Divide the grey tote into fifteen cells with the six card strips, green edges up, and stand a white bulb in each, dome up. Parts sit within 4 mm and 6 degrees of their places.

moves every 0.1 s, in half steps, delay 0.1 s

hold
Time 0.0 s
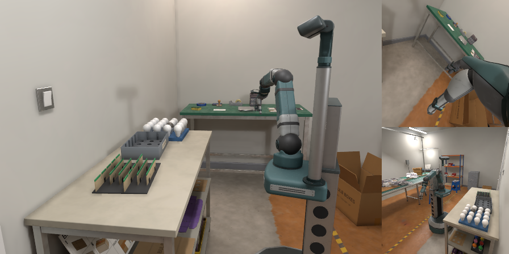C513 R616584735500600500502500600096t515488623i524605624m506606625e617521618

hold
Ri501500500
Ri502500500m501500500
Rm502500500
Rm502500500
hold
Ri501500500
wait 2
R500496500
R500486500e500486500
R500472500e500470500
R500460500e500460500
R500452500e500458500
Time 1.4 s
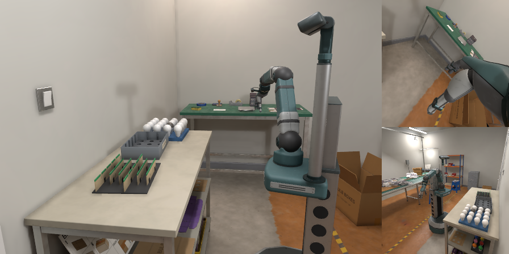C513 R616580735500600500502500600096t515488623i524605624m506606625e617518618

R500448500e501458498
R500454500e500458500
R500460500e500458500
R500458500e500458500
R500456500e500458500
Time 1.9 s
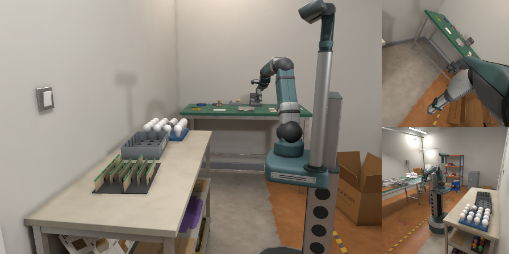C513 R616567735500600500502500600096t515488623i524605624m506606625e617506618

R500458500e500458500
R500460500e500458500
R500460500e500458500
R500458500e500458500
R500458500e500458500
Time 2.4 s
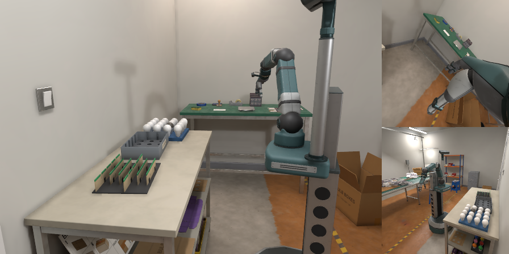C513 R616555735500600500502500600096t515488623i524605624m506606625e617495618

R500466500e500458500
R500480500e499466502
R500492500
hold
hold
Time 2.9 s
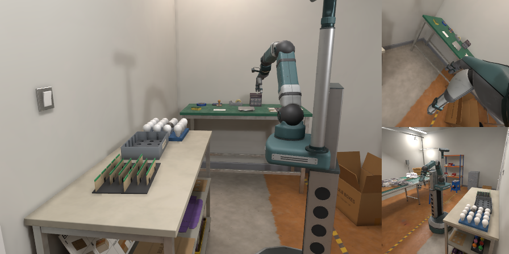C513 R616550735500600500502500600096t515488623i524605624m506606625e617486618

hold
hold
R464504488500496500500t500506501i500491501m500493500
R428510476501490502500t500511501i500485501m500488500
R408514466501486502500t500514501i500486501m500488500
R400514462501486502500t500513500i500489500m500488500
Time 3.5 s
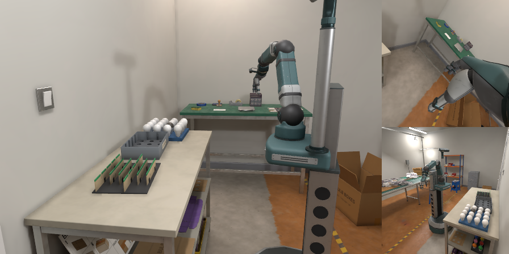C513 R609551732499600500498500600089t515494624i524596626m506600625e616485616

R397514461501484504500t500512500i500489500m500488500
R395514459501484504500t500512500i500490500m500488500
R396514455501484504500t500512500i500489500m500488500
R397516453501484504500t500511500i500488500m500488500
R397516451499484504500t500510500i500487500m500488500
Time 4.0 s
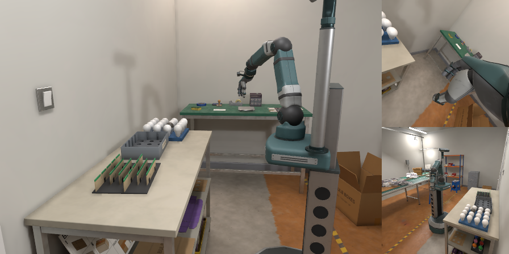C513 R582555721496600501484498599052t515513624i524579626m506581625e610482609

R397514451499482504500t500509500i500487500m500488500
R398514447499482504500t500510500i500493500m500489500
R399514445499482504500t500509500i500496500m500495500
R399514443501482504500t500504500m500496500
R402514442501482504500t500500499i500498499
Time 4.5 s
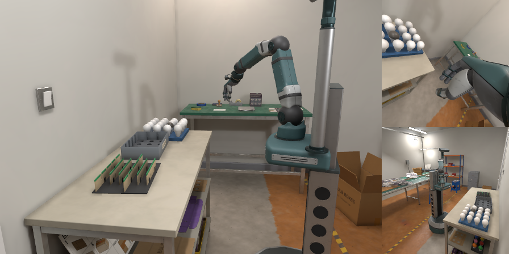C513 R556559707493600500468498595021t515528625i524563626m506564626e606481604

R403514438499482504500t500504499i499497499m500496499
R403514436499482504500t500502500i500500499m501500500
R406514435499482504500i500501500m500501500
R406514433499482504500
R407514431498482506500
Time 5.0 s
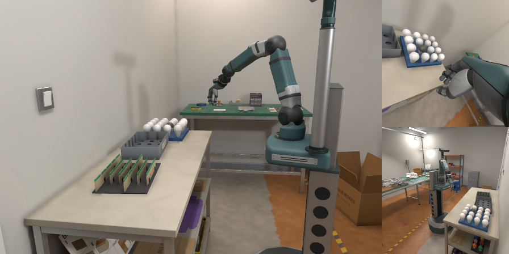C513 R531563691490600499452496588016t515531624i524562625m507562625e601481601

R409514430499482504500
R412514428497482503500
R412514426497482503500
R413514424499482504500
R415514423498482506500
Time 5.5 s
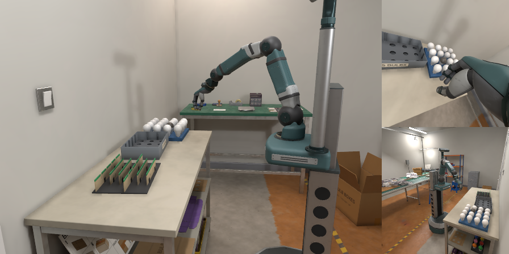C513 R507567672488599495438496578016t515531624i524562625m506563625e594482599

R418514420496484505500
R419514418497484503500
R421512418497482503500
R423514417497484503500
R424514415497484503500
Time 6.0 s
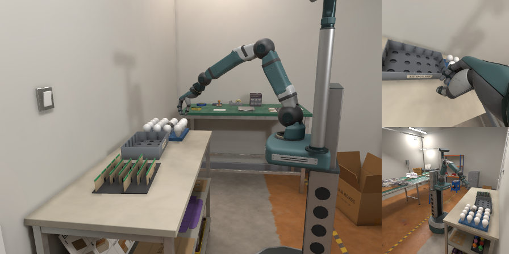C513 R486571651486599492426495567016t515531624i524562625m506563625e586484597

R426514413499484504500
R429514412499484504500
R431514411497484503500
R432514409497486503500
R434514407497486503500
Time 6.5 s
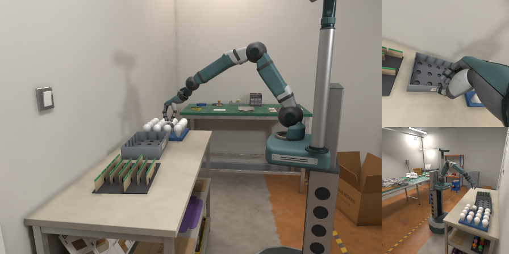C513 R467574628485598487417495555016t515531624i524562625m506563625e576488594

R436512408497486503500
R438514406497486503500
R441514405497486503500
R443514404497486503500
R444514402497486503500
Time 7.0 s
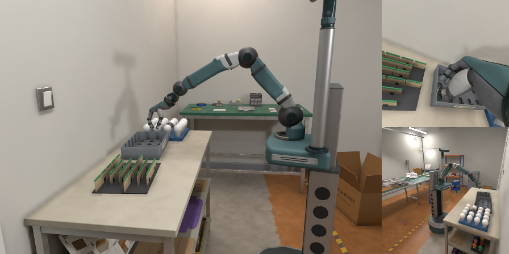C513 R450578604485597483410494543016t515531624i524562625m506563625e565495589

R446514402497488503500
R448514401495488503500
R451514399497488503500
R455514401497488503500
R457514401498488501500
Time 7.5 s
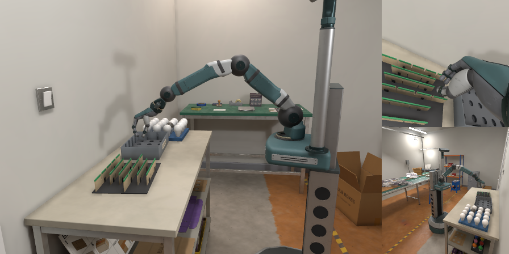C513 R436582577486597478405494532016t515531624i524562625m506563625e554504581

R465512414498490501500
R475508433497494503500
R487504463498496501500
R495500488
hold
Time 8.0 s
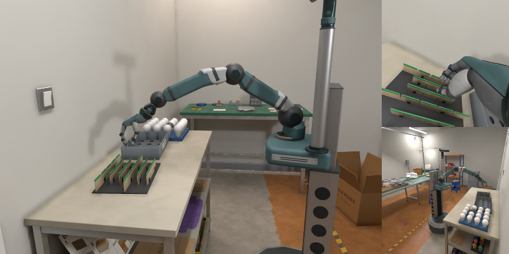C513 R428585557487596475403494524016t515531624i524562625m506563625e548512574

R501500498
hold
hold
B501500497
B505500489
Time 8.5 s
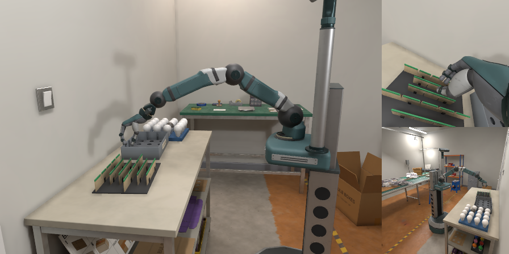C513 R428585557487596475403494524016t515531624i524562625m506563625e547512573

B510500476
R498502506 B516499463
B520499452
B524499444
R500500500 B527498436
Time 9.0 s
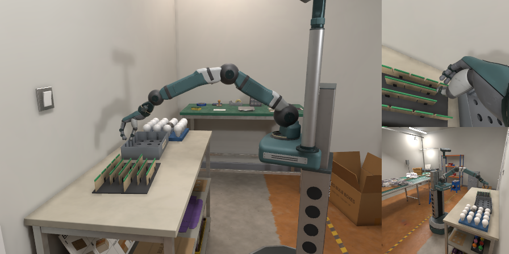C513 R421585582485596477406493534016t515531624i524562625m506563625e542512585

R499500502 B530498429
B532498427
B533498425
B533498424
R501500502499502502500 B531498426
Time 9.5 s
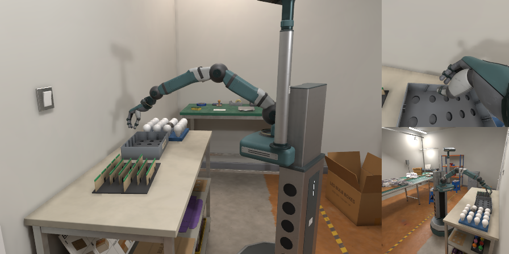C513 R417585645479596482419493558016t515531624i524562625m506563625e534512616

B529498431
R502498501500500500500 B527498438
B524499447
R500500500 B519499457
R501498496 B514499467
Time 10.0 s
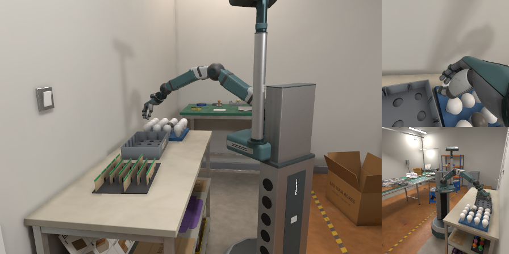C513 R428585704475596487436493577016t515531624i524562625m506563625e535512646

B509499479
R501500498 B503500491
R499500498
hold
hold
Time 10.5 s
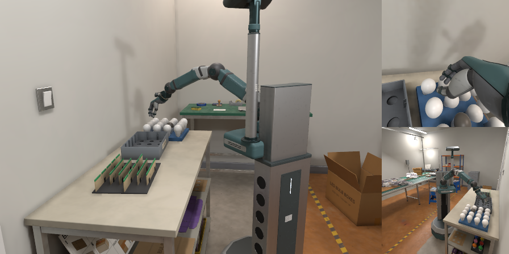C513 R433585718474596489441493581016t515531624i524562625m506563625e536512654

hold
R487500472500496500500
R472498443500490500500
R463498422500486500500
R459500408500484500500
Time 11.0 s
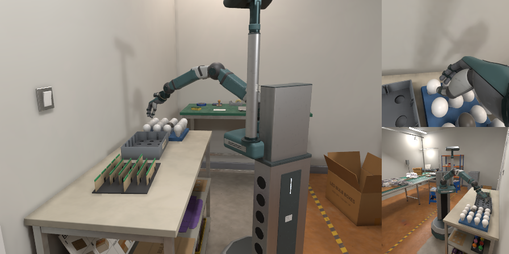C513 R430585712474596488439493579016t515531624i524562625m506563625e535511652

R457500399500484500500
R458498397500484500500
R460500396500484500500
R462500396500484500500
R463500394500484500500
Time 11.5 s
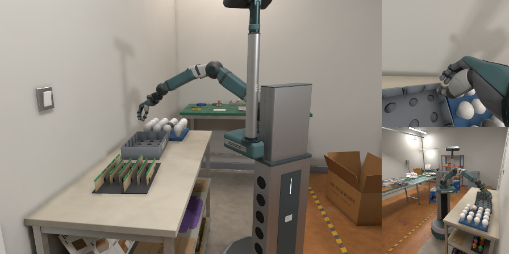C513 R420585686476596484427493568016t515531624i524562625m506563625e532509642

R465500393500484500500
R467498392500484500500
R471498393500484500500
R471500393500482500500
R474500391500482500500
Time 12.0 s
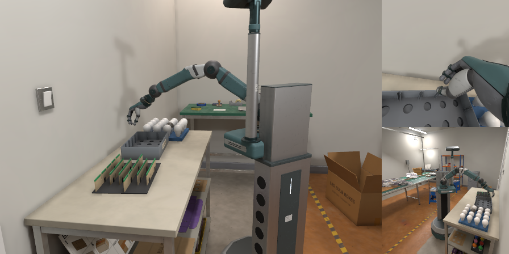C513 R411585657479596481417493556016t515531624i524562625m506563625e528508632

R476500390500484500500
R478498390498484499500
R480500391500484500500
R483500389500484500500
R485500388500484500500
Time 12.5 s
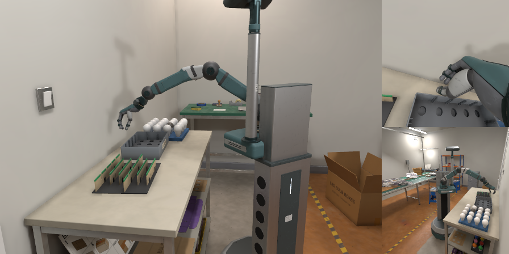C513 R405585628483596478410493542016t515531624i524562625m506563625e525510622

R487498389500484500500
R489500389500484500500
R491500390500484500500
R493500388499484502500
R495498389499484502500
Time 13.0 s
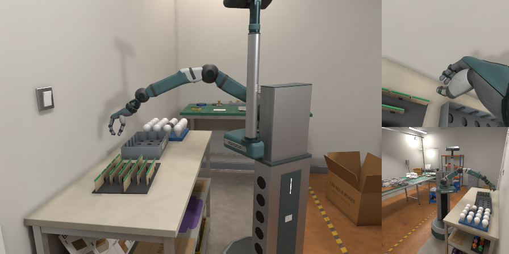C513 R402585599487596475404494527016t515531624i524562625m506563625e523513611

R500500388500484500500
R500502388500484500500
R500512392500486500500
R504528404500486500500
R503546435
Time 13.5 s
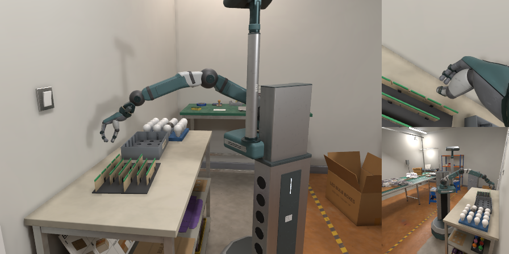C513 R402586569491596474401494513016t515531624i524562625m506563625e520519600

R502552469499496502500
R503536488
R501512496
hold
hold
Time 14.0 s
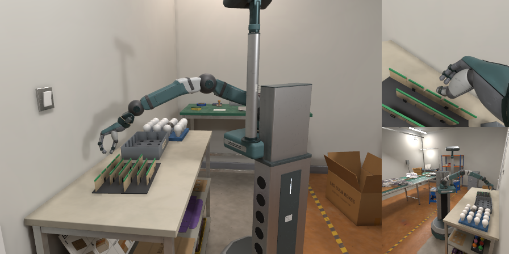C513 R402596560491596473401493508016t515531624i524562625m506563625e518524596

R501524498
R501550496500500500500
R501562498
R500558500
R502544501
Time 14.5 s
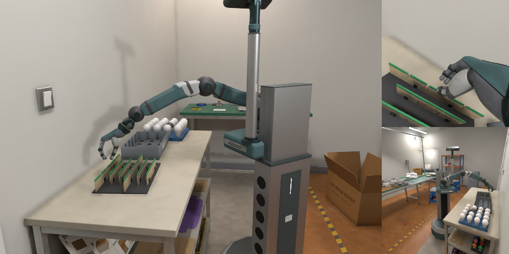C513 R402604559492596473401493508016t515531624i524562625m506563625e517528595

R502532501
R500522500
R499518502
hold
R500502500
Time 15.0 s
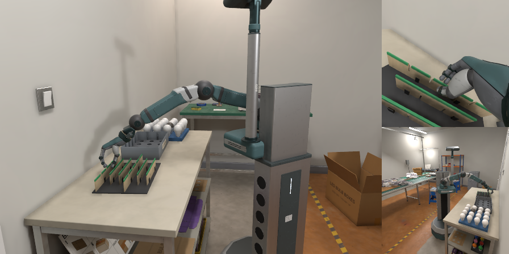C513 R402613559491596473401493508016t515531624i524562625m506563625e515532595

Rt500505500i500496500m500495500
hold
Rt500505500i500496500m500495500
Rt500505500i500496500m500495500
Rt500504500i500496500m500495500
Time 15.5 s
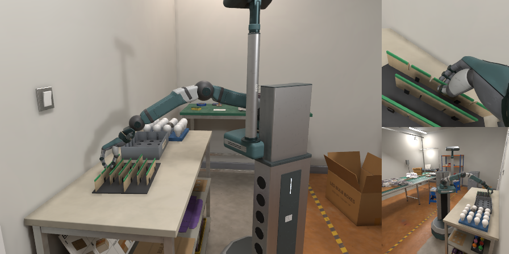C513 R402613559491596473401493508008t515536624i524559625m506558626e515532595

Rt500504500i500495500m500495500
Ri500495500m500498500
Rt500501499
R502498501t500505498i499499499m500497498
R502490501t501510496i499498498m500495497
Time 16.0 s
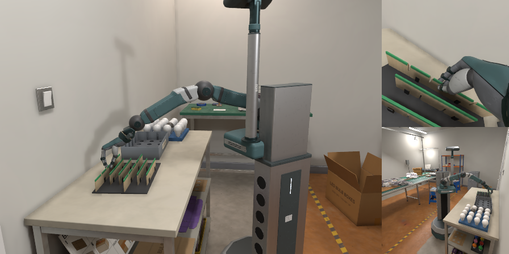C513 R402613559491596473401493508001t515538625i524553626m506554626e515532595

R500478500t501510497m500496498
R500462500
R500448500
R502428501t500507498
R504414501
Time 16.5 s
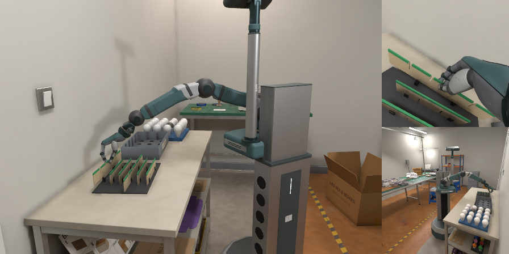C513 R402606559491596473401493508000t516540624i524554625m507554626e516528595

R519412505
R535424509
R552452514
R560482516
R548496513
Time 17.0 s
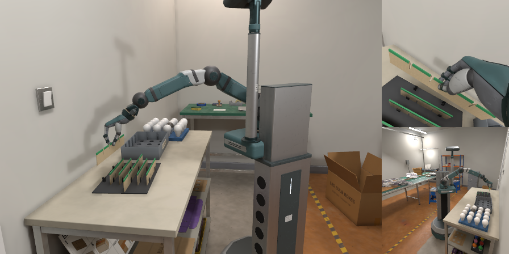C513 R409586561491596473401493508000t515540624i524554625m507553626e525513597

R531498508
R515500504
hold
hold
hold
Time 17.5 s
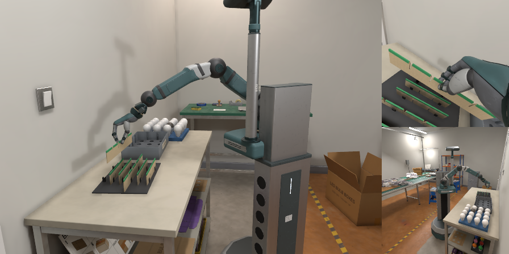C513 R417585564491596473401493508000t515540624i524554625m507553626e530505599

B500500498
B500500490
B500500478
R499500504 B500500466
B500500457
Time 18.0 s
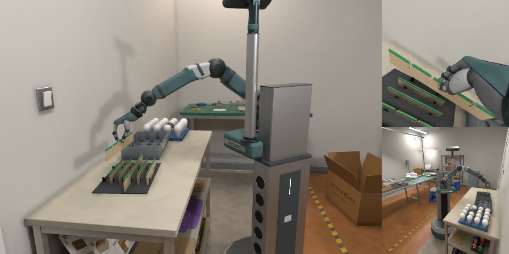C513 R415586572490596474401493512000t515540624i524554625m507553626e530506601

B500500448
R502500501 B500500439
R501500502 B500500432
B500500428
B500500424
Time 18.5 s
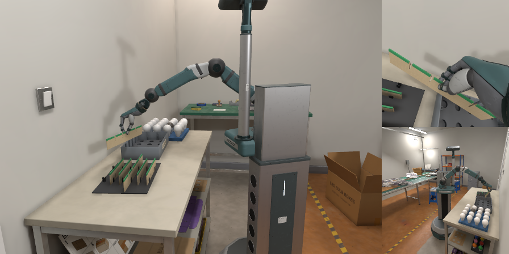C513 R414586614485596477406493534000t515540624i524554625m507553626e532506616

B500500422
R501498502 B500500421
B500500424
B500500427
B500500431
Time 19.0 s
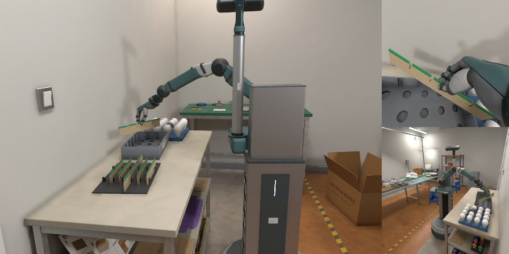C513 R425586667479596482420493560000t515540624i524554625m507553626e539506635

R500500500 B500500437
B500500445
R501500498 B500500454
B500500464
B500500475
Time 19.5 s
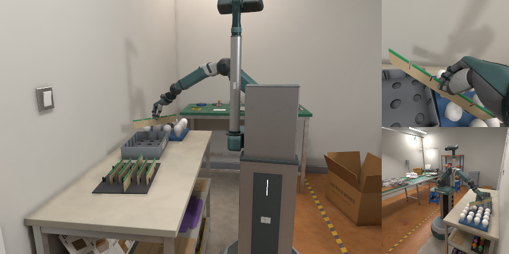C513 R443586702475596487434493575000t515540624i524554625m507553626e548506647

R501500498 B500500487
R499500498 B502500497
B509500505
B519500511
B529500516
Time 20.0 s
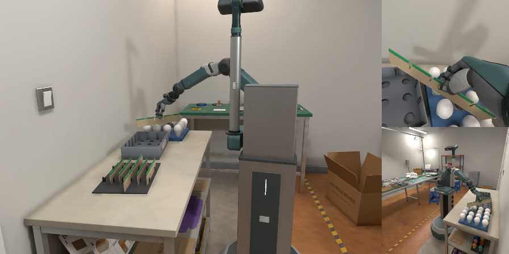C513 R446586708475596488436493577000t515540624i524554625m507553626e550506651

R501500502 B538501521
B547501527
R498500499 B554502530
R499500502 B560502532
Rt501507497m499495497 B564502533
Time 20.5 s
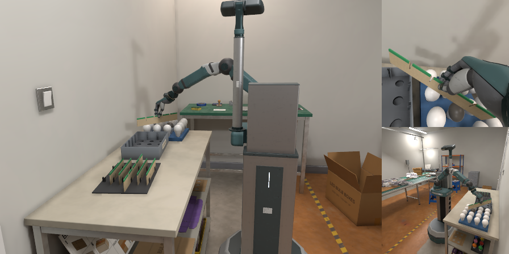C513 R443586716476596485429493570000t515540624i524554625m507553626e552506668

B566502535
B567502536
B567502536
Rt501508498m500497499 B564502535
B559502532
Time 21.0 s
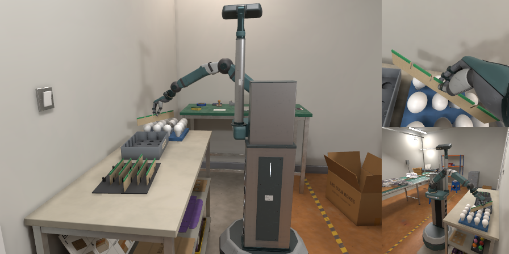C513 R438586729478596482420493560000t516540624i524554625m506553625e553506695

B553502528
B546501524
B538501519
B528501515
R502498499 B518501510
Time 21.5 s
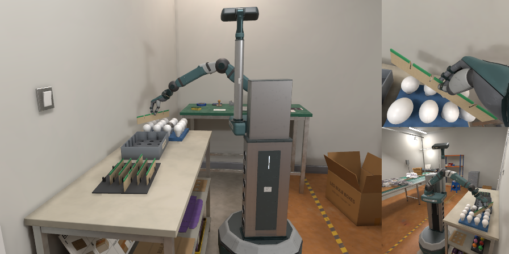C513 R433586738480596480415493552000t516540624i524554625m506553625e551506717

B508500503
hold
hold
hold
hold
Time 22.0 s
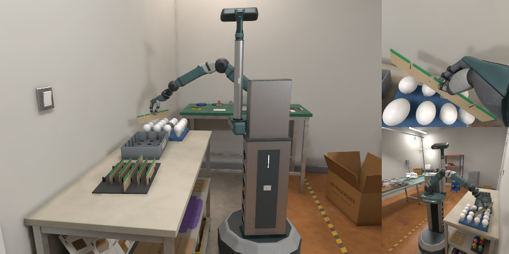C513 R433585739480596480415493551000t516540624i524554625m506553625e550506720

R500500471500494500500 B500500500
R498500437502490501500
R499498413501484502500
R501498399501482502500
R503498391502482501500
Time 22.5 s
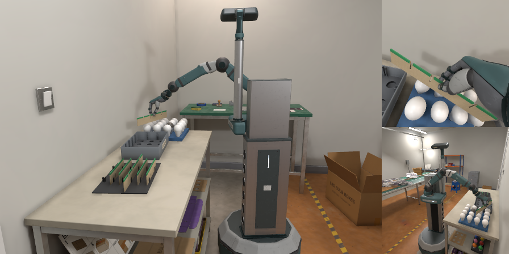C513 R433585725481596479410492544000t516540624i524554625m506553625e551504716

R503500389502480501500
R503500389501480502500
R506498388501480502500
R510498389502480501500
R512500389502480501500
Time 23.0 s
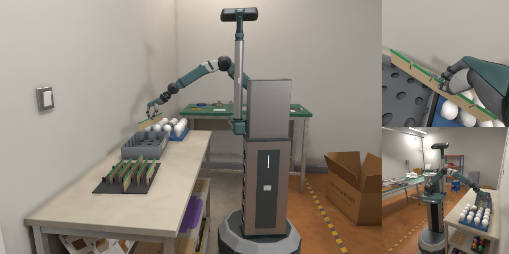C513 R435585696484596478404490526000t516540624i524554625m506553625e552502706

R512500389501482502500
R514500390499482502500
R516500390501482502500
R516504397501482502500
R513516421501486502500
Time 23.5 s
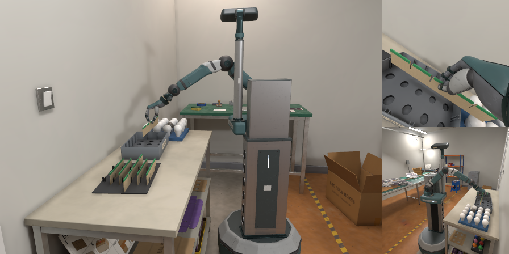C513 R439586667486596477401488508000t516540624i524554625m506553625e553502696

R510526447499490502500
R505530472
R503528488
R504516495
R502504499t500507498m500496498
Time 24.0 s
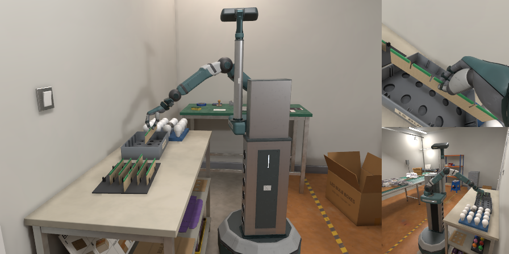C513 R440592657487596476401487502000t516540624i524554625m506553625e552504691

hold
hold
R500508500501500498500
R500516500
R500516500501500498500
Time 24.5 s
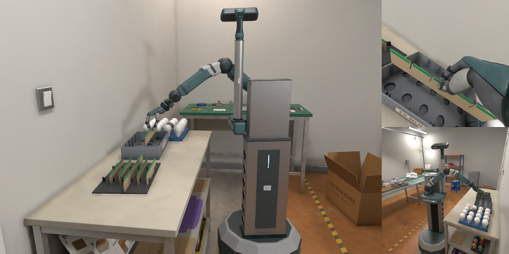C513 R441594657487596476401487502000t516540624i524554625m507553625e551505691

R502512501
R501508498
R501506498
R502508499499500504500
R506510502497500510500
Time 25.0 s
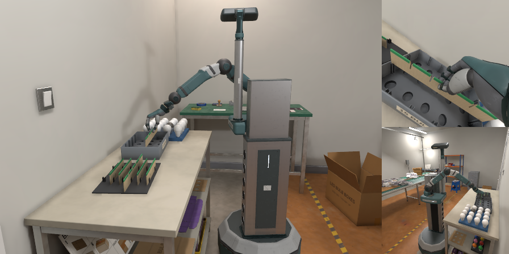C513 R441597657488596476401488502000t516540624i524554625m507553625e550506691

R506510502497500510500
R506508502498500508500
R502506501498500506500
hold
hold
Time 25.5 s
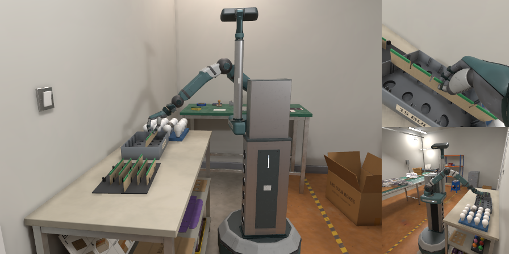C513 R441599657481595475402481503000t516540624i524554625m507553625e550506691

hold
R498508499501500498500
R496516501500502494500
R494520500498502491500
R496520501498504491500
R496520501500502494500
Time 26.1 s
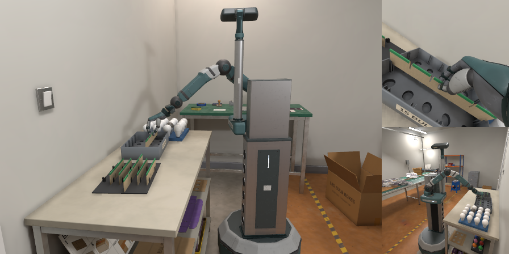C513 R440602657484595475401485504000t516540624i524554625m507553625e549508691

R498520501500502494500
R498522499
R501522498
R501520498
R500520500
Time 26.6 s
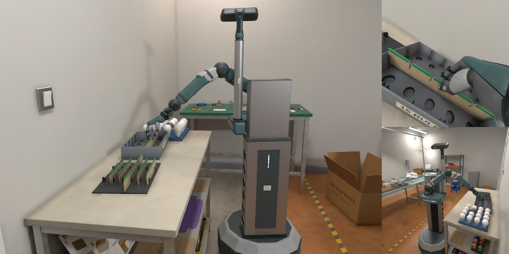C513 R440608657488596474401489506000t515540624i524554625m507553625e546512690

R500516500
R500508500
hold
hold
R500502500
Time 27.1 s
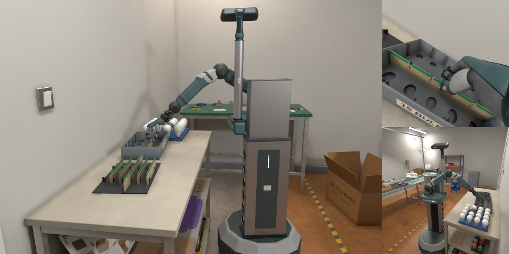C513 R440611657488596474401489506000t515540624i524554625m507553625e545513690

hold
Rt500505498i499498499m500497498
Rt500502500i500499500m500499500
Rt500499500i500501500m500501500
Rt500497500i500503500m500503500
Rt500495500i500505500m500505500
Rt500494500i500506500m500506500
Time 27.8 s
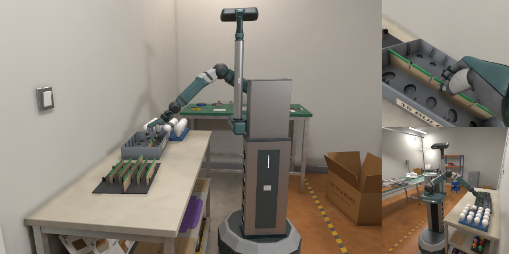C513 R440611657488596474401489506003t516538624i524556625m507556625e545513690

Rt500496500i500503500
hold
R500498500
R500488500
R500472500
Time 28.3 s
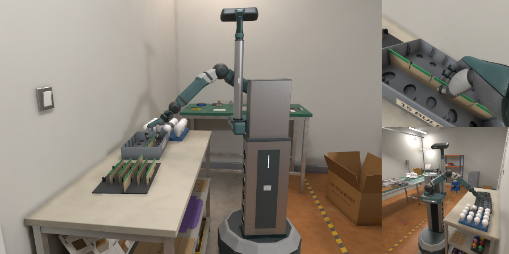C513 R440611657488596474401489506013t515533624i524560625m507561625e545513690

R499450502
R495434505498502499500
R472428519494510500500
R447432535490518499500
R431446547484524498500
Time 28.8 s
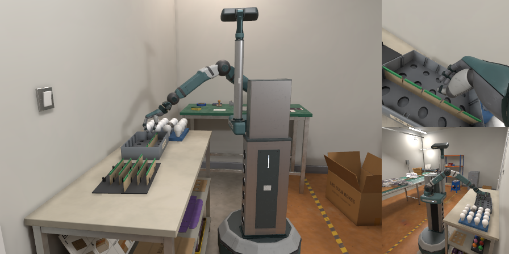C513 R436595660487595472401489511013t515533624i524560625m507561626e548508691

R426458552484526500500
R437470549485522500500
R455478537489516501500
R475488522494510500500
hold
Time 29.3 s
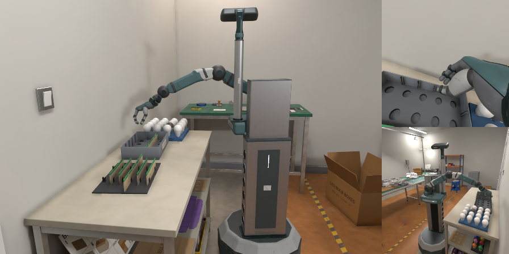C513 R419586670482591464405493531013t515533624i524560625m507561626e542516696

hold
hold
hold
B493500504
B481500511
B469499519
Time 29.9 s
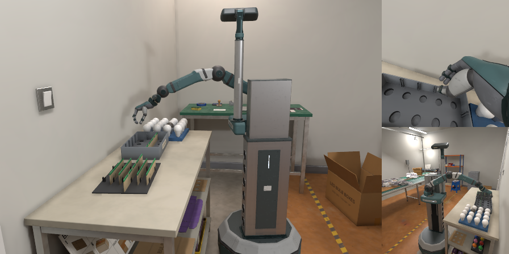C513 R419586668482591463405494531013t515533624i524560625m507561626e541517695

B458499526
B448499529
B441498533
R501498496 B438498537
B437498536
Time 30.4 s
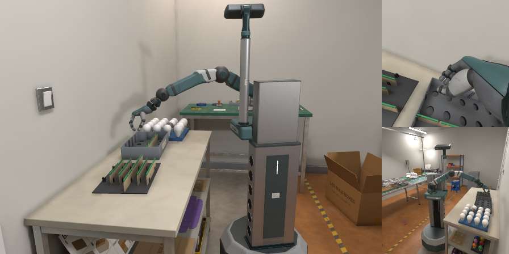C513 R425586620486591461402494520013t515533624i524560625m507561626e543517664

B439498535
B445498532
B453499527
B462499521
B474499515
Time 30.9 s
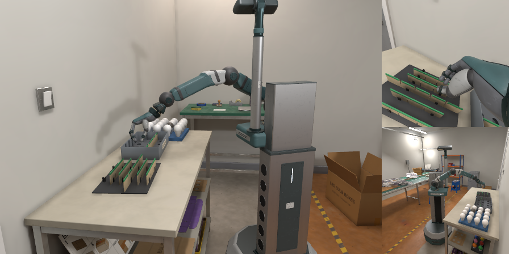C513 R437586568490591460401493509013t515533624i524560625m507561626e549517624

R499500502 B488500507
hold
hold
hold
hold
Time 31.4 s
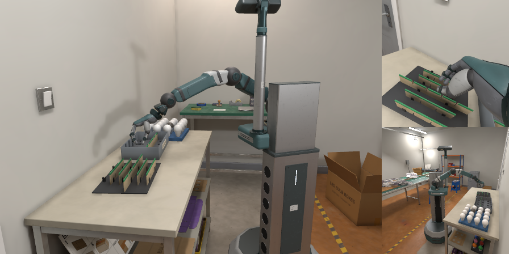C513 R439586561491591460400493507013t515533624i524560625m507561626e551517616

hold
hold
hold
R487528494
R473558493
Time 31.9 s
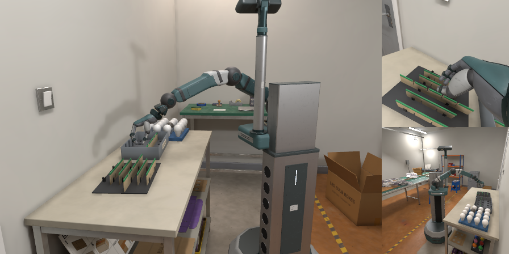C513 R439586560491591460400493507013t515533624i524560625m507561626e552517616

R465578491
R468582489
R481576495m500499500
R492564500
R499544502
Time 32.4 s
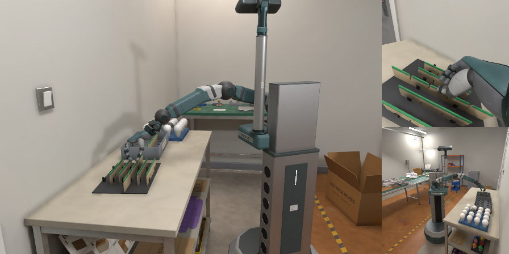C513 R432607558492591460400494507013t515533624i524560625m507560626e544534613

R502526501
R500518500
R500516500
R500510500
hold
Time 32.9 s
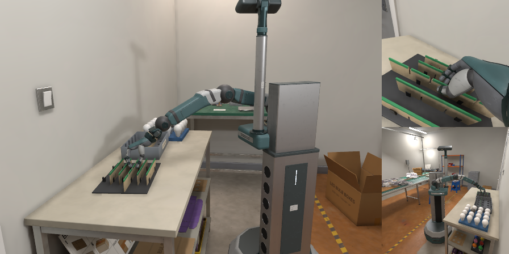C513 R432613558491591460400493507012t516533624i524560625m507560625e542539612

hold
Rt500505500i500496501m500494500
hold
Rt500505500i500495500m500494500
Rt500505500i500493500m500495500
Ri500494500
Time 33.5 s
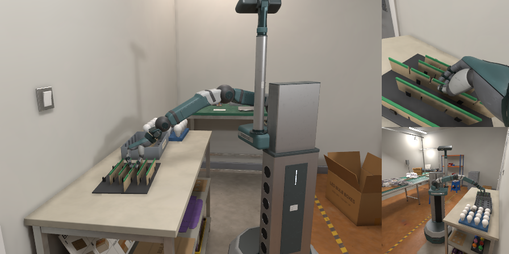C513 R432613558491591460400493507003t516537624i524557626m507554626e542539612

Rt500502499i499498499m499498499
R502498501t500506497i499498498m499496497
R502490501t501509497i499499498
R500476500t501511497i500499499m500495498
R499460502t501511497i500497498
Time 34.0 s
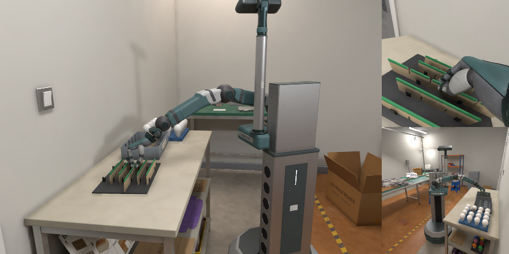C513 R432612558491591460400493507000t515538624i524552626m506552625e543538612

R500444500i499496498
R502424501t500509497m499494497
R504412501
R516414509
R529430514
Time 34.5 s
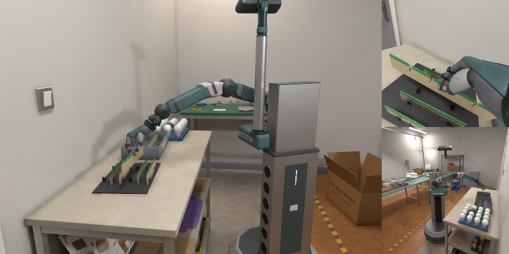C513 R432595558491591460400493507000t515539624i524553626m507552626e545530613

R534458513
R528484512
R515498506
hold
hold
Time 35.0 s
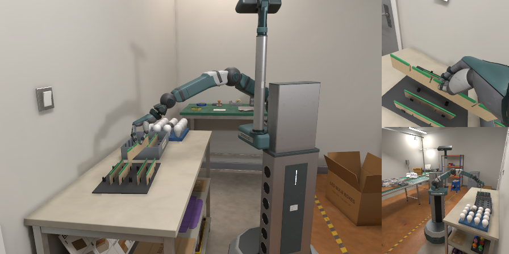C513 R439586561491591460400493507000t515539624i524553626m507552626e551517616

hold
R500482500
R500466500
R500464500
R500472500
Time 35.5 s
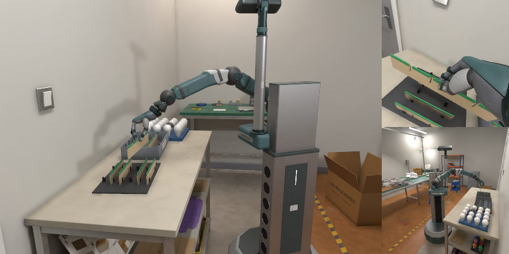C513 R439581561491591460400493507000t515539624i524553626m507552626e552516616

R500482500
hold
hold
hold
B503500496
B513500484
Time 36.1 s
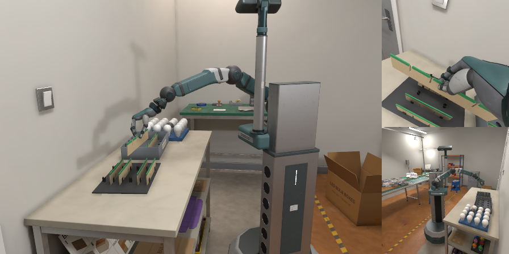C513 R439578561491591460400493507000t515539624i524553626m507552626e552515616

B527499468
R497498510 B541498452
R499498510 B551497441
Ri500497499m499494497 B557497435
B559496433
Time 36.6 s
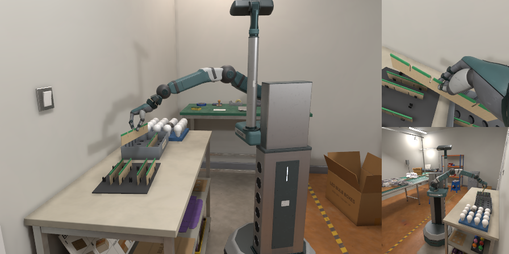C513 R428578603486591462402493521000t515539624i524553626m507552626e548515643

B557496434
B552497441
B543498452
R501500496500500500500 B531499465
R501500496 B517499481
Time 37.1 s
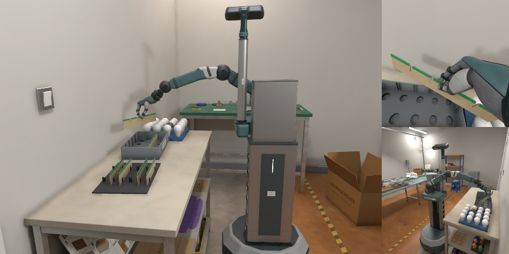C513 R422578678477591466410493542000t515539624i525554626m506552626e548515688

R499500496 B509500498
R500498494 B513500516
B525500534
R501500504 B537501549
B546502562
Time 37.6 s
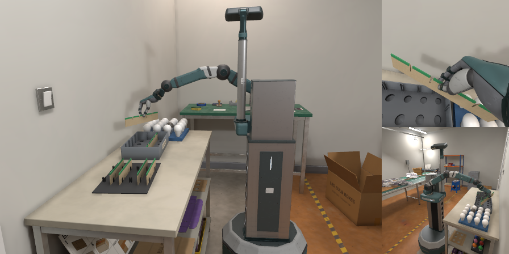C513 R423578684478591466409493541000t515539624i525554626m506552626e549515697

R501500496 B551503567
B551503567
B547503561
B540502552
B529501537
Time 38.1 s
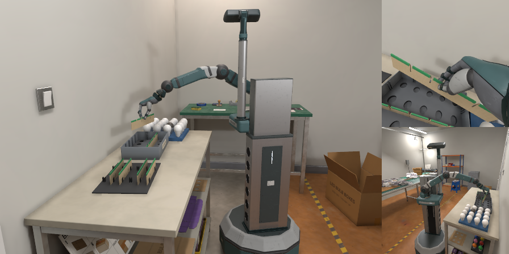C513 R428578664487591461402494519000t515539624i525554626m506552626e547515706

R500500500 B516501520
R500500500
R500500500
hold
hold
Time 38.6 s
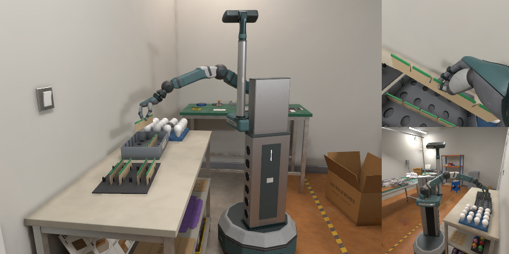C513 R430578658489591460401493511000t515539624i525554626m506552626e546515709

hold
hold
R485502500506494502500
R470506502512490503500
R466520501512490503500
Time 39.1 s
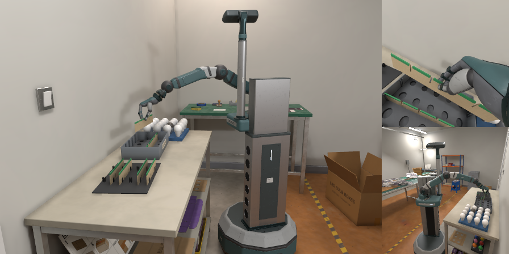C513 R429578658490592462401493510000t515539624i525554626m506552626e545517709

R475530501508492502500
R487534501503496503500
R496536501501498502500
R500538500
R500538500
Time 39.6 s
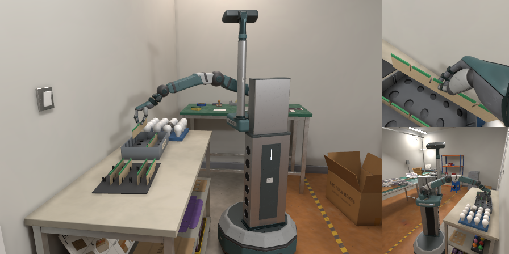C513 R423586659490594468401490503000t515539624i525554626m506552626e540526707

R500528500
R500516500
hold
hold
hold
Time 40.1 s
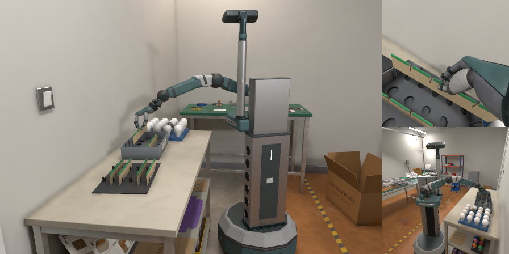C513 R423593659490594468401490503000t515539624i525554626m506552626e539528707

R501508498
R501518496
R501518496501500498500
R501512498
R501508498
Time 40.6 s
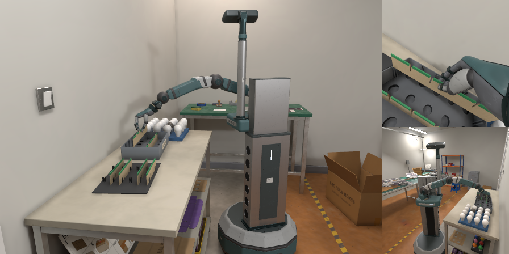C513 R423596658491594468400491503000t515539624i525554626m506552626e538530707

R501506498
R502508501499500504500
R504510501498500508500
R506510502498500508500
R504508501498500506500
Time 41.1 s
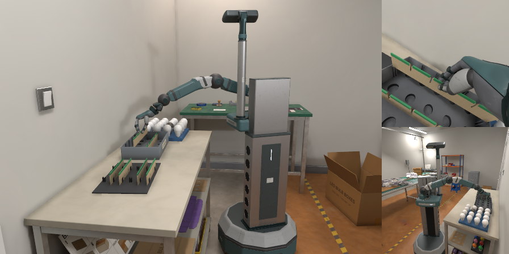C513 R424598658487593467401488503000t515539624i525554626m506552626e539529707

R502506501499500504500
hold
R501502498
Rt500510497i498496499m500493497
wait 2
R500500500499500502500
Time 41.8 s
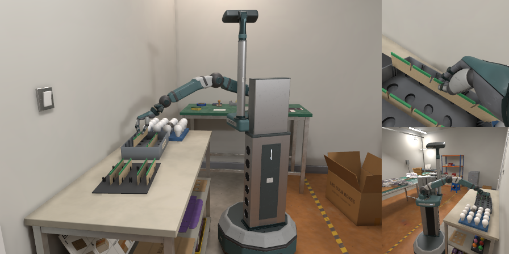C513 R424599658485593466401485503000t515539624i523554626m507552626e539528707

R499500502498502499500
R498496501502502494500
R494494498506500487500
hold
R498502499
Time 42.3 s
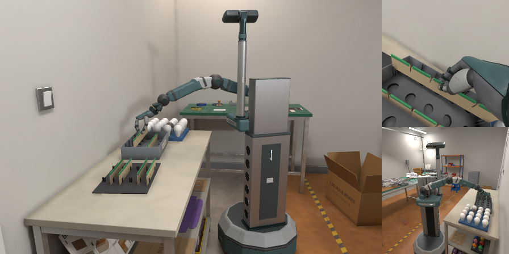C513 R423598658490594467400491503000t515539625i523554626m507552626e538530707

R500510500500500500500
R500518500
R500520500
R502520501
R502520501
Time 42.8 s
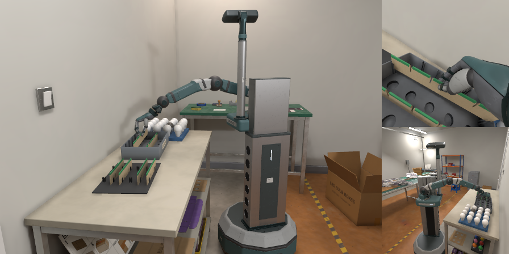C513 R423602658491594467400491503000t515539625i523554626m507552626e537533706

R500520500
R500520500
R500518500
R502518501
R500518500
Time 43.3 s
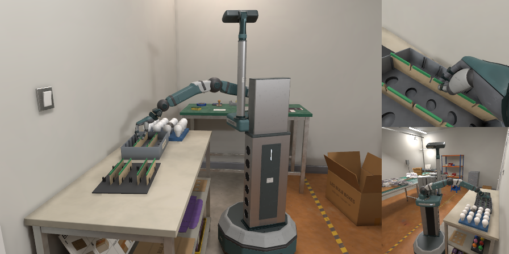C513 R423608658490594467400491503000t515539625i523554626m507552626e537535706

R500514500
R500508500
hold
R502502501
hold
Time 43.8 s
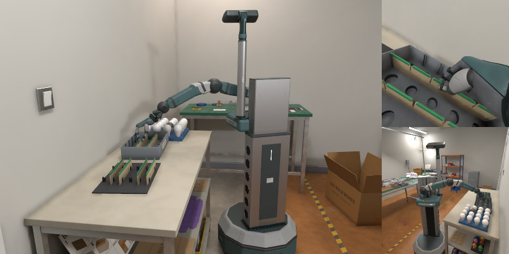C513 R423610658490594467400491504000t515539624i523554626m507552626e536537706

hold
Rt501507498i500497499m499494497
Rt500502499i500499500m500498499
Rt500499500i500501500m500501500
R500502500t500497500i500503500m500503500
Rt500495500i500505500m500505500
Rt500493499i500507499m500509499
Rt500497500i500505500m499506500
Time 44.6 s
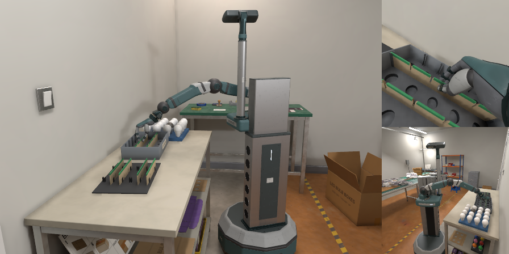C513 R424611658491594467400491503005t515536625i524556626m507555626e536537706

Ri500502500m499503500
R500496500
R500486500
R500470500
R499446502
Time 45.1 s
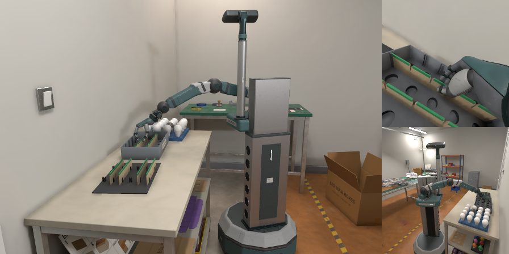C513 R423610658490594467400491503013t515533625i524561626m506561626e536536706

R498430506498504501500t500498500i500502500m500501500
R493434517487512503500
R488452528478522504500
R483468533474526505500
R482478535473524507500
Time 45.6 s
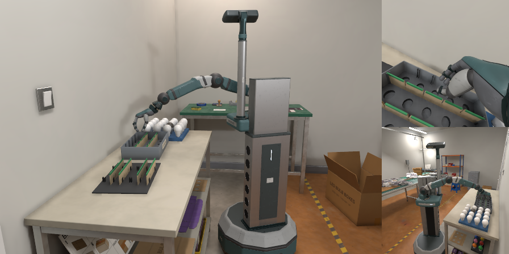C513 R422594661485591460401490514016t515531625i524562626m506562626e539528708

R484482535473524509500
R484482535471524509500
R484482535471524507500
R484484537473522507500
R488488530478518506500
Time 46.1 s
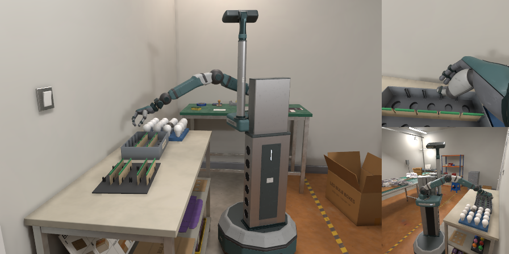C513 R416588670468576443408490539016t515531625i524563626m506562626e540523713

R490490520482512505500
R494494513491506504500
R498498506
R499498502500500500500
hold
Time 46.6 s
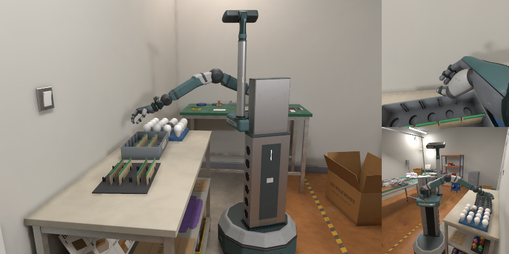C513 R414586674460567437413493548016t515531625i524563626m506562626e540522715

B499500501
B493500505
B480500512
B466499524
R503500490 B454498537
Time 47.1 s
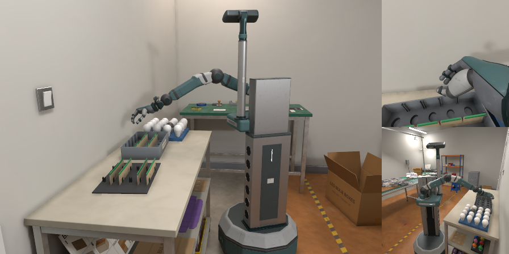C513 R414586672460567437413493549016t515531625i524563626m506562626e541522711

B446497542
B441496543
B441496541
B444496537
B451497532
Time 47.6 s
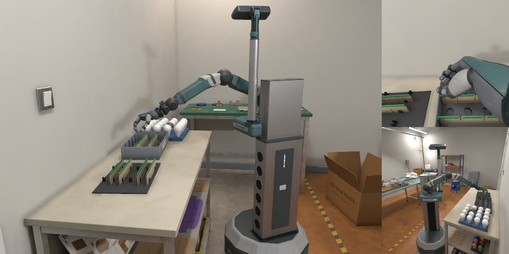C513 R430586617468567433407493537016t515531625i524563626m506562626e550522674

B462497524
B476498515
R498500506 B491498506
B508498510
B525498525
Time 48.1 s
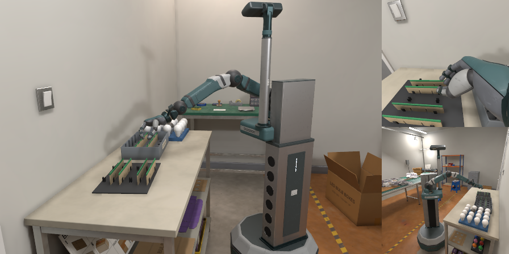C513 R443586585473567431405493529016t515531625i524563626m506562626e558522652

R502498499 B539499543
B544500552
B539500549
B526499535
B511499517
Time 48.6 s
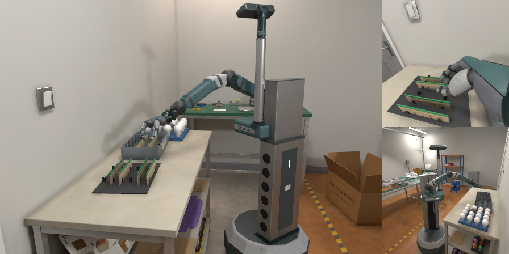C513 R447586578483567427402493517016t515531625i524563626m506562626e553522658

R502500499
R500500500
hold
hold
hold
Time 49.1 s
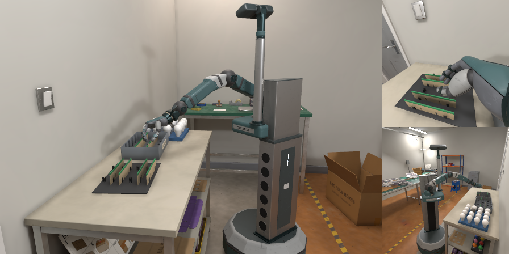C513 R449586575485567427401493514016t515531625i524563626m506562626e552522658

hold
hold
R491524494 B500500500
R481550486
R474572482
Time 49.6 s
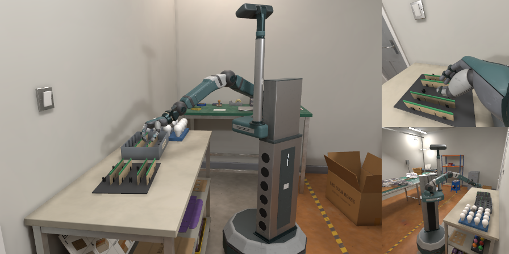C513 R448588575485567427401493514016t515531625i524563626m506562626e551524658

R473580484
R482576489
R491566495
R498550501
R499536502
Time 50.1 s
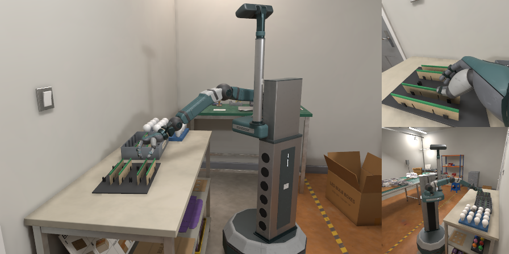C513 R443608571485567427401493514016t515531625i524563626m506562626e546542654

R499526502
R500518500
R501510502
hold
R500500500
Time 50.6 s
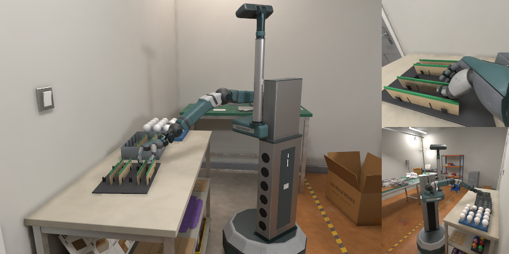C513 R443614571485567427401493514016t515531625i524563626m506562626e545547654

Rt500506500i500493500m500494500
R500500500
Rt500506500i500493500m500494500
Rt500506499i500493499m500494499
Ri500494499m500494499
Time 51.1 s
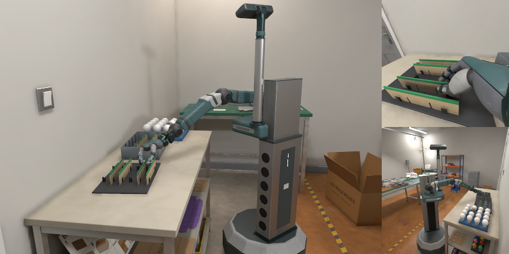C513 R443614571485567427401493514005t515537625i524556626m506556626e545547654

Rt500502500i500497500m500498500
R500496500t500505499i499498499m500499499
R500486500t501509497i499496498m500498498
R500472500
R502450501t501509497i499494498m499496498
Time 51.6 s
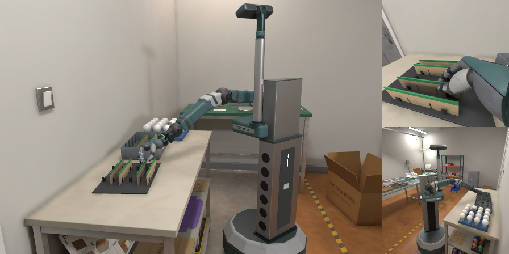C513 R442613571485567427401493514000t515539625i524553626m507553625e545546654

R502430501
R503410503
R509400506
R528418520
R548446536
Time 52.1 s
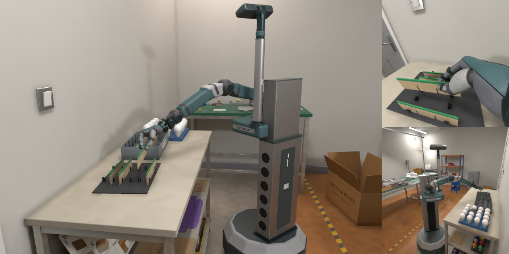C513 R443593572485567427401493514000t515539624i524552626m506553625e548533656

R564472547
R567492550
R556500538
R539502525501500498500
R520504512
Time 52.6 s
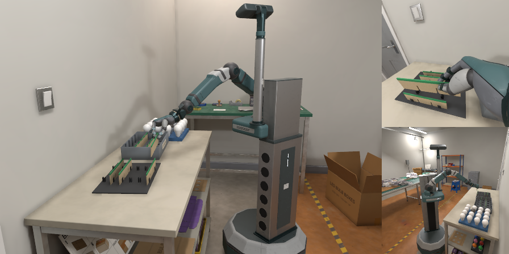C513 R458586583484566427401492514000t515539624i524552626m506553625e557511663

R508502502
hold
hold
hold
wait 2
B496500497
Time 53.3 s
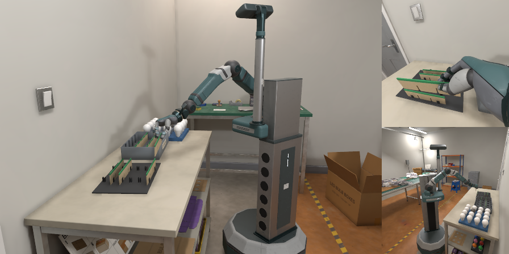C513 R460586585485567427401493514000t515539624i524552626m506553625e559509664

B491500493
B486500488
B482500483
B478501479
R499500502 B474501475
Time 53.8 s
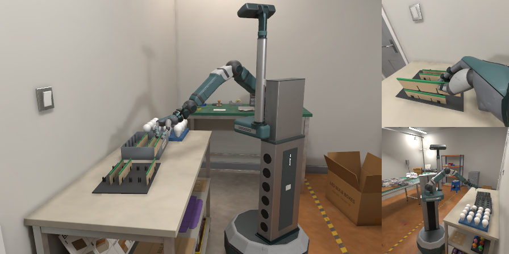C513 R461586584483567428402493517000t515539624i524552626m506553625e561509661

B470501473
B466501470
B461501467
B457502464
R500498500 B454502460
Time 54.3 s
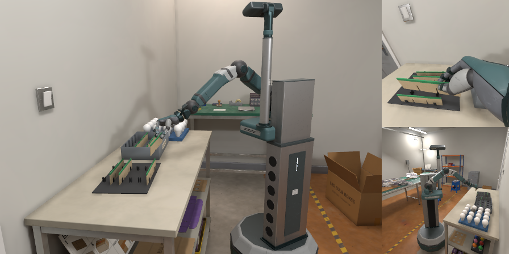C513 R460586587476567430404493527000t515539624i524552626m506553625e568509653

B451502458
B447503456
B444503453
B441503453
B438503451
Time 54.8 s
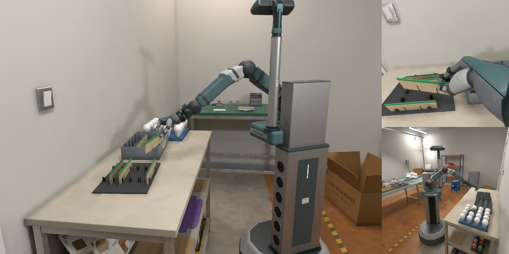C513 R459586592464567435410493543000t515539624i524552626m506553625e576509638

B436503447
B434504445
R499500502 B432504444
B429504444
B428504442
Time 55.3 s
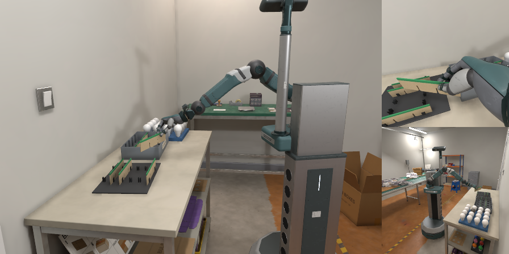C513 R460586596452567444420493560000t515539624i524552626m506553625e584509618

B427504440
B426505440
Rt502509497i498494498m500496499 B425505439
B425505440
R500500500500500500500 B425505440
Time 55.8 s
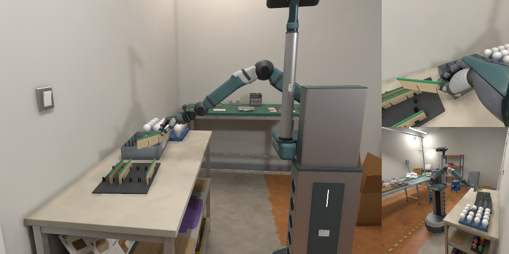C513 R461586601440567456436493577000t515539624i524552626m506553625e587509593

B425505440
B426505440
B426505440
B427505442
B428504443
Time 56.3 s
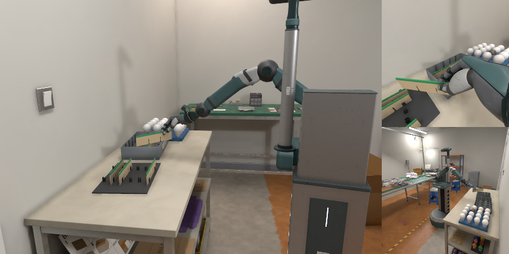C513 R464586605431567472456493590000t515539624i524552626m506553626e585509568

B430504444
B432504444
B433504445
B435504448
B438504451
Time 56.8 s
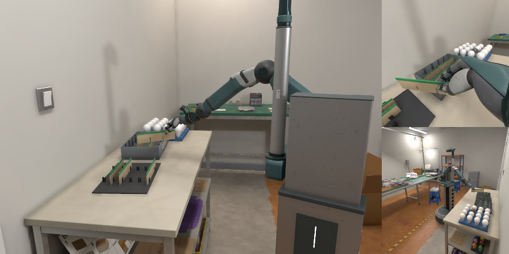C513 R467586608427567488477493597000t515539624i524552626m506553626e577509546

B441503454
B444503457
B447503459
B450502462
R500500500 B453502466
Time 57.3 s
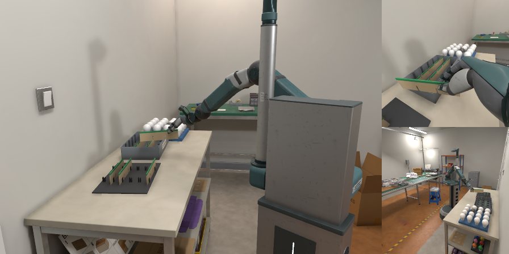C513 R471586610426567502496493600000t515539624i524552626m506553626e567509529

B457502468
B461501471
B465501475
B469501477
B473501481
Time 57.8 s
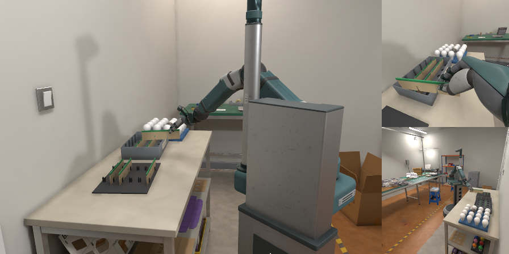C513 R473586611427567511509493599000t515539624i524552626m506553626e557509518

R501500498 B477500486
R499500498 B481500489
B486500490
B491500492
B495500495
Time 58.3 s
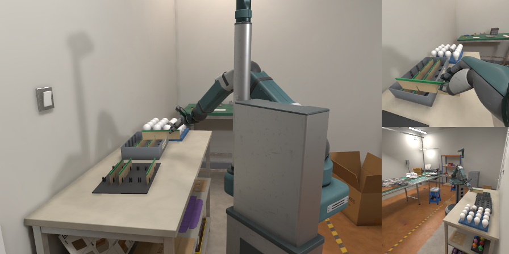C513 R473586611427567516515493599000t515539624i524552626m506553626e551509512

hold
hold
hold
hold
hold
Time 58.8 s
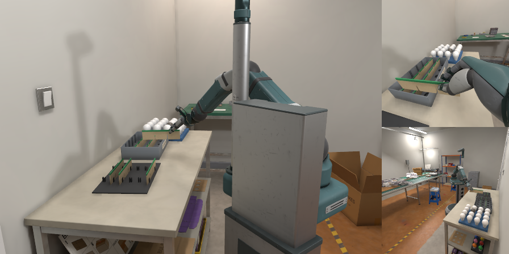C513 R473586611427567516516493599000t515539624i524552626m506553626e551509512

hold
R520498472 B500500500
R540498445
R544496439
R534500453
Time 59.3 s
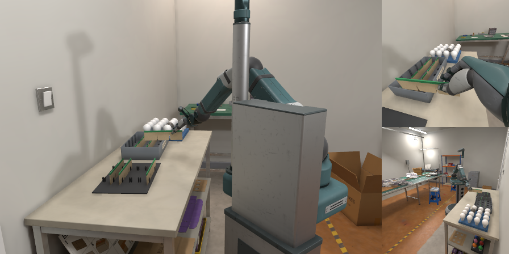C513 R478586605427567517516493598000t515539624i524552626m506553626e553504508

R518502474
hold
hold
hold
B500500501
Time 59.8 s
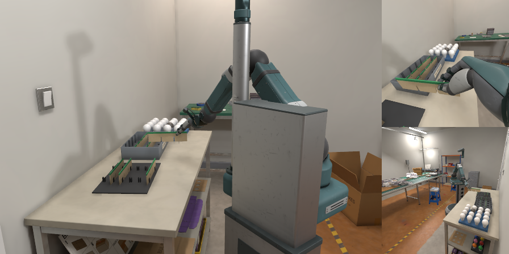C513 R482586599428567517516493598000t515539624i524552626m506553626e556499505

B499500508
B497500521
R497500497 B494500536
B492500550
B491499561
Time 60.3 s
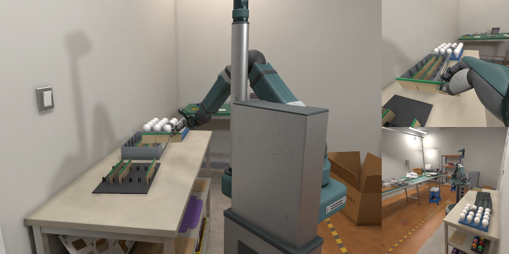C513 R473586593427567512510493599000t515539624i524552626m506553626e551500503

R500500500 B490499568
B489499572
B489499572
R501498498 B490499570
B490499564
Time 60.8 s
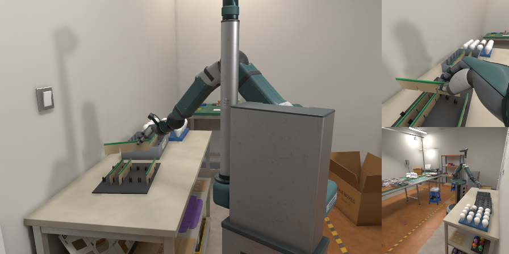C513 R435586559426567494485493599000t515539624i524552626m506553626e534500491

B491499554
B493500542
R501500502 B496500528
B498500513
R501500502
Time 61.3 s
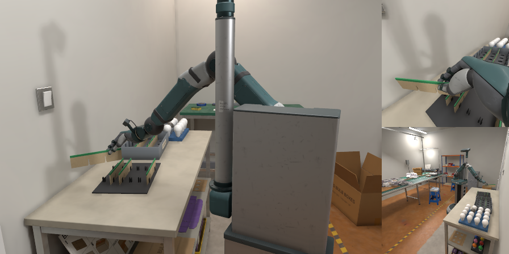C513 R414586528428567480467493594000t515539624i524552626m506553626e524500481

hold
hold
hold
R505500526500504500500 B500500500
R511500557499510502500
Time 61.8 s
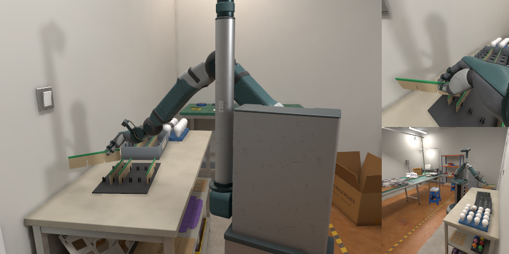C513 R414586528428567480467493594000t515539624i524552626m506553626e524500480

R515500581499514502500
R518498594499514502500
R523500599498516499500
R526500602498516501500
R526500602499516502500
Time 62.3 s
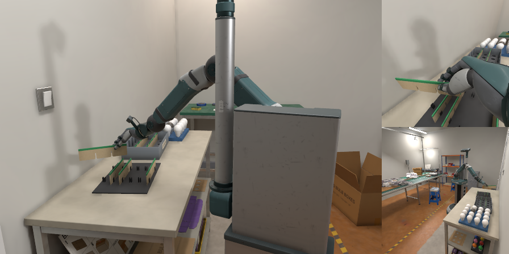C513 R417586549426566488478494597000t515539624i524552626m506553626e524504488

R528500603499516502500
R530500602499516502500
R531498600499514502500
R533500600499514502500
R535500601499514502500
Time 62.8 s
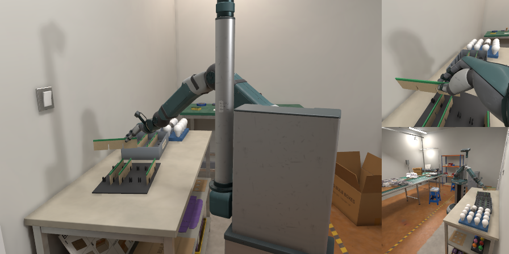C513 R424586576424565498493495600000t515539624i524552626m506553626e524511499

R537500599501514502500
R538500597501514502500
R540500598499514502500
R542498598499514502500
R542498597499514502500
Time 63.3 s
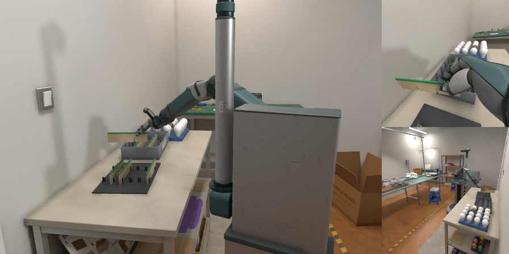C513 R432586603424564507506495600000t515539624i524552626m506553626e526521510

R543500595501512502500
R542506588501512502500
R539514577499510502500
R527524553499508502500
R515530529
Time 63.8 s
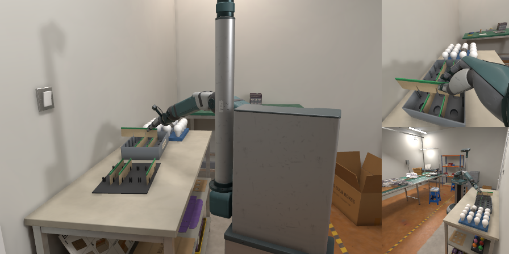C513 R442587628424563516517496598000t515539624i524552626m506553626e529538520

R509530513502502501500
R505524505
R503514503
Rt503510497i499496498m500495497
hold
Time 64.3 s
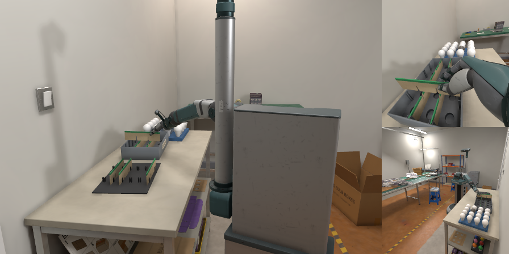C513 R444594632424563518519496598000t515539624i524552626m506553626e529545523

hold
R500508500498500499500
R500514500m499497499
R500516500
R500512500
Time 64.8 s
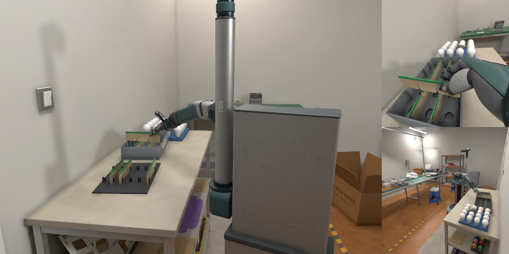C513 R444596632425563517519497598000t516539624i524552626m507553625e529547523

R502508501
R502504501
R502506501496500499500
R499506502493500496500
R499506504493500496500
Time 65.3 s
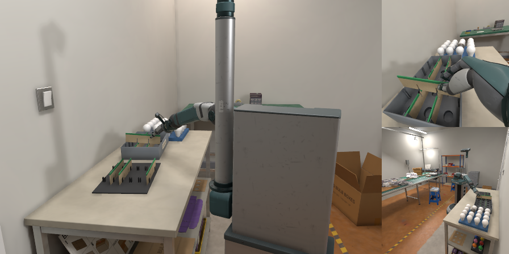C513 R445598632425564517520497598000t516539624i524552626m506553626e529549523

R499506502495500496500
R500504500
hold
R500502500
hold
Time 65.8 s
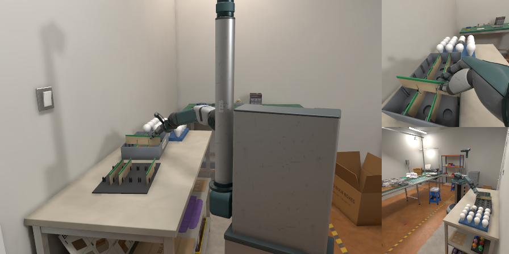C513 R444600633427566514520501598000t516539624i524552626m506553626e528554524

R500500500
hold
hold
R500486500
R500472500
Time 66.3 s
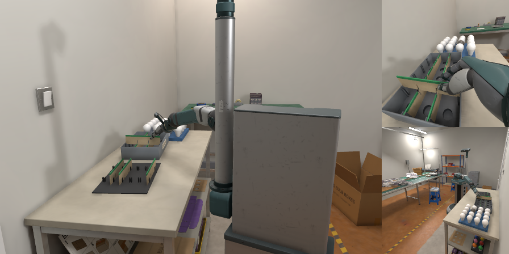C513 R444600633427566514520501598000t516539624i524552626m506553626e528554524

R501466498
R501468498
R500480500t501509497m500495498
hold
hold
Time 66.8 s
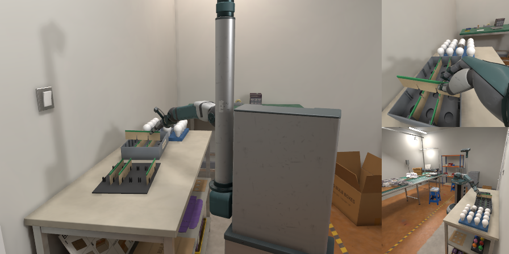C513 R444593633426566514520501598000t516539624i524552626m506553626e528550523

hold
R501502498502498499500
R501506496506498500500
R500510494512496501500
R498512491516494502500
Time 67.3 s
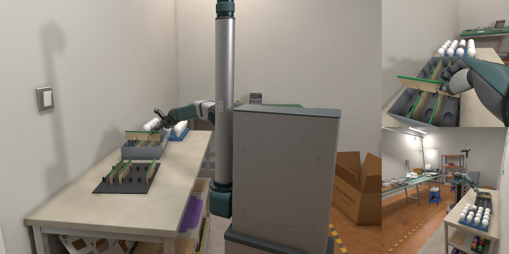C513 R444594632426566515518497598000t516539624i524552626m507553626e528549523

R500512494516496502500
R501510496512496501500
R501510498
R501512498502500501500
R502508499
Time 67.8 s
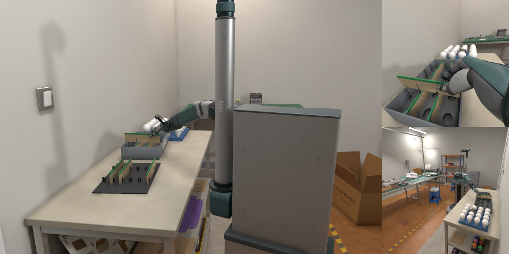C513 R444597631425563520515487598000t516539624i524552626m507553626e529545522

R502506501
R501504502497500497500
R499506502495500495500
R499506502495500495500
R498506501495500496500
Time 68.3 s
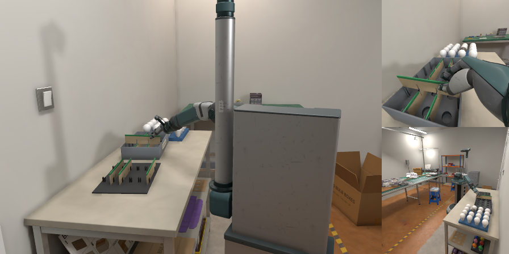C513 R444599631427565518515489598000t516539624i524552626m507553626e528546523

R499504502
R500502500498500499500
R500500500
hold
hold
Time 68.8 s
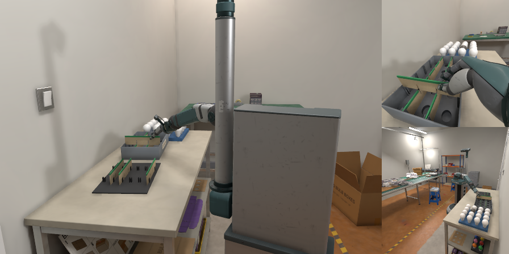C513 R444600632427567517515491599000t516539624i524552626m507553626e528549523

hold
R502508501
R500516500498500499500
R499520502
R500520500498500499500
R502520501
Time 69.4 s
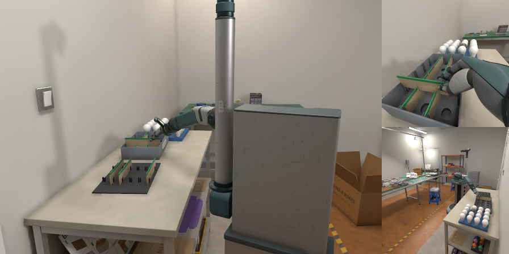C513 R444604632428567516515492599000t516539624i524552626m507553626e528552523

R502518501498502501500
R500520500
R500520500500500500500
R500520500
R500520500
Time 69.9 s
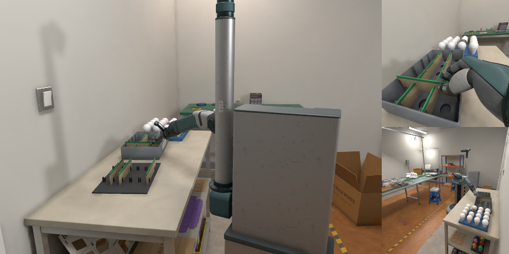C513 R444609632428567516515493599000t516539624i524552625m507553626e528557524

R500514500
R500508500
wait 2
Rt500505499i499498500m500498499
Rt499500500i500499500m500499500
Rt500498500i500502500m500502500
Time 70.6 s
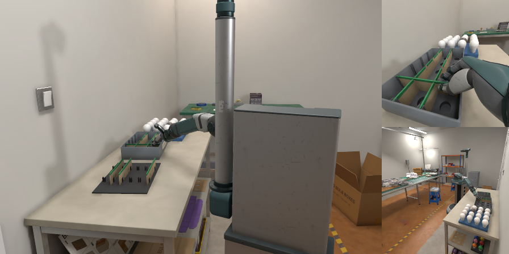C513 R444612632428567516515493599000t516539624i524553626m507553626e528560524

Rt500496500i500505500m500504500
Rt500494499i500507499m500508499
Rt500495500i500506500
Rt500498500m500504500
hold
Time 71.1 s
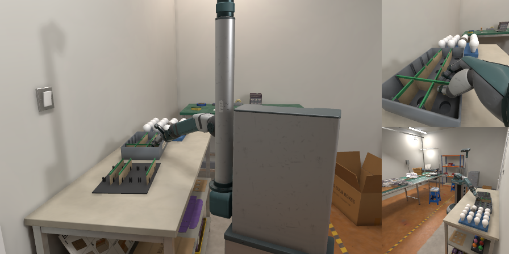C513 R444612632428567516515493599012t515533624i524559625m507560625e528560524

R502492501t500501500i499500500
R502480501m500499500
R501462498
R499440496
R498432485500498500500t500498500i500502500m500502500
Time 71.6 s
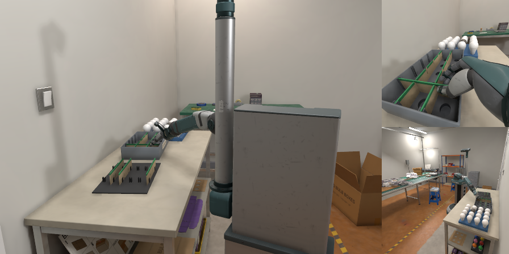C513 R444608632428567516515493599013t515533624i524560626m507560625e528556524

R496440462
R492456438498494499500
R491470419498492499500
R488480406498492499500
R488482399498490499500
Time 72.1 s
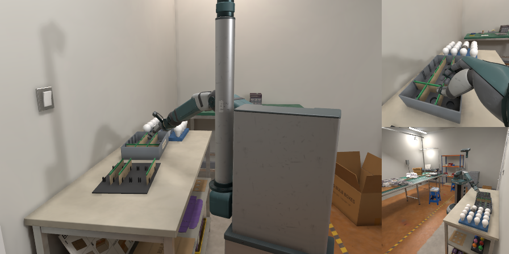C513 R443594620427567513512493599016t515531624i524562626m507562625e528531517

R490482394498490499500
R492482392498490499500
R495482391498490499500
R496482393498490499500
R495484403498490499500
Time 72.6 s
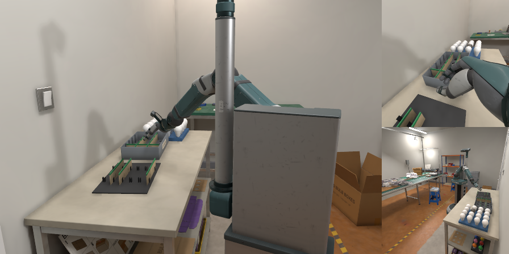C513 R442589591426567507503494600016t515531624i524562626m507562625e531510504

R497488420498492499500
R498494448498494499500
R496498476
R496500493
hold
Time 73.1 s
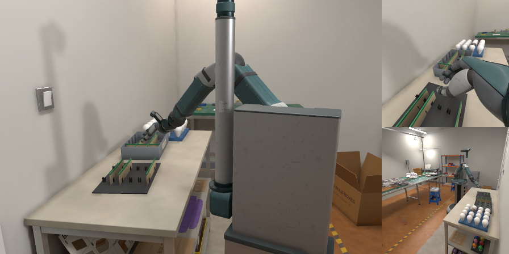C513 R442586574426567502497495600016t515531624i524562626m507562625e533501496

hold
hold
hold
B504500501
B511500502
B519500504
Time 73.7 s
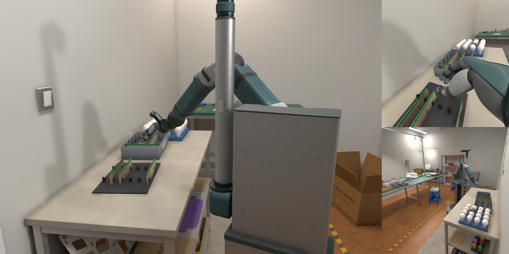C513 R442586574426567501497495600016t515531624i524562626m507562625e533501496

B527500506
B534500507
B541500508
B547500510
B553501512
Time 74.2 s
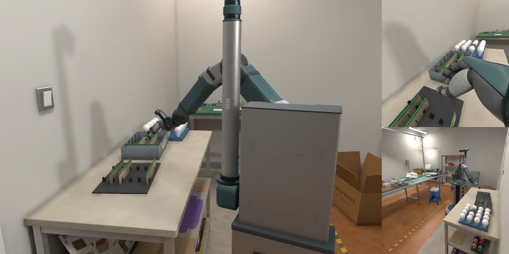C513 R446586586426567500495495600016t515531624i524562626m507562625e539501509

B558501513
B562501512
B566501512
B568501513
B570501514
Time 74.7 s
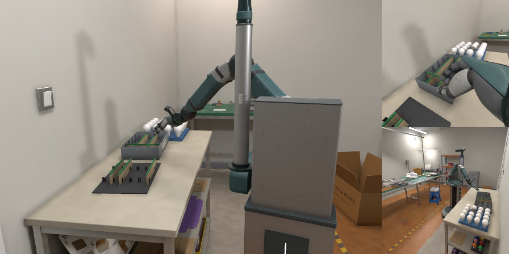C513 R454586608426567496490495599016t515531624i524562626m507562625e550501537

B571501514
B571501514
B570501514
B568501514
B565501513
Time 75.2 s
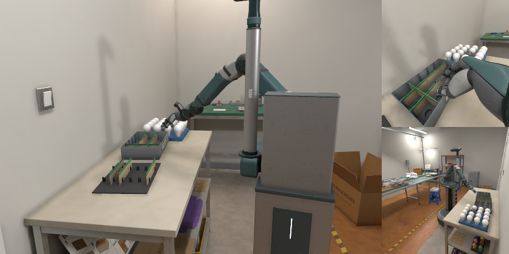C513 R462586637426567492485495599016t515531624i524562626m507562625e562501570

B562501512
B558501511
B552501510
B546500509
B540500507
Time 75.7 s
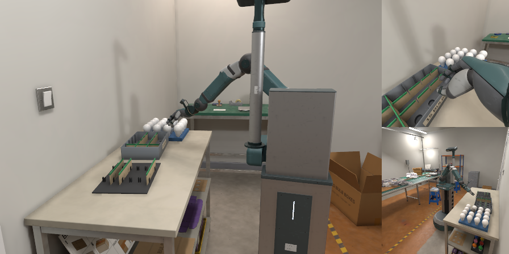C513 R467586661427567488480495598016t515531624i524562626m507562625e571501599

B533500507
B526500506
B518500504
B510500503
hold
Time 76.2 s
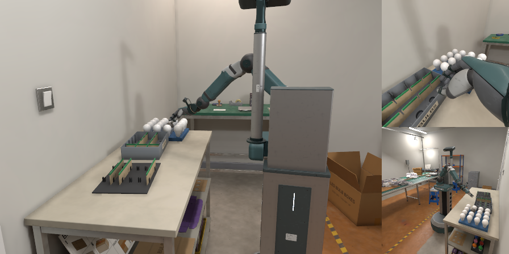C513 R470586673427567487478495597016t515531624i524562626m507562625e574501614

hold
hold
hold
hold
B503500504
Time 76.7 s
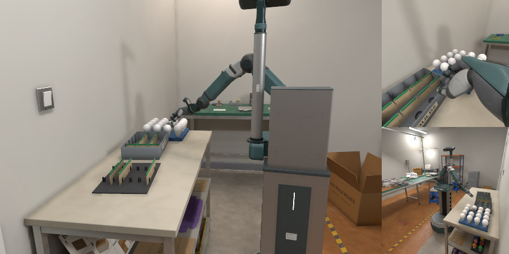C513 R470586674427567487478495597016t515531624i524562626m507562625e575501615

B511500513
B520500524
R499500502 B528501534
B536501544
R499500498 B543502551
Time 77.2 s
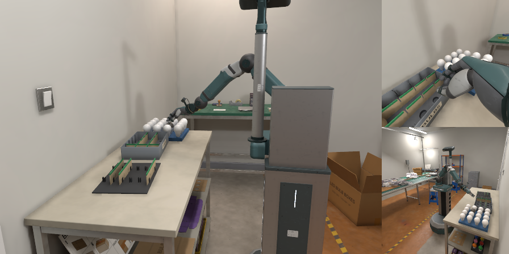C513 R465586671428567482471495596016t515531624i524562626m507562625e573501619

B550503559
B556503566
R499500498 B560504571
B562504576
B564505578
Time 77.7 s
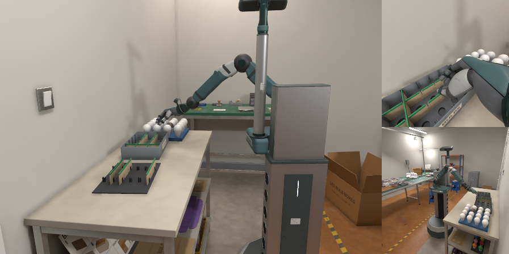C513 R449586659434567465450495586016t515531624i524562626m507562625e567501634

B566505579
B565505577
B563505574
B560504571
B556504566
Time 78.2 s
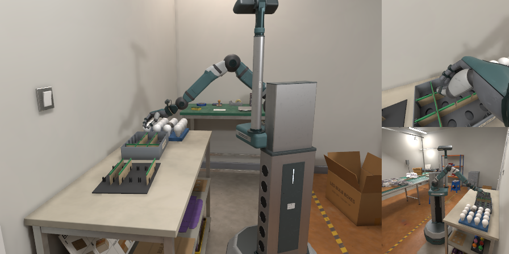C513 R435586639447567447426495568016t515531624i524562626m507562625e555501650

B551503560
R501500498 B545503552
B537502544
R502500501 B529502535
B521501525
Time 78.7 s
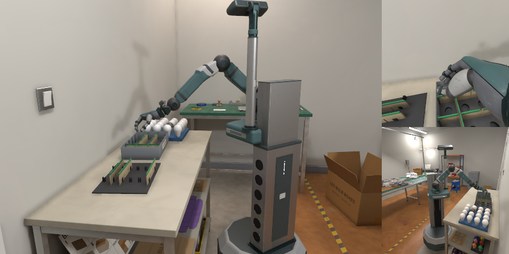C513 R428586623460567437413495550016t515531624i524562626m507562625e543501660

R499498502 B513501514
hold
R502500501
hold
hold
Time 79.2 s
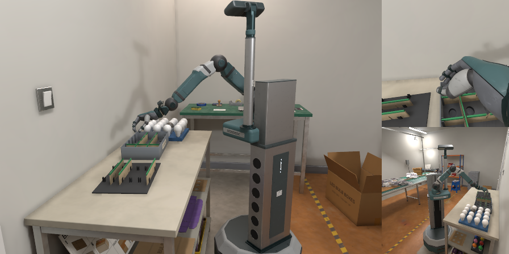C513 R426586621463567436411495546016t515531624i524562626m507562625e539501663

hold
hold
hold
hold
hold
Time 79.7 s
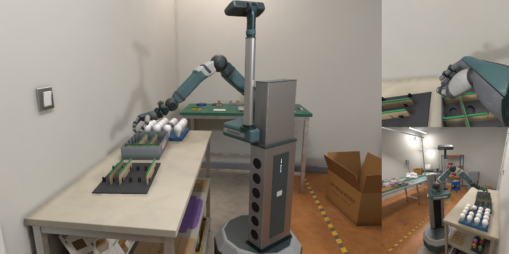C513 R427586620463567436411495546016t515531624i524562626m507562625e540501662

R512500472500496500500
R524500442500490500500
R534498420500486500500
R542498408500484500500
R545500402500482500500
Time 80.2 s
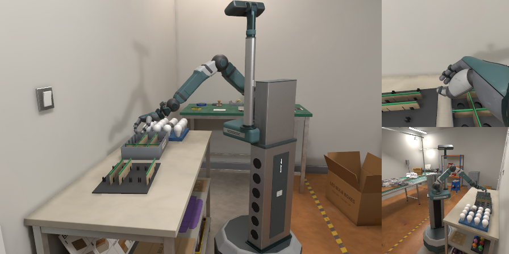C513 R431586609467567433408495540016t515531624i524562626m507562625e541501659

R548500401500482500500
R550500402500482500500
R552500402498482499500
R553510405498484499500
R550524414500484500500
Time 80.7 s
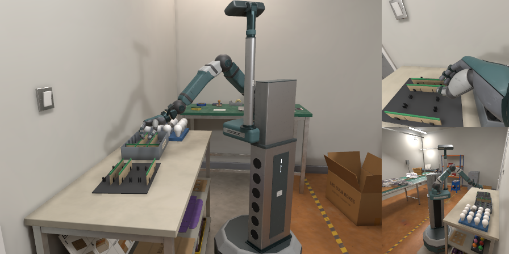C513 R445586583479567429403495524016t515531624i524562626m507562625e545501650

R537542442500488500500
R521552470
R509536488
R503512497
hold
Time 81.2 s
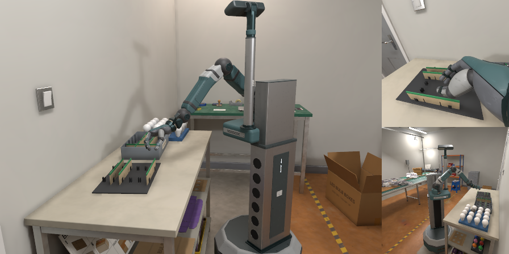C513 R453596570485567427401495516016t515531624i524562626m507562625e544506643

hold
R500526500
R500552500
R500562500
R500558500
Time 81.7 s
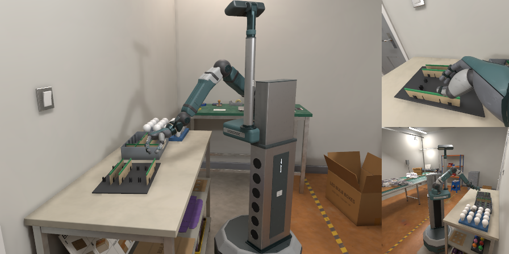C513 R453602570485567427401495516016t515531624i524562626m507562625e542509642

R500544500
R500532500
R501524502
R501518502
hold
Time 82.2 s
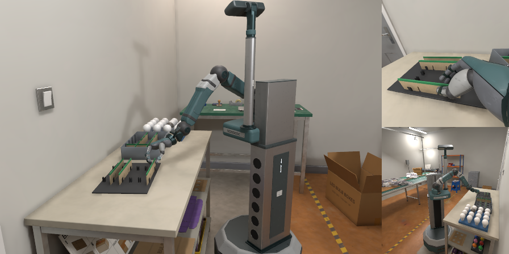C513 R453613570485567427401495516016t515531624i524562626m507562625e538515639

R500502500
Rt500506500i500494500m500495500
hold
Rt500506500i500494500m500495500
Rt500505500i500493500m500494500
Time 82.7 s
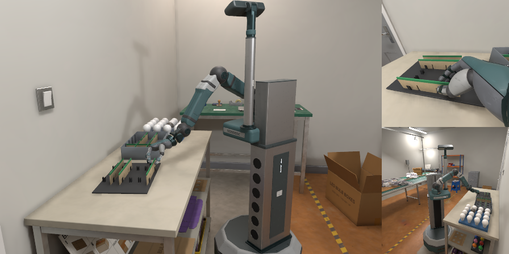C513 R453614570485567427401495516009t515535625i524558626m507559626e537516639

Rt500505500i500494500m500494500
Rt500505500i500495499m500494500
Rt500503499m499499499
Rt500507497i499496498m499498498
Rt501510496i499495498m499497497
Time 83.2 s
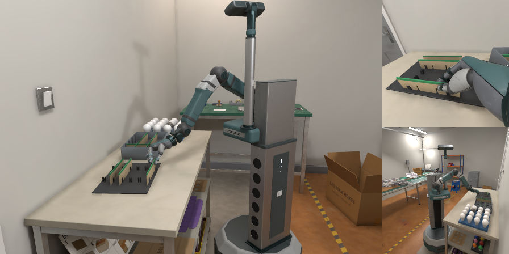C513 R453614570485567427401495516000t515538625i524552626m507553626e537516639

Rt501509497
R500498500t501509497i498494498m500496498
R500490500
R500478500
R500466500
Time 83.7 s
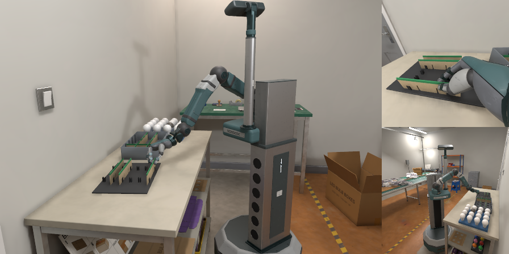C513 R453613570485567427401495516000t515539624i524552626m507554625e537516639

R500454500
R502436501
R500420500
R500418500
R502426501
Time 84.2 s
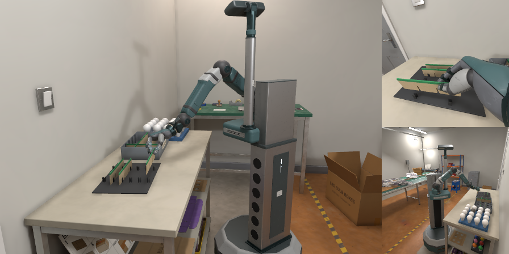C513 R453599570485567427401495516000t515539624i524552626m507554625e543507642

R502446501
R501466498
R501484498
hold
R500498500
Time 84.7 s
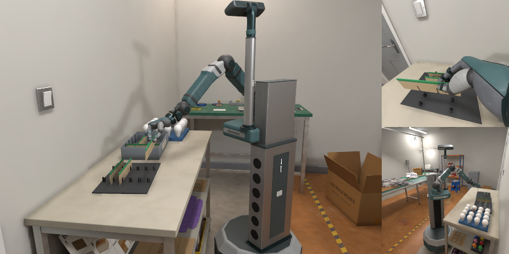C513 R453586570485567427401495516000t515539624i524552626m507554625e547501645

hold
B500500499
B496500496
B489500489
B481500484
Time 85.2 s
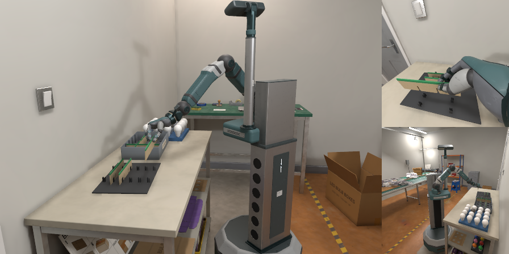C513 R452586571484567427402495517000t515539624i524552626m507554625e548501645

B474500480
R502500501 B466500475
B459500469
R500500500 B453501461
B448501453
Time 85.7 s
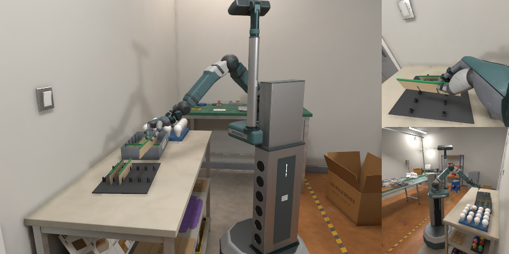C513 R450586577475567430404495529000t515539624i524552626m507554625e553501639

B443501447
B439502442
R500500500 B435502436
B432502432
R500500500 B431503429
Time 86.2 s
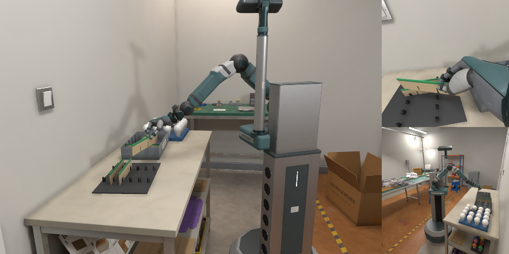C513 R448586585460567437413495550000t515539624i524552626m507554625e563501622

B430503426
B430504426
R500500500 B431504426
B432504429
B435503432
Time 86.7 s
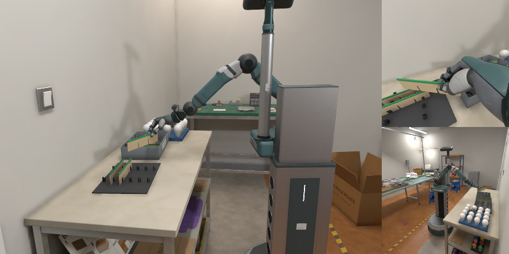C513 R448586596445567450430495571000t515539624i524552626m507554625e569501601

B439503436
B444503440
R499500502 B449503445
B454502452
R500500500 B460502460
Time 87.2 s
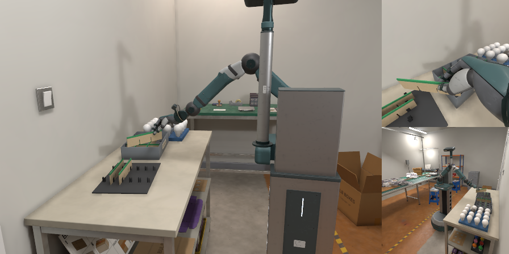C513 R451586606434567465449495586000t515539624i524552626m507554625e569501582

B468501466
B475501474
R500500500 B483501482
B490500490
Rt502510497
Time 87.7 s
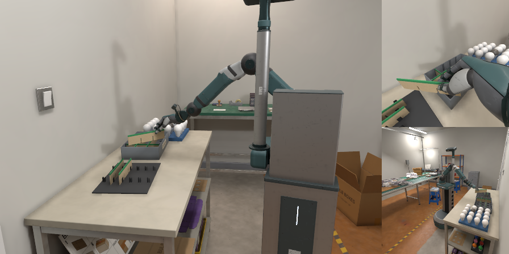C513 R453586610431567473459495591000t515539624i524552626m507554625e568501573

hold
hold
hold
hold
B499500500
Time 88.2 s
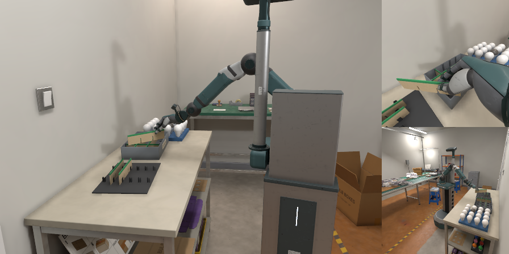C513 R453586610431567473460495591000t515539624i524552626m507554625e568501572

B493500497
B482500490
B468501482
B455501476
R501500498 B446501472
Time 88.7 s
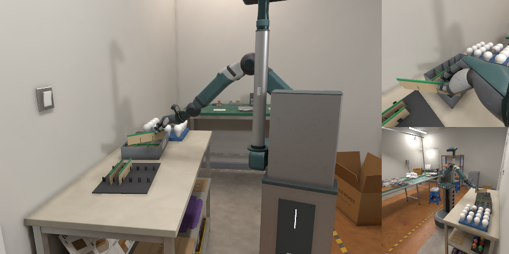C513 R453586609430567475463495593000t515539624i524552626m507554625e566501567

R500500500 B441501469
B441502467
B444502467
B450501472
B461501479
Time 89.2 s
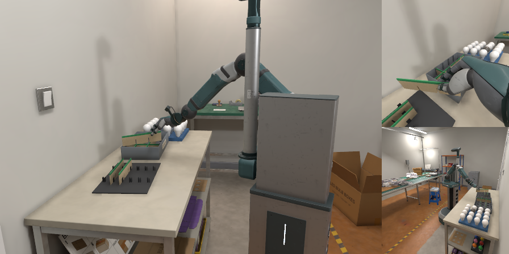C513 R449586601427567484474495597000t515539624i524552626m507554625e556501545

B473500485
R501500502 B487500493
B491500500
B481500505
B466500510
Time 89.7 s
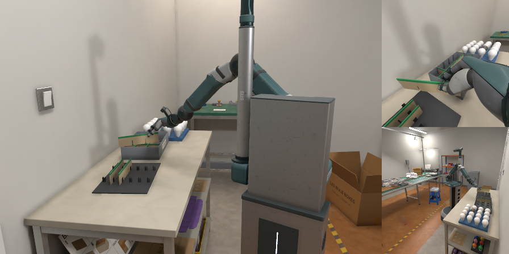C513 R446586596427567487478495598000t515539624i524552626m507554625e551501536

B454499515
B447499517
B445499516
B450499515
B460499512
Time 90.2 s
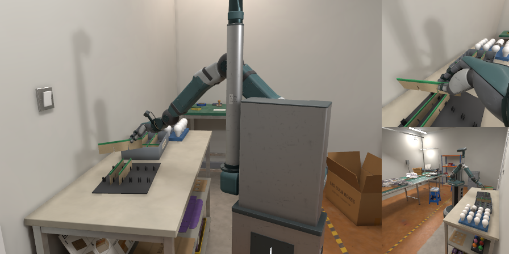C513 R427586568427567483473495596000t515539624i524552626m507554625e535501513

B475500507
B490500502
hold
hold
hold
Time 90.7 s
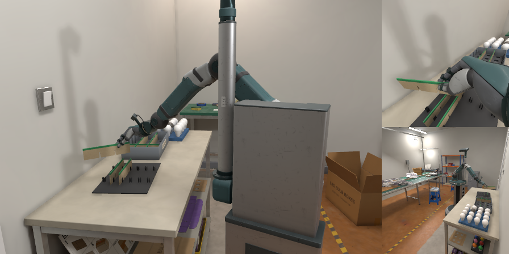C513 R419586554428567481471495596000t515539624i524552626m507554625e528501502

R501500502
R507500529500504500500
R510500555499508502500
R514500576499512502500
R520500593499516502500
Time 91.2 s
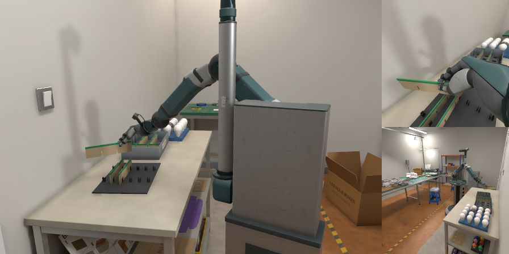C513 R419586560427566484474495596000t515539624i524552626m507554625e528502504

R523498599499516502500
R524500602499516502500
R526500601499516502500
R530498602499516504500
R532500602501516504500
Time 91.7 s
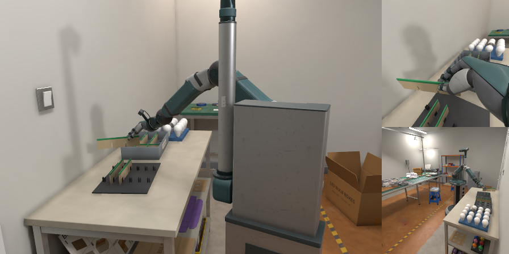C513 R424586586425565493488496599000t515539624i524552626m507554625e528508514

R533500600501514502500
R533500598499514502500
R535498599499514502500
R537500599501514502500
R537500599501514502500i499495498m500497499
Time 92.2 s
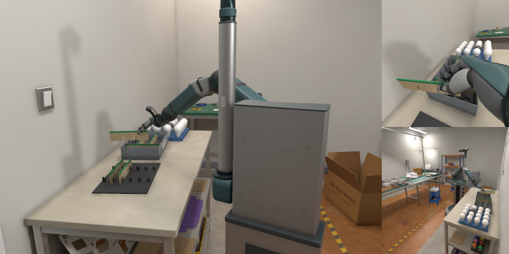C513 R432586613423564504502497600000t515539624i524552626m507554625e529518525

R540500598501514502500
R541500594501514504500
R540504590501512504500
R538510581501512502500
R528522557
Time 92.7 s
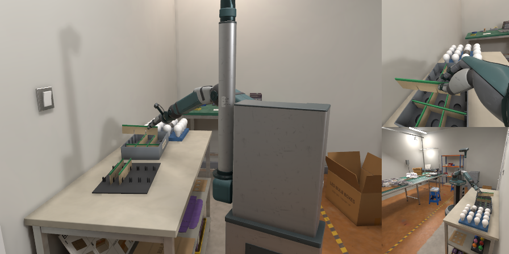C513 R441587639422562513514497599000t515539624i524552626m507554626e531532536

R516530531500504500500
R508530515
R507524506
R504514501
R502504501501500502500
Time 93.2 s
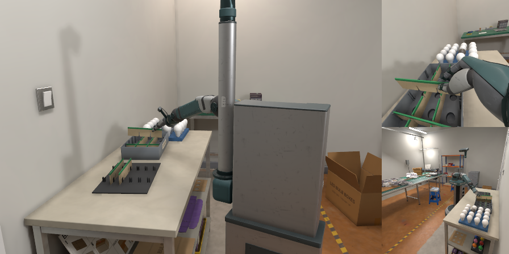C513 R445593648423562516518497598000t515539624i524552626m507554626e532543541

R500500500
R500500500500500500500
hold
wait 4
R501500498
hold
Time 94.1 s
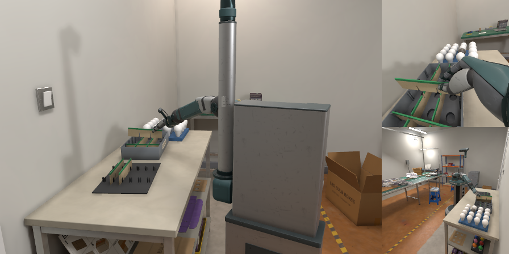C513 R445594648423561517518496598000t515539624i524552626m507554626e532543541

hold
R500498500
hold
R504486495
R507460489
R517452478
R529468462
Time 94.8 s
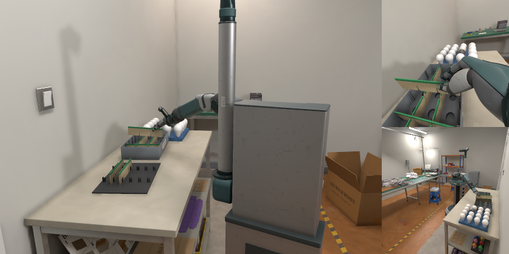C513 R446590647423561517518496598000t515539624i524552626m507554626e533538540

R538484450
R543494441
R548500432
R554500425498500499500
R557500422
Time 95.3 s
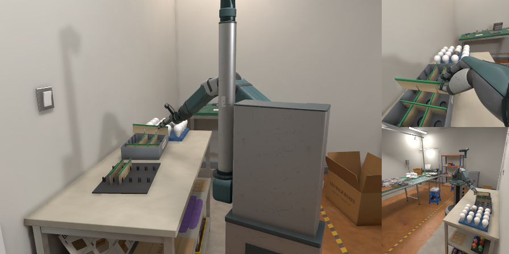C513 R457586633423561517519496598000t515539624i524552626m507554626e539516532

R557500420
R549500426t503510497m499495498
R539500440498500499500
R525502461
R509502484
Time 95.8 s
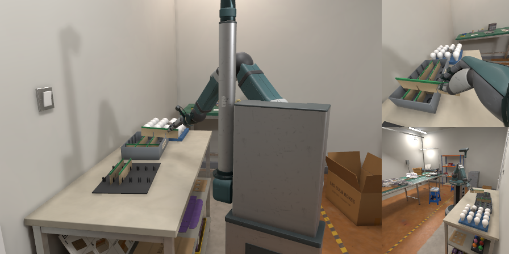C513 R472586614423561518520496598000t516539625i524552626m507554626e547500521

R499502496
hold
hold
B500500504
B499500515
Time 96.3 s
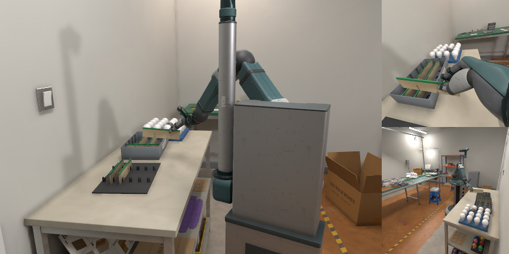C513 R473586612423561517519497598000t516539625i524552626m507554626e547499520

B498500530
R497498497 B498500545
B498500557
R500500500 B497500565
R501500498 B497500569
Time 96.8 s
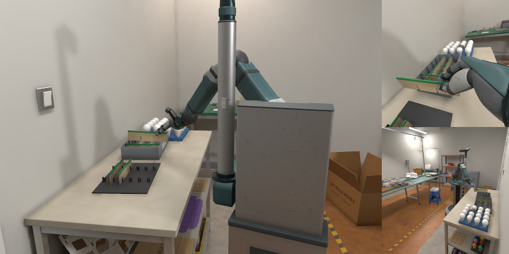C513 R453586597421561507506497600000t516539625i524552626m507554626e539499516

R499500498 B497500570
B497500567
B497500560
B497500550
R502498501 B498500536
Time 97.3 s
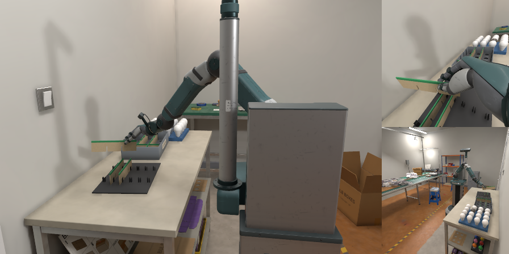C513 R422586561422561487481497598000t516539625i524552626m507554626e526499504

B499500521
R503500503
R503500503
hold
hold
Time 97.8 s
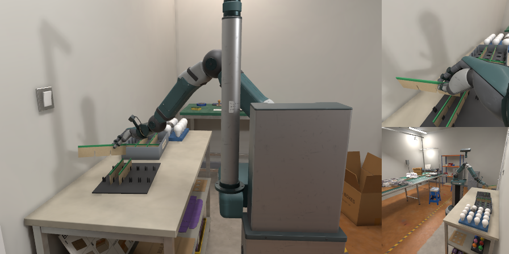C513 R415586550423561482474497597000t516539625i524552626m507554626e522499500

R505500528500504500500t501510496
R513500559500508500500
R519500584502512501500
R521500597502514501500
R525500604502514499500
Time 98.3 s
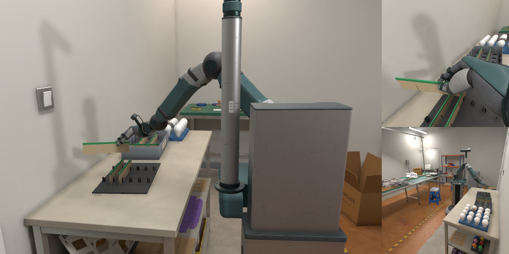C513 R417586561422561486480496598000t515539624i524552626m507554626e523501504

R527500605502514499500
R529498605500514500500
R532498604500514500500
R534500605502514501500
R534500605502514501500
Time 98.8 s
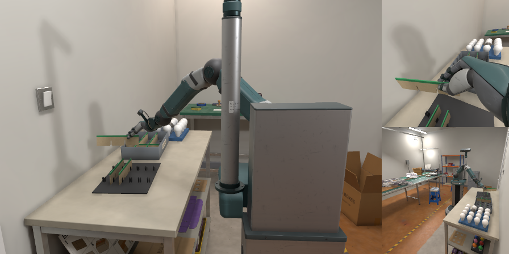C513 R423586589422562497493496600000t515539624i524552626m507553626e523507515

R536500603502514499500
R539500602502514499500
R541498600502514499500
R543498601502512499500
R545500601502512501500
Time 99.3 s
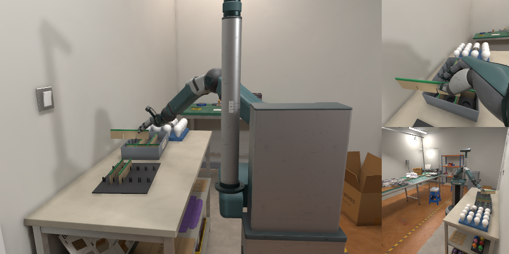C513 R432586617423563508505494600000t515539624i524552626m507553626e525516526

R545500601502512501500
R543504595502512501500
R541510584502510501500
R532522558502508501500
R518530534
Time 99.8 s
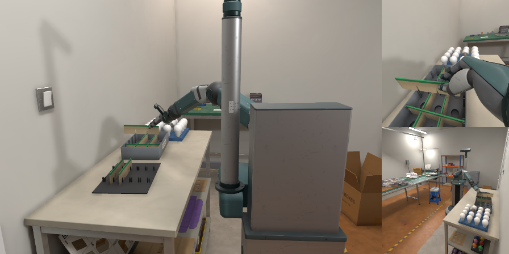C513 R443587643425563517516493598000t515539624i524552626m507553626e527530537

R510530515
R507526506
R504516501500500500500
hold
R500500500
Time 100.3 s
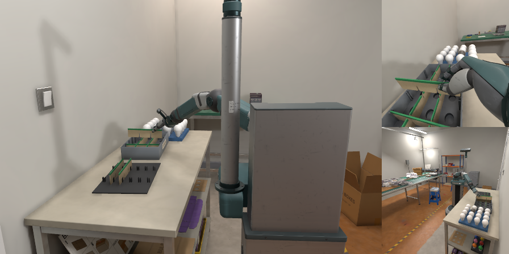C513 R445594648425563519518492598000t515539624i524552626m507553626e528537540

hold
hold
R499506502494502500500
R499514504487504501500
R501516504
R501514502
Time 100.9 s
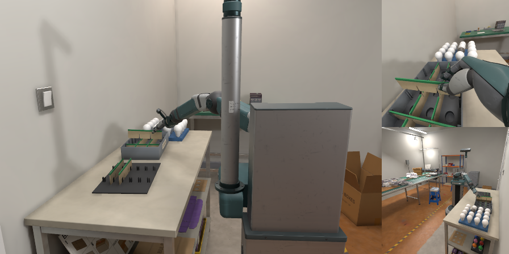C513 R445596648425564517520498598000t515539624i524552626m507553626e527539540

R502508501
R502506499
R502506501497500497500
R499506502493500496500
R499506504493500496500
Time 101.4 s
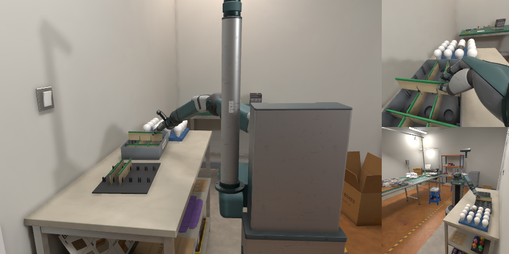C513 R445599648426566516520499598000t515539624i524552626m507553626e527541541

R499506502495500496500
R499504502
hold
R500500500
hold
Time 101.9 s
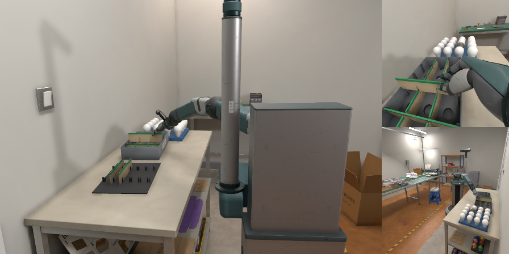C513 R445600649427567514520502598000t515539624i524552626m507553626e527544542

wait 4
R501500502
hold
R500500500
hold
R500500500
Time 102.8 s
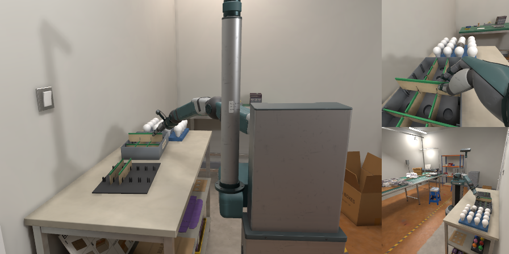C513 R445600649427567514520502598000t515539624i524552626m507553625e527545542

R502508501
R502516501502500499500
R501520498502498499500
R501522498504498499500
R500522500
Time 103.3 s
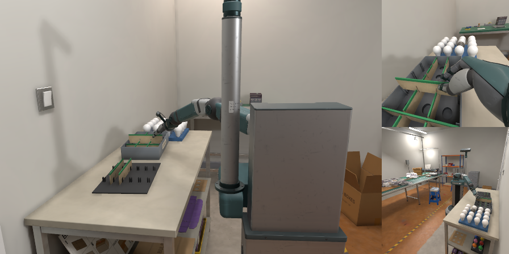C513 R445603649428568514520501598000t515539624i524552626m507553625e527546542

R502520501502500501500
R502522501502500501500
R500522500
R499522502
R501520502
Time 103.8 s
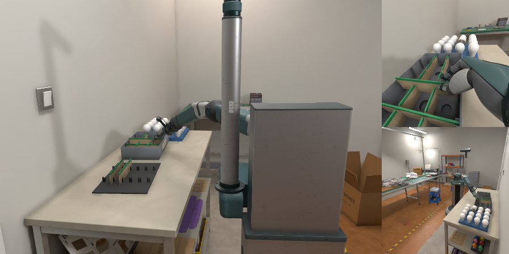C513 R445608649427567515519498598000t516539624i524552626m507553625e526548542

R501516502
R501508502
hold
hold
R500500500
hold
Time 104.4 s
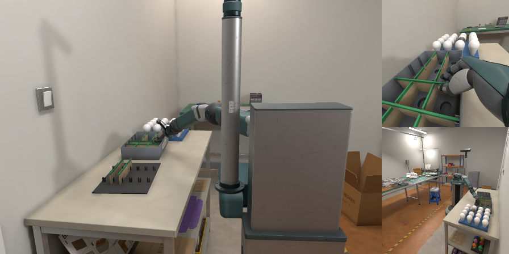C513 R445611649427567515519498598000t515538624i524551625m506553625e526551542

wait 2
Rt501509498i499496499
Rt500504499i500498499m500499499
Rt500499500i500501500m500501500
Rt500497499i500504500m500503500
Rt500496499i500506500m500505500
Rt500494500i500509500m500507500
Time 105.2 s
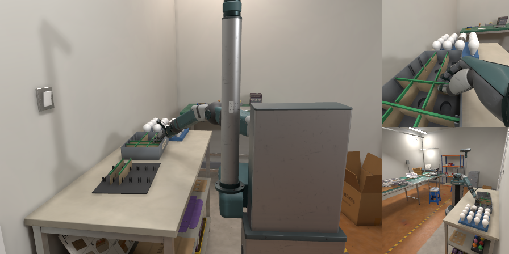C513 R445611649427567515519499598002t515536624i524553626m507554625e526551542

Rt500496500i500506500m500505500
Rt500500501i499503500
hold
R500490500
R502476501t500501500
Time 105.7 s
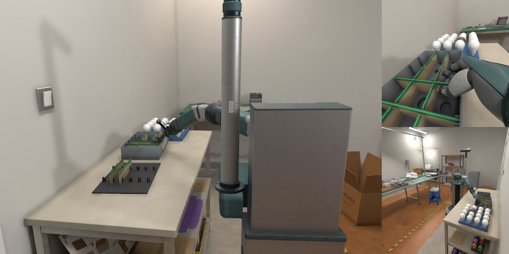C513 R445611649427567515519499598013t515533625i524560626m507560625e526551542

R500454500
R497434495501498498500t500498500i500502500m500502500
R484434469500492492500
R466446435502484486500
R455464413503478482500
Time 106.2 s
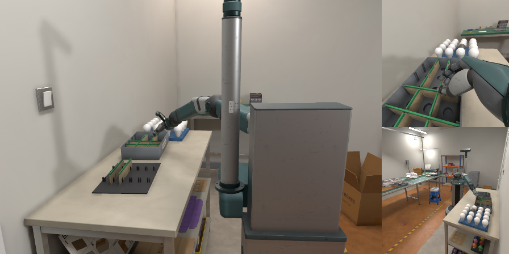C513 R444599646429569513516498599015t515532625i524562625m507562625e526541540

R453478406503474480500
R454486402505474481500
R453488398505472481500
R454488396504472478500
R458488397504472478500
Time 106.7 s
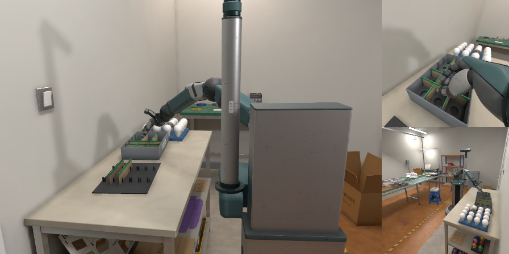C513 R433593620440580502492492599016t515531625i524562626m507562625e523523529

R460488396505470481500
R461486394507470481500
R463486394507470481500
R467486394505470481500
R469486392507468481500
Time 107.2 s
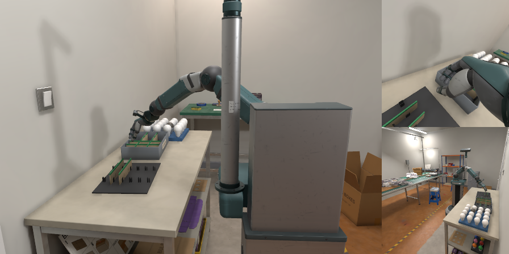C513 R423590592456590493464490593016t515531625i524562626m507562625e521512517

R471486393507468481500
R475488394507468483500
R477488396507468483500
R481490412506472485500
R485492432505478489500
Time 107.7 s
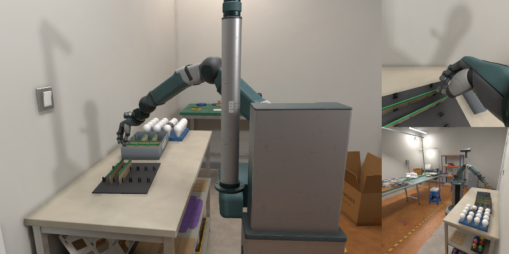C513 R418587564475596490436492577016t515531625i524562626m507562625e520504506

R493496459502488494500
hold
hold
R499500498500500500500
hold
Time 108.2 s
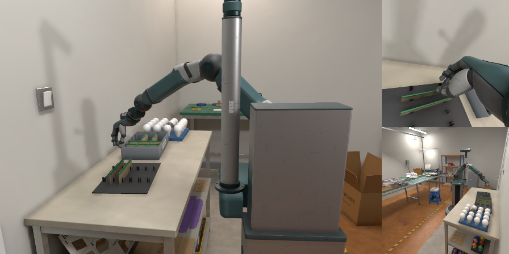C513 R416586555481598490429493570016t515531625i524562626m507562625e520502502

B506500494
B518500480
R502502507 B532499463
R504502509 B543498449
R503500505 B552497439
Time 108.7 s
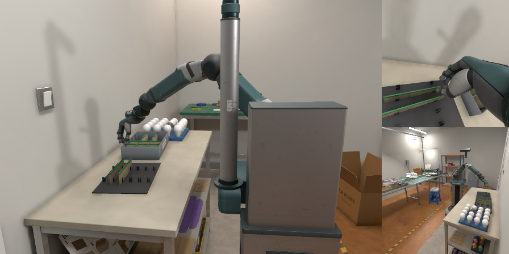C513 R423586570480598491432493573016t515531625i524562626m507562625e523502512

B558496434
B559496433
B557497437
B550497445
B540498455
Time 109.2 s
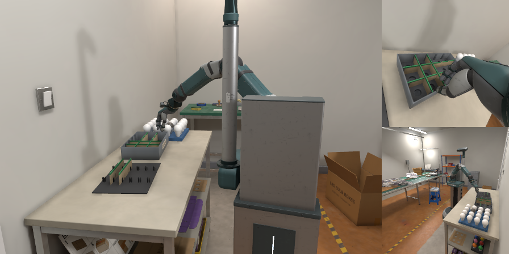C513 R461586633479598496452494588016t515531625i524562626m507562625e544502552

B527499471
R497498495 B513499487
R495498495 B505500501
B508500514
B515500526
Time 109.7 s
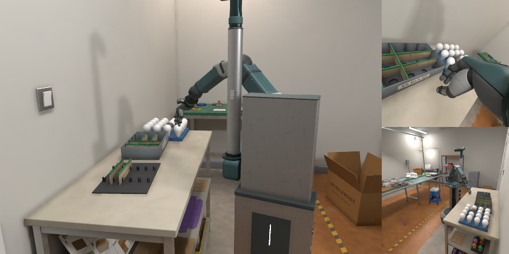C513 R479586655478598498461493592016t515531625i524562626m507562625e555502567

R503502503 B523500537
B530501548
B536502558
R498500499 B541502564
B545503569
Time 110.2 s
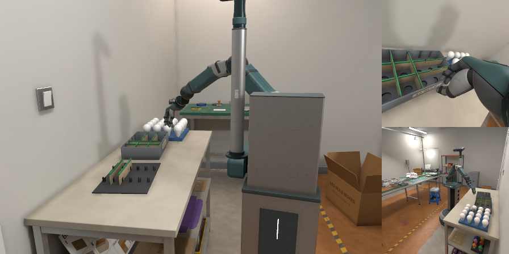C513 R463586649479598495447493585016t515531625i524562626m507562625e551502574

B548503575
B549503578
B549504578
B550504579
B548504574
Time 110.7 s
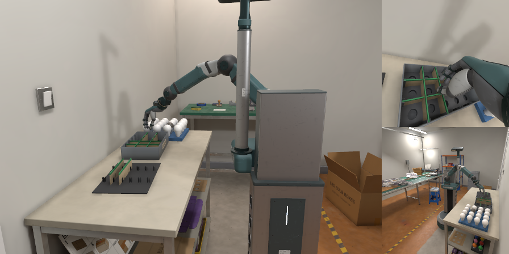C513 R436586634481598489426493567016t515531625i524562626m507562625e542502586

B545503569
B542503563
B537502557
R500500500 B531502548
B525501538
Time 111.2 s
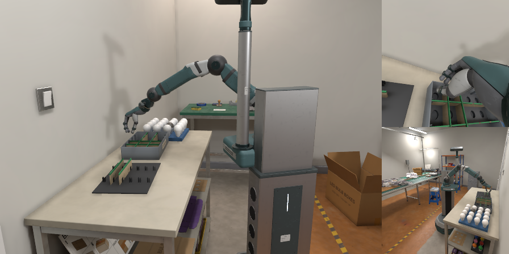C513 R416586615485598484411494546016t515531625i524562626m507562625e530502595

B518501527
R501500502 B511501516
R501498502
R502498501
hold
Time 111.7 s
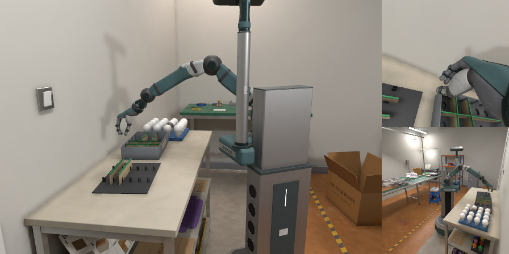C513 R410586607486598483408493537016t515531625i524562626m507562625e526502598

hold
hold
R499500475500496500500
R498500446500492500500
R499500421500488500500
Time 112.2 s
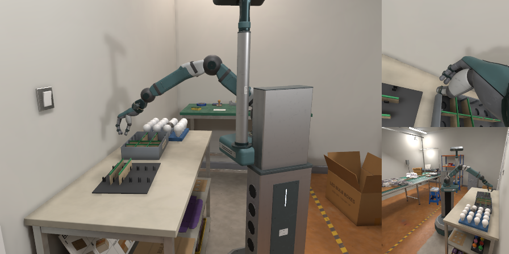C513 R410586605486598483407493537016t515531625i524562626m507562625e526502597

R498500408500484500500
R500500402500484500500
R503500399500484500500
R505498398500484500500
R505500398500484500500
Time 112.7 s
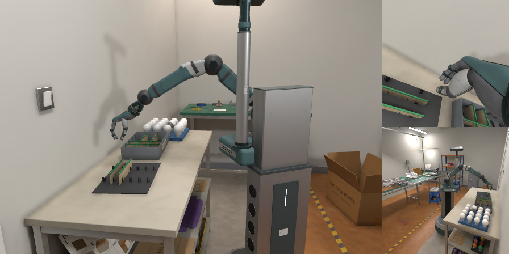C513 R410586581489598482403493523016t515531625i524562626m507562625e526501589

R505514404500486500500
R507532415500486500500
R506544441
R504548470498496499500
R503532490
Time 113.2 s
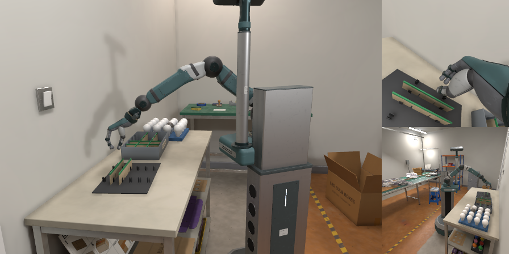C513 R412592559491598480401493511016t515531625i524562626m507562625e524504581

hold
hold
hold
R500526500
R499552502
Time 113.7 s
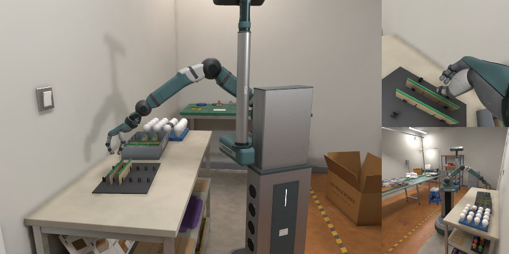C513 R412596558492598480401494510016t515531625i524562626m507562625e523505580

R499560502
R499556502
R502544501499500502500
R502532501
R500524500
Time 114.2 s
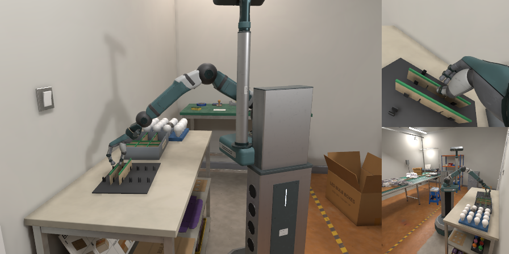C513 R412610558491598480401493511016t515531625i524562626m507562625e518511579

R500518500
R500508500
hold
R502500501
Rt500507500i500495500m500495500
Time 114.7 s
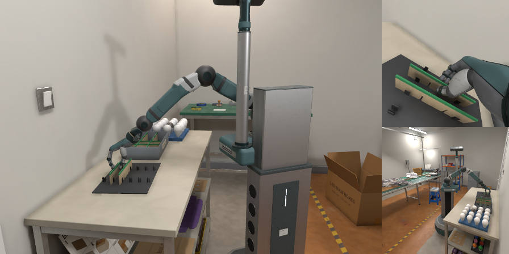C513 R412614558491598480401493511016t515531625i524562626m507562625e516513579

hold
Rt500507500i500494500m500495500
Rt500507500i500494500m500495500
Ri500494500m500495500
R500500500i500494500m500495500
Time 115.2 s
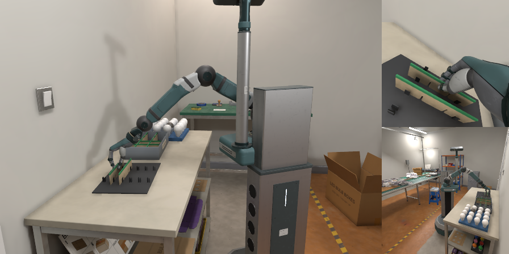C513 R412614558491598480401493511001t515540625i524555626m507556626e516513579

Rt500505498i499498499m500499499
Rt501510496i499497498m499498498
Rt501511496
Rt501511496i499495498m499496498
R500494500i499494498m500495498
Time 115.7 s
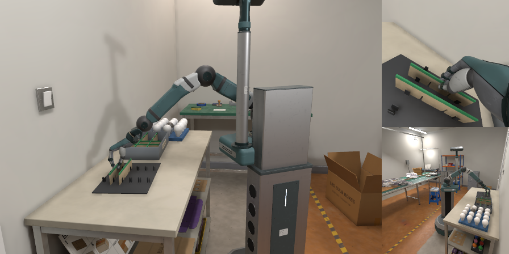C513 R412614558491598480401493511000t515541625i524555626m506556625e516513579

R500484500t501509497
R500472500
R500460500
R502446501
R502428501
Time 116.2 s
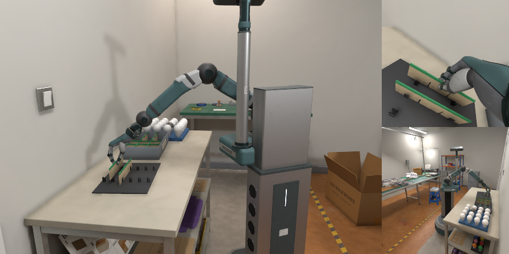C513 R412607558491598480401493511000t515541625i524554626m507555625e518511579

R500418500
R500420500
R500436500
R500456500
R500476500
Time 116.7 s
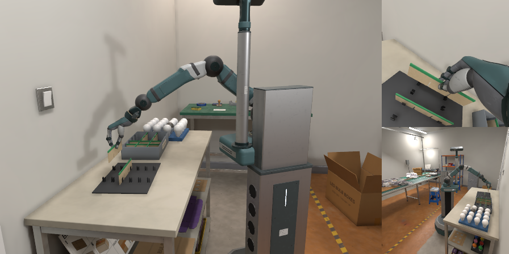C513 R412588558491598480401493511000t515541625i524554626m507555625e525503580

hold
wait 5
R499500502
hold
hold
hold
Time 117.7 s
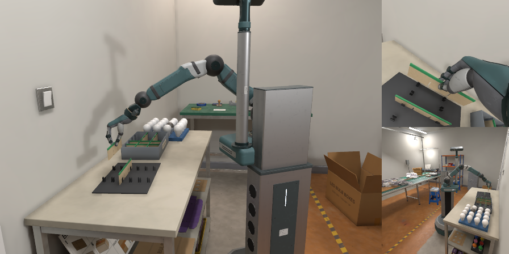C513 R412586558491598480401493511000t515541625i524554626m507555625e526502581

R492500500493506502500
R480500499486514505500
R469500500479520509500
R465500499476524510500
R463502498474524512500
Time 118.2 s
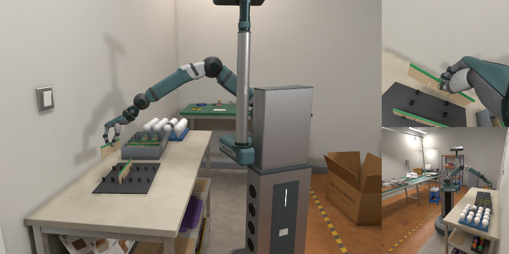C513 R407586557484594470403491523000t515541625i524554626m507555625e524504581

R461502500472524511500
R463502500472524511500
R463502498472522511500
R463502498472522511500
R463506498470520511500
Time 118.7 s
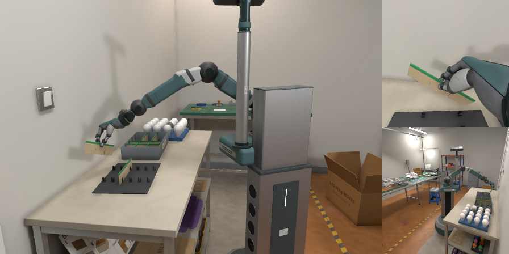C513 R396586556468582452412492546000t515541625i524554626m507555625e519509580

R463520498470520511500
R467538499473518509500
R479558501484510506500
R491568502493504504500
R499558502
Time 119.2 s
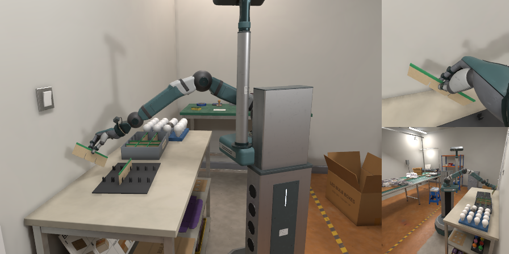C513 R387596554455568442419497559000t515541625i524554626m507555625e513519580

R500540500500500500500
R498524493
R492518485500498500500
R490518483t502509497i498494498
R490520483500498500500
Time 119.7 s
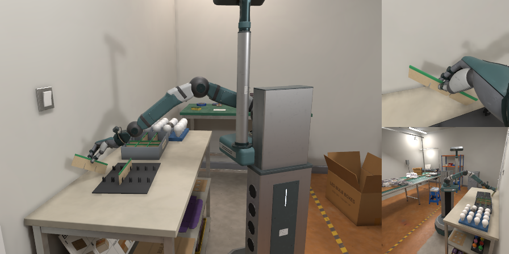C513 R386604552455567441419497559000t515541625i524554626m507555625e509526579

R492520483500498500500
R492520483500498500500
R492520483500498500500
R492520485
R494522486499498502500
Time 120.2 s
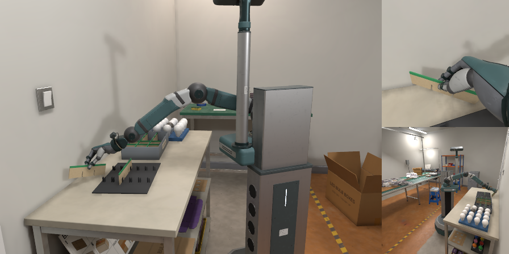C513 R383610548457567440418498557000t516541625i524554626m507555625e507533577

R493522488
R495524488
R494524490500498500500
R497514495
hold
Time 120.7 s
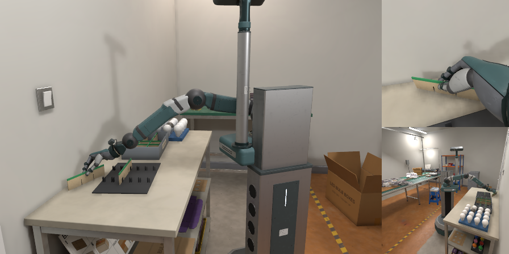C513 R382616545457567440417497556000t516541625i524554626m507555625e505540575

R500490500
R500476500
R500454500
R502434501
R502418501
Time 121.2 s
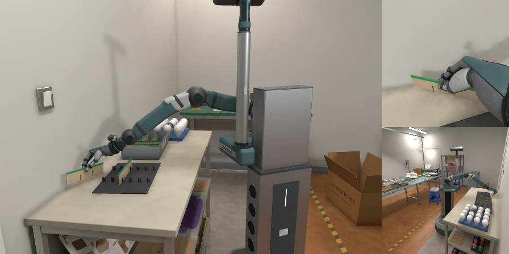C513 R382609545457567440417497556000t516541625i524554626m507555625e506537575

R504410501
R516414502
R532422505
R551450510500500500500
R561478512
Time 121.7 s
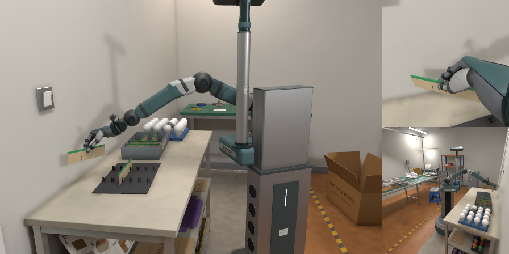C513 R386587546457567440417497556000t516541625i524554626m507555625e512521577

R551496510
R534500505
R516502500t500509497
R506500500
hold
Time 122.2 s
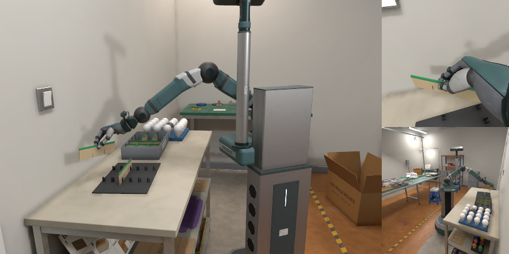C513 R396586548456567440417497556000t516541625i524554626m507555625e519510578

hold
B500500500
B496500501
B490500502
B482500506
B474500511
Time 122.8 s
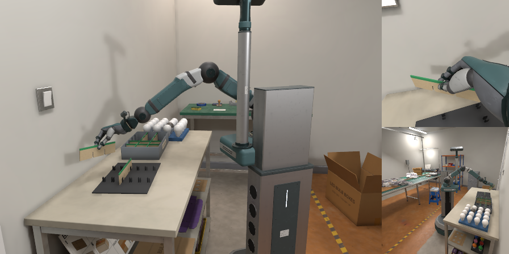C513 R397586547456567440418497557000t515541625i524554626m507555625e520510577

B466499517
B459498520
B453498520
B447498518
B442498518
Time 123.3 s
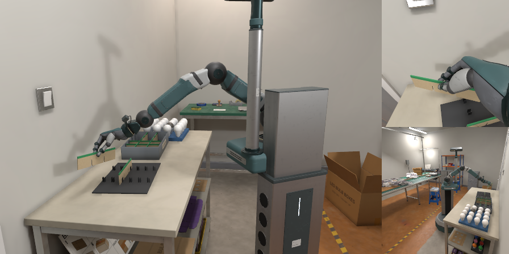C513 R405586520458567439416497554000t515541625i524554626m507555625e526510556

B438497519
B434497519
B432497516
B430497515
B429497515
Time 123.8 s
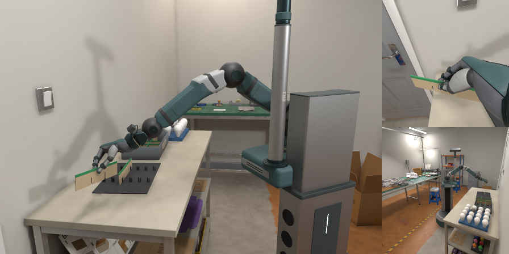C513 R420586475462567436413497549000t515541625i524554626m507555625e538510520

B429497513
B430497512
B431498511
B434498510
B438498511
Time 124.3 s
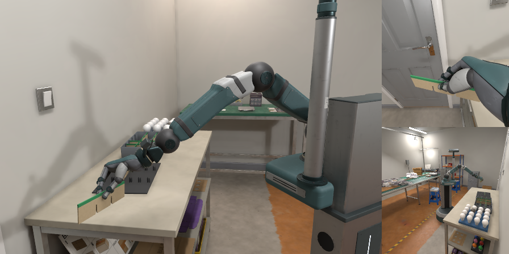C513 R439586429466567434410497543000t515541625i524554626m507555625e554510480

B442498510
B447499508
B453499507
B459499507
B465499505
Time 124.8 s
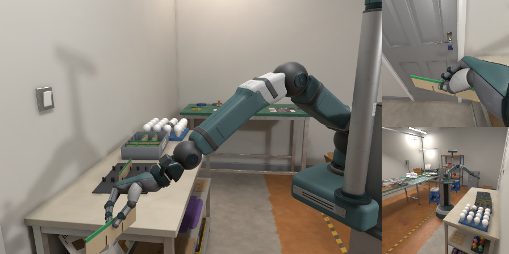C513 R455586395469567433408497539000t515541625i524554626m507555625e569510450

B473499503
B480499501
B488499500
hold
hold
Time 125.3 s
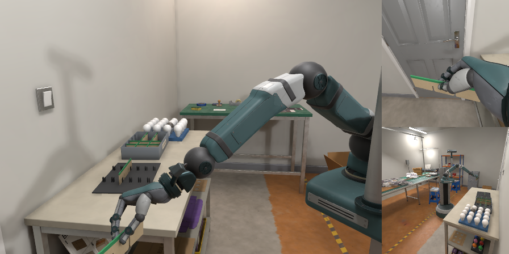C513 R461586382470567433408497538000t515541625i524554626m507555625e575510437

hold
hold
hold
hold
hold
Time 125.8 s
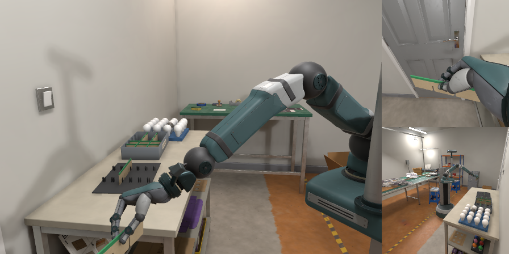C513 R461586383470567432408497538000t515541625i524554626m507555625e575510437

hold
B502500502
B506500509
B512500520
R500500500 B519501532
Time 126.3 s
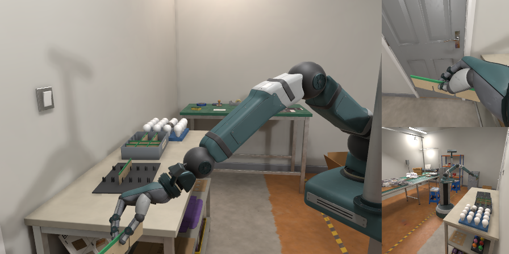C513 R461586382471567432407497537000t515541625i524554626m507555625e575510437

R501500498 B525501544
B531502553
B536502562
R500500500 B541503568
R500500500 B544504574
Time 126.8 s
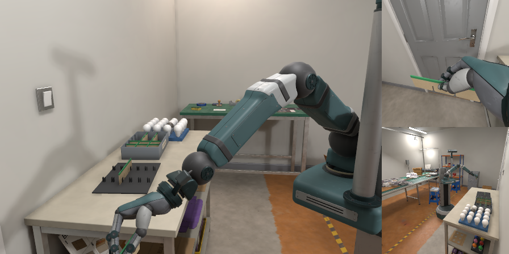C513 R466586365482567428402497521000t515541625i524554626m507555625e569510439

B547504578
R502500499 B550505580
B552505583
Rt499509498 B553505583
B553506582
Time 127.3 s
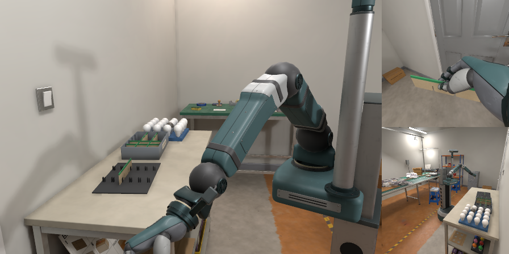C513 R482586338504567426400497492000t515541625i524554626m507555625e560510438

B553506581
B551505575
B549505570
B546504567
B542504561
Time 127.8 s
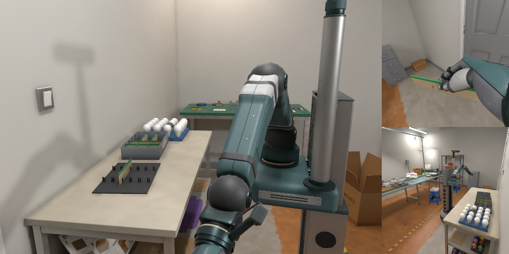C513 R506586316526567431407497462000t515541625i524553626m507555626e550510435

R498500499 B537503554
B532503547
B527503539
R502498501 B521502530
R499498502 B515502519
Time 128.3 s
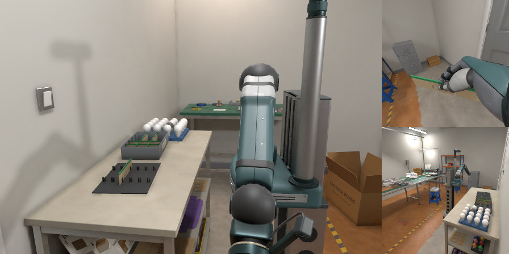C513 R523586306539567437416497445000t514541625i524553626m507555626e543510431

Rt501509497 B509502511
R498500501
hold
hold
hold
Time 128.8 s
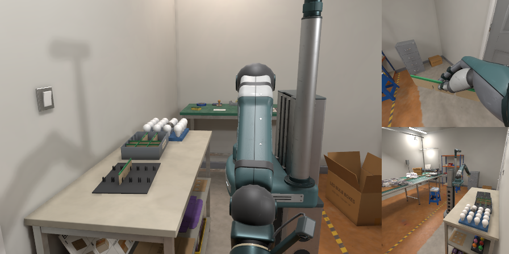C513 R524586306540567438417497444000t515541625i524553626m507555626e541510431

hold
hold
hold
hold
hold
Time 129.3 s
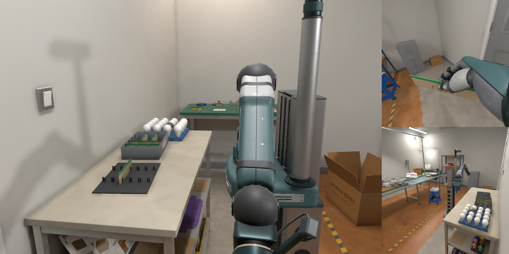C513 R525586305540567438418497443000t515540625i524553626m507555626e541510431

hold
R476500520500504500500 B500500500
R451500543500508500500
R432498560502512501500
R421498570502514501500
R420498573502516501500
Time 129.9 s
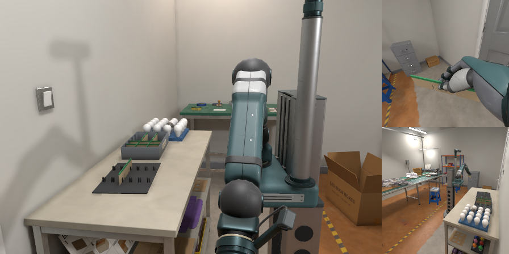C513 R515586313537568436415497448000t515540625i524553626m507555626e538506435

R421500576502516501500
R423500578502516501500
R422500580502516501500
R423500583502516501500
R425500585502518499500
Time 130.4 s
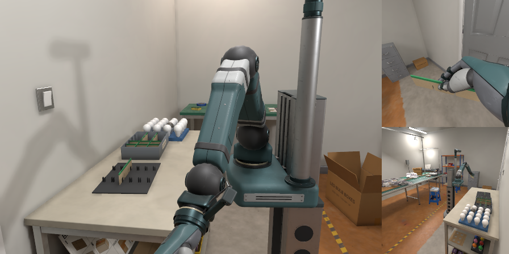C513 R493586333527568432408497461000t515540625i524553626m507555626e532498445

R427500586502518499500
R431500587502518501500
R432500589502518501500
R432500591502518501500
R433500592502518501500
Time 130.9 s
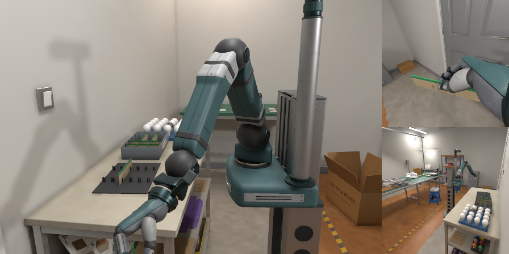C513 R474586356516569429403498477000t515540625i524553626m507555626e528492456

R435500592502520499500
R437498595502520499500
R439500595502520501500
R442500598502520501500
R444500599502520499500
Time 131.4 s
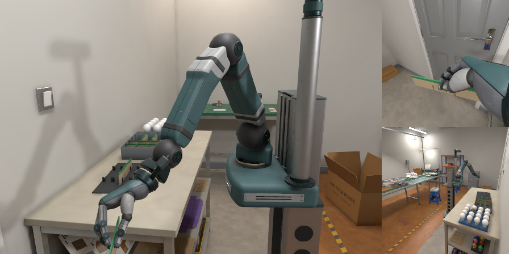C513 R456586381503570428400498495000t515540625i524553626m507555626e525488466

R446500599502522499500
R445500601502522501500
R447500602502522501500
R451500603502522499500
R453500605502522499500
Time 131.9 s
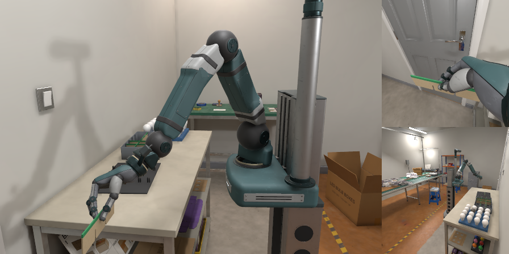C513 R442586407489571430401499514000t515540625i524553626m507555626e524485476

R455500606502522501500
R456500606502522501500
R458500607502524501500
R460500609501524498500
R462500610502524499500
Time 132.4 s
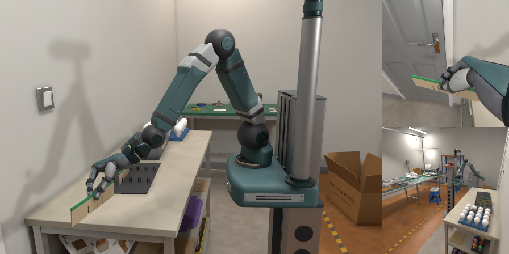C513 R430586435476571434406499534000t515540625i524553626m507555626e523484484

R464500610502522499500
R467500611502524501500
R469500612502524501500
R471500612502524499500
R473500613501522498500
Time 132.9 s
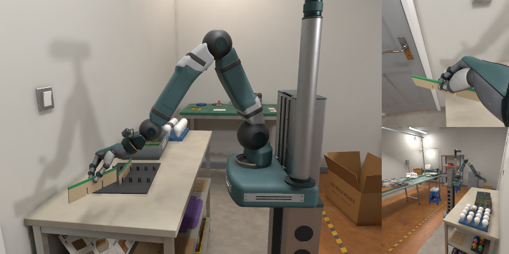C513 R420586464463572442416500554000t515540625i524553626m507555626e521484491

R476500612501522498500
R477500614502522499500
R479500615502522501500
R483500616500522500500t502510496i499495498m499495497
R485500616501522498500
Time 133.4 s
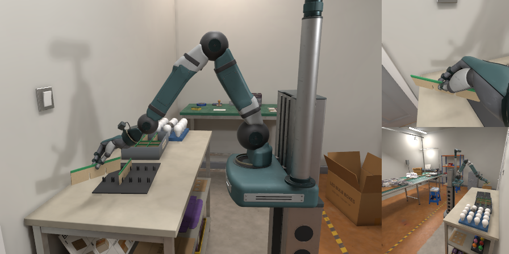C513 R413586493452573451429501570000t515540625i524553626m507555626e519484498

R487500615501522498500
R489500615501522498500
R491500616502520499500
R493500616502520501500
R495500617500520500500
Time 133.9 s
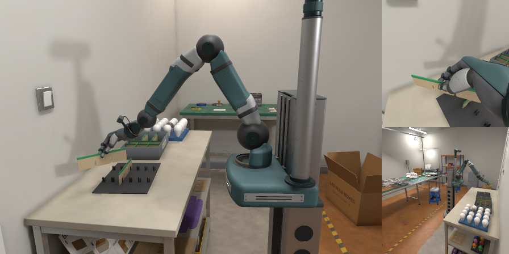C513 R409586523445574461444501583000t515540625i524553626m506554625e516486506

R499500616501520498500
R501500616501520498500
R504498615500520500500
R506498616502518501500
R508500614502518499500t501510497m500496498
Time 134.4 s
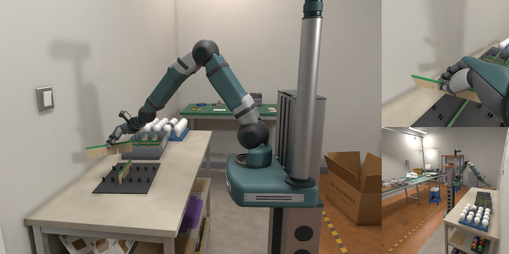C513 R408586554439574472460502592000t515540625i524553626m506554625e513490516

R510500615501518498500
R513500613501518498500
R516500614500518500500
R518500615500518500500
R521500612501516498500
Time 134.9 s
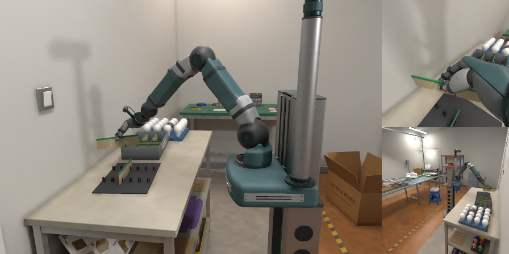C513 R410586584437575482476502597000t515540625i524553626m506555625e511495527

R521500612501516498500
R523498612502516501500
R528498611502516501500
R530500610501514498500
R533500608501514498500
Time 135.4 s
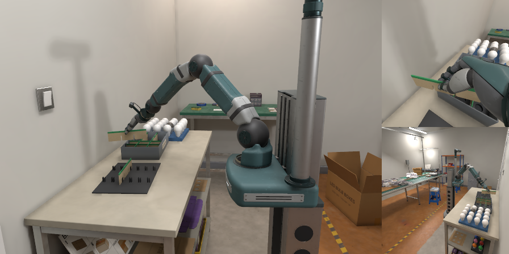C513 R415586614435576492490503599000t515540625i524553626m506555625e510503539

R534500609500514500500
R537500608500514500500
R539500606500514500500
R540500604500514500500
R542500603500514500500
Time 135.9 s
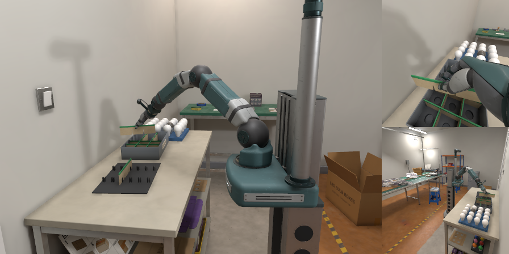C513 R423586643436577500504503600000t515540625i524553626m506555625e510514551

R542504597501512498500
R532518571501508498500
R521530543502506501500
R511532522
R506528508
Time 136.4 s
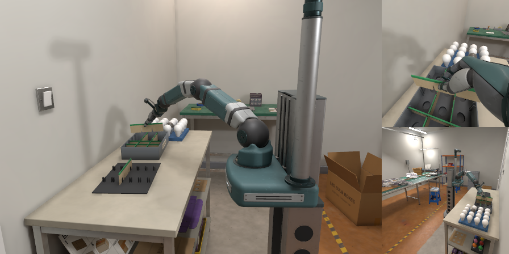C513 R431590665437578505513504599000t515540625i524553626m506555625e511528562

R503516503
R502506501
hold
hold
Rt500510497m500496499
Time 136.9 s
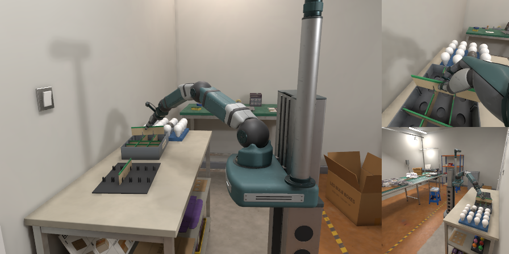C513 R432594666437577506513503599000t515540625i524553626m506555625e511530563

hold
hold
R502498499
hold
hold
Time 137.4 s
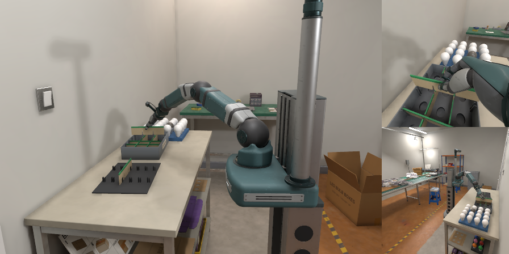C513 R432594666437577506513503599000t515541625i524553626m507555626e511530563

hold
R498504501494502498500
R499506504490502497500
R499508504490502497500
R499506502492502498500
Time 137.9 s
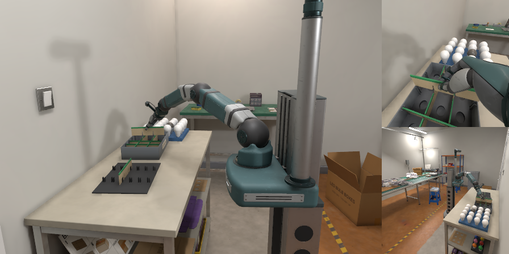C513 R432595666438578503514507599000t515541625i524553626m507555626e511532564

R500508500
R499510502498500499500
R498508501
R498508499
R499508498503500503500
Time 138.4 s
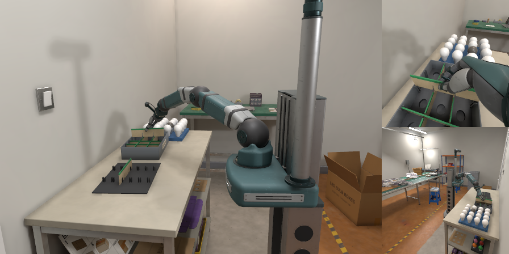C513 R432597666439579501515510598000t515541625i524553626m507555626e510536565

R501510496507500504500
R503510497507500504500
R503508497505500504500
R502504499503500503500
hold
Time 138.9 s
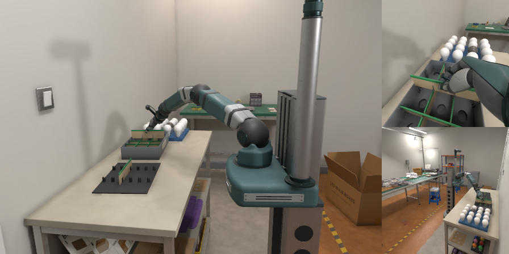C513 R432599666436577505515506599000t515541625i524553626m507555626e510533564

R500502500
hold
Rm499495497
hold
hold
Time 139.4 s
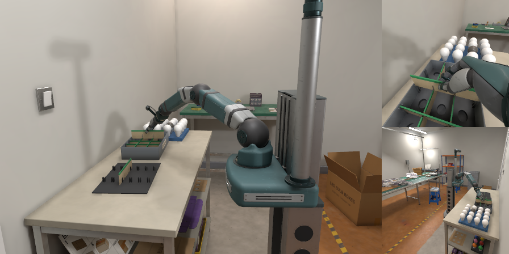C513 R432600666436577505515506599000t515540625i524553626m506555625e511533564

hold
R498500499
R498508499
R500516500
R500520500
R502520501
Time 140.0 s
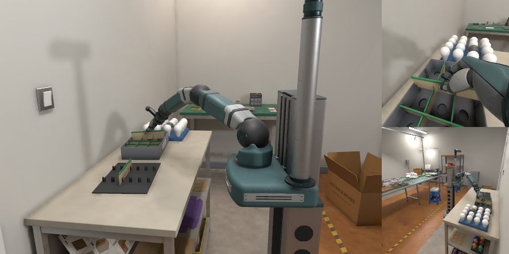C513 R432601666436577505515506599000t515540625i524553626m506555625e510534564

R500520500502498501500
R500520500
R501522498
R501522498500500500500
R500520500
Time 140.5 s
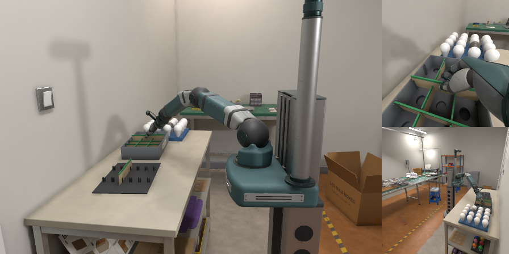C513 R432607666436577505514505599000t515540625i524553626m506555625e510537565

R500518500
R500514500
R500508500
hold
hold
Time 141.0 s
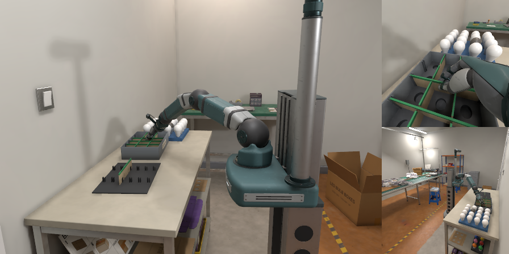C513 R432611666436577505514505599000t515540625i524553626m506555625e509539565

R500502500t501505499i499498499m500497499
Rt499500500i500500501m500499500
Rt500498500i500502500m500502500
Rt500496500i500505500m500504500
Rt500493499i500506498m500507499
Ri500506500m500506500
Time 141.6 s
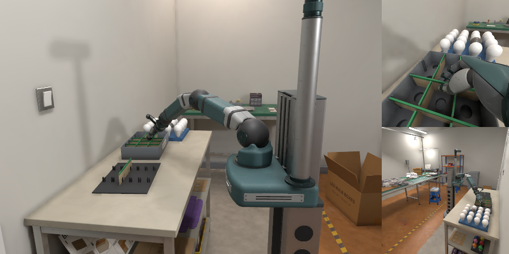C513 R432612666436577505514505599005t515537625i524557626m506558625e509539566

Rt500497499i500503500
hold
R500492500
R500480500
R500458500m500498500
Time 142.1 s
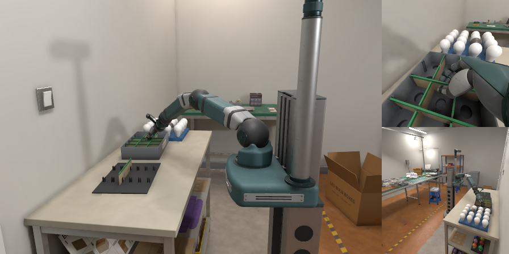C513 R432611666436577505514505599013t515533624i524561625m506563625e509539565

R500436500
R500426500
R501430498
R501450498
R500476500
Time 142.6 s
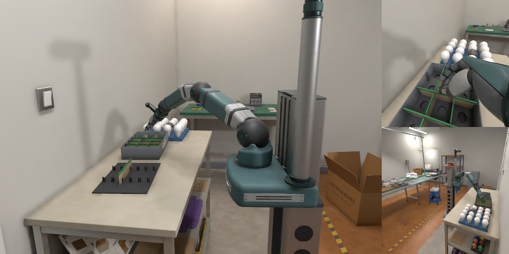C513 R432594666436577506514505599013t515533624i524561625m506561625e511531563

hold
hold
hold
R506478491
R514462481
R524466465
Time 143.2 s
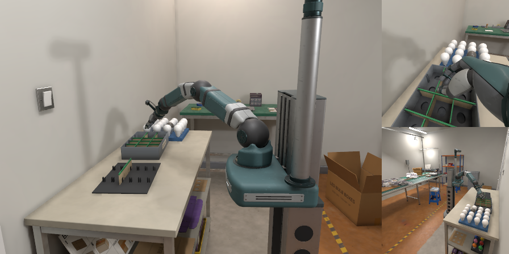C513 R432591665436577505514505599013t515533624i524561625m506561625e512528562

R534484451
R540494445
R541498443
R535500449
R525500461
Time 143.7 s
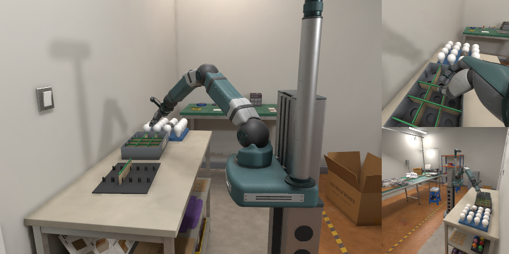C513 R442586653436576506515504599013t515533624i524561625m506561625e518510553

R512500480
R504500495
hold
hold
R498500499500500500500
B500500504
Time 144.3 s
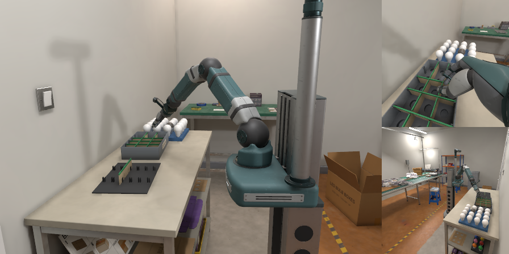C513 R445586648436577506515505599013t515533624i524561625m506561625e520505550

R500500500 B499500510
B498500518
B497500526
R499500498 B496500533
B495500539
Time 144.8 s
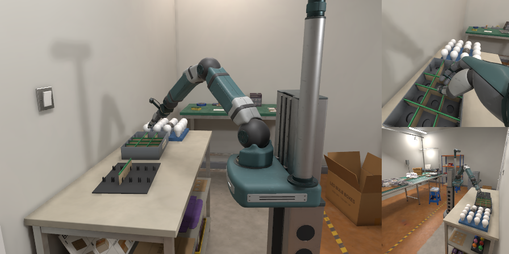C513 R439586641436577503510505599013t515533624i524561625m506561625e518505548

B494500546
B493500553
B493500558
R498500499 B492500563
B492500567
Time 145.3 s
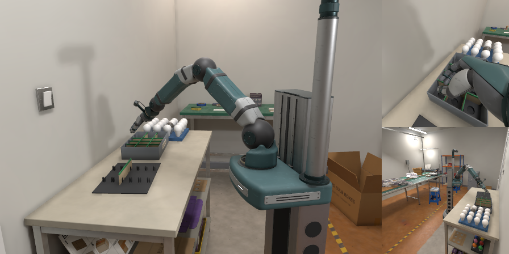C513 R418586615436577491492505600013t515533624i524561625m506561625e513505537

R501498498 B491499572
R501498498500500500500 B491499576
B490499578
B490499580
B490499582
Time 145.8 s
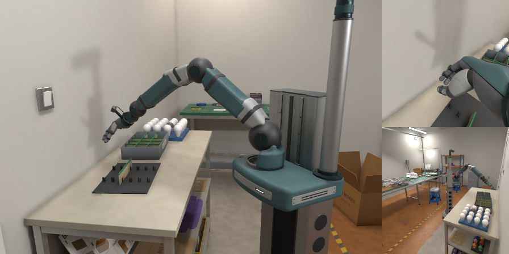C513 R396586569441577474465505593013t515533624i524561625m506561625e508505521

B490499584
B489499584
R500500500 B489499583
B490499582
B491499581
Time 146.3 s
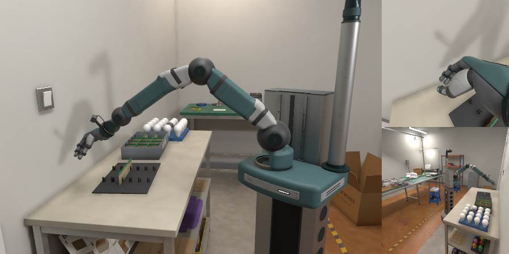C513 R387586512453577457437505578013t515533624i524561625m506561625e509505501

B491499578
B490499575
B491499571
B492499568
B492499563
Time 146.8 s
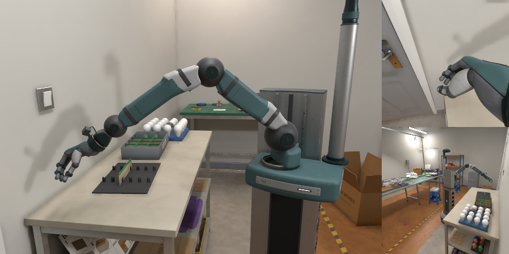C513 R396586459467577445417505556013t515533624i524561625m506561625e516505484

R500500500 B493499557
B494500551
B494500545
B495500539
R499500502 B496500533
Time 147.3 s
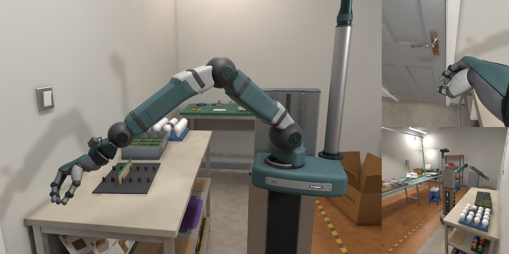C513 R411586423479577439408505538013t515533624i524561625m506561625e523505473

B497500526
B498500518
R499498502 B499500510
B499500504
B493500500
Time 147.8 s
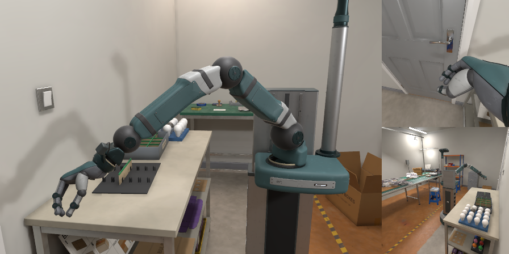C513 R419586410484577438405505530013t515533624i524561625m506561625e527505469

R500500500 B484500498
B474500497
B464500496
B456500495
B448500494
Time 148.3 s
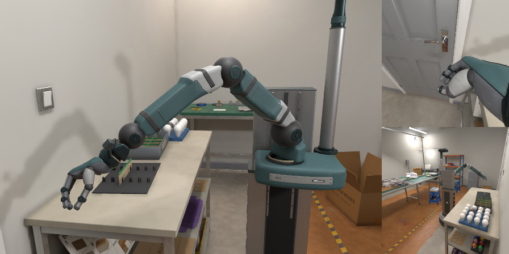C513 R421586421484577438405505530013t515533624i524561625m506561625e529505480

B442500494
B437500494
B434500493
B432501493
B432501494
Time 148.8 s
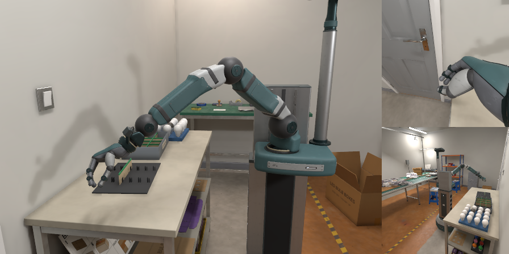C513 R426586455483577438405505532013t515533624i524561625m506561625e535505512

B434500496
B437500496
B441500494
B447500495
B454500496
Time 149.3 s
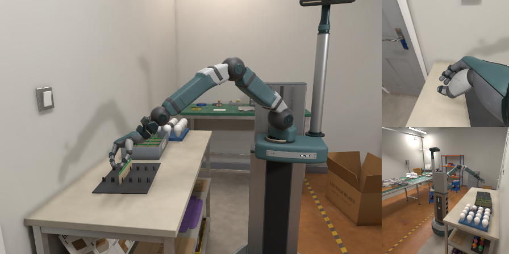C513 R433586494482577438406505534013t515533624i524561625m506561625e543505548

B463500496
B472500497
B482500498
B491500500
hold
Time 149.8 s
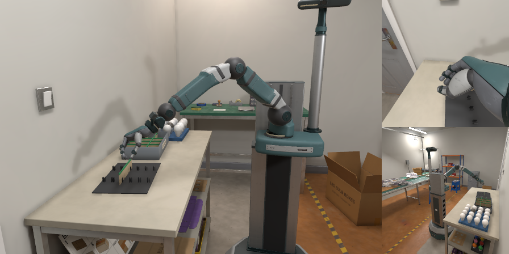C513 R437586514481577439407505535013t515533624i524561625m506561625e547505566

hold
hold
hold
R492498523508498500500t500498500i500502500m500502500 B500500500
R482498545516494500500
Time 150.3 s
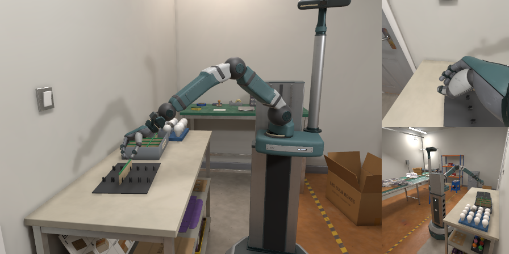C513 R437586514481577439406505535013t515533624i524561625m506561625e548505567

R472498565522490502500
R469498576529488502500
R469498583529488502500
R470498585529488500500
R470498587529486500500
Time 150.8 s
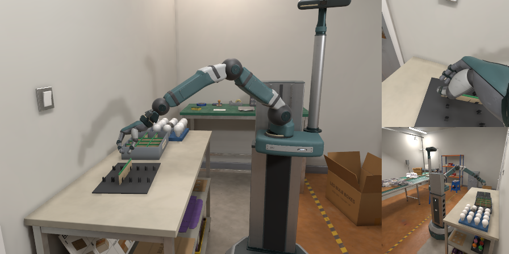C513 R430586532484588455404497527016t515531624i524562625m506563625e544507573

R472500588530486498500
R475516582526486497500
R478532573523488498500
R485544548515492500500
R494546521506496500500
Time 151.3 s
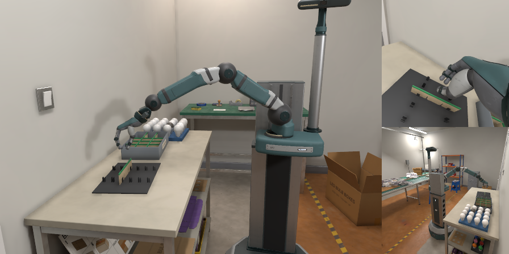C513 R423590554490597477401493513016t515531624i524562625m506563625e539512579

R500530508
hold
hold
hold
R500524500
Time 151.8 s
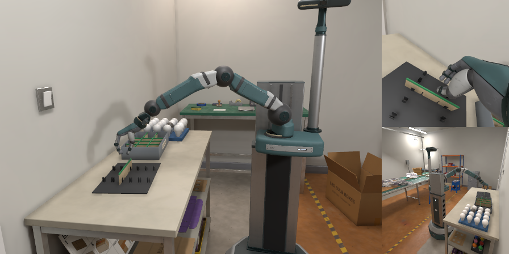C513 R422596558491598480401493511016t515531624i524562625m506563625e537514580

R499550502
R498560501
R500558500
R502544501
R500532500
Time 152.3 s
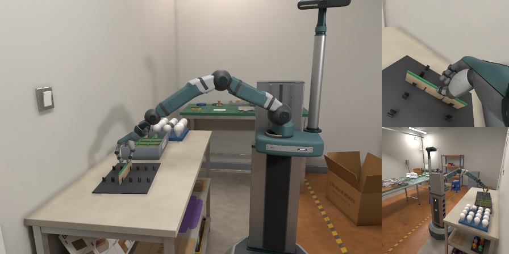C513 R422608558491598480401493511016t515531624i524562625m506563625e534519580

R500522500
R500518500
hold
R500502500
Rt500504500i500495500m500495500
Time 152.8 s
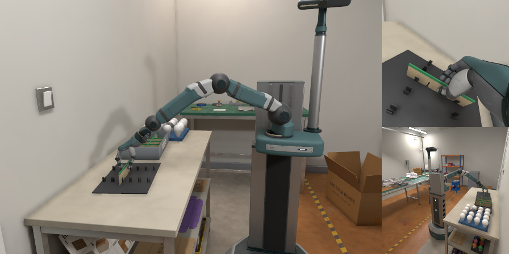C513 R422614558491598480401493511016t515531624i524562625m506563625e532522579

hold
Rt500504500i500495500m500495500
Rt500504500i500494500m500495500
Ri500495500m500495500
Rt500504500i500494500m500495500
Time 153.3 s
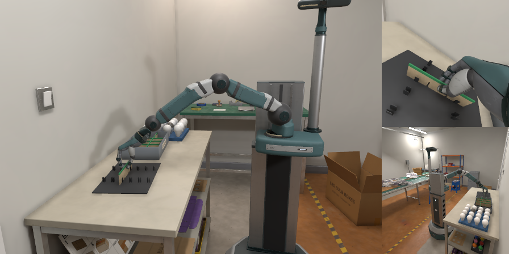C513 R422614558491598480401493511006t515536624i524557626m506557625e532522579

Rt500504501m500495500
Rt500501499i500498499m500499499
Rt501506498i499497498m500498498
Rt501508496i499497498m500497497
Rm500497498
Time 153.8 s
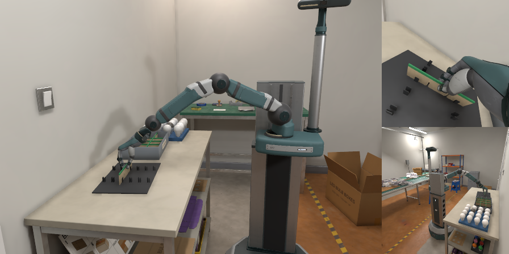C513 R422614558491598480401493511000t515537624i524552626m506553625e532522579

Rt501508498i499496499m500496499
R500498500t501507498
R500490500
R500478500
R502466501
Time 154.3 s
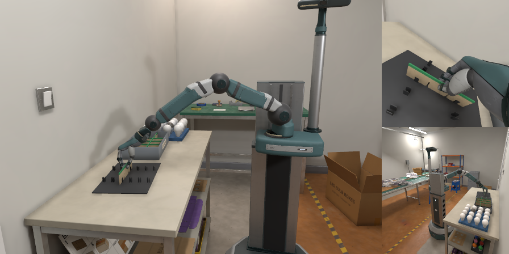C513 R422613558491598480401493511000t515538624i524552626m507553626e532522579

R500456500
R500438500
R500420500
R502418501
R500428500
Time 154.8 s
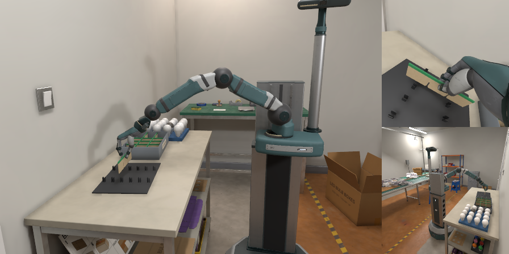C513 R422598558491598480401493511000t515538624i524552626m507553626e536515580

R500448500
R500468500
R500486500
hold
hold
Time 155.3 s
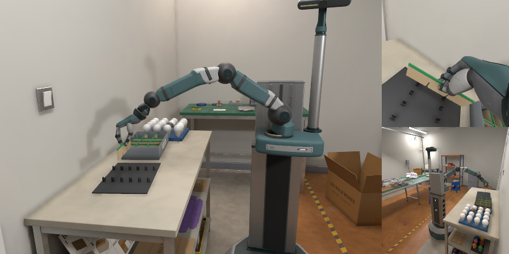C513 R422586558491598480401493511000t515538624i524552626m507553626e539511580

R519500493493504502500
R537500485488510505500
R558498478481514507500
R573500474475518508500
R583502471473518509500
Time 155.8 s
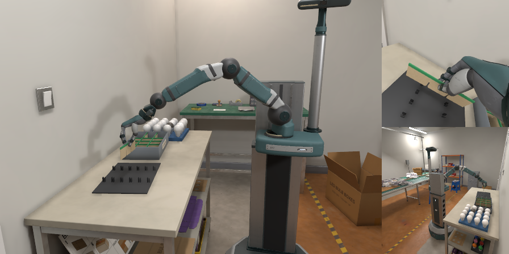C513 R429586555486595472402491518000t515538624i524552626m507553626e545504580

R585502469473516509500
R585502471471516509500
R582504473469516508500
R582504473469514508500
R582508475469512506500
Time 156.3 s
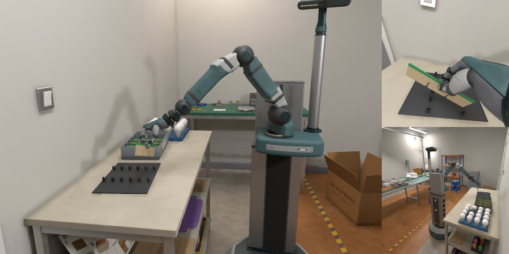C513 R451586547472582451407490536000t515538624i524552626m507553626e560491580

R577528475470510504500
R564548480474508503500
R537564487485504502500
R512568493m499496498
R501554496
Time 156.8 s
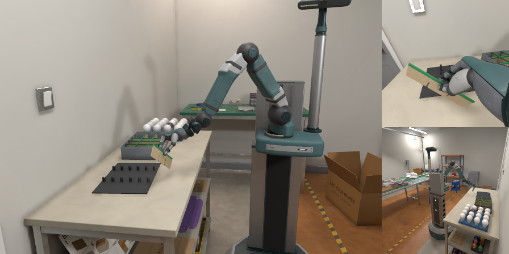C513 R469594542463567436412495546000t515538624i524552626m507553626e562490578

R499536496
R498524491500498500500
R494518484
R493518481500496500500
R493518481
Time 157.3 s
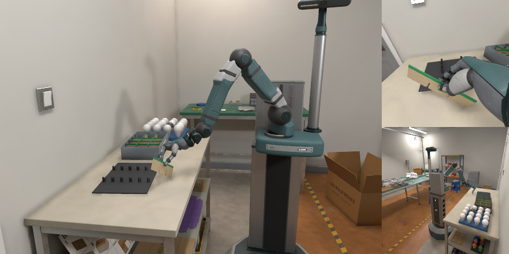C513 R468604539464567435411496545000t515538624i524552626m506552625e555496575

R493518481500498500500
R495520482500498500500
R494520484500498500500
R496520484500498500500
R496520484500498500500
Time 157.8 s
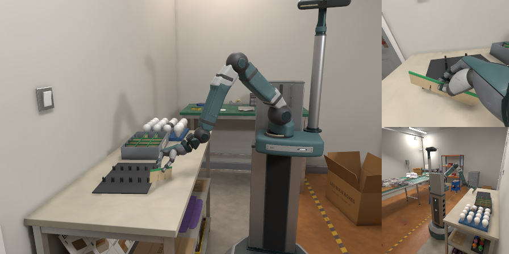C513 R466610535466567434410496543000t515538624i524552626m506552625e551500572

R495522486500498500500
R495524488
R497524489500498500500
R498514493
R501502498
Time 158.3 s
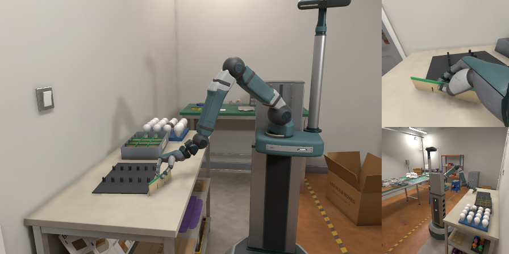C513 R465616531467567434409496541000t515538624i524552626m506552625e547505569

R500488500
R500470500
R500438500
R500410500
R500398500
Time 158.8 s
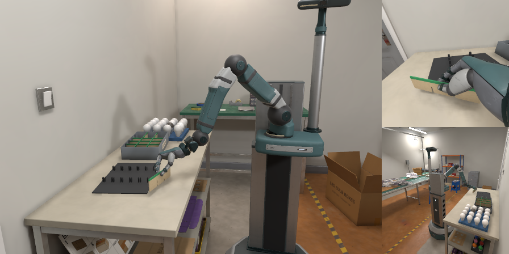C513 R465609531467567434409496541000t515538624i524552626m506552625e551501570

R500402500
R500424500
R501450498
R501476498
hold
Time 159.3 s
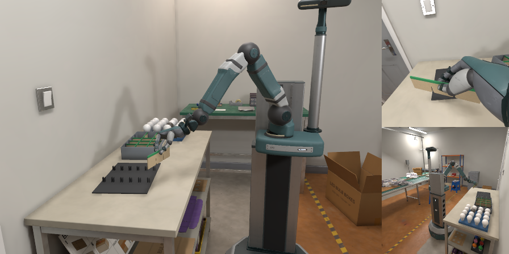C513 R465587531467567434409496541000t515538624i524552626m506552625e565489575

hold
hold
B502500500
B510500500
B521500500
B531500500
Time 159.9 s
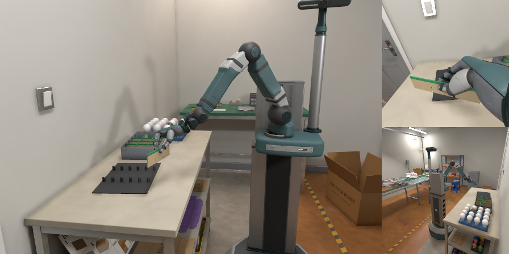C513 R465586530467567434409496541000t515538624i524552626m506552625e565489574

B541500500
B549500500
B556500501
B561500501
B565500500
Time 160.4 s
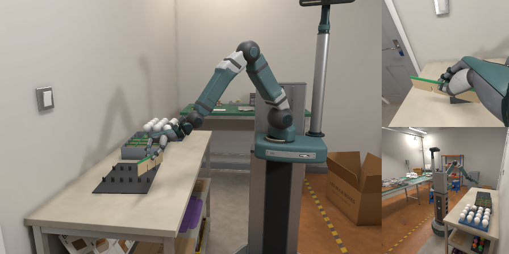C513 R459586507467567434409496541000t515538624i524552626m506552625e559489551

B567500500
B567500500
B564500500
B560500500
B555500501
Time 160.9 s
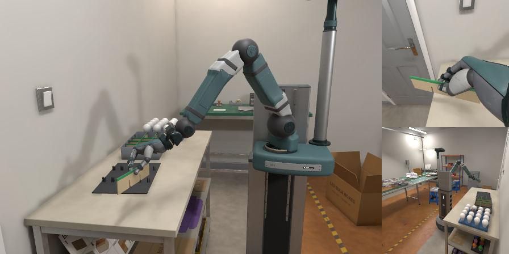C513 R449586472467567434409496541000t515538624i524552626m506552625e549489517

B548500501
B539500500
B529500500
B519500500
hold
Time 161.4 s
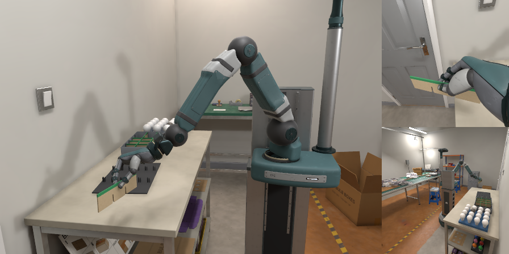C513 R443586448467567434409496541000t515538624i524552626m506552625e543489494

B502500497
B500500490
B502500482
B503500475
R499500502 B504500468
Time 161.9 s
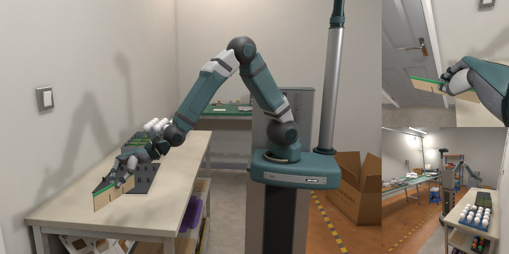C513 R440586450465567435410496543000t515538624i524552626m506552625e541489492

B504500461
B505500454
R498500499 B506500448
B507500443
R499500502t499508498i499497499 B507500438
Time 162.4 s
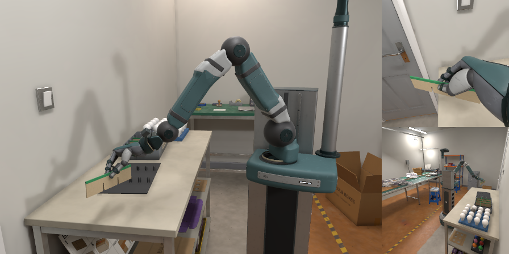C513 R430586472456567441418496557000t515538624i524552626m506552625e537489497

B508500433
B509499428
B509499425
B509499422
B509499420
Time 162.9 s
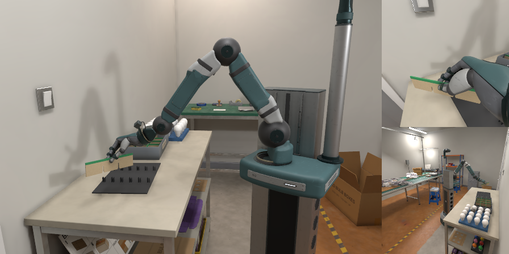C513 R421586510442567454435496576000t515539624i524553626m506553625e531489507

B510499418
B510499417
R499500502 B510499416
B510499417
B510499418
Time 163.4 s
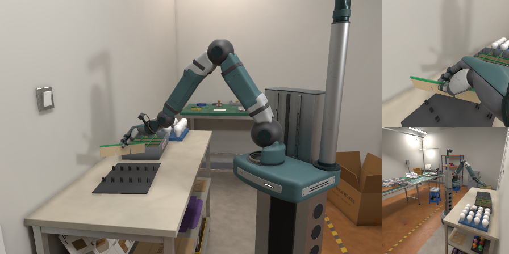C513 R424586557431567475462496592000t515539624i524553626m506553625e527489521

B510499420
B509499422
B508499425
B508499428
B508499433
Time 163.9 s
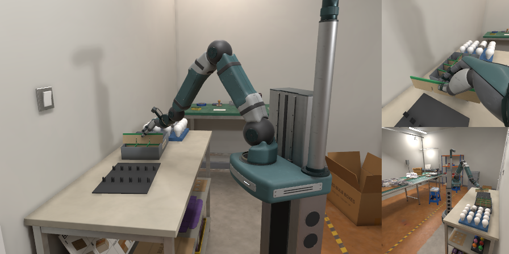C513 R440586600426567496491496600000t515539624i524553626m506553625e528489534

B508499438
R501500498 B507499443
B506500449
B505500455
B505500460
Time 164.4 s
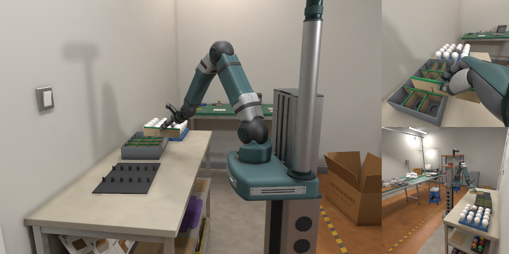C513 R461586628427567513514496599000t515539624i524553626m506553625e531489544

B504500467
R500500500 B503500474
B502500482
R498500499 B501500489
R498500499
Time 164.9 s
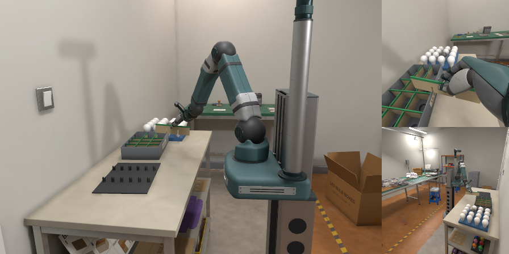C513 R473586640429567522525496597000t515539624i524553626m506553625e534489548

hold
hold
hold
R482500520501498498500
R464500540501496498500t501508497
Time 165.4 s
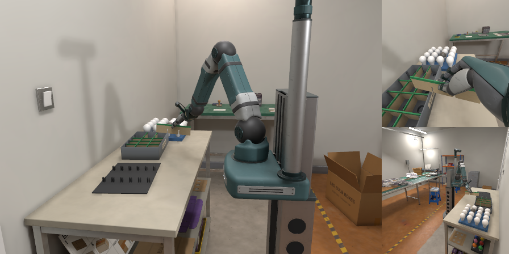C513 R474586641429567522526496596000t515539624i524553626m506553625e534489549

R449500559499496496500
R440498569499494496500
R434498573501494496500
R432500573501494496500
R434498573501494496500
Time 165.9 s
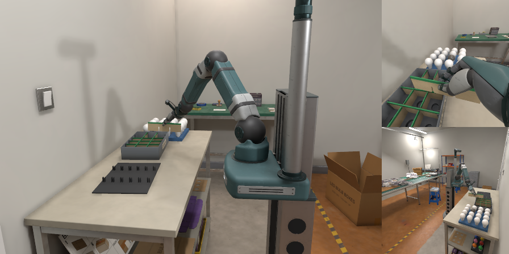C513 R458586658431570518520495598000t515539624i524553626m506553625e527498558

R434498573501494496500
R437498570501494496500
R441500565501494496500
R447502556501496496500
R456508548501496498500
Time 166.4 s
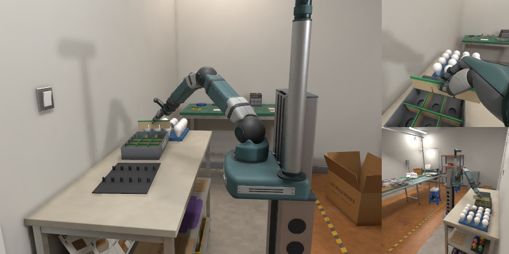C513 R440586676434573514515495599000t515539624i524553626m506553625e517515570

R470518535501498498500
R482528522
R491528512502500501500
R496524505
R499514502
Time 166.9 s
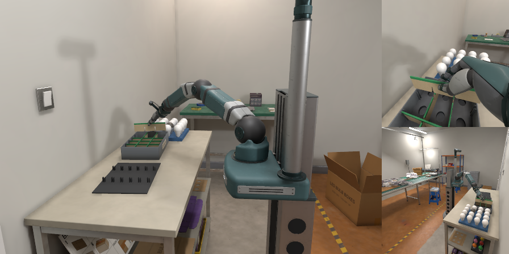C513 R434592682435575513513495599000t515539624i524553626m506553625e512529576

hold
hold
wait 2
R499506502496502499500
R499514504492502498500
R499516502
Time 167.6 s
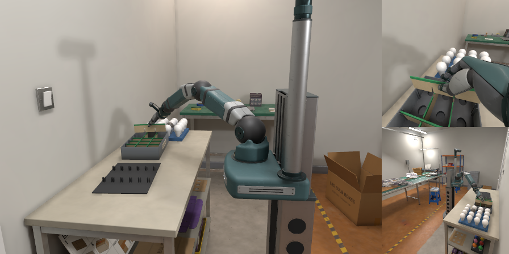C513 R434594683434574512513495599000t515539624i524553626m506553625e512531577

R498512501
R498508499
R498506499
R499508498503500503500
R501510496507500506500
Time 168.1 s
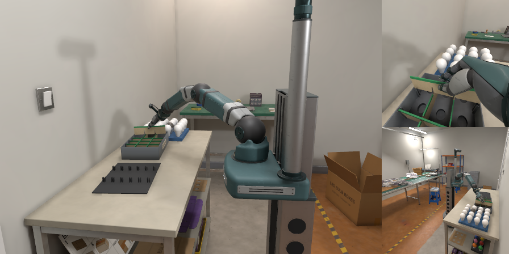C513 R433597683435575511514498599000t515539624i524553626m506553625e512534578

R503510497507500504500
R503510497505500504500
R501506498503500503500
hold
R500500500
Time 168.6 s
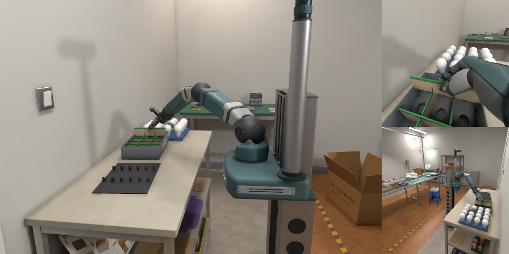C513 R434600682432572515514493599000t515539624i524553626m506553625e512532577

hold
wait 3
R501508498
R501518498
R500522500
R500520500
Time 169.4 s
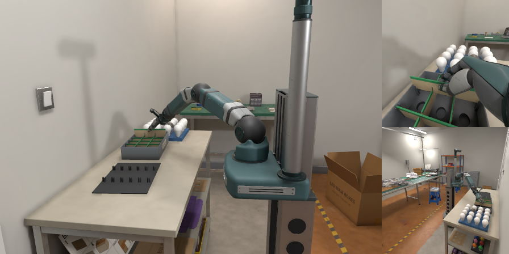C513 R434602682432572515514493599000t515539624i524553626m506553625e512533577

R500518500502500501500
R500520500
R500522500
R500520500
R500518500
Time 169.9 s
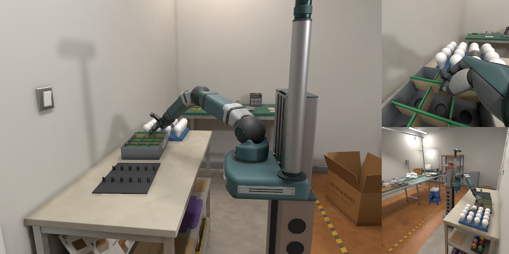C513 R434608682432572515514492599000t515539624i524553626m506553625e511537578

R501518498
R501516498
R500510500
hold
hold
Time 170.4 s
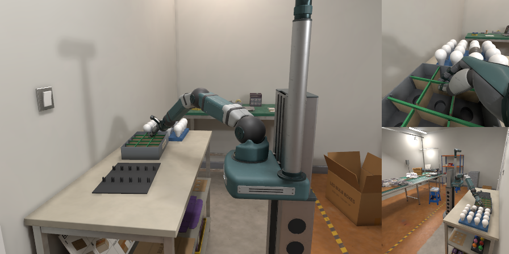C513 R434611682432572515514492599000t515539624i524553626m506553625e511539579

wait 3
R500502500
hold
Rt500507498
hold
hold
Rt500504499i500498499m500498499
Rt500501500i500501500m500499500
Rt500498500i500502500m500502500
Rt500496500i500504500m500504500
Rt500494500i500508500m500508500
Ri500506500m500506500
Rt500499500
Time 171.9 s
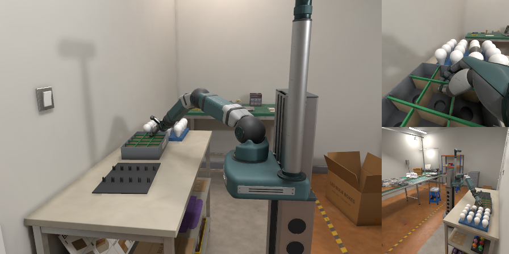C513 R434612682432572515514492599007t515535624i524557626m507557626e510539579

hold
R500492500t500501500
R500480500
R502462501
R502442501
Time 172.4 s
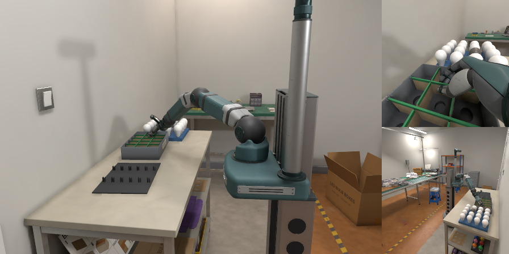C513 R434610682432572515514492599012t515534624i524561626m507561626e511538579

R503434497500496492500t500488500i500511500m500511500
R508438492501488480500t500477500i499520500m500521500
R511452489503484474500t500477500
R514470487504482470500i500514499m500514499
R514482487504480470500
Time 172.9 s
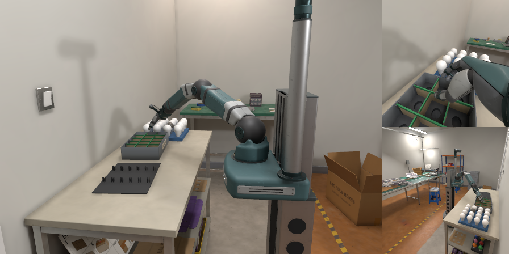C513 R436595681440579512506489599048t515515625i523578626m507578626e513528576

R512486487502480469500
R512484487502480471500
R512484485502478471500i500501500
R512486485502478471500
R512486487502476471500
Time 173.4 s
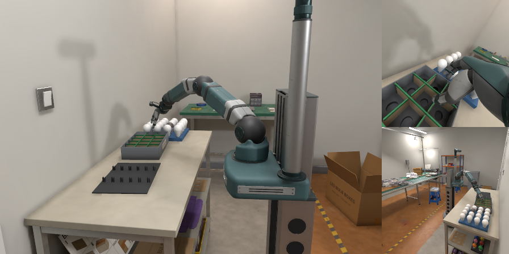C513 R440591677463593505483488598061t515508624i524585625m507585625e514524575

R512486487501476473500
R512486487501476473500
R512486485501476475500
R512488485501476475500
R511490489500476477500
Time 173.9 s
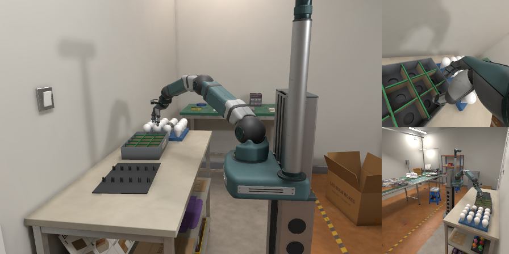C513 R445588673486599501459493591062t515508624i524585625m507585625e514523574

R509492490499482481500
R506496493499488489500
hold
hold
hold
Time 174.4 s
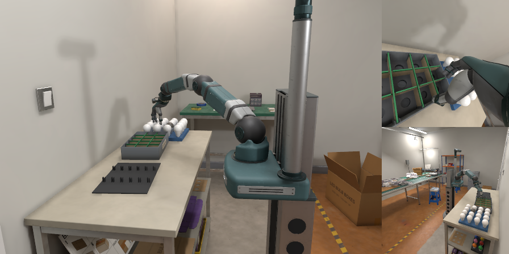C513 R448586671500600500446500584062t515508624i524585625m507585625e514524574

B498500497
B492500489
B484500478
R506498502 B475501467
B467501456
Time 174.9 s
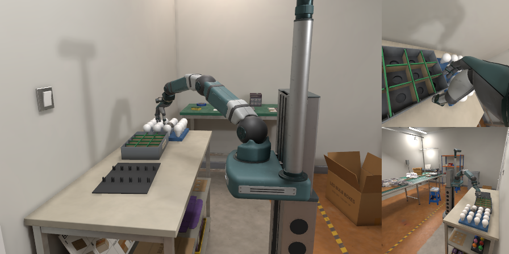C513 R456586674500600500449500586062t515508624i524585625m507585625e519524576

B460502448
R502498499 B454503440
B449503433
B445504429
R500498500500500500500 B442504425
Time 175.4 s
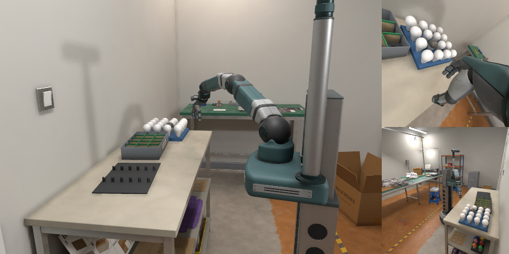C513 R516586690500600500468500595062t515508624i524585625m507585625e557524580

B440504423
B441504423
B442504424
B444504428
B448504433
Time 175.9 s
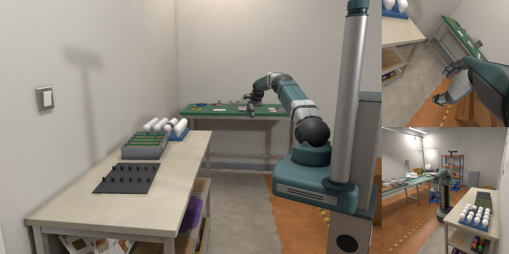C513 R602586690500600500497500600062t515508624i524585625m507585625e609524573

B453503439
B459503448
R496500499 B466502456
B473501467
B481501478
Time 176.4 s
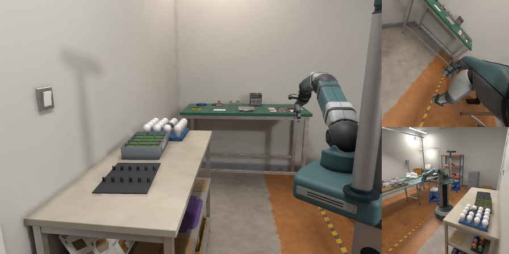C513 R665586672500600500519500598062t515508624i524585625m507585625e646524557

R498500501 B490501487
R497500503 B499501493
B508501488
B517500476
R502502501 B526500463
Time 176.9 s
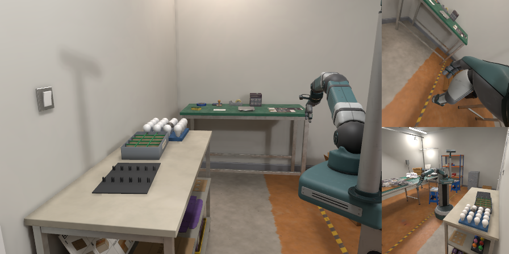C513 R677585668500600500524500597062t515508624i524585625m507585625e653524554

R502502501 B533499453
B540498443
R502500499 B546498435
R502502501 B551497430
B555496423
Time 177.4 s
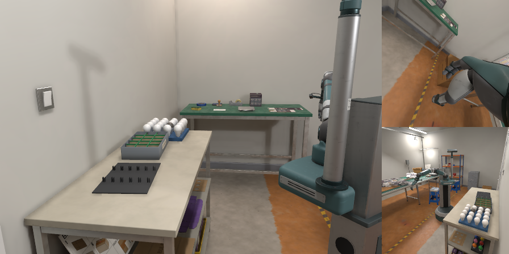C513 R701585675500600500540500592062t515508624i524585625m507585625e657524566

R502500501 B558495420
B559495420
B560495420
B559495422
B556495426
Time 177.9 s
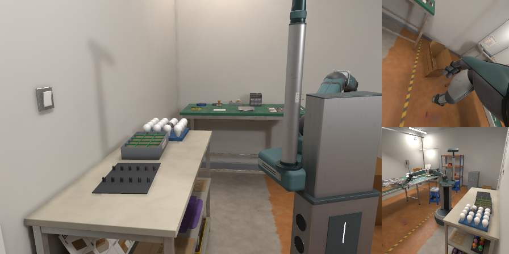C513 R743586677500600500565500576062t515508624i524585625m507585625e670524585

B552496432
B548496439
R500500500 B542497446
B535497456
B527498467
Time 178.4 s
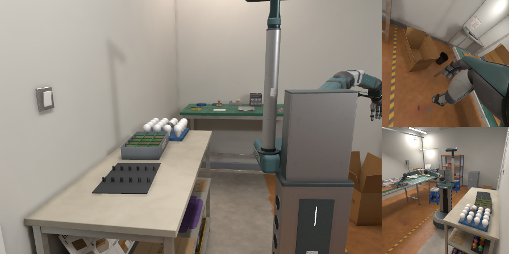C513 R780586668500600500582500557062t515508624i524585625m507585625e685524599

R498498499 B519498478
B511499488
R498498499
R498498499
hold
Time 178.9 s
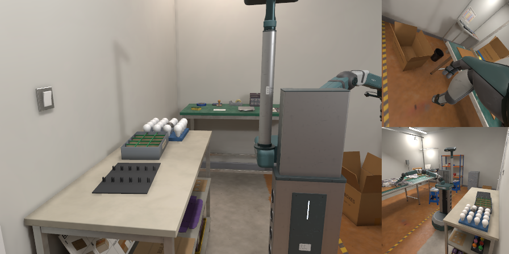C513 R790586666500600500586500551062t515508624i524585625m507585625e691524603

hold
hold
hold
hold
hold
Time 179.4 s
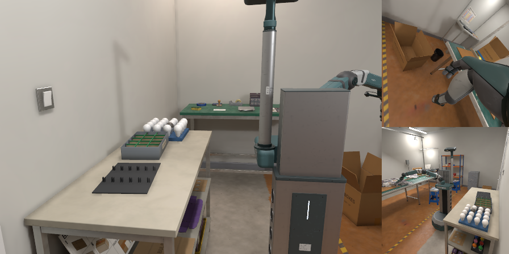C513 R790586665500600500586500551062t515508624i524585625m507585625e691524603

hold
B502500502
B508500507
B516500515
B526501525
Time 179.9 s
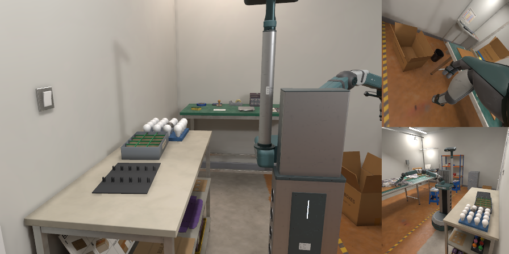C513 R789585668500600500586500551062t515508624i524585625m507585625e691524604

R499502504 B535501534
B542502540
R499500502 B549503547
B556503552
B561504554
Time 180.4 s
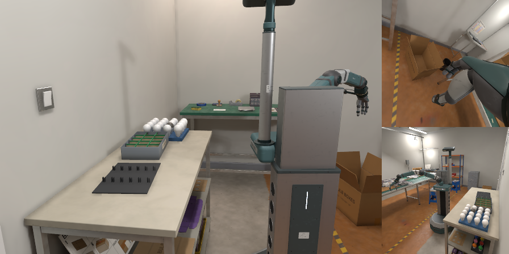C513 R774586711500600500578500562062t515508624i524585625m507585625e686524632

R499500502 B565504557
R498500501 B568505558
B569505559
B570505558
B569505555
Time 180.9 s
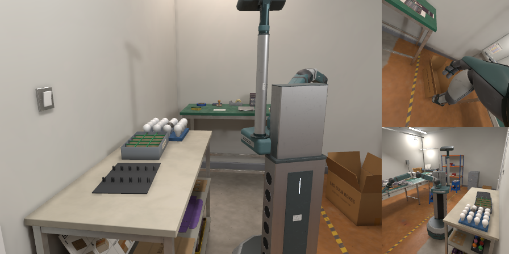C513 R736586777500600500563500578062t515508624i524585625m507585625e668524679

B566504553
B562504550
R501498498500500500500 B557504546
B552503541
R501498498 B545502534
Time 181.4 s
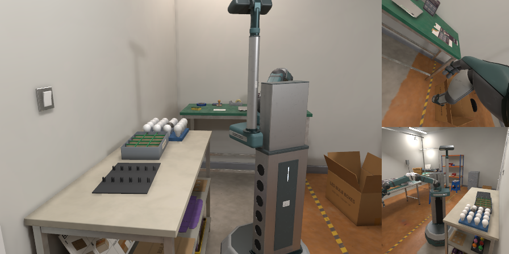C513 R690586829500600500546500589062t515508624i524585625m507585625e642524720

B537502529
R501498496 B528502523
B519501515
R503498497 B510501506
hold
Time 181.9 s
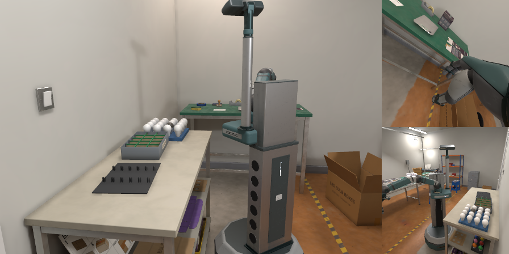C513 R666586850500600500538500592062t515508624i524585625m507585625e626524740

hold
hold
hold
hold
hold
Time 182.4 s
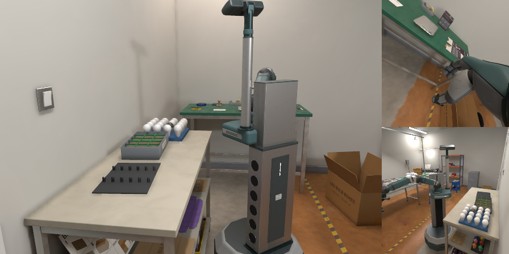C513 R667586850500600500538500592062t515508624i524585625m507585625e625524740

R500500500
hold
hold
hold
R469500500500496500500
R435500501500492500500
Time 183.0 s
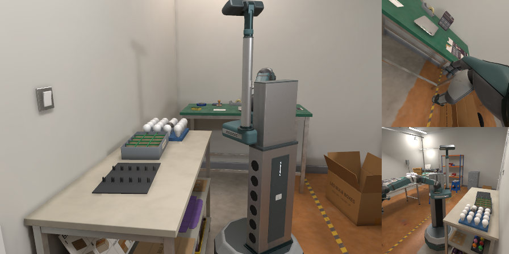C513 R666586850500600500538500593062t515508624i524585625m507585625e625524741

R410498502500488500500
R398498501500484500500
R390500501500484500500
R387500498500484500500
R387500496500484500500
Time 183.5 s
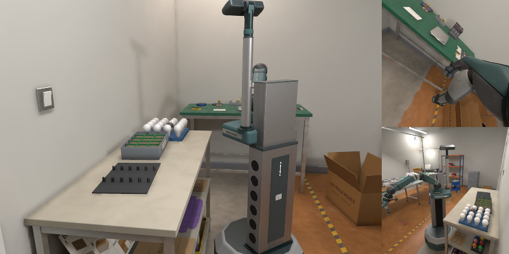C513 R643586850500600500527500596062t515508624i524585625m507585625e615514738

R388500494500484500500
R388500492498484501500
R386498492498482499500
R385498489500482500500
R386500485500484500500
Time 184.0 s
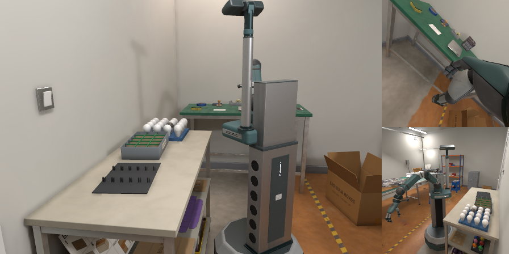C513 R613586848500600500511500599062t515508624i524585625m507585625e604507735

R388500484499484502500
R388502484500482500500
R387500482500482500500
R388498478500482500500
R390500476500482500500
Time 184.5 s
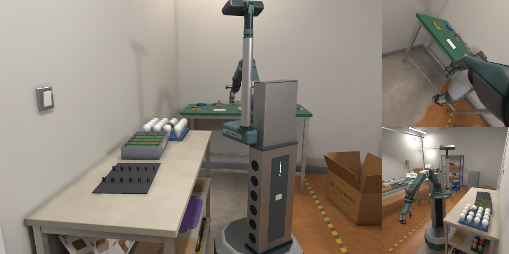C513 R583586843500600500494500600062t515508624i524585625m507585625e593503732

R390500476499482502500
R389500474498482501500
R390500472500482500500
R390500470500482500500
R391500466499482502500
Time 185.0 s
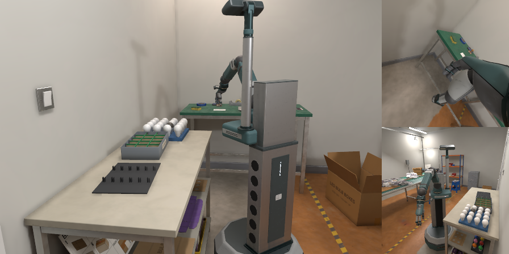C513 R554586836500600500477500597062t515508624i524585625m507585625e583501728

R392500464499482502500
R392500464500482500500
R392500462500482500500
R393500460500482500500
R394500456500482500500
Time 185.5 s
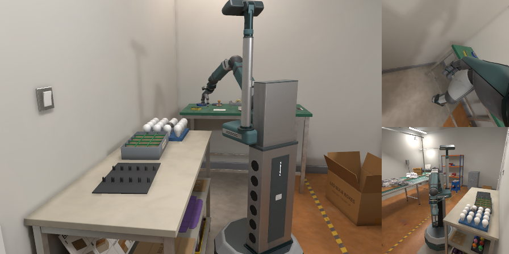C513 R526586827500600500461500592062t515508624i524585625m507585625e573502725

R396500455500482500500
R396500455500482500500
R397498453499482502500
R398500449499484502500
R398500449499482502500
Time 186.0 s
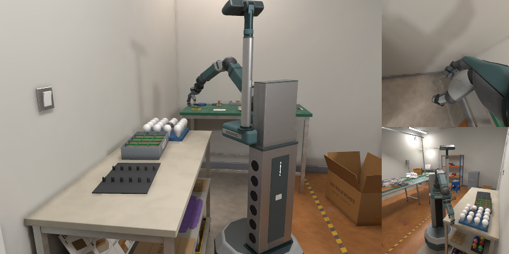C513 R498586815501600500445500584062t515508624i524585625m507585625e562504722

R400500448500482500500
R401500444500482500500
R402498442499484502500
R402500442499484502500
R404500441500482500500
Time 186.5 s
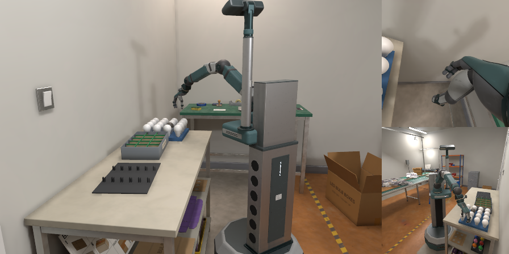C513 R472586800500600500432500574062t515508624i524585625m507585625e551508719

R405500439500482500500
R407500437499484502500
R408500435499484502500
R410502436501484502500
R414508435500484500500
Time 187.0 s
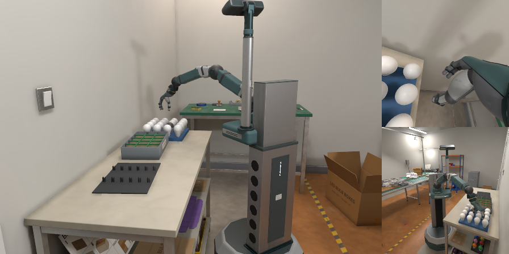C513 R446586784500600500422501562062t515508624i524585625m507585625e539517715

R433524449500488500500
R456536465499494502500
R478526482499498502500
R493508494
hold
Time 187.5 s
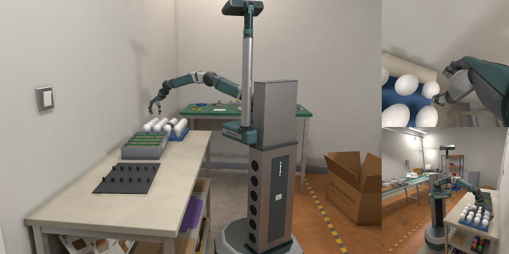C513 R431591772500600500416500555062t515508624i524585625m507585625e531526712

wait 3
R499498502
hold
R500500500
hold
hold
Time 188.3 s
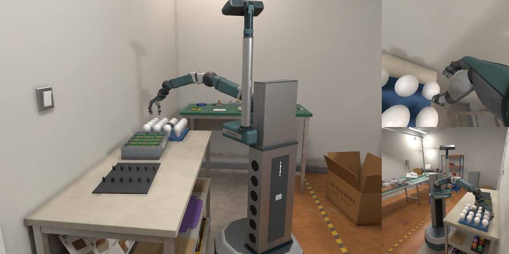C513 R431591772500600500416500555062t515508624i524585625m507585625e531527712

R502520501
R502542501
R502550501
R500546500t500505500i500494500m500495500
R502538501
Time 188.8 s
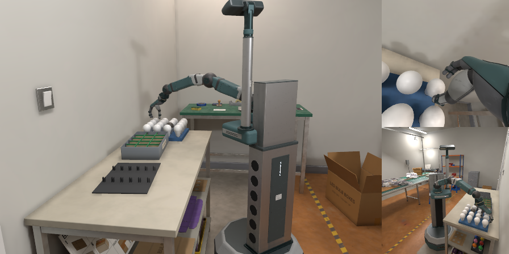C513 R431600772500600500416500555062t515508624i524585625m507585625e530528712

R500528500t500505500m500495500
R500516500t500504500i500495500m500495500
Rt500504500i500495500m500495500
Rt500499500i500500501m500501500
Rt500504500i499500500m499500500
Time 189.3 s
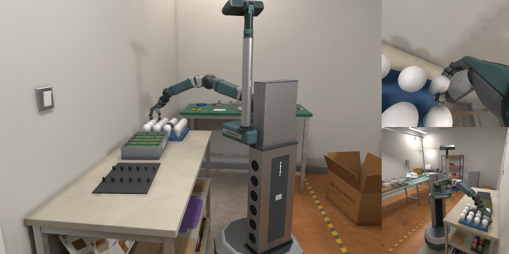C513 R431605772500600500416500555050t515513625i524577625m507578625e530531713

Rt500509499i499498499m500498499
R500498500
R500488500i500495499m500495499
R500472500i500495500
R500448500m500495500
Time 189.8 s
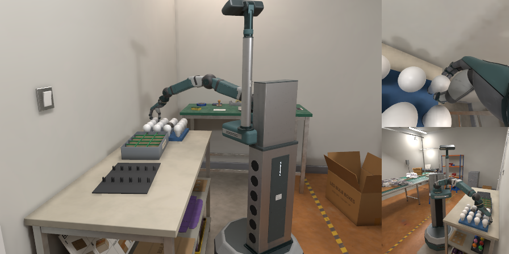C513 R431603772500600500416500555049t515514624i524578625m506578625e530530713

R500426500t501508499m500496500
R501408496
R504402485500498500500
R506414456500494500500
R510438424500490500500
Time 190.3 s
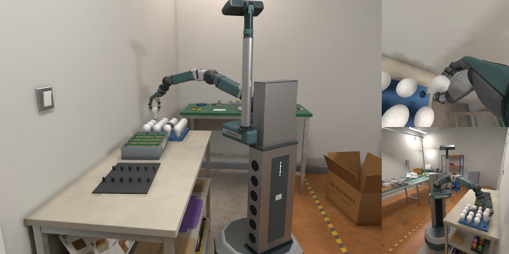C513 R432581770500600500416500554049t515514624i524578625m506578625e532523711

R514466404500488500500
R514486396500486500500
R517496393499486498500
R519500391499486498500
R520500389498486499500
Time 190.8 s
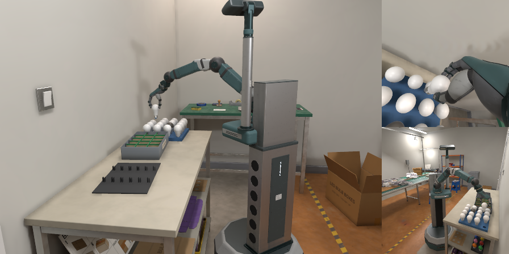C513 R436575743500600500410500543049t515514624i524578625m506578625e540503698

R522500390498486499500
R523500392498484499500
R523500392499484498500
R526498391498484499500
R528500391500484500500
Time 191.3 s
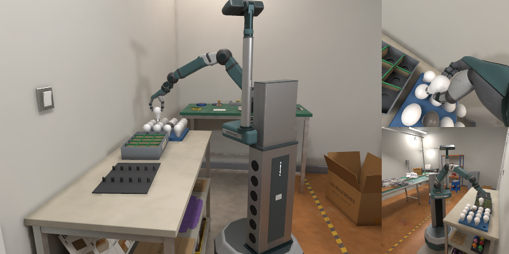C513 R443575714500600500405500530049t515514624i524578625m506578625e550492685

R530504392500482500500
R528508398499484498500
R520524427499488498500
R512538458
R503528480498498499500
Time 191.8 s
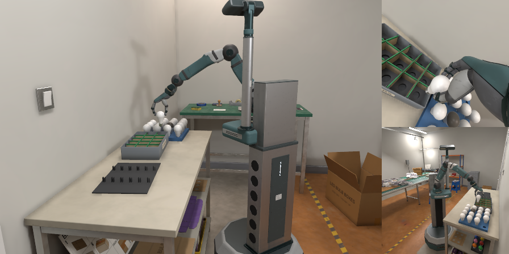C513 R450579691500600500401500516049t515514624i524578625m506578625e557486677

R500510492
hold
hold
R498526499
R498554499500498500500
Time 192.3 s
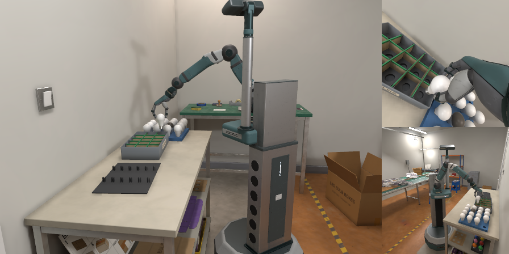C513 R450582689500600500401500516049t515514624i524578625m506578625e556487676

R498572499
R498574499
R500564500
R500548500
R502534501t499508500m500496499
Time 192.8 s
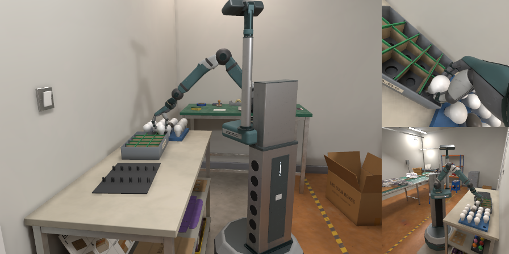C513 R450600689500600500401500516049t515514624i524578625m506578625e548492677

R502526501t499506500i500497500m500497499
R500516500t500502500i500499500m500499500
R500506500t501499500i500501500m500501500
Rt501497500i500504500m500503500
R500498500500500500500m500503500
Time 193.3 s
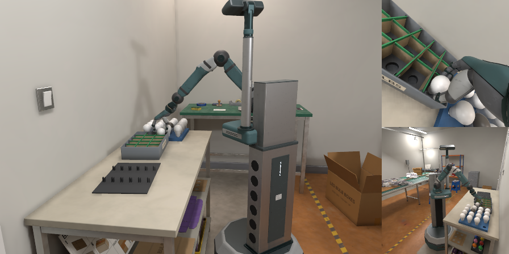C513 R450605689500600500401500516051t515513625i524579626m506579625e545494678

R500478500
R499452502t500497500i500504500m500505500
R501426513500502500500m500504500
R498414529500506500500
R496436561500512500500
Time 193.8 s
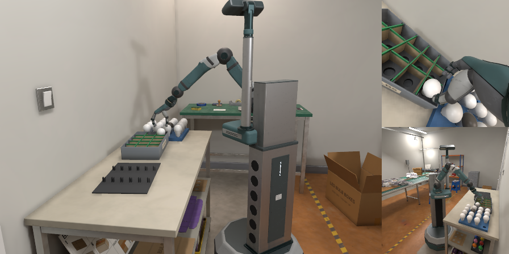C513 R450593691500600500401500517060t515509625i524584626m506585625e549491677

R491468593500516500500
R491490609500518500500
R494498612500520500500
R498498613500520500500
R500500614500518500500
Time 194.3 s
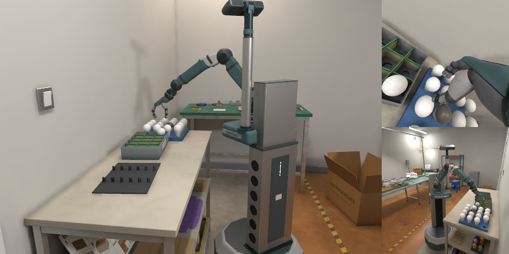C513 R447586716500600500405500533061t515509625i524585626m506585625e550491684

R502502615502518501500
R504502615502518501500
R506500616502518501500
R506500614502516501500
R508500614502516501500
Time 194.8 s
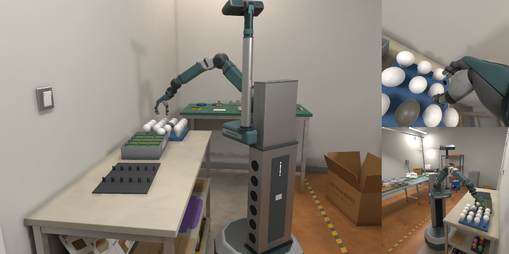C513 R447586746500600500412500548061t515509625i524585626m506585625e546498696

R509504610500516500500
R510520586500512500500
R509534558502508501500
R506524531
hold
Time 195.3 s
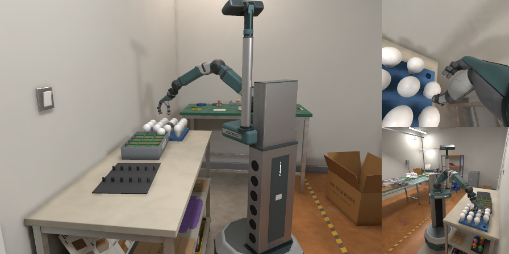C513 R449591768501600500418501557061t515509625i524585626m506585625e542507707

R501500502
hold
R501504502
R502520501
R500538500
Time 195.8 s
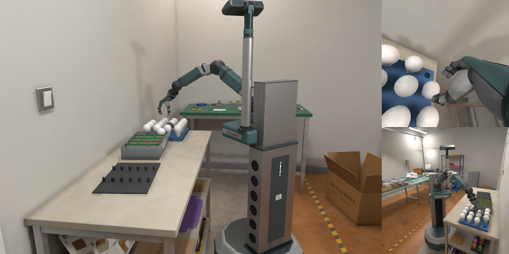C513 R449592769500600500418500557061t515509625i524585626m506585625e542508708

R499548502
R499546502t500505500i500495500m500495500
R502538501
R500528500499502502500i500495500m500495500
R500516500t500504500i500495500m500495500
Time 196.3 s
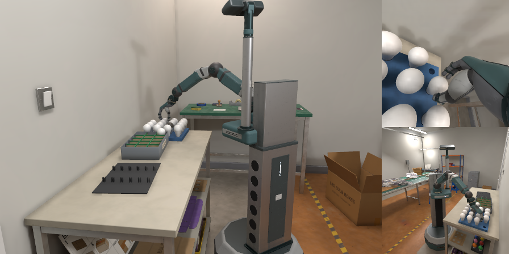C513 R449603770500600500418500558053t515513625i524580626m506581625e540512710

R500504500500500500500t500504500i500495500m500495500
Rt500499500i499500500m500495500
Rt500503500i499499500m500499500
Rt500508499i500497499m500498499
R502498501t500510499i500496499
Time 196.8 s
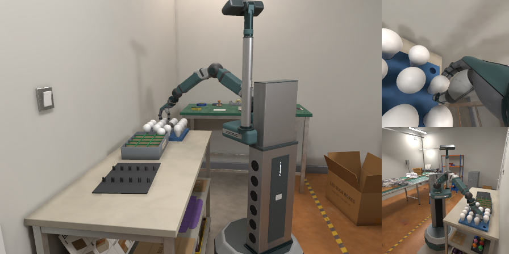C513 R449605770500600500418500558051t515512625i523578626m506577626e539513710

R502486501t500510499i500495499m500496499
R500470500
R500448500t501508499
R501430498
R500410494
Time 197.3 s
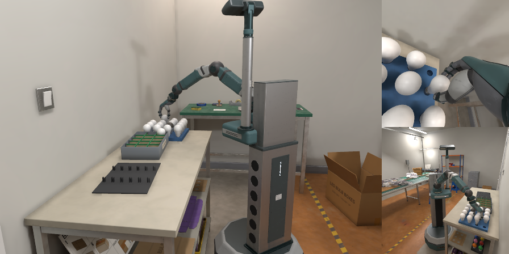C513 R449596770500600500418500558049t515514624i524578625m506577625e541510709

R498402485500498500500
R495414457500494500500
R491438425500488500500
R489466404501486498500
R490488394499484498500
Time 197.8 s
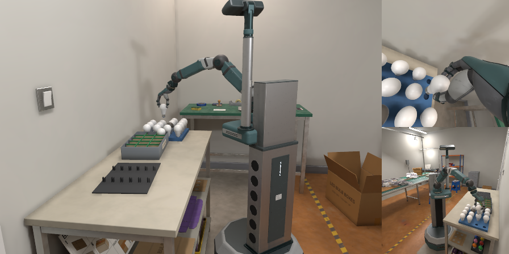C513 R448575758499600501415499553049t515514624i524578625m506577625e547500702

R490498392498484499500
R491500390500484500500
R494500386500482500500
R494500386500482500500
R496500387498482499500
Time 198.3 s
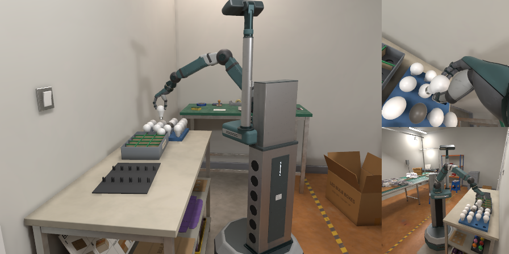C513 R446575728500600500408499538049t515514624i524578625m506577625e551492690

R498500387498482499500
R502500387498480499500
R502500387500480500500
R504500387500480500500
R506500388499480498500
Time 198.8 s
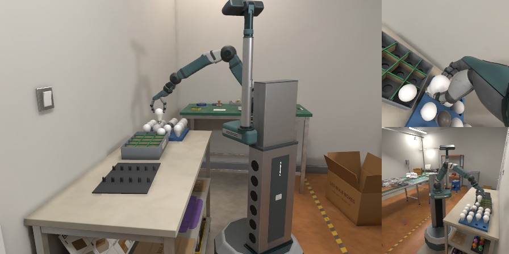C513 R447575699499600501402499521049t515514624i524578625m506577625e555488680

R506502388498480499500
R506508394498482499500
R507526421498486499500
R504538455500492500500
R501528480
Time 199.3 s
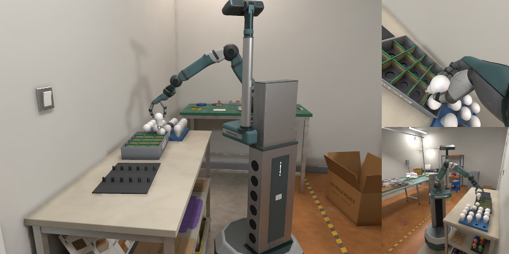C513 R449579674500600500400500505049t515514624i524578625m506577625e557486672

R500510492
hold
hold
R500526500500500500500
R498554499
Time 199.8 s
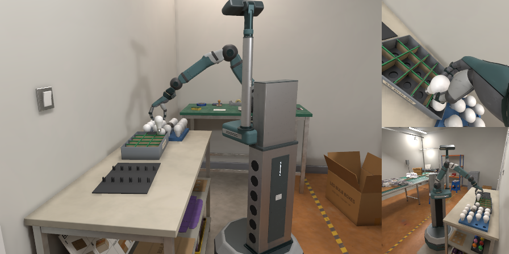C513 R449582673500600500400500505049t515514624i524578625m506577625e556487672

R498572499
R498574499
R500562500
R502546501
R502534501
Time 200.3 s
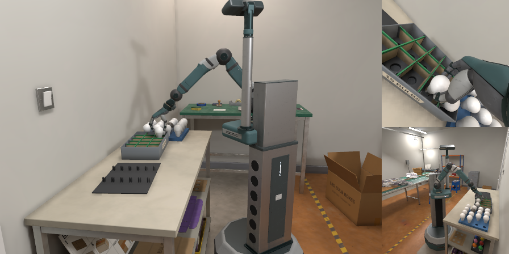C513 R449600673500600500400500504049t515514624i524578625m506577625e547492672

R500524500t501507499i499496500m500497499
R500516500t500502500i500499500m500499500
Rt500499500i500501500m500501500
Rt500497500i500503500m500503500
R502496501t500497500i500503500m500503500
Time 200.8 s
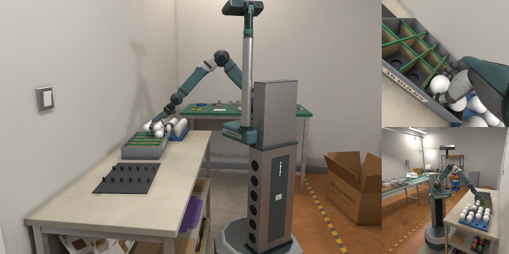C513 R449604673500600500400500505051t515512624i524579625m506578625e544494672

R500480500
R499458502t500497500i500504500m500505500
R502432509500502500500i500504500
R502418521500504500500
R505434551500510500500
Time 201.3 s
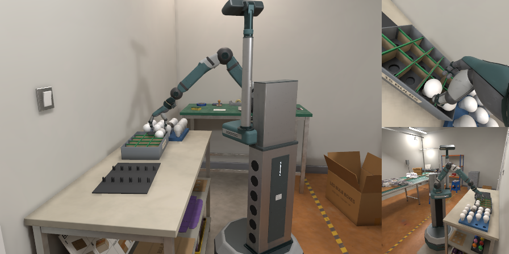C513 R449593674500600500400500505061t515509624i524584625m506584625e549491672

R509460581500516500500
R511484596501518498500
R511496603501520498500
R513500605500520500500
R517500606500520500500
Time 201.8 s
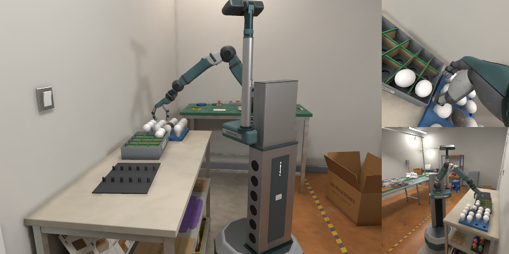C513 R451586696500600500402500521061t515508624i524585625m506585625e554488678

R519500607500520500500
R520500607502520501500
R522500608502518501500
R523500606502518501500
R525502604500520500500
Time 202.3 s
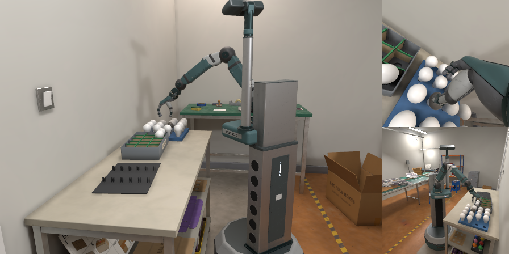C513 R456586724500600500408500539061t515508624i524585625m506585625e554489686

R527502605500520500500
R529500605500518500500
R530498604502518501500
R532502602502518501500
R531506598500516500500
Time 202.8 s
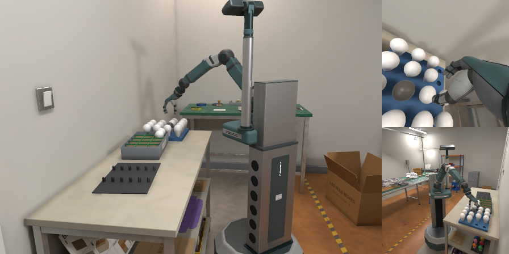C513 R462586752500600500416500555061t515508624i524585625m506585625e554492696

R526520578500512500500
R519532551502508501500
R510524525
R504508509500502500500
hold
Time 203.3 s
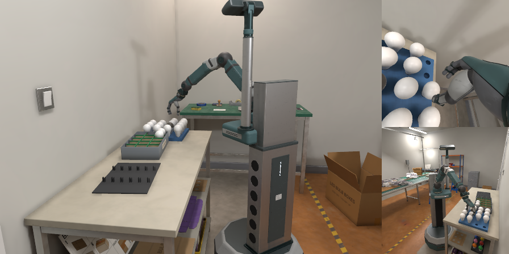C513 R467591766500600500421500562061t515508624i524585625m506585625e553496704

hold
R502520501
R502540501
R500548500
R500548500t500506500i500495500m500495500
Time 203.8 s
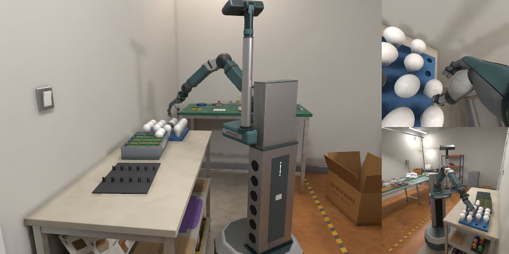C513 R467597766500600500422500562061t515508624i524585625m506585625e552498705

R501538498
R501530498t500506500i500495500m500495500
R500514500t500504500i500495500m500495500
R500504500t500504500i500495500m500495500
Rt500501500i499500500m500499500
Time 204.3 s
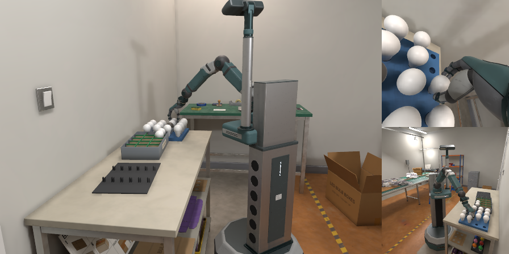C513 R467604766500600500421500562050t515514624i524578625m506579625e549501707

Rt500506500i500499500m500499500
Rt500509499i500498500m500498499
R500498500
R500488500t500508499i499495500m500495499
R500472500
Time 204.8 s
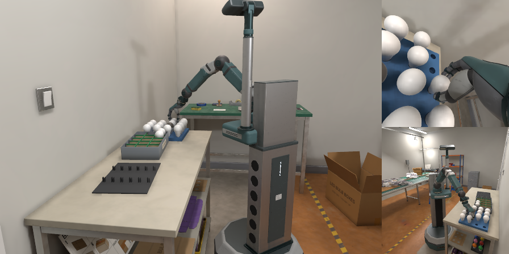C513 R467604766500600500421500562049t515515624i524579626m506579625e549501707

R502446501i499495499
R500424500
R498408493500498500500
R495400482500496500500
R485414455500492500500
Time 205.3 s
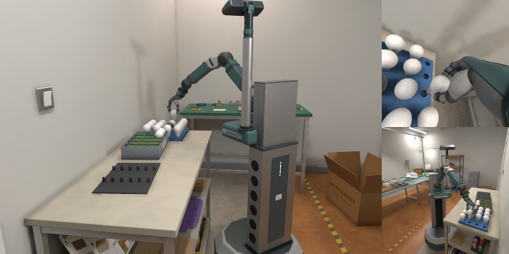C513 R466586765500600500421500561048t515515624i524578625m506578625e554496703

R477442425500486500500
R470470405500482500500
R468490396498482499500
R470498390498480499500
R468500388500480500500
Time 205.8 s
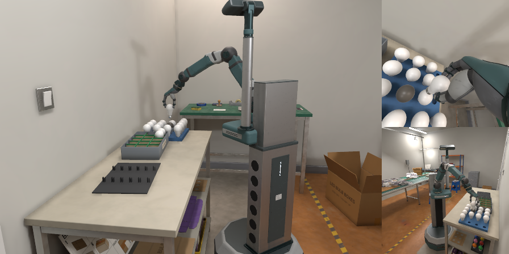C513 R460575743500600500413500549048t515515624i524578625m506578625e558489692

R470500388500480500500
R473500387498480499500
R475500385498480499500
R477500386500478500500
R480500385500478500500
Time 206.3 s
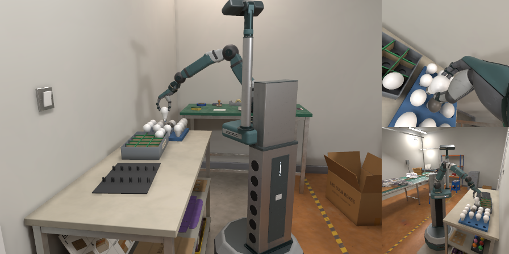C513 R453575713500600500405500531048t515515624i524578625m506578625e559486683

R482500385498478499500
R484500386498480499500
R484500384500478500500
R486500384500478500500
R488500385498480499500
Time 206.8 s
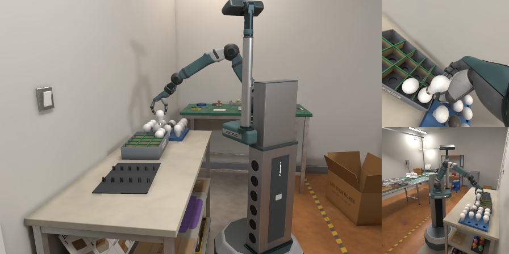C513 R449575683500600501401500511048t515515624i524578625m506578625e558486675

R492504384498480501500
R493508388499480502500
R497524418500484500500
R498538454500492500500
R499530479t501509499
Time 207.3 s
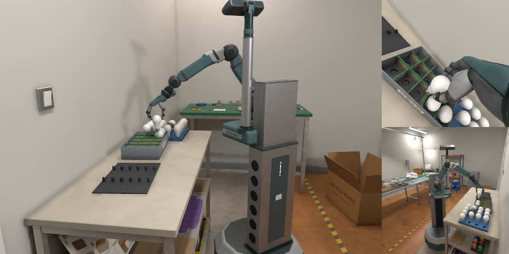C513 R448579658500600501400500494048t515515624i524578625m506578625e556487668

hold
R501500496500500500500
hold
R500504500
R501526498
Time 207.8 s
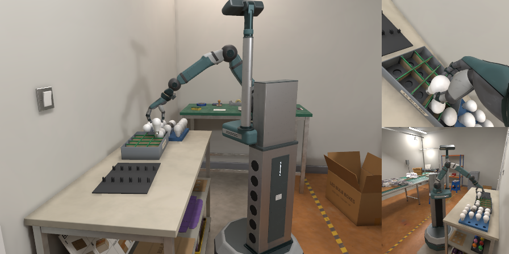C513 R448581656500600500400500493048t515515624i524578625m506578625e554488667

R501552498
R501570498500500500500
R502574501
R502564501
R500546500
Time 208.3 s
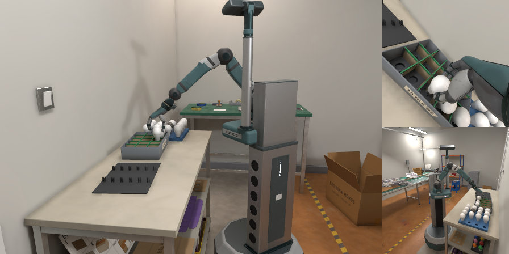C513 R448597656500600500400500493048t515515624i524578625m506578625e548491667

R500534500
R502526501t501506499i500497500m500497499
R502514501t500502500i500499500m500499500
R502506501t500499500i500501500m500501500
R500502500t500497500i500503500m500503500
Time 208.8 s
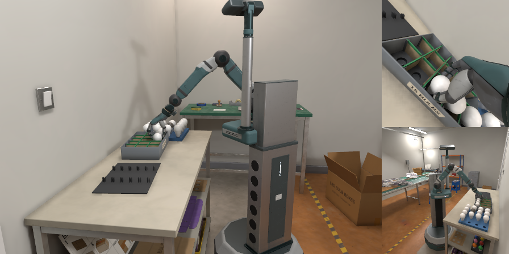C513 R448604656500600500400500493050t516514624i524578625m506578625e544495666

R500498500i500503500m500503500
R500478500t500498500
R499454502t500496500i500504500m500504500
R499428510500504500500m500504500
R497414526498508499500i500503500
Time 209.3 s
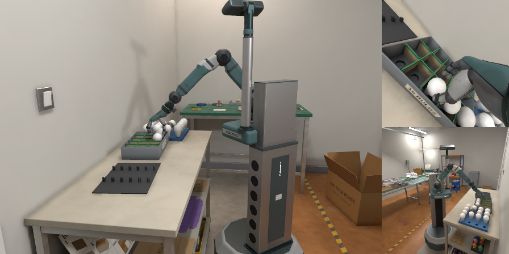C513 R448598656500600500400500494058t516510624i524583625m506583625e546493666

R494434559494518500500
R490466591491530502500
R487488606489534501500
R488496611491534504500
R492500612491534504500
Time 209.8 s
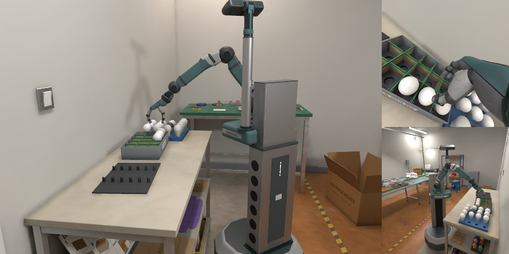C513 R445586676498600493401499517062t516508624i524585625m506585625e551489672

R496502615491534504500
R497502615491534504500
R499500616490534506500
R501500616490534506500
R501502616490534506500
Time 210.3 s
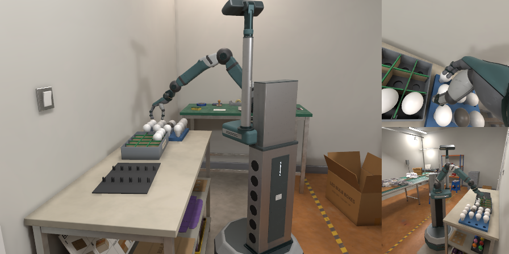C513 R443586705491598485412499548062t516508624i524585625m506585625e550491682

R504502613492532506500
R507506610492530506500
R507520587495524505500
R506534560497516503500
R504524532499508502500
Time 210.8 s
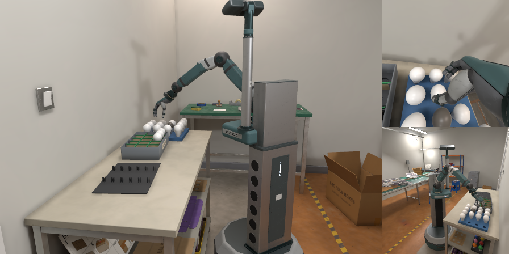C513 R443589731482596481428500569062t516508624i524585625m506585625e547496692

hold
hold
R502500501
hold
hold
R500520500
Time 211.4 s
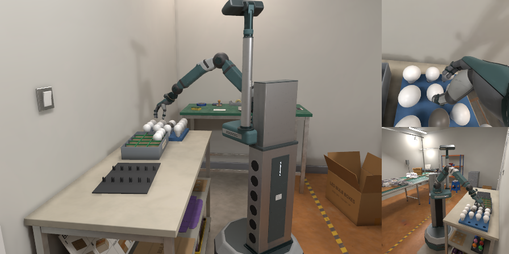C513 R444591734481596481429500571062t516508624i524585625m506585625e546497694

R500542500
R500550500
R502546501t500506500i500495500m500495500
R502538499
R500528500i500495500m500495500
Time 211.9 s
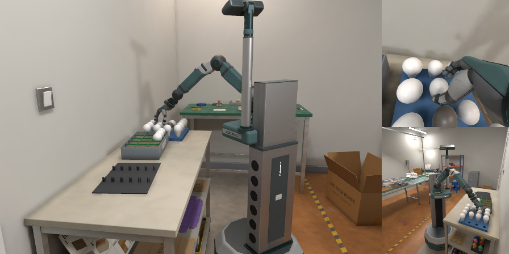C513 R444602734481596481429500571057t516511624i524582625m506583625e542501695

R500516500t499504500i500495500m500495500
Rt499504500i500495500m500495500
Rt500499500i499500500m500499500
Rt500504500i500499500m500499500
Rt501509499i500498500m500497499
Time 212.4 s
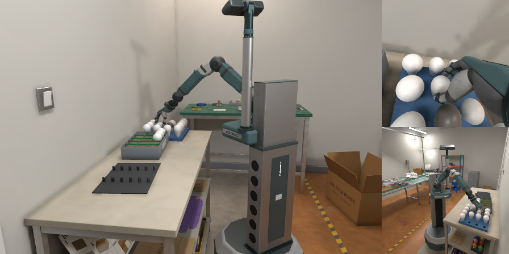C513 R444605734481596481429500571051t515513624i524578625m506579626e541502696

Rm500497499
R500488500t501509499i499495499m500495499
R500472500
R500450500
R501432498t500508499
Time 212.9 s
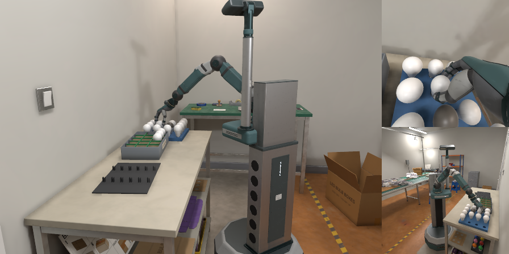C513 R444601734481596481429500571049t516515624i524578625m506578625e542501695

R499412496
R499402487500498500500
R497414460500494500500
R494434430501488498500
R492462409501484498500
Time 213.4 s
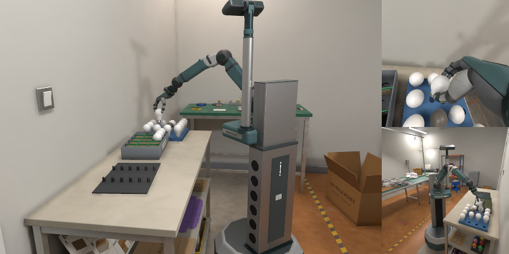C513 R444578728481596480427500568049t515514624i524578625m506578625e550493690

R493486398500482500500
R492498392500482500500
R495500391498482499500
R497500389498482499500
R499500390500480500500
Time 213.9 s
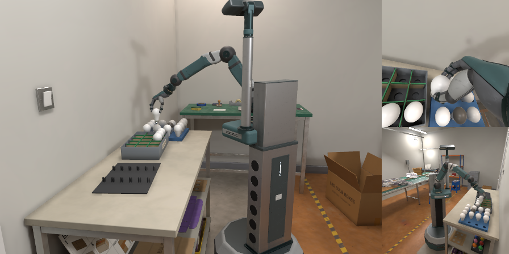C513 R442575700485596478417500555049t515514624i524578625m506578625e554489681

R500500388500480500500
R500498388498480499500
R503500389498480499500
R505500389498480499500
R507500390498480499500
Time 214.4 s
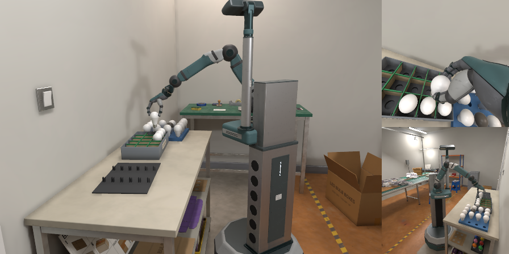C513 R443575671490596475408500539049t515514624i524578625m506578625e556487673

R510500389500480500500
R512502389500480500500
R512508395498482499500
R508526425498488499500
R503538457500492500500
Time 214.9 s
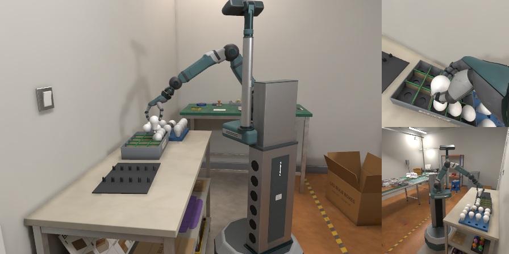C513 R446577644494596474402500522049t515514624i524578625m506578625e556486665

R501528480
hold
hold
hold
R500526500
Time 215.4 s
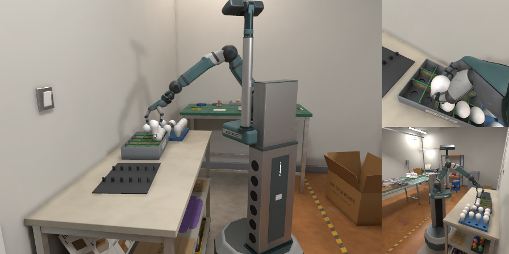C513 R447581640495596474402500519049t515514624i524578625m506578625e554488663

R500554500
R500572500
R500574500
R502562501499500502500
R502546501
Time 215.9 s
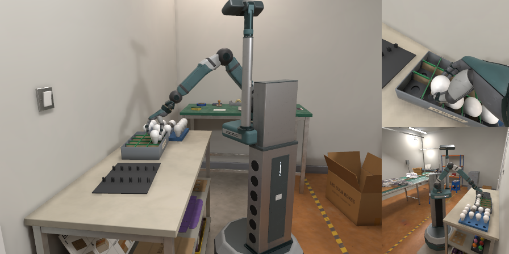C513 R447597640495596474402500519049t515514624i524577625m506578625e548492662

R500534500
R500526500t500507499i500497500m500497499
R499516502t500502500i500499500m500499500
Rt500499500i500501500m500501500
R502500501t500497500i500503500m500503500
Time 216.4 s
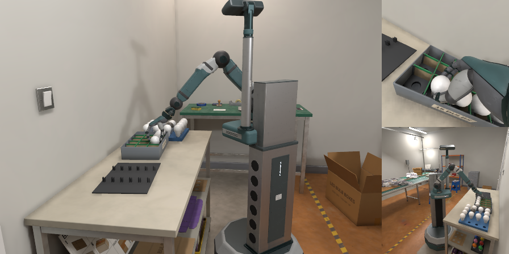C513 R447605640495596474402500519050t515514624i524578625m506579625e543496662

R502496501m500503500
R500478500t500498500
R499456502t500496500i500504500m500504500
R499430510500502500500t500497500i500504500
R498416524500504500500
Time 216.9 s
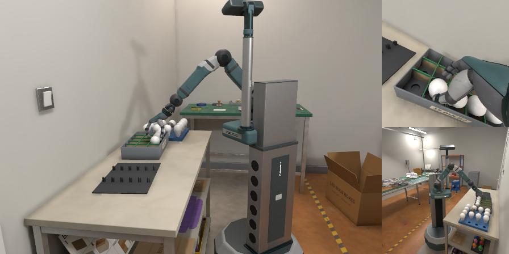C513 R447598640495596474402500519058t515510624i524582625m506583625e545494662

R495434555501510498500
R491464587501514498500i500501500
R489486603502518499500
R491496608502518501500
R493500608502518501500
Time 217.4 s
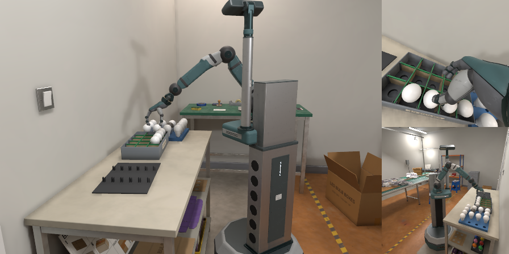C513 R444586660492596475405500531061t515508624i524585625m506585625e552489668

R495500611502518499500
R496500613502518499500
R499502612502518499500
R500500612502518501500
R502500613502518501500
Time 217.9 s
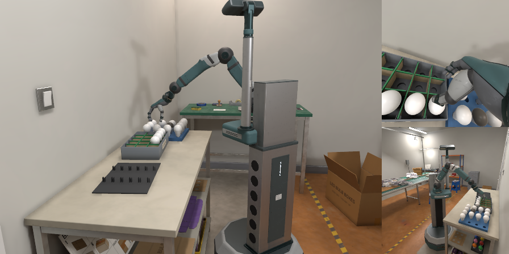C513 R443586689489597478412501547062t515508624i524585625m506585625e550490677

R503500611502516499500
R505502611502516499500
R507500612502516501500
R509500610502516501500
R512500609502516499500
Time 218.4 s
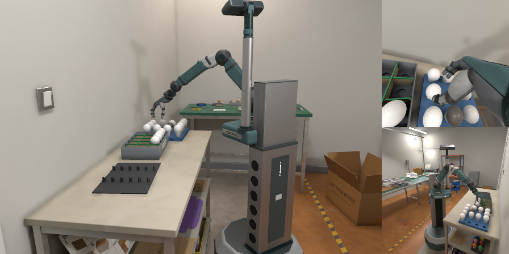C513 R443586718486597481420500560062t515508624i524585625m506585625e549493686

R511500611502516499500
R513502611502516501500
R517504606502516501500
R515518583502512499500
R509532556
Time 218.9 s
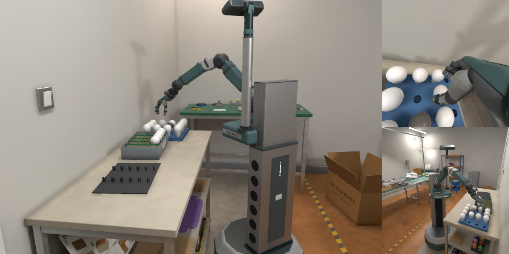C513 R446587746484598485430500571062t515508624i524585625m506585625e546498697

R505526528502504501500
hold
hold
hold
R502520501
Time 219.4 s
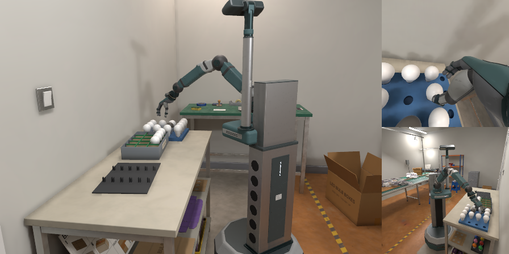C513 R446591751484598485431500573062t515508624i524585625m506585625e545501700

R502540501
R500550500
R500546500t500506500i500494500m500495500
R500538500500500500500
R500528500m500495500
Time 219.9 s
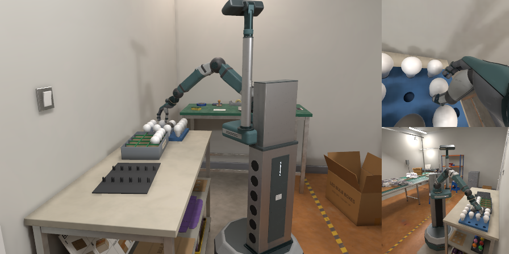C513 R447602752484598485431500573056t515511624i524582625m506582625e542504702

R500516500t500504500i500495500m500495500
Rt500504500i500495500m500495500
Rt500499500i500500501m500499500
Rt500505500i499500500m500499500
Rt500509499i499498499m500497499
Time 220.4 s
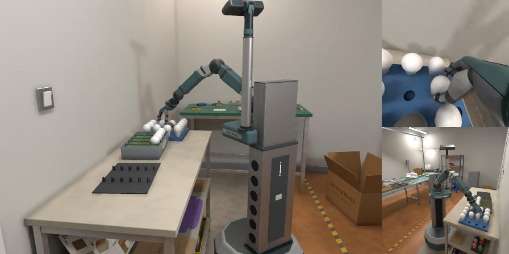C513 R447605752484598485431500573051t515513624i524578626m506578626e541506703

R500498500
R500488500t500509499i500495500m500495499
R500472500
R500452500
R501432498
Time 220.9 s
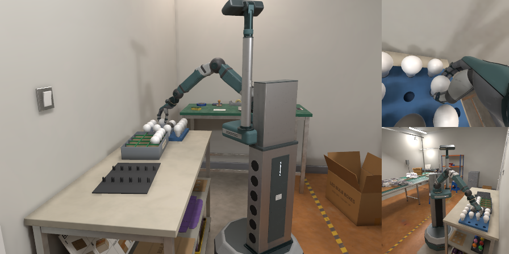C513 R447601752484598485431500573049t515515624i524578626m506578625e542505702

R499414496
R497402487500498500500
R494412461500494500500
R489434433501488498500
R485462411501486498500
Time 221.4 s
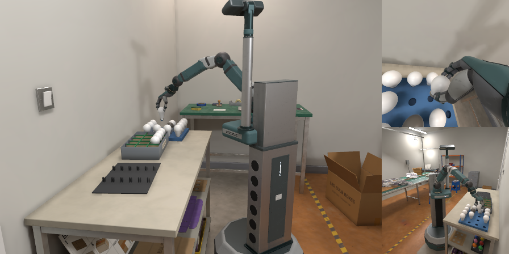C513 R446578746484598485429499571048t515515624i524577626m507578625e548496697

R484484398500484500500
R483496394500482500500
R486500392500482500500
R486500391498482499500
R489500389498482499500
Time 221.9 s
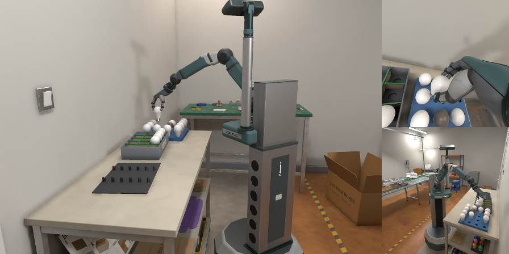C513 R442575718487598483419500558048t515515624i524577626m507578625e551491687

R491500390500482500500
R493500390500480500500
R495500391498480499500
R495498389498482499500
R497500389498480499500
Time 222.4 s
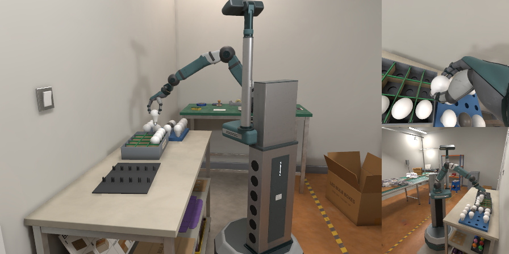C513 R441575689491598481410500543048t515515624i524577626m507578625e553489678

R499500390500480500500
R501500388500480500500
R503500389498480499500
R505500389498480499500
R505500389500480500500
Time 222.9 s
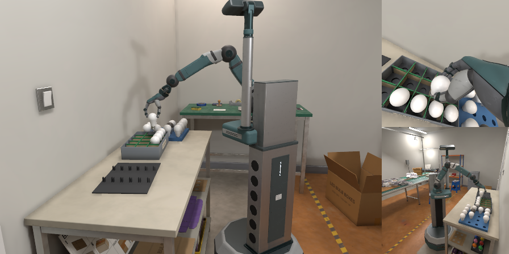C513 R442575660495598480403500525048t515515624i524577626m507578625e554488670

R508500388500480500500
R510500389498482499500
R511502391498482499500
R511508397499482502500
R510526426499486502500
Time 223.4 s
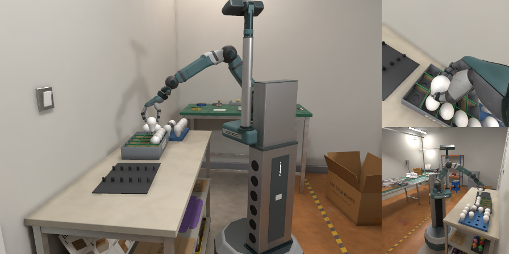C513 R444576632499598479400500507048t515515624i524577626m507578625e553489662

R507538458
R505528481498498499500
R502508492
hold
hold
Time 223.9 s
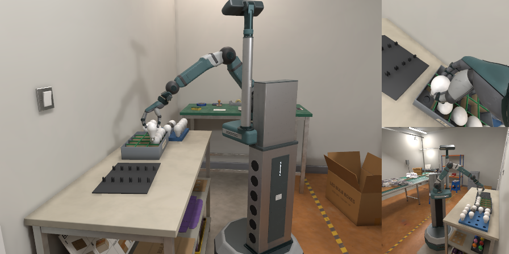C513 R445581624499598478400500502048t515515624i524577626m507578625e551491658

R501526498
R501554496
R499572498
R500574500
R502562501t501508499
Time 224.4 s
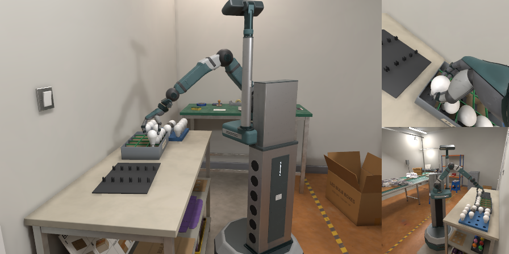C513 R445593623500598478400500502048t515515624i524577626m507578625e547493657

R500548500
R500534500
R500526500t501506499i500497499m500497499
R502516501t500502500i500499500m500499500
Rt500499500i500501500m500501500
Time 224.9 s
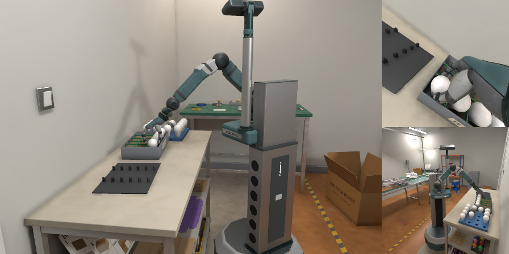C513 R445604623500598478400500502049t516514624i524577625m507578625e541498655

R499500502t500497500i500504500m500504500
R499496502t500497500
R500478500
R501454502t500497500i500505500m500504500
R503428513500502500500
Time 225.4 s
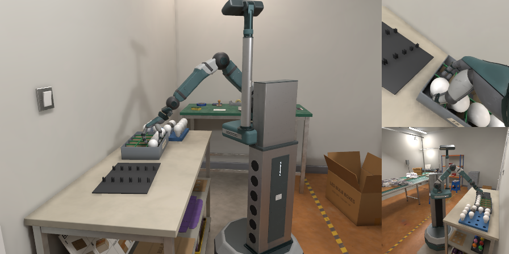C513 R445601623499598478400500502056t515511624i524581625m507582625e542498655

R501414527500506500500i500503500
R500434560498514499500
R502466592496520499500
R504488607496524501500
R505496611496524501500
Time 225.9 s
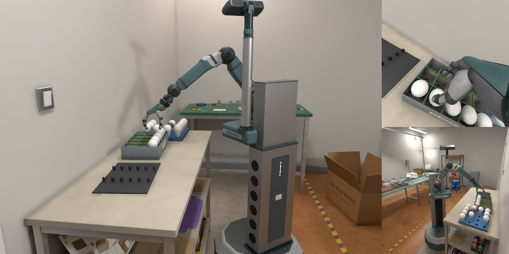C513 R446586638497597476401500514061t515509624i524585626m507585625e550490661

R506500614496526501500
R508502614496526501500
R512502615498526501500
R514500616498526501500
R516500614498526501500
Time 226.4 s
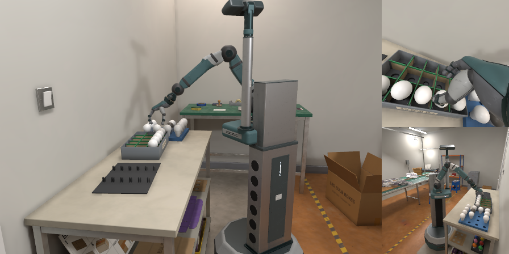C513 R447586668489596474407500538061t515509624i524585626m507585625e554488670

R516500614497526503500
R518502615497526503500
R521502614498526501500
R523500614498526501500
R525500615497526503500
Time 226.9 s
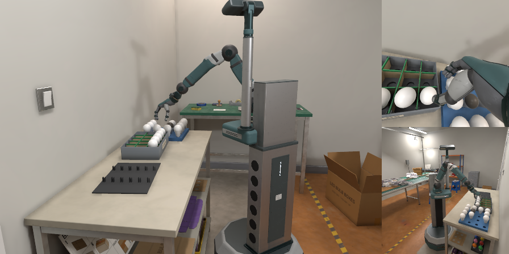C513 R451586697481595475420500560061t515509624i524585626m507585625e557487679

R527500613497526503500
R530502612497526503500
R530502612497526503500
R532500610497526503500
R534500609497526503500
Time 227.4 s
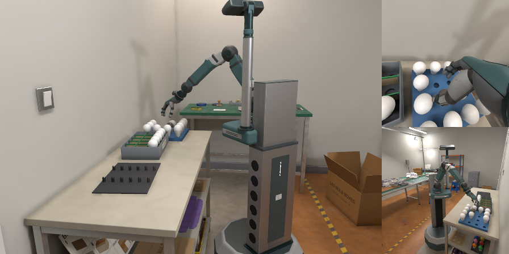C513 R458586727472593477437500578062t515509624i524585626m507585625e558487687

R536504605499524504500
R529520585499518502500
R522534558499512502500
R512526530499508502500
R507510512
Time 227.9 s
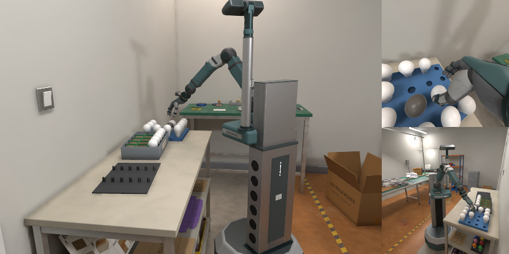C513 R464591748466592481451500587062t515509624i524585626m507585625e558490695

hold
hold
R500520500
R502540501
R502550501
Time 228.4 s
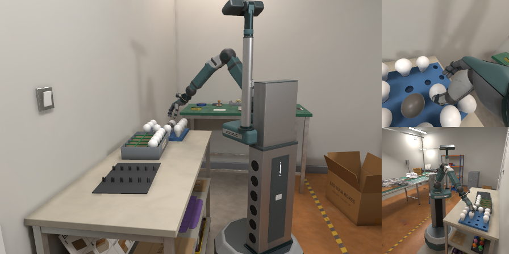C513 R465594749466592481452500588062t515509624i524585626m507585625e557491696

R502548501t500506500i500495500m500495500
R500540500
R500528500t500506500i500495500m500495500
R500516500t500504500i500495500m500495500
Rt500499500i500495500m500495500
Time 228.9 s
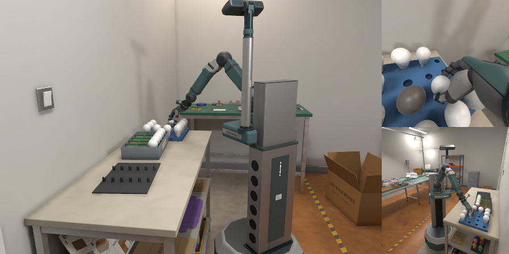C513 R465605749466592481452500588051t516514624i524580626m507580625e552496700

Ri500499500m500499500
Rt500505500i499499500m500499500
Rt500511499i499498499m500498499
R502498501t500510499
R500488500t500509499i500496499m500496499
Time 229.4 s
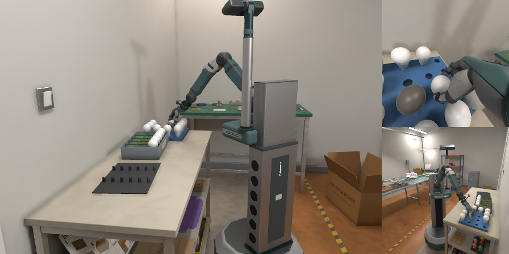C513 R465605749466592481452500588049t516515624i524578625m507579625e551496700

R500474500
R500456500m500495499
R500438500
R499418498
R496406493500498500500
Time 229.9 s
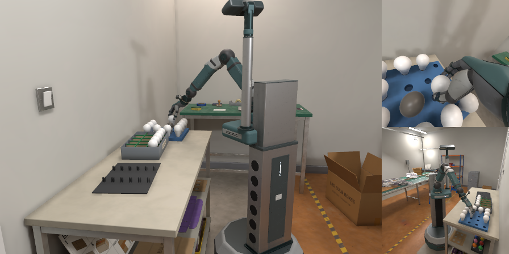C513 R465594749466592481452500588049t515515624i524578625m507579625e556492697

R483412472501494498500
R468428452501488498500
R456454432500484500500
R450480418500482500500
R445494412500482500500
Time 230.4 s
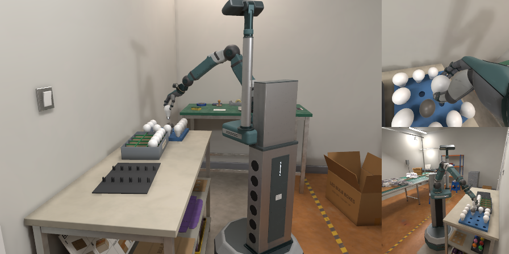C513 R458575737468592478444500583049t515515624i524578625m507579625e562486689

R446500409500482500500
R449500407500482500500
R451498406500482500500
R451500406500482500500
R453500406499482502500
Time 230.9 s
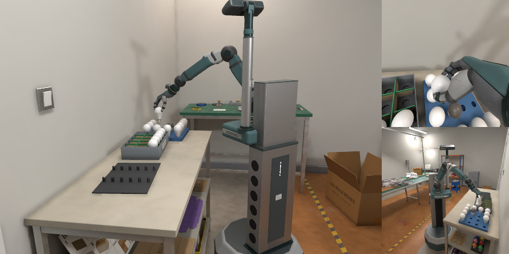C513 R444575713473592473430500572049t515515624i524578625m507579625e557488684

R456504405499482502500
R458510410500484500500
R472526436500488500500
R485536465
R496526484
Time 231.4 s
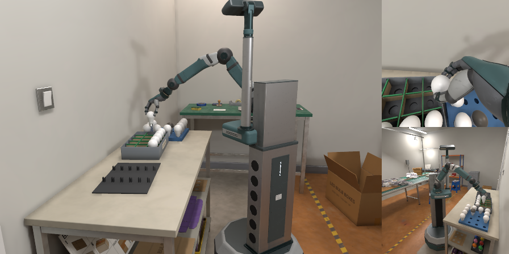C513 R435579692477592470421500561049t515515624i524578625m507579625e550491679

R500510494500500500500
R501500498500500500500
hold
R500502500
R501526498
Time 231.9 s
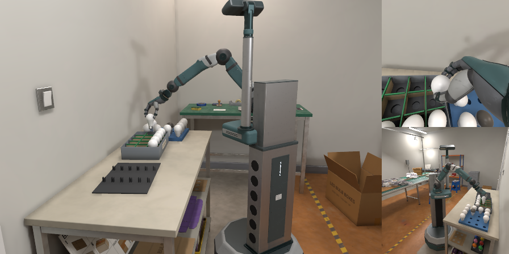C513 R434582691477592469421500561049t515515624i524578625m507579625e548492678

R501552498
R501570498
R502576499
R502566499
R500548500
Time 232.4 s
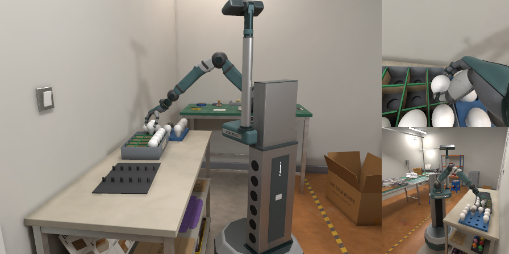C513 R435597690477592469421500561049t515515624i524578625m507579625e542496679

R500536500
R502526501t501506499i500497500m500496499
R502516501t500502500i500499500m500499500
Rt500499500i500501500m500501500
R500500500t500497500i500503500m500503500
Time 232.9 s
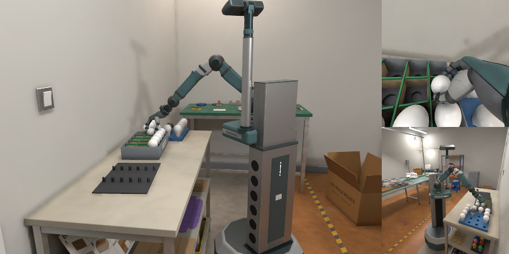C513 R435605690477592469421500561050t516514624i524578625m507579625e538500680

R500498500i500503500m500503500
R500480500
R501454502t500496500i500504500m500503500
R506428510m500503500
R513414522502500499500
R528434549507500496500
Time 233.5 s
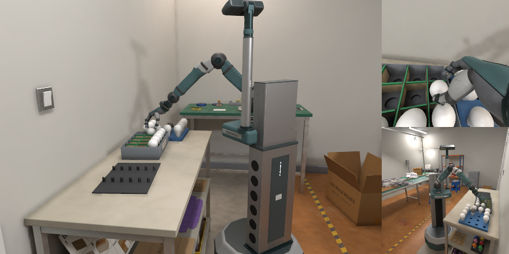C513 R435596691476592469421500561060t515509624i524584625m507584625e542496680

R542464574512500495500
R550486588512502493500
R554494591512504493500
R556498590513504491500
R558498592513502491500
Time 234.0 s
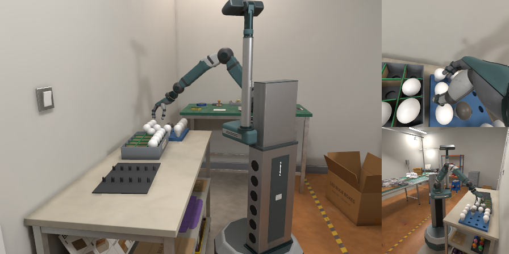C513 R446586710480596478422498562061t515508624i524585625m507585625e552490684

R560500591511502491500
R562500592511504491500
R563500590511504491500
R565500588511504491500
R565498588509502490500
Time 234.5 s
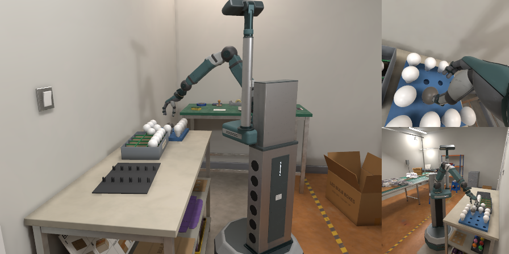C513 R462586734488599489423497564061t515508624i524585625m507585625e558488690

R567498589509502488500
R569500587509502488500
R569504583509502490500
R555520565506502491500
R538534544504502495500
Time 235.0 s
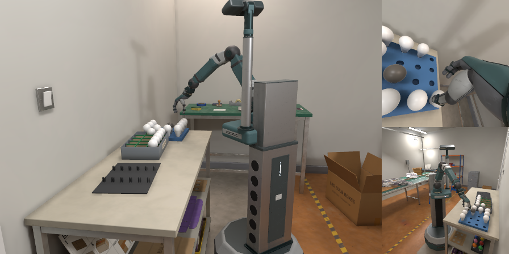C513 R480586757497600498425499566061t515508624i524585625m507585625e564487696

R520524524
R510508509501500498500
hold
hold
R500520500
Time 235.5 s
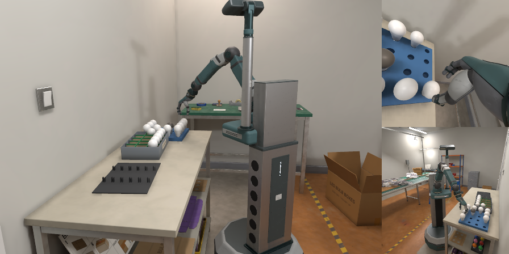C513 R485591763500600500425500566061t515508624i524585625m507585625e563489699

R502542501
R500550500
R500546500t500506500i499494500m500495500
R500536500
R502528501t500506500m500495500
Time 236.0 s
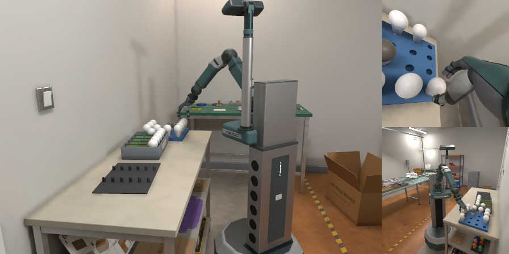C513 R485601763500600500425501566060t515509624i524583625m507584625e560492702

R500514500t500505500i500495500m500495500
R500504500i500495500m500495500
Rt500499500i501500500m499500500
Rt500504500i500499500m500499500
Rt500509499i500498500m500498499
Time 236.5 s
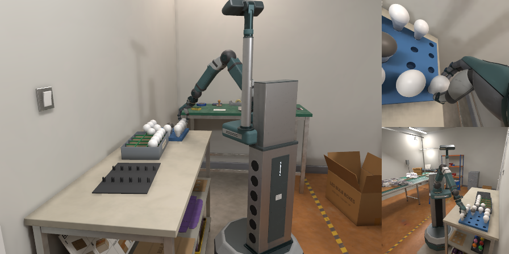C513 R485604763500600500425500566050t515513624i524578625m507578625e558493703

R500498500i499497500
R500488500t500509499i499495499m500496499
R500474500m500495499
R500452500
R500434500
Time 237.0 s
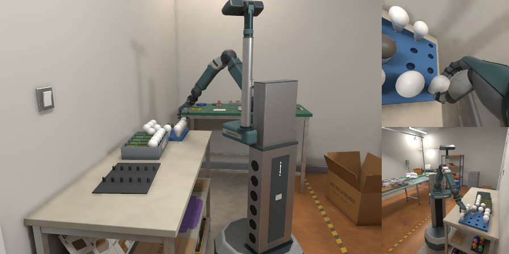C513 R485602763500600500425500566048t515515624i524578625m507578625e559492702

R499416498
R494404492500498500500
R476412473500492500500
R455432452500488500500
R439460436500484500500
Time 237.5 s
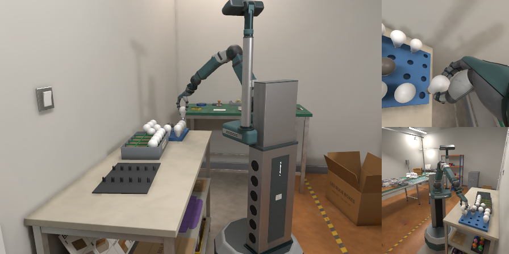C513 R483580761500600500423500564048t515515624i524578625m506578625e567486695

R431484425500480500500
R431496419500480500500
R431500417500480500500
R432502415500480500500
R431502413500480500500
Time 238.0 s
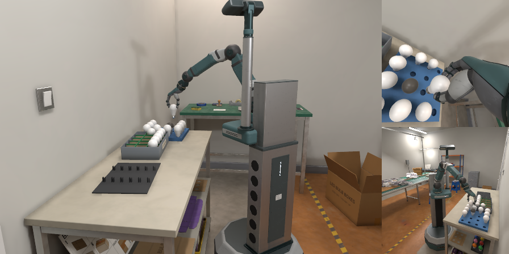C513 R466574741500600500413500550048t515515624i524578625m506578625e562486689

R433500411499482502500
R436500410498482501500t502508499
R437500410500482500500
R437500410500480500500
R440500409500482500500
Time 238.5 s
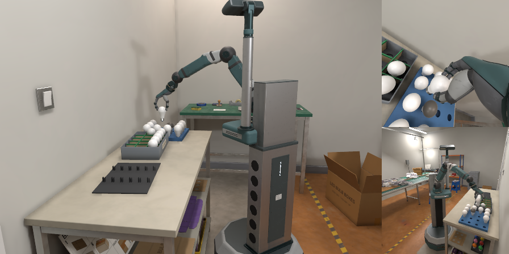C513 R448575718500600500406500533048t516515624i524578625m506578625e554489685

R442500408499482502500
R443500406499482502500
R445500404499484502500
R447500405500484500500t499509499
R447500405500484500500
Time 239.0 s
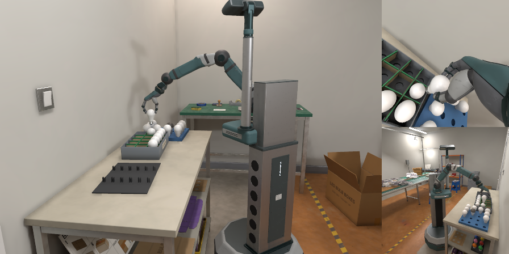C513 R433575694500600500401500517048t516515624i524578625m506578625e545494679

R449500405499484502500
R452500404499484502500
R454504404499484502500
R456510409500486500500
R470526434500490500500
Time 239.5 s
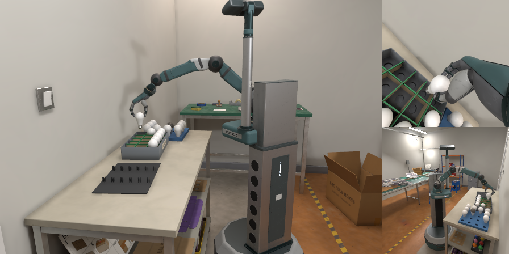C513 R419575668500600500400500501048t515515624i524578625m506578625e534503671

R485536463
R496526484499498502500
hold
hold
R500498500
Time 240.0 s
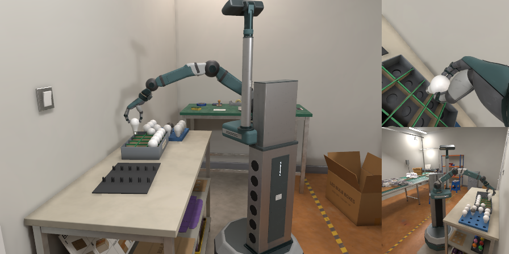C513 R415581659500600500400500496048t515515624i524578625m506578625e530508667

R500504500
R502526501
R502552501
R501568502
R501574502
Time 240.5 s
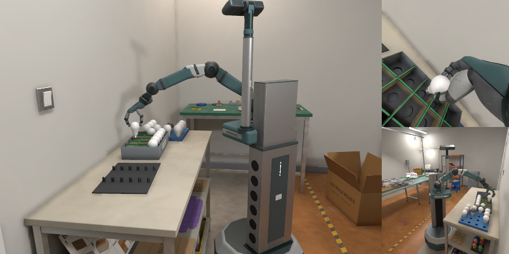C513 R415589659500600500400500496048t515515624i524578625m506578625e529510667

R500564500
R500548500
R502534501
R502526501t501506500i500497500m500497500
R500514500t500502500i500499500m500499500
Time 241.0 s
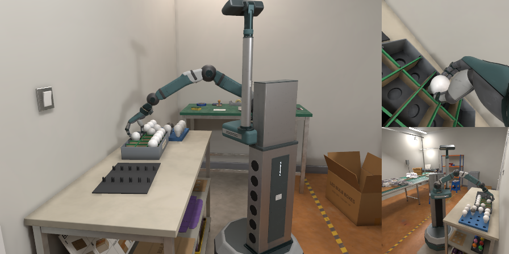C513 R415603659500600500400500496048t515515624i524578625m506578625e525515667

R500506500t500499500i500501500m500501500
Rt500497500i500503500m500503500
R500498500i500503500m500503500
R500480500
R499456502t500496500i500504500m500504500
R502430509m500504500
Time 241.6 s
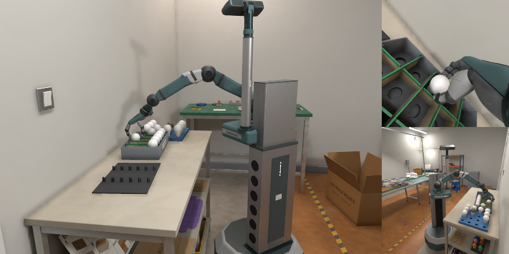C513 R415603659500600500400500496054t515512624i524581625m507581625e525515667

R502418521502500501500
R505434549508498502500t500499500
R506460578512496503500i500501500
R507484597514496504500
R509496602515496504500
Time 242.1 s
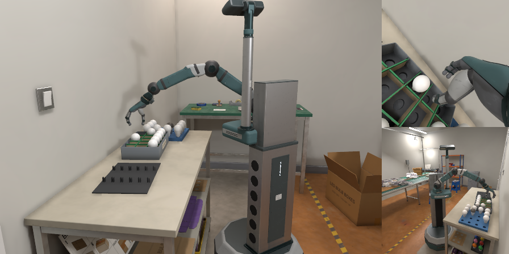C513 R416586669498600505400498495061t515508624i524584625m507585625e530508671

R511500603515496504500
R513502603515496504500
R513500603517496505500
R515500604518496503500
R517500604516498500500
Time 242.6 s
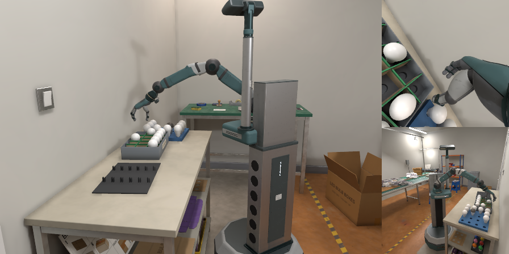C513 R418586697493598520401495491062t515508624i524585625m507585625e532506680

R517502604516498500500
R518502602518498501500
R520502601518498501500
R522500601518498501500
R522500601519498499500
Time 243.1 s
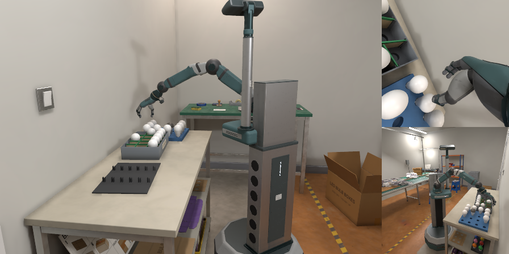C513 R422586725492593535401496487062t515508624i524585625m507585625e534506689

R524502602519498499500
R525506598517498498500
R521522576513498497500
R513534551509498498500
R507524527
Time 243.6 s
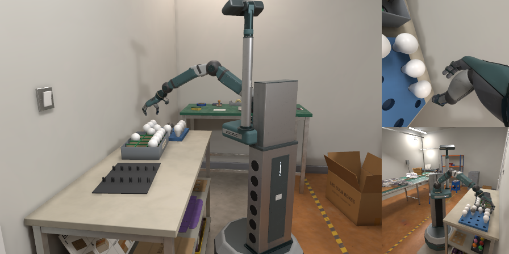C513 R428588750492587549401500485062t515508624i524585625m507585625e535509698

R504508509502500501500
hold
hold
R500520500
R500542500
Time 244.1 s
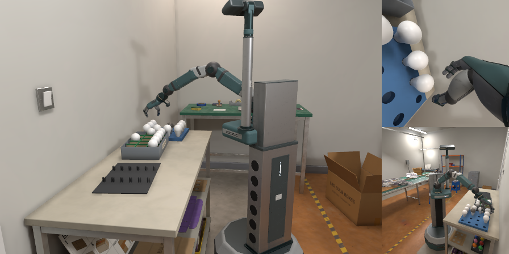C513 R429591754492586551401500485062t515508624i524585625m507585625e535511699

R500550500
R500548500t500505500i500494500m500495500
R501540498
R501530498t500505500i500494500m500495500
R500516500t500504500i500495500m500495500
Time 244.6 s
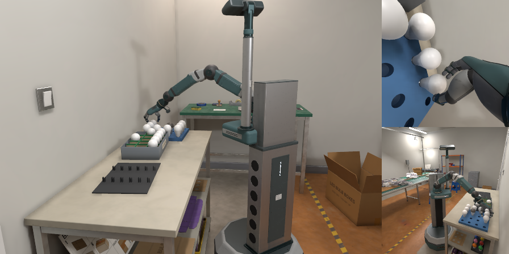C513 R429603754492586551401500485054t515512624i524580625m507581625e532516701

R500506500t500499500i500499500m500495500
Ri500501500m500495500
Rt500503500i500499500m500500499
Rt501509499i500497500m500499499
R500498500t501511499i499496500
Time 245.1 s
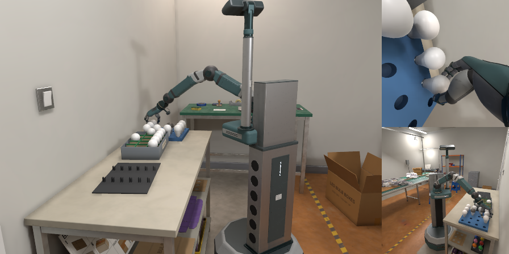C513 R428605753492586551401500485052t515511624i524579625m506576625e531516701

R500488500i499496500m500497500
R500472500i499495500m500496500
R500448500t500507500
R501426498
R502410494
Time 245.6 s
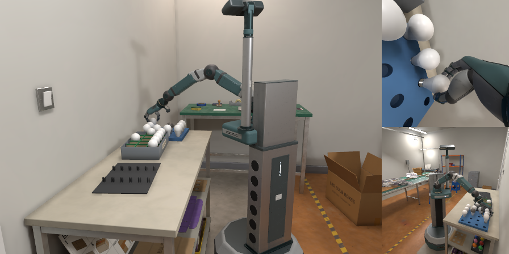C513 R428599753492586551401500485049t515514624i524578626m506577625e533514700

R500402485500498500500
R497414458500494500500
R495436426500488500500
R495464405500486500500
R496486395500484500500
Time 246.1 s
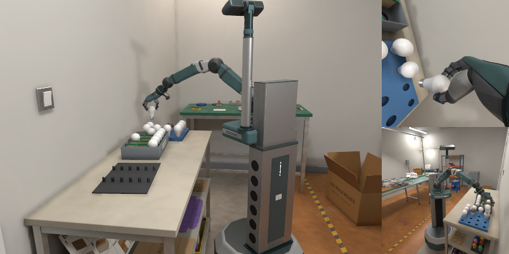C513 R428577744489586551402500480049t515513625i524578626m506577625e539503694

R497498391500484500500
R497500389498484499500
R499500390498484499500
R501500388501482498500
R503498389500482500500
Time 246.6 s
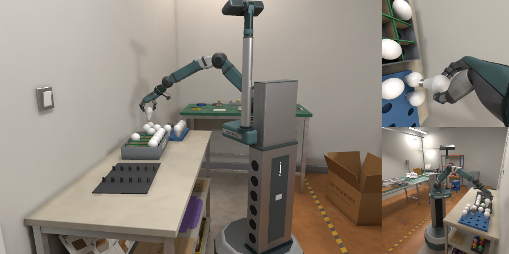C513 R427575715482586548406500465049t515513625i524578626m506577625e543497683

R504500387498482499500
R506500388498482499500
R507500390500482500500
R510498389500482500500
R510500389498482499500
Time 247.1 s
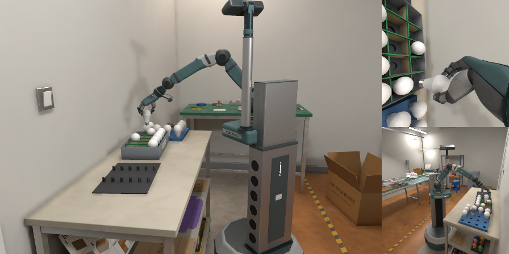C513 R429575686474585545414500450049t515513625i524578626m506577625e547493674

R512502389498482499500
R512510395500482500500
R510526424500486500500
R506538456
R503528480498498499500
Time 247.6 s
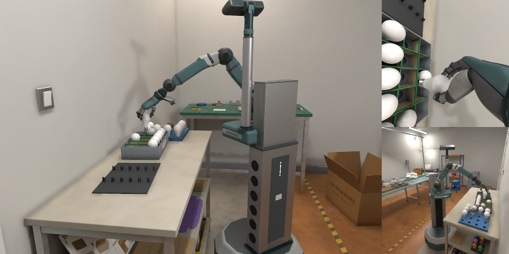C513 R432578659467585540423500437049t515513625i524578626m506577625e548492666

R502508492500498500500
hold
R501500498
hold
hold
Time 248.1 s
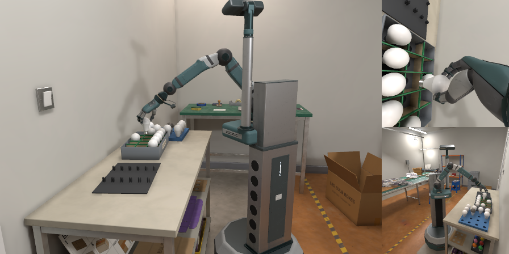C513 R432581657467586540424500436049t515513625i524578626m506577625e547492665

R502526501
R502554501
R500572500
R501574498
R502562499
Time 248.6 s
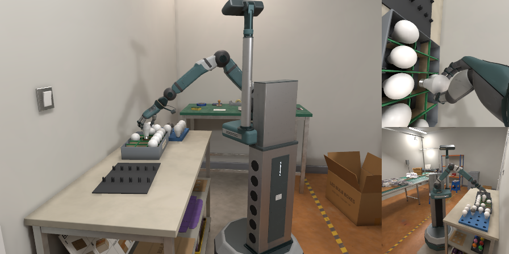C513 R432591657467586539424500436049t515513625i524578626m506577625e543496664

R502548501
R500534500
R500524500t500506499i500497499m500498499
R500516500t500502500i500499500m500499500
R500506500t500499500i500501500m500501500
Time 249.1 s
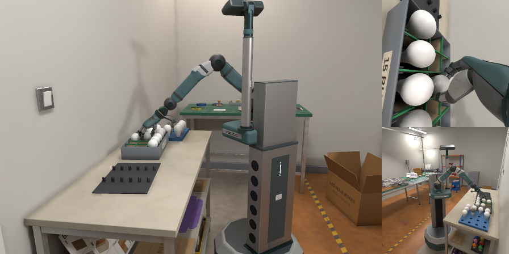C513 R432604657467586539424500436049t515513625i524578626m506577625e537500664

Rt500497500i500503500m500503500
R501496498t500497500i500503500m500503500
R500478500
R501454502t500497500i500505500m500506500
R506428510498502499500t500498500i500504500m500505500
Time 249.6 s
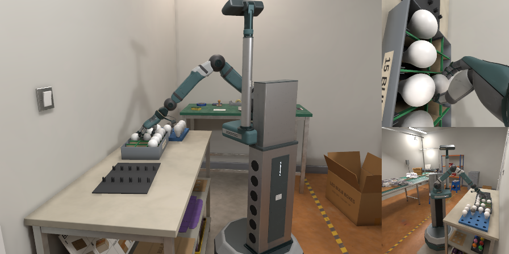C513 R432603656467586539424500435056t515510625i524581626m507580625e538500664

R510416524499506498500
R522434556497514497500
R533464584493522496500
R540486598493526496500
R543496601493526496500
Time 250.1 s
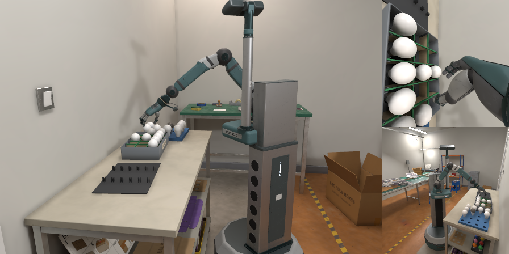C513 R437587667472587540418499443062t515508625i524585626m507585625e548492668

R545498601493526496500
R547500602493526496500
R549500602493528496500
R551500601492528498500
R553498602492528498500
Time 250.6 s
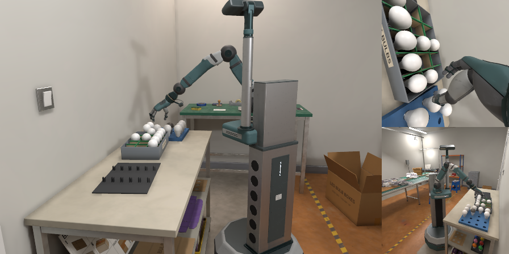C513 R449586694485591539406499466062t515508625i524585626m507585625e555487676

R554500600492528498500
R556500598492530498500
R558500599492530498500
R560498599492530498500
R560498597492530498500
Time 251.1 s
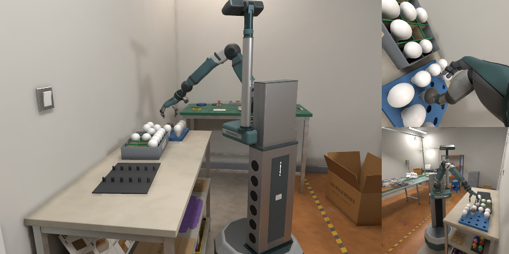C513 R464586719496594534400499493062t515508625i524585626m507585625e562485682

R563500596492530500500
R562504592494530500500
R551520572496524501500
R536532549496516499500
R519524528
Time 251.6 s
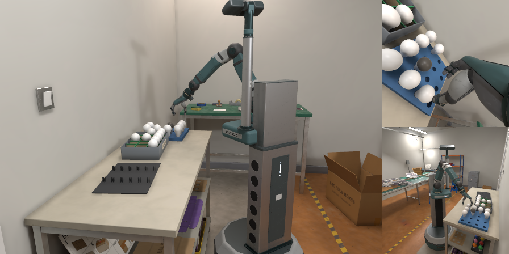C513 R479588742505596527402499520062t515508625i524585626m507585625e566484688

hold
hold
hold
hold
hold
R500522500
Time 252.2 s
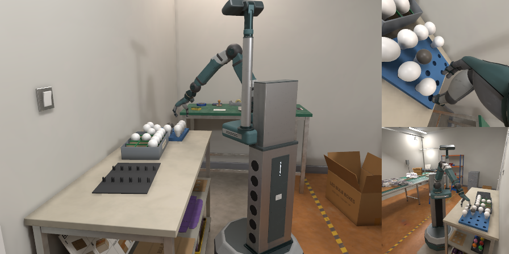C513 R482591745507596526403500523062t515508625i524585626m507585625e565485690

R499542502
R499550502
R500548500t500505500i500495500m500495500
R502540499
R500530500m500495500
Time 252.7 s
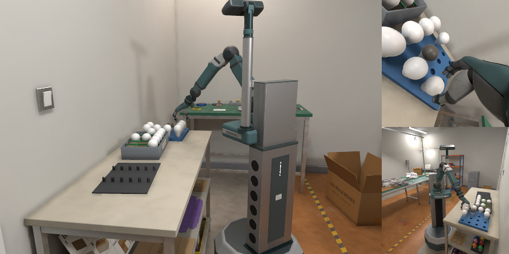C513 R482601745507596526403500523060t515509625i524584626m507584625e560488693

R500516500t500504500i500495500m500495500
Rt500504500i500495500m500495500
Rt500499500i500499500m500495500
Rt501503500i500499500m500499500
Rt501508499i499498499m500498499
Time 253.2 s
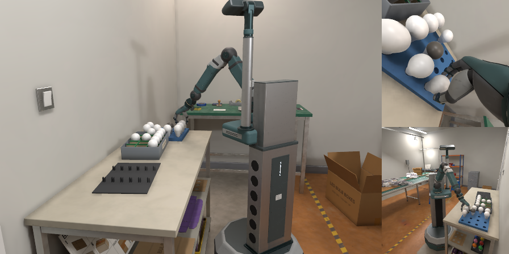C513 R482605745506596526403500523051t515512625i524578626m506577626e558490695

R500498500t501510499i499497499
R500488500t500510499i500495500m500496499
R500472500t500508499i500495500
R502450501
R500432500
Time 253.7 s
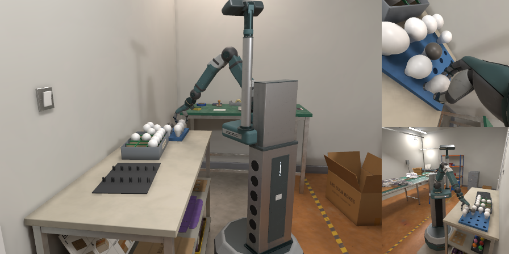C513 R482602745507596526403500523049t515514624i524578626m507577625e560489694

R499414498
R494404490500498500500
R477412469500492500500
R461434444500486500500
R448462426500482500500
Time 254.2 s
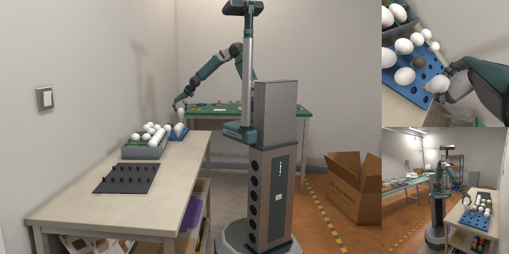C513 R480580742505596527402500521049t515514624i524578626m507577625e570482686

R443486414498480499500
R442498409500478500500
R443500406500478500500
R444500402500478500500
R446500402500480500500
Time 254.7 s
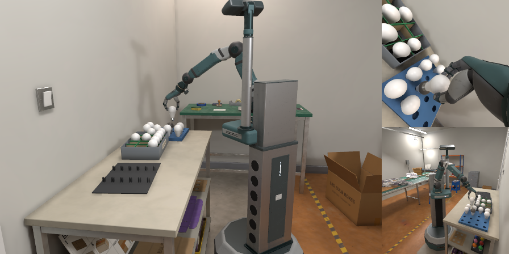C513 R465575720501596527400500502049t515514624i524578626m507577625e567482681

R446500400498480501500
R449500399499480502500
R451502399500480500500
R453500400500480500500
R455500399500480500500
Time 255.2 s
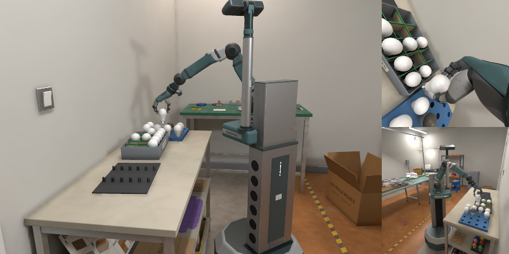C513 R451575694495596527402500482049t515514624i524578626m507577625e560485676

R456500397499480502500
R458500397499482502500
R460500396498482501500
R462500396498482499500
R464500395500482500500
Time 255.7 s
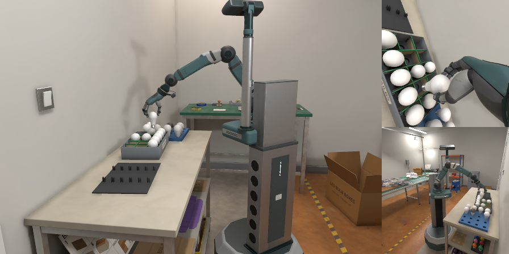C513 R439575667491596525406500465049t515514624i524578626m507577625e552489669

R466504397499482502500
R469510402499484502500
R478524430499490502500
R490536460499494502500
R497526482
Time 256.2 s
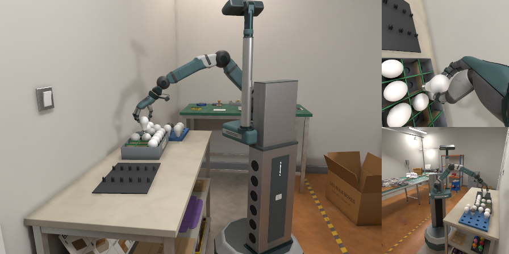C513 R431578643487596524413500451049t515514624i524578626m507577625e543496661

R502510494
hold
hold
R501526498
R501554498
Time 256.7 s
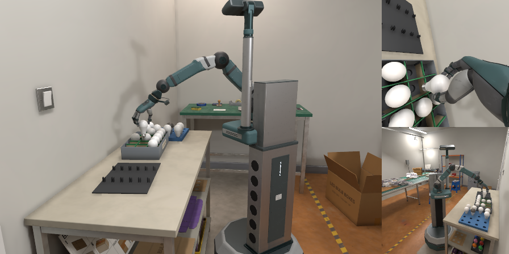C513 R431581641486596524413500450049t515514624i524578626m507577625e542497660

R500572500
R500578500
R500566500500500500500
R500550500
R502534501
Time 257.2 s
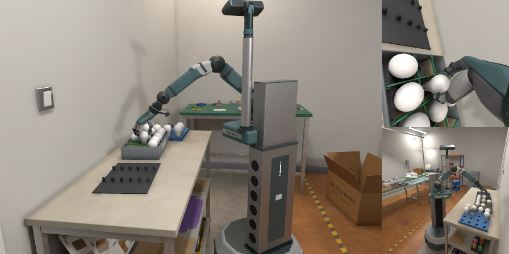C513 R430599640486596523413500450049t515514624i524578626m507577625e536503659

R502526501t500506500i500496500m500497500
R500514500t500502500i500499500m500499500
R500506500t500499500i500501500m500501500
Rt500497500i500504500m500503500
R502498501m500503500
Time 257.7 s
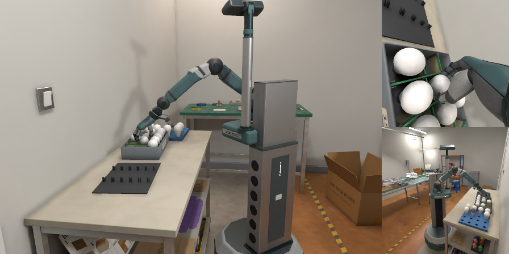C513 R430605640486596523413500450051t515513624i524579626m507578626e534505659

R500480500
R499458502t500497500i500504500m500505500
R500430508500502500500
R499418520500504500500
R493432550498510499500
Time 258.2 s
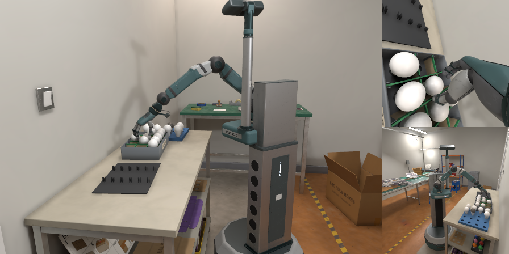C513 R430596641486596523413500451060t515509624i524584626m507584626e537502659

R488460582499516498500
R486482598499518498500
R489494603498520499500
R490500605498520499500
R489500607498520499500
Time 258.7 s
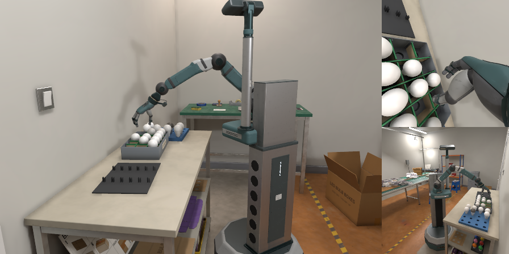C513 R428586661491597524407500464062t515508624i524585626m507585626e539499667

R491500608500520500500
R496500607500518500500
R496498607500520500500
R495500609498520499500
R497500609498520499500
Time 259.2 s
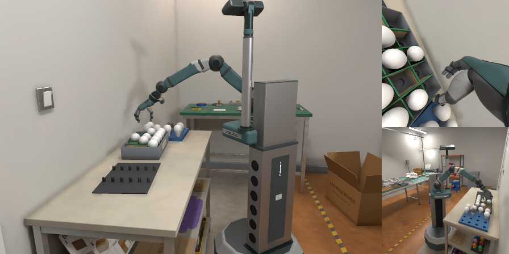C513 R425586689496597523402500481062t515508624i524585626m507585626e537501677

R500500608500518500500
R502498606499518502500
R504500607500518500500
R504500607498518499500
R505504603498518499500
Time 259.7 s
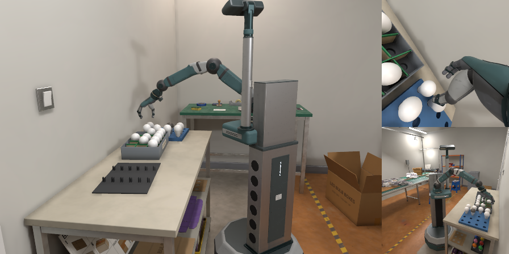C513 R425586718500598522400500499062t515508624i524585626m507585626e534506687

R505520580499514502500
R506532554499508502500
R503524528
hold
R501500502500500500500
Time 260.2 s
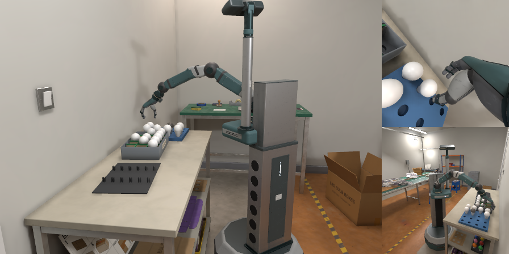C513 R425591736502598521401500510062t515508624i524585626m507585626e532512695

hold
R502504501
R500520500
R498538499
R498548499
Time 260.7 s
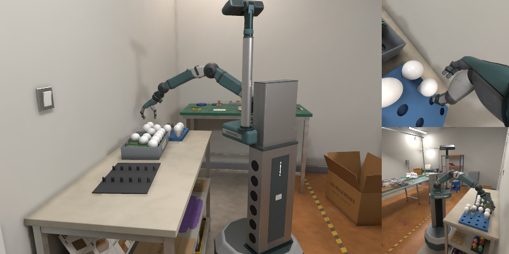C513 R426593736502598521401500510062t515508624i524585626m507585626e531512695

R500548500t500506500i499496500m500495500
R502540501
R500528500i500496500m500495500
R500516500t500504500i500496500m500495500
Rt500504500i500495500m500494500
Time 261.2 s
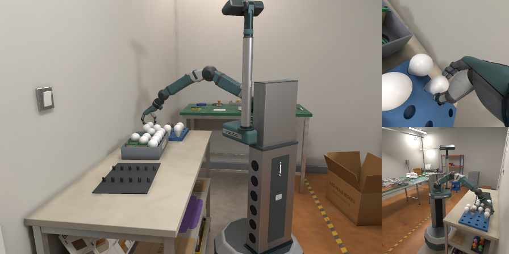C513 R425604736502598521401500510052t515514624i524581626m507580626e529517696

Rt500499500i500495500m500500499
Rt501502500i500499500m500499500
Rt501507499i500499499m500497499
R500498500t501510499i500498499m500496499
R500486500
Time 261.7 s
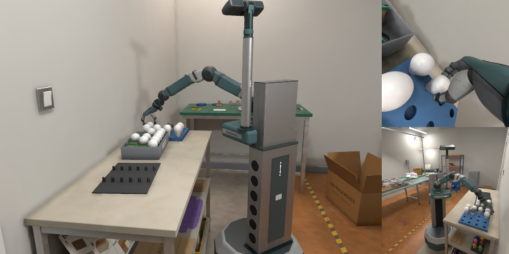C513 R425605736502598521401500510050t515513624i524579626m507578625e529517696

R500470500i499495500m500495499
R500446500
R500426500
R500406494500498500500
R499400481500496500500
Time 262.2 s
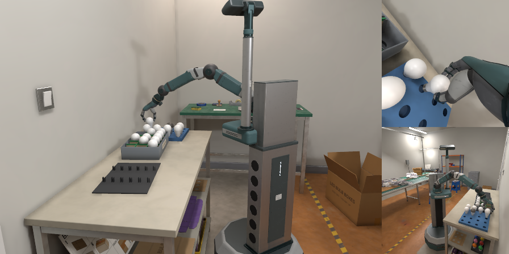C513 R425594736502598521401500510049t515514624i524578626m507577625e531513695

R497416451500492500500
R494442422500488500500
R492468400500486500500
R493488390500484500500
R496498387500482500500
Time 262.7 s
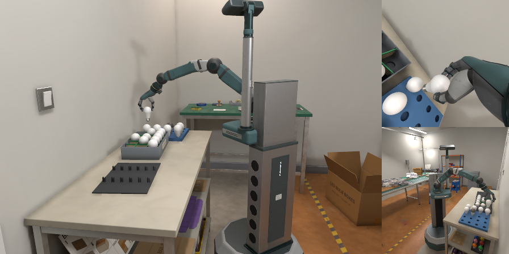C513 R424575720500598522400500501049t515514624i524578626m507577625e536504688

R496500387500482500500
R498500387498482499500
R500500386499482498500
R501498384498482499500
R503500385500482500500
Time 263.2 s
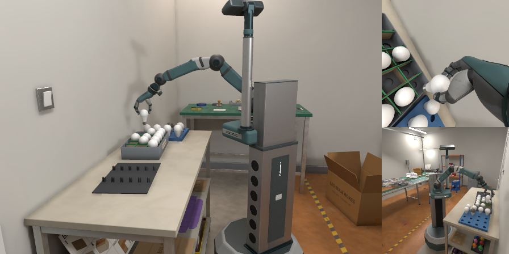C513 R423575690497598521401500484049t515514624i524578626m507577625e538500677

R504500385500482500500
R507500384500482500500t499508499i500496499
R507500384500482500500
R508500386500482500500
R511500385500482500500
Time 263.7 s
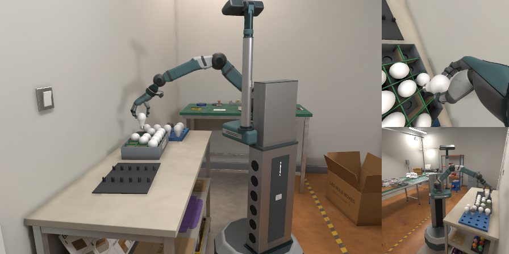C513 R425575660493598520406500467049t514514624i524578625m507577625e540498667

R513500385500482500500
R515502386500482500500
R515508392500482500500
R511524420498488499500
R508538455498494499500
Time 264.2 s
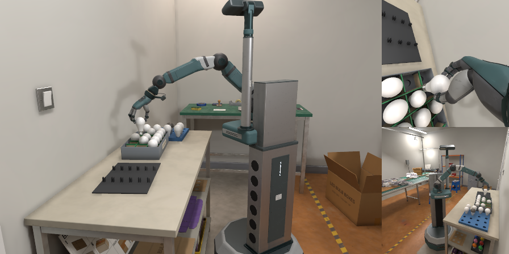C513 R428576630489598519413500451049t514514624i524578625m507577625e540499657

R503528480
R502510492
Rt501509499i500497500
hold
R500502500
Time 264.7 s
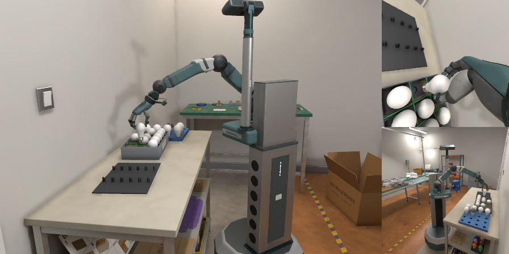C513 R429581624489598518414500449049t514514624i524578625m507577625e539501654

R500526500
R500552500
R500570500
R500574500
R500564500
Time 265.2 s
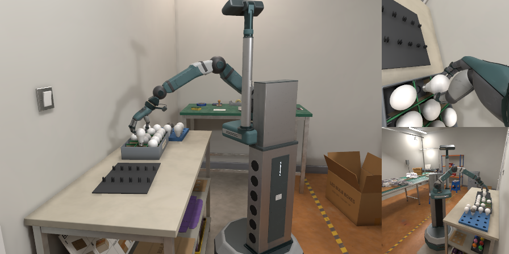C513 R429591624489598518414500449049t514514624i524579625m507577625e536504654

R500548500
R500534500
R502526501t501506500i499497500m500496499
R502516501t500502500i500499500m500499500
R500506500t500499500i500501500m500501500
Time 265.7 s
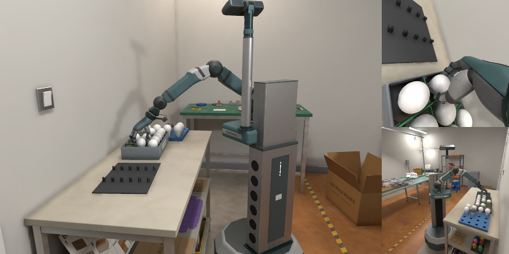C513 R429604624489598518414500449049t515514624i524579625m507577625e532508653

Rt500497500i500504500m500504500
R500496500
R500478500i500502500
R501454502t500497500i500503500m500504500
R505428512498502499500i500503500m500504500
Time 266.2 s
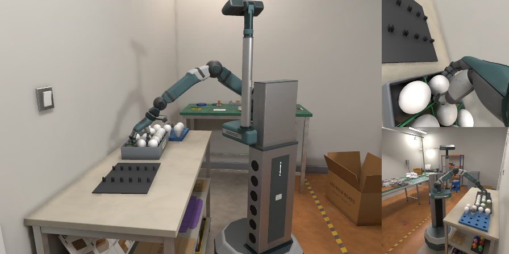C513 R429603624489598518414500449056t515511624i524582625m507581625e532508653

R510414525496508499500
R516434554492518500500
R525466582488528499500
R530486595486534498500t501500500
R532496596486534498500
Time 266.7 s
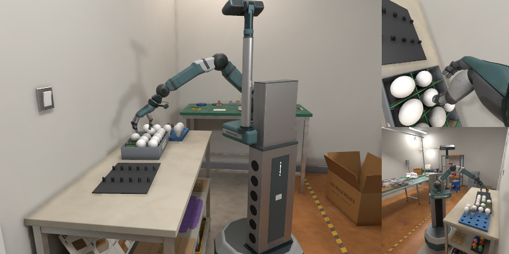C513 R433586635491599514408497461061t514509624i524585625m507585625e541498659

R534500596486534498500
R534500594485534500500
R536500595487534501500
R537500593487534501500
R537500591487534501500
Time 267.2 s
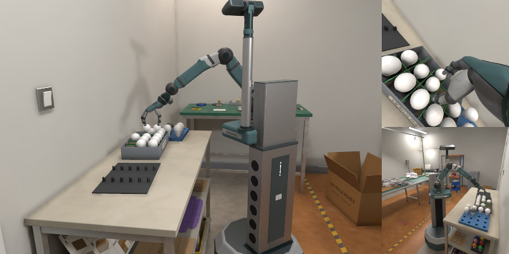C513 R442586660494600502400494493061t515509624i524585625m507585625e549490668

R540500590487534501500
R540500588487534501500
R542500588487534503500
R543500586487534503500
R543500584489534503500
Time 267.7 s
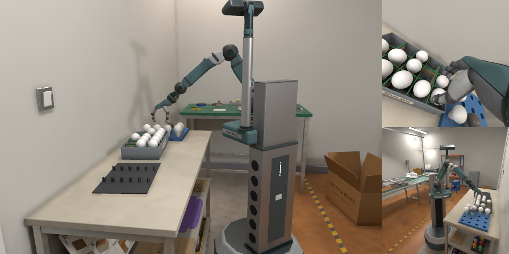C513 R452586682491599491404494526061t515509624i524585625m507585625e558486675

R546500583489534503500
R546500581489534503500
R546500581488534505500
R547502579488534505500
R547500577488534505500
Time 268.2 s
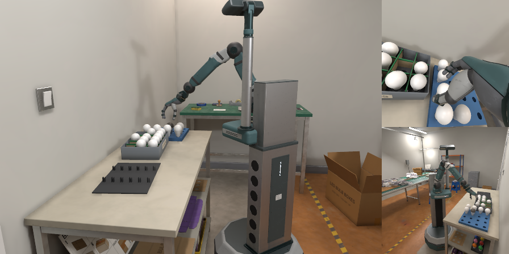C513 R464586703483597482417495556061t515509624i524585625m507585625e565483679

R550500576488534505500
R550502576490534506500
R549506571490532508500
R542522559492526506500
R530532543495518503500
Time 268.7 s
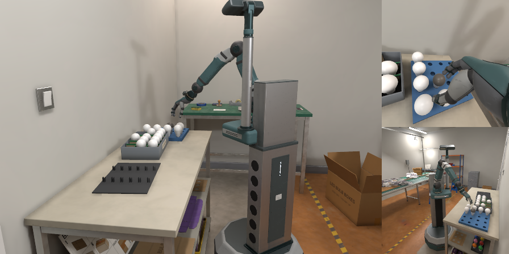C513 R476587722471593479439499579061t515509624i524585625m507585625e571481683

R516526525498510501500
hold
hold
hold
hold
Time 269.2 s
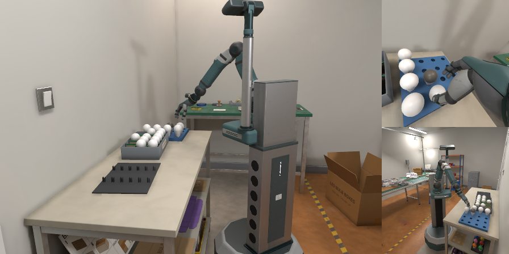C513 R479591728467592479446500584061t515509624i524585625m507585625e569482685

hold
R502520501
R502542501
R500550500
R500548500t500505500i500495500m500495500
R502540501
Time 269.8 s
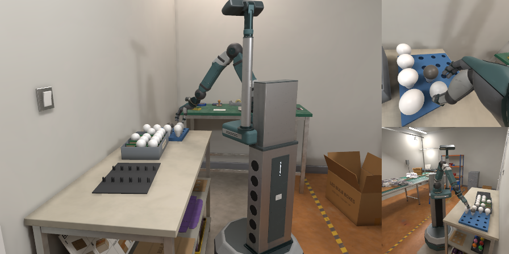C513 R479598728467592479446500584061t515509624i524585625m507585625e565485688

R502530501t500505500i500495500m500495500
R500516500t500504500i500495500m500495500
R500504500t500504500i500495500m500495500
Rt500499500i500499500m500501500
Rt500504500i499499500m500499500
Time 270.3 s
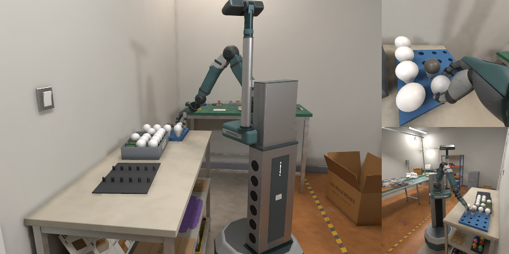C513 R480605728467592479446500584050t515513624i524578625m507578625e561487690

Rt500509499i499498500m500497499
R500498500
R500488500i500495499m500495499
R500472500t500508499
R500450500
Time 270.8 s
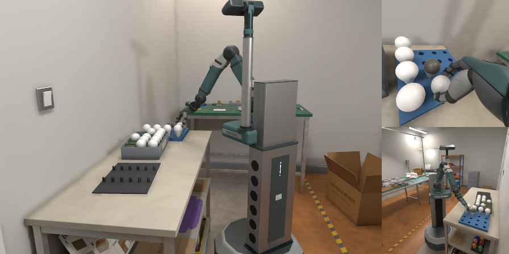C513 R480604728467592479446500584049t515515624i524578626m507579625e561487690

R500430500
R496412499
R489404495500498500500
R464414482500492500500
R436434468500488500500
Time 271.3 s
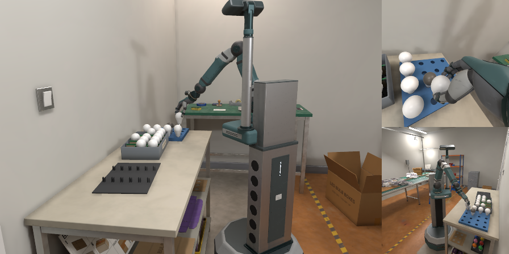C513 R479584728467592479446500584049t515514624i524577625m507578625e573481683

R414464460498484499500
R405486453500484500500
R402498448500482500500
R403500446500484500500
R403500445499484502500
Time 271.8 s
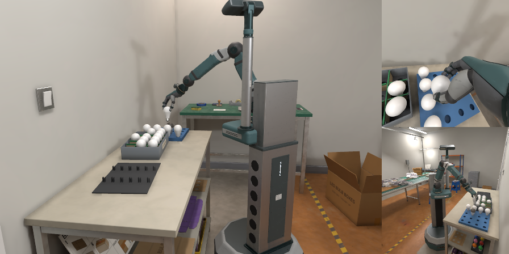C513 R457575717471592475434500575049t515514624i524577625m507578625e565484682

R406500443499486502500
R406500441499486502500
R407502439499486502500
R409506438499486502500
R417510440499488502500
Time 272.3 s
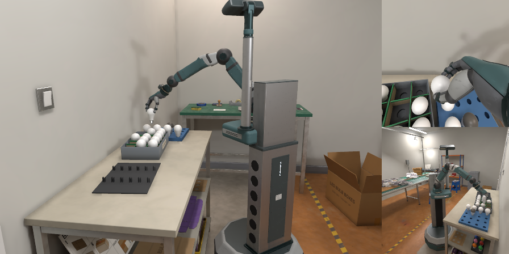C513 R432575702475592471424501566049t515514624i524577625m507578625e548493682

R441526457499492502500
R467538476499496502500t502509499
R486528490
hold
R501502498
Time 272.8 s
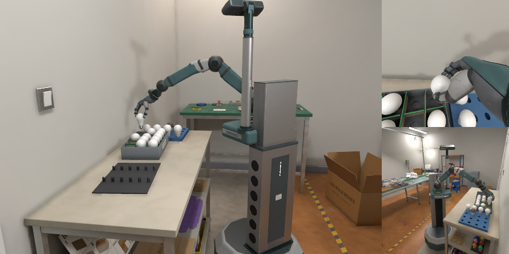C513 R418581692477592469420501560049t516514624i524578625m507578625e536502680

hold
R500500500
hold
R500514500
R502540501t500508499
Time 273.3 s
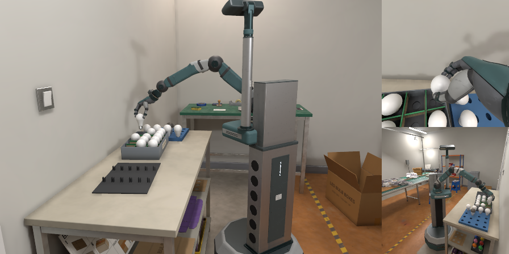C513 R418581692477592469420500560049t516514624i524578625m507578625e536502680

R502562499
R501574498
R500570500
R502558501
R502542501
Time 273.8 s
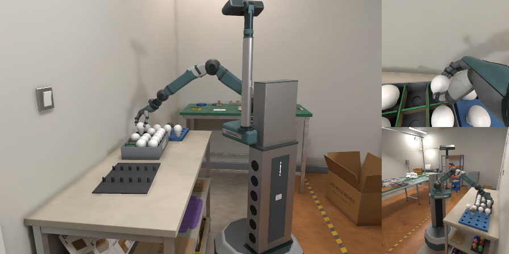C513 R418597692477592469420501560049t516514624i524578625m507578625e532507681

R500530500
R500520500t500504500i500498500m500498500
R500510500t501500500i500500501m500500501
R502502501t500498500i500502500m500502500
Rt500497500i500503500m500503500
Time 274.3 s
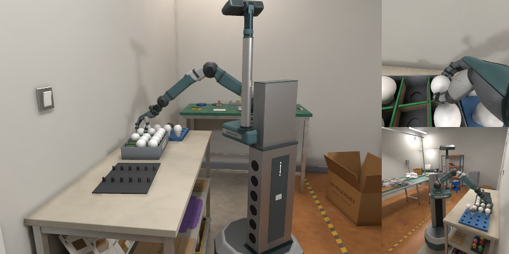C513 R418605692477592469420500560050t516514624i524578625m507579626e529510681

R500490500
R500472500i500502500
R502448501t500497500i500504500m500504500
R507426504t499497500
R525424515500504500500t499498500
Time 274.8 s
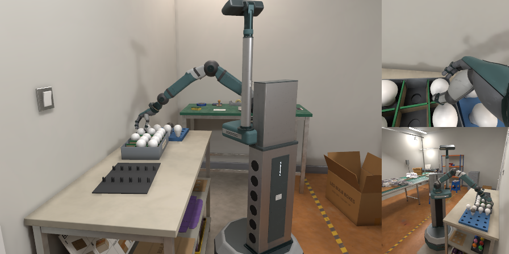C513 R418599692477592469420500560057t516510624i524582625m507582626e531508681

R552444529499508502500
R572468540497512503500
R581486545498514501500
R585498546498514501500
R587502545498516501500
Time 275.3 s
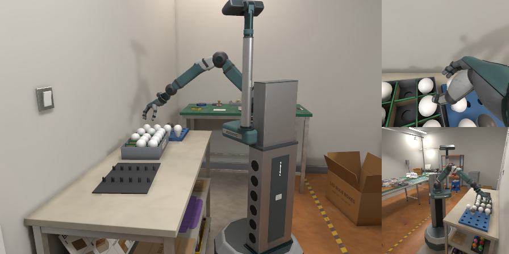C513 R433586700472591469426500567061t515509624i524584625m507585626e545495682

R589502545498516501500
R590504543498516501500
R575514537498514501500
R553528527498510501500
R529530516498506499500
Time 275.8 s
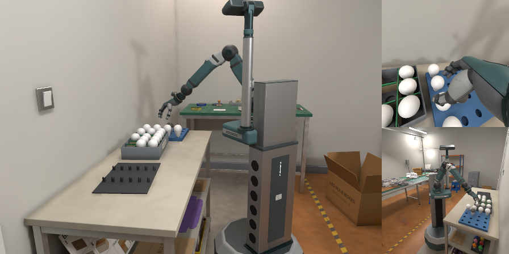C513 R455587711465589472436500577061t515509624i524584625m507585626e559486683

R512516508
hold
hold
hold
hold
R500522500
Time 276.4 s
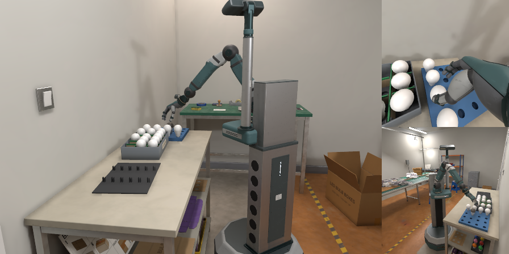C513 R459591713465589472438500579061t515509624i524584625m507585626e559486684

R500542500
R499550502500500500500
R499548502t500506500i499495500m500495500
R502540501
R502530501i500495500m500495500
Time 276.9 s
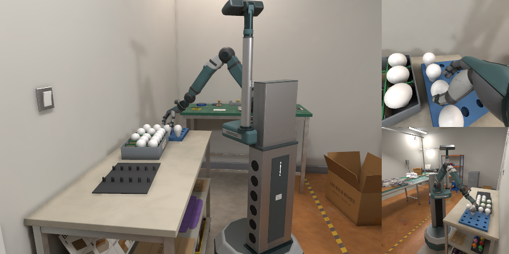C513 R459601713465589472438500579060t515509624i524583625m507584626e553490686

R500516500t500504500i500495500m500494500
Rt500504500i500495500m500494500
Rt500499500i500499500m500499500
Rt500505500i500499500m499499499
Rt500509499i500498499m499497498
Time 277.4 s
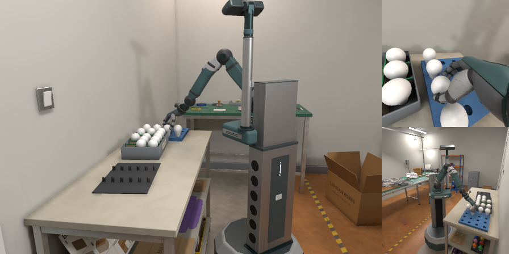C513 R459605713465589472438500579051t515512625i524577626m507579626e550492687

R502498501
R500488500t500509499i500496499m500495499
R500474500
R500454500i499496500
R500436500
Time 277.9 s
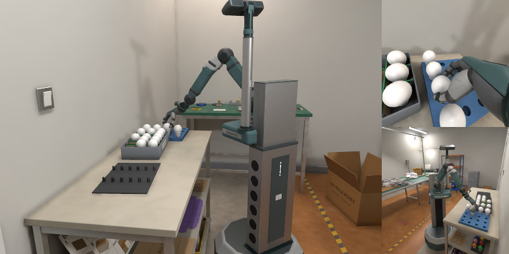C513 R459601713465589472438500579049t515514624i524577625m506579625e552491687

R499416498
R493404494500498500500
R473412478500494500500
R448430461500490500500
R430460446500486500500
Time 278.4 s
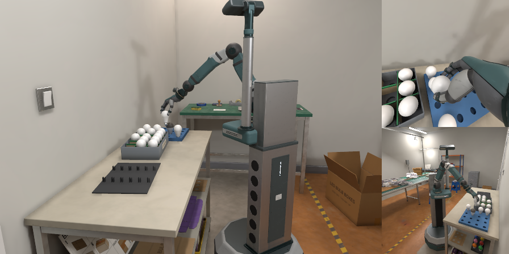C513 R455579710465589471436500577049t515514624i524577625m506579625e563484682

R422482437500484500500
R419494432500484500500
R420500430500484500500
R422502429499486502500
R423500427499486502500
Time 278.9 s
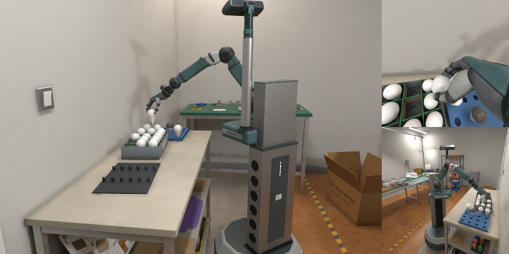C513 R434575693471590467425501567049t515514624i524577625m506579625e552489679

R425504426499486502500
R430510429499488502500
R452526449499492502500
R474536472499496502500
R491526489
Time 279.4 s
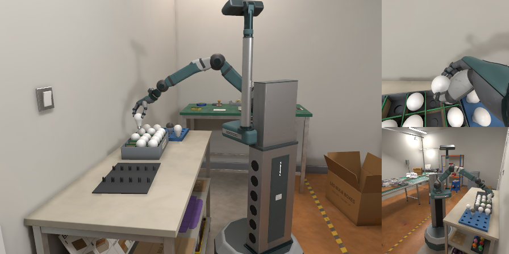C513 R418579676474589463419501558049t515514624i524577625m506579625e539499675

hold
hold
hold
R498526499
R497554497
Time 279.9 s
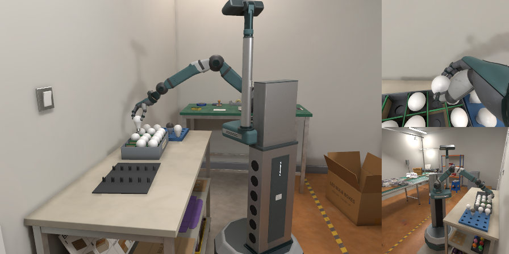C513 R417582676473589463419500558049t515514624i524577625m506579625e537501675

R499572498
R500574500
R500564500
R500550500
R502536501
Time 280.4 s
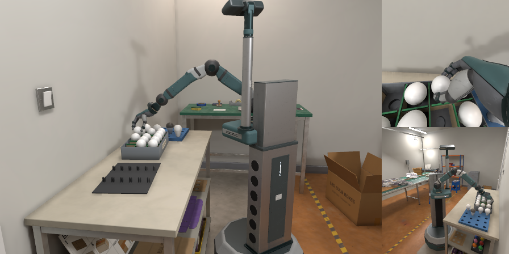C513 R416600675474589463419500558049t515514624i524577625m506579625e531507675

R502524501t499506500i500497500m500497500
R500514500t500502500i500499500m500499500
Rt500499500i500501500m500501500
Rt501497500i500503500m500503500
R502496501i500503500
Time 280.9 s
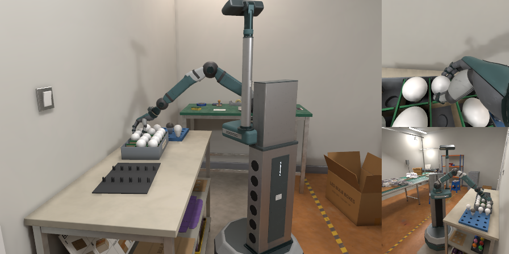C513 R416605675474589463419500558051t515513625i524578625m506580625e529510675

R502478501
R499454502502498499500t500497500i500505500m500504500
R500426506504496499500
R501410511508494500500
R504432522517486498500
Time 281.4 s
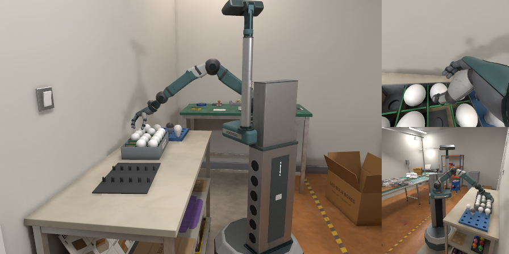C513 R416593676474590465418499557060t515509625i524584625m506585625e532506675

R504466532523480498500
R502490538528478497500
R502496538528476497500
R506498537528476497500
R506500537528476497500
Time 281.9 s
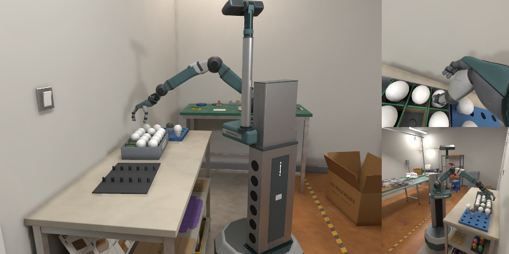C513 R417586686481597482408489538061t515509625i524585625m506585625e535503677

R505500536528476497500
R504500538528476497500
R506500539528478497500
R508500538528478495500
R508500538528476495500
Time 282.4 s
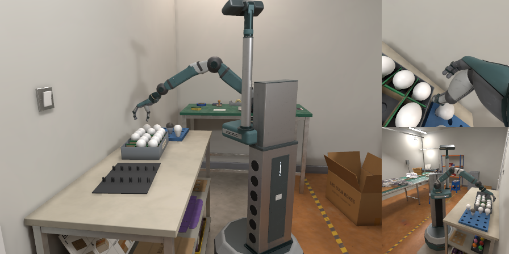C513 R419586697485599505402485513061t515509625i524585625m506585625e535503680

R506500537528476495500
R508502538528478495500
R508502538528478495500
R508500538528478495500
R508502538528478495500
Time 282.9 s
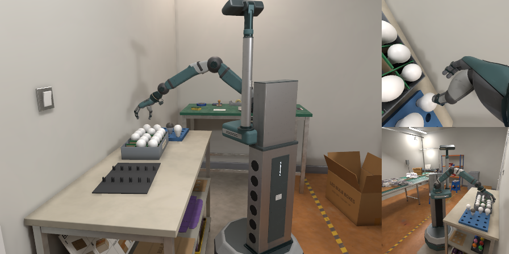C513 R421586707486595528401489488061t515509625i524585625m506585625e536503683

R508502538529478493500
R509506536527478493500
R509520529522482496500
R506534522515488498500
R503526511507494498500
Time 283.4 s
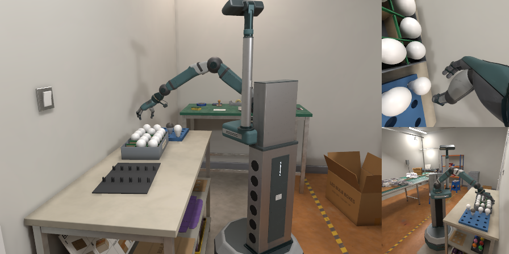C513 R423589717483587547405499468061t515509625i524585625m506585625e536504685

R501508504502498499500
hold
hold
R500522500
R501542498
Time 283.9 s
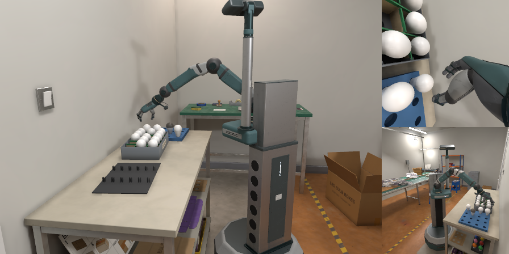C513 R423591718482586549406500466061t515509625i524585625m506585625e535505686

R500550500
R500548500t500506500i500495500m500495500
R500540500
R500530500i500495500m500495500
R501516498t500504500i500495500m500495500
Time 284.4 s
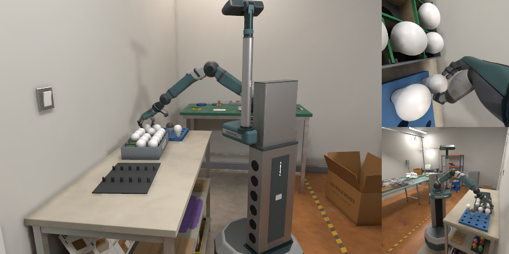C513 R423604718483586548406500466052t515514625i524581625m506581625e531510687

Rt500499500i500499500m500495500
R500500500m500495500
Rt500503500i500499500m500499500
Rt501509499i500497500m500499499
R500498500t501511499i500496500m500499499
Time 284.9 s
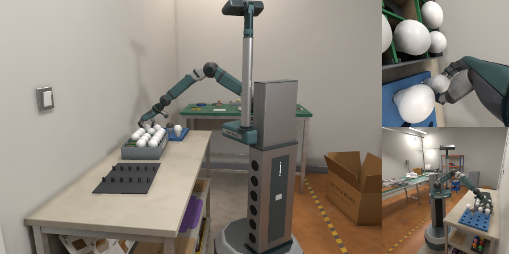C513 R423605718483586548406500466051t515513625i524579625m506577626e530511687

R500488500i500495500m500496499
R500472500
R500452500t500508499i499494499
R501434498
R501416496
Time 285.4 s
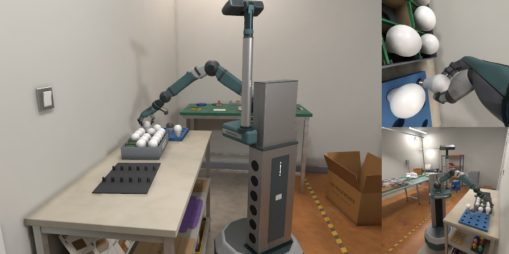C513 R423597718482586548406500466049t515514624i524579626m506577625e532508686

R503406490500498500500
R508412465500494500500
R513430437500490500500
R519460416500488500500
R520482404500486500500
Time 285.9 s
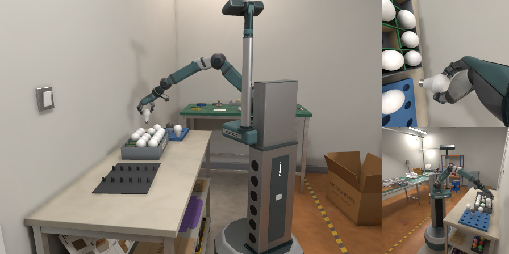C513 R425576708479585548408500461049t515514624i524578625m506577625e541498682

R522496398498484499500
R524500397499484498500
R526504397501484498500
R524510403500484500500
R517524430500488500500
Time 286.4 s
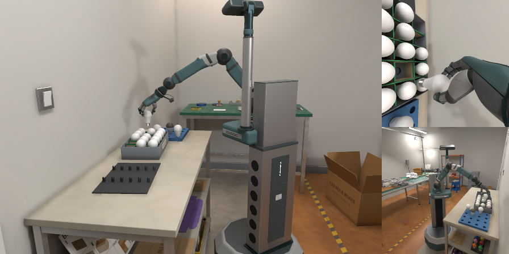C513 R431576681473586544415500447049t515514624i524578625m506577625e548492673

R511536461
R505528483498498499500
hold
hold
hold
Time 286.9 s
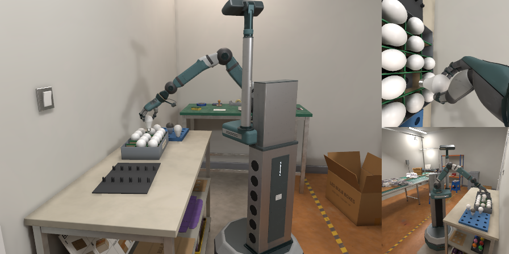C513 R433581673471586543417500444049t515514624i524578625m506577625e548491670

R498526499
R499554498
R499572498
R500576500
R502564501
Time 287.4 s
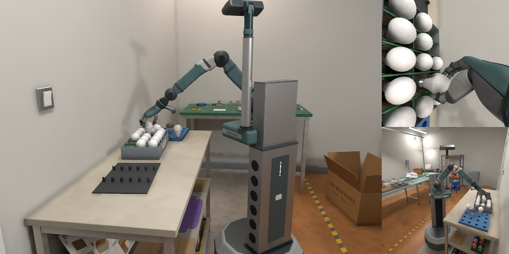C513 R433593673471586542417500444049t515514624i524578625m506577625e543495670

R502548501
R501536498
R501526498t501507500i500497500m500497500
R500514500t500502500i500499500m500499500
R502506501t500499500i500501500m500501500
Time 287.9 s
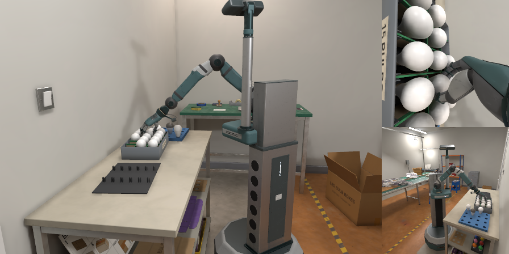C513 R433604673471586542417500444049t515514624i524579625m506577625e538500670

R502502501t500497500i500503500m500503500
R500496500m500503500
R500478500
R499454502t500497500i500504500m500505500
R503428511498502499500
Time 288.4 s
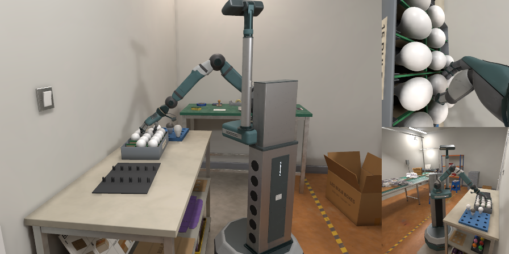C513 R433602673471586542417500444055t515511625i524582625m506581626e538499670

R505414528497508497500
R508434560493518496500
R511464590489528495500
R513486605487532494500
R516496610485534494500
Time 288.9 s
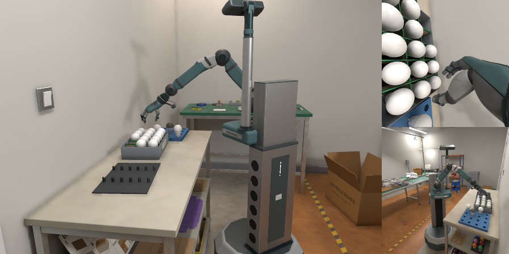C513 R435586687480589540409499457061t515509625i524585625m506585625e546493674

R519500611487534494500
R520504607486532496500
R518518586490526497500
R513532559492518498500
R508524533
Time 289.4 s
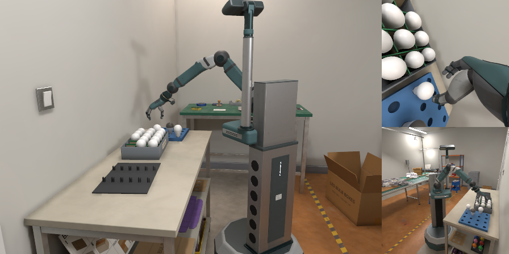C513 R440589713495594533401500485061t515509625i524585625m506585625e545494683

R503508513500502500500
R503500503
hold
R499504502
R499520502
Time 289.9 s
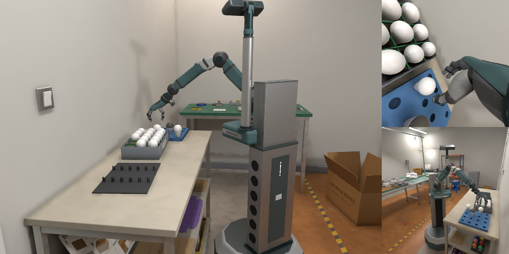C513 R440591715496594533401500487061t515509625i524585625m506585625e544496685

R499538502
R500548500
R502548501t500505500i500495500m500495500
R502540501
R500528500t500505500i500495500m500495500
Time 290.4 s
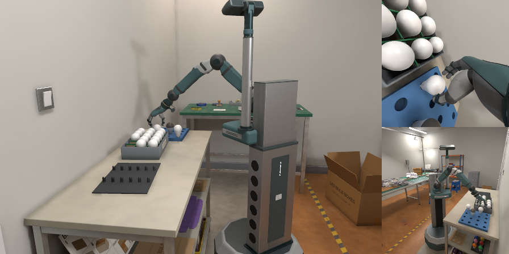C513 R441602716496594533401500487057t515511625i524582625m506582626e540499686

R500516500t500504500i500495500m500495500
Rt500504500i500495500m500495500
Rt500499500i499500500m500495500
Rt501502500i499499500m500499500
Rt501507499i499497500m500498499
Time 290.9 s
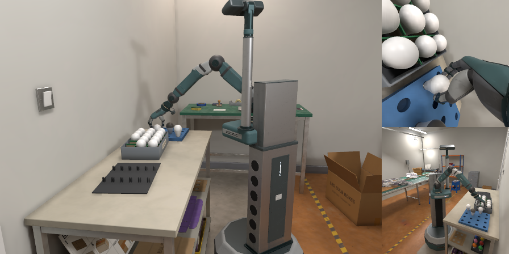C513 R441605716496594533401500487051t515512625i524579626m506576626e539501686

R500498500t501510499
R500488500t501510499i500495499m500496499
R500474500t500509499
R500454500
R500436500
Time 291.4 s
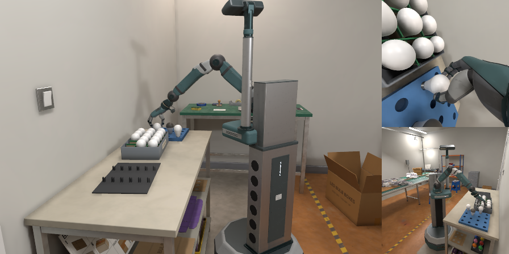C513 R440601716496594533401500487049t515514624i524578625m506577625e540500686

R499416498
R498406491
R488412470500494500500
R475428446500490500500
R465458424500486500500
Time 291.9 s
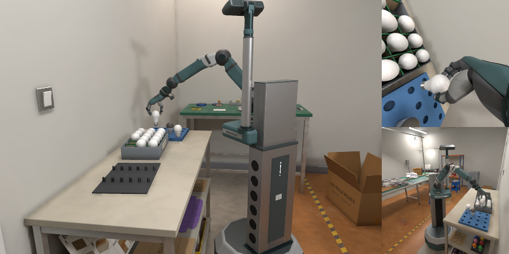C513 R438579711494594533401500484049t515514624i524578625m506577625e548493683

R460484410501484498500
R460496404500482500500
R460500402500482500500
R463498401500484500500
R465500401500484500500
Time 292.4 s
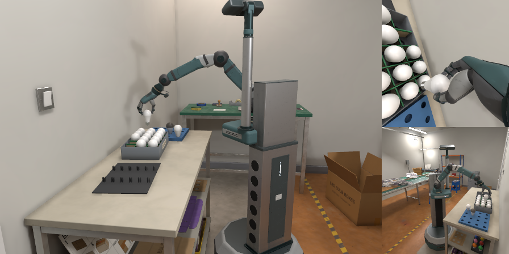C513 R428575687490594531405501469049t515514624i524578625m506577625e544495676

R465500399499484502500
R468500398499484502500
R468500398500484500500
R470500398500484500500
R472504399500484500500
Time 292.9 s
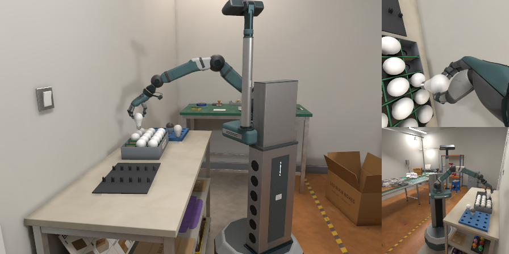C513 R419575660486594529411501454049t515514624i524578625m506577625e537501667

R476510404499486502500
R484526431499490502500
R492536462
R496526484
hold
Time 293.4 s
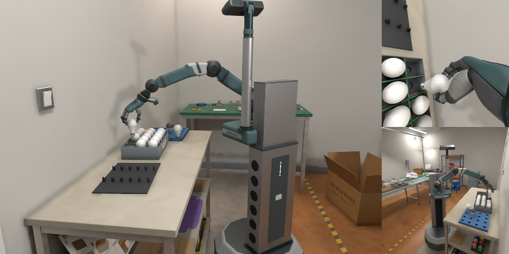C513 R414581642483594528416500446049t515514624i524578625m506577625e531508660

R502500499500500500500
hold
R500502500
R500524500
R500552500
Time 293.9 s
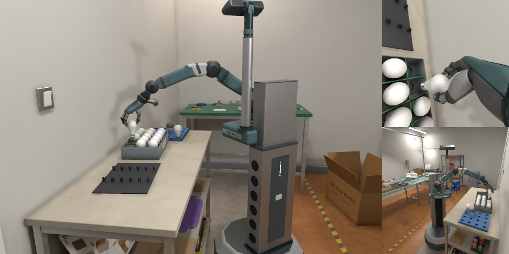C513 R414582642482594528416500446049t515514624i524578625m506577625e530509659

R499570502
R499576502
R500564500
R500548500
R502534501
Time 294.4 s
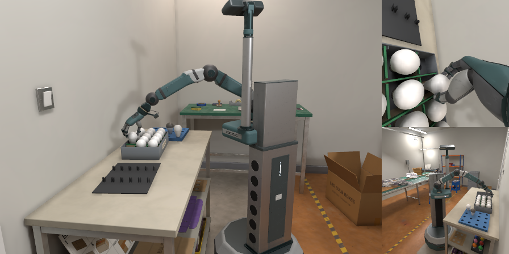C513 R414600642483595528416500446049t515514624i524578625m506577625e526514659

R502524501t501506500i499496500m500497499
R500514500t500502500i500499500m500499500
R500506500t500499500i500501500m500501500
R500502500t500497500i500503500m500504500
R500496500i500503500
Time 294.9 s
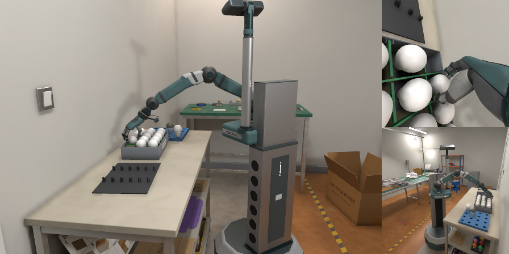C513 R414605642483594528416500446051t515513624i524579625m506578626e525516659

R500476500
R502454501t500497500i500504500m500505500
R510428509500502500500
R518414524498504499500
R536434551498510499500
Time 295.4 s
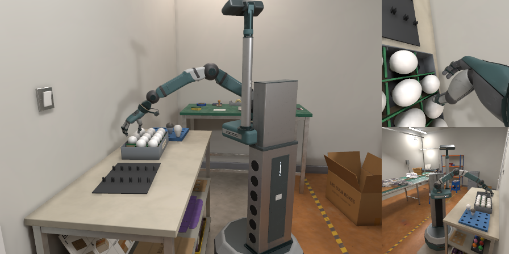C513 R415593643483595528415500447060t515509625i524584625m506584625e528512659

R554466575496516499500
R564486586497518497500
R569496587497518497500
R571500588497518497500
R571500588497520497500
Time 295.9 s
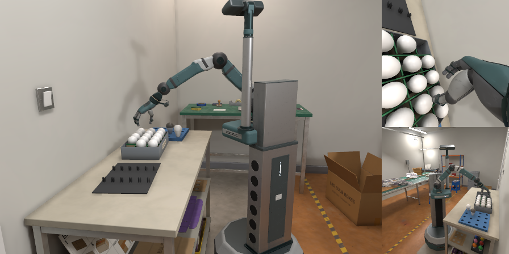C513 R431586663487596527408499460061t515509624i524585625m506585625e540497667

R571500588497520497500
R574500587497520497500
R576502585497522497500
R576500585497522497500
R577500583497524497500
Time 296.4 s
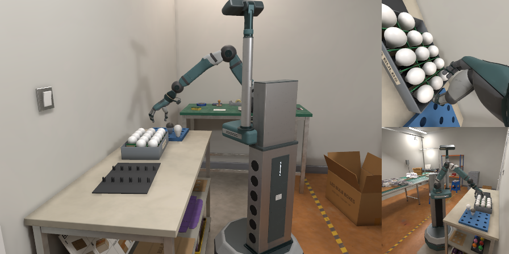C513 R451586686494597525402499479061t515509624i524585625m506585625e554488674

R579500582496524499500
R584502581496524499500
R580504578497524497500
R564520563497520497500
R542532543498514499500
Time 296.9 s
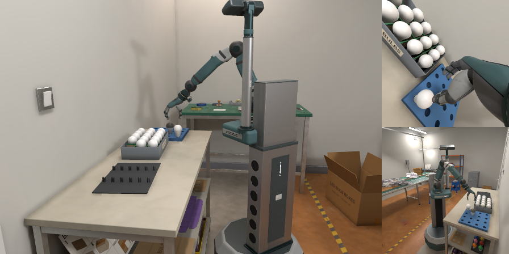C513 R472587706500598522400499501061t515509624i524585625m506585625e568482678

R522526525
hold
hold
hold
hold
hold
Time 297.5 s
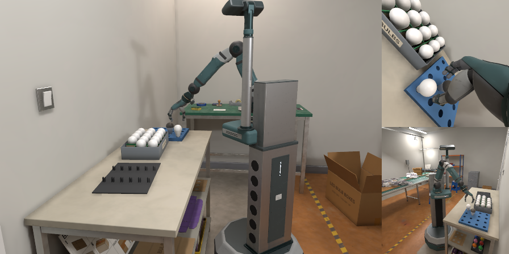C513 R476591710501598521400500505061t515509624i524585625m506585625e568482679

R502520501
R500542500
R499550502
R499548502t501505500i500495500m500495500
R500540500500500500500
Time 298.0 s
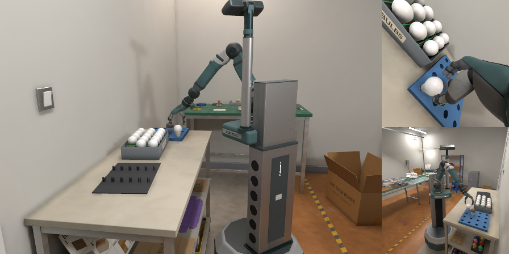C513 R476600710501598521400500505061t515509624i524585625m506585625e564484681

R500530500t500505500i500495500m500495500
Rt500504500i500495500m500495500
R502504499t500504500i500495500m500495500
Rt500499500i500501500m500495500
Rt500503500i500499500m500499500
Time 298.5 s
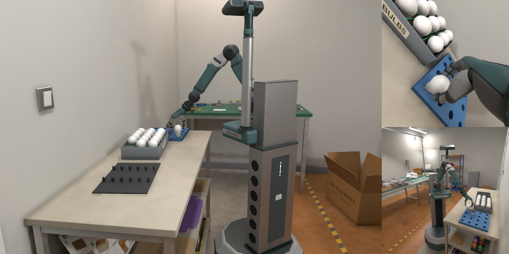C513 R476605710501598521400500505050t515513625i524578625m506577626e559486682

Rt500507499i500497500m500498499
R500498500t501510499
R500488500i499495499m500496499
R499474502m500495499
R500452500
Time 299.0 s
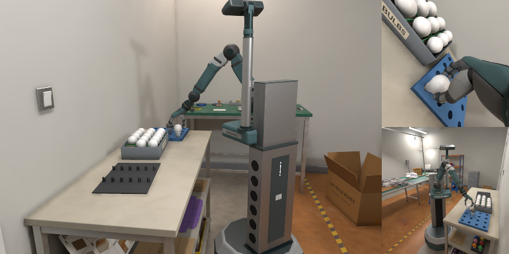C513 R476603710501598521400500505049t515514624i524578625m506577625e560486682

R500430500
R497412497
R492402492500498500500
R472414472500492500500
R451434451500486500500
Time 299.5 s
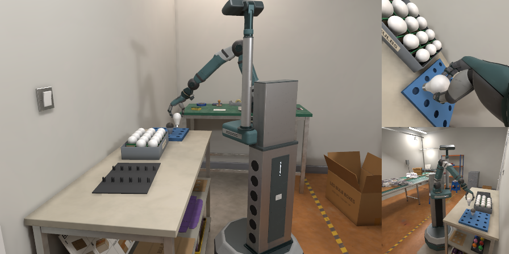C513 R475582708500598522400499504049t515514624i524578625m506577625e572480678

R434464436500484500500
R429486425498482499500
R429496418500480500500
R430500416500480500500t499509499
R430500415500482500500
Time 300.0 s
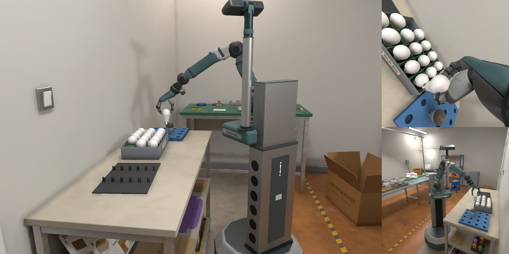C513 R457575690498598522401500487049t515514624i524578625m506577625e566482675

R431500413499484502500
R433500411499484502500
R436500410499484502500
R436502410499484502500
R437502410499484502500
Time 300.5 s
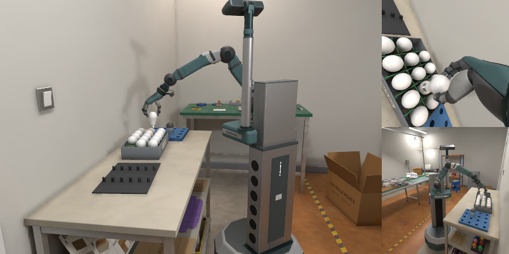C513 R439575667494598521404501471049t514514624i524578625m506577625e552489670

R438500408499486502500
R440500407499486502500
R442500408499486502500
R444500408499486502500
R447504407499488502500
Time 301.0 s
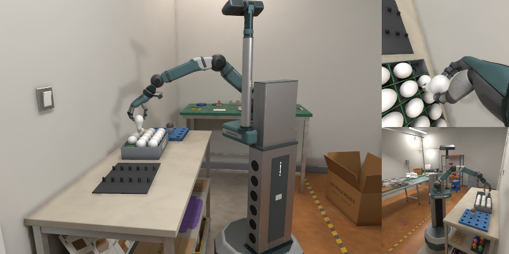C513 R422575642491598520409500458049t514514624i524578625m506577625e538500662

R452510410500488500500
R466526435500492500500
R481538464499496502500
R494526486t501509499
R501508496
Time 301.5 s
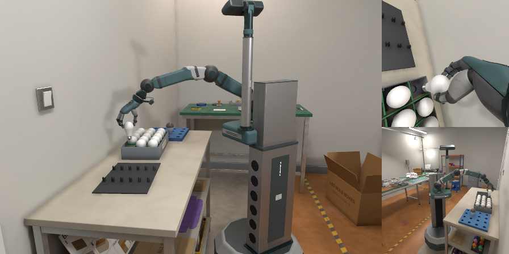C513 R413581626490598519413501451049t514514624i524578625m506577625e527515654

hold
hold
R500526500
R499554502
R499572502
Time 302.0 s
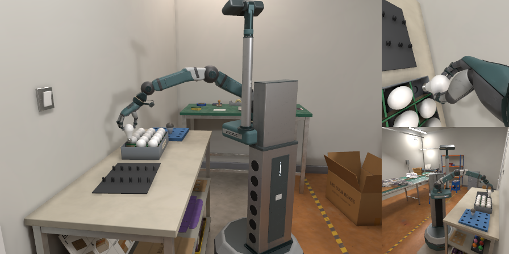C513 R413585625490598519413500451049t515514624i524578625m506577625e526515653

R500576500
R500562500
R500548500
R502534501
R502526501t501507499i500497500m500497499
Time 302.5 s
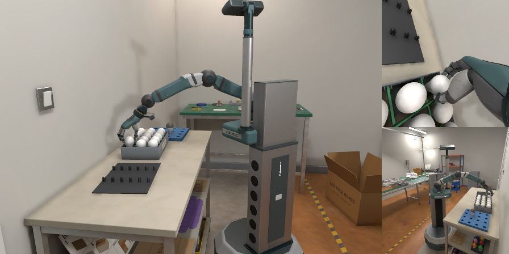C513 R413602626490598519413500451049t515514624i524578625m506577625e523521653

R500514500t500502500i500499500m500499500
R500506500t500499500i500501500m500501500
Rt500497500i500503500m500503500
R502496501t500497500i500503500m500503500
R500480500
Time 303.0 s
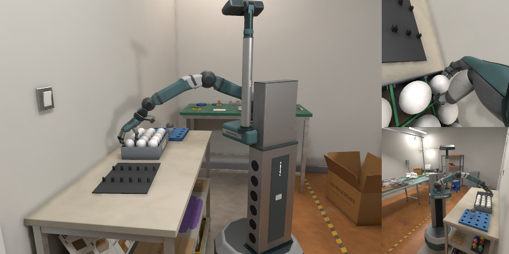C513 R413604626490598519413500451053t515512624i524580625m506579625e522522652

R500458500t500497500i500504500m500505500
R502430501m500505500
R507412498t500496500i500505500m500506500
R524408494498500499500t500486500i500513500m500515500
R547418488
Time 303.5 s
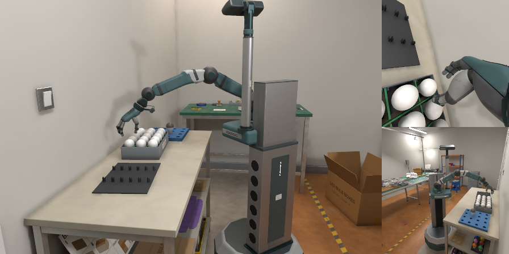C513 R414588625489598518413500451064t515507624i524586625m506586625e526517653

R572442480499498498500i500510500
R587464476497498497500
R594478474497498497500
R597484473497496497500
R597486471497496495500
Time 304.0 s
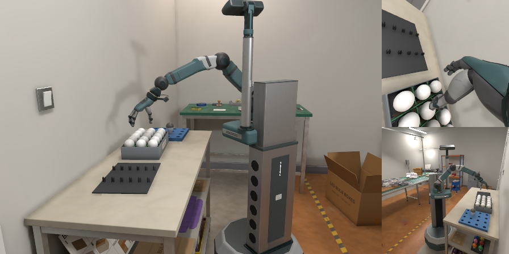C513 R435576620490598515414499449089t515495624i524599625m506598625e542498654

R597488471497496495500
R599488471497494495500
R599486471497494495500
R599486471497494495500
R598486469497494497500
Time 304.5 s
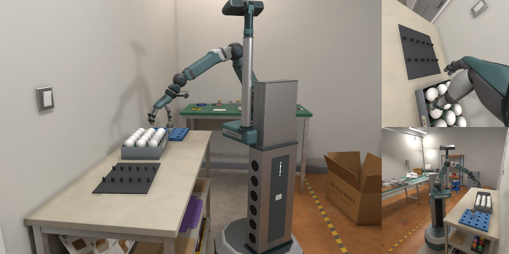C513 R462572613492599512416500445089t515495624i524599625m506598625e561485656

R598486469497492497500
R593488471497492495500
R577490475497494495500
R557492480499494496500
R532496488
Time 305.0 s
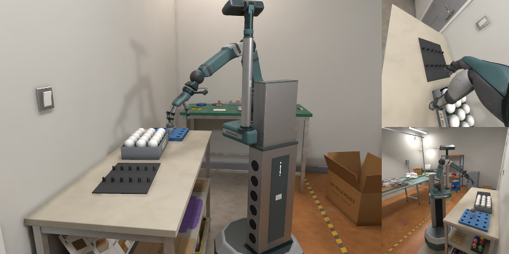C513 R485569607493599509420500440089t515495624i524599625m506598625e578479660

hold
hold
hold
R501500498
hold
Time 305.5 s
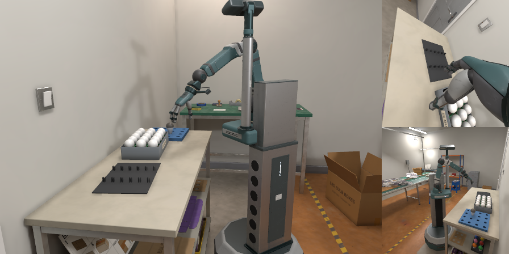C513 R488569605494599509421501439089t515495624i524599625m506598625e581478661

R501500498
hold
hold
hold
hold
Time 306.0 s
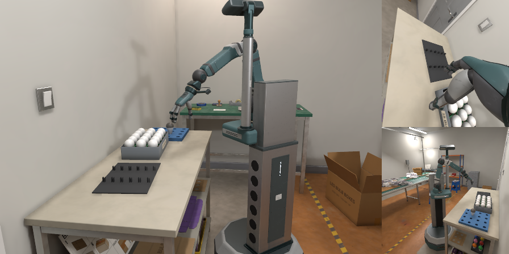C513 R488569605494599509421501439089t515495624i524599625m506598625e581478661

done
